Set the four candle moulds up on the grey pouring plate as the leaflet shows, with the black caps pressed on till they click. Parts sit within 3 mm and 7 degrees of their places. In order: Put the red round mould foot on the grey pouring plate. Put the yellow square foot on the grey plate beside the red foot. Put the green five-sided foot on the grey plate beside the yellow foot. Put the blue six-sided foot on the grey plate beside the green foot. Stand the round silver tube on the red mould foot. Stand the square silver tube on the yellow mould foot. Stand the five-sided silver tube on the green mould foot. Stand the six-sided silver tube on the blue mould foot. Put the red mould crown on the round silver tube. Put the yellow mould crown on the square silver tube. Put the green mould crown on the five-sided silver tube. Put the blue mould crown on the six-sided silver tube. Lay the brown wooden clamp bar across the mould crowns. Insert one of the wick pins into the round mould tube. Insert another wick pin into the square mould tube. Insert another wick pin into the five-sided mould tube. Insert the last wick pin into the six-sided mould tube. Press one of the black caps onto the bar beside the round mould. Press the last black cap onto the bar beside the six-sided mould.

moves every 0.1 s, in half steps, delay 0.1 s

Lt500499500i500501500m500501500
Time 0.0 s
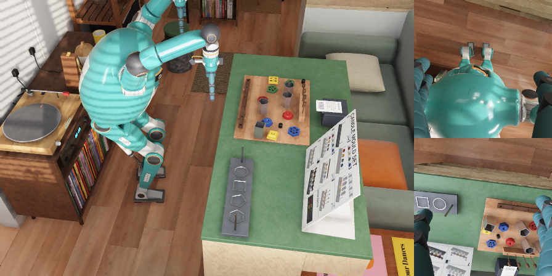C545 R501760586500600500498500600126t500425646i512574647m488574647e432730583 L469744682501600500503500400126t500575645i512426647m488426647e467722748

L503516503500496500500t500491500i500509500m500509500
L505540511500488500500t500488500i500512500m500512500
L511572520500474500500t500489500i500511500m500511500
L514600527500460500500t500492500i500511500m500511500
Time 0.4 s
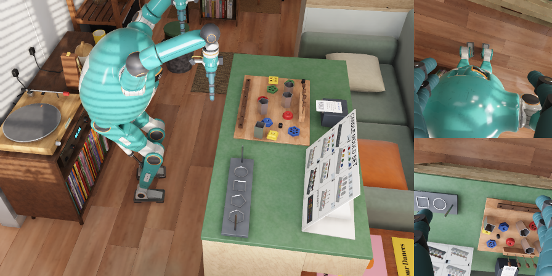C545 R501760586500600500498500600126t500425646i512574647m488574647e432730583 L470750684501600500509500400112t500565646i512436647m488436647e469723750

L515618531500448502500t500493500i500511500m500511500
L516624533500440502500t500494500i500511500m500511500e516528560
L516626533500436500500t500494500i500511500m500511500e510524555
L516628533500434500500t500494500i500511500m500511500e523540546
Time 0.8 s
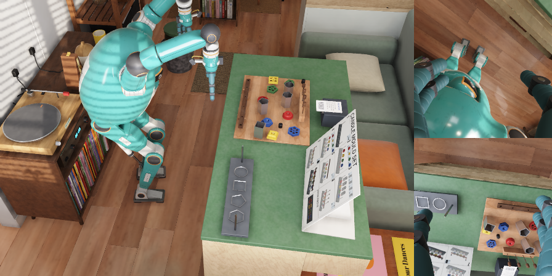C545 R501760586500600500498500600126t500425646i512574647m488574647e432730583 L473775691500600500548500412091t500557646i512449647m488449647e474730763

L516626533500438500500t500493500i500511500m500511500e532552540
L516624533500444500500t500492500i500511500m500511500
L512606528500456500500t500491500i500505500m500505500
L511582522500468500500t500491500i500504500m500504500
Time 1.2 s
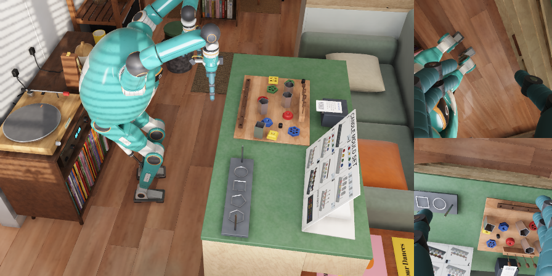C545 R501760586500600500498500600126t500425646i512574647m488574647e432730583 L477803698500600500581500441070t500549646i512461647m488461647e479739772

L507552513500482500500t500491500
L501520506t500501500i500503500m500503500
Lt500492499i500509499m500509499
L500498500500500500500t500496500i500501500m500501500
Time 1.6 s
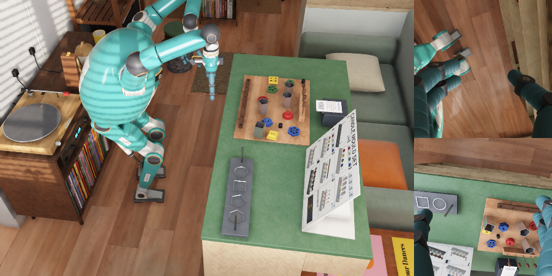C545 R501760586500600500498500600126t500425646i512574647m488574647e432730583 L478812700500600500587500451060t500542646i512464647m488464647e481744774

Lt500490499i500506499m500506499
Lt500499500i500496500m500496500
Li500497500m500497500
B501498499
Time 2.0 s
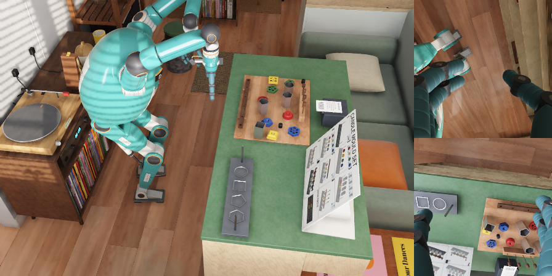C545 R501760586500600500498500600126t500425646i512574647m488574647e432730583 L478812700500600500587500451050t500535645i512467646m488467646e481744774

B502496497
B504493496
B505489494
B507486493
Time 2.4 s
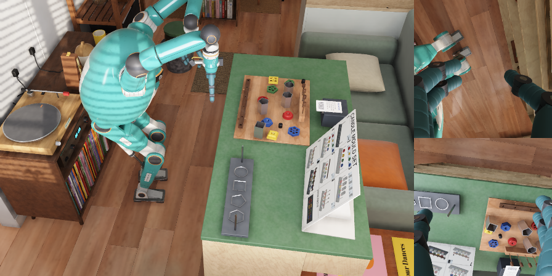C545 R501760583500600500499500600126t500425646i512574647m488574647e433730581 L479812697500600500586500450054t500536646i512465647m488465647e482744772

B508484491
B510482489
B511479487
B512476486
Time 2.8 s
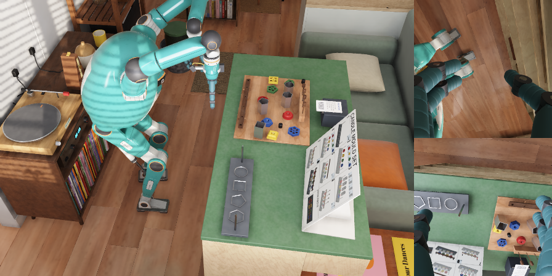C545 R502760572500600500502500600126t500425646i512574647m488574647e433730573 L483812688500600500585500447054t500536646i512465647m488465647e488744763

B513474485
B514472484
B515470483
B516468482
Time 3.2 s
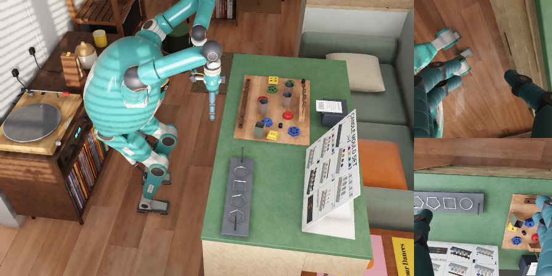C545 R502760556500600500507500600126t500425646i512574647m488574647e433730561 L489812672500600500582500443054t500536646i512465647m488465647e497744748

B517466481
B517465480
B518463479
B519462478
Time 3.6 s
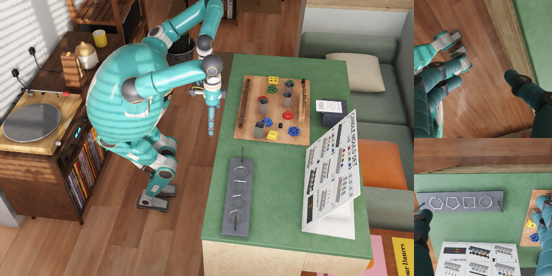C545 R502760535500600500512500599126t500425646i512574647m488574647e433730544 L495812651500600500579500439054t500536646i512465647m488465647e507744727

B519461478
B519460478
B520460478
B520460477
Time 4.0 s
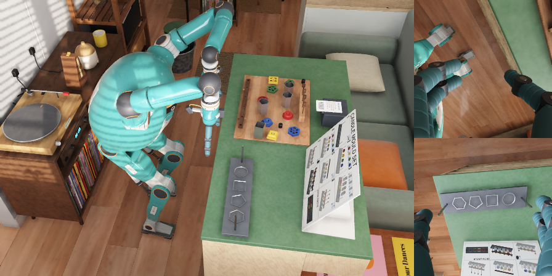C545 R499760511500600500519500598126t500425646i512574647m488574647e432730525 L500812627500600500575500433054t500536646i512465647m488465647e518744702

B519461477
B519460477
B520460477
B520461478
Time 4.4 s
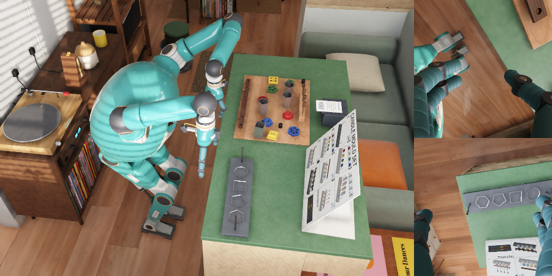C545 R495760487500600500526500597126t500425646i512574647m488574647e429730505 L504812603500600500570500428054t500536646i512465647m488465647e527744677

B519462479
B518463479
L498500500 B517465480
B517467480
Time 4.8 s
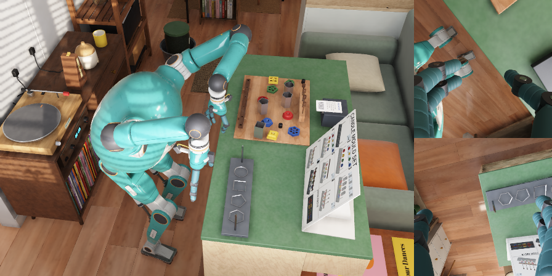C545 R490760464500600500532500595126t500425646i512574647m488574647e425730487 L507812579500600500565500424054t500536646i512465647m488465647e534744651

B516468481
B515469483
B514471484
B513474485
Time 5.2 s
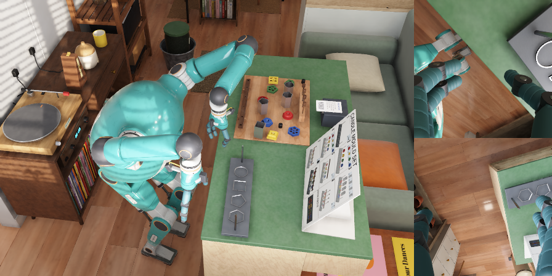C545 R484760445500600500537500593126t500425646i512574647m488574647e420730471 L507812560500600500561500420054t500536646i512465647m488465647e539744629

B512476486
B511478488
B510481489
B509484490
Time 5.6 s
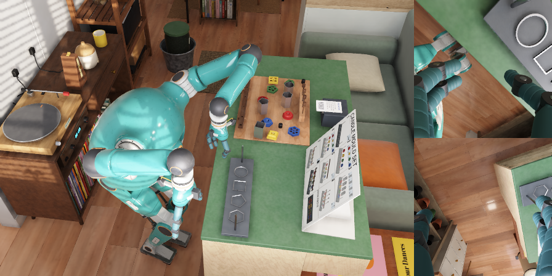C545 R479760432500600500541500591126t500425646i512574647m488574647e416730460 L507812545500600500557500418054t500536646i512465647m488465647e541744612

B507487492
B505490494
B504492496
B502495498
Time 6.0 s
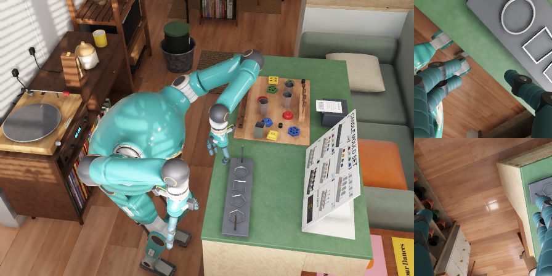C545 R476760424500600500543500590126t500425646i512574647m488574647e414730453 L507812537500600500555500417054t500536646i512465647m488465647e543744603

hold
hold
L500500502
hold
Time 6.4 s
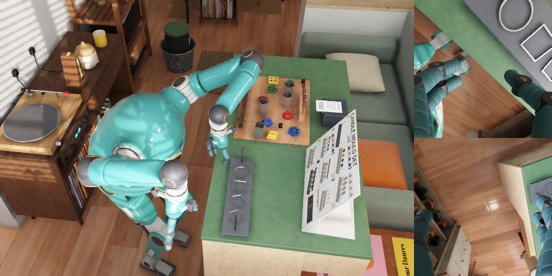C545 R476760424500600500543500590126t500425646i512574647m488574647e413730452 L507812536500600500555500417054t500536646i512465647m488465647e543744601

hold
hold
hold
L506476507500498500500
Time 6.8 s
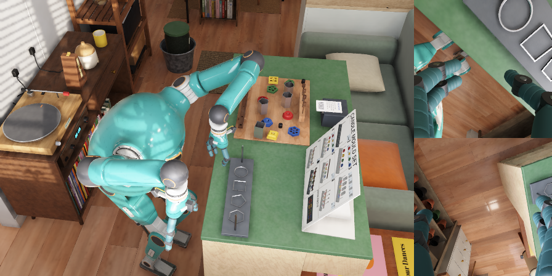C545 R476760424500600500543500590126t500425646i512574647m488574647e413730452 L507812536500600500555500417054t500536646i512465647m488465647e543744601

L516456517500492500500
L543454544500480500500
L567464571500466500500
L583480588500456500500
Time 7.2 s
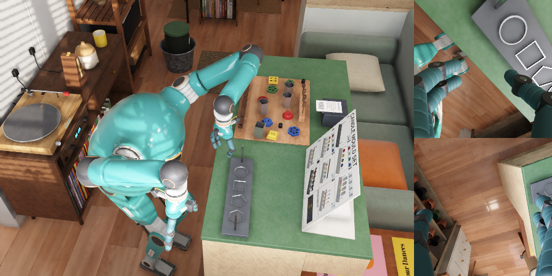C545 R476760423500600500543500590126t500425646i512574647m488574647e413730452 L513804543500600500564500423054t500536646i512465647m488465647e543742609

L589494595502448500500e488518620
L591500594502444500500e480522613
L591500592500442500500e476530604
L593500594500438500500e472532594
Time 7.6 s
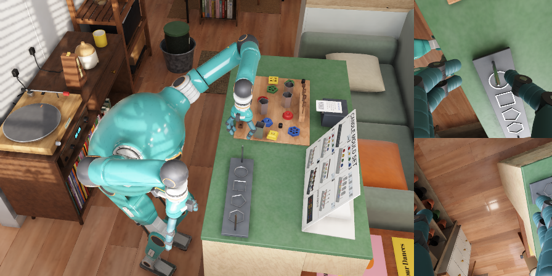C545 R476760424500600500543500590126t500425646i512574647m488574647e413730452 L533802563500600499589500454054t500536646i512465647m488465647e540746635

L593500594502434502500e470530583
L591500594502434500500e469528571
L591500594502434500500
L591500594502434500500
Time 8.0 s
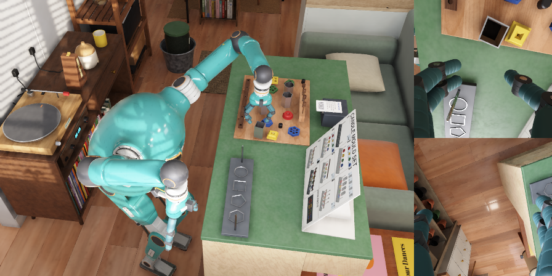C545 R476760424500600500543500590126t500425646i512574647m488574647e413730452 L553802583499600499600501501054t500536646i512465647m488465647e534753654

L591502594502436500500
L591500592502438500500
L593502594502440500500
L590516590502444498500
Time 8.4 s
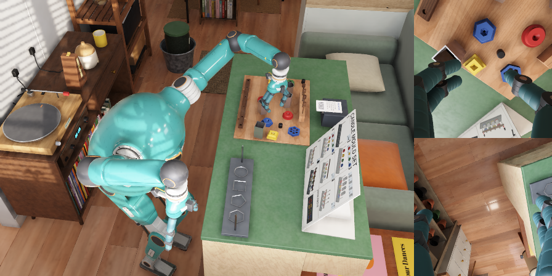C545 R476760424500600500543500590126t500425646i512574647m488574647e413730452 L573802604498600499588502547054t500536646i512465647m488465647e529758662

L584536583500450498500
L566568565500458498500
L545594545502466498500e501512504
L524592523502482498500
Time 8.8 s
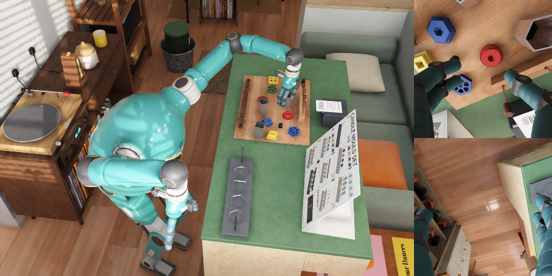C545 R476760424500600500543500590126t500425646i512574647m488574647e413730452 L589813620499600498566503575054t500536646i512465647m488465647e529762665

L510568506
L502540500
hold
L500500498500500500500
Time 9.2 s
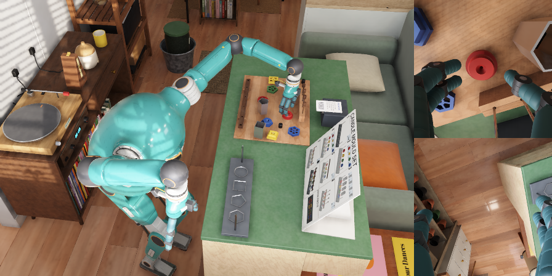C545 R476760424500600500543500590126t500425646i512574647m488574647e413730452 L591826622499600498562502579054t500536646i512465647m488465647e529764665

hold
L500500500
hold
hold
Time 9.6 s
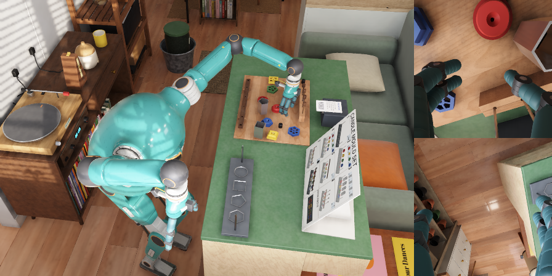C545 R476760424500600500543500590126t500425646i512574647m488574647e413730452 L591825622499600498562502579054t500536646i512465647m488465647e529764665

hold
L500476500
L498450500500502500500
L497432503500512500500
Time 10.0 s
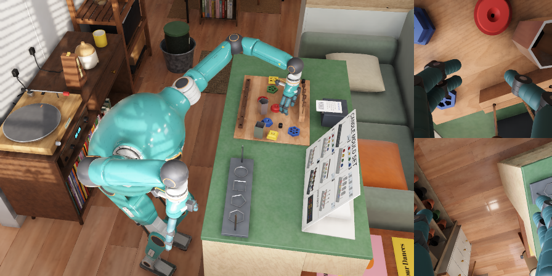C545 R476760424500600500543500590126t500425646i512574647m488574647e413730452 L591822622499600498562502578054t500536646i512465647m488465647e529763665

L497428505500526500500
L494444508500544500500
L488464511500560500500
L485478516500566500500
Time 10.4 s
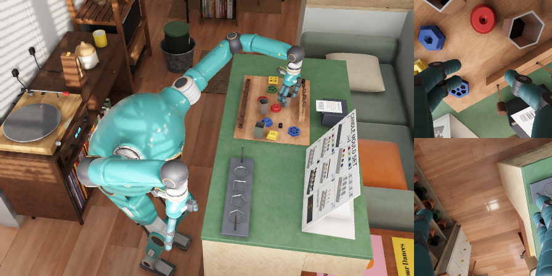C545 R476760424500600500543500590126t500425646i512574647m488574647e413730452 L589809624499600498579502561054t500536646i512465647m488465647e528762665

L485484516502566500500
L483492516502566500500
L482496519500566500500
L482500519500566502500
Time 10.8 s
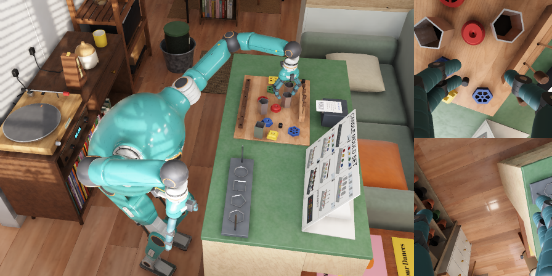C545 R476760424500600500543500590126t500425646i512574647m488574647e413730452 L586806627499600499599501515054t500536646i512465647m488465647e525762668

L482502519500566502500
L483506516500566500500
L484512518500566500500
L485518516500566500500
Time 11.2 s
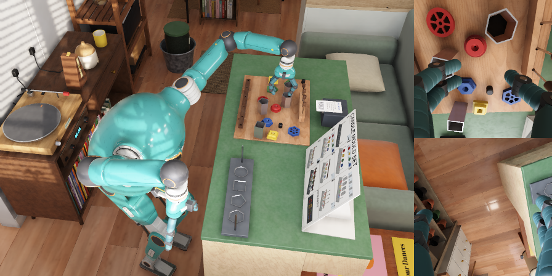C545 R476760424500600500543500590126t500425646i512574647m488574647e413730452 L582807631499600500594501466054t500536646i512465647m488465647e522763671

L487526513500564500500
L490546510500554500500
L494564508500540500500
L497568503500522500500
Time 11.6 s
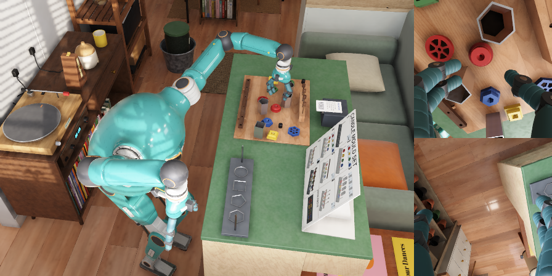C545 R476760424500600500543500590126t500425646i512574647m488574647e413730452 L580815634499600501571501430054t500536646i512465647m488465647e518765674

L500560500
L500536500
hold
L500502500
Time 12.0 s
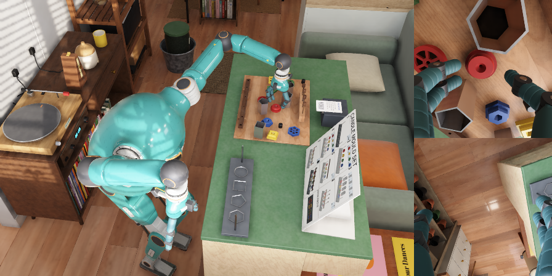C545 R476760424500600500543500590126t500425646i512574647m488574647e413730452 L579825634499600501567501425054t500536646i512465647m488465647e518766675

L500500500
L500502500
L498512500
L495524503500502500500
L497528503
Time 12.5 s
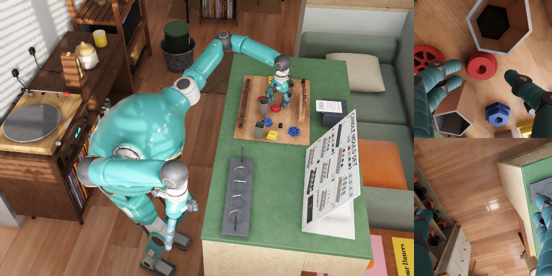C545 R476760424500600500543500590126t500425646i512574647m488574647e413730452 L579827634499600501567501425054t500536646i512465647m488465647e517766675

L498524500
L500514500
hold
L500500500
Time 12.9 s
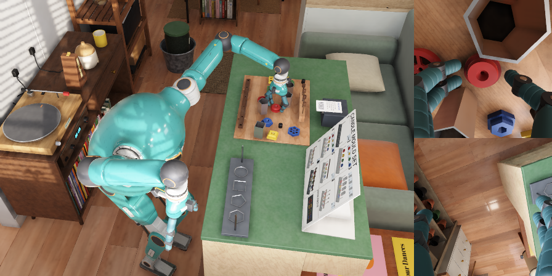C545 R476760424500600500543500590126t500425646i512574647m488574647e413730452 L579831634500600501566501425054t500536646i512465647m488465647e517766675

hold
Lt500496500i500504500m500504500
Lt500495500i500505500m500505500
Lt500495500i500505500m500505500
Lt500495500i500505500m500505500
Lt500495500i500505500m500505500
Lt500495500i500505500m500505500
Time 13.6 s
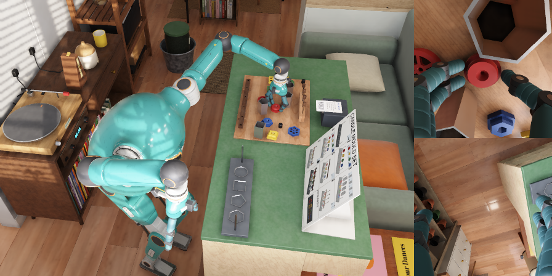C545 R476760424500600500543500590126t500425646i512574647m488574647e413730452 L579831634500600501566501425044t500531646i512470647m488470647e517766675

Lt500494500i500505500m500505500
Lt500499500i500505500m500501500
Li500505500
Lt500495498i500503499m500503499
Lt500492498i500504499m500505499
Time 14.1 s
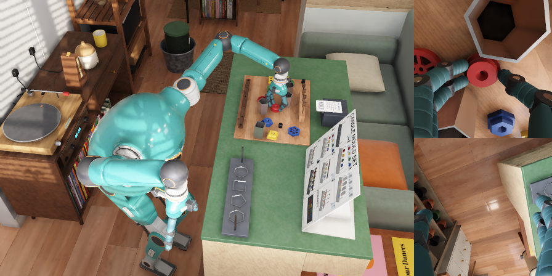C545 R476760424500600500543500590126t500425646i512574647m488574647e413730452 L579831634500600501566501425037t500528646i512474647m488473647e517766676

Lt500491498i500505498m500506499
Li500506498
Lt500491498i500507498m500507499
L500500500t500490497i500508498m500507498
Lt500489497m500508498
L500496500i500509498m500509498
L500476500t500488496i500510497
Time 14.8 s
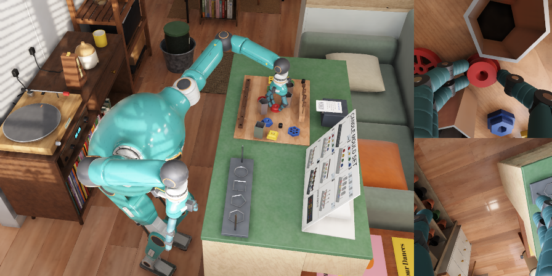C545 R476760424500600500543500590126t500425646i512574647m488574647e413730452 L579831634499600501566501425033t500525645i512475647m488475646e517766675

L500450500t500487496i500511497m500510497
L500420500
L500398498t500486496i500512497m500512497
L492390481t500485495i500513496
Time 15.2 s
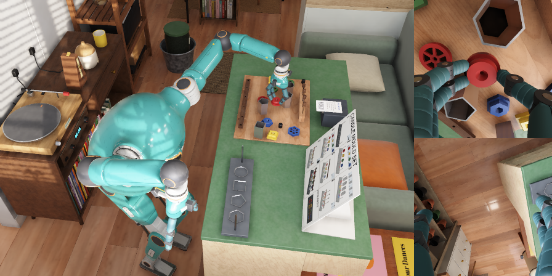C545 R476760424500600500543500590126t500425646i512574647m488574647e413730452 L579818634500600501566501425033t500525645i512475647m488475647e517766676

L481398459t500484495i500514496m500513496
L466422430500502500500
L454450406
L449472391500502502500
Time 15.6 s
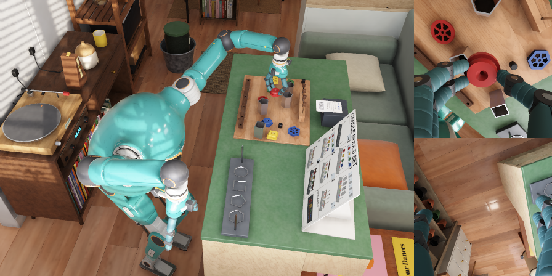C545 R476760424500600500543500590126t500425646i512574647m488574647e413730452 L573799623500600501566500424033t500525645i512475647m488475647e520763672

L448486389500502502500e536480461
L448494389500504500500
L446496387498504500500
L446500389
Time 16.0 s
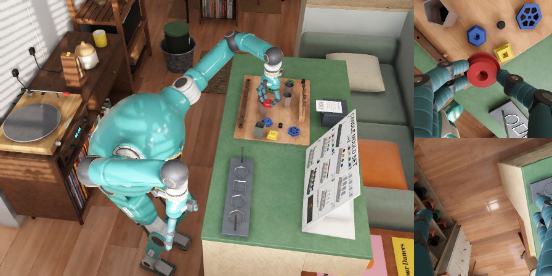C545 R476760424500600500543500590126t500425646i512574647m488574647e414730452 L561795599500600502564501423033t500525645i512475647m488475647e528759664

L446502387498502502500
L446502387498504500500e542472421
L446500389498504500500e534468416
L446500387
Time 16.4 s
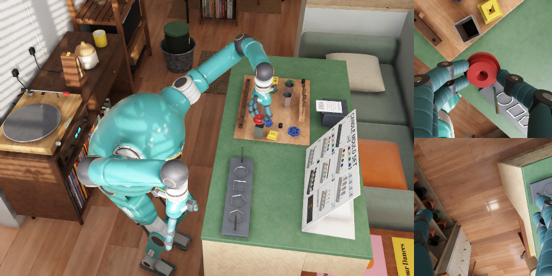C545 R476760424500600500543500590126t500425646i512574647m488574647e413730452 L549796575500600501562501422033t500525645i512475647m488475647e538754649

L446504389500502500500
L446510387500504500500
L447520391e517484394
L451542400498502500500e511492403
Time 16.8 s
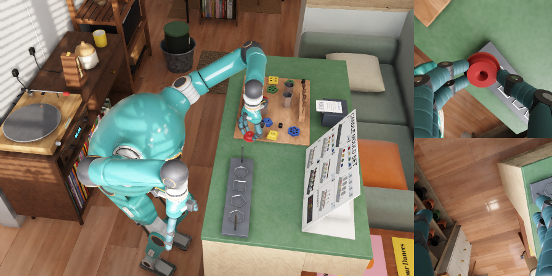C545 R476760424500600500543500590126t500425646i512574647m488574647e414730452 L537797550500600502560501420033t500525645i512475647m488475647e544749626

L459564417
L476590448
L492604481
L500592500
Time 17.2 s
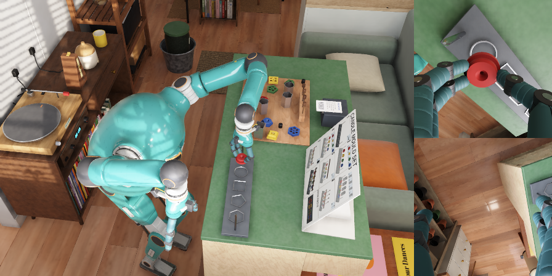C545 R476760423500600500543500590126t500425646i512574647m488574647e413730452 L530813535500600502560501420033t500525645i512475647m488475647e547751608

L500568502
L500538500
hold
hold
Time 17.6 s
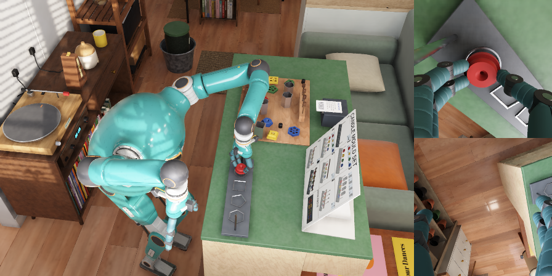C545 R476760424500600500543500590126t500425646i512574647m488574647e413730452 L530825535500600501560501420033t500525645i512475647m488475647e550758607

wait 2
L500506500500500502500
L502510500
L502512500500500502500
L500512500
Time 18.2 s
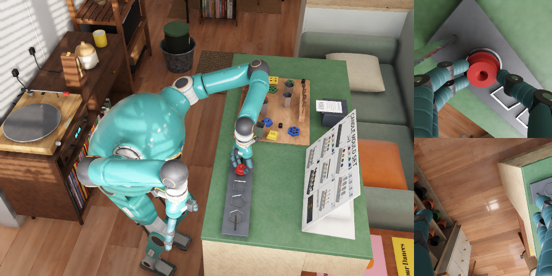C545 R476760424500600500543500590126t500425646i512574647m488574647e413730452 L530826536499600501560501420033t500525645i512475647m488475647e550759607

L500514500
L500512500
hold
hold
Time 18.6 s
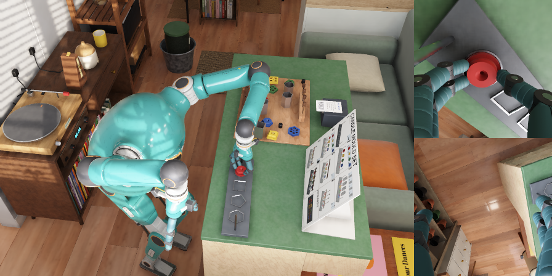C545 R476760424500600500543500590126t500425646i512574647m488574647e413730452 L530829535498600501560502420033t500525645i512475647m488475647e551761606

L500502500t500488497i500510497m500511497
Lt500496499i500504499m500504499
Lt500501500i500499500m500499500
Lt500502500i500498500m500498500
Lt500503500i500496500m500496500
Lt500504500i500495500m500495500
Lt500509500i500493500m500492500
Lt500509500m500495500
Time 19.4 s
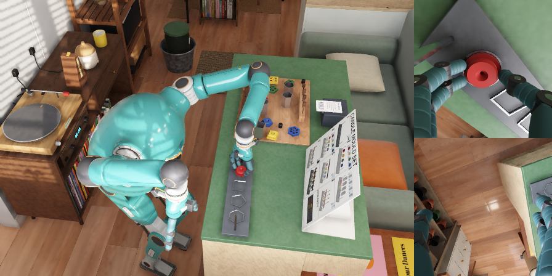C545 R476760424500600500543500590126t500425646i512574647m488574647e413730452 L530829535498600501560502420042t500529645i512470647m488470647e551761606

Lt500506500
Lt500501500
L500496500
L500472500e493478504
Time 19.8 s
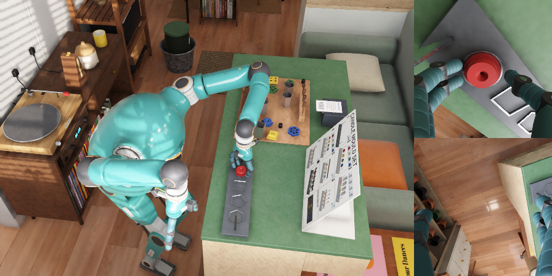C545 R476760424500600500543500590126t500425646i512574647m488574647e413730452 L530829536498600501560502420052t500536645i512466647m488467647e551761606

L500444500
L500412500
L505392505500502500500
L521392528500516500500
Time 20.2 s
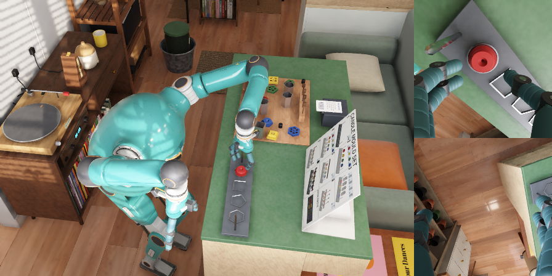C545 R476760424500600500543500590126t500425646i512574647m488574647e414730452 L530815536499600501560501420052t500535645i512466647m488467647e549755608

L541408556500530500500
L560442583500544500500
L572474601502554500500e491514596
L578494609502558500500e487522597
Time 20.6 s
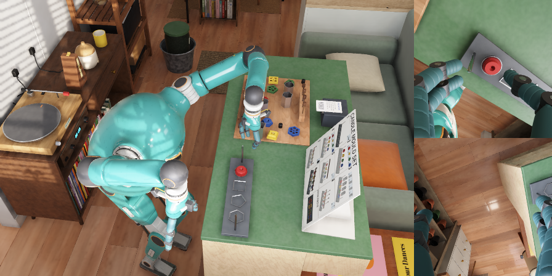C545 R476760424500600500543500590126t500425646i512574647m488574647e413730452 L540798549499600501537501407052t500535645i512466647m488467647e546751620

L578500608502560500500e482526594
L578502608500562498500e477526589
L577506604500560498500e473526582
L574526600502554500500e473528572
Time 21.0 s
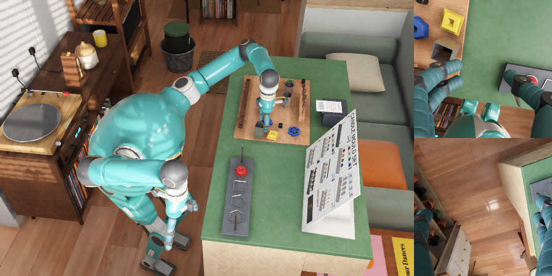C545 R476760424500600500543500590126t500425646i512574647m488574647e413730452 L557798573500600501494501400052t500535645i512466647m488467647e542756641

L565552588502546500500e475530561
L542584558500530498500e480526546
L518606527500514498500e492528526
L503598505502506500500e502526510
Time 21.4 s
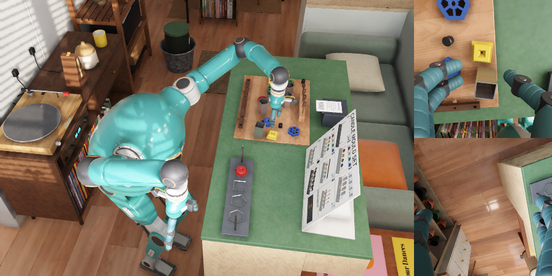C545 R476760424500600500543500590126t500425646i512574647m488574647e413730452 L569812589501600501466501406052t500535645i512466647m488467647e537762655

L500574500e503516503
L500540498e501510504
L500512500
hold
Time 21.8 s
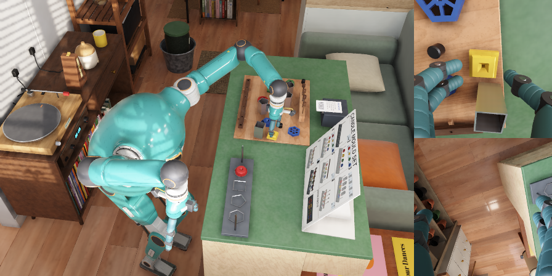C545 R476760424500600500543500590126t500425646i512574647m488574647e414730452 L569825589501600502465502407052t500535645i512466647m488467647e537766656

hold
L500512498
L500524500
L498528500
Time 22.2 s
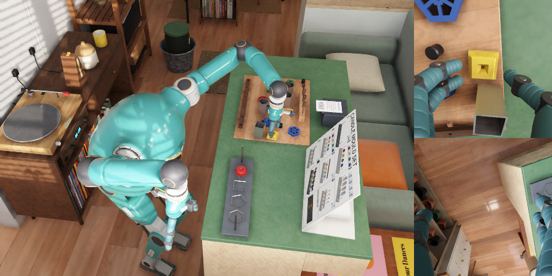C545 R476760424500600500543500590126t500425646i512574647m488574647e413730452 L569827589501600502465502407052t500535645i512466647m488467647e538767656

L498524500
L500514500
hold
hold
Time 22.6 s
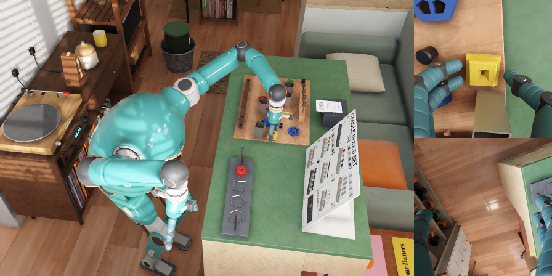C545 R476760424500600500543500590126t500425646i512574647m488574647e414730452 L569831589501600502465502407052t500535645i512466647m488467647e538768656

hold
Lt500495500i500505500m500505500
hold
Lt500495500i500505500m500505500
Lt500495500i500505500m500505500
Lt500495500i500505500m500505500
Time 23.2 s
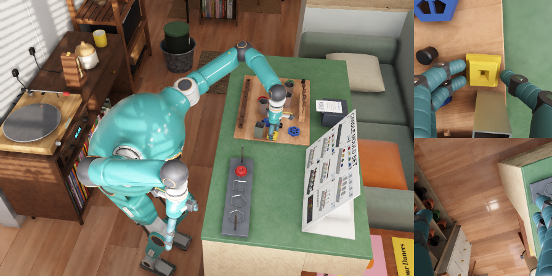C545 R476760424500600500543500590126t500425646i512574647m488574647e414730452 L569831589501600502465502406042t500530645i512471647m488471647e538768656

Lt500495500i500505500m500505500
Lt500495500i500505500m500505500
Lt500495500i500505500m500505500
L500502500t500501500i500505500m500501500
Lt500496499i500503499m500503499
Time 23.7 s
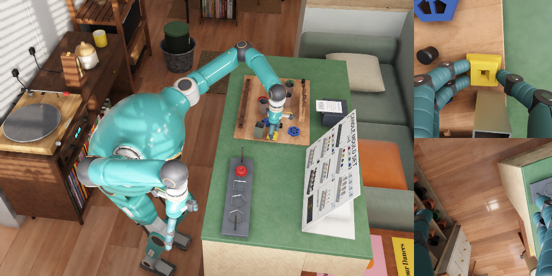C545 R476760424500600500543500590126t500425646i512574647m488574647e414730452 L569831589501600502465502406033t500526646i512476647m488476647e538768656

Lt500489496i500507497m500508497
Lt500483494i500511496m500512496
Lt500483494i500512496m500512496
hold
L500500500
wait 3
L500486500
L500462500
L500432500
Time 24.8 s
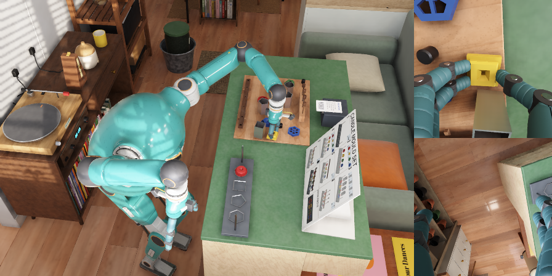C545 R476760424500600500543500590126t500425646i512574647m488574647e414730452 L569830589501600502465502407029t500524645i512477646m488477646e538768656

L500404498
L486400476500488500500e504470481
L466414442500464500500e519470457
L452442416500446500500e527470439
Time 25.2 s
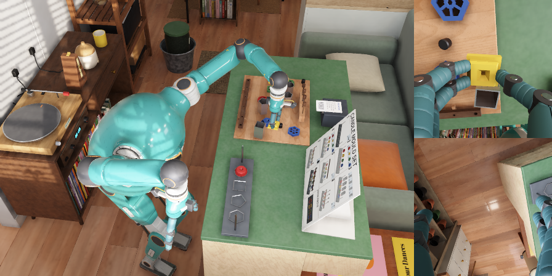C545 R476760424500600500543500590126t500425646i512574647m488574647e414730452 L568812587501600501468502405029t500524645i512477646m488477646e538763654

L448466405500436500500
L447484410500434502500
L448492413500432502500
L452496416500432500500
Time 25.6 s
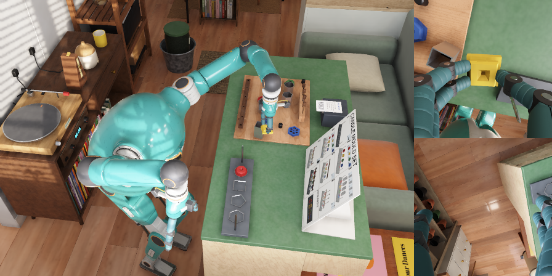C545 R476760423500600500543500590126t500425646i512574647m488574647e414730452 L557803568500600502512502401029t500524645i512477646m488477646e544758640

L452498416498432500500
L453500418498434500500e506474429
L453500420500434500500
L452502416500432500500
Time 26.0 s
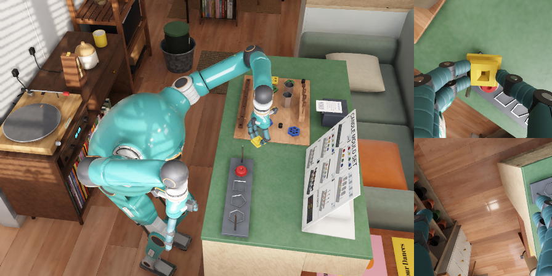C545 R476760424500600500543500590126t500425646i512574647m488574647e414730452 L546802550499600501558501419029t500524645i512477646m488477646e547753624

L450506413498432500500
L447512410498434500500
L443522402498434500500
L450546415500446500500e486496413
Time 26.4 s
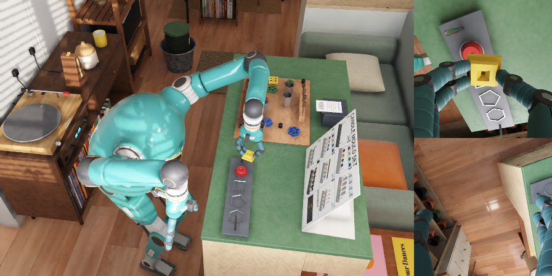C545 R476760424500600500543500590126t500425646i512574647m488574647e413730452 L535804531499600500590501457029t500524645i512477646m488477646e546749605

L466578440500464500500e494512436
L483588469498480500500e506532462
L494580491e513538485
L500554500e509524496
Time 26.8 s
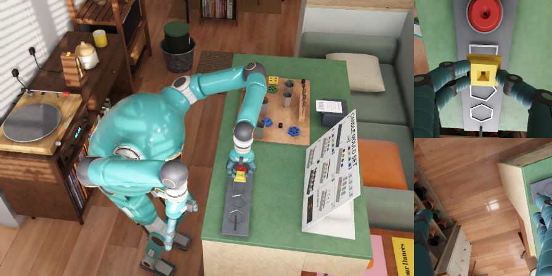C545 R476760423500600500543500590126t500425646i512574647m488574647e413730452 L527818517499600500599501485029t500524645i512477646m488477646e545752590

L500524500
hold
hold
hold
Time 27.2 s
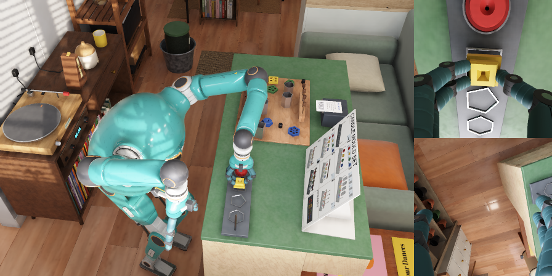C545 R476760424500600500543500590126t500425646i512574647m488574647e413730452 L527825517498600499599502486029t500524645i512477646m488477646e546755589

L500506502
L500510502
L500512500500498500500
L500512500
L500514500
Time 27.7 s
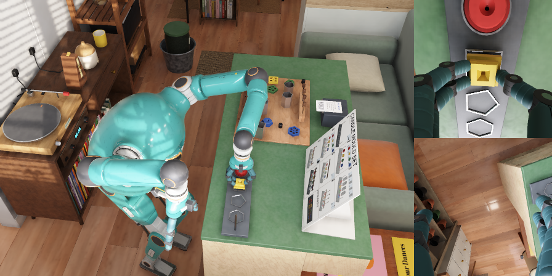C545 R476760424500600500543500590126t500425646i512574647m488574647e413730452 L527827517498600499599502486029t500524645i512477646m488477646e546756589

L500512500
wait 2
L500502500t500488497i500509498m500509498
Lt500496499i500503499m500503499
Lt500501500i500499500m500499500
Lt500502500i500498500m500498500
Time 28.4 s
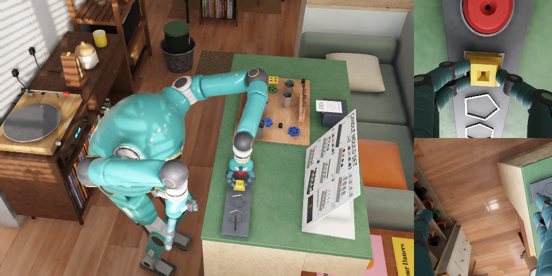C545 R476760424500600500543500590126t500425646i512574647m488574647e413730452 L527829517498600499599502486031t500525645i512477646m488477646e547757589

Lt500503500i500497500m500497500
Lt500504500i500496500m500496500
Lt500510500i500491500m500491500
Lt500511500
Lt500507500
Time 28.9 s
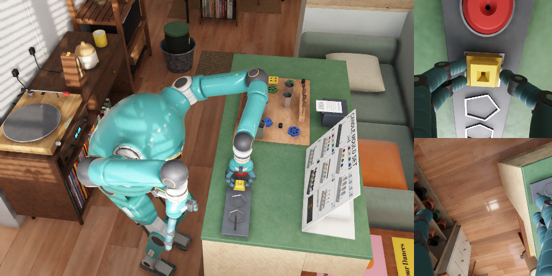C545 R476760424500600500543500590126t500425646i512574647m488574647e413730452 L527829517498600499599502486045t500532645i512470646m488470646e547757589

Lt500502500
L500494500t500499500
L500472500
L503446503
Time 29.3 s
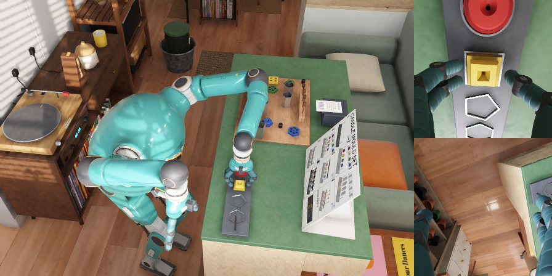C545 R476760424500600500543500590126t500425646i512574647m488574647e413730452 L527828518498600499599502486052t500536645i512466646m488466646e547757589

L510420518
L517404537
L529412565
L541428591
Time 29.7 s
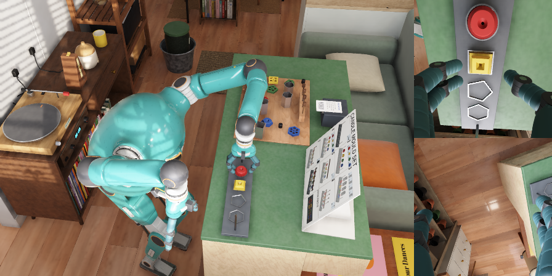C545 R476760423500600500543500590126t500425646i512574647m488574647e413730452 L530810523499600499599501486052t500536645i512466646m488466646e545750595

L549452608e497486612
L552474613502498500500
L553488617
L553496617
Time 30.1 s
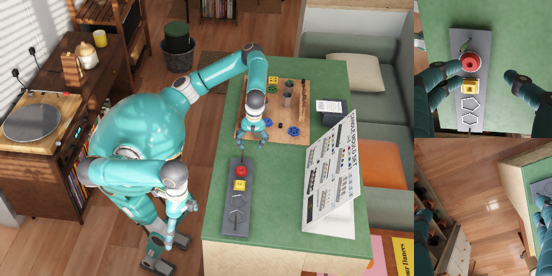C545 R476760424500600500543500590126t500425646i512574647m488574647e414730452 L540801547499600499599501487052t500536645i512466646m488466646e545747619

L554500621
L554502619e470524601
L553502617502498500500e462522595
L554500619e457524590
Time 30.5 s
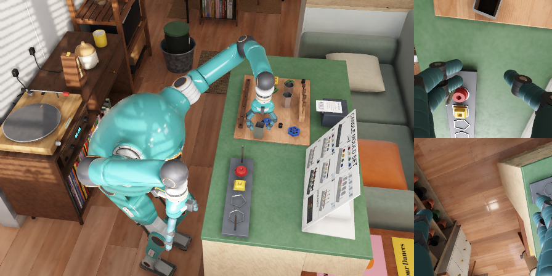C545 R476760424500600500543500590126t500425646i512574647m488574647e413730452 L552801572499600499599501487052t500536645i512466646m488466646e540753643

L554500619e455524580
L555500617502498500500
L553500617
L553500617
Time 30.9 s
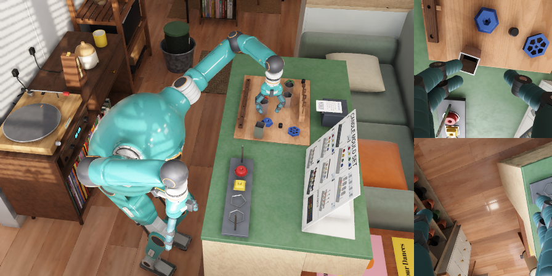C545 R476760424500600500543500590126t500425646i512574647m488574647e413730452 L564801598499600499599501489052t500536645i512466646m488466646e530758661

L553500617
L553500617500498500500
L556500619
L555500617
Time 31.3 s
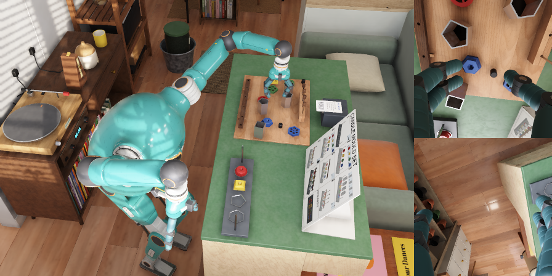C545 R476760424500600500543500590126t500425646i512574647m488574647e413730452 L576801624498600499599502490052t500536645i512466646m488466646e522762670

L553500615
L553502617
L556506619502498498500
L555510615
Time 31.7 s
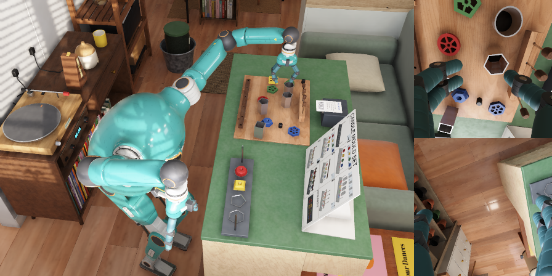C545 R476760424500600500543500590126t500425646i512574647m488574647e413730452 L588802650498600499599502490052t500536645i512466646m488466646e520764673

L554524613
L552542605
L545570588e537506471
L533588566
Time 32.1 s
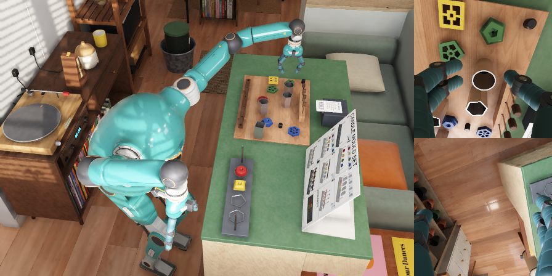C545 R476760424500600500543500590126t500425646i512574647m488574647e413730452 L599809674498600498600502491052t500536645i512466646m488466646e526765668

L521582538503500497500
L511568514
L505538503
L502512500
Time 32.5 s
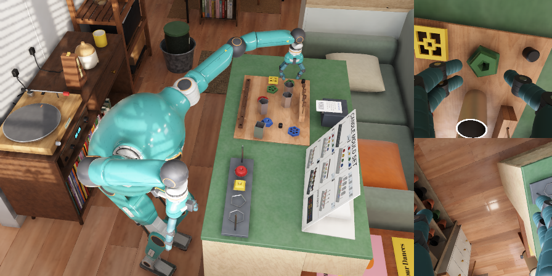C545 R476760424500600500543500590126t500425646i512574647m488574647e413730452 L602825681498600500600502491052t500536645i512466646m488466646e530768665

hold
hold
L502512500500504500500
L502526500500510500500
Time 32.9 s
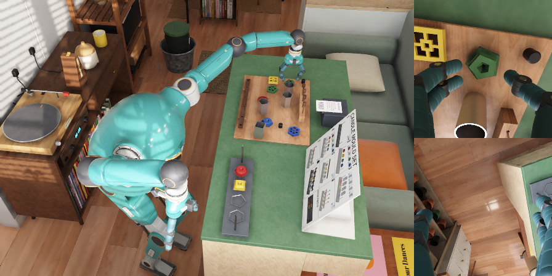C545 R476760424500600500543500590126t500425646i512574647m488574647e413730452 L603826681499600500600501491052t500536645i512466646m488466646e530768666

L502530500
L500524500
L500514500
L500504500
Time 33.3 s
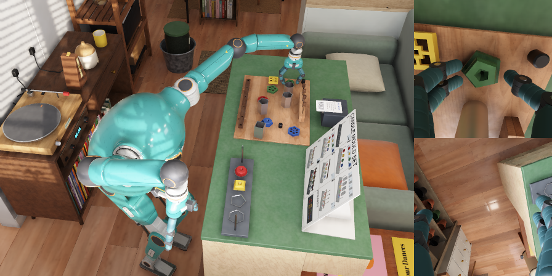C545 R476760424500600500543500590126t500425646i512574647m488574647e414730452 L603831681499600500599501486052t500536645i512466646m488466646e530770666

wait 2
Lt500495500i500505500m500505500
hold
Lt500495500
Lt500495500i500504500m500505500
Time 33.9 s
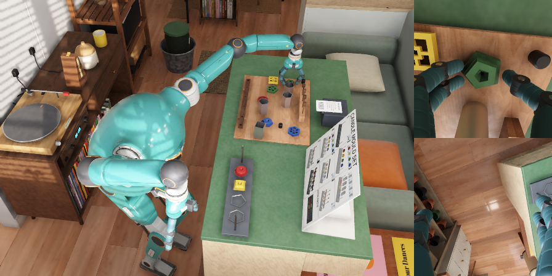C545 R476760424500600500543500590126t500425646i512574647m488574647e414730452 L603832681499600500599501486046t500532645i512469646m488469646e530770666

Lt500495500i500504500m500505500
Lt500495500i500504500
Lt500495500i500504500m500505500
Lt500501500i500504500m500505500
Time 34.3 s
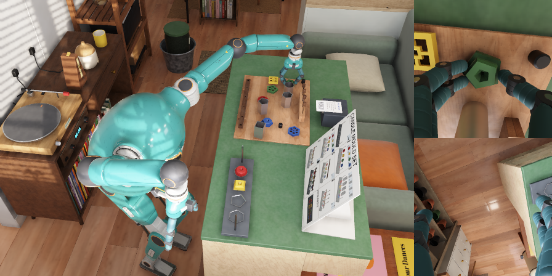C545 R476760424500600500543500590126t500425646i512574647m488574647e414730452 L603832681499600500599501486036t500527645i512474646m488474646e530770666

Lt500501500i500505500m500505500
Lm500505500
Lt500496499i500501499m500502499
Lt500491498i500504499m500504499
Lt500490498m500505498
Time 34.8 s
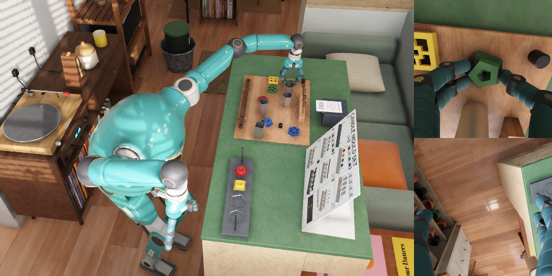C545 R476760424500600500543500590126t500425646i512574647m488574647e414730452 L603831681499600500599501486033t500527645i512476646m488477647e530770666

Li500505499m500506498
L500500500t500490497i500507498m500507498
Lt500489497m500508498
Lt500488497i500508498m500509498
hold
L500486500t500487496i500510497m500510497
L500462500t500486496i500511497m500512497
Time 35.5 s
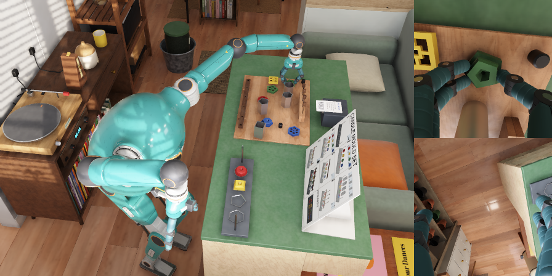C545 R476760424500600500543500590126t500425646i512574647m488574647e414730452 L603831681499600500599501486032t500525645i512476647m488476647e530770666

L496432493500506500500
L489406478500516500500t500485495i500513496m500513496
L480412455500526500500t500484494m500514495
L470444429500534500500
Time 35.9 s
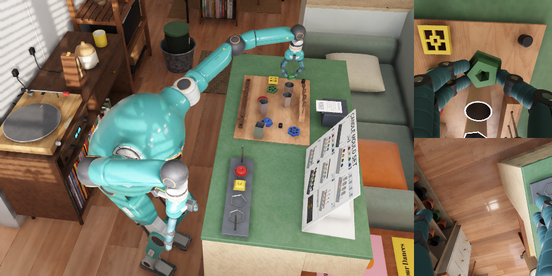C545 R476760424500600500543500590126t500425646i512574647m488574647e414730452 L601815678499600500598501479031t500524645i512476647m488476647e529767666

L461474408500538502500
L455490393500544502500
L451498384498548500500
L447500377498554500500
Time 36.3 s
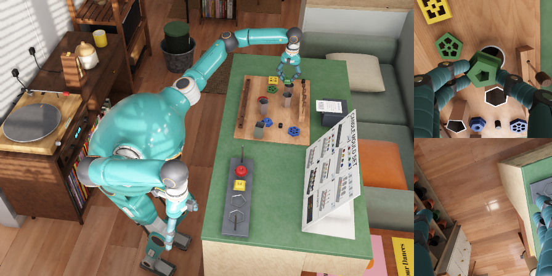C545 R476760424500600500543500590126t500425646i512574647m488574647e414730452 L592809657500600502586501450031t500524645i512475647m488476647e522765672

L448502378498556502500
L448502378498560502500
L450502380498562502500
L450502378498564502500
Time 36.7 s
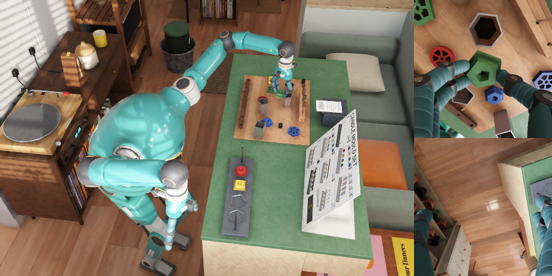C545 R476760424500600500543500590126t500425646i512574647m488574647e414730452 L581809631501600502558501418031t500524645i512475647m488476647e520764673

L447502375498566502500e530486471
L447502377498566502500e535482463
L450500378498566500500e541482454
L448500380498566502500e545482445
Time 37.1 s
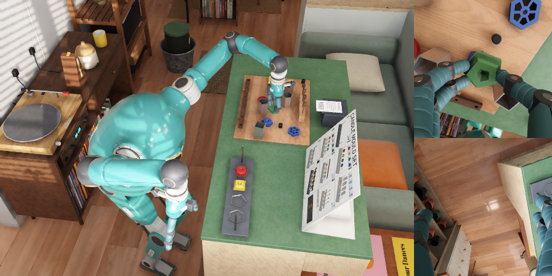C545 R476760424500600500543500590126t500425646i512574647m488574647e413730452 L570810605501600502512502401031t500524645i512475647m488476647e527762667

L448498378498568500500e547478434
L448500380498566500500
L448500378498568500500
L448500378500568502500
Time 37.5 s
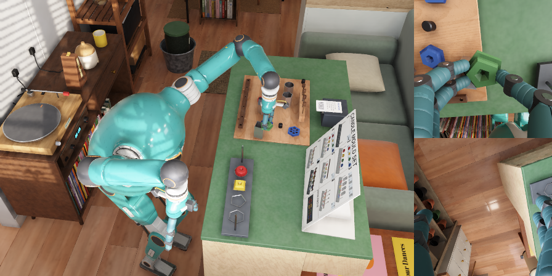C545 R476760424500600500543500590126t500425646i512574647m488574647e414730452 L558809579502600502462502408031t500524645i512475647m488476647e537757652

L450500380500564502500e540484397
L450500380498562500500e531482393
L448500380498562500500
L448500380498560500500
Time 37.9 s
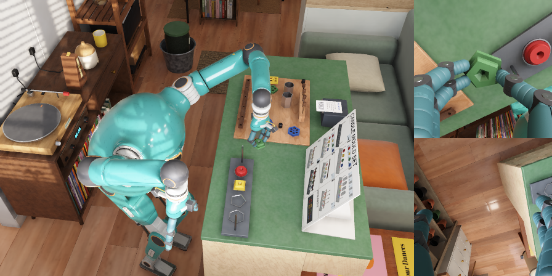C545 R476760424500600500543500590126t500425646i512574647m488574647e414730452 L547809552502600501423503436031t500524645i512475647m488476647e546754630

L448500378498558500500
L450498380498556500500e497496378
L448500380498554500500e487498378
L448500380498550498500e479506380
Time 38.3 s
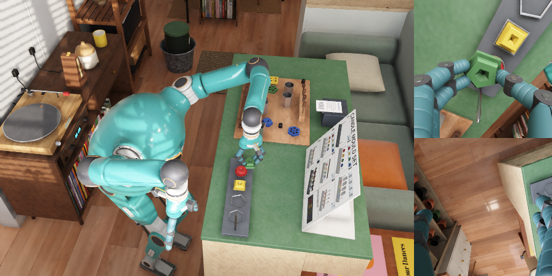C545 R476760424500600500543500590126t500425646i512574647m488574647e413730452 L536809526502600500403502475031t500524645i512475647m488476647e548753603

L452508386500546500500e472512385
L457534401500542500500
L468564423498534500500
L482574457498520500500
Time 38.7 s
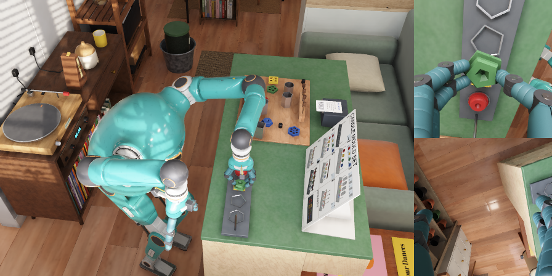C545 R476760423500600500543500590126t500425646i512574647m488574647e413730452 L525814503502600500400502509031t500524645i512475647m488476647e542756578

L495562485
L500536500
hold
hold
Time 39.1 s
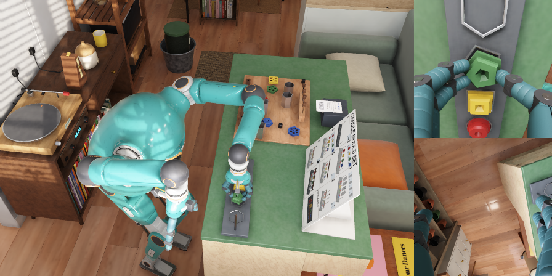C545 R476760424500600500543500590126t500425646i512574647m488574647e413730452 L524825499502600500401502515031t500524645i512475647m488476647e542763572

L502500500500500498500
L502506500501500496500
L502512500501500496500
L500514500502500498500
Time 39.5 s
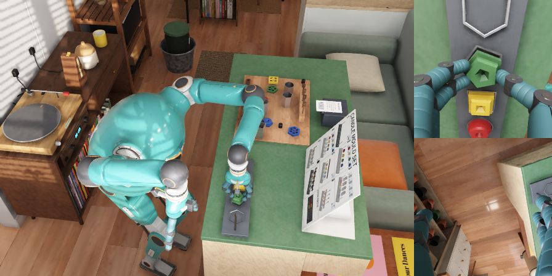C545 R476760424500600500543500590126t500425646i512574647m488574647e413730452 L524826499504600500401504515031t500524645i512475647m488476647e542763572

L500512502
L500512500
L500510500
L500508500
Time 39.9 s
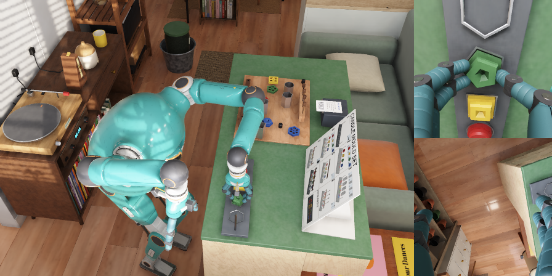C545 R476760424500600500543500590126t500425646i512574647m488574647e413730452 L524829499504600500401504515031t500524645i512475647m488476647e542765571

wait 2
Lt500487496i500512497m500512496
Lt500497499i500503499m500502498
Lt500509500i500492499m500492499
Lt500513501i500489500m500488500
Lt500514501i500488500m500487500
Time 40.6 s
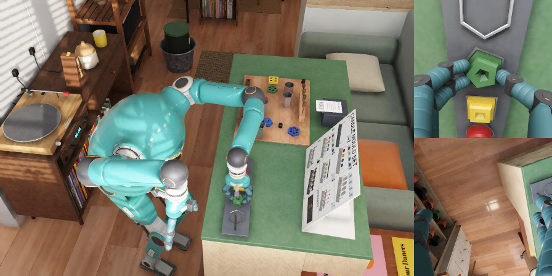C545 R476760424500600500543500590126t500425646i512574647m488574647e413730452 L524829499505600500401505515033t500525645i512475647m488475646e542765571

Lt500508500i500493500m500493500
Lt500502500i500498500
hold
L500484500
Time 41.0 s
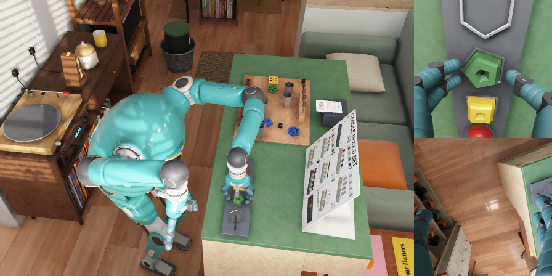C545 R476760424500600500543500590126t500425646i512574647m488574647e413730452 L524829499505600500401504515057t500538645i512464647m488464647e542765571

L500460500
L505434511500488500500
L511416532500466500500e498444535
L521428555500448500500
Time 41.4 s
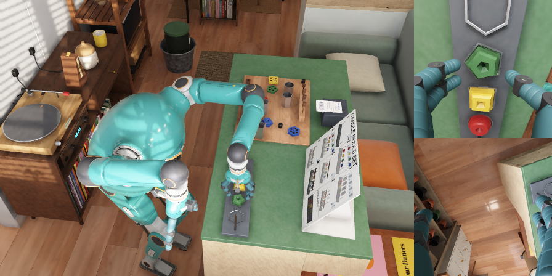C545 R476760423500600500543500590126t500425646i512574647m488574647e413730452 L524821500504600500401504511056t500537646i512464647m488464646e542761572

L527462576500438500500
L532490585500434500500
L532498585500434500500
L528500580500432502500
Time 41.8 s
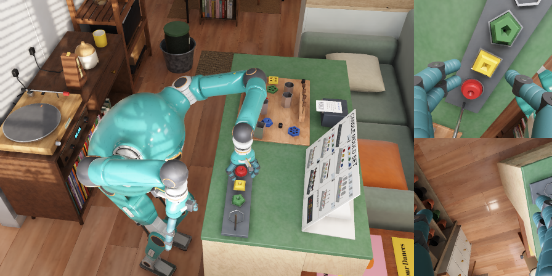C545 R476760424500600500543500590126t500425646i512574647m488574647e413730452 L530812515504600501405504468056t500537646i512464647m488464646e545753587

L527500576500430502500
L527502574500432500500e502486571
L527500572500432500500
L526500568500432502500
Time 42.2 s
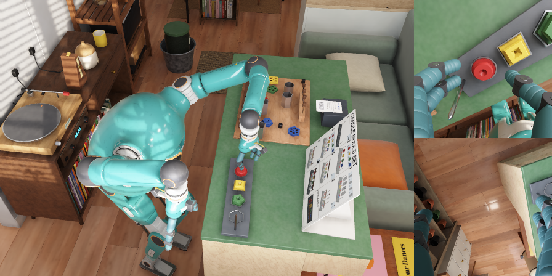C545 R476760424500600500543500590126t500425646i512574647m488574647e413730452 L536812532503600502433503426056t500537646i512464647m488464646e547751605

L525500566500432502500
L525500566500432500500
L525500566502432500500e486492567
L525500566502432500500
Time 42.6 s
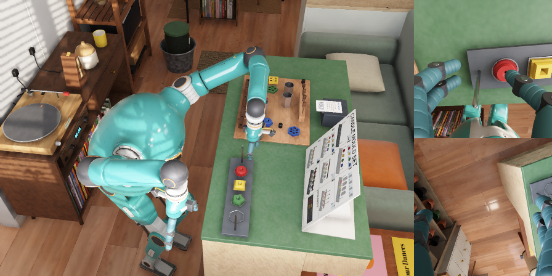C545 R476760424500600500543500590126t500425646i512574647m488574647e413730452 L542812547500600502479502402056t500537646i512464647m488464646e546751621

L523498565500432500500
L523500565500434500500
L525500566500432500500
L526500568502432500500
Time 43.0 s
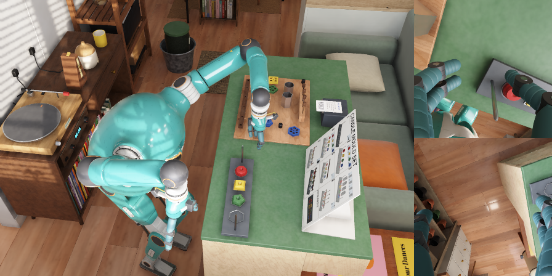C545 R476760424500600500543500590126t500425646i512574647m488574647e413730452 L547812561499600501529502404056t500537646i512464647m488464646e543751635

L524500568502432500500
L524500568500432500500e471508560
L526500570500434500500
L527500572500434500500
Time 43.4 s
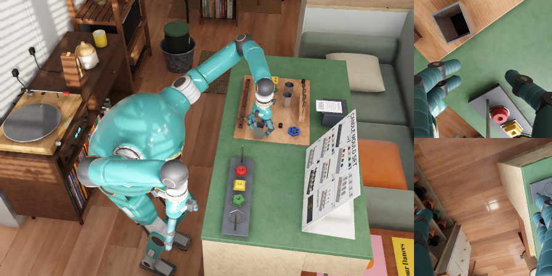C545 R476760424500600500543500590126t500425646i512574647m488574647e413730452 L552812576499600501573502432056t500537646i512464647m488464646e537753649

L527502576502432500500
L530500579502432500500
L531500583502434500500
L532514585502434500500
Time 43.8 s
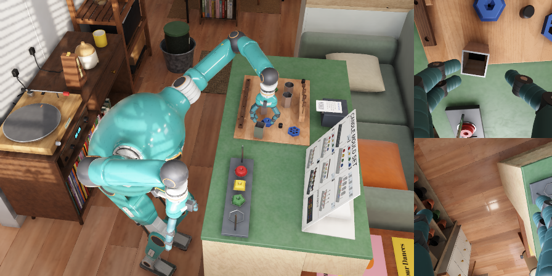C545 R476760424500600500543500590126t500425646i512574647m488574647e413730452 L559812592498600500597502476056t500537646i512464647m488464646e530758661

L529536582500434500500
L522554563500448500500
L511562532502472498500
L504550509502490498500
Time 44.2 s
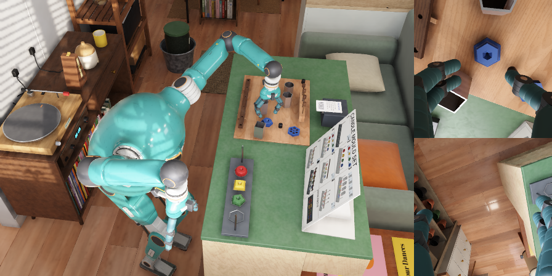C545 R476760424500600500543500590126t500425646i512574647m488574647e413730452 L565819609498600499597502522056t500537646i512464647m488464646e522763671

L500524500
hold
hold
L500512500
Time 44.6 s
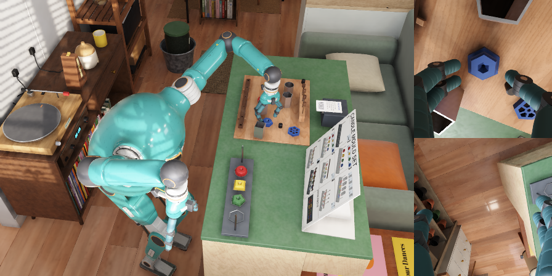C545 R476760424500600500543500590126t500425646i512574647m488574647e413730452 L565825610499600499596501527056t500537646i512464647m488464646e522764671

L502524500
L500528500
L500524500
L500514500
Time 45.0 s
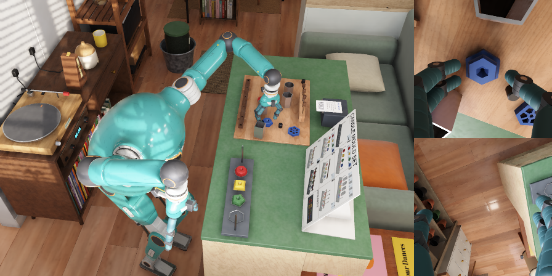C545 R476760424500600500543500590126t500425646i512574647m488574647e413730452 L565829610499600499596501527056t500537646i512464647m488464646e522765671

L500506500
hold
hold
Lt500496500i500504500m500504500
Lt500495500i500505500m500505500
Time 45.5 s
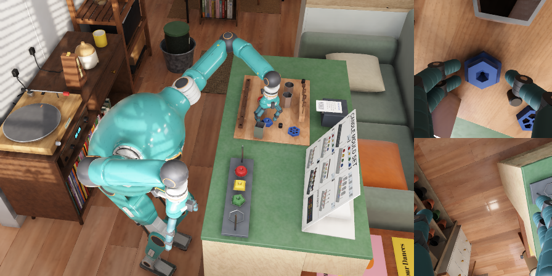C545 R476760424500600500543500590126t500425646i512574647m488574647e413730452 L565831610499600499596501527056t500537646i512464647m488464646e522765671

Lt500495500i500505500m500505500
Lt500495500i500505500m500505500
Lt500495500i500505500m500505500
Lt500495500i500505500m500505500
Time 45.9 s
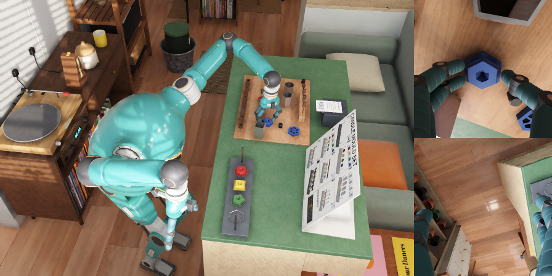C545 R476760424500600500543500590126t500425646i512574647m488574647e413730452 L565831610499600499596501527044t500531646i512470647m488470647e522765671

Lt500495500i500505500m500505500
Lt500499500i500501500m500505500
Lm500505500
Lt500499500i500501500m500501500
Lt500492498i500505499m500504499
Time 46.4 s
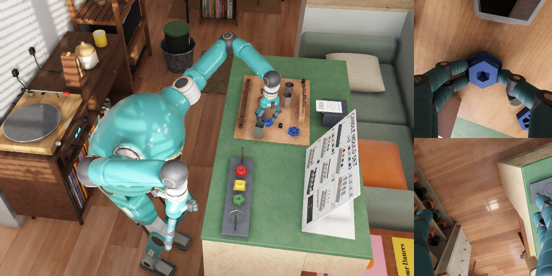C545 R476760424500600500543500590126t500425646i512574647m488574647e413730452 L565831610499600499596501527038t500528646i512473647m488474647e522765671

Lt500486496i500510497m500509497
Lt500482494i500513496m500513496
hold
Li500512497m500513497
L500500500
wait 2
L500496500
L500474500
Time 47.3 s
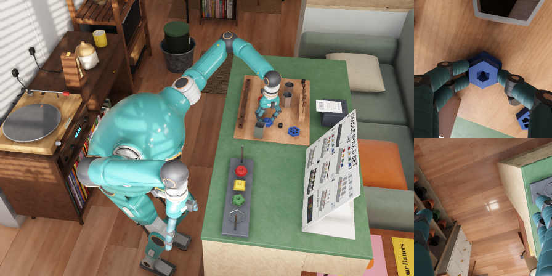C545 R476760424500600500543500590126t500425646i512574647m488574647e413730452 L566831610499600499596501527033t500525645i512475646m488475646e522765671

L499448496
L496422480500502500500
L489404461500504500500
L479408433500506500500e528464461
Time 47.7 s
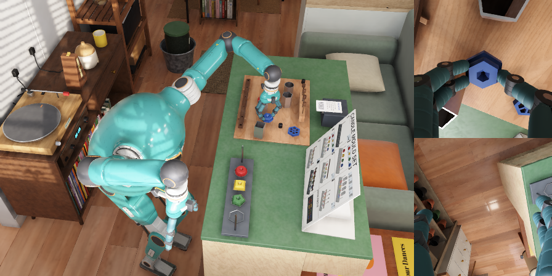C545 R476760424500600500543500590126t500425646i512574647m488574647e413730452 L565821609499600499597501526033t500525645i512475646m488475647e522764671

L470426411500508500500
L466448393500508500500
L461472384500510502500
L460486378500512502500
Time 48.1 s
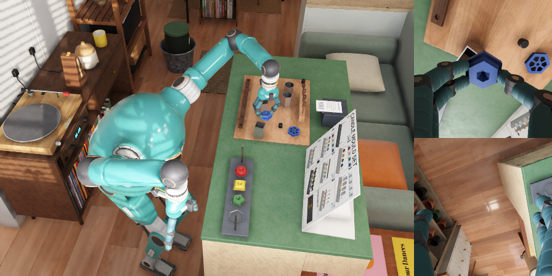C545 R476760424500600500543500590126t500425646i512574647m488574647e414730452 L559804591500600499598500521033t500525645i512475646m488475647e530755660

L460496378500512500500e540460403
L460500378498512500500e532462398
L458498376498512500500e527466391
L460500378498512500500e522476388
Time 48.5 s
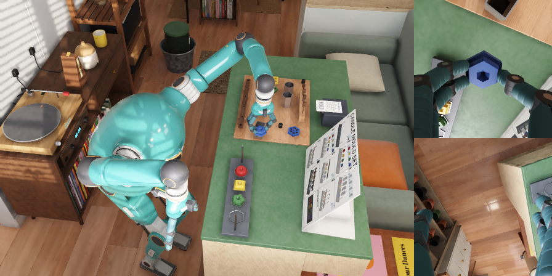C545 R476760424500600500543500590126t500425646i512574647m488574647e414730452 L550802564499600500599501512033t500525645i512475646m488475647e539747638

L460500378498512500500e515480384
L460500378498512500500e506486382
L460500378498512500500e497490380
L458500378498512500500
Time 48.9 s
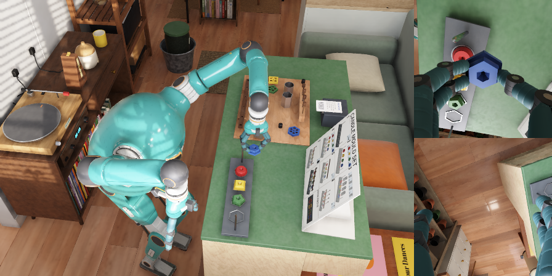C545 R476760424500600500543500590126t500425646i512574647m488574647e413730452 L541802538499600500600501503033t500525645i512475646m488475647e542742613

L459500380498512500500
L461504380500512500500
L460508378500512498500
L461522382498510498500
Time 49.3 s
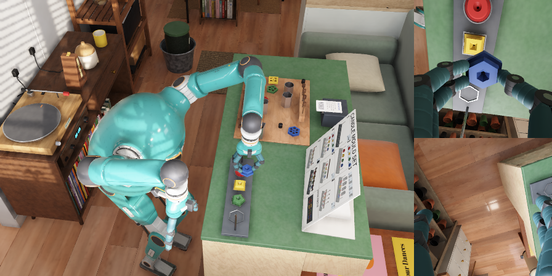C545 R476760424500600500543500590126t500425646i512574647m488574647e413730452 L532803511498600500600502494033t500525645i512475646m488475647e538743585

L462540386498510498500
L470564404498508500500
L477582427498506500500
L489580459
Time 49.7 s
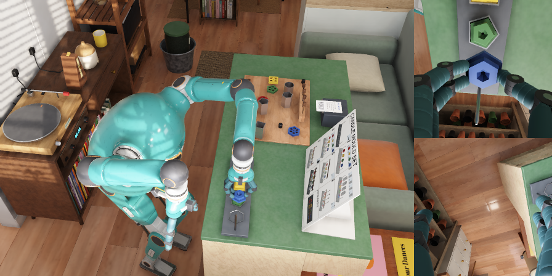C545 R476760423500600500543500590126t500425646i512574647m488574647e413730452 L523811487498600500599502487033t500525645i512475646m488475647e529751561

L496566482
L501538496
hold
hold
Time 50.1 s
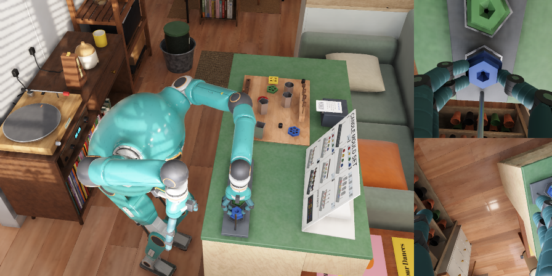C545 R476760424500600500543500590126t500425646i512574647m488574647e413730452 L522825481498600500599502485033t500525645i512475646m488475647e528759555

hold
hold
L500506500
L500512500498500500500
L498514500
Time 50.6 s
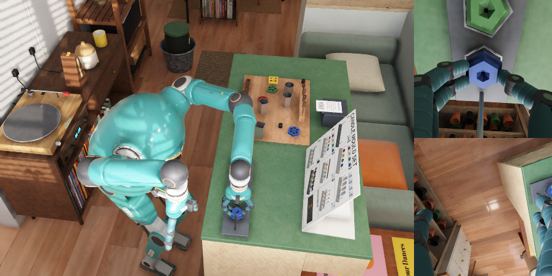C545 R476760424500600500543500590126t500425646i512574647m488574647e413730452 L522825481498600499599501485033t500525645i512475646m488475647e528759556

L500512502
L500512500
L500510500
L500506500
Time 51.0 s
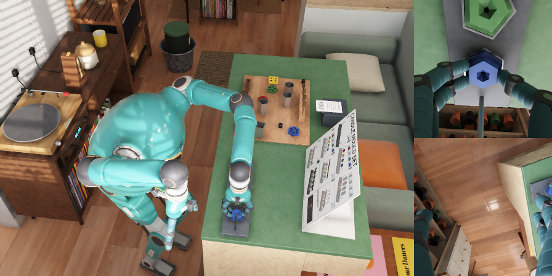C545 R476760424500600500543500590126t500425646i512574647m488574647e413730452 L522828481498600499599502485033t500525645i512475646m488475647e529760556

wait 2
Lt500492498i500506499m500507498
Lt500499500i500501500m500501500
Lt500502500i500499500m500498500
L500502500t500503500i500497500m500497500
Lt500503500i500496500m500496500
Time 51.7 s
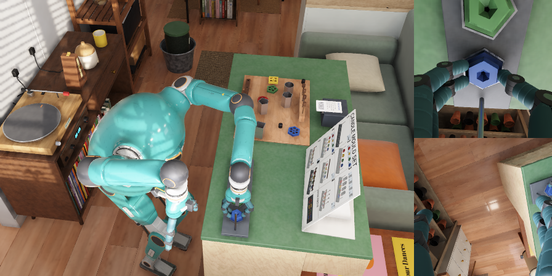C545 R476760424500600500543500590126t500425646i512574647m488574647e413730452 L522829481498600499599502485036t500527645i512474647m488474647e529761556

Lt500508500i500492500m500492500
Lt500512500i500490500m500491500
Lt500508500i500493500
hold
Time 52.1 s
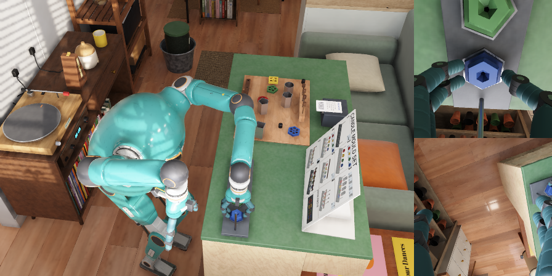C545 R476760424500600500543500590126t500425646i512574647m488574647e413730452 L522829481498600499599502485050t500534645i512467647m488467647e529761556

Lm500498500
L500486500i500499500
L500462500e491474504
L503432503
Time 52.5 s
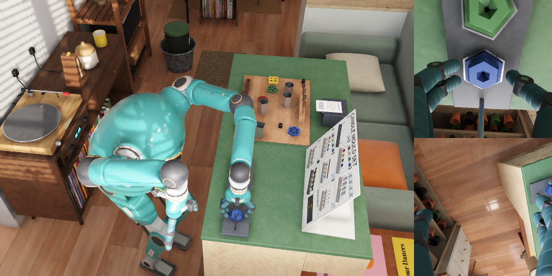C545 R476760424500600500543500590126t500425646i512574647m488574647e413730452 L522828481498600499599502485057t500538645i512464646m488464647e529760556

L504406507
L513406532
L530428571500498500500
L544458603500496500500
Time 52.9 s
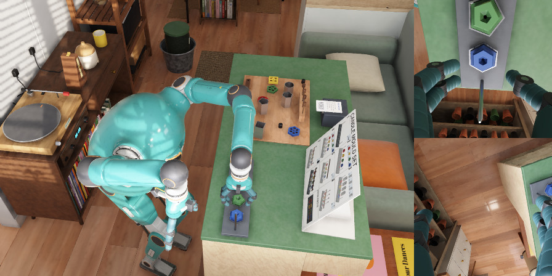C545 R476760423500600500543500590126t500425646i512574647m488574647e413730452 L523811484498600498599501485058t500538645i512463646m488463647e528751560

L548478614500494500500
L547490617502494500500
L547496617502494500500
L549500616502494500500
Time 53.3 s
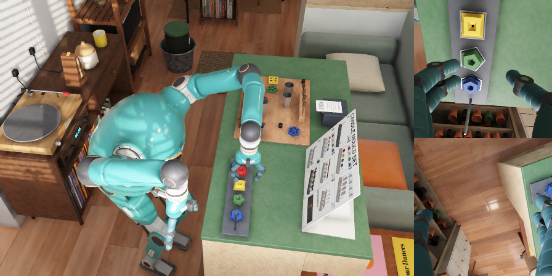C545 R476760424500600500543500590126t500425646i512574647m488574647e413730452 L533804508499600498599501489058t500538645i512463646m488463647e539744584

L549502618502494502500e520498614
L550502620502494502500e510500615
L549500618502492500500
L549500616502492500500
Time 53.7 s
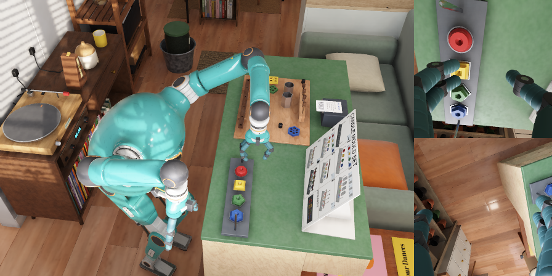C545 R476760424500600500543500590126t500425646i512574647m488574647e413730452 L544804533499600498600501494058t500538645i512463646m488463647e543744609

L549500616502492500500
L549500616502492500500
L546500615502494500500e475518598
L546500615502494500500
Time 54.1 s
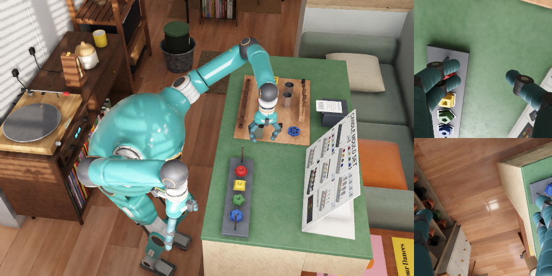C545 R476760424500600500543500590126t500425646i512574647m488574647e413730452 L555804559500600498600500500058t500538645i512463646m488463647e542748634

L549500616502492500500
L549502618502492500500
L549500616502492500500
L549500616502492500500
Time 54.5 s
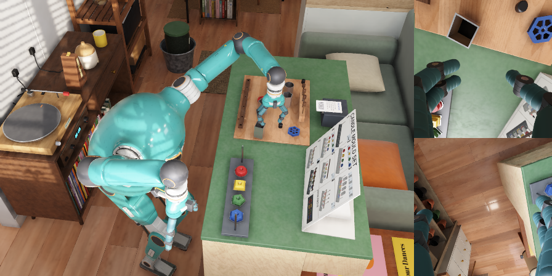C545 R476760424500600500543500590126t500425646i512574647m488574647e413730452 L565804584500600499600500505058t500538645i512463646m488463647e535754653

L549500616502492500500
L548500614502492500500
L549500616502494500500
L549500616502494498500
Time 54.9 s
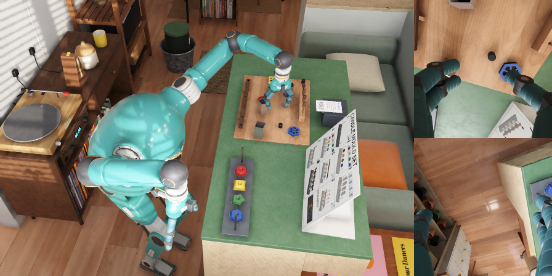C545 R476760424500600500543500590126t500425646i512574647m488574647e413730452 L576804610500600499599500511058t500538645i512463646m488463647e527760665

L549500618502494498500
L549502616502494500500
L549504616502494500500
L548512612502494500500
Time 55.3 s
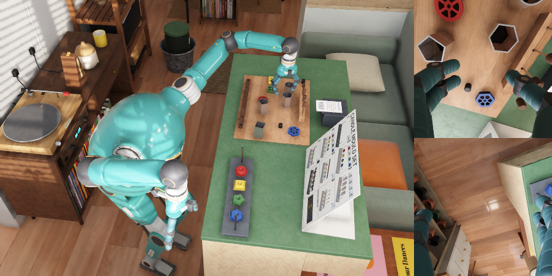C545 R476760424500600500543500590126t500425646i512574647m488574647e413730452 L587805635500600499599500516058t500538645i512463646m488463647e522763671

L545520609502494498500
L538532588
L524544554
L514540524
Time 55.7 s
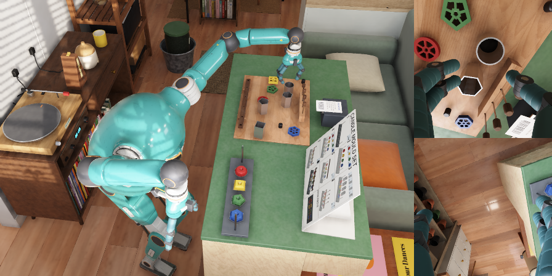C545 R476760424500600500543500590126t500425646i512574647m488574647e413730452 L596809658500600499598500519058t500538645i512463646m488463647e523764670

hold
L500504500
hold
L500500500
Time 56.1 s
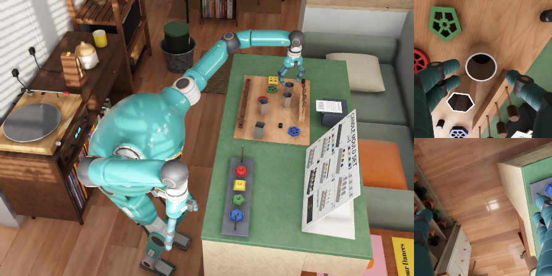C545 R476760424500600500543500590126t500425646i512574647m488574647e413730452 L598814661501600500598499519058t500538645i512463646m488463647e523765670

L500510500
L500528498
L500540500
L500542500
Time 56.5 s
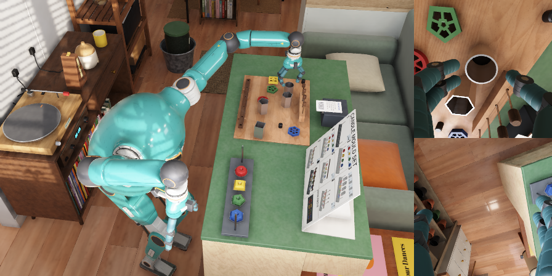C545 R476760424500600500543500590126t500425646i512574647m488574647e413730452 L598817661501600500598499519058t500538645i512463646m488463647e523765671

L500530500
L500514500
hold
hold
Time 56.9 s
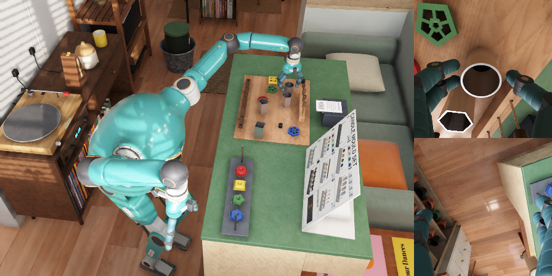C545 R476760424500600500543500590126t500425646i512574647m488574647e413730452 L598823661501600500598499519058t500538645i512463646m488463647e523766671

hold
Lt500495500i500505500m500505500
hold
Lt500495500i500505500m500505500
Lt500495500i500505500m500505500
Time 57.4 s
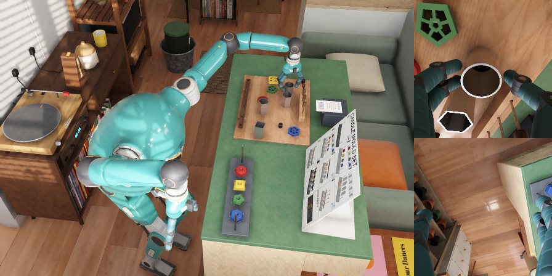C545 R476760424500600500543500590126t500425646i512574647m488574647e413730452 L598823661501600500598499519050t500534645i512467647m488467647e523766671

Lt500495500i500505500m500505500
Lt500495500i500505500m500505500
Lt500495500i500505500m500505500
Lt500499500i500501500m500501500
Lt500495499i500504499m500504499
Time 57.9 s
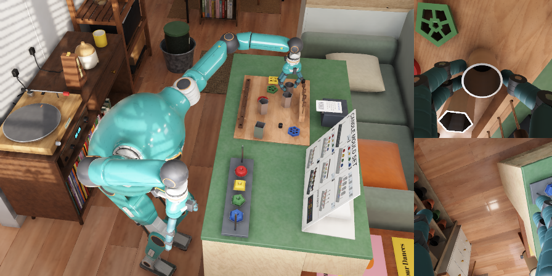C545 R476760424500600500543500590126t500425646i512574647m488574647e413730452 L598823661501600500598499519041t500530646i512471647m488472647e523766671

Lt500490497i500508498m500508498
Lt500486496i500510497m500511497
hold
L500486500t500487496i500511497m500511497
L500460500i500510498
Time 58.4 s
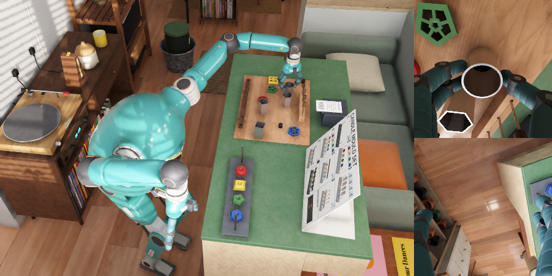C545 R476760424500600500543500590126t500425646i512574647m488574647e413730452 L598823661501600500598499519038t500528645i512473646m488473646e523766671

L500428498499500494500
L497400495497502486500
L488384484496502482500
L478380466496504484500
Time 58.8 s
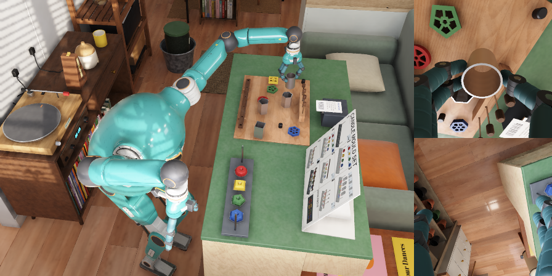C545 R476760424500600500543500590126t500425646i512574647m488574647e413730452 L597806660508600498598493518038t500528645i512472646m488473646e521765672

L465408438495506489500
L453454408495508497500
L442488390494508501500
L439498383495508503500
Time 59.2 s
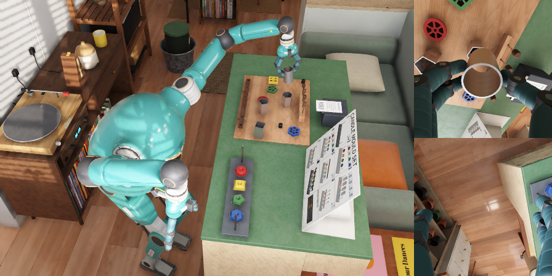C545 R476760424500600500543500590126t500425646i512574647m488574647e414730452 L589790645514599495598486514038t500528645i512472646m488473646e518763674

L437500383495510505500
L439502383495510505500
L438502379495510505500
L438502379495510505500
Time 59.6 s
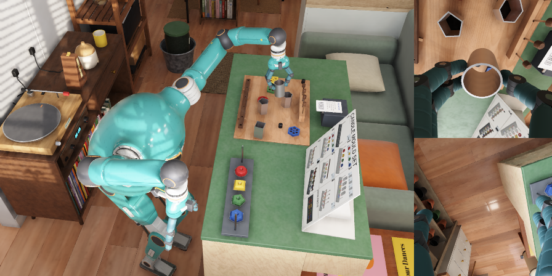C545 R476760424500600500543500590126t500425646i512574647m488574647e414730452 L575790619512599491599488508038t500528645i512472646m488473646e518763673

L438502381495510505500e531480466
L438502379495510505500e535472457
L438500381497510505500
L438502381497510505500
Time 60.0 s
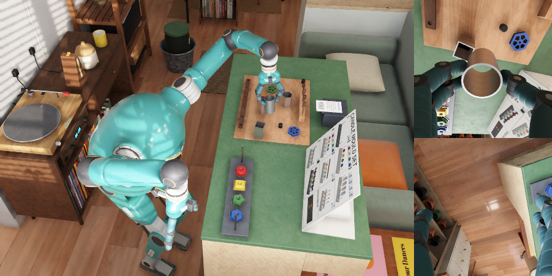C545 R476760424500600500543500590126t500425646i512574647m488574647e414730452 L561790594509599488600491501038t500528645i512472646m488473646e525758666

L439500383497510505500
L439500383497510505500
L439500383498508502500e539464409
L436500381498508502500e533462400
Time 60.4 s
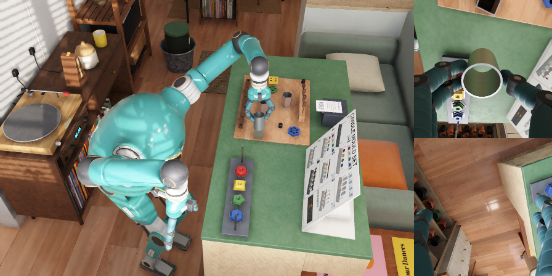C545 R476760424500600500543500590126t500425646i512574647m488574647e414730452 L548790568505599487600494494038t500528645i512472646m488473646e536752650

L439502383503508503500e530466389
L441510384507508505500e524470371
L449538401513508503500
L464580432517506502500
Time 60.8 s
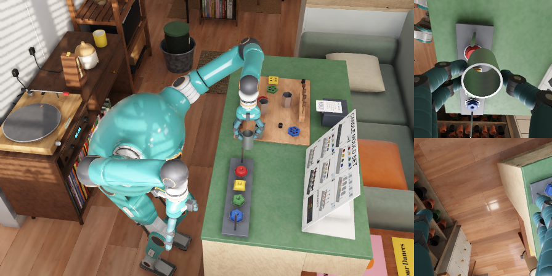C545 R476760424500600500543500590126t500425646i512574647m488574647e413730452 L534792543502600491599497488038t500528645i512472646m488473646e542744625

L484596465513504501500
L495586487506502501500
L500556498
L498524500
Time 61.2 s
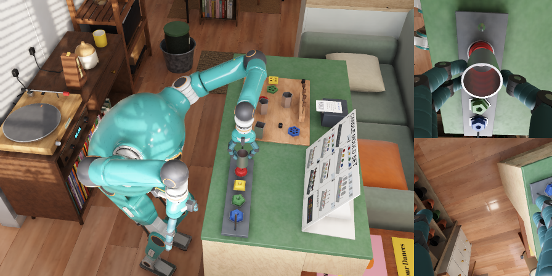C545 R476760424500600500543500590126t500425646i512574647m488574647e414730452 L531810536501600500599499485038t500528645i512472646m488473646e546749609

hold
hold
hold
L500512500500500502500
L500522500
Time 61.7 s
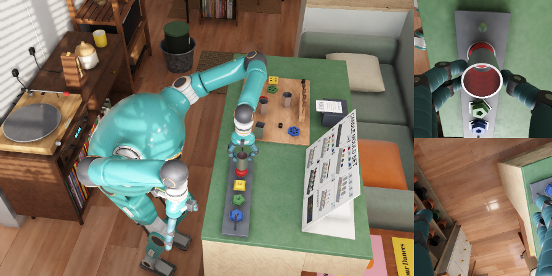C545 R476760424500600500543500590126t500425646i512574647m488574647e413730452 L530812536501600500599499485038t500528645i512472646m488473646e547750609

L500524500
L498522500
L498520500
L500516500e499500496
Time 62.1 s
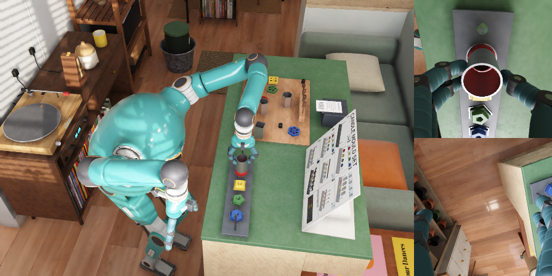C545 R476760424500600500543500590126t500425646i512574647m488574647e413730452 L530817536501600500599499485038t500528645i512472646m488473646e548752609

L502510500
hold
L500500500
hold
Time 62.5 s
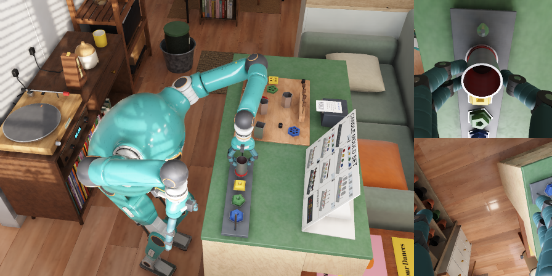C545 R476760424500600500543500590126t500425646i512574647m488574647e414730452 L530819536501600500599499485040t500529645i512472646m488473646e548752609

Lt500490497i500508498m500508498
Lt500497499i500503499m500503499
Lt500501500i500499500m500499500
Lt500502500i500498500m500498500
Lt500503500i500497500m500497500
Lt500504500i500496500m500496500
Lt500506500i500494500m500494500
Lt500504500i500496500
hold
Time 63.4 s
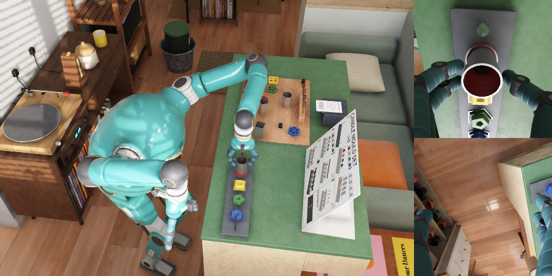C545 R476760424500600500543500590126t500425646i512574647m488574647e414730452 L530819536501600500599499485048t500534645i512468646m488468646e548752609

hold
L500496500
L500476500
L503450503
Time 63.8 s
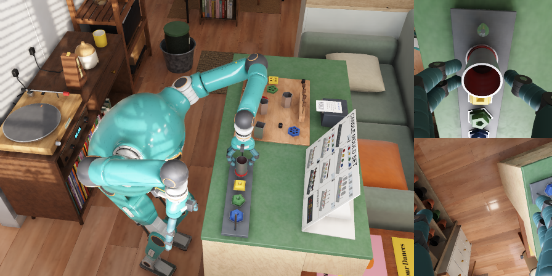C545 R476760424500600500543500590126t500425646i512574647m488574647e414730452 L530818536500600500599500485053t500536645i512466646m488465646e548752609

L512432526500504500500
L522424552500506500500
L535440580500510500500
L543464601500514500500
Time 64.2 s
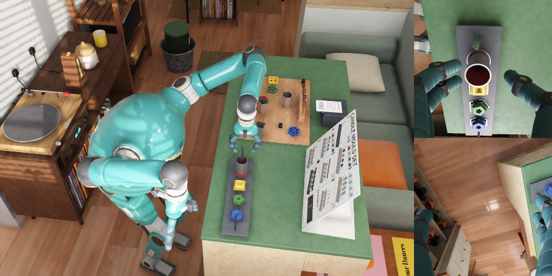C545 R476760423500600500543500590126t500425646i512574647m488574647e414730452 L534803544501600499598499482053t500536645i512466646m488465646e546748616

L548484614502516500500e479516614
L549494616502516500500e470520611
L548504614500518500500e465528606
L548514612500516500500e460532597
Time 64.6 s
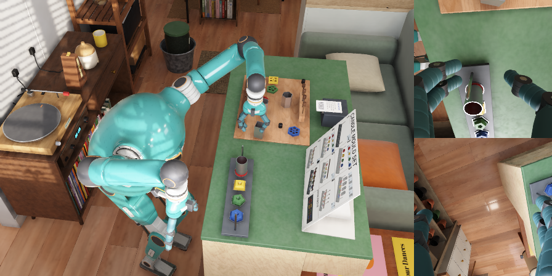C545 R476760424500600500543500590126t500425646i512574647m488574647e414730452 L544800568501600499595499470053t500536645i512466646m488465646e541751640

L546532604502514500500e458532587
L540548594502512500500
L526556562502508500500
L512554528
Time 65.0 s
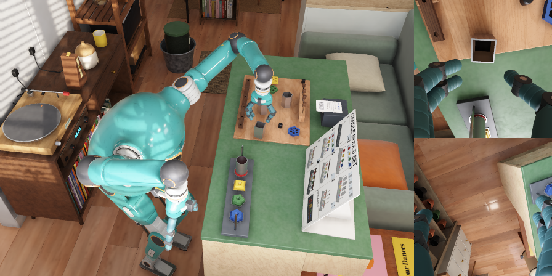C545 R476760424500600500543500590126t500425646i512574647m488574647e413730452 L554808590501600499592499461053t500536645i512466646m488465646e532759660

L504534507
L502510502500500500500
hold
L500500500
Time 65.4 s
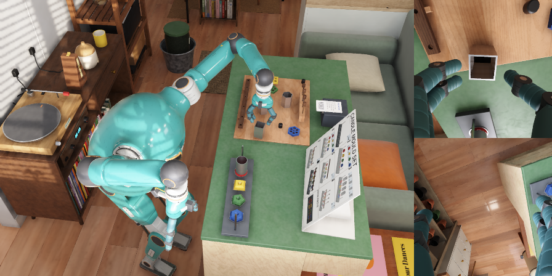C545 R476760424500600500543500590126t500425646i512574647m488574647e413730452 L555814592501600499592499460053t500536645i512466646m488465646e530761663

L500504500
L500518498
L500536500
L500542500
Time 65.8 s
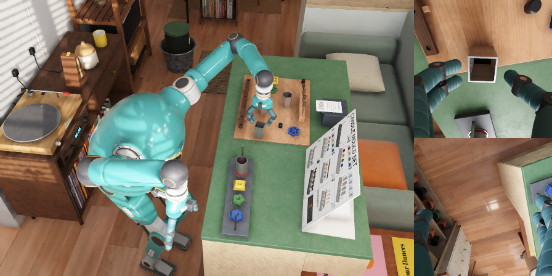C545 R476760424500600500543500590126t500425646i512574647m488574647e413730452 L555817591501600500592499460053t500536645i512466646m488465646e530761663

L500538500
L498522500
L500508500
hold
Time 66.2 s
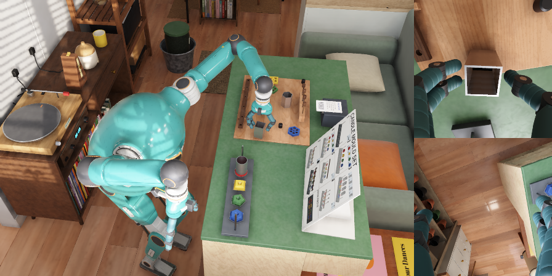C545 R476760424500600500543500590126t500425646i512574647m488574647e413730452 L555823592501600500592499460053t500536645i512466646m488465646e531763663

L500500500
Lt500496500i500504500m500504500
Li500505500m500505500
Lt500496500
Lt500496500i500505500m500505500
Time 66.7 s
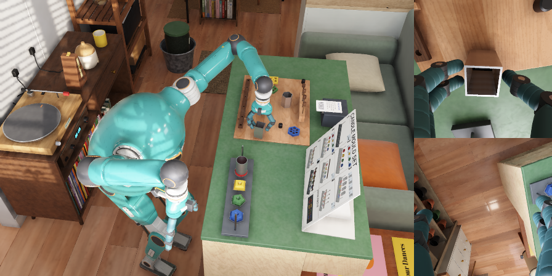C545 R476760424500600500543500590126t500425646i512574647m488574647e413730452 L555823592501600499592499460047t500533645i512469646m488468646e531763663

Lt500496500i500505500m500505500
Lt500496500m500505500
Lt500496500i500505500m500505500
Lt500501500i500501500m500501500
Lt500496499i500503499m500503499
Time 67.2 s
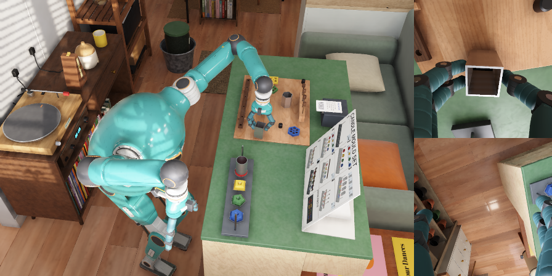C545 R476760424500600500543500590126t500425646i512574647m488574647e413730452 L555823592501600499592499460038t500529645i512474647m488474647e531763663

Lt500491497i500506498m500506498
L500496500t500486496i500509497m500509497
L500474500m500509498
L502446498i500509498m500509498
L497416486500498500500
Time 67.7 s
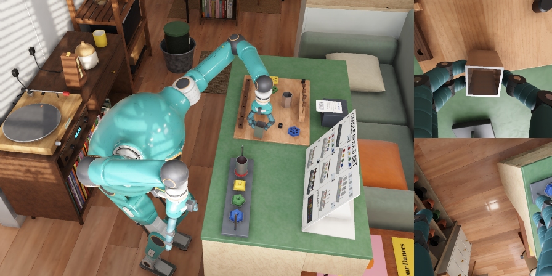C545 R476760424500600500543500590126t500425646i512574647m488574647e413730452 L555821592501600500592499460036t500527645i512475646m488475646e530763663

L491398471500496500500t500488497e512470471
L481396445500494500500
L470408423500492500500
L463432402500490500500
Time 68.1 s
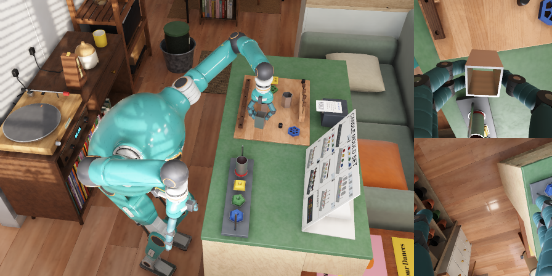C545 R476760424500600500543500590126t500425646i512574647m488574647e414730452 L553801585501600499593499463035t500527645i512474646m488475646e533757657

L460456388500488500500e537458399
L457478381500486500500e531460391
L456492379500486500500e522464388
L456500377500488500500e515470384
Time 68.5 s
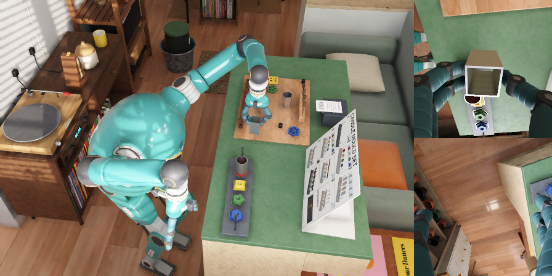C545 R476760424500600500543500590126t500425646i512574647m488574647e413730452 L544790562501600500596499471035t500527645i512474646m488474646e541748635

L456506377498488500500e508478381
L455520381498488500500e503490385
L458536386498488500500e497498388
L465560401498490500500e497510404
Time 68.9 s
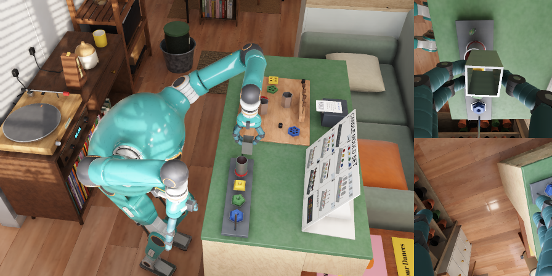C545 R476760424500600500543500590126t500425646i512574647m488574647e414730452 L534792535501600500598499480035t500527645i512474646m488474646e543743609

L472580422498494500500
L484580456498496500500
L494566483
L499538496
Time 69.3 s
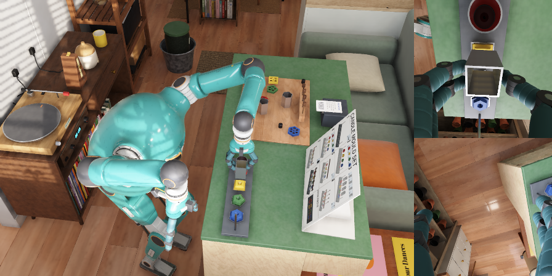C545 R476760423500600500543500590126t500425646i512574647m488574647e413730452 L527807518500600500599500486035t500527645i512474646m488474646e543747592

L500514500
hold
hold
L500512500
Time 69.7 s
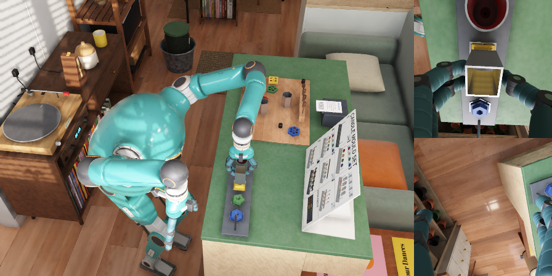C545 R476760424500600500543500590126t500425646i512574647m488574647e413730452 L527812518501600499599499486035t500527645i512474646m488474646e544749591

L498524500
L498524500
L500520502
L500520502
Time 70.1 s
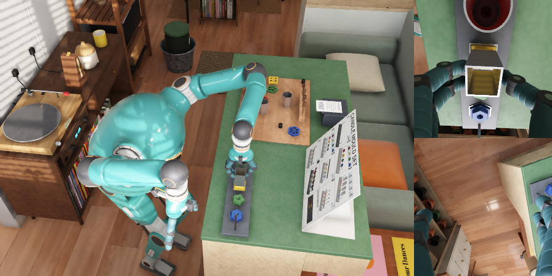C545 R476760424500600500543500590126t500425646i512574647m488574647e413730452 L527815518500600499599499486035t500527645i512474646m488474646e545751591

L500518500
hold
hold
L500500500
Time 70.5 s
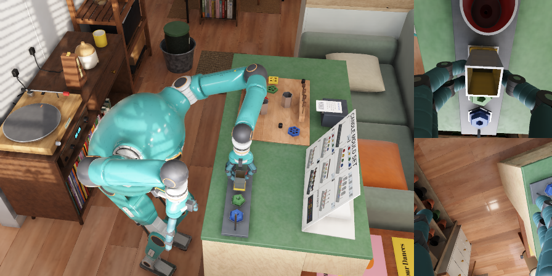C545 R476760424500600500543500590126t500425646i512574647m488574647e413730452 L527819518500600499599499486035t500527645i512474646m488474646e545752591

hold
Lt500491498i500507498m500507498
Lt500497500i500502500m500503500
Lt500501500i500499500m500499500
Lt500502500i500498500m500498500
L500502500t500503500i500497500m500496500
Lt500504500i500496500m500496500
Lt500507500i500493500m500493500
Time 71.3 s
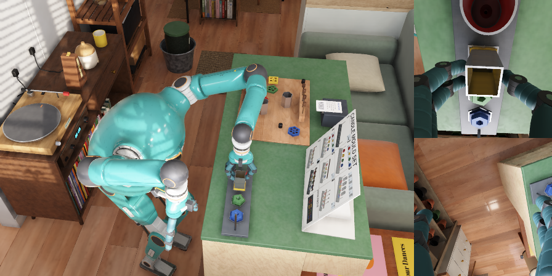C545 R476760424500600500543500590126t500425646i512574647m488574647e413730452 L527819518500600499599499486040t500530645i512472646m488472646e545752591

Lt500505500i500493500m500494500
hold
Lt500502500
L500496500
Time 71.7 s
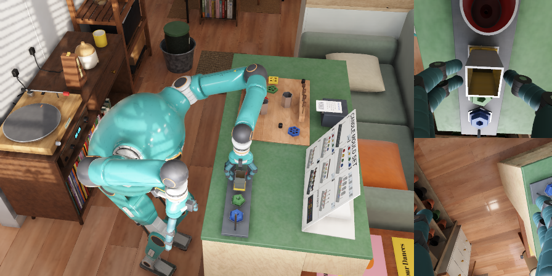C545 R476760424500600500543500590126t500425646i512574647m488574647e413730452 L527819518500600499599499486053t500535645i512466646m488466646e545752591

L500474500m500499500
L503448505
L511430528
L519426557
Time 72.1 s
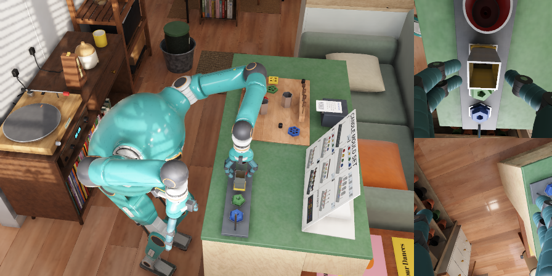C545 R476760424500600500543500590126t500425646i512574647m488574647e413730452 L527813518500600499599499486055t500537645i512465646m488465646e545750592

L526442588
L533464611e501488615
L538482621e497500624
L538492623502502500500e491512625
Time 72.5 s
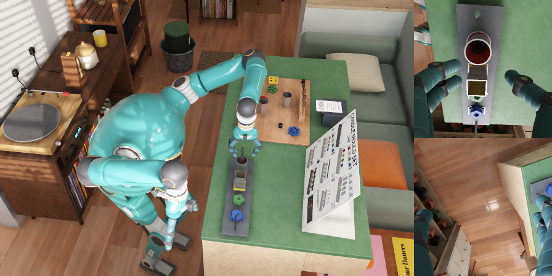C545 R476760424500600500543500590126t500425646i512574647m488574647e413730452 L533801536501600499599499486055t500537645i512465646m488465646e545746611

L538498621e484522620
L538498623e474524619
L538500621e465528617
L538502621e457530608
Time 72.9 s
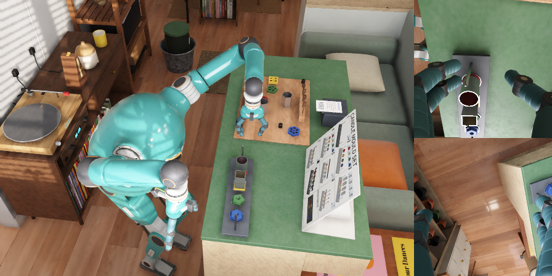C545 R476760424500600500543500590126t500425646i512574647m488574647e413730452 L541800563501600499599499485055t500537645i512465646m488465646e541750638

L538502621502502502500e451532599
L538500621
L538500621
L538502623
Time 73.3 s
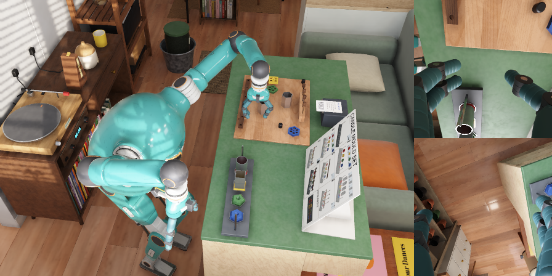C545 R476760424500600500543500590126t500425646i512574647m488574647e413730452 L550800589500600499599500484055t500537645i512465646m488465646e530757660

L538508623
L537516619
L535530611502502500500
L531544600
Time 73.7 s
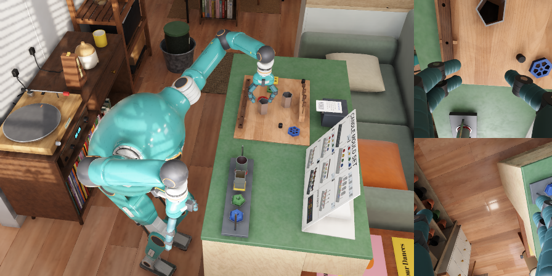C545 R476760424500600500543500590126t500425646i512574647m488574647e413730452 L558802616500600499599500484055t500537645i512465646m488465646e516764675

L519554567e461520527
L510554535
L504534509
hold
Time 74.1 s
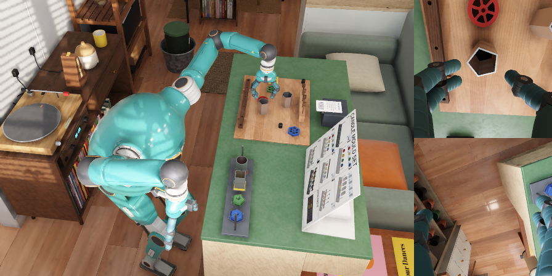C545 R476760424500600500543500590126t500425646i512574647m488574647e413730452 L563813631500600499599500483055t500537645i512465646m488465646e508768681

hold
hold
L500518500
L500538500
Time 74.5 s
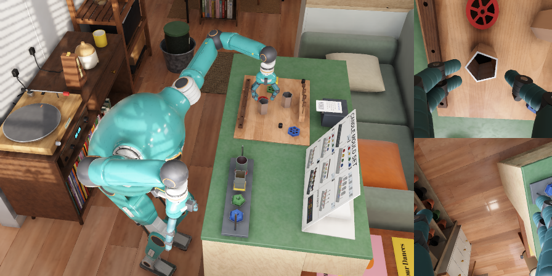C545 R476760424500600500543500590126t500425646i512574647m488574647e413730452 L563814631500600500599500483055t500537645i512465646m488465646e508768681

L500544500
L500538500
L500522500
hold
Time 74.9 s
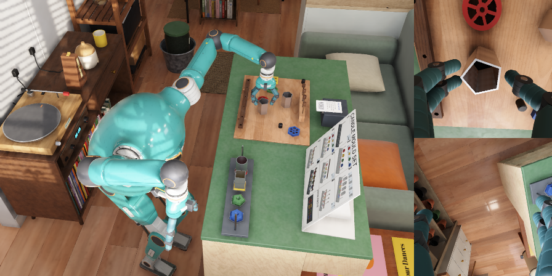C545 R476760424500600500543500590126t500425646i512574647m488574647e413730452 L563822631500600500599500483055t500537645i512465646m488465646e507768681

L500500500
hold
Lt500496500i500504500m500504500
Lt500495500i500505500m500505500
hold
Lt500495500i500505500m500505500
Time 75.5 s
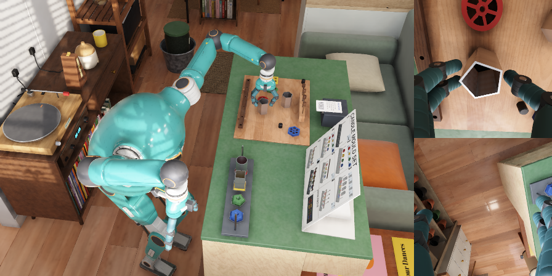C545 R476760424500600500543500590126t500425646i512574647m488574647e413730452 L563823631500600500599500483050t500534645i512467646m488467646e507768681

Lt500495500i500505500m500505500
Lm500505500
Lt500496500i500504500m500505500
Lt500501500i500505500m500501500
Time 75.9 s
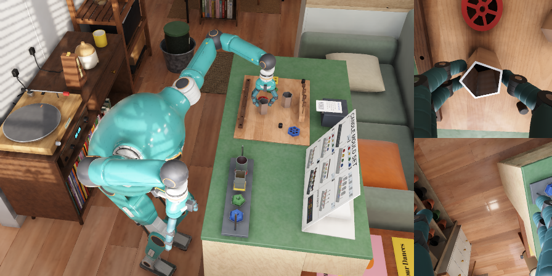C545 R476760424500600500543500590126t500425646i512574647m488574647e413730452 L563823631500600500599500483039t500529645i512472646m488473647e507768681

Lt500499500i500500501
Lt500494499i500503499m500504499
Lt500489497i500505498m500507498
Li500506498
L500496500i500507498m500508498
L500474500
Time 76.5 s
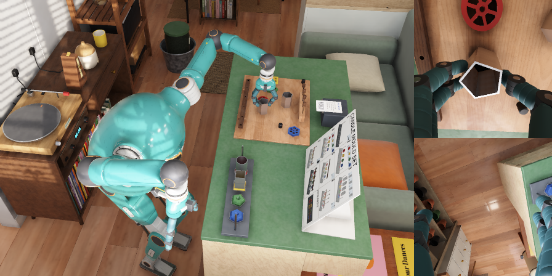C545 R476760424500600500543500590126t500425646i512574647m488574647e413730452 L563823631500600500599500483036t500527645i512474646m488474646e507768681

L500446500
L500414500
L499392494500502500500
L490392465500520500500t500491498i500508498m500508498
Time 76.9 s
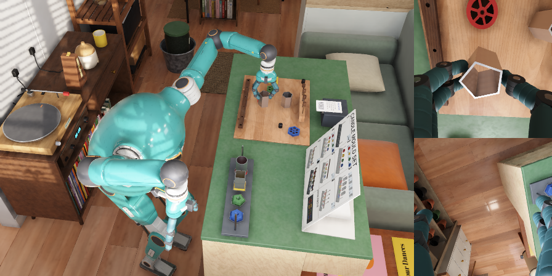C545 R476760424500600500543500590126t500425646i512574647m488574647e413730452 L563809631501600500599499483036t500527645i512474646m488474646e508767681

L481406433500538502500t500489497m500509498
L474436403502554502500t500488497i500510498m500510498
L469464390500564500500t500487497m500511498
L469484390500568500500e550470450
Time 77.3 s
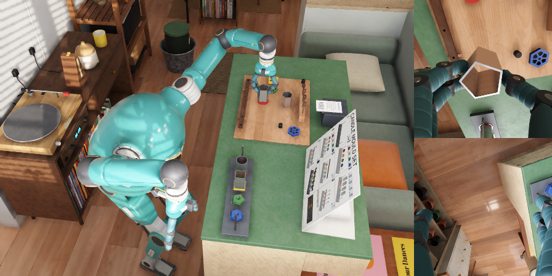C545 R476760424500600500543500590126t500425646i512574647m488574647e413730452 L558791615501600500588500453036t500527645i512474646m488474646e518763674

L470492396500568500500
L471494400500570500500
L473500406498570502500
L473500408498570502500
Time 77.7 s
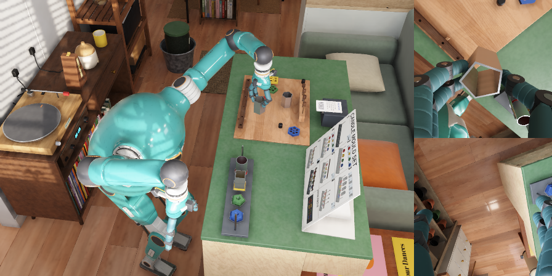C545 R476760424500600500543500590126t500425646i512574647m488574647e413730452 L552790593501600501553500415035t500527645i512474646m488474647e529756662

L473500410498568500500
L473500410498568500500
L476500413500568500500e532480425
L476500413500570500500e528480424
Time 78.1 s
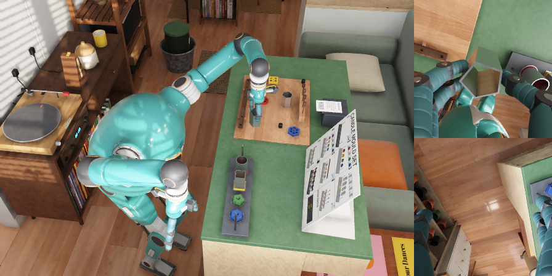C545 R476760424500600500543500590126t500425646i512574647m488574647e413730452 L546790573501600500504500400035t500527645i512474646m488474647e538752647

L474500414498570500500
L474500414498568500500
L476500413500568500500
L476498411500568500500
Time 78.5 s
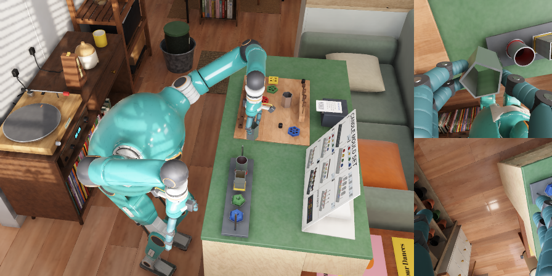C545 R476760424500600500543500590126t500425646i512574647m488574647e413730452 L540790554501600500453501412035t500527645i512474646m488474647e544749629

L473500410498568500500e509496412
L473500408498568500500
L472500404498568498500
L471502398498570498500
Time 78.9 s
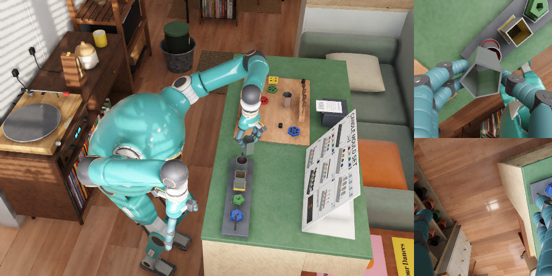C545 R476760424500600500543500590126t500425646i512574647m488574647e414730452 L534790534501600500416501446035t500527645i512474646m488474647e546749609

L470506394500570500500
L468514386500568500500e475512389
L466526387498562500500e468514394
L473556410498548500500
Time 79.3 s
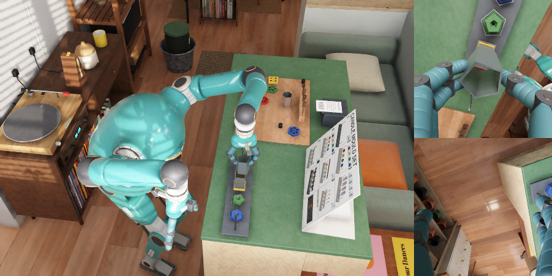C545 R476760424500600500543500590126t500425646i512574647m488574647e413730452 L527792510501600500400501495035t500527645i512474646m488474647e543751585

L485584442498530498500
L494590473498514498500
L498572492
L500540500
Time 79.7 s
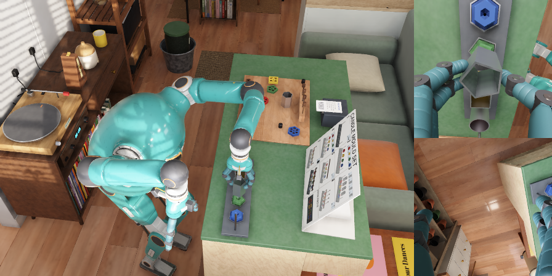C545 R476760424500600500543500590126t500425646i512574647m488574647e413730452 L524808499501600499401501515035t500527645i512474646m488474647e541759572

L498512502500500500500
hold
hold
L502510500502500500500
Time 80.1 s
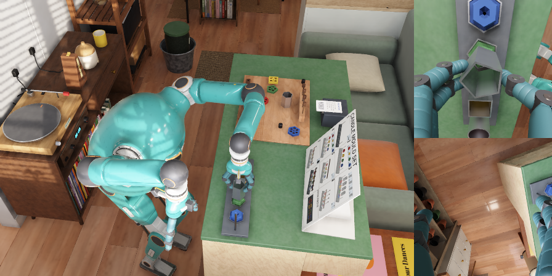C545 R476760424500600500543500590126t500425646i512574647m488574647e413730452 L524812499501600499401501515035t500527645i512474646m488474647e542762572

L502522500504500501500
L500526498
L500520500
L500518500
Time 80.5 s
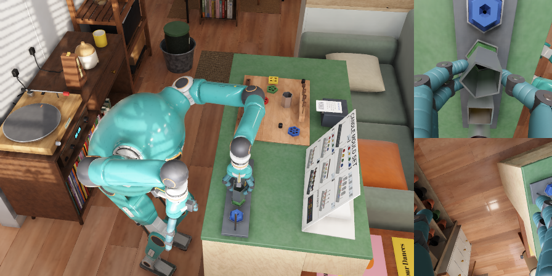C545 R476760424500600500543500590126t500425646i512574647m488574647e413730452 L524816499501600501401500515035t500527645i512474646m488474647e542764571

L500518500
hold
hold
hold
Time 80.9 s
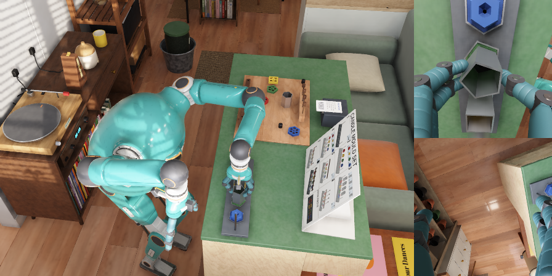C545 R476760424500600500543500590126t500425646i512574647m488574647e413730452 L524819499501600501401500515036t500527645i512474646m488474647e542766571

Lt500491497i500507498m500508498
Lt500497499i500503499m500503499
Lt500501500i500499500m500499500
Lt500502500i500498500m500498500
Lt500503500i500496500m500497500
Lt500504500i500496500m500496500
Lt500509500i500490500m500490500
Li500492500
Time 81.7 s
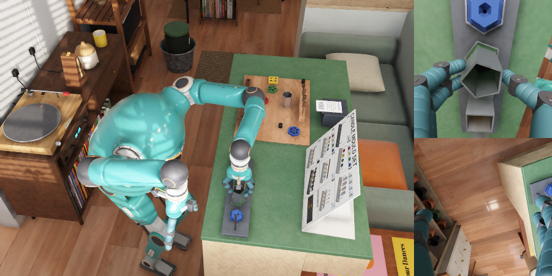C545 R476760424500600500543500590126t500425646i512574647m488574647e413730452 L524819499501600501401500515044t500532645i512470646m488470647e542766571

Lm500494500
hold
L500496500
L500474500
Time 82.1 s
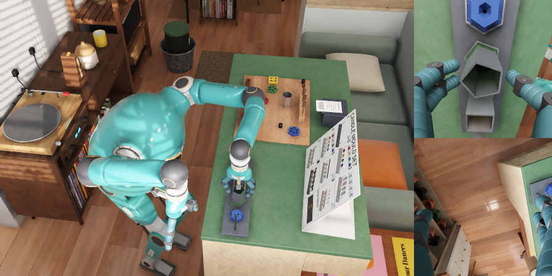C545 R476760424500600500543500590126t500425646i512574647m488574647e413730452 L524819499501600501401500515058t500538645i512463646m488463647e542766571

L504452507500498500500
L519448541500490500500
L538458579500480500500
L551474605500472500500e534478607
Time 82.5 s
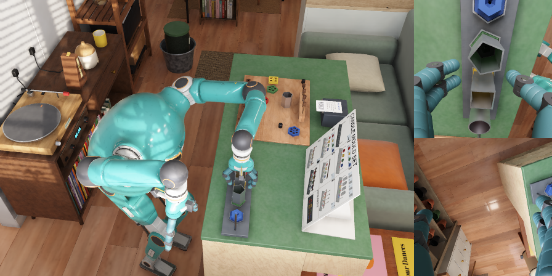C545 R476760423500600500543500590126t500425646i512574647m488574647e413730452 L527809505501600501400501510058t500538645i512463646m488463647e543762575

L555488615500466500500
L556494619500462500500
L556498619500458502500
L556500621500456502500
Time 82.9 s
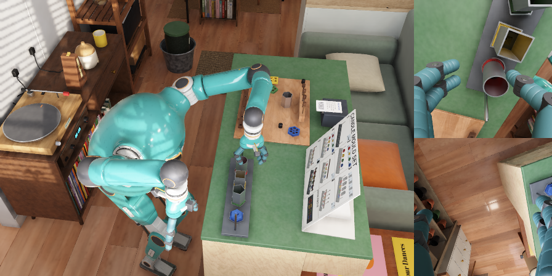C545 R476760424500600500543500590126t500425646i512574647m488574647e414730452 L539807530501600500401501483058t500538645i512463646m488463647e550759600

L556502619502454500500e493500623
L556500619502452500500e482498619
L556500619500450500500e474504612
L555500617500450500500e467508608
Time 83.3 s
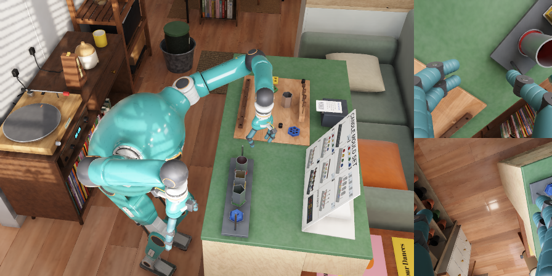C545 R476760424500600500543500590126t500425646i512574647m488574647e413730452 L551807556500600500413500450058t500538645i512463646m488463647e549760627

L556500619502448500500e461506599
L556500619502448500500e455506592
L556500619500450500500e453508582
L555500617500452500500e453508572
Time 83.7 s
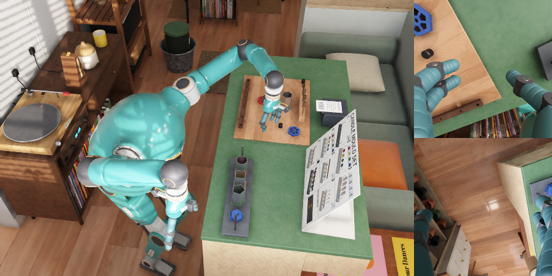C545 R476760424500600500543500590126t500425646i512574647m488574647e413730452 L563807582500600499439500421058t500538645i512463646m488463647e540761649

L555500617502452500500
L556500619502452500500
L556500619502454500500
L556502619502458498500
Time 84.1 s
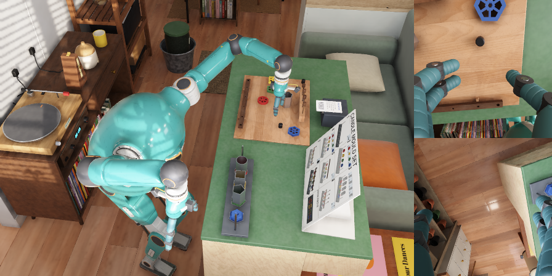C545 R476760424500600500543500590126t500425646i512574647m488574647e413730452 L576807607500600499471499404058t500538645i512463646m488463647e530763664

L556504619502460498500
L555510615500464500500
L550518604500470500500
L538528579502480498500
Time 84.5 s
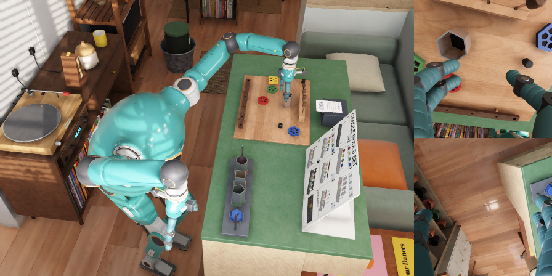C545 R476760424500600500543500590126t500425646i512574647m488574647e413730452 L588809633500600499500499400058t500538645i512463646m488463647e524764670

L524534552502490498500
L512524524502496500500
hold
hold
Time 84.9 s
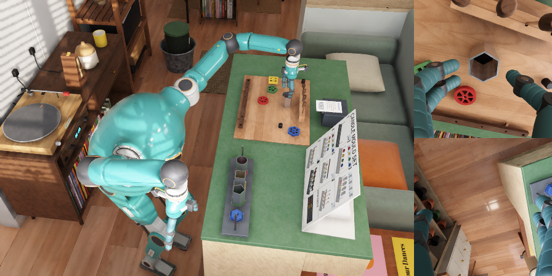C545 R476760424500600500543500590126t500425646i512574647m488574647e413730452 L592814642500600499507499400058t500538645i512463646m488463647e523765671

hold
hold
L500520500
L500538500
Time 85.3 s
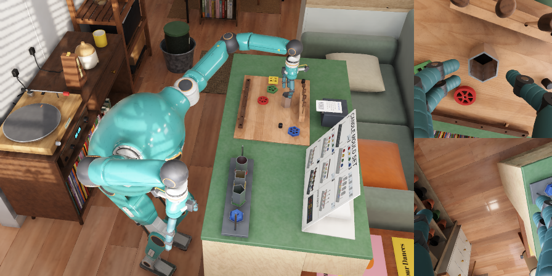C545 R476760424500600500543500590126t500425646i512574647m488574647e413730452 L592814642501600500507500400058t500538645i512463646m488463647e523765671

L500544500
L500538500
L500522500
hold
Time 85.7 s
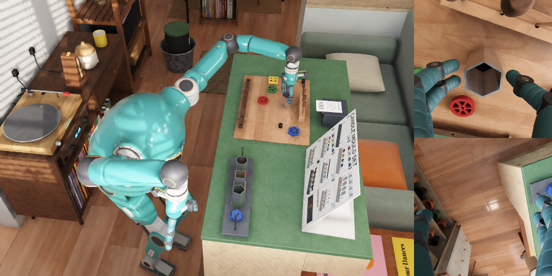C545 R476760424500600500543500590126t500425646i512574647m488574647e413730452 L592823642500600500507500400058t500538645i512463646m488463647e523766671

hold
Lt500496500i500504500m500504500
Lt500495500i500505500m500505500
Lt500495500m500505500
Lt500495500i500505500m500505500
Lt500495500i500505500m500505500
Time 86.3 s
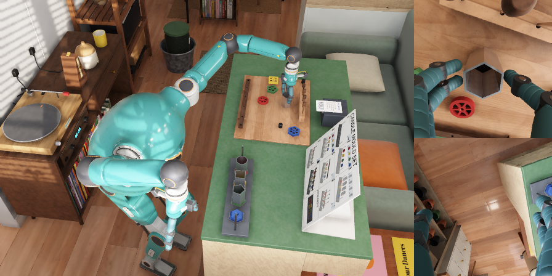C545 R476760424500600500543500590126t500425646i512574647m488574647e413730452 L592823642500600500507500400050t500534645i512467646m488467647e523766671

Lt500495500i500505500m500506500
Lt500495500i500505500m500506500
Lt500500499i500501500m500501500
Lt500495499i500503500m500504499
Lt500490497i500507498m500508497
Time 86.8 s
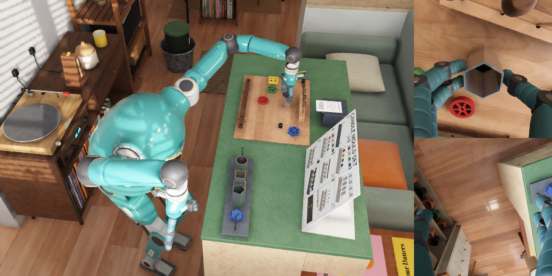C545 R476760424500600500543500590126t500425646i512574647m488574647e413730452 L592823642500600500507500400042t500530646i512471647m488472647e523766671

L500498500t500485496i500510497m500511497
L500476500
L502446500
L502412498i500509498
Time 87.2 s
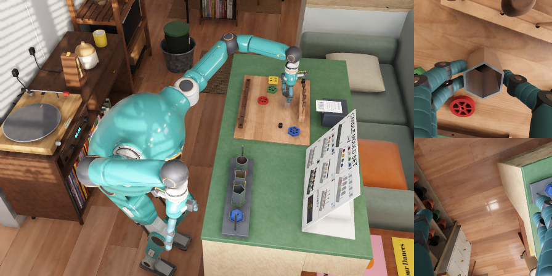C545 R476760424500600500543500590126t500425646i512574647m488574647e413730452 L592821642500600500507500400039t500529645i512472646m488473646e523766671

L496394491500502500500
L482402459500510500500
L466420422500520500500e514484480
L456450395500526500500e517482478
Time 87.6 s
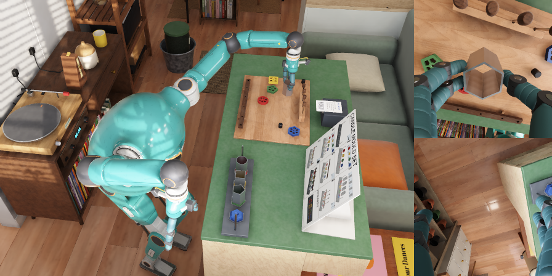C545 R476760424500600500543500590126t500425646i512574647m488574647e413730452 L591801638501600499504499400039t500529645i512472646m488473646e525764669

L451472384500530500500
L449488382500534502500
L448496380500536502500
L448498378498538502500
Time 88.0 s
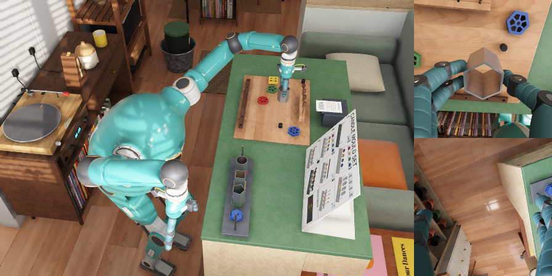C545 R476760424500600500543500590126t500425646i512574647m488574647e413730452 L580793615501600500482500402039t500529645i512472646m488473646e529761663

L448500378498540500500e536488449
L448500380498542500500e536482441
L448500380498544500500
L448500380498544502500
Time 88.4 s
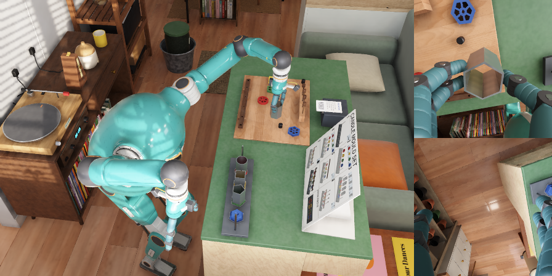C545 R476760424500600500543500590126t500425646i512574647m488574647e414730452 L569793588501600500453501412039t500529645i512472646m488473646e537759652

L448500380500544502500
L448500378500544500500
L448500378498546500500e526486398
L448498380498544500500e517486396
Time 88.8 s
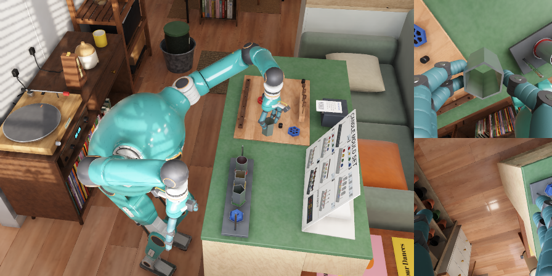C545 R476760424500600500543500590126t500425646i512574647m488574647e414730452 L557793562501600500427501432039t500529645i512472646m488473646e546757633

L448498380498544500500e512490389
L448500380498544500500e505494384
L448500380498542500500e494492382
L448500378500542500500
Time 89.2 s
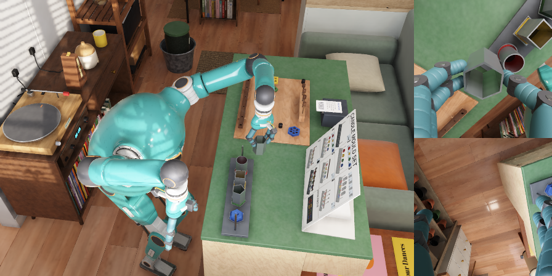C545 R476760424500600500543500590126t500425646i512574647m488574647e414730452 L546793536500600500408500460039t500529645i512472646m488473646e549755608

L448500380500540498500
L448500380498538498500
L448502380498534500500
L448510380498532500500
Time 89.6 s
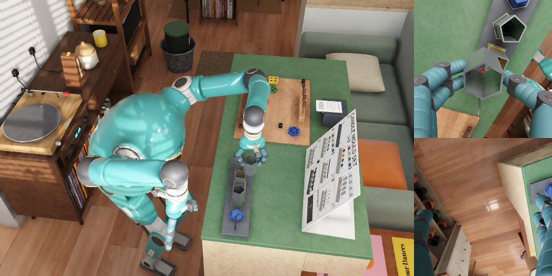C545 R476760424500600500543500590126t500425646i512574647m488574647e414730452 L534793510501600500401501489039t500529645i512472646m488473646e543754582

L449518384498530500500
L458544405498524498500
L470568431498516498500
L487576462
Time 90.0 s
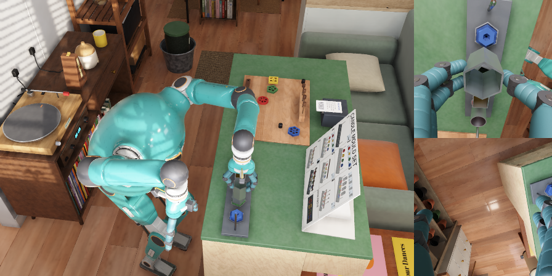C545 R476760423500600500543500590126t500425646i512574647m488574647e413730452 L523798486500600500401500511039t500529645i512472646m488473646e530757558

L499566488
L502538500
L500512502
L500500502500500500500
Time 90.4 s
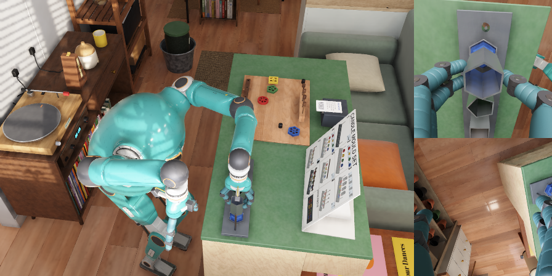C545 R476760424500600500543500590126t500425646i512574647m488574647e413730452 L522811481500600500401500515039t500529645i512472646m488473646e529764555

L500500500
hold
L500502500
L500512500
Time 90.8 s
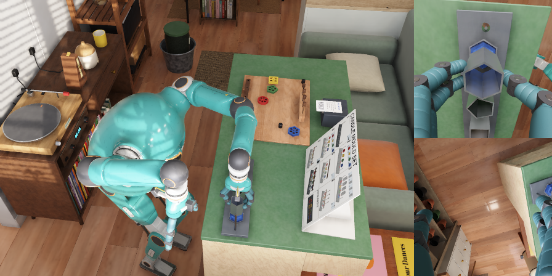C545 R476760424500600500543500590126t500425646i512574647m488574647e413730452 L522811481500600500401500515039t500529645i512472646m488473646e529765555

L500522502
L500524500
L502520500
L500520500
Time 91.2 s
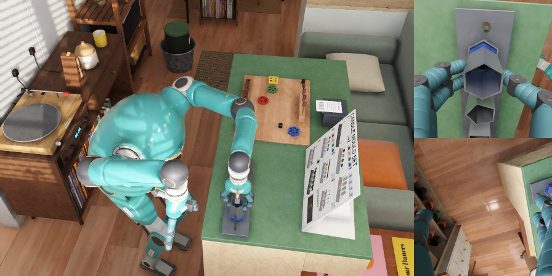C545 R476760424500600500543500590126t500425646i512574647m488574647e413730452 L522815481500600500401500515039t500529645i512472646m488473646e530766555

L500518500
L500510500
hold
hold
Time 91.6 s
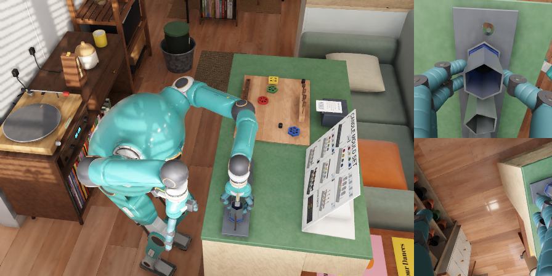C545 R476760424500600500543500590126t500425646i512574647m488574647e413730452 L522819481500600500401500515039t500529645i512472646m488473646e531768555

Lt500493499i500505499m500505499
Lt500500499i500501500m500501500
Lt500502500i500498500m500498500
Lt500503500i500497500m500497500
Lt500503500i500496500m500496500
Lt500507500i500492500m500492500
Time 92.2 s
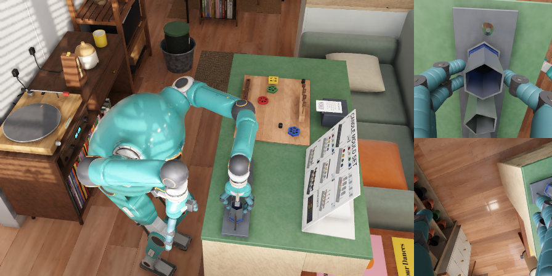C545 R476760424500600500543500590126t500425646i512574647m488574647e413730452 L522819481500600500401500515045t500532645i512470646m488470647e531768555

Lt500509500i500490500m500490500
hold
hold
hold
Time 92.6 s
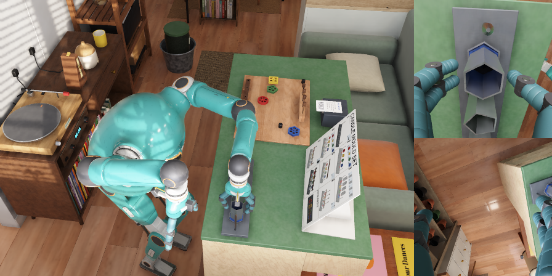C545 R476760424500600500543500590126t500425646i512574647m488574647e413730452 L522819481500600500401500515062t500540645i512461646m488461647e531768555

L500486500
L500460500
L504436518500498500500
L513424550500494500500e522452544
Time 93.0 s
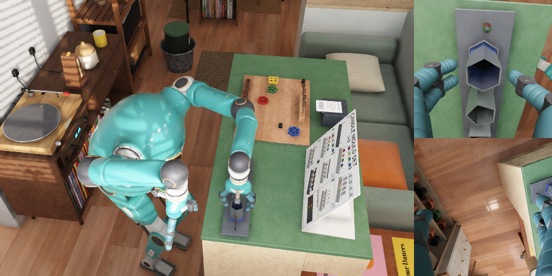C545 R476760424500600500543500590126t500425646i512574647m488574647e413730452 L522813481500600499401500515064t500541645i512460646m488460647e530766555

L521432585500492500500
L527454611500490500500
L532478624502486500500
L533492630502484500500
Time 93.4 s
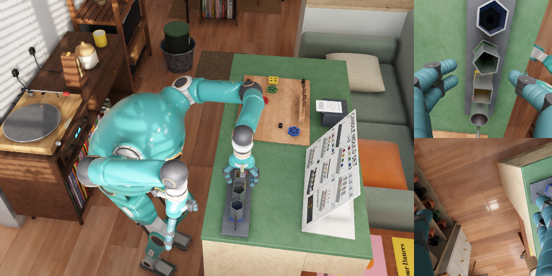C545 R476760424500600500543500590126t500425646i512574647m488574647e413730452 L527800501501600499400501508064t500541645i512460646m488460647e539758570

L532498630500484500500
L532500632502482502500e532498630
L533500630502482502500e517496631
L533500630502482500500
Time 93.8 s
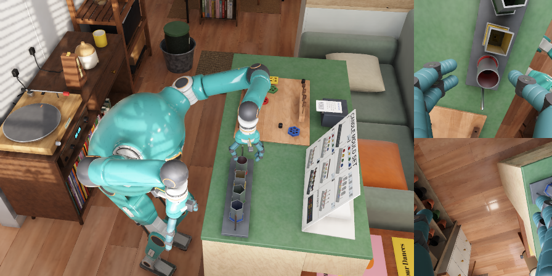C545 R476760424500600500543500590126t500425646i512574647m488574647e413730452 L534800529502600499400502495064t500541645i512460646m488460647e549757598

L532502632502480500500
L531502628502480502500
L532500630502480502500
L532500630502480500500e456504631
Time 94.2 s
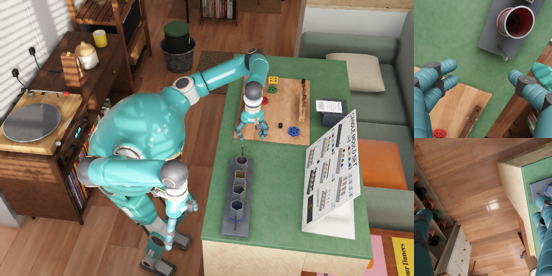C545 R476760424500600500543500590126t500425646i512574647m488574647e413730452 L541800557502600499402502480064t500541645i512460646m488460647e548759627

L533502628502480500500
L533500628502480500500
L534500632502480500500
L532500630502480500500
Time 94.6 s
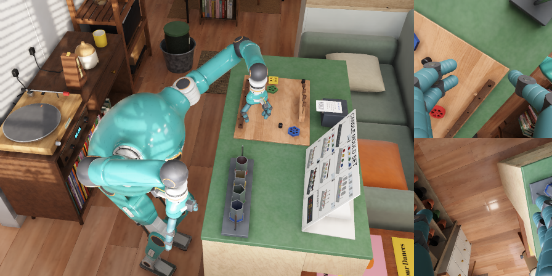C545 R476760424500600500543500590126t500425646i512574647m488574647e413730452 L548800586503600500406502466064t500541645i512460646m488460647e537761654

L531500628502480500500
L532500630502482500500
L532502630502482500500
L533508628502484500500e423506548
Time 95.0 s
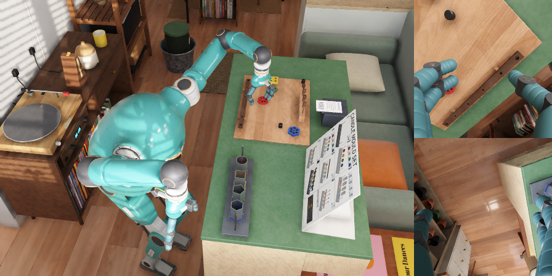C545 R476760424500600500543500590126t500425646i512574647m488574647e413730452 L555800614503600500412502453064t500541645i512460646m488460647e518763673

L533524626502484498500e429508539
L530544616502486498500
L525568603502488500500
L520590580502490500500
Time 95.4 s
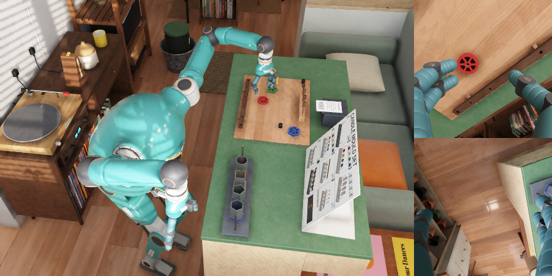C545 R476760424500600500543500590126t500425646i512574647m488574647e413730452 L562807640503600501418503443064t500541645i512460646m488460647e502764682

L513596550502492498500
L505584523e491504504
L501556506
L500524500
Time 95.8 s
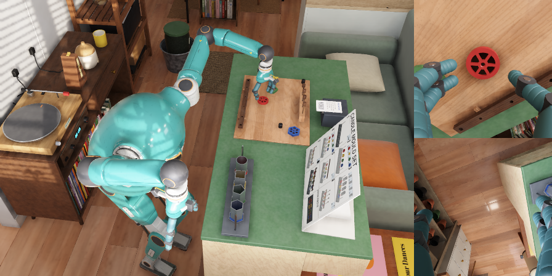C545 R476760424500600500543500590126t500425646i512574647m488574647e413730452 L565826650503600502421503439064t500541645i512460646m488460647e497764684

L500506500500500500500
hold
hold
L500512500
L500524500
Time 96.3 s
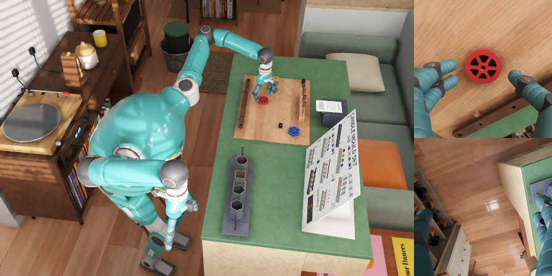C545 R476760424500600500543500590126t500425646i512574647m488574647e413730452 L565828650503600502421504439064t500541645i512460646m488460647e497764684

L500526500
L500520498
L500512498
hold
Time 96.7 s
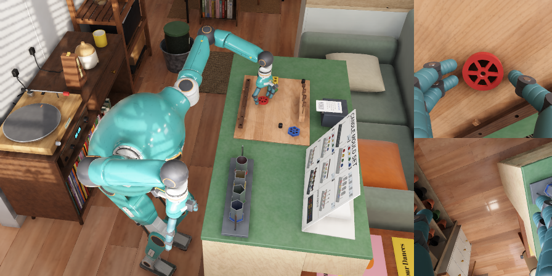C545 R476760424500600500543500590126t500425646i512574647m488574647e413730452 L565833650503600502421504439064t500541645i512460646m488460647e497764684

hold
Lt500495500i500505500m500505500
hold
Li500505500m500505500
Lt500495500i500505500m500505500
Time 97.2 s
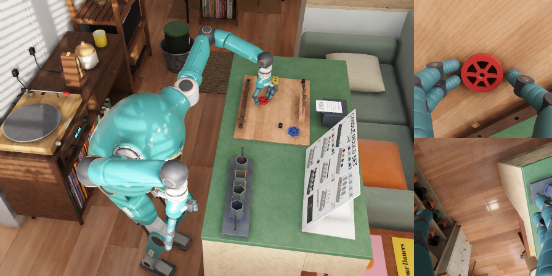C545 R476760424500600500543500590126t500425646i512574647m488574647e413730452 L565833650503600501421503439057t500538645i512464646m488464647e498764684

L500502502t500495500i500505500m500505500
Li500505500m500505500
Lt500495500i500505500m500505500
Li500505500m500505500
Lt500500501i500505500m500500499
Lt500497500i500501500m500502500
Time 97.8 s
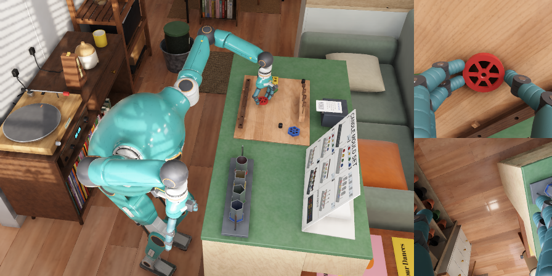C545 R476760424500600500543500590126t500425646i512574647m488574647e413730452 L565833650503600501421503439048t500534645i512470646m488469647e498764684

Lt500491499i500504499m500506499
Lt500486497i500508498m500510498
Lt500485497i500509498m500510498
Lt500485497i500510498m500511498
L500488500
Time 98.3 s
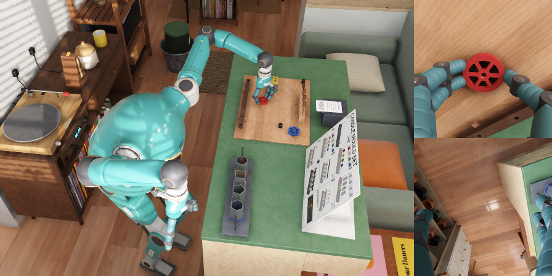C545 R476760424500600500543500590126t500425646i512574647m488574647e413730452 L565833650503600501421503439045t500533645i512471646m488470647e498764684

L502462500
L501428494500494498500
L497400486500486500500e504502499
L489388470500472500500e516504496
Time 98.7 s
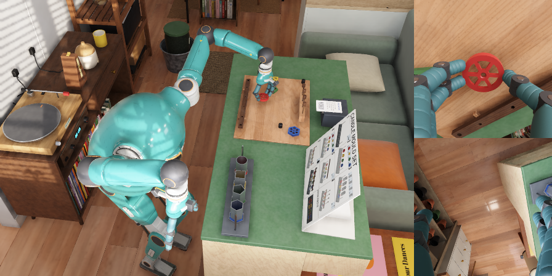C545 R476760424500600500543500590126t500425646i512574647m488574647e413730452 L565825649504600501422504438045t500532645i512471646m488470647e497763684

L483392444500456500500e532500489
L477416417500444502500
L470450394500436502500
L465478383500434500500
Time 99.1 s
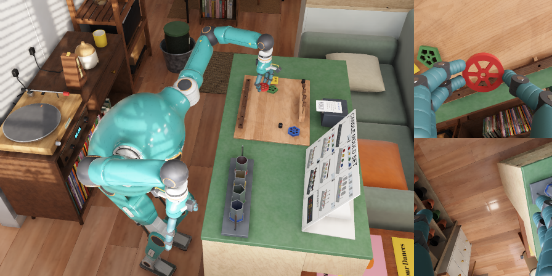C545 R476760424500600500543500590126t500425646i512574647m488574647e414730452 L561803638503600502444504417045t500532645i512471646m488470647e503763682

L465494381500430500500
L466500387498430500500
L467502389498430500500
L467500391498428502500
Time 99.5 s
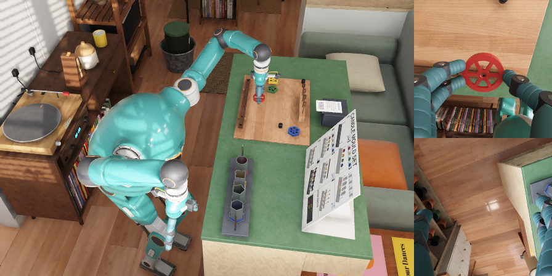C545 R476760424500600500543500590126t500425646i512574647m488574647e414730452 L554800613502600503491504401045t500532645i512471646m488470647e517763674

L469500392498428502500e573494432
L469500392498428500500
L467500393498430500500
L467500389498430500500
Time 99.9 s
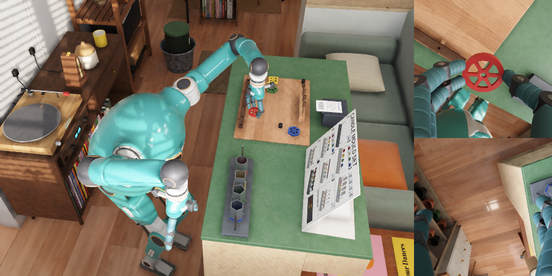C545 R476760424500600500543500590126t500425646i512574647m488574647e414730452 L546800589500600503542503409045t500532645i512471646m488470647e534762659

L468500386500430500500e551482398
L465500383500430500500
L464500377498430500500
L464506377498436500500
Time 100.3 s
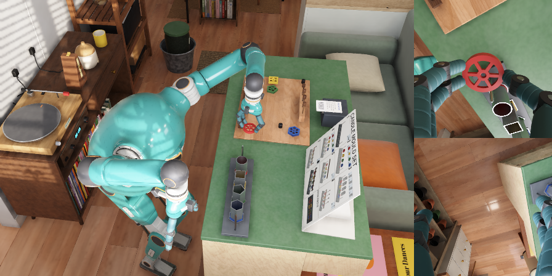C545 R476760424500600500543500590126t500425646i512574647m488574647e414730452 L539800564498600502582503442045t500532645i512471646m488470647e545758636

L464518379498444500500
L470534402498456498500e506492408
L482548440498474498500
L494542475498488500500
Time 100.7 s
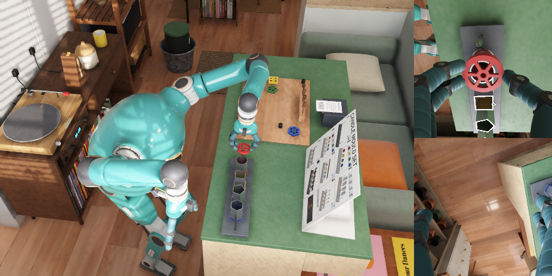C545 R476760423500600500543500590126t500425646i512574647m488574647e414730452 L531804539498600501598502480045t500532645i512471646m488470647e549756611

L498522492
L500504500
hold
hold
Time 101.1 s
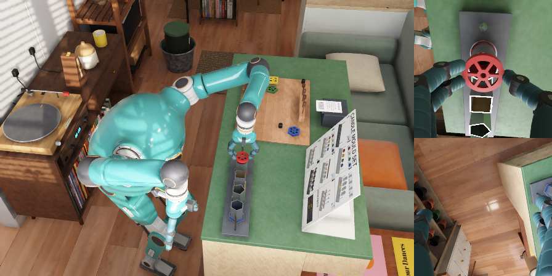C545 R476760424500600500543500590126t500425646i512574647m488574647e414730452 L530809536497600500599503485045t500532645i512471646m488470647e550757608

L498506500
L498512500498500498500
L498516500
L500516500
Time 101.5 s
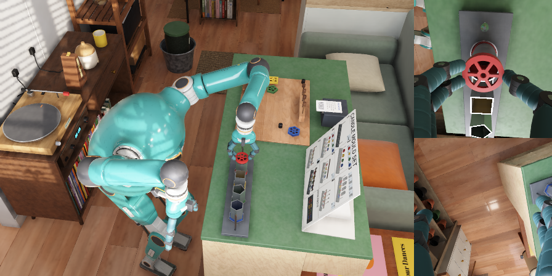C545 R476760424500600500543500590126t500425646i512574647m488574647e413730452 L530810536498600499599502485045t500532645i512471646m488470647e550758609

L500516500
L500514500
L500508500
hold
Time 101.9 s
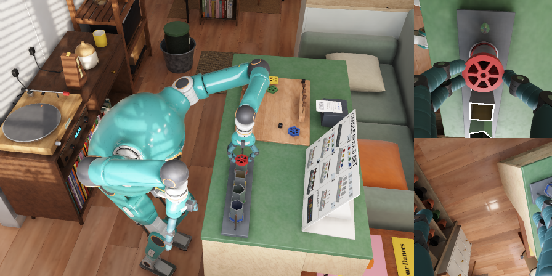C545 R476760424500600500543500590126t500425646i512574647m488574647e414730452 L530814536498600499599502485045t500532645i512471646m488470647e551760609

hold
Lt500493499i500505499m500506499
Lt500499500i500501500m500501500
Lt500501500i500498500m500498500
Lt500503500i500497500m500497500
Lt500503500i500496500m500496500
Lt500507500i500492500m500492500
Lt500505500m500494500
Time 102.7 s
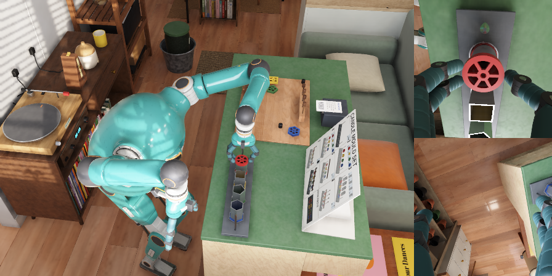C545 R476760424500600500543500590126t500425646i512574647m488574647e414730452 L530814536498600499599502485052t500536646i512467647m488467647e551760609

Lt500503500i500495500
hold
hold
L501488504
L505468511
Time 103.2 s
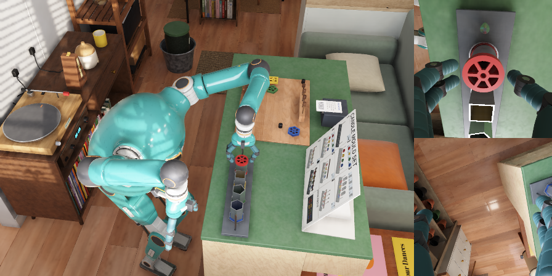C545 R476760424500600500543500590126t500425646i512574647m488574647e414730452 L530814536498600499599502485061t500540646i512461647m488462647e551760609

L513458538
L525468576
L536482607
L541494620
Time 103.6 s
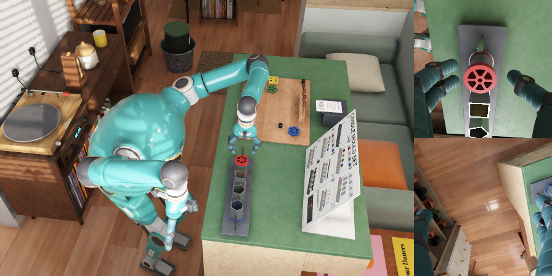C545 R476760423500600500543500590126t500425646i512574647m488574647e413730452 L533807545498600499599501485062t500540646i512461647m488462647e549758618

L540498622e463510627
L540500624e450508624
L542500622e442510614
L542502622e435512603
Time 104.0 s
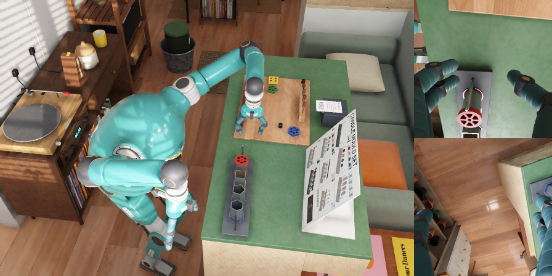C545 R476760424500600500543500590126t500425646i512574647m488574647e413730452 L542806571498600498599501485062t500540646i512461647m488462647e542760646

L542500624502502500500
L540500622
L540500622
L541500620
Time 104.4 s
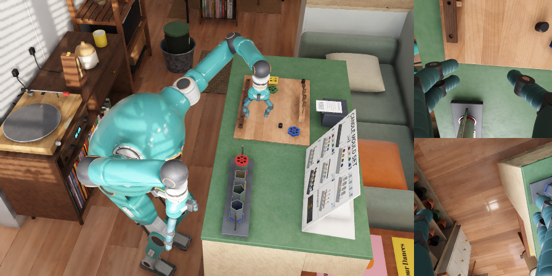C545 R476760424500600500543500590126t500425646i512574647m488574647e413730452 L551806598498600499599502484062t500540646i512461647m488462647e526762667

L541500620
L542500624
L542500622e453508527
L541500620
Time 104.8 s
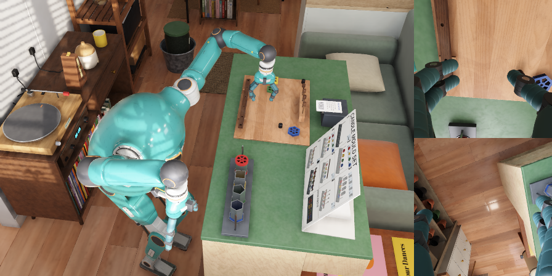C545 R476760424500600500543500590126t500425646i512574647m488574647e413730452 L560806625498600499599502485062t500540646i512461647m488462647e511763678

L541500620502502500500
L540500624
L542500622
L541500620502500500500e504502499
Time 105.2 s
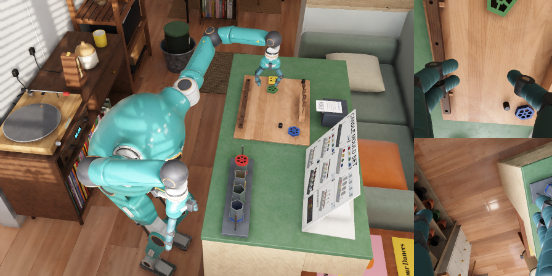C545 R476760424500600500543500590126t500425646i512574647m488574647e413730452 L569806651498600499599502484062t500540646i512461647m488462647e504764682

L541506620e516506496
L543518619e525508492
L538544604e524504490
L530576579
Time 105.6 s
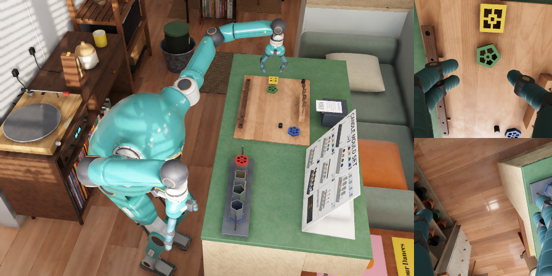C545 R476760424500600500543500590126t500425646i512574647m488574647e413730452 L578808678497600499599502484062t500540646i512461647m488462647e506765681

L519588549
L511580522
L505554505
L502524500
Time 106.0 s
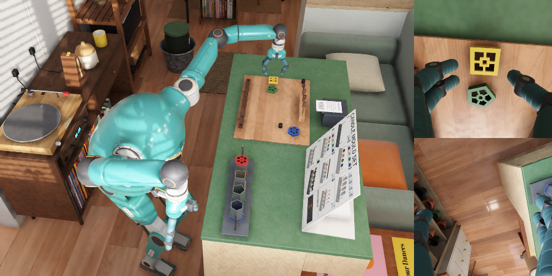C545 R476760424500600500543500590126t500425646i512574647m488574647e413730452 L582825690497600500599503484062t500540646i512461647m488462647e510766680

L500506498
hold
hold
L502512500
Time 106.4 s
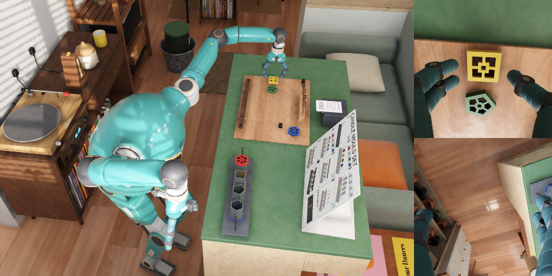C545 R476760424500600500543500590126t500425646i512574647m488574647e413730452 L583828690498600500599502484062t500540646i512461647m488462647e510766680

L502526500
L500528498
L500522500
L500512500
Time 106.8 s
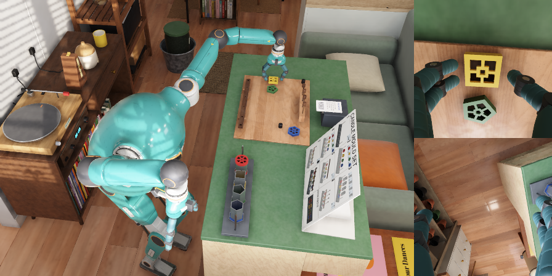C545 R476760424500600500543500590126t500425646i512574647m488574647e413730452 L583832690498600500599502484062t500540646i512461647m488462647e510766679

hold
hold
hold
Lt500495500i500505500m500505500
hold
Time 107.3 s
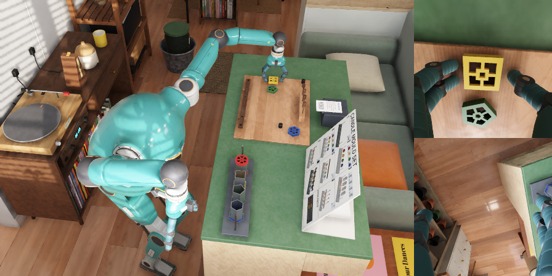C545 R476760424500600500543500590126t500425646i512574647m488574647e413730452 L583833690498600500599502484062t500540646i512461647m488462647e510766680

Lt500495500i500505500m500505500
Lt500495500i500505500m500505500
Lt500495500i500505500m500506500
Lt500495500i500505500m500506500
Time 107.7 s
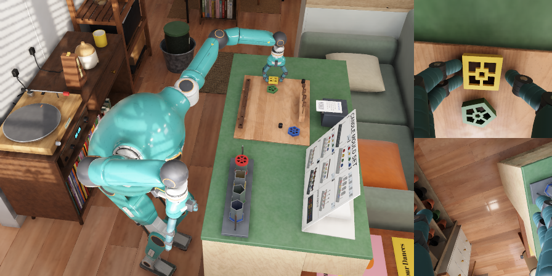C545 R476760424500600500543500590126t500425646i512574647m488574647e413730452 L583833690499600500599501484053t500537646i512466647m488467647e510766679

Lt500495500i500505500m500506500
Lt500494500i500505500m500506500
Lt500499500i500505500m500501500
Lt500496499i500502499m500503499
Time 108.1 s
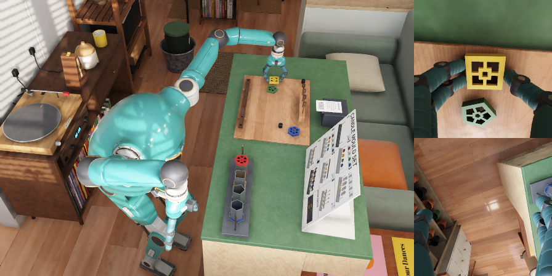C545 R476760424500600500543500590126t500425646i512574647m488574647e413730452 L583833690499600500599501484045t500534646i512471647m488472647e510766680

Lt500490498i500505499m500507498
Lt500485496i500508497m500510497
Lt500485496i500509497m500510497
Li500510497m500511497
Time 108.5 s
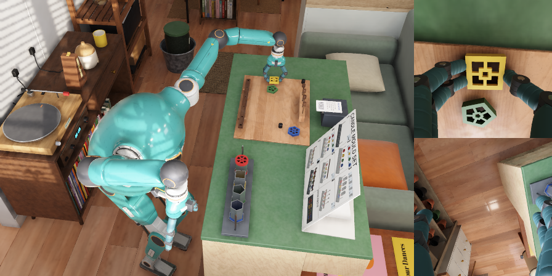C545 R476760424500600500543500590126t500425646i512574647m488574647e413730452 L583833690498600500599501484043t500533645i512472647m488473647e510766680

L500488500t500486497i500510498
L500464500
L498434492
L494408483
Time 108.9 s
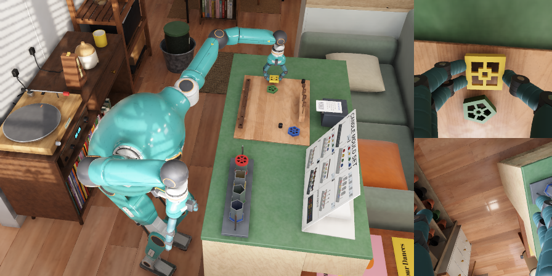C545 R476760424500600500543500590126t500425646i512574647m488574647e413730452 L583830690498600500599502484043t500532645i512472646m488473647e510766680

L489396461
L482400437e489498505
L472418414e489504507
L466440397
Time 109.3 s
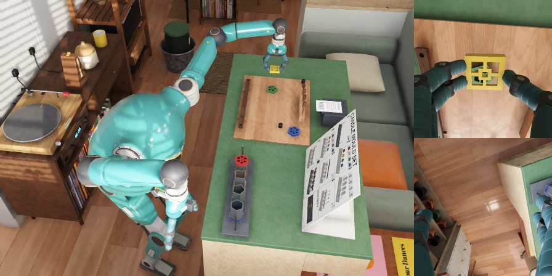C545 R476760424500600500543500590126t500425646i512574647m488574647e413730452 L580809682498600500599502484042t500532645i512472646m488473647e508764680

L464466385
L462482379
L462494377498498500500
L462500377
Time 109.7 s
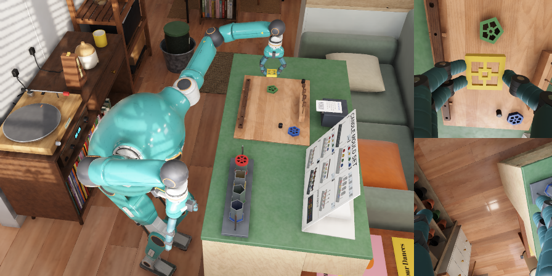C545 R476760424500600500543500590126t500425646i512574647m488574647e413730452 L572800658499600501599501484042t500532645i512472646m488473647e506764681

L462502375
L462504375
L462504375
L461502373
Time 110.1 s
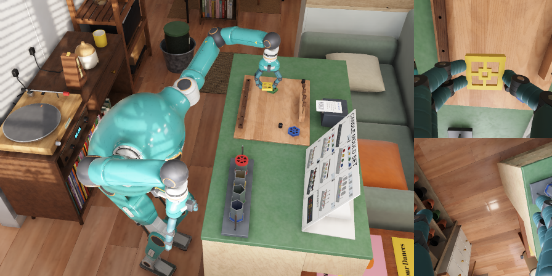C545 R476760424500600500543500590126t500425646i512574647m488574647e413730452 L564800632499600501599501485042t500532645i512472646m488473647e510763678

L462500375
L460500376
L460502376e569490435
L462502377e567484425
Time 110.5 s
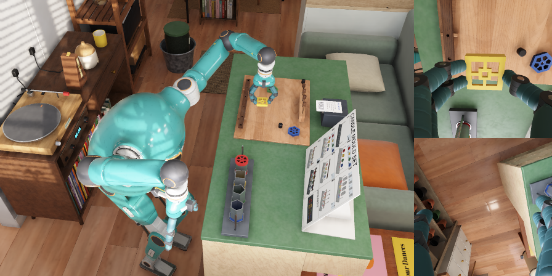C545 R476760424500600500543500590126t500425646i512574647m488574647e413730452 L555800605499600500599501485042t500532645i512472646m488473647e524763669

L462498377
L462500377
L462500379498498500500
L462500379
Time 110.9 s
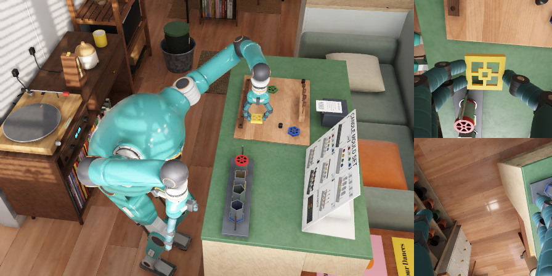C545 R476760424500600500543500590126t500425646i512574647m488574647e414730452 L547800578499600500599501485042t500532645i512472646m488473647e539759650

L462500379e539484384
L460500378e528482381
L461502380e518486379
L462506379e509492377
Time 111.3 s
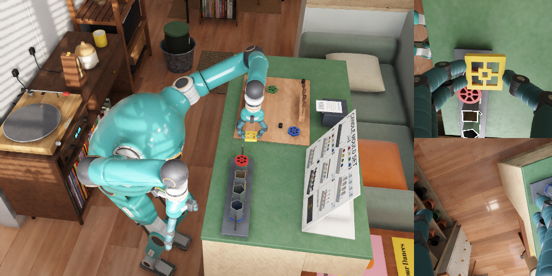C545 R476760424500600500543500590126t500425646i512574647m488574647e413730452 L538799552499600500599501486042t500532645i512472646m488473647e548756625

L463512381e499494379
L464522387
L471532406
L482542440
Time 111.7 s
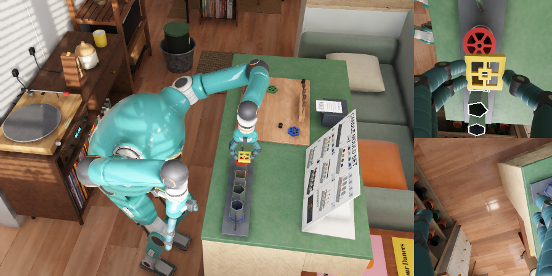C545 R476760424500600500543500590126t500425646i512574647m488574647e413730452 L530802526498600500599502486042t500532645i512472646m488473647e548755598

L492536473
L498518490
hold
hold
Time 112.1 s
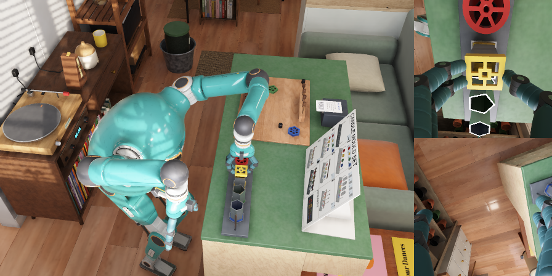C545 R476760424500600500543500590126t500425646i512574647m488574647e413730452 L527809518498600500599501486042t500532645i512472646m488473647e547758590

L498508500500504500500
L496514499500506500500
L496516499
L498516500500502500500
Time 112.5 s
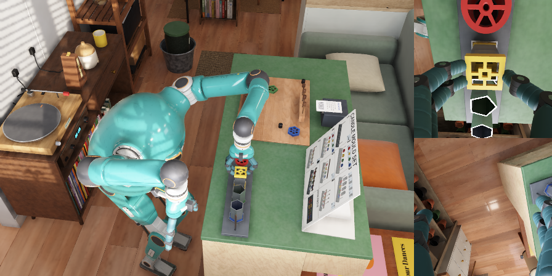C545 R476760424500600500543500590126t500425646i512574647m488574647e413730452 L527811517499600499599501483042t500532645i512472646m488473647e548759590

L500516500
L500514500
L500508500
hold
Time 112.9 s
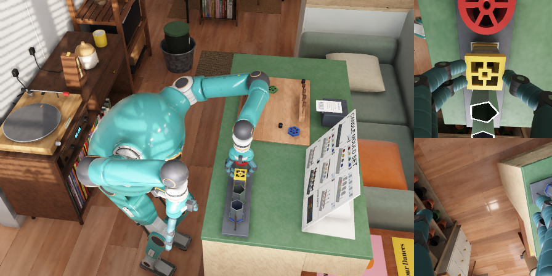C545 R476760424500600500543500590126t500425646i512574647m488574647e413730452 L526814517498600500598501482042t500532645i512472646m488473647e548761590

hold
Lt500493499i500505499m500506499
Lt500499500i500501500m500501500
Lt500501500i500498500m500498500
Lt500503500i500497500m500497500
Lt500503500i500496500m500496500
Lt500508500i500491500m500489500
Lt500506500
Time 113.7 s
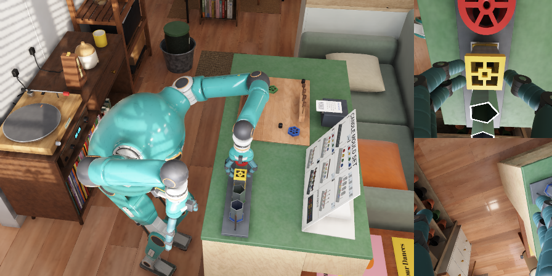C545 R476760424500600500543500590126t500425646i512574647m488574647e413730452 L527814517499600500598501482049t500536645i512469646m488470647e548761590

Lt500503500m500493500
Li500497500
hold
L501488504
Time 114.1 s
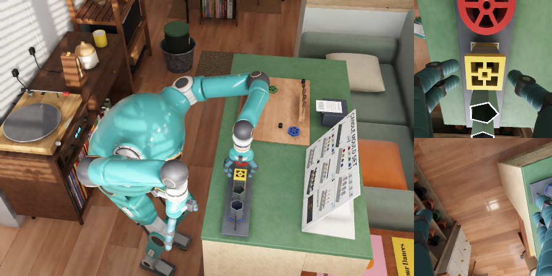C545 R476760424500600500543500590126t500425646i512574647m488574647e413730452 L527814517499600500598501482062t500541645i512462646m488461647e548761590

L502464510
L512450534500502500500
L525454572500506500500
L534468603500508500500
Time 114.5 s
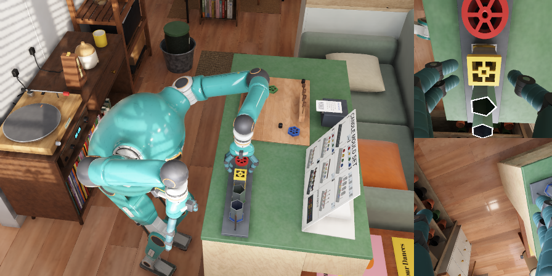C545 R476760423500600500543500590126t500425646i512574647m488574647e413730452 L528808521499600499598501482062t500540645i512461646m488461647e548758593

L539482618500510500500
L540490622500512500500e496502626
L540496624502514502500e486506628
L540498624502514502500e477512624
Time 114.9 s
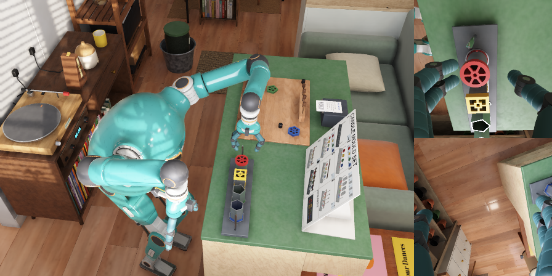C545 R476760424500600500543500590126t500425646i512574647m488574647e413730452 L536803545499600499597501475062t500540645i512461646m488461647e549758618

L540500622502514500500e467514618
L542502622502514500500e456514614
L542500622502516500500e447512608
L540500622502516502500e439512602
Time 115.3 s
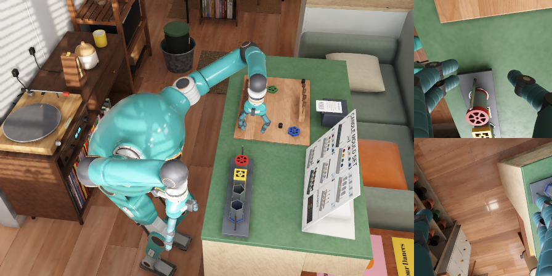C545 R476760424500600500543500590126t500425646i512574647m488574647e413730452 L545803572499600499593501464062t500540645i512461646m488461647e542760645

L540500622502516500500
L542500624502516500500
L542498624502516500500
L540500622502516500500
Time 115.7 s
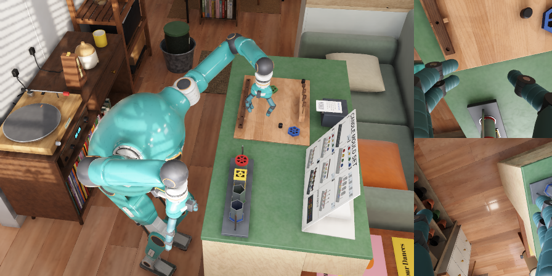C545 R476760424500600500543500590126t500425646i512574647m488574647e413730452 L554803599499600500588501453062t500540645i512461646m488461647e527763666

L540500622502516500500
L542500624502516500500
L542500622502516500500
L542502622502514500500e462506523
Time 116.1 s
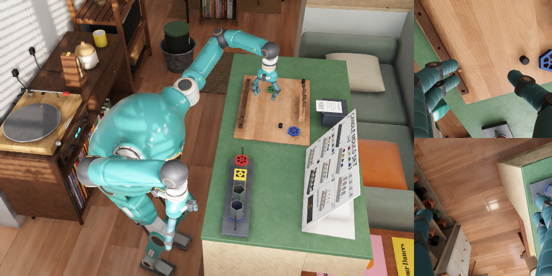C545 R476760424500600500543500590126t500425646i512574647m488574647e413730452 L563803625498600501582502443062t500540645i512461646m488461647e513763677

L540508622500514500500
L539520618500514500500
L539536616502512500500
L535558601502510498500
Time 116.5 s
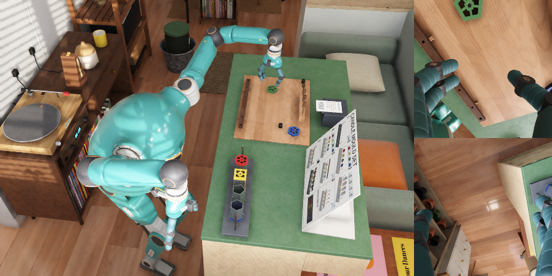C545 R476760424500600500543500590126t500425646i512574647m488574647e413730452 L572805652498600501576502435062t500540645i512461646m488461647e506763681

L528582580502510498500
L520588551
L512580524
L503554505502502500500
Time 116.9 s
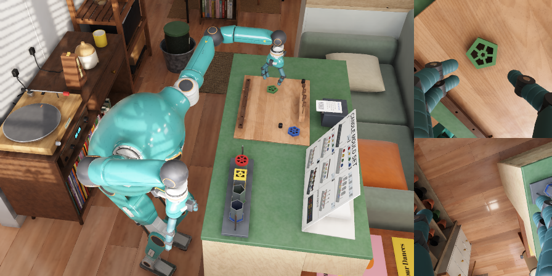C545 R476760424500600500543500590126t500425646i512574647m488574647e413730452 L578820670498600501572502431062t500540645i512461646m488461647e505763681

L500524500e500508502
hold
hold
hold
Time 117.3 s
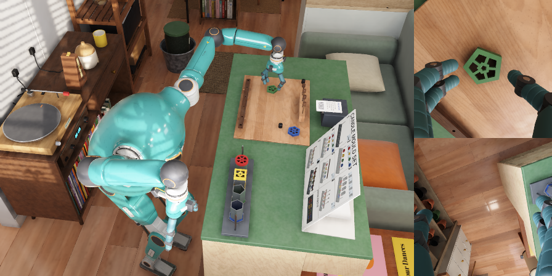C545 R476760424500600500543500590126t500425646i512574647m488574647e413730452 L579828671498600502571502430062t500540645i512461646m488461647e506765681

L500512498
L502524500
L502528500
L500522500
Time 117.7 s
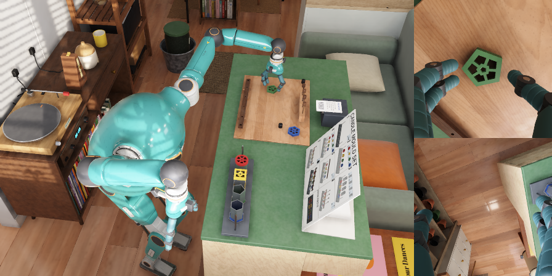C545 R476760424500600500543500590126t500425646i512574647m488574647e413730452 L579830671498600502571503430062t500540645i512461646m488461647e506765681

L500512500
L500504500
hold
hold
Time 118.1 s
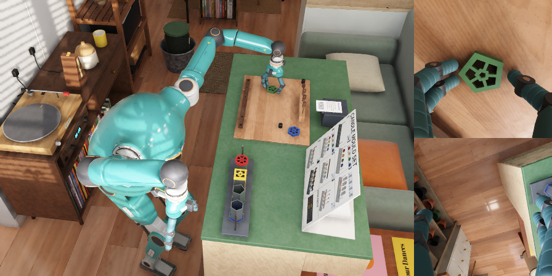C545 R476760424500600500543500590126t500425646i512574647m488574647e413730452 L579833671499600502571502430062t500540645i512461646m488461647e506765681

Lt500495500i500505500m500505500
hold
Lt500495500i500505500m500505500
Lt500495500i500505500m500505500
Lt500495500i500505500m500505500
Lt500495500i500505500m500506500
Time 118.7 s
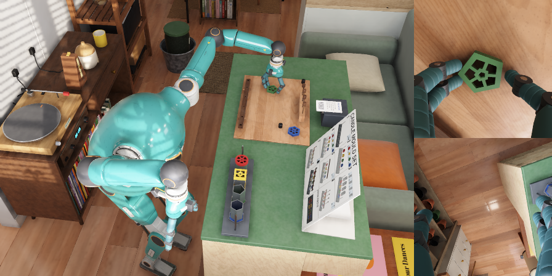C545 R476760424500600500543500590126t500425646i512574647m488574647e413730452 L579833671499600502571502430053t500536645i512466647m488466647e506765681

Lt500495500i500505500m500506500
Lt500499500i500505500m500506500
Lt500497499i500501499m500502499
Lt500491498i500504499m500505498
Lt500486497i500508498m500508497
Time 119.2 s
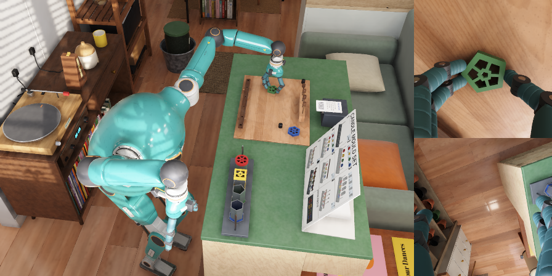C545 R476760424500600500543500590126t500425646i512574647m488574647e413730452 L579833671499600502571502430046t500534645i512471646m488471647e506765681

Lt500485497i500509498m500510498
Li500510498
Lm500511498
L500488500
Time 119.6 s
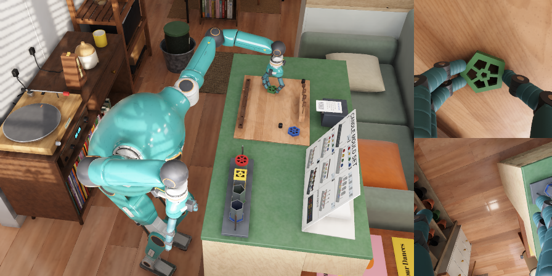C545 R476760424500600500543500590126t500425646i512574647m488574647e413730452 L579833671499600502571502430043t500532645i512471646m488472647e506765681

L500464500
L498432492500502500500
L494406481500508500500
L489398461500518500500
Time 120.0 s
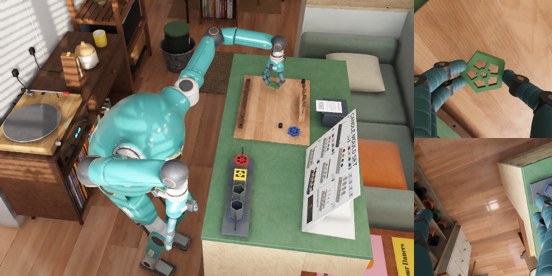C545 R476760424500600500543500590126t500425646i512574647m488574647e413730452 L578823670499600502570502429043t500532645i512471646m488472647e505764681

L482402437500528500500
L474420414500536500500e511502495
L468442396500540500500e519506494
L464464387500544502500
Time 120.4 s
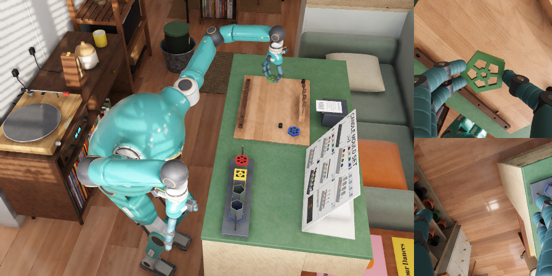C545 R476760424500600500543500590126t500425646i512574647m488574647e413730452 L574803655500600502553502415043t500532645i512471646m488472647e506763681

L463482381498548502500
L462496377498550502500
L462500377498552502500
L462500377498554502500
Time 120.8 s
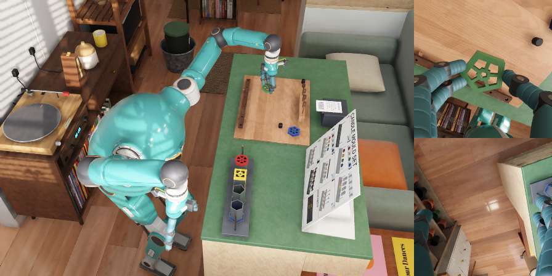C545 R476760424500600500543500590126t500425646i512574647m488574647e413730452 L565800629501600503520503402043t500532645i512471646m488472647e512763678

L462500375498556500500
L462500377498556500500
L462500379498558500500
L462502379500558500500e568492427
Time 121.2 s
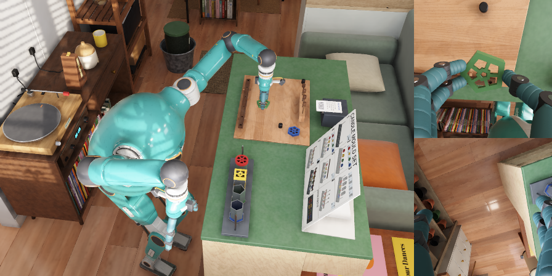C545 R476760424500600500543500590126t500425646i512574647m488574647e413730452 L557799603502600503478503403043t500532645i512471646m488472647e525762668

L462502379500558500500e567488415
L462498377498558502500e565490405
L462500379498558502500e557490399
L462502379498558500500
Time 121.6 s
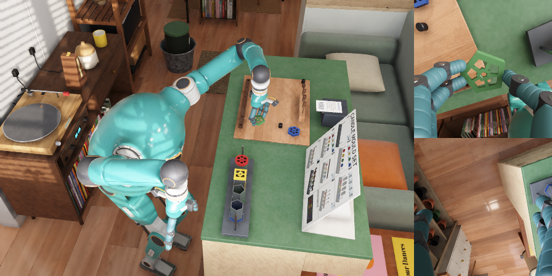C545 R476760424500600500543500590126t500425646i512574647m488574647e413730452 L548799576502600502438503422043t500532645i512471646m488472647e540760650

L462500379498556500500
L462498379500554500500
L462500379500554500500
L462500379498550500500e510496379
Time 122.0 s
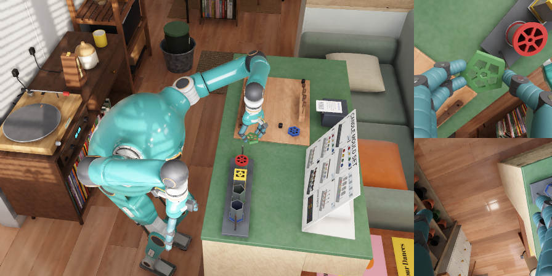C545 R476760424500600500543500590126t500425646i512574647m488574647e414730452 L540799550503600502411504454043t500532645i512471646m488472647e549760624

L462500379498548500500e497492378
L462502379498548500500
L462506379498544498500
L463512381498540498500
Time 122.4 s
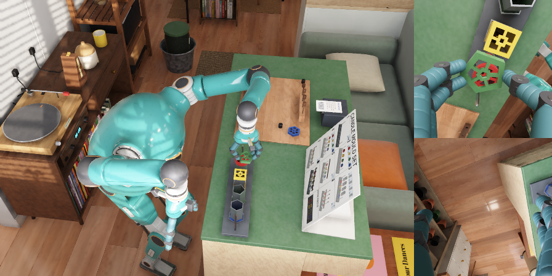C545 R476760424500600500543500590126t500425646i512574647m488574647e413730452 L532800523503600500401503489043t500532645i512471646m488472647e549759597

L466520387498536500500
L473532410498526500500
L483542442498516498500
L491538471
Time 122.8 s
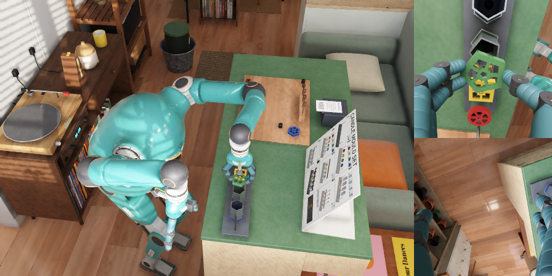C545 R476760423500600500543500590126t500425646i512574647m488574647e413730452 L524805501503600500401503513043t500532645i512471646m488472647e543762574

L498520490
L502504498500500500500
hold
hold
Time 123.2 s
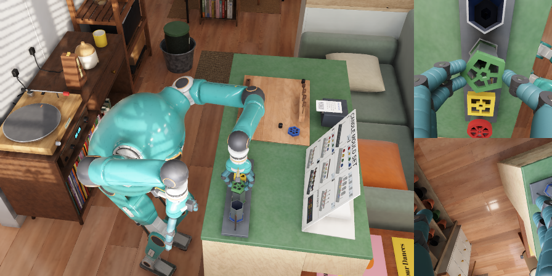C545 R476760424500600500543500590126t500425646i512574647m488574647e413730452 L524809499503600499401503515043t500532645i512471646m488472647e542765571

L502506502
L504512501
L502516502
L500516502
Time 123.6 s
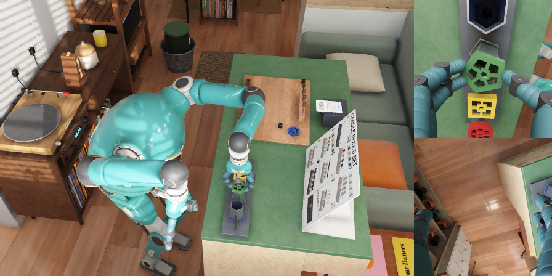C545 R476760424500600500543500590126t500425646i512574647m488574647e413730452 L524811499504600499401504515043t500532645i512471646m488472647e542765571

L500516500
L500514500
L500510500
hold
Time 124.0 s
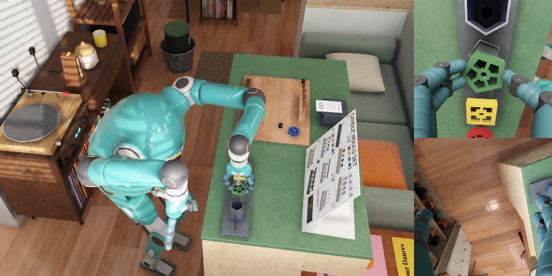C545 R476760424500600500543500590126t500425646i512574647m488574647e413730452 L524814499503600499401503515043t500532645i512471646m488472647e543767571

hold
Lt500490498i500507498m500508498
Lt500497500i500503500m500503500
Lt500501500i500499500m500499500
Lt500502500i500498500m500498500
Lt500503500i500497500m500497500
Lt500504500i500496500m500496500
Lt500509500i500490500m500489500
Lt500506500
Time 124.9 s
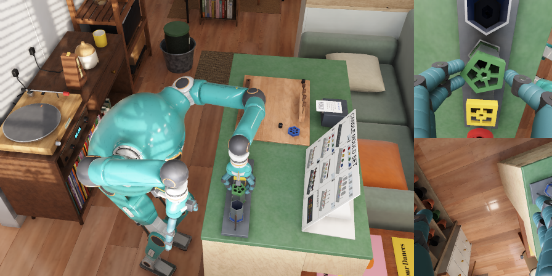C545 R476760424500600500543500590126t500425646i512574647m488574647e413730452 L525814499503600499401504515050t500536645i512468646m488469647e543767571

Lm500493500
hold
L500496500
L503476505
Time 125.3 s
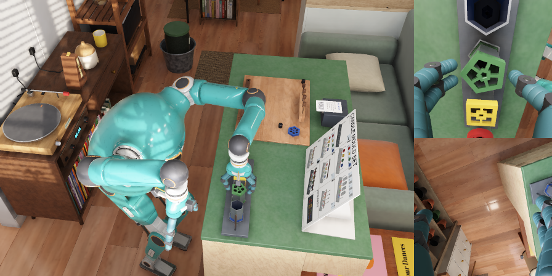C545 R476760424500600500543500590126t500425646i512574647m488574647e413730452 L524814499503600499401504515065t500542645i512460646m488460647e543767571

L511454514500498500500
L532450544500492500500e514472546
L554460576500484500500e528474578
L569474597500478500500
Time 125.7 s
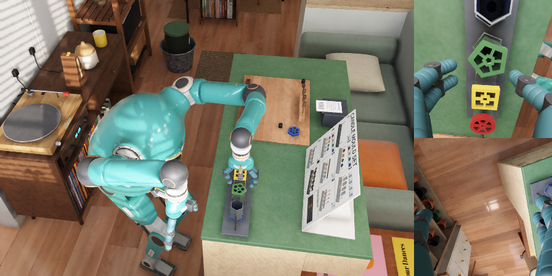C545 R476760423500600500543500590126t500425646i512574647m488574647e413730452 L528806503504600499401504512065t500542645i512460646m488459647e544763575

L574486602500476500500
L574496602500474502500
L575498604500470502500
L575498604502470500500
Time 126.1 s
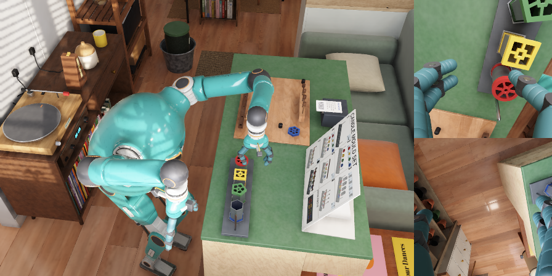C545 R476760424500600500543500590126t500425646i512574647m488574647e413730452 L543803525503600499400503494065t500542645i512460646m488459647e551762598

L575500606502468500500
L575502604502468500500
L574500602502468500500e487500589
L575500604500468500500e483500586
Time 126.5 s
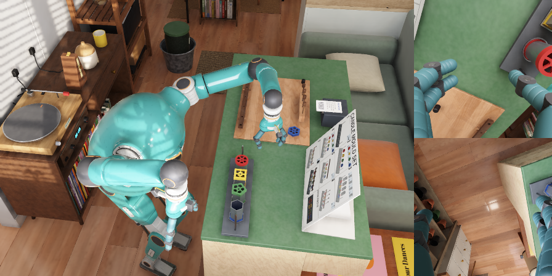C545 R476760424500600500543500590126t500425646i512574647m488574647e413730452 L560803548503600500404503471065t500542645i512460646m488459647e551764620

L575500604500468500500e480500576
L574504602502470500500
L574512602502470500500
L574528600500472500500
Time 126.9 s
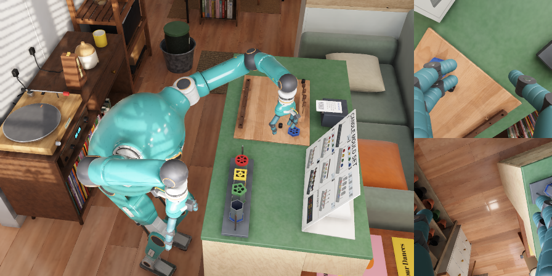C545 R476760424500600500543500590126t500425646i512574647m488574647e413730452 L576803570503600501414503449065t500542645i512460646m488459647e547765637

L569546595500474498500
L554570576502480498500
L541588556502484500500
L524584532
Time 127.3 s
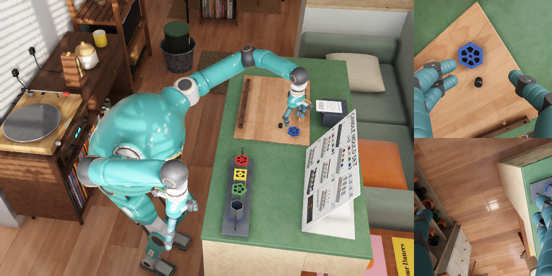C545 R476760424500600500543500590126t500425646i512574647m488574647e413730452 L591813590503600501425503434065t500542645i512460646m488459647e544769647

L509568514
L503536503500500498500
L500512500
hold
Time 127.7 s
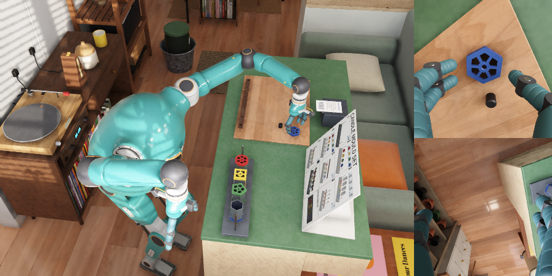C545 R476760424500600500543500590126t500425646i512574647m488574647e413730452 L594827595503600502428503431065t500542645i512460646m488459647e543774650

hold
L500512498
L500524498
L500526500
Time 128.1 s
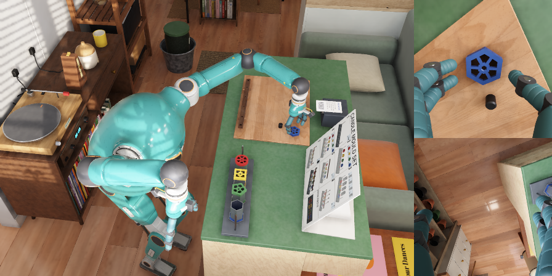C545 R476760424500600500543500590126t500425646i512574647m488574647e413730452 L594828595503600501428503431065t500542645i512460646m488459647e543774650

L500522500
hold
L500504500
hold
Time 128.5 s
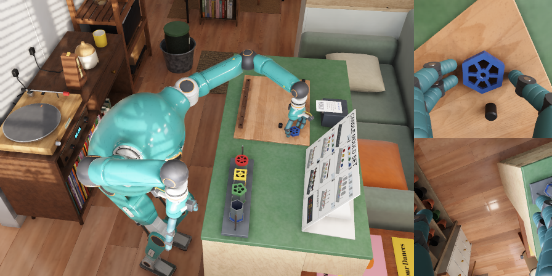C545 R476760424500600500543500590126t500425646i512574647m488574647e413730452 L594833594503600501428503431065t500542645i512460646m488459647e543775650

hold
Lt500495500i500505500m500505500
hold
Lt500495500i500505500m500505500
Lt500495500i500505500m500505500
Lt500495500i500505500m500505500
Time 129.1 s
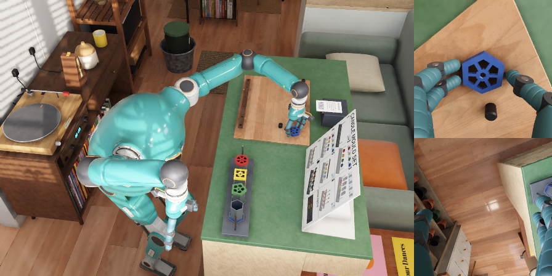C545 R476760424500600500543500590126t500425646i512574647m488574647e413730452 L594833594503600501428503431057t500538645i512464646m488464647e543775650

Lt500495500i500505500m500505500
Lt500495500i500505500m500506500
Lt500499500i500505500m500506500
Lt500497500i500501500m500502500
Lt500491498i500504499m500505498
Lt500486497i500508498m500508498
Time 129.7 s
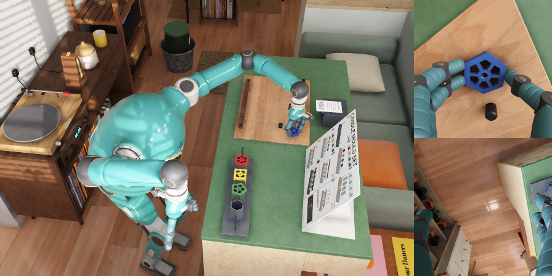C545 R476760424500600500543500590126t500425646i512574647m488574647e413730452 L594833594503600501428503431049t500535646i512469647m488469647e543775650

Lt500485497i500509498m500510498
Li500510498m500511498
Lt500486497
L500486500e498486498
L500462498
L495430489500502500500
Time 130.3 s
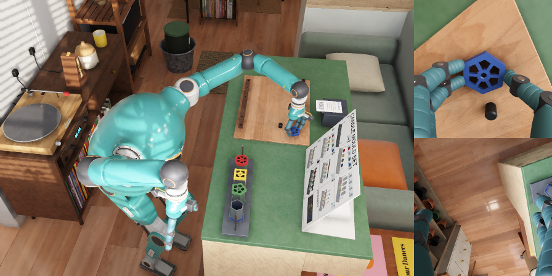C545 R476760424500600500543500590126t500425646i512574647m488574647e414730452 L594832595503600502428503431047t500533645i512469646m488469647e543774650

L486404474500506500500
L471400453500512500500
L455410430500516500500
L443434410500520500500
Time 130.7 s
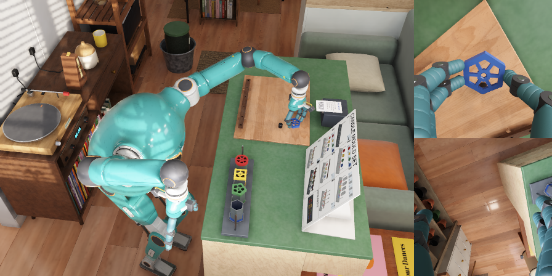C545 R476760424500600500543500590126t500425646i512574647m488574647e414730452 L591814589503600501425503434047t500533645i512469646m488469647e544769647

L436458398500522500500
L433478392500524500500e522486434
L430490389500526502500e520486426
L430498389500528502500e518488418
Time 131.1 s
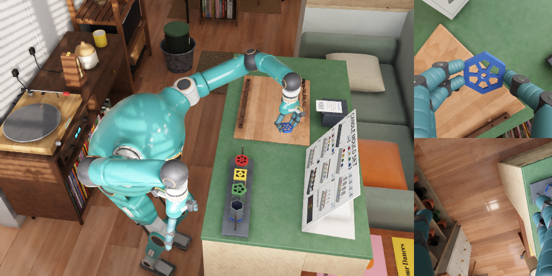C545 R476760424500600500543500590126t500425646i512574647m488574647e414730452 L577803568504600501415504447047t500533645i512469646m488469647e548765635

L430502389500528500500
L430500389498528500500
L430500389498528500500
L430500389500530500500
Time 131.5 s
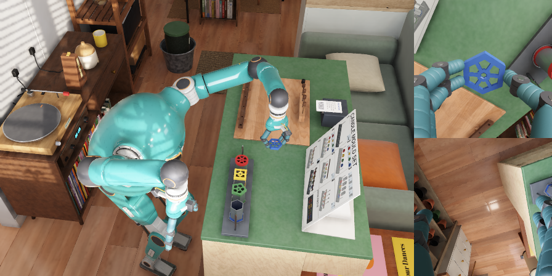C545 R476760424500600500543500590126t500425646i512574647m488574647e414730452 L562803544504600500406504466047t500533645i512469646m488469647e552764616

L432500390500528500500
L432500388498528500500
L430500391498526500500e472490394
L430500391500526500500e461490392
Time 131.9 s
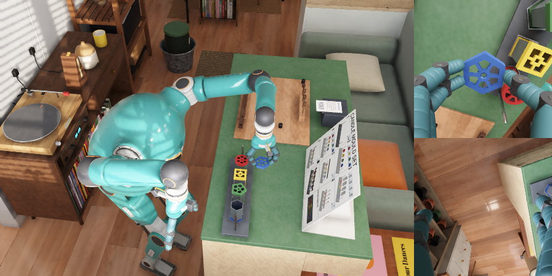C545 R476760424500600500543500590126t500425646i512574647m488574647e414730452 L546803519504600500401504488047t500533645i512469646m488469647e550763592

L430502391500524500500e451492392
L430506391498522500500
L433510392498520500500
L445518410498516498500
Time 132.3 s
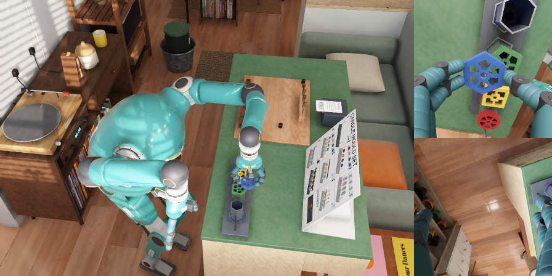C545 R476760423500600500543500590126t500425646i512574647m488574647e414730452 L531803496503600500400503506047t500533645i512469646m488469647e539762568

L459530437498510498500
L478526466
L493514487498502500500
L499504496
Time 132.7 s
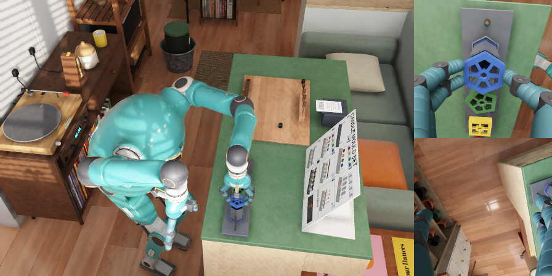C545 R476760423500600500543500590126t500425646i512574647m488574647e414730452 L522808481504600499401504514047t500533645i512469646m488469647e529764555

hold
hold
L502506502500498500500
L504512501
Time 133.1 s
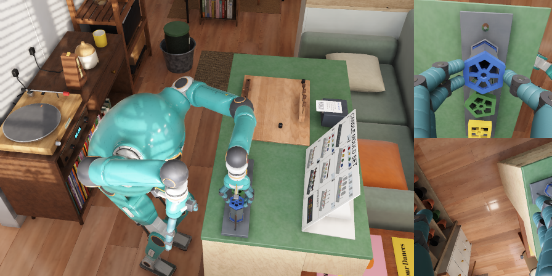C545 R476760424500600500543500590126t500425646i512574647m488574647e414730452 L521809481503600498401504514047t500533645i512469646m488469647e529764555

L502516500
L500516500
L500516500
L500514500
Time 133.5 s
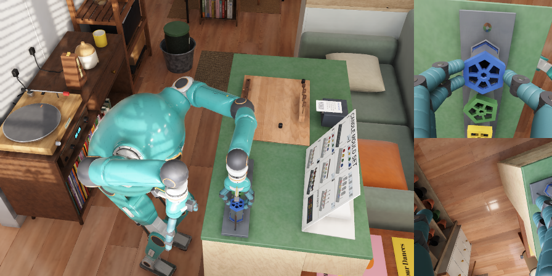C545 R476760424500600500543500590126t500425646i512574647m488574647e414730452 L522812481503600499401504514047t500533645i512469646m488469647e530766555

hold
L500504500
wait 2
Lt500490498i500508498m500508498
Lt500497500i500503500m500503500
Lt500501500i500499500m500499500
Lt500502500i500498500m500498500
Lt500503500i500497500m500497500
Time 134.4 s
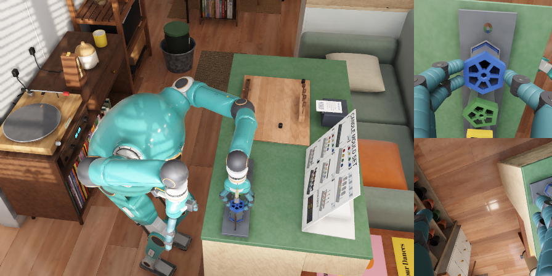C545 R476760424500600500543500590126t500425646i512574647m488574647e414730452 L522814481503600498401504513049t500535646i512468647m488468647e531767555

Lt500504500i500496500m500496500
Lt500506500i500493500m500493500
Lt500504500
hold
hold
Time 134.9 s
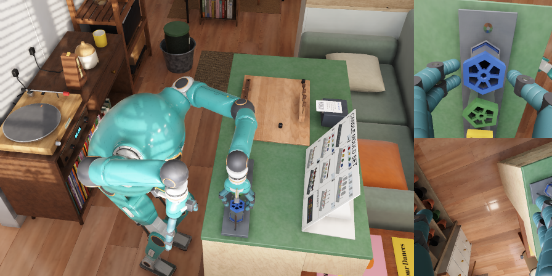C545 R476760424500600500543500590126t500425646i512574647m488574647e414730452 L522814481503600499401504513061t500540645i512462647m488462647e531767555

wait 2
L500498500
L500488500
L500480498
L500484498
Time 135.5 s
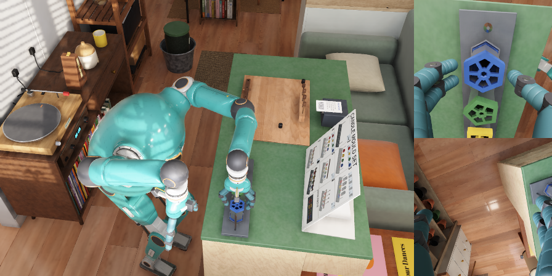C545 R476760424500600500543500590126t500425646i512574647m488574647e414730452 L522812481503600499401504513063t500541645i512461646m488461647e530767555

hold
hold
hold
L505484515500496500500t500491500i500508500m500508500
L512470536500488500500t500488500i500512500m500512500
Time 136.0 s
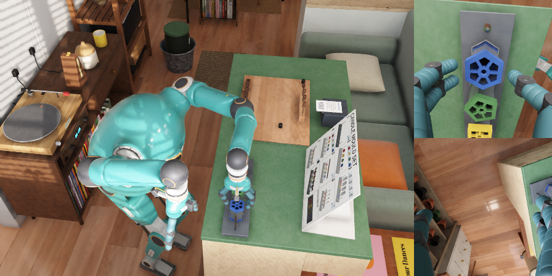C545 R476760424500600500543500590126t500425646i512574647m488574647e414730452 L522811481503600499401504514063t500541645i512461646m488461647e530766555

L522470571500474500500t500488500i500512500m500512500
L531482600500462500500t500497500i500502500m500503500
L537490617500450500500t500493498i500506499m500506498
L538494625500442502500t500498500i500502500m500502500
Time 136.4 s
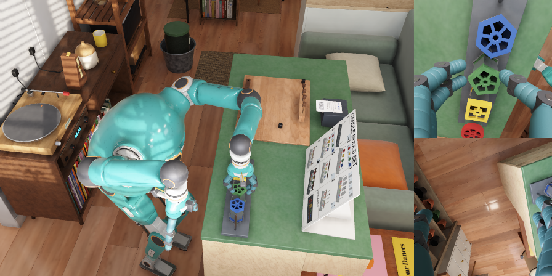C545 R476760423500600500543500590126t500425646i512574647m488574647e414730452 L526806494504600499400504496041t500529646i512471647m488472647e539762567

L536498625500438502500t500493499i500506499m500506499
L536500623502434502500t500501501i500501501m500500501e533490618
L538500621502432502500
L537500617502432502500i500499500
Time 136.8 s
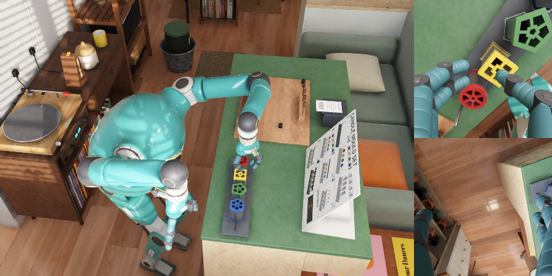C545 R476760424500600500543500590126t500425646i512574647m488574647e414730452 L535805521504600500412503452032t500524645i512475646m488475646e549761593

L536502613502430502500
L533500609502432502500
L533500607500432500500
L530500606500432500500e476494610
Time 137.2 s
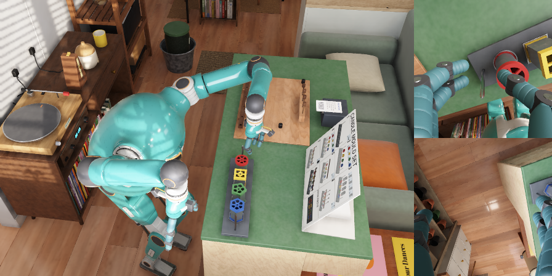C545 R476760424500600500543500590126t500425646i512574647m488574647e413730452 L542805546503600502448503415036t500527646i512474646m488474647e551761618

L526500607502432502500
L522498606502434502500
L518500609502432500500
L515500611500432500500
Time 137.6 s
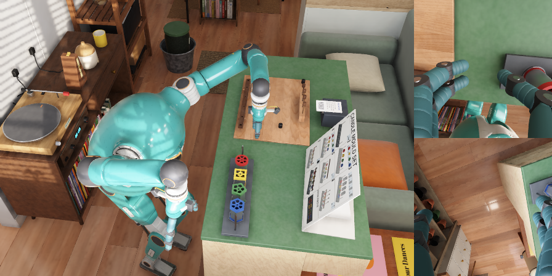C545 R476760424500600500543500590126t500425646i512574647m488574647e413730452 L548805569501600502496502400036t500527646i512474646m488474647e544760641

L509500613500432502500
L503500614502432502500
L497500615502434500500
L490500621502434500500
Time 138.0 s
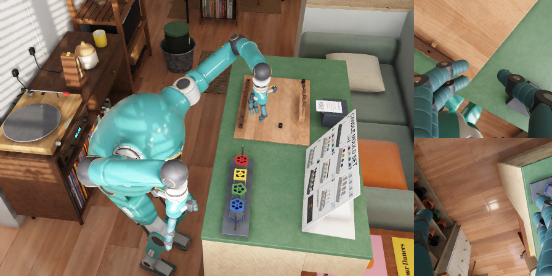C545 R476760424500600500543500590126t500425646i512574647m488574647e413730452 L550805594499600502546502411036t500527646i512474646m488474647e530762663

L483500625500434500500
L477504626500434502500e387514571
L475516625500440502500e386520559
L475532618502444500500
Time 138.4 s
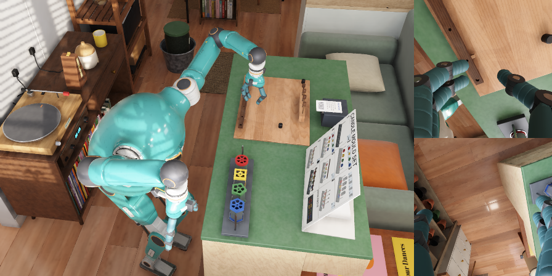C545 R476760424500600500543500590126t500425646i512574647m488574647e413730452 L547806621498600501583502445036t500527646i512474646m488474647e507764680

L478556603502452500500
L482576582502460500500
L488576548502478500500e451508509
L496564519
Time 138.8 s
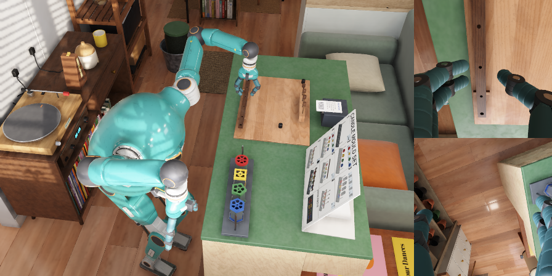C545 R476760424500600500543500590126t500425646i512574647m488574647e413730452 L543817643498600500598502479036t500527646i512474646m488474647e484767688

L501538506500500500500
L500512502
hold
hold
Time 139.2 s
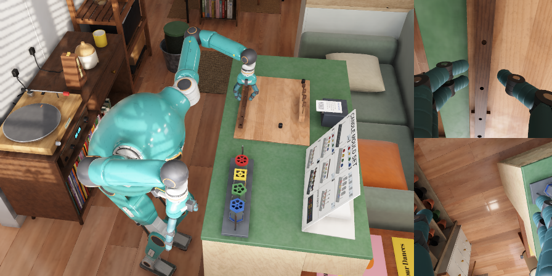C545 R476760424500600500543500590126t500425646i512574647m488574647e413730452 L542826646497600500598503482036t500527646i512474646m488474647e482767688

L500512500
L500524500
L500528500
L500524500
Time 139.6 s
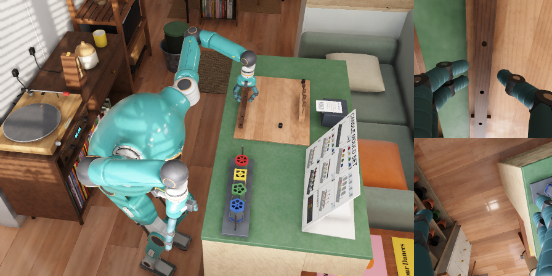C545 R476760424500600500543500590126t500425646i512574647m488574647e413730452 L542829646497600500598503481036t500527646i512474646m488474647e482767688

L500514498
hold
L500500500
hold
Lt500495500i500503501m500505500
Li500504501m500506500
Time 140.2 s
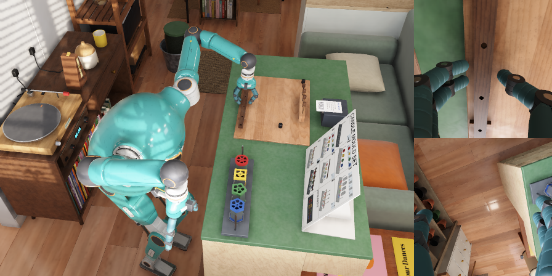C545 R476760424500600500543500590126t500425646i512574647m488574647e413730452 L542832646498600500598503481036t500527646i512474646m488474647e482767688

Lt500495500i500504500
Lt500495500i500506500m500506500
Lt500495500i500506500m500506500
Lt500495500i500505500m500506500
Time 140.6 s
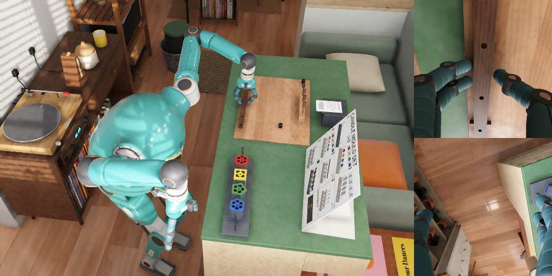C545 R476760424500600500543500590126t500425646i512574647m488574647e413730452 L542832646498600500598503481025t500521646i512478647m488480647e482767688

Lt500495500i500506500m500506500
Lt500499499i500501499m500502499
Lt500491497i500507498m500508497
Lt500483493i500512495m500514494
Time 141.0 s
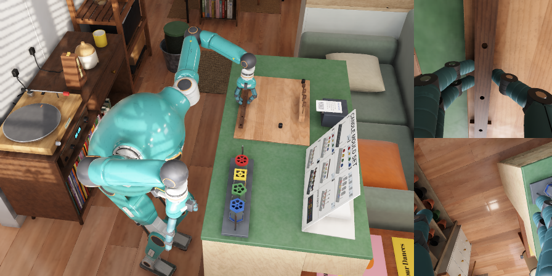C545 R476760424500600500543500590126t500425646i512574647m488574647e413730452 L542832646498600500598503481019t500519646i512482647m488483647e482767688

Lt500477489i500517493m500518492
Lm500517493
Lm500518493
L500494500
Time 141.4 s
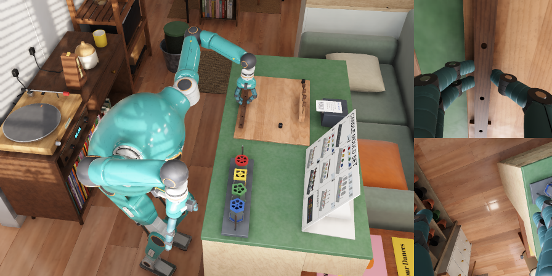C545 R476760424500600500543500590126t500425646i512574647m488574647e413730452 L542832646498600500598502481016t500517645i512483646m488484647e482767688

L502490498
L502484498
L500480500
L500478500e498506502
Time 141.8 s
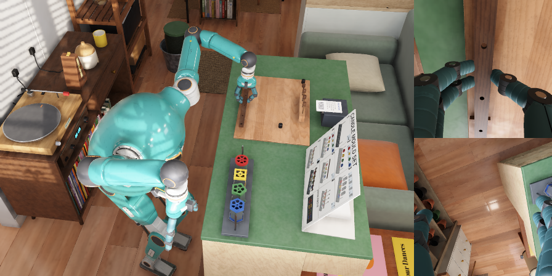C545 R476760424500600500543500590126t500425646i512574647m488574647e413730452 L542829645498600500598502481016t500517645i512483646m488484647e482767688

L500478500
hold
L500496500
hold
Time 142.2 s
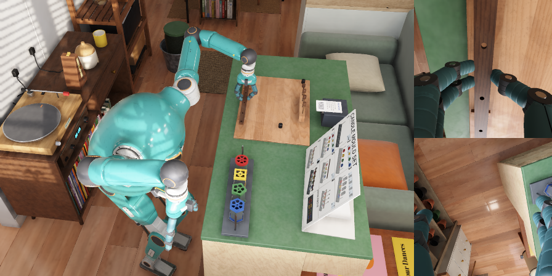C545 R476760424500600500543500590126t500425646i512574647m488574647e413730452 L542826645498600500598502481016t500517645i512483646m488484647e482767688

hold
L502476498
L503448495
L505422487e520500498
L508406474e539498493
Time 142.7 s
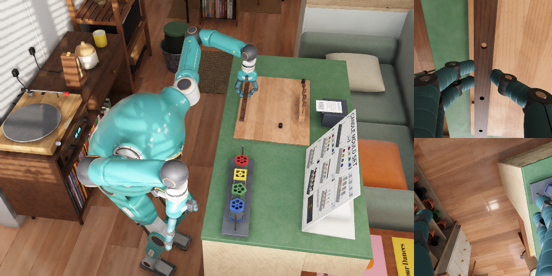C545 R476760424500600500543500590126t500425646i512574647m488574647e413730452 L543818645498600500598502482016t500517645i512483646m488484647e483767688

L518412445e568488485
L526432416e594482473
L525464394e607486464
L519490383500498500500
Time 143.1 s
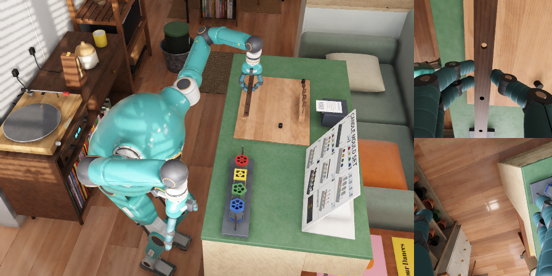C545 R476760424500600500543500590126t500425646i512574647m488574647e413730452 L547801631498600500598502481016t500517645i512483646m488484647e497765685

L509498375
L497500376
L486500376
L483502379
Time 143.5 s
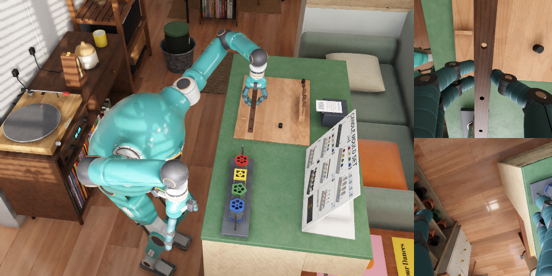C545 R476760424500600500543500590126t500425646i512574647m488574647e413730452 L547801604498600501598502482016t500517645i512483646m488484647e519762673

L479500378498498500500
L474500377e574488401
L473500381e563484396
L473498381e555486389
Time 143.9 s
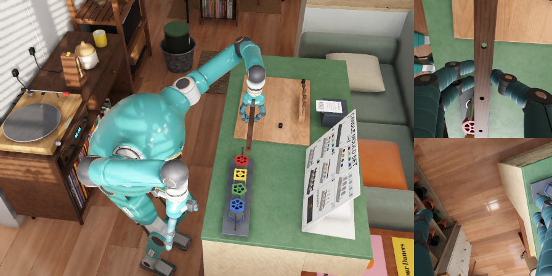C545 R476760424500600500543500590126t500425646i512574647m488574647e414730452 L542801578498600501599502483016t500517645i512483646m488484647e538760653

L473500379e545486383
L473502379
L473498379498498500500
L470498378
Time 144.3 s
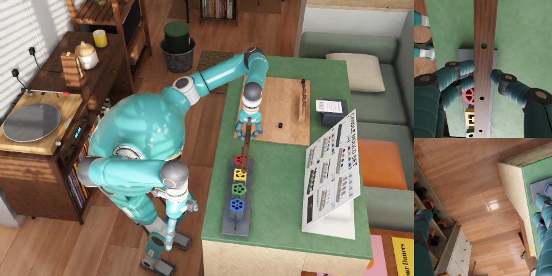C545 R476760424500600500543500590126t500425646i512574647m488574647e414730452 L536801551497600500599503483016t500517645i512483646m488484647e548757627

L471500381
L473502381
L474502385
L475504391e475494397
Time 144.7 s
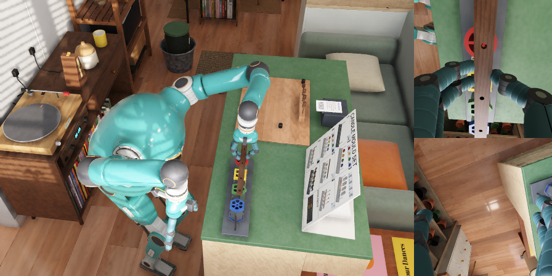C545 R476760424500600500543500590126t500425646i512574647m488574647e414730452 L530801525497600501599503484016t500517645i512483646m488484647e549756600

L481510414e477498423
L486514440e482502447
L494510473e493504477
hold
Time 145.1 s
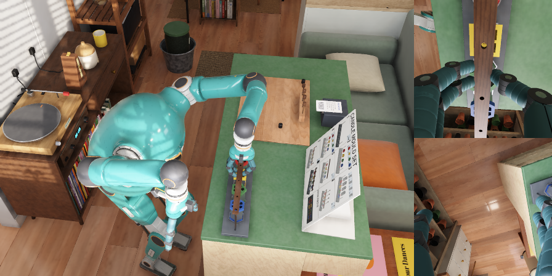C545 R476760423500600500543500590126t500425646i512574647m488574647e414730452 L526803508497600501599503484016t500517645i512483646m488484647e544756581

hold
hold
L502504500
L502510500
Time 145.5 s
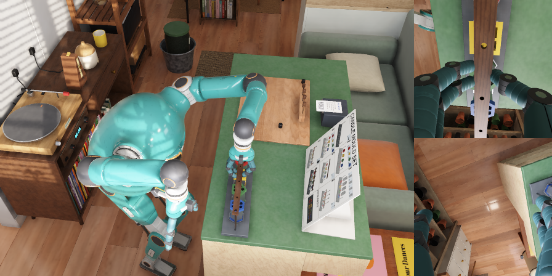C545 R476760424500600500543500590126t500425646i512574647m488574647e413730452 L526803508497600500599503484016t500517645i512483646m488484647e544756581

L500516500500498502500
L500520500
L500522500500500500500
L500520500
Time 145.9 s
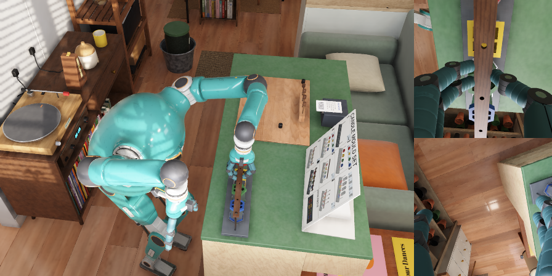C545 R476760424500600500543500590126t500425646i512574647m488574647e413730452 L526807508496600500599503485016t500517645i512483646m488484647e544758581

L500518500
L500518500
L500512500
hold
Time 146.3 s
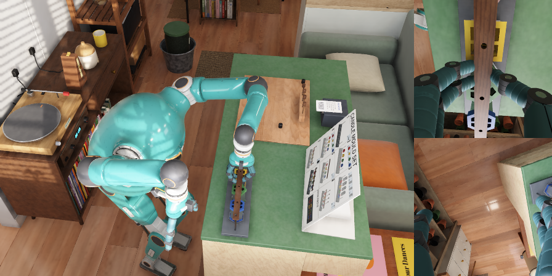C545 R476760424500600500543500590126t500425646i512574647m488574647e413730452 L526811508497600500599503485016t500517645i512483646m488484647e545760581

hold
Lt500485494i500513496m500514495
Lt500495498i500505498m500505498
Lt500501500i500499500m500499500
Lt500502500i500498500m500498500
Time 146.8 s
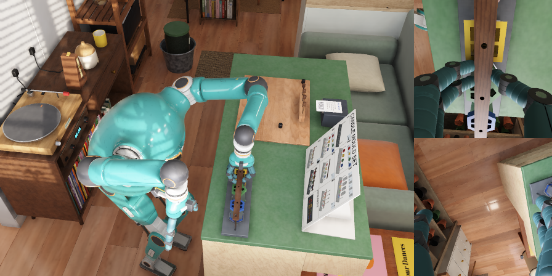C545 R476760424500600500543500590126t500425646i512574647m488574647e413730452 L526811508497600500599503484018t500518645i512483647m488483647e545760581

Lt500503500i500497500m500497500
Lt500503500i500496500m500496500
Lt500507500i500494500m500493500
Lt500505500
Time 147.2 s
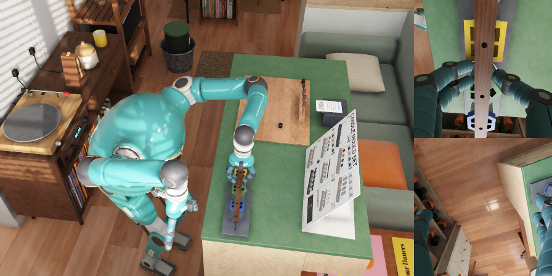C545 R476760424500600500543500590126t500425646i512574647m488574647e413730452 L526811508497600500599503484025t500521645i512479647m488480647e545760581

hold
hold
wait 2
L500498500
L500488500
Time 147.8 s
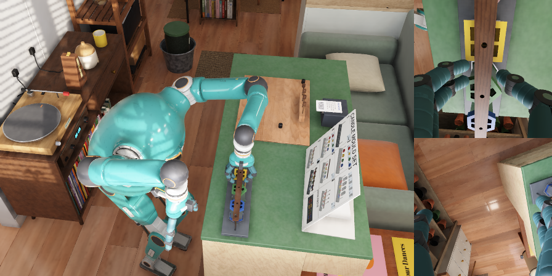C545 R476760424500600500543500590126t500425646i512574647m488574647e413730452 L526811508497600500599503484034t500526645i512475647m488475647e545760581

L500478500
L500482500
hold
hold
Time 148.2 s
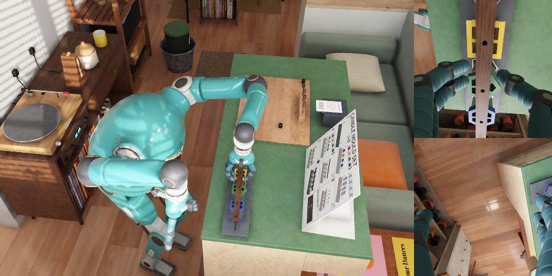C545 R476760424500600500543500590126t500425646i512574647m488574647e413730452 L526808508497600500599503484034t500526645i512475647m488475647e545759581

hold
L509484512t500498499i500502499m500503499
L524470532t500491498i500508498m500508498
L544470560500498500500t500497499i500503499m500503499
L562482582500496500500t500491497i500508498m500508498
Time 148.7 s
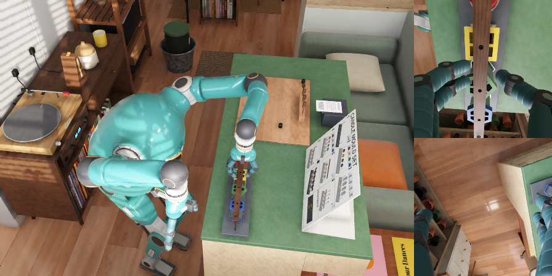C545 R476760423500600500543500590126t500425646i512574647m488574647e413730452 L528804511497600500599503485029t500523645i512477646m488477646e545757584

L573490598500496500500t500502501i500499501m500499501
L577494606502496500500
L577496604502496498500
L576498602502494498500e500506600
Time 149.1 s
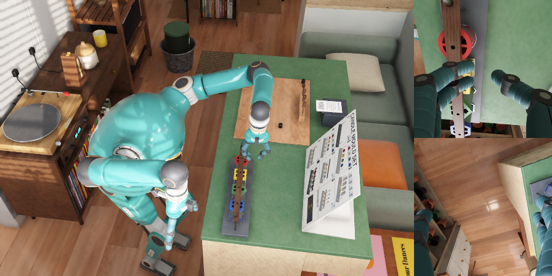C545 R476760424500600500543500590126t500425646i512574647m488574647e413730452 L543802531497600499599503487023t500520644i512480646m488480646e550758605

L577500604502494500500e493506598
L577500604500494500500e488506591
L579502603500494498500
L579500605502494498500
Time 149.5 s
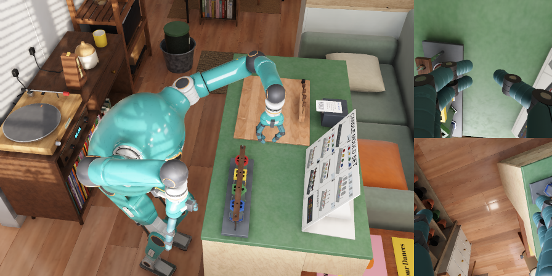C545 R476760424500600500543500590126t500425646i512574647m488574647e413730452 L560801553498600499600502492026t500522645i512479646m488479647e549760626

L577500604502494498500
L577500604502494498500
L579500603502494498500
L579500603502494498500
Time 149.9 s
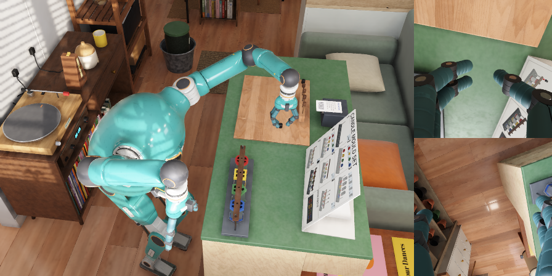C545 R476760424500600500543500590126t500425646i512574647m488574647e413730452 L577801576499600499600501496026t500522645i512479646m488479647e545762641

L579500603
L577500604502496498500
L574502600500494498500e493500514
L570504593e495498505
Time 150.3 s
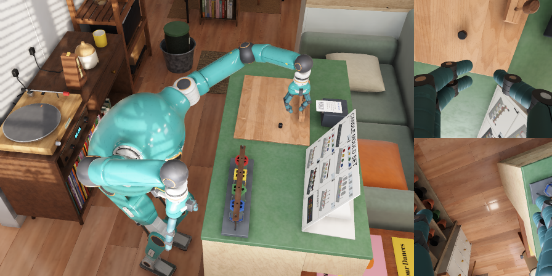C545 R476760424500600500543500590126t500425646i512574647m488574647e413730452 L594801599500600499600500500026t500522645i512479646m488479647e542764648

L556510574502498498500
L541514552
L520510524
L506504507
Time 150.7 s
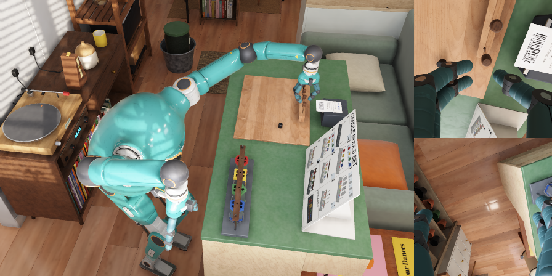C545 R476760424500600500543500590126t500425646i512574647m488574647e413730452 L607803615500600499600500502026t500522645i512479646m488479647e542765649

hold
hold
L502514500
L502528500
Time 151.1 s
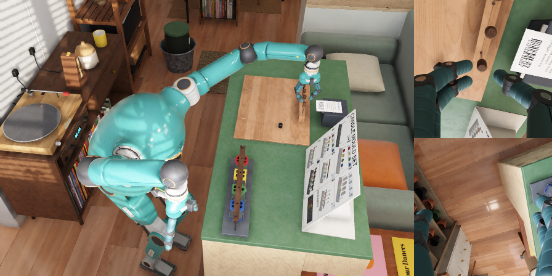C545 R476760424500600500543500590126t500425646i512574647m488574647e413730452 L607804616501600500600499502026t500522645i512479646m488479647e542765649

L500534500
L498530500
L500518500
hold
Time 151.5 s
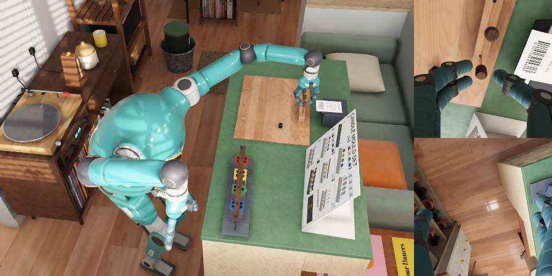C545 R476760424500600500543500590126t500425646i512574647m488574647e413730452 L607810616501600500600499502026t500522645i512479646m488479647e542767650

hold
hold
Lt500496500i500505500m500505500
hold
Lt500496500i500505500m500505500
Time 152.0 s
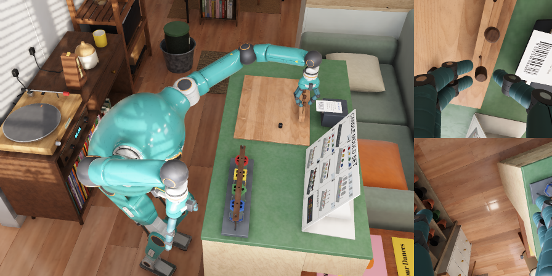C545 R476760424500600500543500590126t500425646i512574647m488574647e413730452 L608811616501600500600499502022t500520645i512481647m488481647e542767650

Lt500496500i500505500m500506500
Lt500496500i500505500m500505500
Lt500496501i500505500m500506500
Lt500496501i500505500m500506500
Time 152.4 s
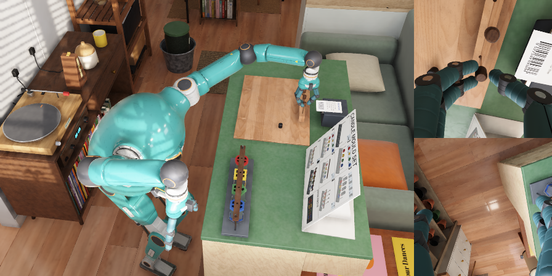C545 R476760424500600500543500590126t500425646i512574647m488574647e413730452 L608811616501600500600499502012t500516645i512487647m488487647e542767650

Lt500496500i500505500m500506500
Lt500500499i500502500m500501500
Lt500496498i500502499m500503498
Lt500492497i500504498m500505497
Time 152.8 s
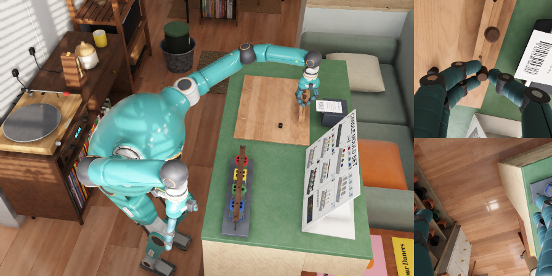C545 R476760424500600500543500590126t500425646i512574647m488574647e413730452 L608811616501600500600499502008t500515646i512490647m488490648e542767650

Lt500489496i500506497m500507497
L500496500
L500486500i500507497
L500478500
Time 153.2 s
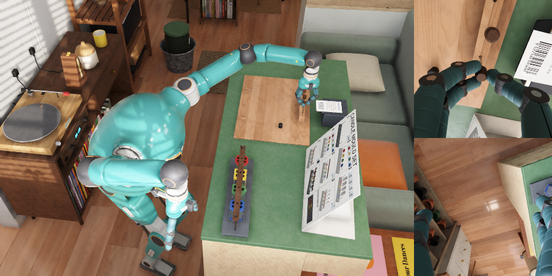C545 R476760424500600500543500590126t500425646i512574647m488574647e413730452 L608810616501600500600499502005t500512645i512490647m488491646e542767650

L500474500t500492497
L500480500
hold
L500498500
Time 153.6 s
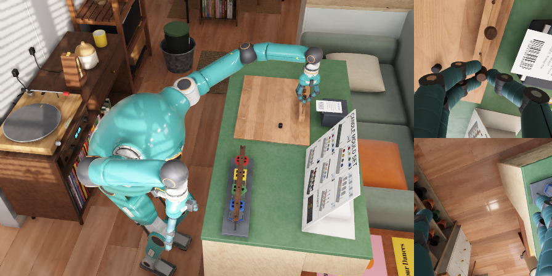C545 R476760424500600500543500590126t500425646i512574647m488574647e413730452 L607806616501600500600499502005t500512645i512490646m488491646e542766649

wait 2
L500474500
L497446497500502500500
L484420483500508500500
L468408466500518500500
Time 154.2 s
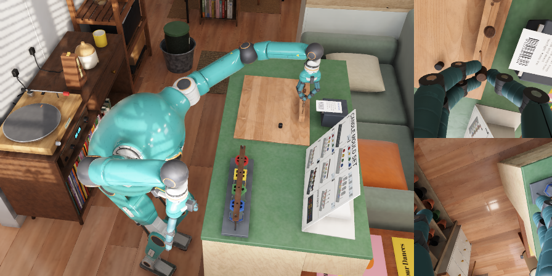C545 R476760424500600500543500590126t500425646i512574647m488574647e413730452 L607800616501600499600499501005t500512645i512490646m488491646e542764647

L446420442500532500500e495462487
L427444420502546502500e485458495
L414466411500554502500e485466499
L409482408500560502500e495482495
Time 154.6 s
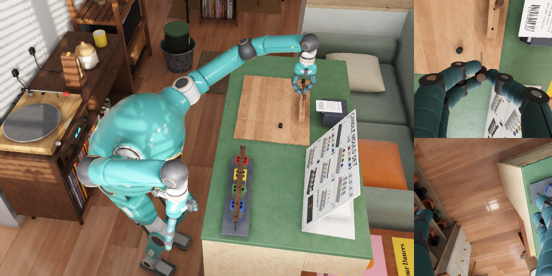C545 R476760424500600500543500590126t500425646i512574647m488574647e414730452 L596784604501600500598499479005t500512645i512490646m488491646e541756645

L411494405500564502500e501490487
L411500405500566502500
L410500403498568502500
L413502405499568504500e508478461
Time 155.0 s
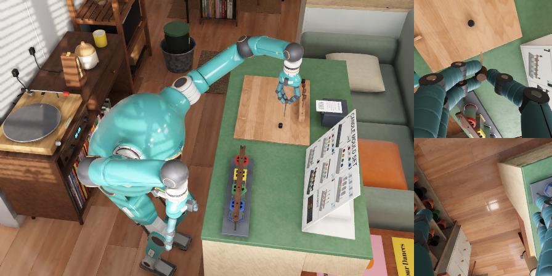C545 R476760424500600500543500590126t500425646i512574647m488574647e414730452 L576781584501600501577500436005t500512645i512490646m488491646e540753642

L413502407501568504500e505470452
L411500405500568502500
L409502404500564502500
L411502405500560502500
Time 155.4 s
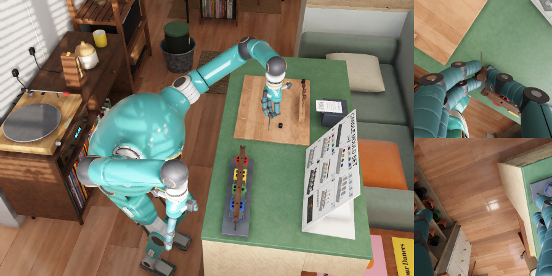C545 R476760424500600500543500590126t500425646i512574647m488574647e414730452 L557781564501600502536501407005t500512645i512490646m488491646e542748632

L411502405500556502500
L417504412498546500500e500482418
L433510429498534500500
L457514454500520500500
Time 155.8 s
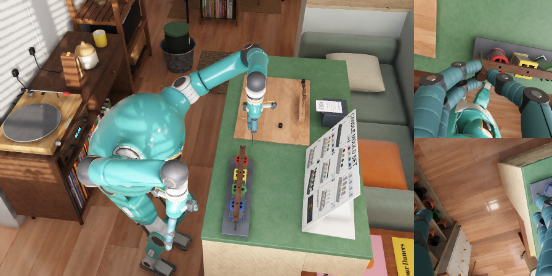C545 R476760424500600500543500590126t500425646i512574647m488574647e414730452 L538782544501600502495503400005t500512645i512490646m488491646e544745614

L479510478500510502500
L494504493
hold
L502500500498498500500
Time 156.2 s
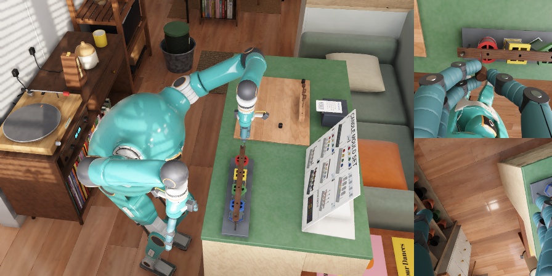C545 R476760424500600500543500590126t500425646i512574647m488574647e413730452 L531784537501600503485503401005t500512645i512490646m488491646e544745607

hold
L500500500
L495502497498500502500
L492506494495500505500
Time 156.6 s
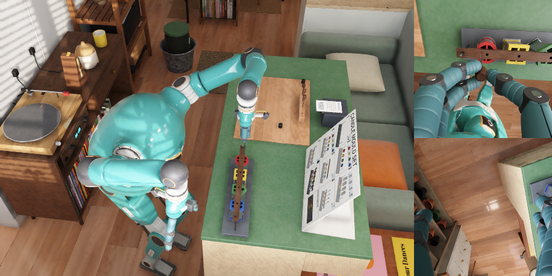C545 R476760424500600500543500590126t500425646i512574647m488574647e413730452 L532784537501600502486502401005t500512645i512490646m488491646e544745608

L492508492493500506500
L494508493495500505500
L497508495497500503500
L498510498
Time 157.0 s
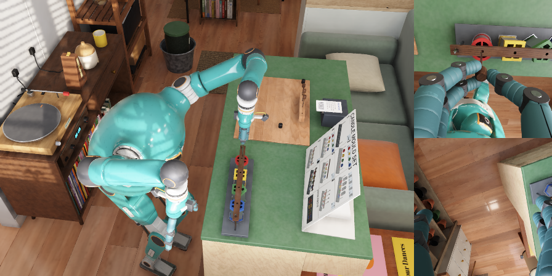C545 R476760424500600500543500590126t500425646i512574647m488574647e413730452 L530785536497600498486498401005t500512645i512490646m488491646e545746608

L498510500
L500508500
L502508500
L500508500
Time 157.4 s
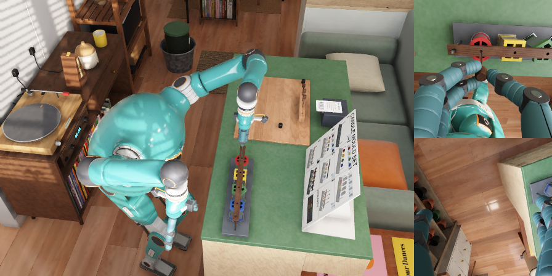C545 R476760424500600500543500590126t500425646i512574647m488574647e413730452 L530787535497600497486497401005t500512645i512490646m488491646e545747608

L500506500
hold
hold
hold
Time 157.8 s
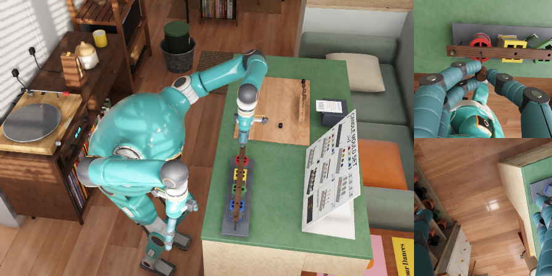C545 R476760424500600500543500590126t500425646i512574647m488574647e413730452 L530789535497600497486497401005t500512645i512490646m488491646e546748609

L500516500
L500534500
L500550500
L500558500
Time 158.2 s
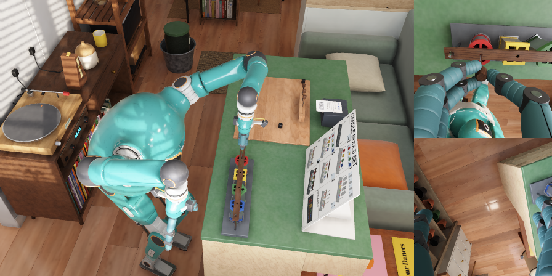C545 R476760424500600500543500590126t500425646i512574647m488574647e413730452 L530793535497600497486497401005t500512645i512490646m488491646e546749609

L500558500i500508497e509520502
L500552500e507516505
L500540500
L500530500
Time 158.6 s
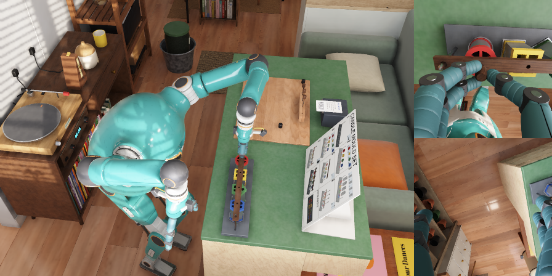C545 R476760424500600500543500590126t500425646i512574647m488574647e413730452 L530805535497600498486497401005t500512645i512490646m488491646e548754609

L500516500
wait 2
Lt500494498i500506498m500504499
Lt500498499i500502499m500501499
Lt500501500i500499500m500499500
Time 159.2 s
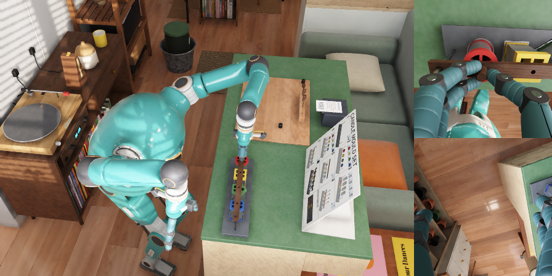C545 R476760424500600500543500590126t500425646i512574647m488574647e413730452 L530808535497600497486497401005t500512645i512490647m488491647e549756610

Lt500502500i500498500m500498500
Lt500503500i500497500m500497500
Lt500504500i500496500m500496500
Lt500509500i500489500m500488500
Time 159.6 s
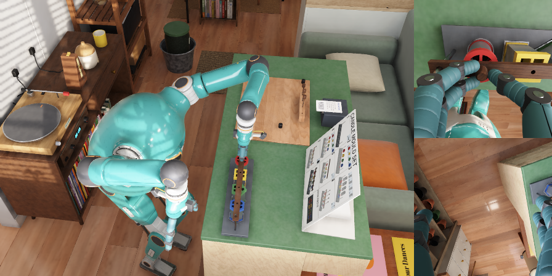C545 R476760424500600500543500590126t500425646i512574647m488574647e413730452 L530808535497600497486497401011t500515646i512487647m488488647e549756610

Lt500507500i500491500m500490500
Li500494500m500493500
Lm500498500
L500496500
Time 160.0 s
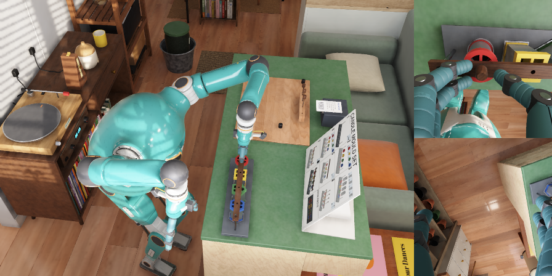C545 R476760424500600500543500590126t500425646i512574647m488574647e413730452 L530808535497600497486497401027t500523646i512479647m488478647e549756610

L500478502
L506458509500498500500
L531456536500486500500
L556466565500472500500
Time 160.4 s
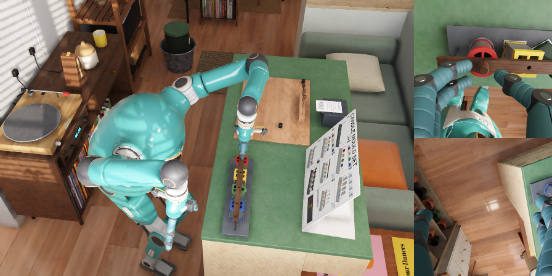C545 R476760423500600500543500590126t500425646i512574647m488574647e413730452 L531802537497600497487497401027t500523646i512478647m488478647e548754610

L573480586502458500500e488498591
L578490593502450500500e482502594
L579494595502446498500e480508591
L581498595502442498500e478514583
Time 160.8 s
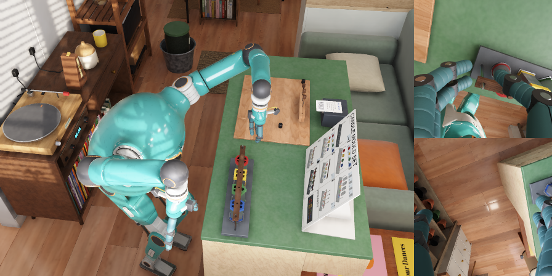C545 R476760424500600500543500590126t500425646i512574647m488574647e413730452 L547798555498600497520497402027t500523646i512478647m488478647e546753628

L580500593502440500500e475510571
L578500593502438500500
L576498591502436500500
L576500591504436499500
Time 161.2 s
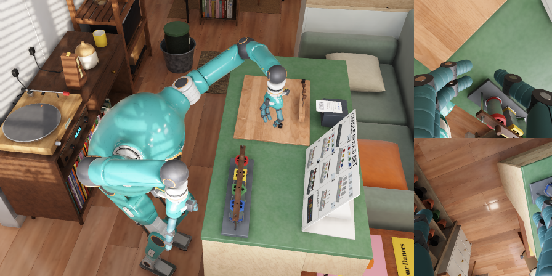C545 R476760424500600500543500590126t500425646i512574647m488574647e413730452 L565798576500600496562497421027t500523646i512478647m488478647e541756645

L578500591504436499500
L578500589502436500500
L578500593502438500500
L579502595502440500500
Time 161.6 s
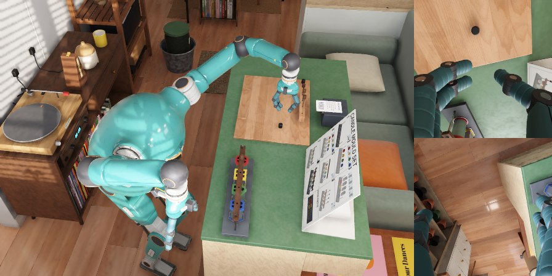C545 R476760424500600500543500590126t500425646i512574647m488574647e413730452 L582798596500600498591499460027t500523646i512478647m488478647e537759653

L580502593504442499500e497500503
L580504591504446499500
L577506587502452498500
L572514584502458498500
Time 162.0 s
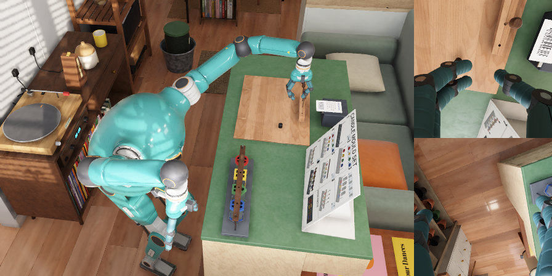C545 R476760424500600500543500590126t500425646i512574647m488574647e414730452 L599798616500600499600500501027t500523646i512478647m488478647e537760654

L555524563502472500500
L536530539502486500500
L518522516
hold
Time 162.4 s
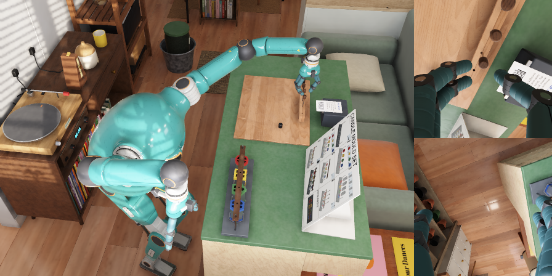C545 R476760424500600500543500590126t500425646i512574647m488574647e413730452 L610804629500600500598500520027t500523646i512478647m488478647e540762651

hold
hold
hold
hold
L500514500
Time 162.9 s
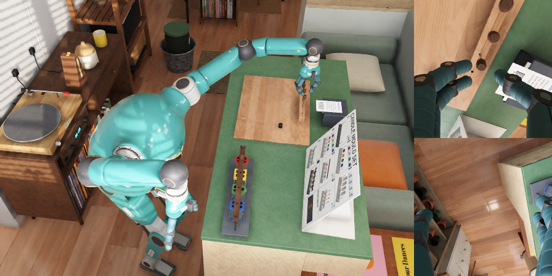C545 R476760424500600500543500590126t500425646i512574647m488574647e414730452 L610804628501600500598499519027t500523646i512478647m488478647e540763651

L500528500
L500534500
L500530500
L500518500
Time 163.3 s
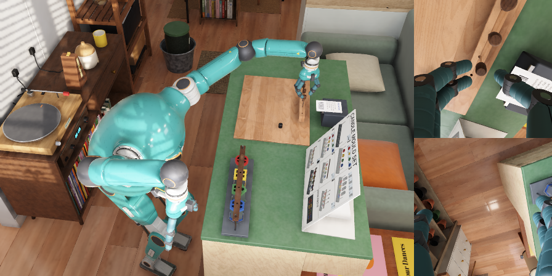C545 R476760424500600500543500590126t500425646i512574647m488574647e414730452 L610809628501600500598499519027t500523646i512478647m488478647e540764652

hold
hold
hold
Lt500495500i500505500m500505500
hold
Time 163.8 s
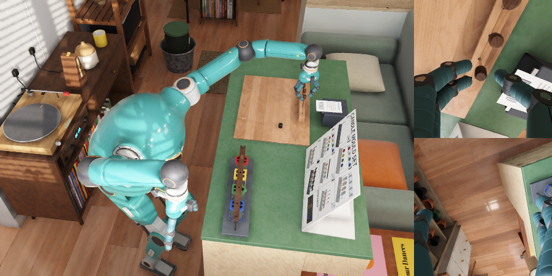C545 R476760424500600500543500590126t500425646i512574647m488574647e414730452 L610811628501600500598499519027t500523646i512478647m488479647e540765652

Lt500495500i500505500m500505500
Lt500495500i500505500m500505500
Lt500495500i500505500m500505500
Lt500495500i500505500m500505500
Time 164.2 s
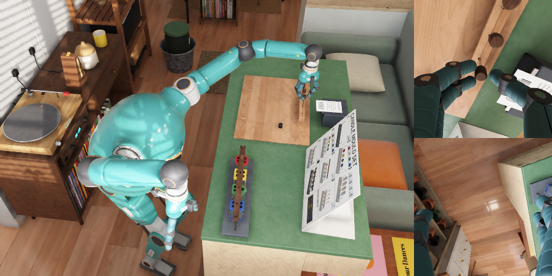C545 R476760424500600500543500590126t500425646i512574647m488574647e414730452 L610811628501600500598499519014t500516646i512485647m488485647e540765652

Lt500495500i500506500m500505500
Lt500495500i500506500m500505500
Lt500500499i500501500m500506500
Lt500497498i500503498m500502499
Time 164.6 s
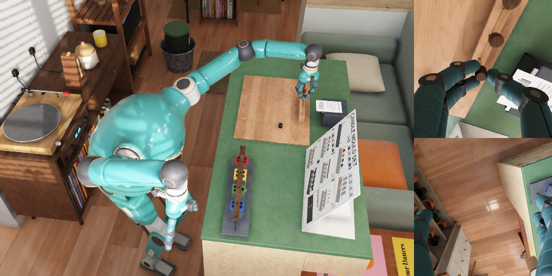C545 R476760424500600500543500590126t500425646i512574647m488574647e414730452 L610811628501600500598499519007t500513646i512488648m488489647e540765652

Lt500493497i500505497m500503498
Lt500489496i500507497m500504497
L500496500t500492497i500506498m500503498
L500486500m500504498
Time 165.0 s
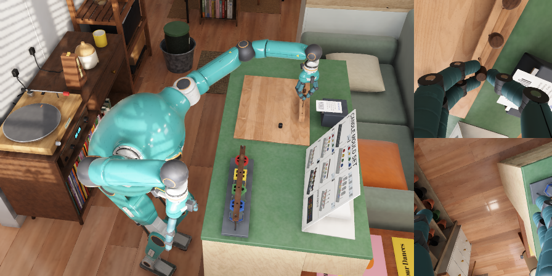C545 R476760424500600500543500590126t500425646i512574647m488574647e414730452 L610811628501600500598499519005t500512645i512488647m488490646e540765652

L500478500
L500476500
L500482500
L500490500
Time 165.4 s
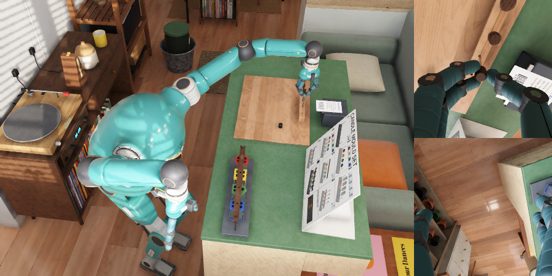C545 R476760424500600500543500590126t500425646i512574647m488574647e414730452 L610807628501600500598499519006t500512645i512488647m488490646e540764651

hold
hold
hold
L500474500
L497446497
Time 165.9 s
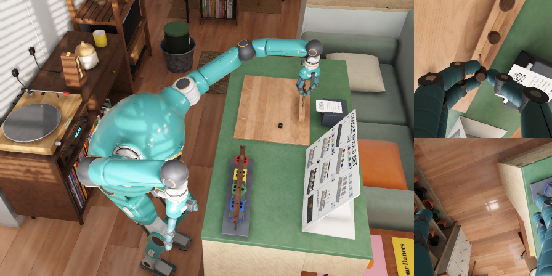C545 R476760424500600500543500590126t500425646i512574647m488574647e414730452 L610806628501600500598499519006t500512645i512488647m488490646e540763651

L488420482500506500500e499468480
L473408463500516500500
L453418437500528500500
L437442414500538500500
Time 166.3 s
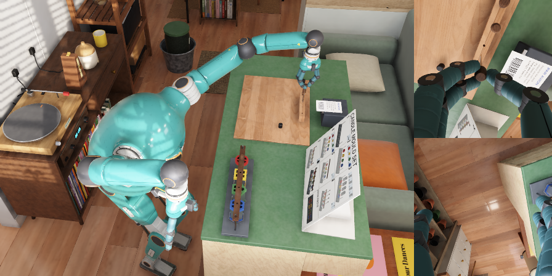C545 R476760424500600500543500590126t500425646i512574647m488574647e413730452 L607790625501600500599499514006t500512645i512488647m488490646e540757647

L428466401500544502500t500492497i500508497m500505498
L426482398500550502500m500506498
L425492394500554502500t500491497i500509497e500488490
L423498394500556502500e504486481
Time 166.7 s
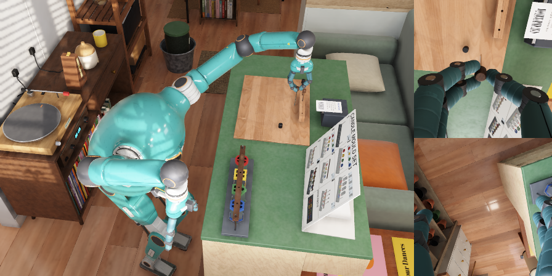C545 R476760424500600500543500590126t500425646i512574647m488574647e413730452 L592781605501600500598499482005t500511645i512488647m488490646e539754647

L423502394498558502500e510488471
L425502394498560502500e514490462
L425502394500562502500e516486451
L423502396500560502500
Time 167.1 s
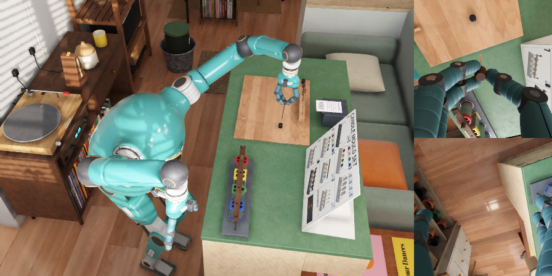C545 R476760424500600500543500590126t500425646i512574647m488574647e414730452 L575781582501600501581500442005t500511646i512489647m488490646e540752641

L423500394498560502500
L423500394498560502500
L425502394500560502500
L425500394500556502500e507484412
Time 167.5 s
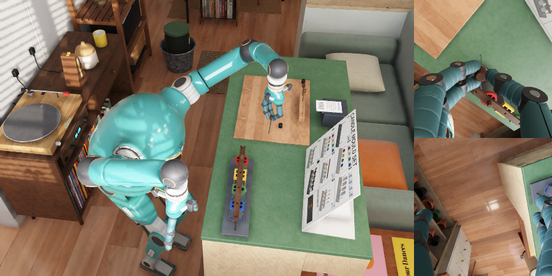C545 R476760424500600500543500590126t500425646i512574647m488574647e414730452 L558781559501600501548501412005t500511646i512489647m488490646e544749627

L423500396500552502500e500482408
L423500396500550500500
L426502398500546500500
L429504403500540500500
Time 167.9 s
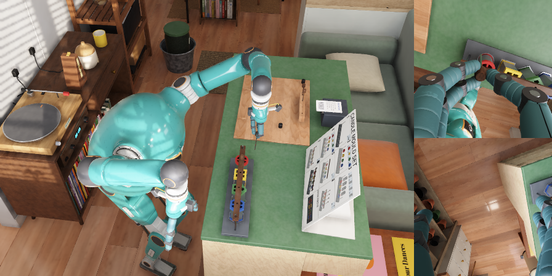C545 R476760424500600500543500590126t500425646i512574647m488574647e414730452 L542781537501600502509502400005t500511646i512489647m488490646e544746607

L444510424500528500500
L464514449498516500500
L482510475
L494504493498502500500
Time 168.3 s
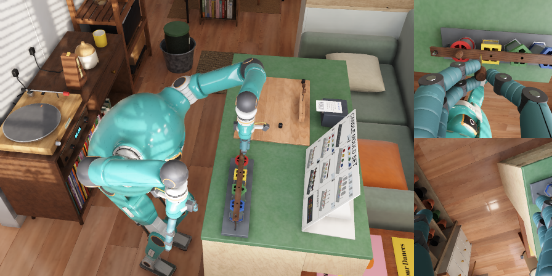C545 R476760423500600500543500590126t500425646i512574647m488574647e414730452 L529783520502600503486503401005t500511646i512489647m488490646e541745590

hold
hold
L497504497496500499500
L492506494493500497500
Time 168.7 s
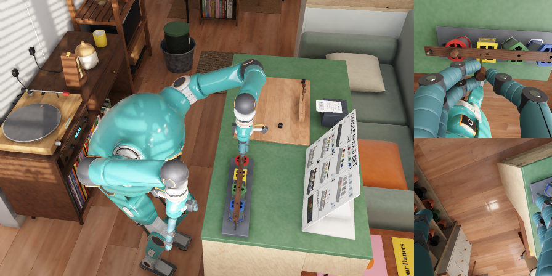C545 R476760424500600500543500590126t500425646i512574647m488574647e414730452 L529784519502600502485502401005t500511646i512489647m488490646e541746589

L490508492493500497500
L492508492493500497500
L497508495
L500508498498500500500
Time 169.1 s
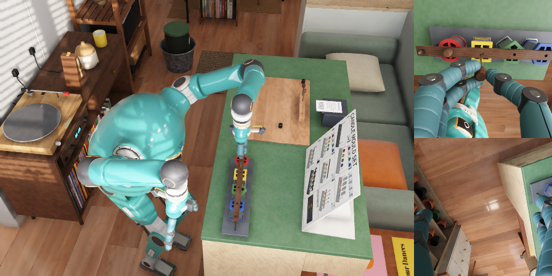C545 R476760424500600500543500590126t500425646i512574647m488574647e414730452 L527785517503600497485497401005t500511646i512489647m488490646e542746590

L500510500
L500510500
L500510500
L500508500e499496504
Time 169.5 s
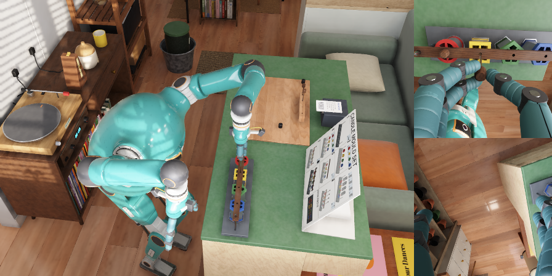C545 R476760424500600500543500590126t500425646i512574647m488574647e414730452 L527787517503600496485496401005t500511646i512489647m488490646e542747590

L500506500
hold
hold
hold
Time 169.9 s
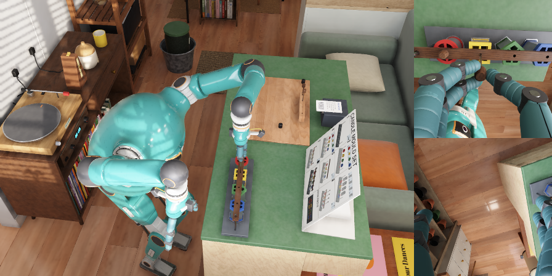C545 R476760424500600500543500590126t500425646i512574647m488574647e414730452 L527788517503600496485496401005t500511646i512489647m488490646e542747590

L500516500
L500534500
L500550500
L500558500
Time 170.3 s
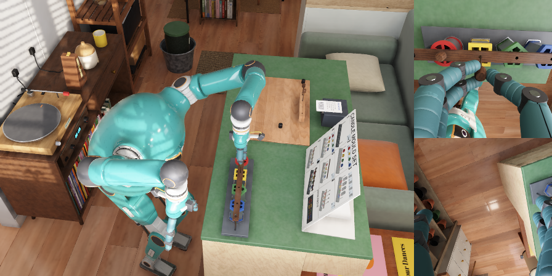C545 R476760424500600500543500590126t500425646i512574647m488574647e414730452 L527793517503600496485497401005t500511646i512489647m488490646e543748590

L500560500
L500554500
L500542500
L500530500
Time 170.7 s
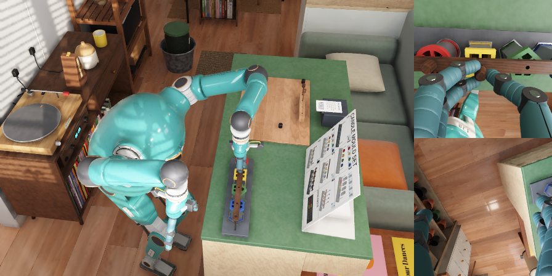C545 R476760424500600500543500590126t500425646i512574647m488574647e414730452 L527806517503600496485497401005t500511646i512489647m488490646e546754591

L500514500
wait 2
L500500500t500494497i500507497m500504498
Lt500498499i500502499m500502499
Lt500501500i500499500m500499500
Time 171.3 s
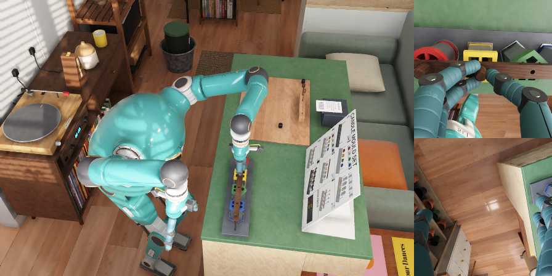C545 R476760424500600500543500590126t500425646i512574647m488574647e414730452 L527808517503600496485497401005t500511646i512489647m488490646e547756591

Lt500502500i500498500m500498500
Lt500503500i500497500m500496500
Lt500504500i500496500m500495500
Lt500508500i500492500m500491500
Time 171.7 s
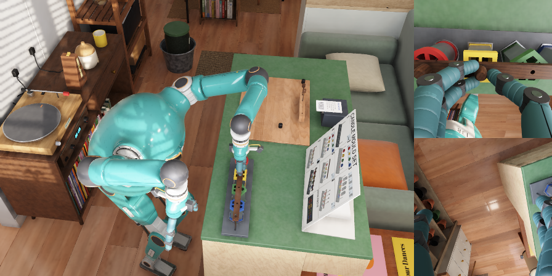C545 R476760424500600500543500590126t500425646i512574647m488574647e414730452 L527808517503600496485496401010t500514646i512486647m488488646e547756591

Lm500493500
Li500496499
hold
hold
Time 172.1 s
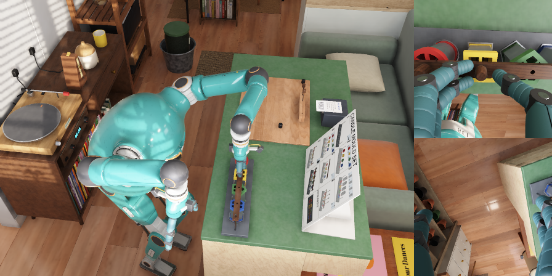C545 R476760424500600500543500590126t500425646i512574647m488574647e414730452 L527808517503600496485496401025t500522646i512479647m488480646e547756591

hold
L500498500
L500482500
L500468500
L500474500
hold
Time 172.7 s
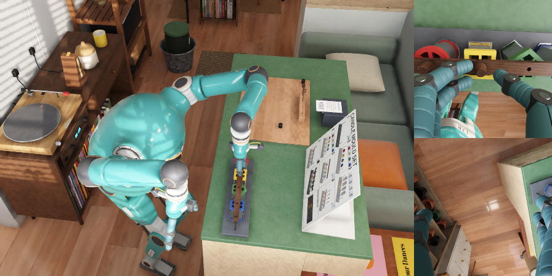C545 R476760424500600500543500590126t500425646i512574647m488574647e414730452 L527805517503600496485496401025t500522646i512479646m488479646e546755591

hold
hold
L505486513500498500500i500499500m500499500
L511472532500492500500
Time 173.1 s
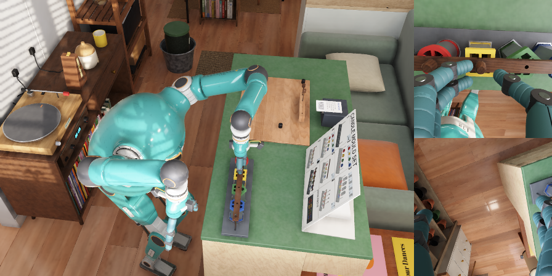C545 R476760424500600500543500590126t500425646i512574647m488574647e414730452 L527803517503600496485497401025t500522646i512479646m488479646e546754591

L524470562500482500500
L534480587500472500500e506486589
L542488603500464502500e503492606
L544492611502456502500e498498611
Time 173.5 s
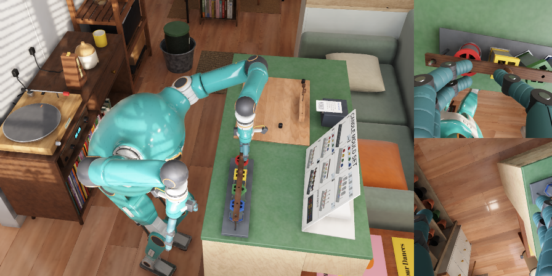C545 R476760424500600500543500590126t500425646i512574647m488574647e414730452 L533798532504600496501496400026t500522646i512479646m488479647e547752603

L544498613502452502500e491504615
L544500613503450503500
L544500611503448503500
L546500613502448502500
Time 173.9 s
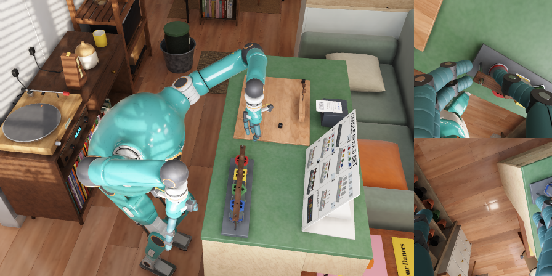C545 R476760424500600500543500590126t500425646i512574647m488574647e413730452 L543797556503600498537497407026t500522646i512479646m488479647e545752628

L546502613502448502500
L544506611500450502500
L544514611500454502500
L543526607502456502500
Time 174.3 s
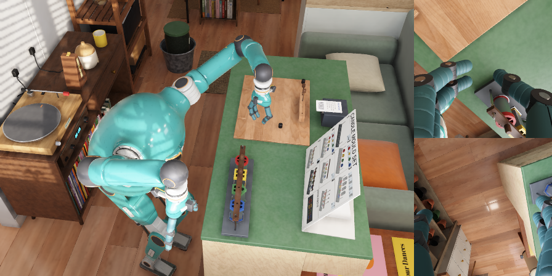C545 R476760424500600500543500590126t500425646i512574647m488574647e413730452 L553798581502600499569498428026t500522646i512479646m488479647e538757650

L538546596502462502500
L532562579500468502500
L519564549500482500500
L510556524
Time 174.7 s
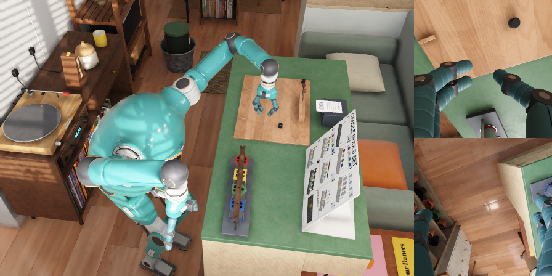C545 R476760424500600500543500590126t500425646i512574647m488574647e413730452 L560809600500600499586499449026t500522646i512479646m488479647e528762666

L504532507
hold
hold
hold
L500500500 B499501497
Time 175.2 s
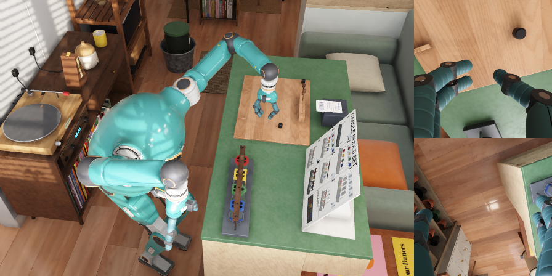C545 R476760424500600500543500590126t500425646i512574647m488574647e413730452 L561815602501600499586499449026t500522646i512479646m488479647e526764668

B498503488
B496507475
B493511462
B491514451
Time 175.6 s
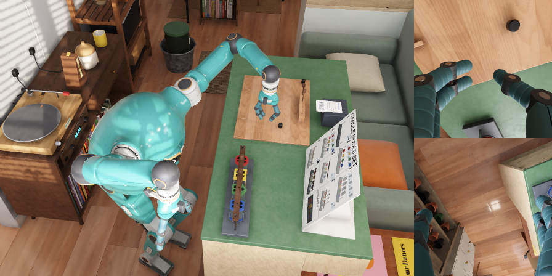C545 R468760423500600500548500588126t500425646i512574647m488574647e409730454 L562815597501600500583499445026t500522646i512479646m488479647e529764666

B489517441
B488519433
B488521428
B488521426
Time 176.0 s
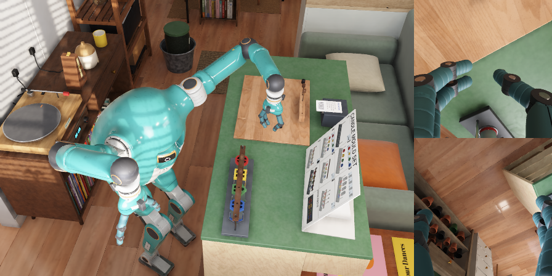C545 R440760428500600500563500578126t500425646i512574647m488574647e389730468 L565815581501600499572499430026t500522646i512479646m488479647e544764656

B487521425
B488521427
B488520430
B489518437
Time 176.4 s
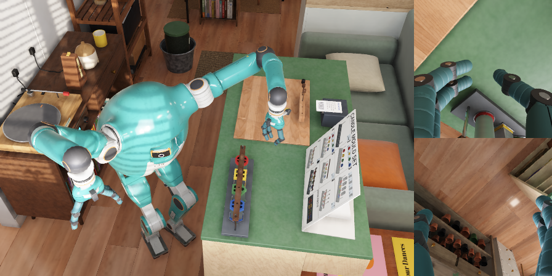C545 R408760439500600500579500561126t500425646i512574647m488574647e367730490 L564815561501600499554499416026t500522646i512479646m488479647e560764638

B491516446
B493512456
B494508469
B496505481
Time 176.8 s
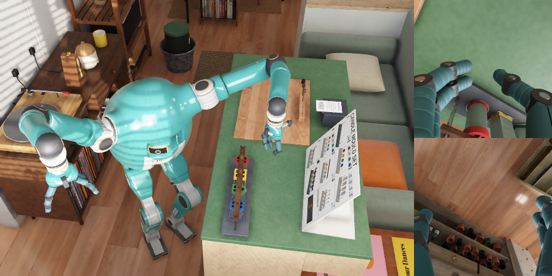C545 R389760451500600500587500549126t500425646i512574647m488574647e355730509 L561815547500600499541499409026t500522646i512479646m488479647e570764623

hold
hold
hold
hold
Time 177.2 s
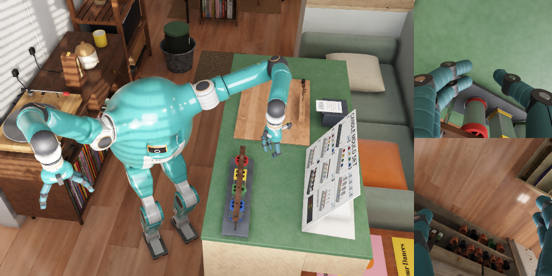C545 R386760453500600500588500547126t500425646i512574647m488574647e353730513 L560815545500600499539499408026t500522646i512479646m488479647e571764620

hold
hold
hold
L503476505
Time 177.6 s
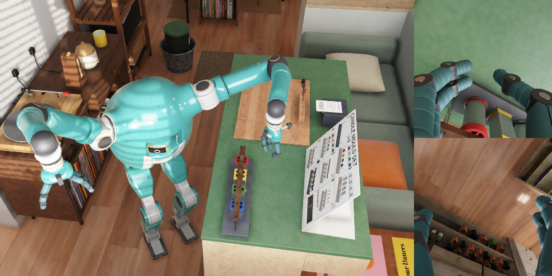C545 R386760453500600500588500547126t500425646i512574647m488574647e353730513 L560815546500600499539499408026t500522646i512479646m488479647e571764620

L512452516500496500500
L529444549500484500500
L546450584500472500500
L557466606500460500500
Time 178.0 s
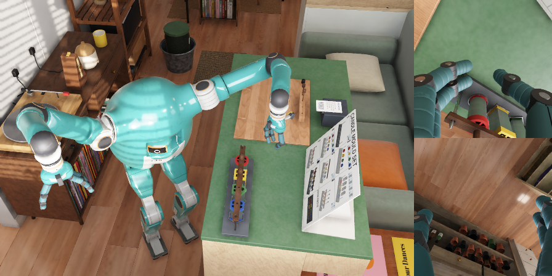C545 R386760453500600500588500547126t500425646i512574647m488574647e353730513 L565806553501600499546499411026t500522646i512479646m488479647e570763624

L561480613500454500500
L561492615500450500500e455518592
L564498619502446500500e453518582
L563502617502444502500e447504574
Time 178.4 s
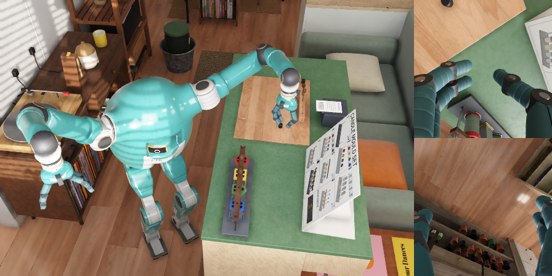C545 R386760453500600500588500547126t500425646i512574647m488574647e353730513 L578802578501600498574498433026t500522646i512479646m488479647e561766645

L563500617502442500500
L564498619502440500500
L563500617500442500500
L563502617500446500500
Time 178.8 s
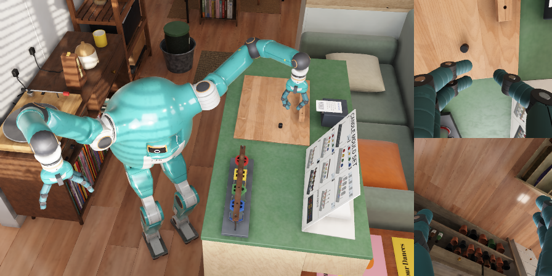C545 R386760453500600500588500547126t500425646i512574647m488574647e353730513 L592802603500600499596500471026t500522646i512479646m488479647e550766660

L563502617502448498500e466480522
L563502615502452500500e476482512
L560502610502460500500e491492504
L546510586502472498500e498500502
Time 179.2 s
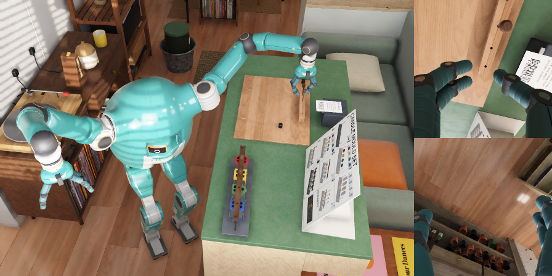C545 R386760453500600500588500547126t500425646i512574647m488574647e353730513 L606802628500600499600500508026t500522646i512479646m488479647e543763665

L532516560502482498500e500504502
L517512529e502502500
L506504507
hold
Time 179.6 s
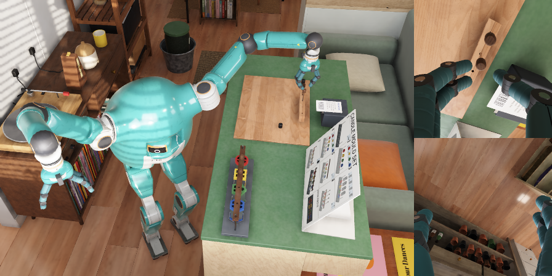C545 R386760453500600500588500547126t500425646i512574647m488574647e353730513 L612805639500600499598500519026t500522646i512479646m488479647e543763665

hold
L500514500
L498528500
L498532500
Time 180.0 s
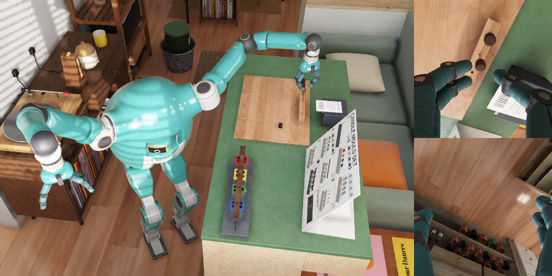C545 R386760453500600500588500547126t500425646i512574647m488574647e353730513 L612807639501600499598499519026t500522646i512479646m488479647e543763665

L500530500
L500518500
hold
L500500500
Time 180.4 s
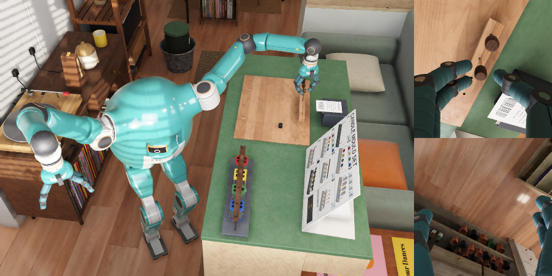C545 R386760453500600500588500547126t500425646i512574647m488574647e353730513 L612812639501600499598499519026t500522646i512479646m488479647e542764666

hold
Lt500495499i500504500m500504500
Lt500494499m500505500
Lt500494500i500504500m500505500
Lt500495500i500504500m500505500
Lt500496500i500504500m500505500
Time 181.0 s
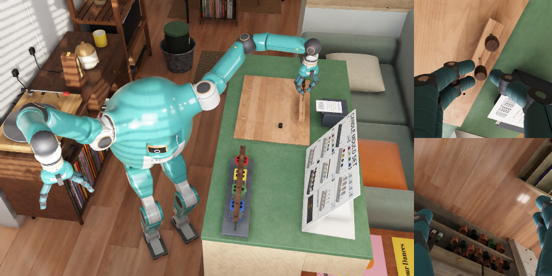C545 R386760453500600500588500547126t500425646i512574647m488574647e353730513 L612812639501600499598499519016t500516645i512482646m488483647e542764666

Lt500495500i500504500m500505500
Lt500495500i500504500m500505500
Lt500495500i500505500m500505500
Lt500501500i500499500m500505500
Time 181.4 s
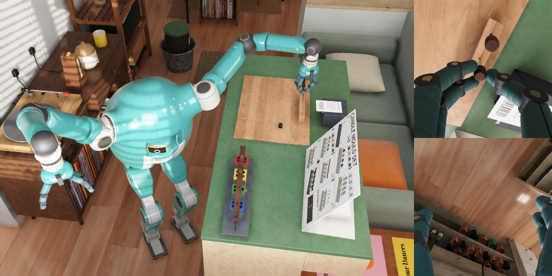C545 R386760453500600500588500547126t500425646i512574647m488574647e353730513 L612812639501600499598499519008t500512646i512485647m488488647e542764666

Lt500498499i500502499m500501499
Lt500494497i500504498m500503498
Lt500490496i500507498m500504498
L500498500t500493497i500505498m500503498
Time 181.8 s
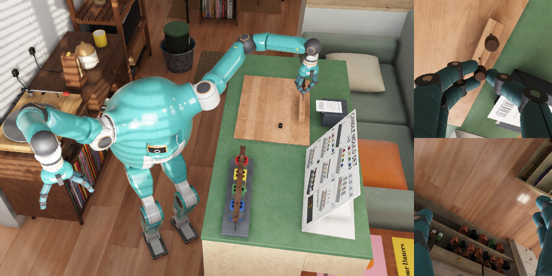C545 R386760453500600500588500547126t500425646i512574647m488574647e353730513 L612812639501600499598499519006t500511645i512486647m488490646e542764666

L500492498i500506498m500503499
L502484498
L502478500
L500476500
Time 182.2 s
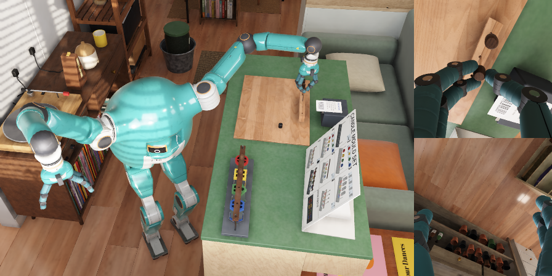C545 R386760453500600500588500547126t500425646i512574647m488574647e353730513 L612809639501600499598500519005t500510645i512486647m488490646e542764666

L500486500i500507498m500503499
Lt500494498
hold
L500500500
L500496500t500493497m500504499e502506500
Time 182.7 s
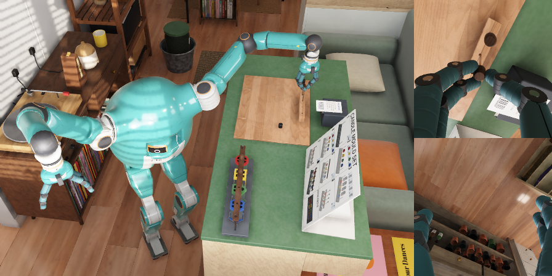C545 R386760453500600500588500547126t500425646i512574647m488574647e353730513 L612807639501600499598499519005t500510645i512486647m488491646e542763665

L500474500e505502497
L499448496
L490424482501506494500i500508497
L478410464500512490500t500493497
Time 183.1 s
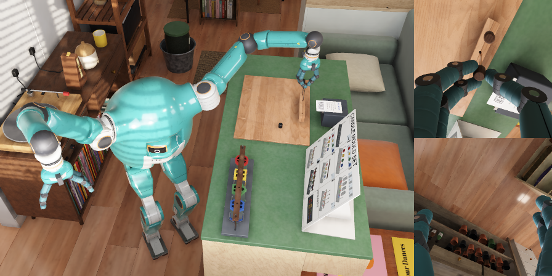C545 R386760453500600500588500547126t500425646i512574647m488574647e353730513 L612801639501600499598499519004t500510645i512486647m488491646e543762664

L459418437498520484500e489490505
L444440414494528483500t500492497e486504511
L437464402492536490500e497506505
L435480394490540500500e516506490
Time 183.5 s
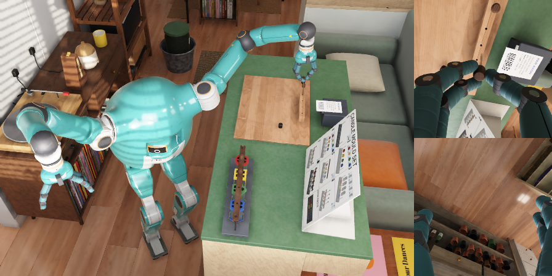C545 R386760453500600500588500547126t500425646i512574647m488574647e353730513 L604784626512599497599488504004t500510645i512486647m488491646e541760665

L434492388491544506500e527506482
L434500388494546508500e535504474
L434502390495546507500e541502464
L434500390497548507500
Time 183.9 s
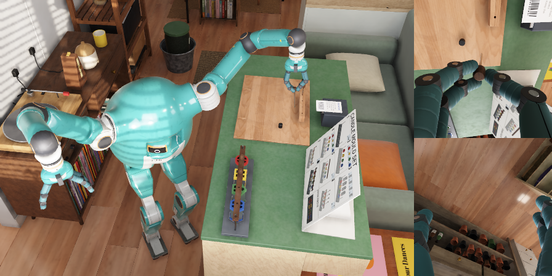C545 R386760453500600500588500547126t500425646i512574647m488574647e353730513 L589781603508599488596489474004t500510645i512486647m488491646e546761662

L434500388499550504500e543486447
L433500386500552502500e542478439
L434502388500552500500
L434502390500552500500
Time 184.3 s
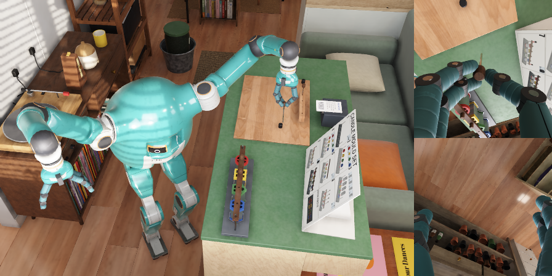C545 R386760453500600500588500547126t500425646i512574647m488574647e353730513 L574781579501599487580491441004t500510645i512486647m488491646e555758650

L432502388498552498500
L434502390498550498500
L434500390500548498500e549524362
L434498390499548496500e531516358
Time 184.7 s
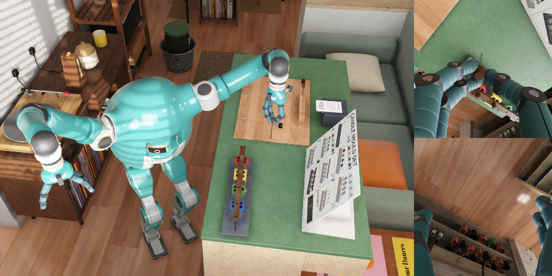C545 R386760453500600500588500547126t500425646i512574647m488574647e353730513 L560781555498599487552490415004t500510645i512486647m488491646e569762626

L432500390499546496500e509494369
L432502388501544496500e493480380
L432500388505542495500e475460381
L432500390511538495500e459450380
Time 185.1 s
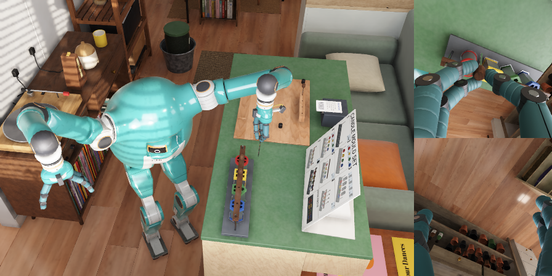C545 R386760453500600500588500547126t500425646i512574647m488574647e353730513 L545781531497599489519490402004t500509645i512486647m488491646e572762597

L432502390515536495500e443444382
L438504397515530495500t500493497i500509497e432442397
L453510420509522496500e441454427
L469514445502514498500e462476457
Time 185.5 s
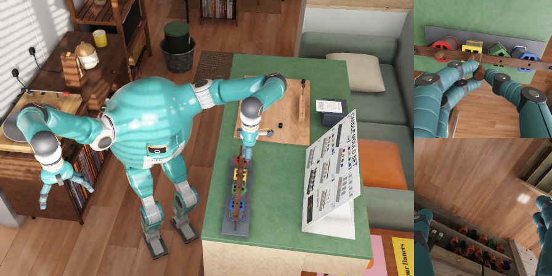C545 R386760453500600500588500547126t500425646i512574647m488574647e353730513 L530782508499600501492501400004t500510645i512486647m488491646e560750571

L486512474e483492481
L496504493
hold
hold
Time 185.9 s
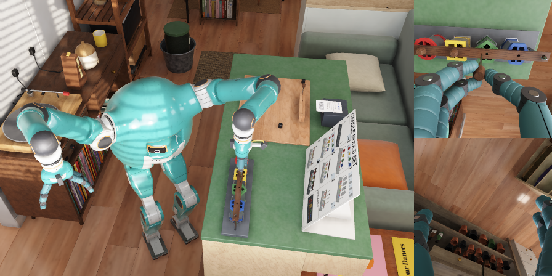C545 R386760453500600500588500547126t500425646i512574647m488574647e353730513 L526784500501600502486502401004t500510645i512486647m488491646e554746565

L497504497
L492508492498500498500
L489508488497500497500
L492508490499500496500
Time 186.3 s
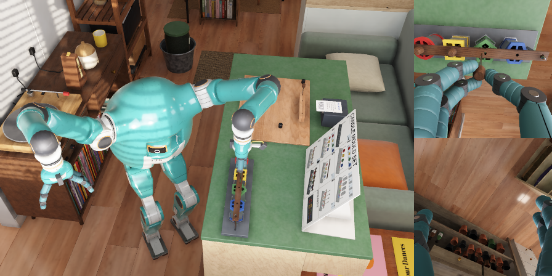C545 R386760453500600500588500547126t500425646i512574647m488574647e353730513 L525784500501600501486501401004t500510645i512486647m488491646e554747565

L495508495
L500510498
L500510500
L500510500
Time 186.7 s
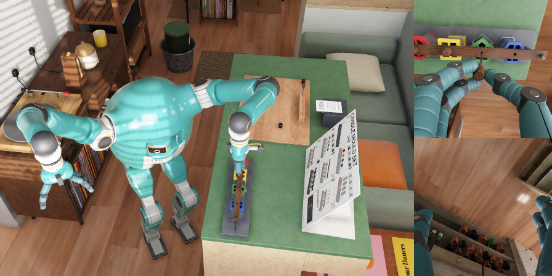C545 R386760453500600500588500547126t500425646i512574647m488574647e353730513 L524786498503600501486501401004t500510645i512486647m488491646e554747563

L500508500
L500508500
hold
L500502500
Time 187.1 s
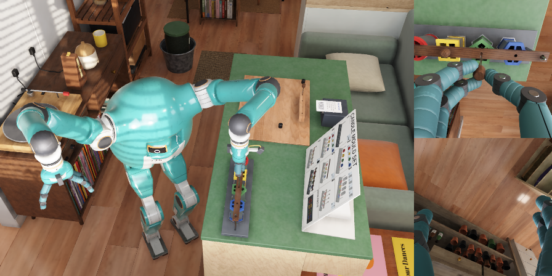C545 R386760453500600500588500547126t500425646i512574647m488574647e353730513 L524788498503600500486501401004t500510645i512486647m488491646e554748563

hold
hold
L500516500
L500534500
L500550500i500510496m500502499
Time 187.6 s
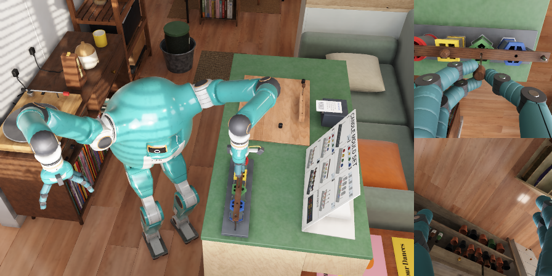C545 R386760453500600500588500547126t500425646i512574647m488574647e353730513 L524790498503600500486501401004t500510645i512486647m488491646e555748563

L500558500
L500558500
L500554500
L500542500
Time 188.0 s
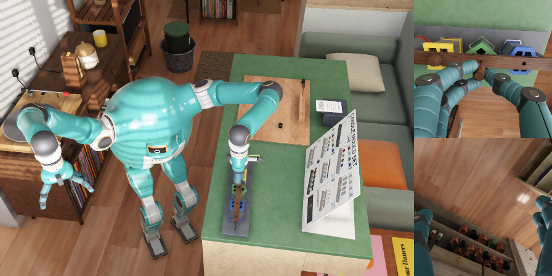C545 R386760453500600500588500547126t500425646i512574647m488574647e353730513 L524801498503600501486501401004t500510645i512486647m488491646e557753563

L500530500
L502516500
hold
hold
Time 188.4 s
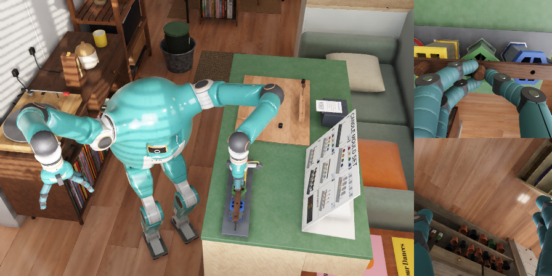C545 R386760453500600500588500547126t500425646i512574647m488574647e353730513 L524808498503600501486501401004t500510645i512486647m488491646e559756563

hold
Lt500496498i500505498m500501499
Lt500499500i500501500m500501500
Lt500502500i500499500m500498500
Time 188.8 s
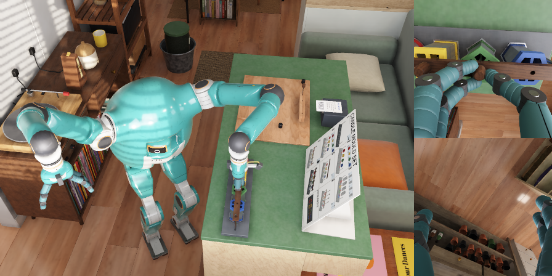C545 R386760453500600500588500547126t500425646i512574647m488574647e353730513 L524808498503600500486501401004t500510645i512486647m488491646e559756563

Lt500503500i500497500m500497500
Lt500504500i500496500m500495500
Lt500509500i500492500m500490501
Lt500510500i500491499m500488500
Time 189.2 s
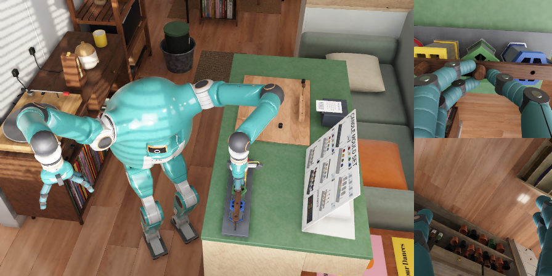C545 R386760453500600500588500547126t500425646i512574647m488574647e353730513 L524808498503600500486501401012t500514646i512482647m488488646e559756563

Li500495500m500492500
Li500501500
hold
L500488502
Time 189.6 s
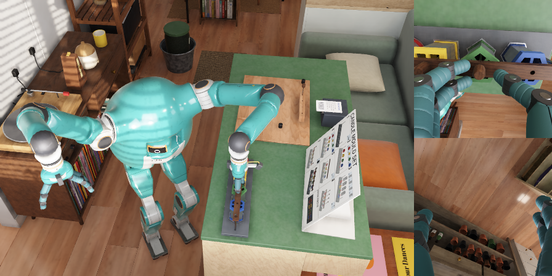C545 R386760453500600500588500547126t500425646i512574647m488574647e353730513 L524808498503600500486501401028t500522646i512477647m488478646e559756563

L501464504e495480507
L516452527e507476529
L539460565e530484567
L557474596
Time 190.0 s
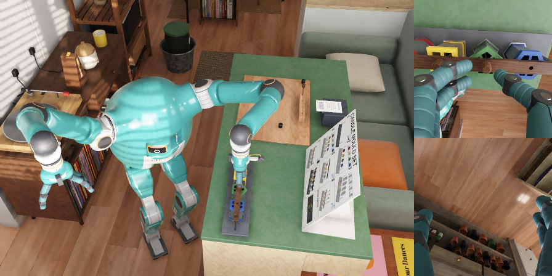C545 R386760453500600500588500547126t500425646i512574647m488574647e353730513 L526801502503600500486501401027t500523646i512479647m488478646e559753566

L564484611
L564494613
L564498613
L565500615
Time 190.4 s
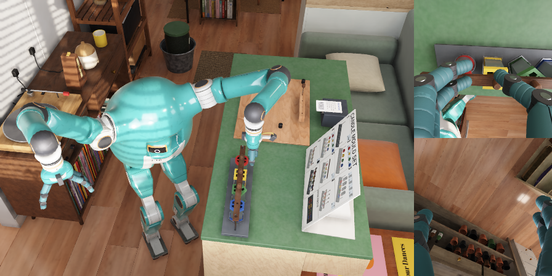C545 R386760453500600500588500547126t500425646i512574647m488574647e353730513 L540798526503600500486500401027t500523646i512479647m488478646e568754589

L565500615500500502500
L565500615
L564500613
L566500612
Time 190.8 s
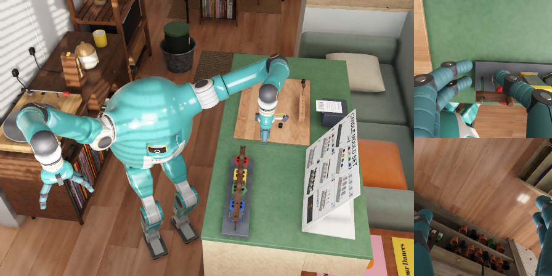C545 R386760453500600500588500547126t500425646i512574647m488574647e353730513 L555798551502600499486500401027t500523646i512479647m488478646e571760617

L566500612e471538607
L564500613e463538601
L564500613500502502500e454528595
L567500614e442506589
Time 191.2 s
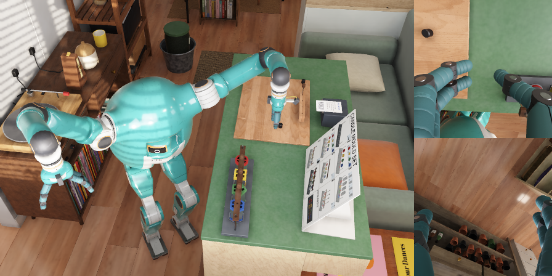C545 R386760453500600500588500547126t500425646i512574647m488574647e353730513 L569798575502600499486499401027t500523646i512479647m488478646e564767642

L565500615e432488581
L565500615e426470570
L566498612e434474554
L566498610e452492540
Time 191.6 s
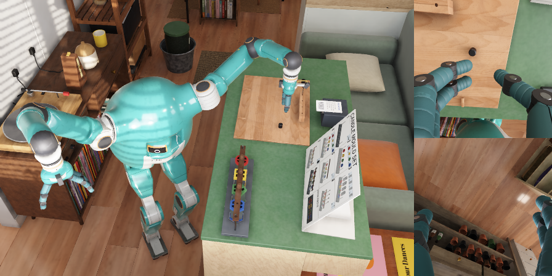C545 R386760453500600500588500547126t500425646i512574647m488574647e353730513 L583798600501600499485500401027t500523646i512479647m488478646e550766660

L566500612
L564500613e468488520
L564502613
L564506613
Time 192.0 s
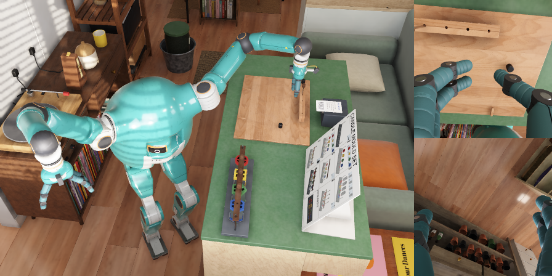C545 R386760453500600500588500547126t500425646i512574647m488574647e353730513 L598798625501600499485499401027t500523646i512479647m488478646e541764667

L563512607500500500500
L553520590
L539530563
L522528534
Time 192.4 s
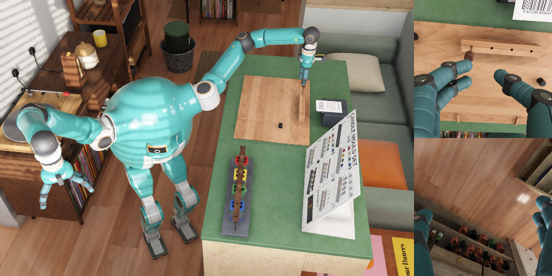C545 R386760453500600500588500547126t500425646i512574647m488574647e353730513 L610802646500600499486499401027t500523646i512479647m488478646e540763667

L508516510
L502504500
hold
hold
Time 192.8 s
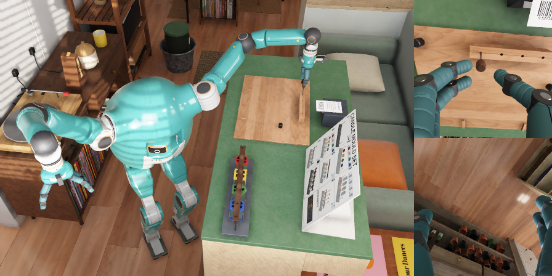C545 R386760453500600500588500547126t500425646i512574647m488574647e353730513 L612804649500600499485499401027t500523646i512479647m488478646e541764667

L502516500e501512504
L500530500
L500534500
L500528498
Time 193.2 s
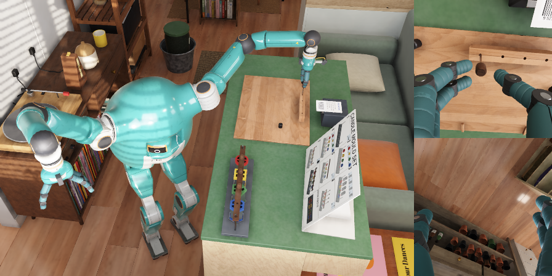C545 R386760453500600500588500547126t500425646i512574647m488574647e353730513 L612809649501600500485500401027t500523646i512479647m488478646e541765667

L500518498
hold
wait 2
Lt500495500i500505500m500504500
hold
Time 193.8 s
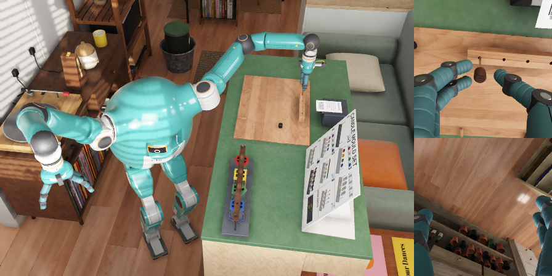C545 R386760453500600500588500547126t500425646i512574647m488574647e353730513 L612812649501600499485500401027t500523646i512479647m488478646e540766668

Lt500495500i500506500m500504500
Lt500495500i500506500m500504500
Lt500495500i500506500m500504500
Lt500495500i500506500m500504500
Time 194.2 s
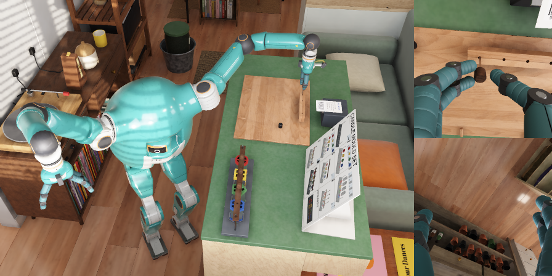C545 R386760453500600500588500547126t500425646i512574647m488574647e353730513 L612812649501600499485500401016t500517646i512485647m488482646e540766668

Lt500495500i500506500m500504500
Lt500495500i500506500m500504500
Lt500499499i500502499m500500501
Lt500496498i500503498m500502499
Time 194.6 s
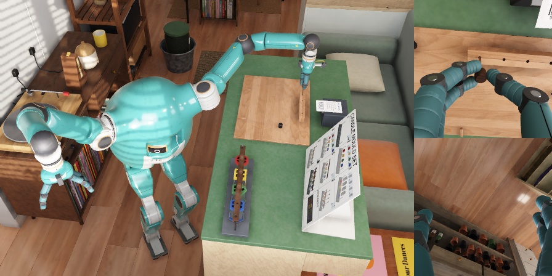C545 R386760453500600500588500547126t500425646i512574647m488574647e353730513 L612812649501600499485500401007t500512646i512490647m488486647e540766668

Lt500493496i500505497m500505497
Lt500491496i500506497m500507497
L500494500i500505498
L500486500m500507498
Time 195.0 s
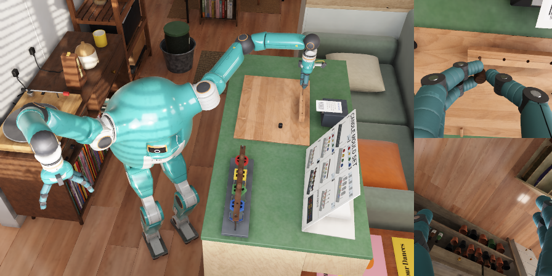C545 R386760453500600500588500547126t500425646i512574647m488574647e353730513 L612812649501600499485500401004t500511645i512493646m488486646e540766668

L500480498t500496499i500501500m500506498
L502476498
L502480500
hold
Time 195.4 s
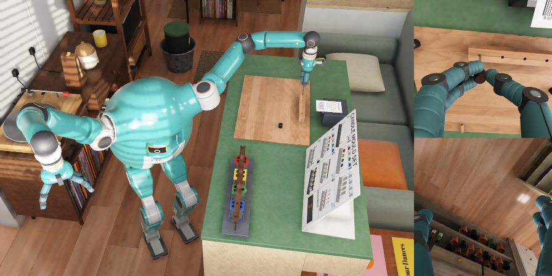C545 R386760453500600500588500547126t500425646i512574647m488574647e353730513 L612808648501600499485499401004t500511645i512493646m488486646e541765667

hold
hold
L500476500
L499448496
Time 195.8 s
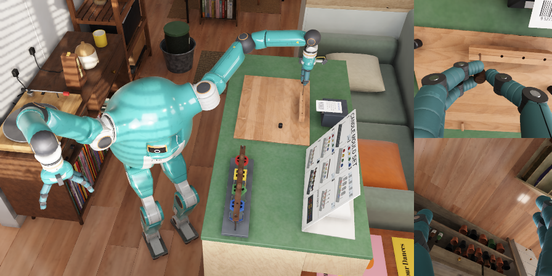C545 R386760453500600500588500547126t500425646i512574647m488574647e353730513 L612807649501600499485499401004t500511645i512493646m488486646e541764667

L492422481501500496500e495464487
L479410462502500489500e486462493
L462422433500500484500e479482507
L451444409498500482500t500494497m500507497e487510513
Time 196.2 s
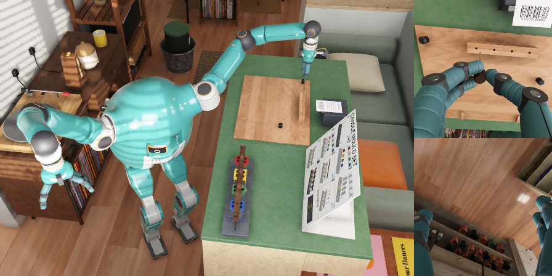C545 R386760453500600500588500547126t500425646i512574647m488574647e353730513 L610791644504600500485501401004t500511645i512493646m488486646e540758665

L444466396493500487500t500493497i500502499m500508497e500516508
L443482392487500497500e506510501
L442494390485502505500t500493497i500503499e514502491
L442500388486502509500m500509497e525500482
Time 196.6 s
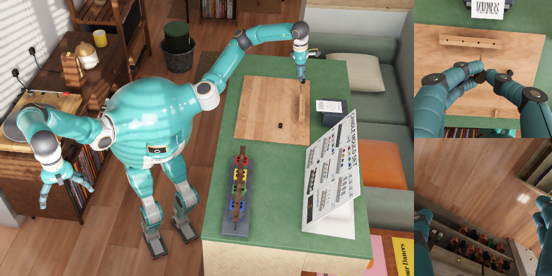C545 R386760453500600500588500547126t500425646i512574647m488574647e353730513 L598782623514599496485498401004t500510645i512493646m488486646e538760667

L441500386488500511500e533498474
L444500388492500512500e540494466
L441502386494502512500e547492454
L441502386496502509500e551494445
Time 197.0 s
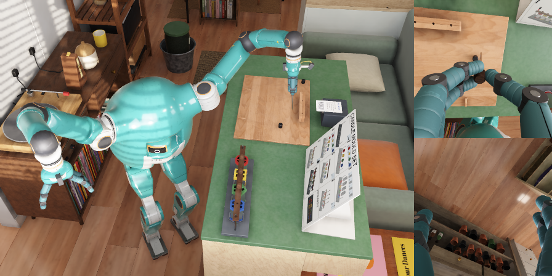C545 R386760453500600500588500547126t500425646i512574647m488574647e353730513 L586782599508599488485490402004t500510645i512493646m488486646e545759661

L441500386498500509500e557498436
L441500386e564502422
L441500386499500506500t500494498i500501500m500508497e568510409
L444502388i500502500
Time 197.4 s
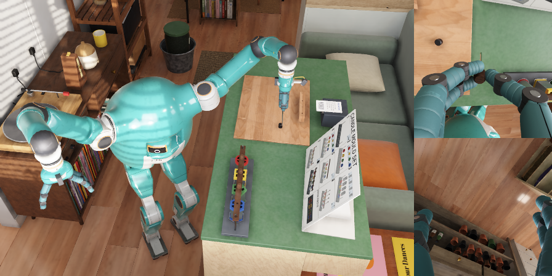C545 R386760453500600500588500547126t500425646i512574647m488574647e353730513 L572782574502599487485488402003t500510645i512493646m488486646e558758647

L442502388499500504500i500501500
L442500388t500495498m500507498
L442500388500500502500e537522363
L442500388500500502500e516502369
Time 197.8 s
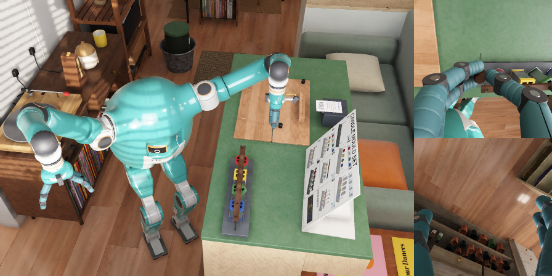C545 R386760453500600500588500547126t500425646i512574647m488574647e353730513 L560782550499599487485487402004t500510645i512493646m488486646e571763620

L442500388500500502500m500507497e498484382
L440500389m500508497e485474389
L440500389498500502500e475468397
L442500388500500502500t500494497e463460402
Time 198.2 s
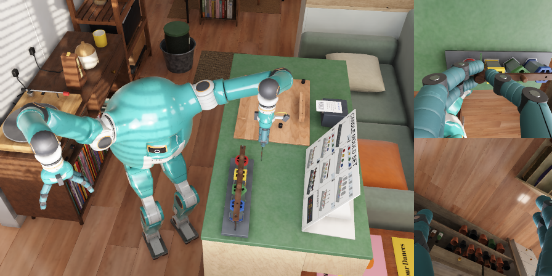C545 R386760453500600500588500547126t500425646i512574647m488574647e353730513 L547782526498599488486488402004t500511645i512493646m488486646e571761593

L442500388506500499500t500493497i500502499m500509496e449458395
L441500386512500497500e431454386
L442502388516500496500e413454386
L446504397515500495500e404464394
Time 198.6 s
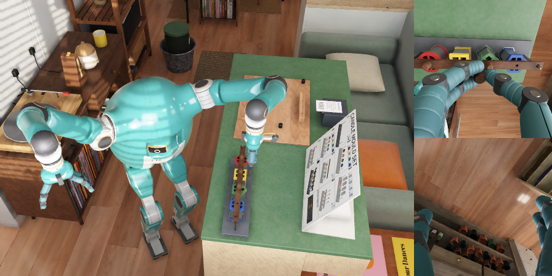C545 R386760453500600500588500547126t500425646i512574647m488574647e353730513 L534782501498600494486494401003t500510645i512493646m488486646e560752569

L460510421509502496500e425486421
L474514447e454502451
L488512474
L498506492t500496498i500499500m500507497
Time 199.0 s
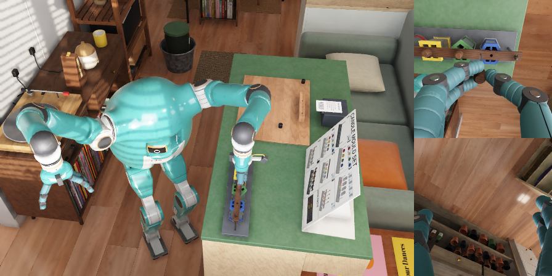C545 R386760453500600500588500547126t500425646i512574647m488574647e353730513 L524784484501600502485503401003t500510645i512493646m488486646e543748551

hold
L500500500
hold
L497502495498500500500
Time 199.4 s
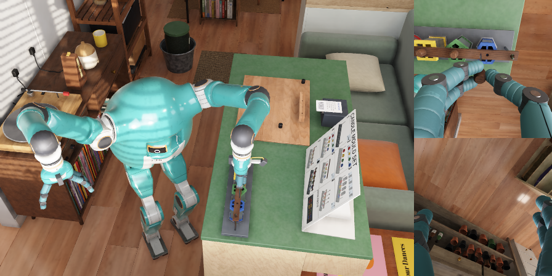C545 R386760453500600500588500547126t500425646i512574647m488574647e353730513 L524784482501600502485502401004t500511645i512492646m488486646e543748550

L494506491497500503500
L492508490495500503500
L492508492495500503500
L497508495
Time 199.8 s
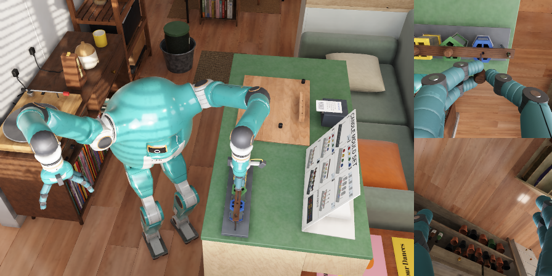C545 R386760453500600500588500547126t500425646i512574647m488574647e353730513 L522786481499600499485499401004t500511645i512492646m488486646e543749550

L500510498
L500510500
L500510500
L500510500
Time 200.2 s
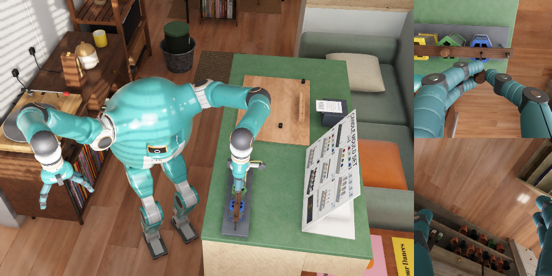C545 R386760453500600500588500547126t500425646i512574647m488574647e353730513 L522788480499600498485498401004t500511645i512492646m488486646e544750550

L502508500
L502504500
L500502500
hold
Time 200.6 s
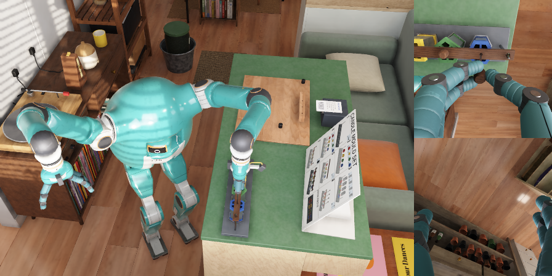C545 R386760453500600500588500547126t500425646i512574647m488574647e353730513 L522789480499600498485498401004t500511645i512492646m488486646e544750550

hold
L500516500
L500534500
L500550500
L500558500
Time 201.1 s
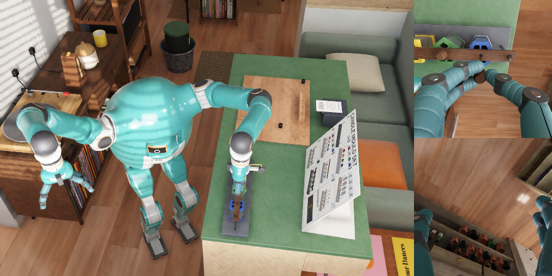C545 R386760453500600500588500547126t500425646i512574647m488574647e353730513 L522793480499600498485498401004t500511645i512492646m488486646e546752550

L500558500
L500552500
L500542500
L500530500
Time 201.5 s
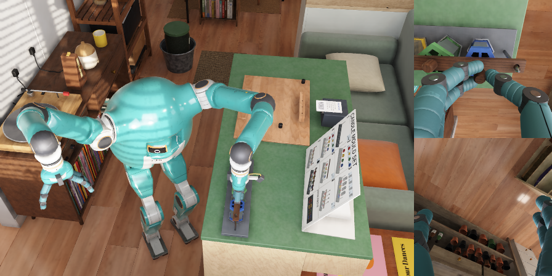C545 R386760453500600500588500547126t500425646i512574647m488574647e353730513 L522805480499600498485498401004t500511645i512492646m488486646e549757550

L500516500
hold
hold
Lt500497499m500505498
Lt500499499m500502499
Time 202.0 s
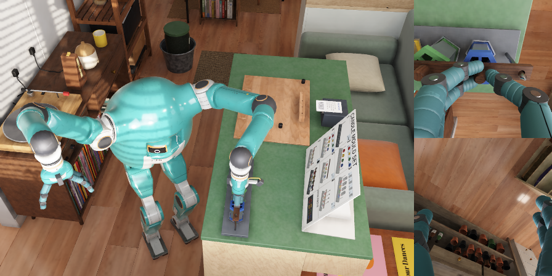C545 R386760453500600500588500547126t500425646i512574647m488574647e353730513 L522809480499600498485498401004t500511645i512493646m488486646e550759550

Lt500501500i500499500m500499500
Lt500502500i500498500m500498500
Lt500503500i500496500m500497500
Lt500505500i500494500m500496500
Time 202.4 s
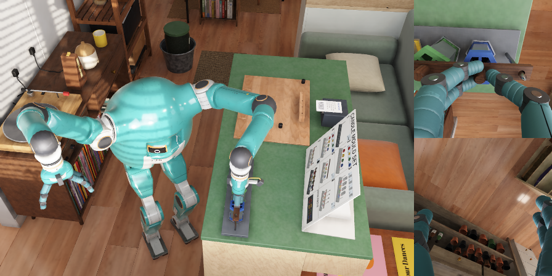C545 R386760453500600500588500547126t500425646i512574647m488574647e353730513 L522809480499600498485498401007t500512645i512492646m488484646e550759550

Lt500508500i500487500m500492500
Li500490500m500494500
Lm500499500
Li500498501
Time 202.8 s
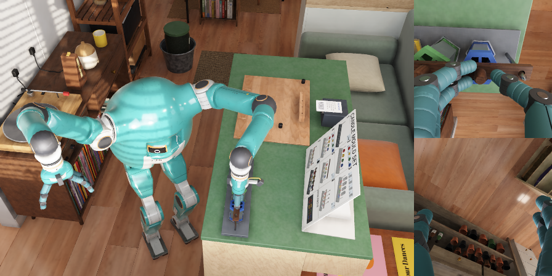C545 R386760453500600500588500547126t500425646i512574647m488574647e353730513 L522809480499600498485498401022t500519645i512482646m488478646e550759550

Li500499501
hold
L500498500
L500482500
L500468500
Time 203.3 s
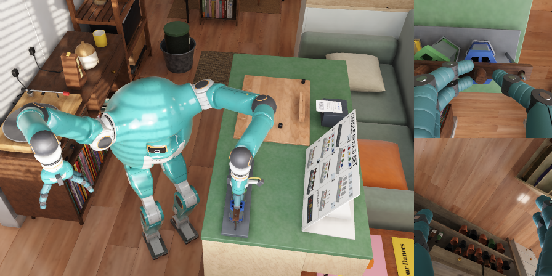C545 R386760453500600500588500547126t500425646i512574647m488574647e353730513 L522809480499600498485498401024t500521645i512480647m488480646e550759550

L498476500
L498492500
hold
hold
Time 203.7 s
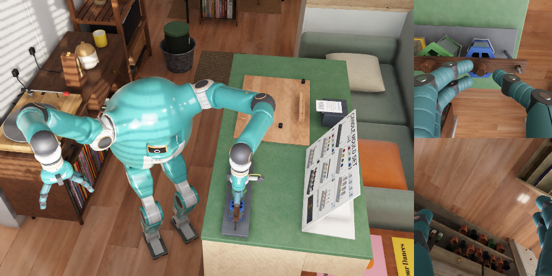C545 R386760453500600500588500547126t500425646i512574647m488574647e353730513 L522804480499600498485498401024t500521645i512480647m488480646e549757550

L507484515t500503501i500497500m500497501
L516470535
L531470567e541478563
L544482597m500499500
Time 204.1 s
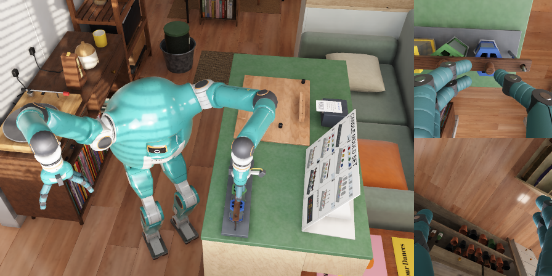C545 R386760453500600500588500547126t500425646i512574647m488574647e353730513 L524800485499600498485498401028t500523646i512477647m488478647e551756554

L552490611
L555494617
L556498619502500500500
L554500619
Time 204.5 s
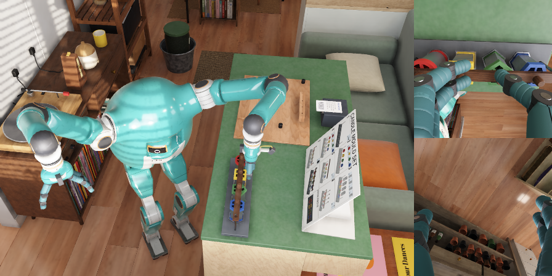C545 R386760453500600500588500547126t500425646i512574647m488574647e353730513 L536798509499600497485497401030t500524646i512477647m488477647e564754575

L554500619e527508621
L555500617
L555500617502500500500
L556502619
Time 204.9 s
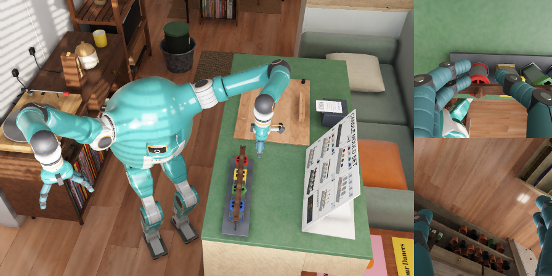C545 R386760453500600500588500547126t500425646i512574647m488574647e353730513 L548798535499600498485497401030t500524646i512477647m488477647e571757602

L556500619
L556500619
L556500619504500499500
L556500619e462536605
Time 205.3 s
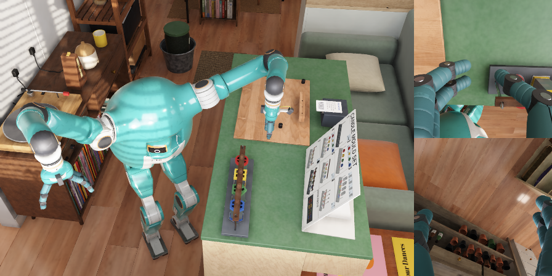C545 R386760453500600500588500547126t500425646i512574647m488574647e353730513 L560798561500600498485498401030t500524646i512477647m488477647e568763630

L553506615
L553516615e440522598
L552534611e423498595
L548552602502500498500e422494581
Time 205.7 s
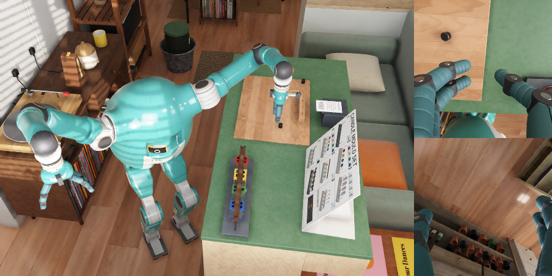C545 R386760453500600500588500547126t500425646i512574647m488574647e353730513 L572801586500600499485499401030t500524646i512477647m488477647e558770653

L539576583e434504562
L527594557e454514541
L515588531e473514525
L505568513e488508511
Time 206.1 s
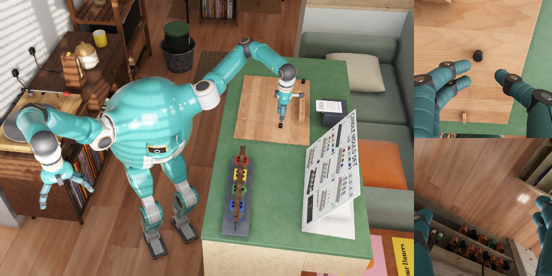C545 R386760453500600500588500547126t500425646i512574647m488574647e353730513 L579819602500600499485499401030t500524646i512477647m488477647e543770667

L501538504
L500514500
hold
hold
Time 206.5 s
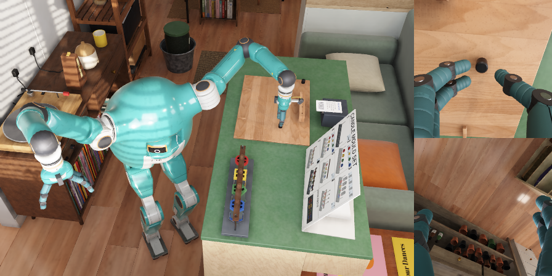C545 R386760453500600500588500547126t500425646i512574647m488574647e353730513 L580826603500600499485499401030t500524646i512477647m488477647e542771668

L500514498
L500528498
L500532500
L500526500
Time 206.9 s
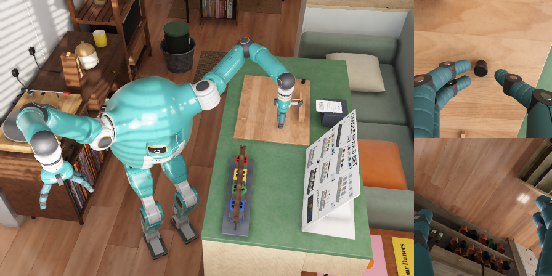C545 R386760453500600500588500547126t500425646i512574647m488574647e353730513 L580829603500600499485499401030t500524646i512477647m488477647e542771668

L500516500
hold
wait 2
Lt500494500i500506500m500505500
hold
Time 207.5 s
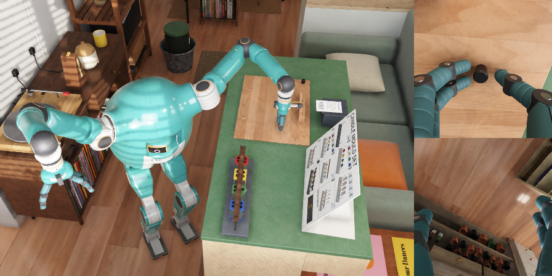C545 R386760453500600500588500547126t500425646i512574647m488574647e353730513 L580832603501600499485499401030t500524646i512477647m488477647e542771668

Lt500494500i500506500m500505500
Lt500494500i500506500m500506500
Lt500494500i500506500m500505500
Lt500494500i500506500m500506500
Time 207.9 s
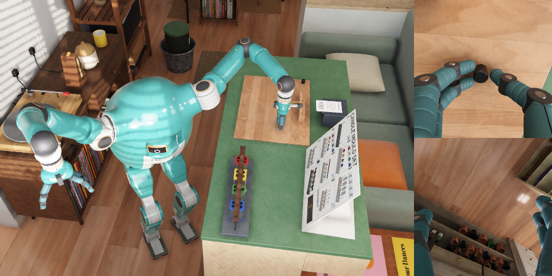C545 R386760453500600500588500547126t500425646i512574647m488574647e353730513 L580832603501600499485499401017t500517646i512483647m488483647e542771668

Lt500499500i500506500m500506500
Lt500493497i500505498m500505498
Lt500483491i500513494m500512494
Lt500473485i500519490m500518491
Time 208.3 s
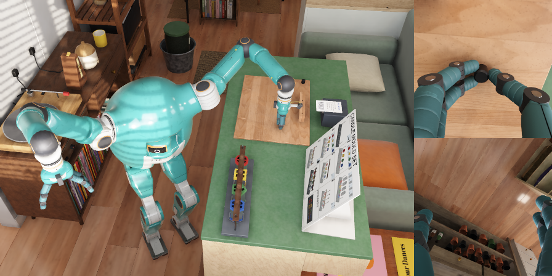C545 R386760453500600500588500547126t500425646i512574647m488574647e353730513 L580832603501600499485499401010t500515646i512487648m488487647e542771668

L500488500t500472483i500521489m500520490
L500464498t500473485e502506500
L494434493500498500500m500520490
L489406486500494500500t500475486m500521490
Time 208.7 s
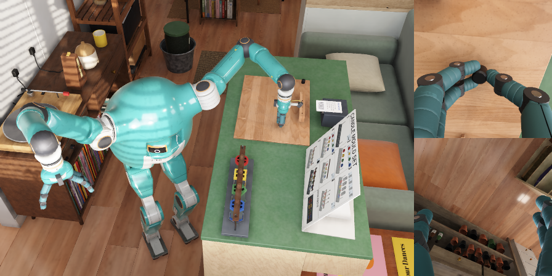C545 R386760453500600500588500547126t500425646i512574647m488574647e353730513 L580829603501600499485499401006t500511644i512488646m488487646e542771668

L475398471500484500500e520486481
L458400452500474500500e534484468
L442416433500468502500e545480455
L431438419500462502500e553476443
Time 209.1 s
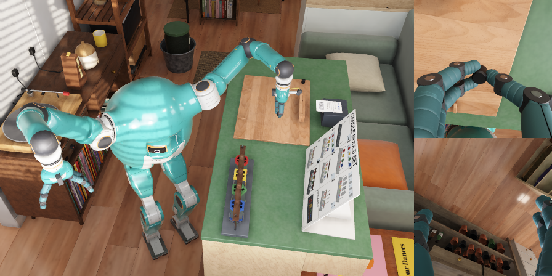C545 R386760453500600500588500547126t500425646i512574647m488574647e353730513 L574808597501600499496499400006t500511644i512488646m488487646e546769664

L422464411500458502500e556478432
L417482406500458500500e560480419
L415494404500458500500
L417500404498458502500
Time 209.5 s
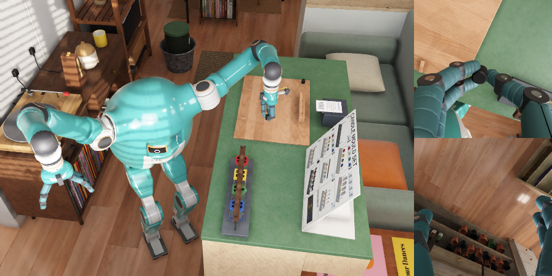C545 R386760453500600500588500547126t500425646i512574647m488574647e353730513 L558798578502600499526499403006t500511644i512488646m488487646e558764650

L417502404498460502500
L420502407498464502500
L431508419498472502500
L450514442498482500500e515498413
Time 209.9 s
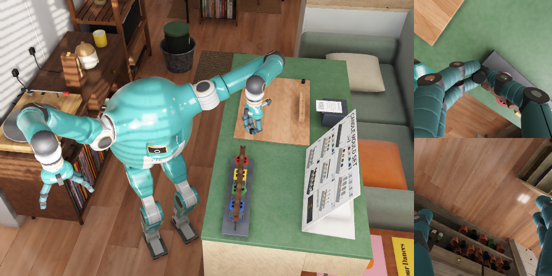C545 R386760453500600500588500547126t500425646i512574647m488574647e353730513 L540798558501600499552499415006t500511644i512488646m488487646e570762623

L468512466500490500500e505494448
L487506487
hold
hold
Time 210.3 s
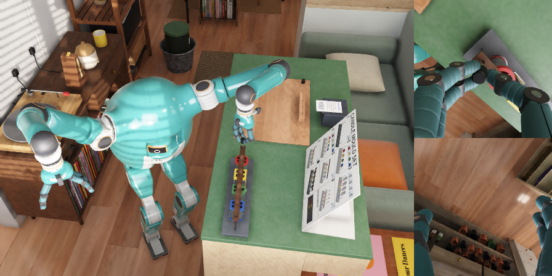C545 R386760453500600500588500547126t500425646i512574647m488574647e353730513 L532801549501600500560499420006t500511644i512488646m488487646e572761610

L500500500498500500500
hold
hold
L502508502
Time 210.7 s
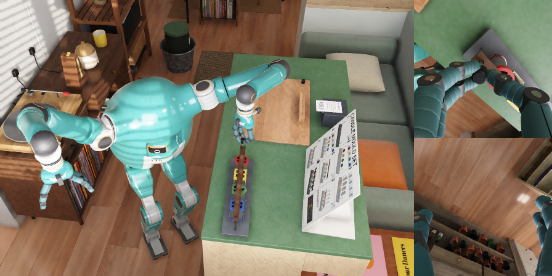C545 R386760453500600500588500547126t500425646i512574647m488574647e353730513 L532801549501600499560499420006t500511644i512488646m488487646e572761610

L504516501502500500500
L502520502
L500518500
L500516500
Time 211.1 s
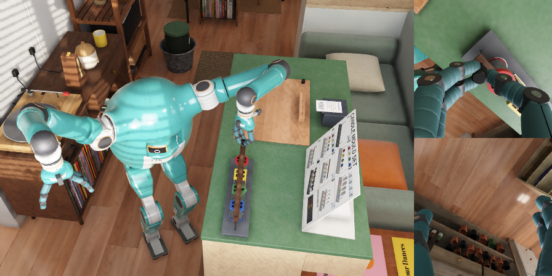C545 R386760453500600500588500547126t500425646i512574647m488574647e353730513 L533803550501600500560499420006t500511644i512488646m488487646e572762611

L500518500
L500518500
L502516500
L502518500
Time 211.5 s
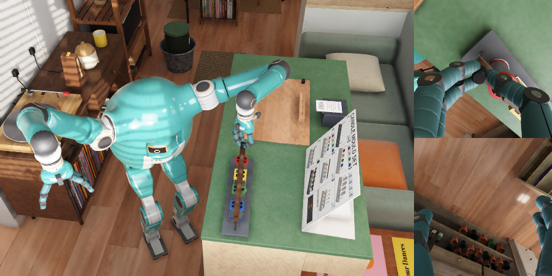C545 R386760453500600500588500547126t500425646i512574647m488574647e353730513 L532807550501600500560499420006t500511644i512488646m488487646e572763611

L502516502t500476487i500521489
L502512502
hold
hold
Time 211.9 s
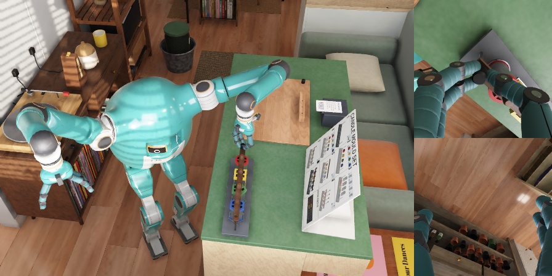C545 R386760453500600500588500547126t500425646i512574647m488574647e353730513 L532809549501600499560499420006t500511644i512489646m488487646e572763612

L502500502
L502494502
L502494502
hold
hold
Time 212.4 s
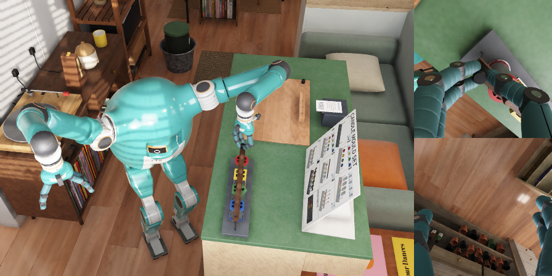C545 R386760453500600500588500547126t500425646i512574647m488574647e353730513 L532808549501600500560500420006t500511645i512489646m488487646e572763611

Lt500487494i500510496m500511496
Lt500499500i500501500m500501500
Lt500501500i500499500m500499500
Lt500502500i500497500m500497500
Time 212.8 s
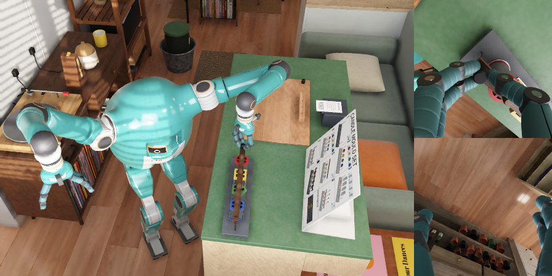C545 R386760453500600500588500547126t500425646i512574647m488574647e353730513 L532808550501600500560499420009t500513646i512488646m488486647e572763611

Lt500503499i500497499m500497499
Lt500508499i500492499m500492499
L502498500t500509500i500491500m500491500
hold
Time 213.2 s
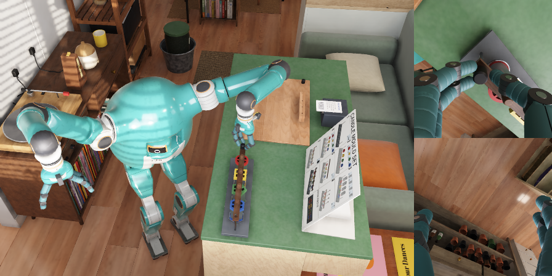C545 R386760453500600500588500547126t500425646i512574647m488574647e353730513 L533808550501600500560499420020t500519645i512483646m488481646e572763612

Li500496501m500498501
hold
L500490500
L500470502
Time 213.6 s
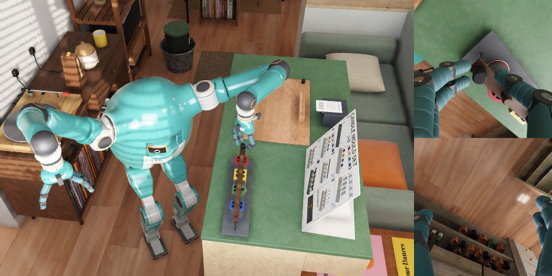C545 R386760453500600500588500547126t500425646i512574647m488574647e353730513 L533808550501600500560499420030t500524645i512477646m488476647e572763611

L520460518
L555466543
L582478565
L595486577500498502500
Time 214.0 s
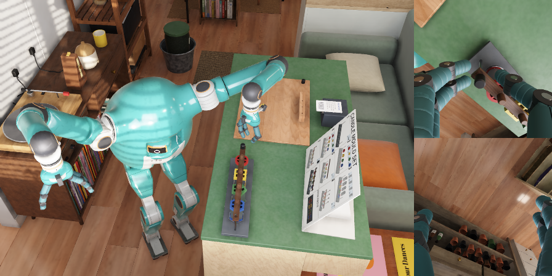C545 R386760453500600500588500547126t500425646i512574647m488574647e353730513 L541800556501600499560499420030t500524645i512477647m488477647e571762618

L598494578
L599498576e456502594
L599498576502498498500e458506577
L598500578e459506565
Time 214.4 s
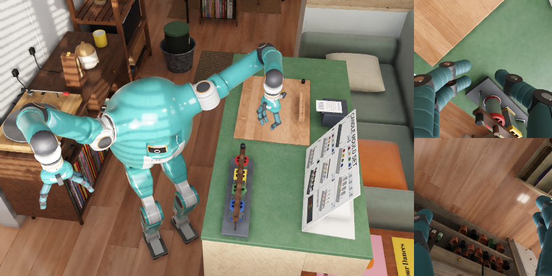C545 R386760453500600500588500547126t500425646i512574647m488574647e353730513 L562799572500600499561500420030t500524645i512477647m488477647e562762642

L594500581502498498500e461502554
L591500584500498498500e465504545
L588500589e470506538
L583500594e473506533
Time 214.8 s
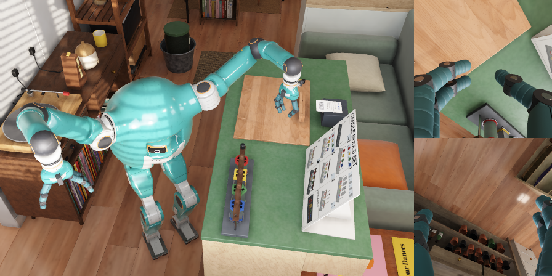C545 R386760453500600500588500547126t500425646i512574647m488574647e353730513 L583799591500600499562500422030t500524645i512477647m488477647e554763655

L575500598502498498500e474504529
L568502603e471494525
L561500607502498500500e468484522
L554498611
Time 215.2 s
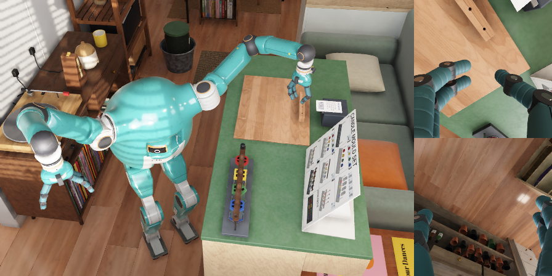C545 R386760453500600500588500547126t500425646i512574647m488574647e353730513 L599799613500600500563500422030t500524645i512477647m488477647e547764661

L546500615500498498500
L541500618500498498500
L537500619502498500500
L533500618502498500500
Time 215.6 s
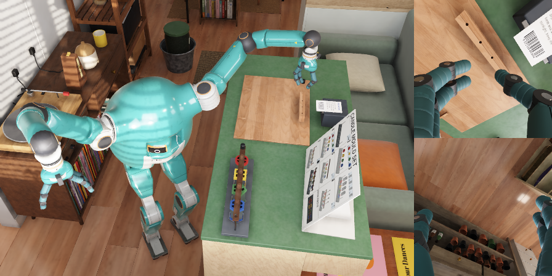C545 R386760453500600500588500547126t500425646i512574647m488574647e353730513 L609799638500600499564499423030t500524645i512477647m488477647e542762665

L531506618
L529512619502498498500
L530526616
L529544608
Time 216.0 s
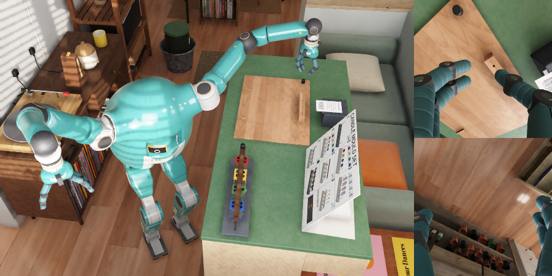C545 R386760453500600500588500547126t500425646i512574647m488574647e353730513 L615801664500600499566499424030t500524645i512477647m488477647e542762665

L525566593502498500500
L521586567
L516590542
L508576519
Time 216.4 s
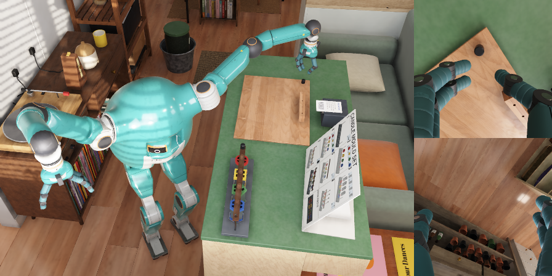C545 R386760453500600500588500547126t500425646i512574647m488574647e353730513 L620817682500600499566500425030t500524645i512477647m488477647e548767662

L503552505
L502524500
hold
hold
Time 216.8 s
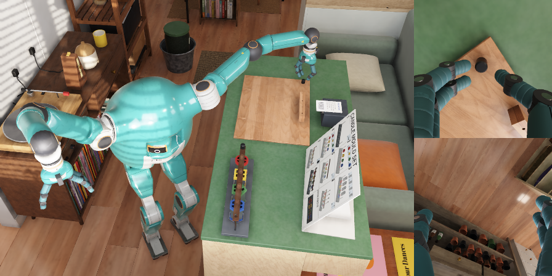C545 R386760453500600500588500547126t500425646i512574647m488574647e353730513 L621826684500600500566500425030t500524645i512477647m488477647e549772663

L500498500
hold
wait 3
L500514502
L500528500
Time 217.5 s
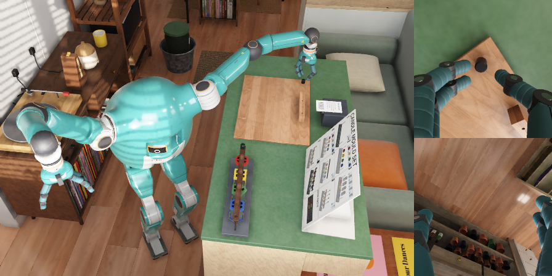C545 R386760453500600500588500547126t500425646i512574647m488574647e353730513 L621826684500600500566500425030t500524645i512477647m488477647e549772663

L500532500
L500528500
L500516500
L500506500
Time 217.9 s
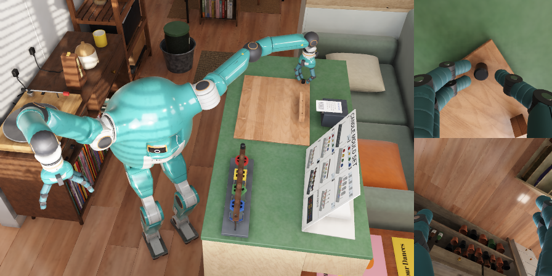C545 R386760453500600500588500547126t500425646i512574647m488574647e353730513 L621832684500600500566500425030t500524645i512477647m488477647e548774664

hold
hold
Lt500496500i500504500m500505500
Li500505500m500506500
Lt500495500i500505500m500506500
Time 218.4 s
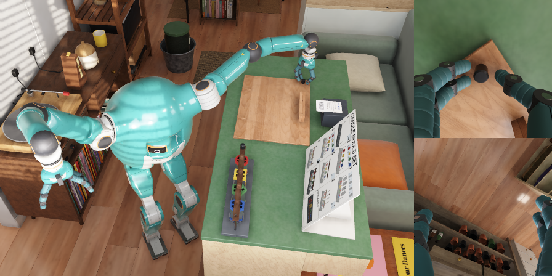C545 R386760453500600500588500547126t500425646i512574647m488574647e353730513 L621833684500600500566500425028t500523645i512478647m488478647e548775664

Lt500495500i500505500m500506500
Lt500496500i500505500m500506500
Lt500496500i500505500m500506500
Lt500496500i500505500m500506500
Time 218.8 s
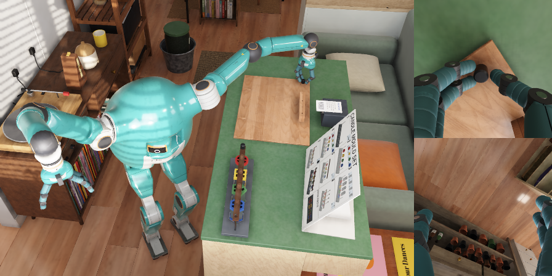C545 R386760453500600500588500547126t500425646i512574647m488574647e353730513 L621833684500600500566500425016t500517645i512484647m488485647e548775664

Lt500498500i500505500m500506499
Lt500499500i500501500m500502499
Lt500489496i500508497m500509496
Lt500479490i500515493m500516493
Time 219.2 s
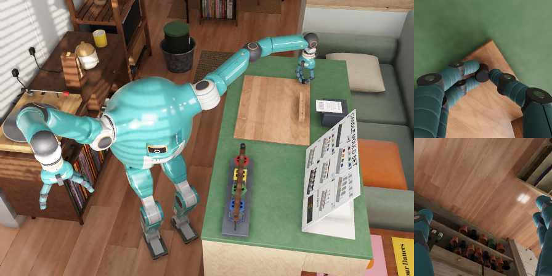C545 R386760453500600500588500547126t500425646i512574647m488574647e353730513 L621833684500600500566500425011t500516646i512487647m488489647e548775664

Lt500472484i500521489m500522489
L500496500
L500474500i500521490m500522489
L500446498t500480490i500517492m500518492
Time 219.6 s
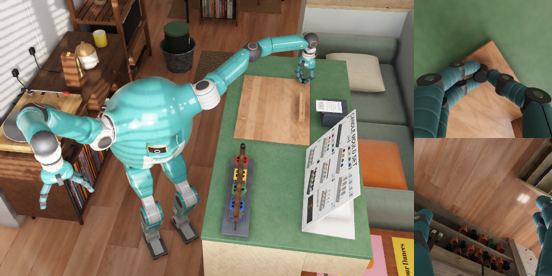C545 R386760453500600500588500547126t500425646i512574647m488574647e353730513 L621832684500600500566500425006t500512644i512488646m488490646e548774664

L498416490500502500500t500483492i500515493m500516493e506470490
L495396479500506500500t500481491i500517493
L490394457500514502500m500517492
L487400431500522502500t500478489i500519491m500519491
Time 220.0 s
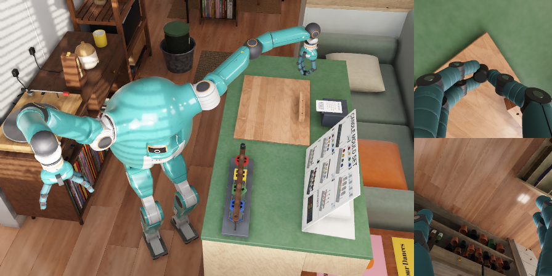C545 R386760453500600500588500547126t500425646i512574647m488574647e353730513 L620816682501600500565499424007t500513644i512488646m488490647e548768662

L483426405500526500500t500476487i500521490m500521490
L478454386498526500500t500475486i500522489m500522489e476482514
L474480377498528500500e483496514
L471494373498530500500e488500509
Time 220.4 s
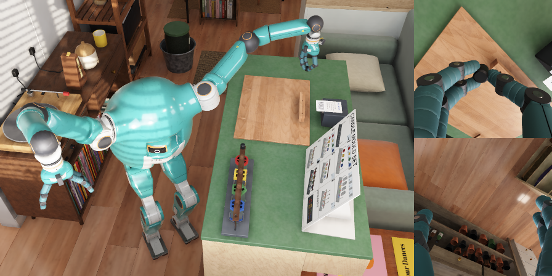C545 R386760453500600500588500547126t500425646i512574647m488574647e353730513 L617799663501600500550500414006t500513644i512488646m488490646e544760663

L465500375498530502500e495502503
L457500374498532502500e502502500
L454500377498534500500e505502497
L450502380498536500500e512502491
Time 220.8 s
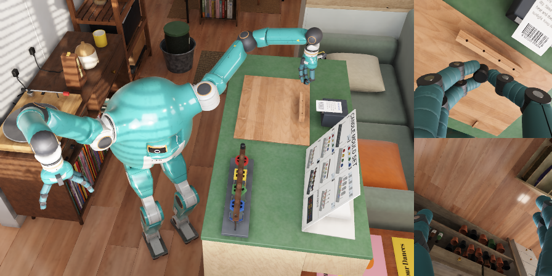C545 R386760453500600500588500547126t500425646i512574647m488574647e353730513 L609798636501600500529500404006t500512644i512488646m488490646e542760664

L446502379498536500500e520506487
L443500382498536502500
L441500382498538502500
L439502387498538502500
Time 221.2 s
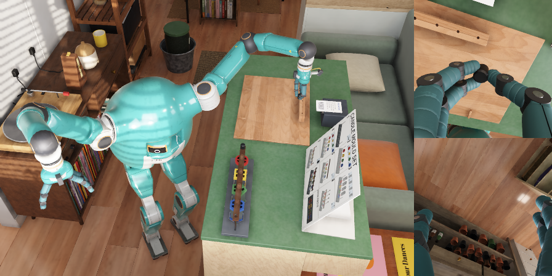C545 R386760453500600500588500547126t500425646i512574647m488574647e353730513 L597798610501600500502500400006t500512644i512488646m488490646e546760661

L437502385498540500500
L439500387498538500500e551508445
L439500385498538502500
L439500385500538500500
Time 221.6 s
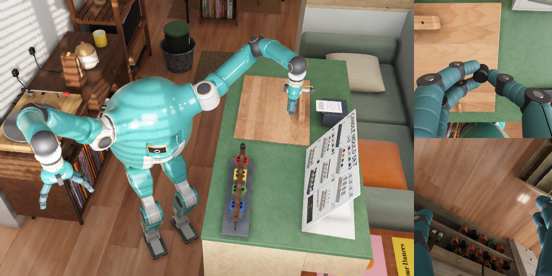C545 R386760453500600500588500547126t500425646i512574647m488574647e353730513 L584798585501600500474500404006t500512644i512488646m488490646e555761652

L438500387500538500500
L437500385498540500500
L439500387498538502500
L439500387500538502500
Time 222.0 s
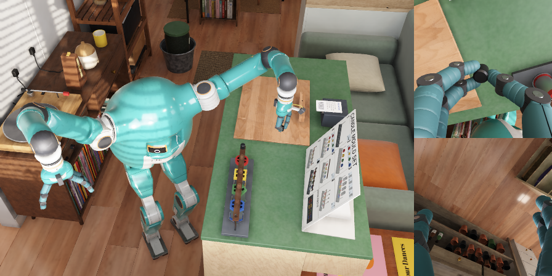C545 R386760453500600500588500547126t500425646i512574647m488574647e353730513 L570798560501600500447500415006t500512644i512488646m488490646e567762632

L437500385500538500500e527510373
L437500385498536500500
L439500387498536500500
L437502385498536500500e488500374
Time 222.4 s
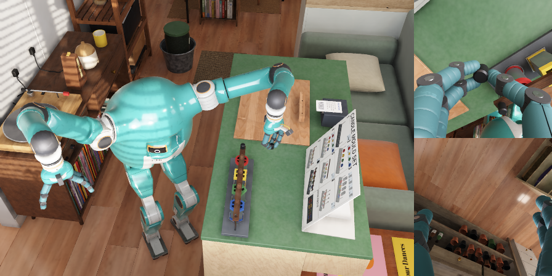C545 R386760453500600500588500547126t500425646i512574647m488574647e353730513 L557797536501600500425500433006t500512644i512488646m488490646e573765604

L437500385498534500500e473484381
L439498387498532500500e463476390
L439500387498532500500e454484389
L438502387498530500500e443480392
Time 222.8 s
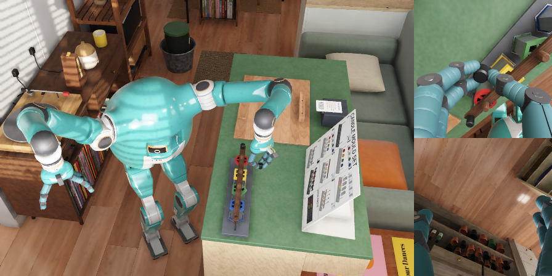C545 R386760453500600500588500547126t500425646i512574647m488574647e353730513 L543797511500600500411500455006t500512644i512488646m488490646e568763578

L437502385500528498500e432482397
L439498387498526498500e422484399
L440502389498526500500
L446504395498522500500
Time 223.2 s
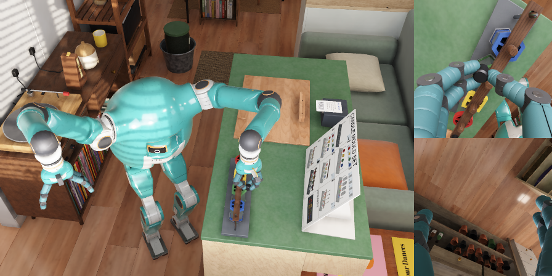C545 R386760453500600500588500547126t500425646i512574647m488574647e353730513 L529797486501600500403501475006t500512644i512488646m488490646e553759554

L456512416498516500500
L471516443498510498500
L488512472
hold
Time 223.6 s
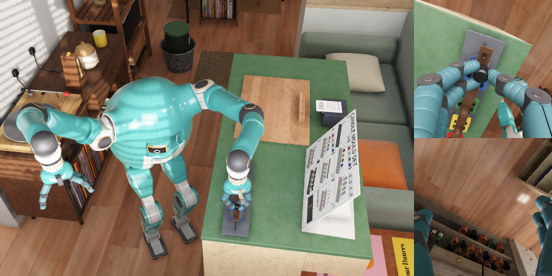C545 R386760453500600500588500547126t500425646i512574647m488574647e353730513 L519799468501600500401501488006t500512644i512488646m488490646e536760539

L502500500498500500500
hold
L500502500
L500512500502500498500
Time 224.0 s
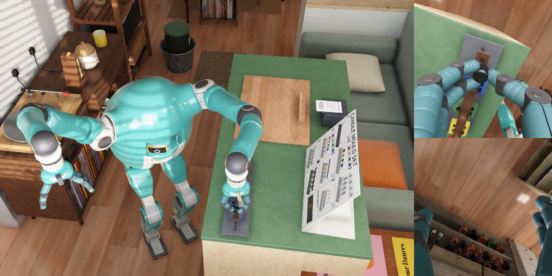C545 R386760453500600500588500547126t500425646i512574647m488574647e353730513 L519800467501600499401501488006t500512644i512488646m488490646e535761538

L500524500503500495500
L498526500
L498520500
L500518500t500476487i500523488
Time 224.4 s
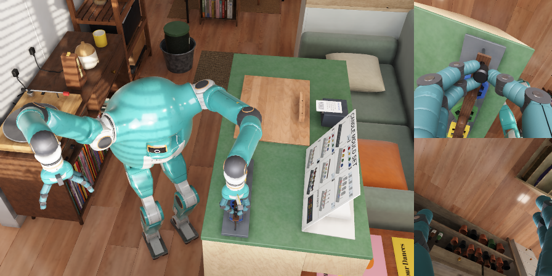C545 R386760453500600500588500547126t500425646i512574647m488574647e353730513 L519804467503600500401503488006t500512644i512488646m488490646e535762537

L502518500
L500516500t500478489i500521490m500520490
L500516500t500483493i500517493m500515493
L500516500
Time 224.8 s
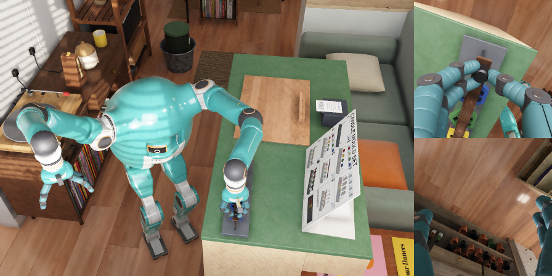C545 R386760453500600500588500547126t500425646i512574647m488574647e353730513 L519808467503600500401503488006t500513644i512488646m488490646e537764538

L500520500t500482492i500517492m500516493
Lt500479490i500519491m500518492
Lt500476487i500521489m500520490
Lt500475486i500522489m500521490
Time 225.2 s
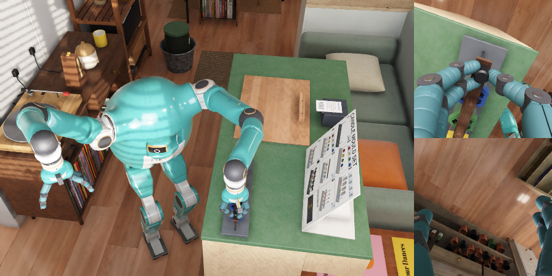C545 R386760453500600500588500547126t500425646i512574647m488574647e353730513 L519808467503600500401503488006t500513645i512489645m488491646e537765538

hold
Lt500475487m500520490
L500504498
L500494498
L500492500
hold
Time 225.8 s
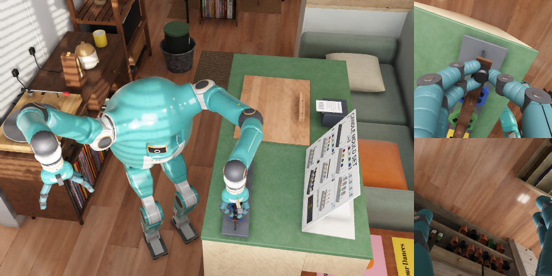C545 R386760453500600500588500547126t500425646i512574647m488574647e353730513 L519808467503600501401503488006t500513645i512489645m488491646e537764538

hold
Lt500487494i500511495m500511495
Lt500500499i500501500m500501500
Lt500501500i500499500m500499500
Lt500502500i500498500m500498500
Lt500503500i500497499m500497499
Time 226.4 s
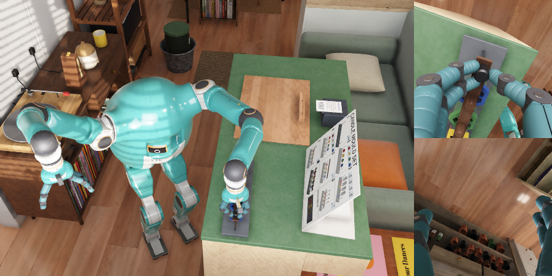C545 R386760453500600500588500547126t500425646i512574647m488574647e353730513 L519808467503600500401503488010t500515645i512487646m488489647e537764538

Lt500508500i500492500m500490499
Lt500516500i500481500m500479499
Lt500515500m500479499
Lt500511500i500488500m500487500
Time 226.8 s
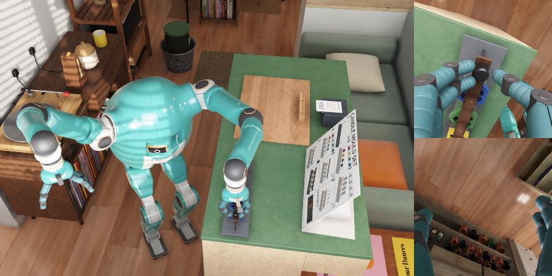C545 R386760453500600500588500547126t500425646i512574647m488574647e353730513 L519807467503600500401503488027t500523645i512479646m488480646e537764538

hold
hold
hold
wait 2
L500488500
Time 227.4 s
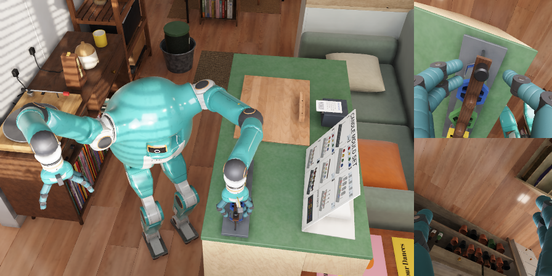C545 R386760453500600500588500547126t500425646i512574647m488574647e353730513 L519807467503600500401503488050t500534645i512467646m488467646e537764538

L500468500
L492444500
L482424502
L462422506
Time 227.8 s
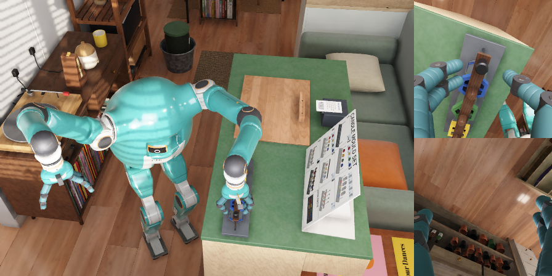C545 R386760453500600500588500547126t500425646i512574647m488574647e353730513 L518801467503600500401503488050t500534645i512467646m488467646e534761537

L437436510e458454497
L421450512e457456500
L413458514
L421466512
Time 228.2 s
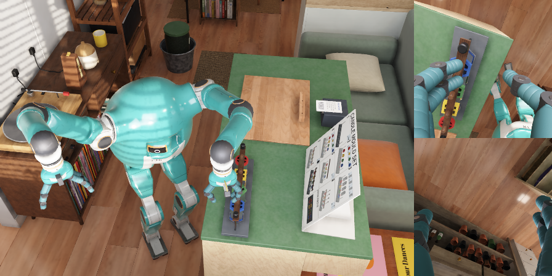C545 R386760453500600500588500547126t500425646i512574647m488574647e353730513 L506786469503600500401503488050t500534645i512467646m488467646e526752537

L435474511
L459484507
L482492504
L496498501
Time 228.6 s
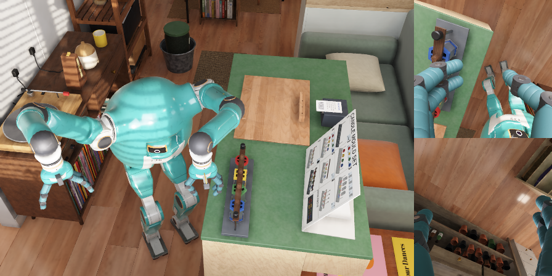C545 R386760453500600500588500547126t500425646i512574647m488574647e353730513 L492781471503600500401503488050t500534645i512467646m488467646e519748536

hold
hold
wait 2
L502502498
hold
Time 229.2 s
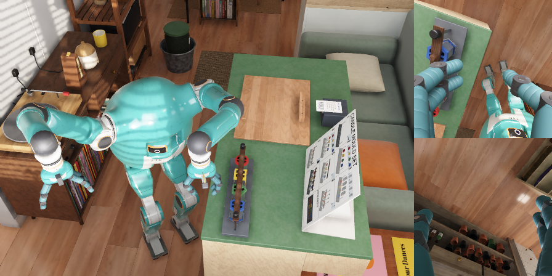C545 R386760453500600500588500547126t500425646i512574647m488574647e353730513 L492780472503600500401503488050t500534645i512467646m488467646e518748536

hold
hold
hold
hold
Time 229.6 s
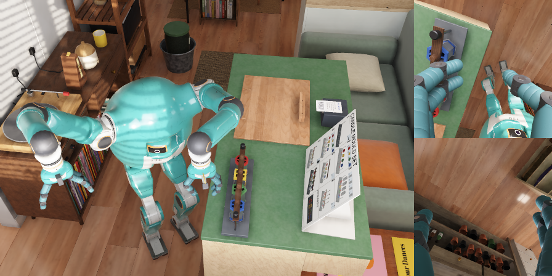C545 R386760453500600500588500547126t500425646i512574647m488574647e353730513 L492781471503600500401503488050t500534645i512467646m488467646e518748536

hold
hold
hold
hold
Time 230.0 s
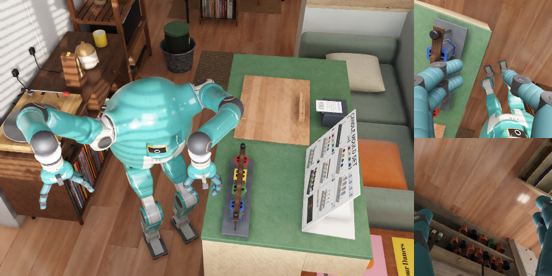C545 R386760453500600500588500547126t500425646i512574647m488574647e353730513 L492781471503600500401503488050t500534645i512467646m488467646e518748536

done
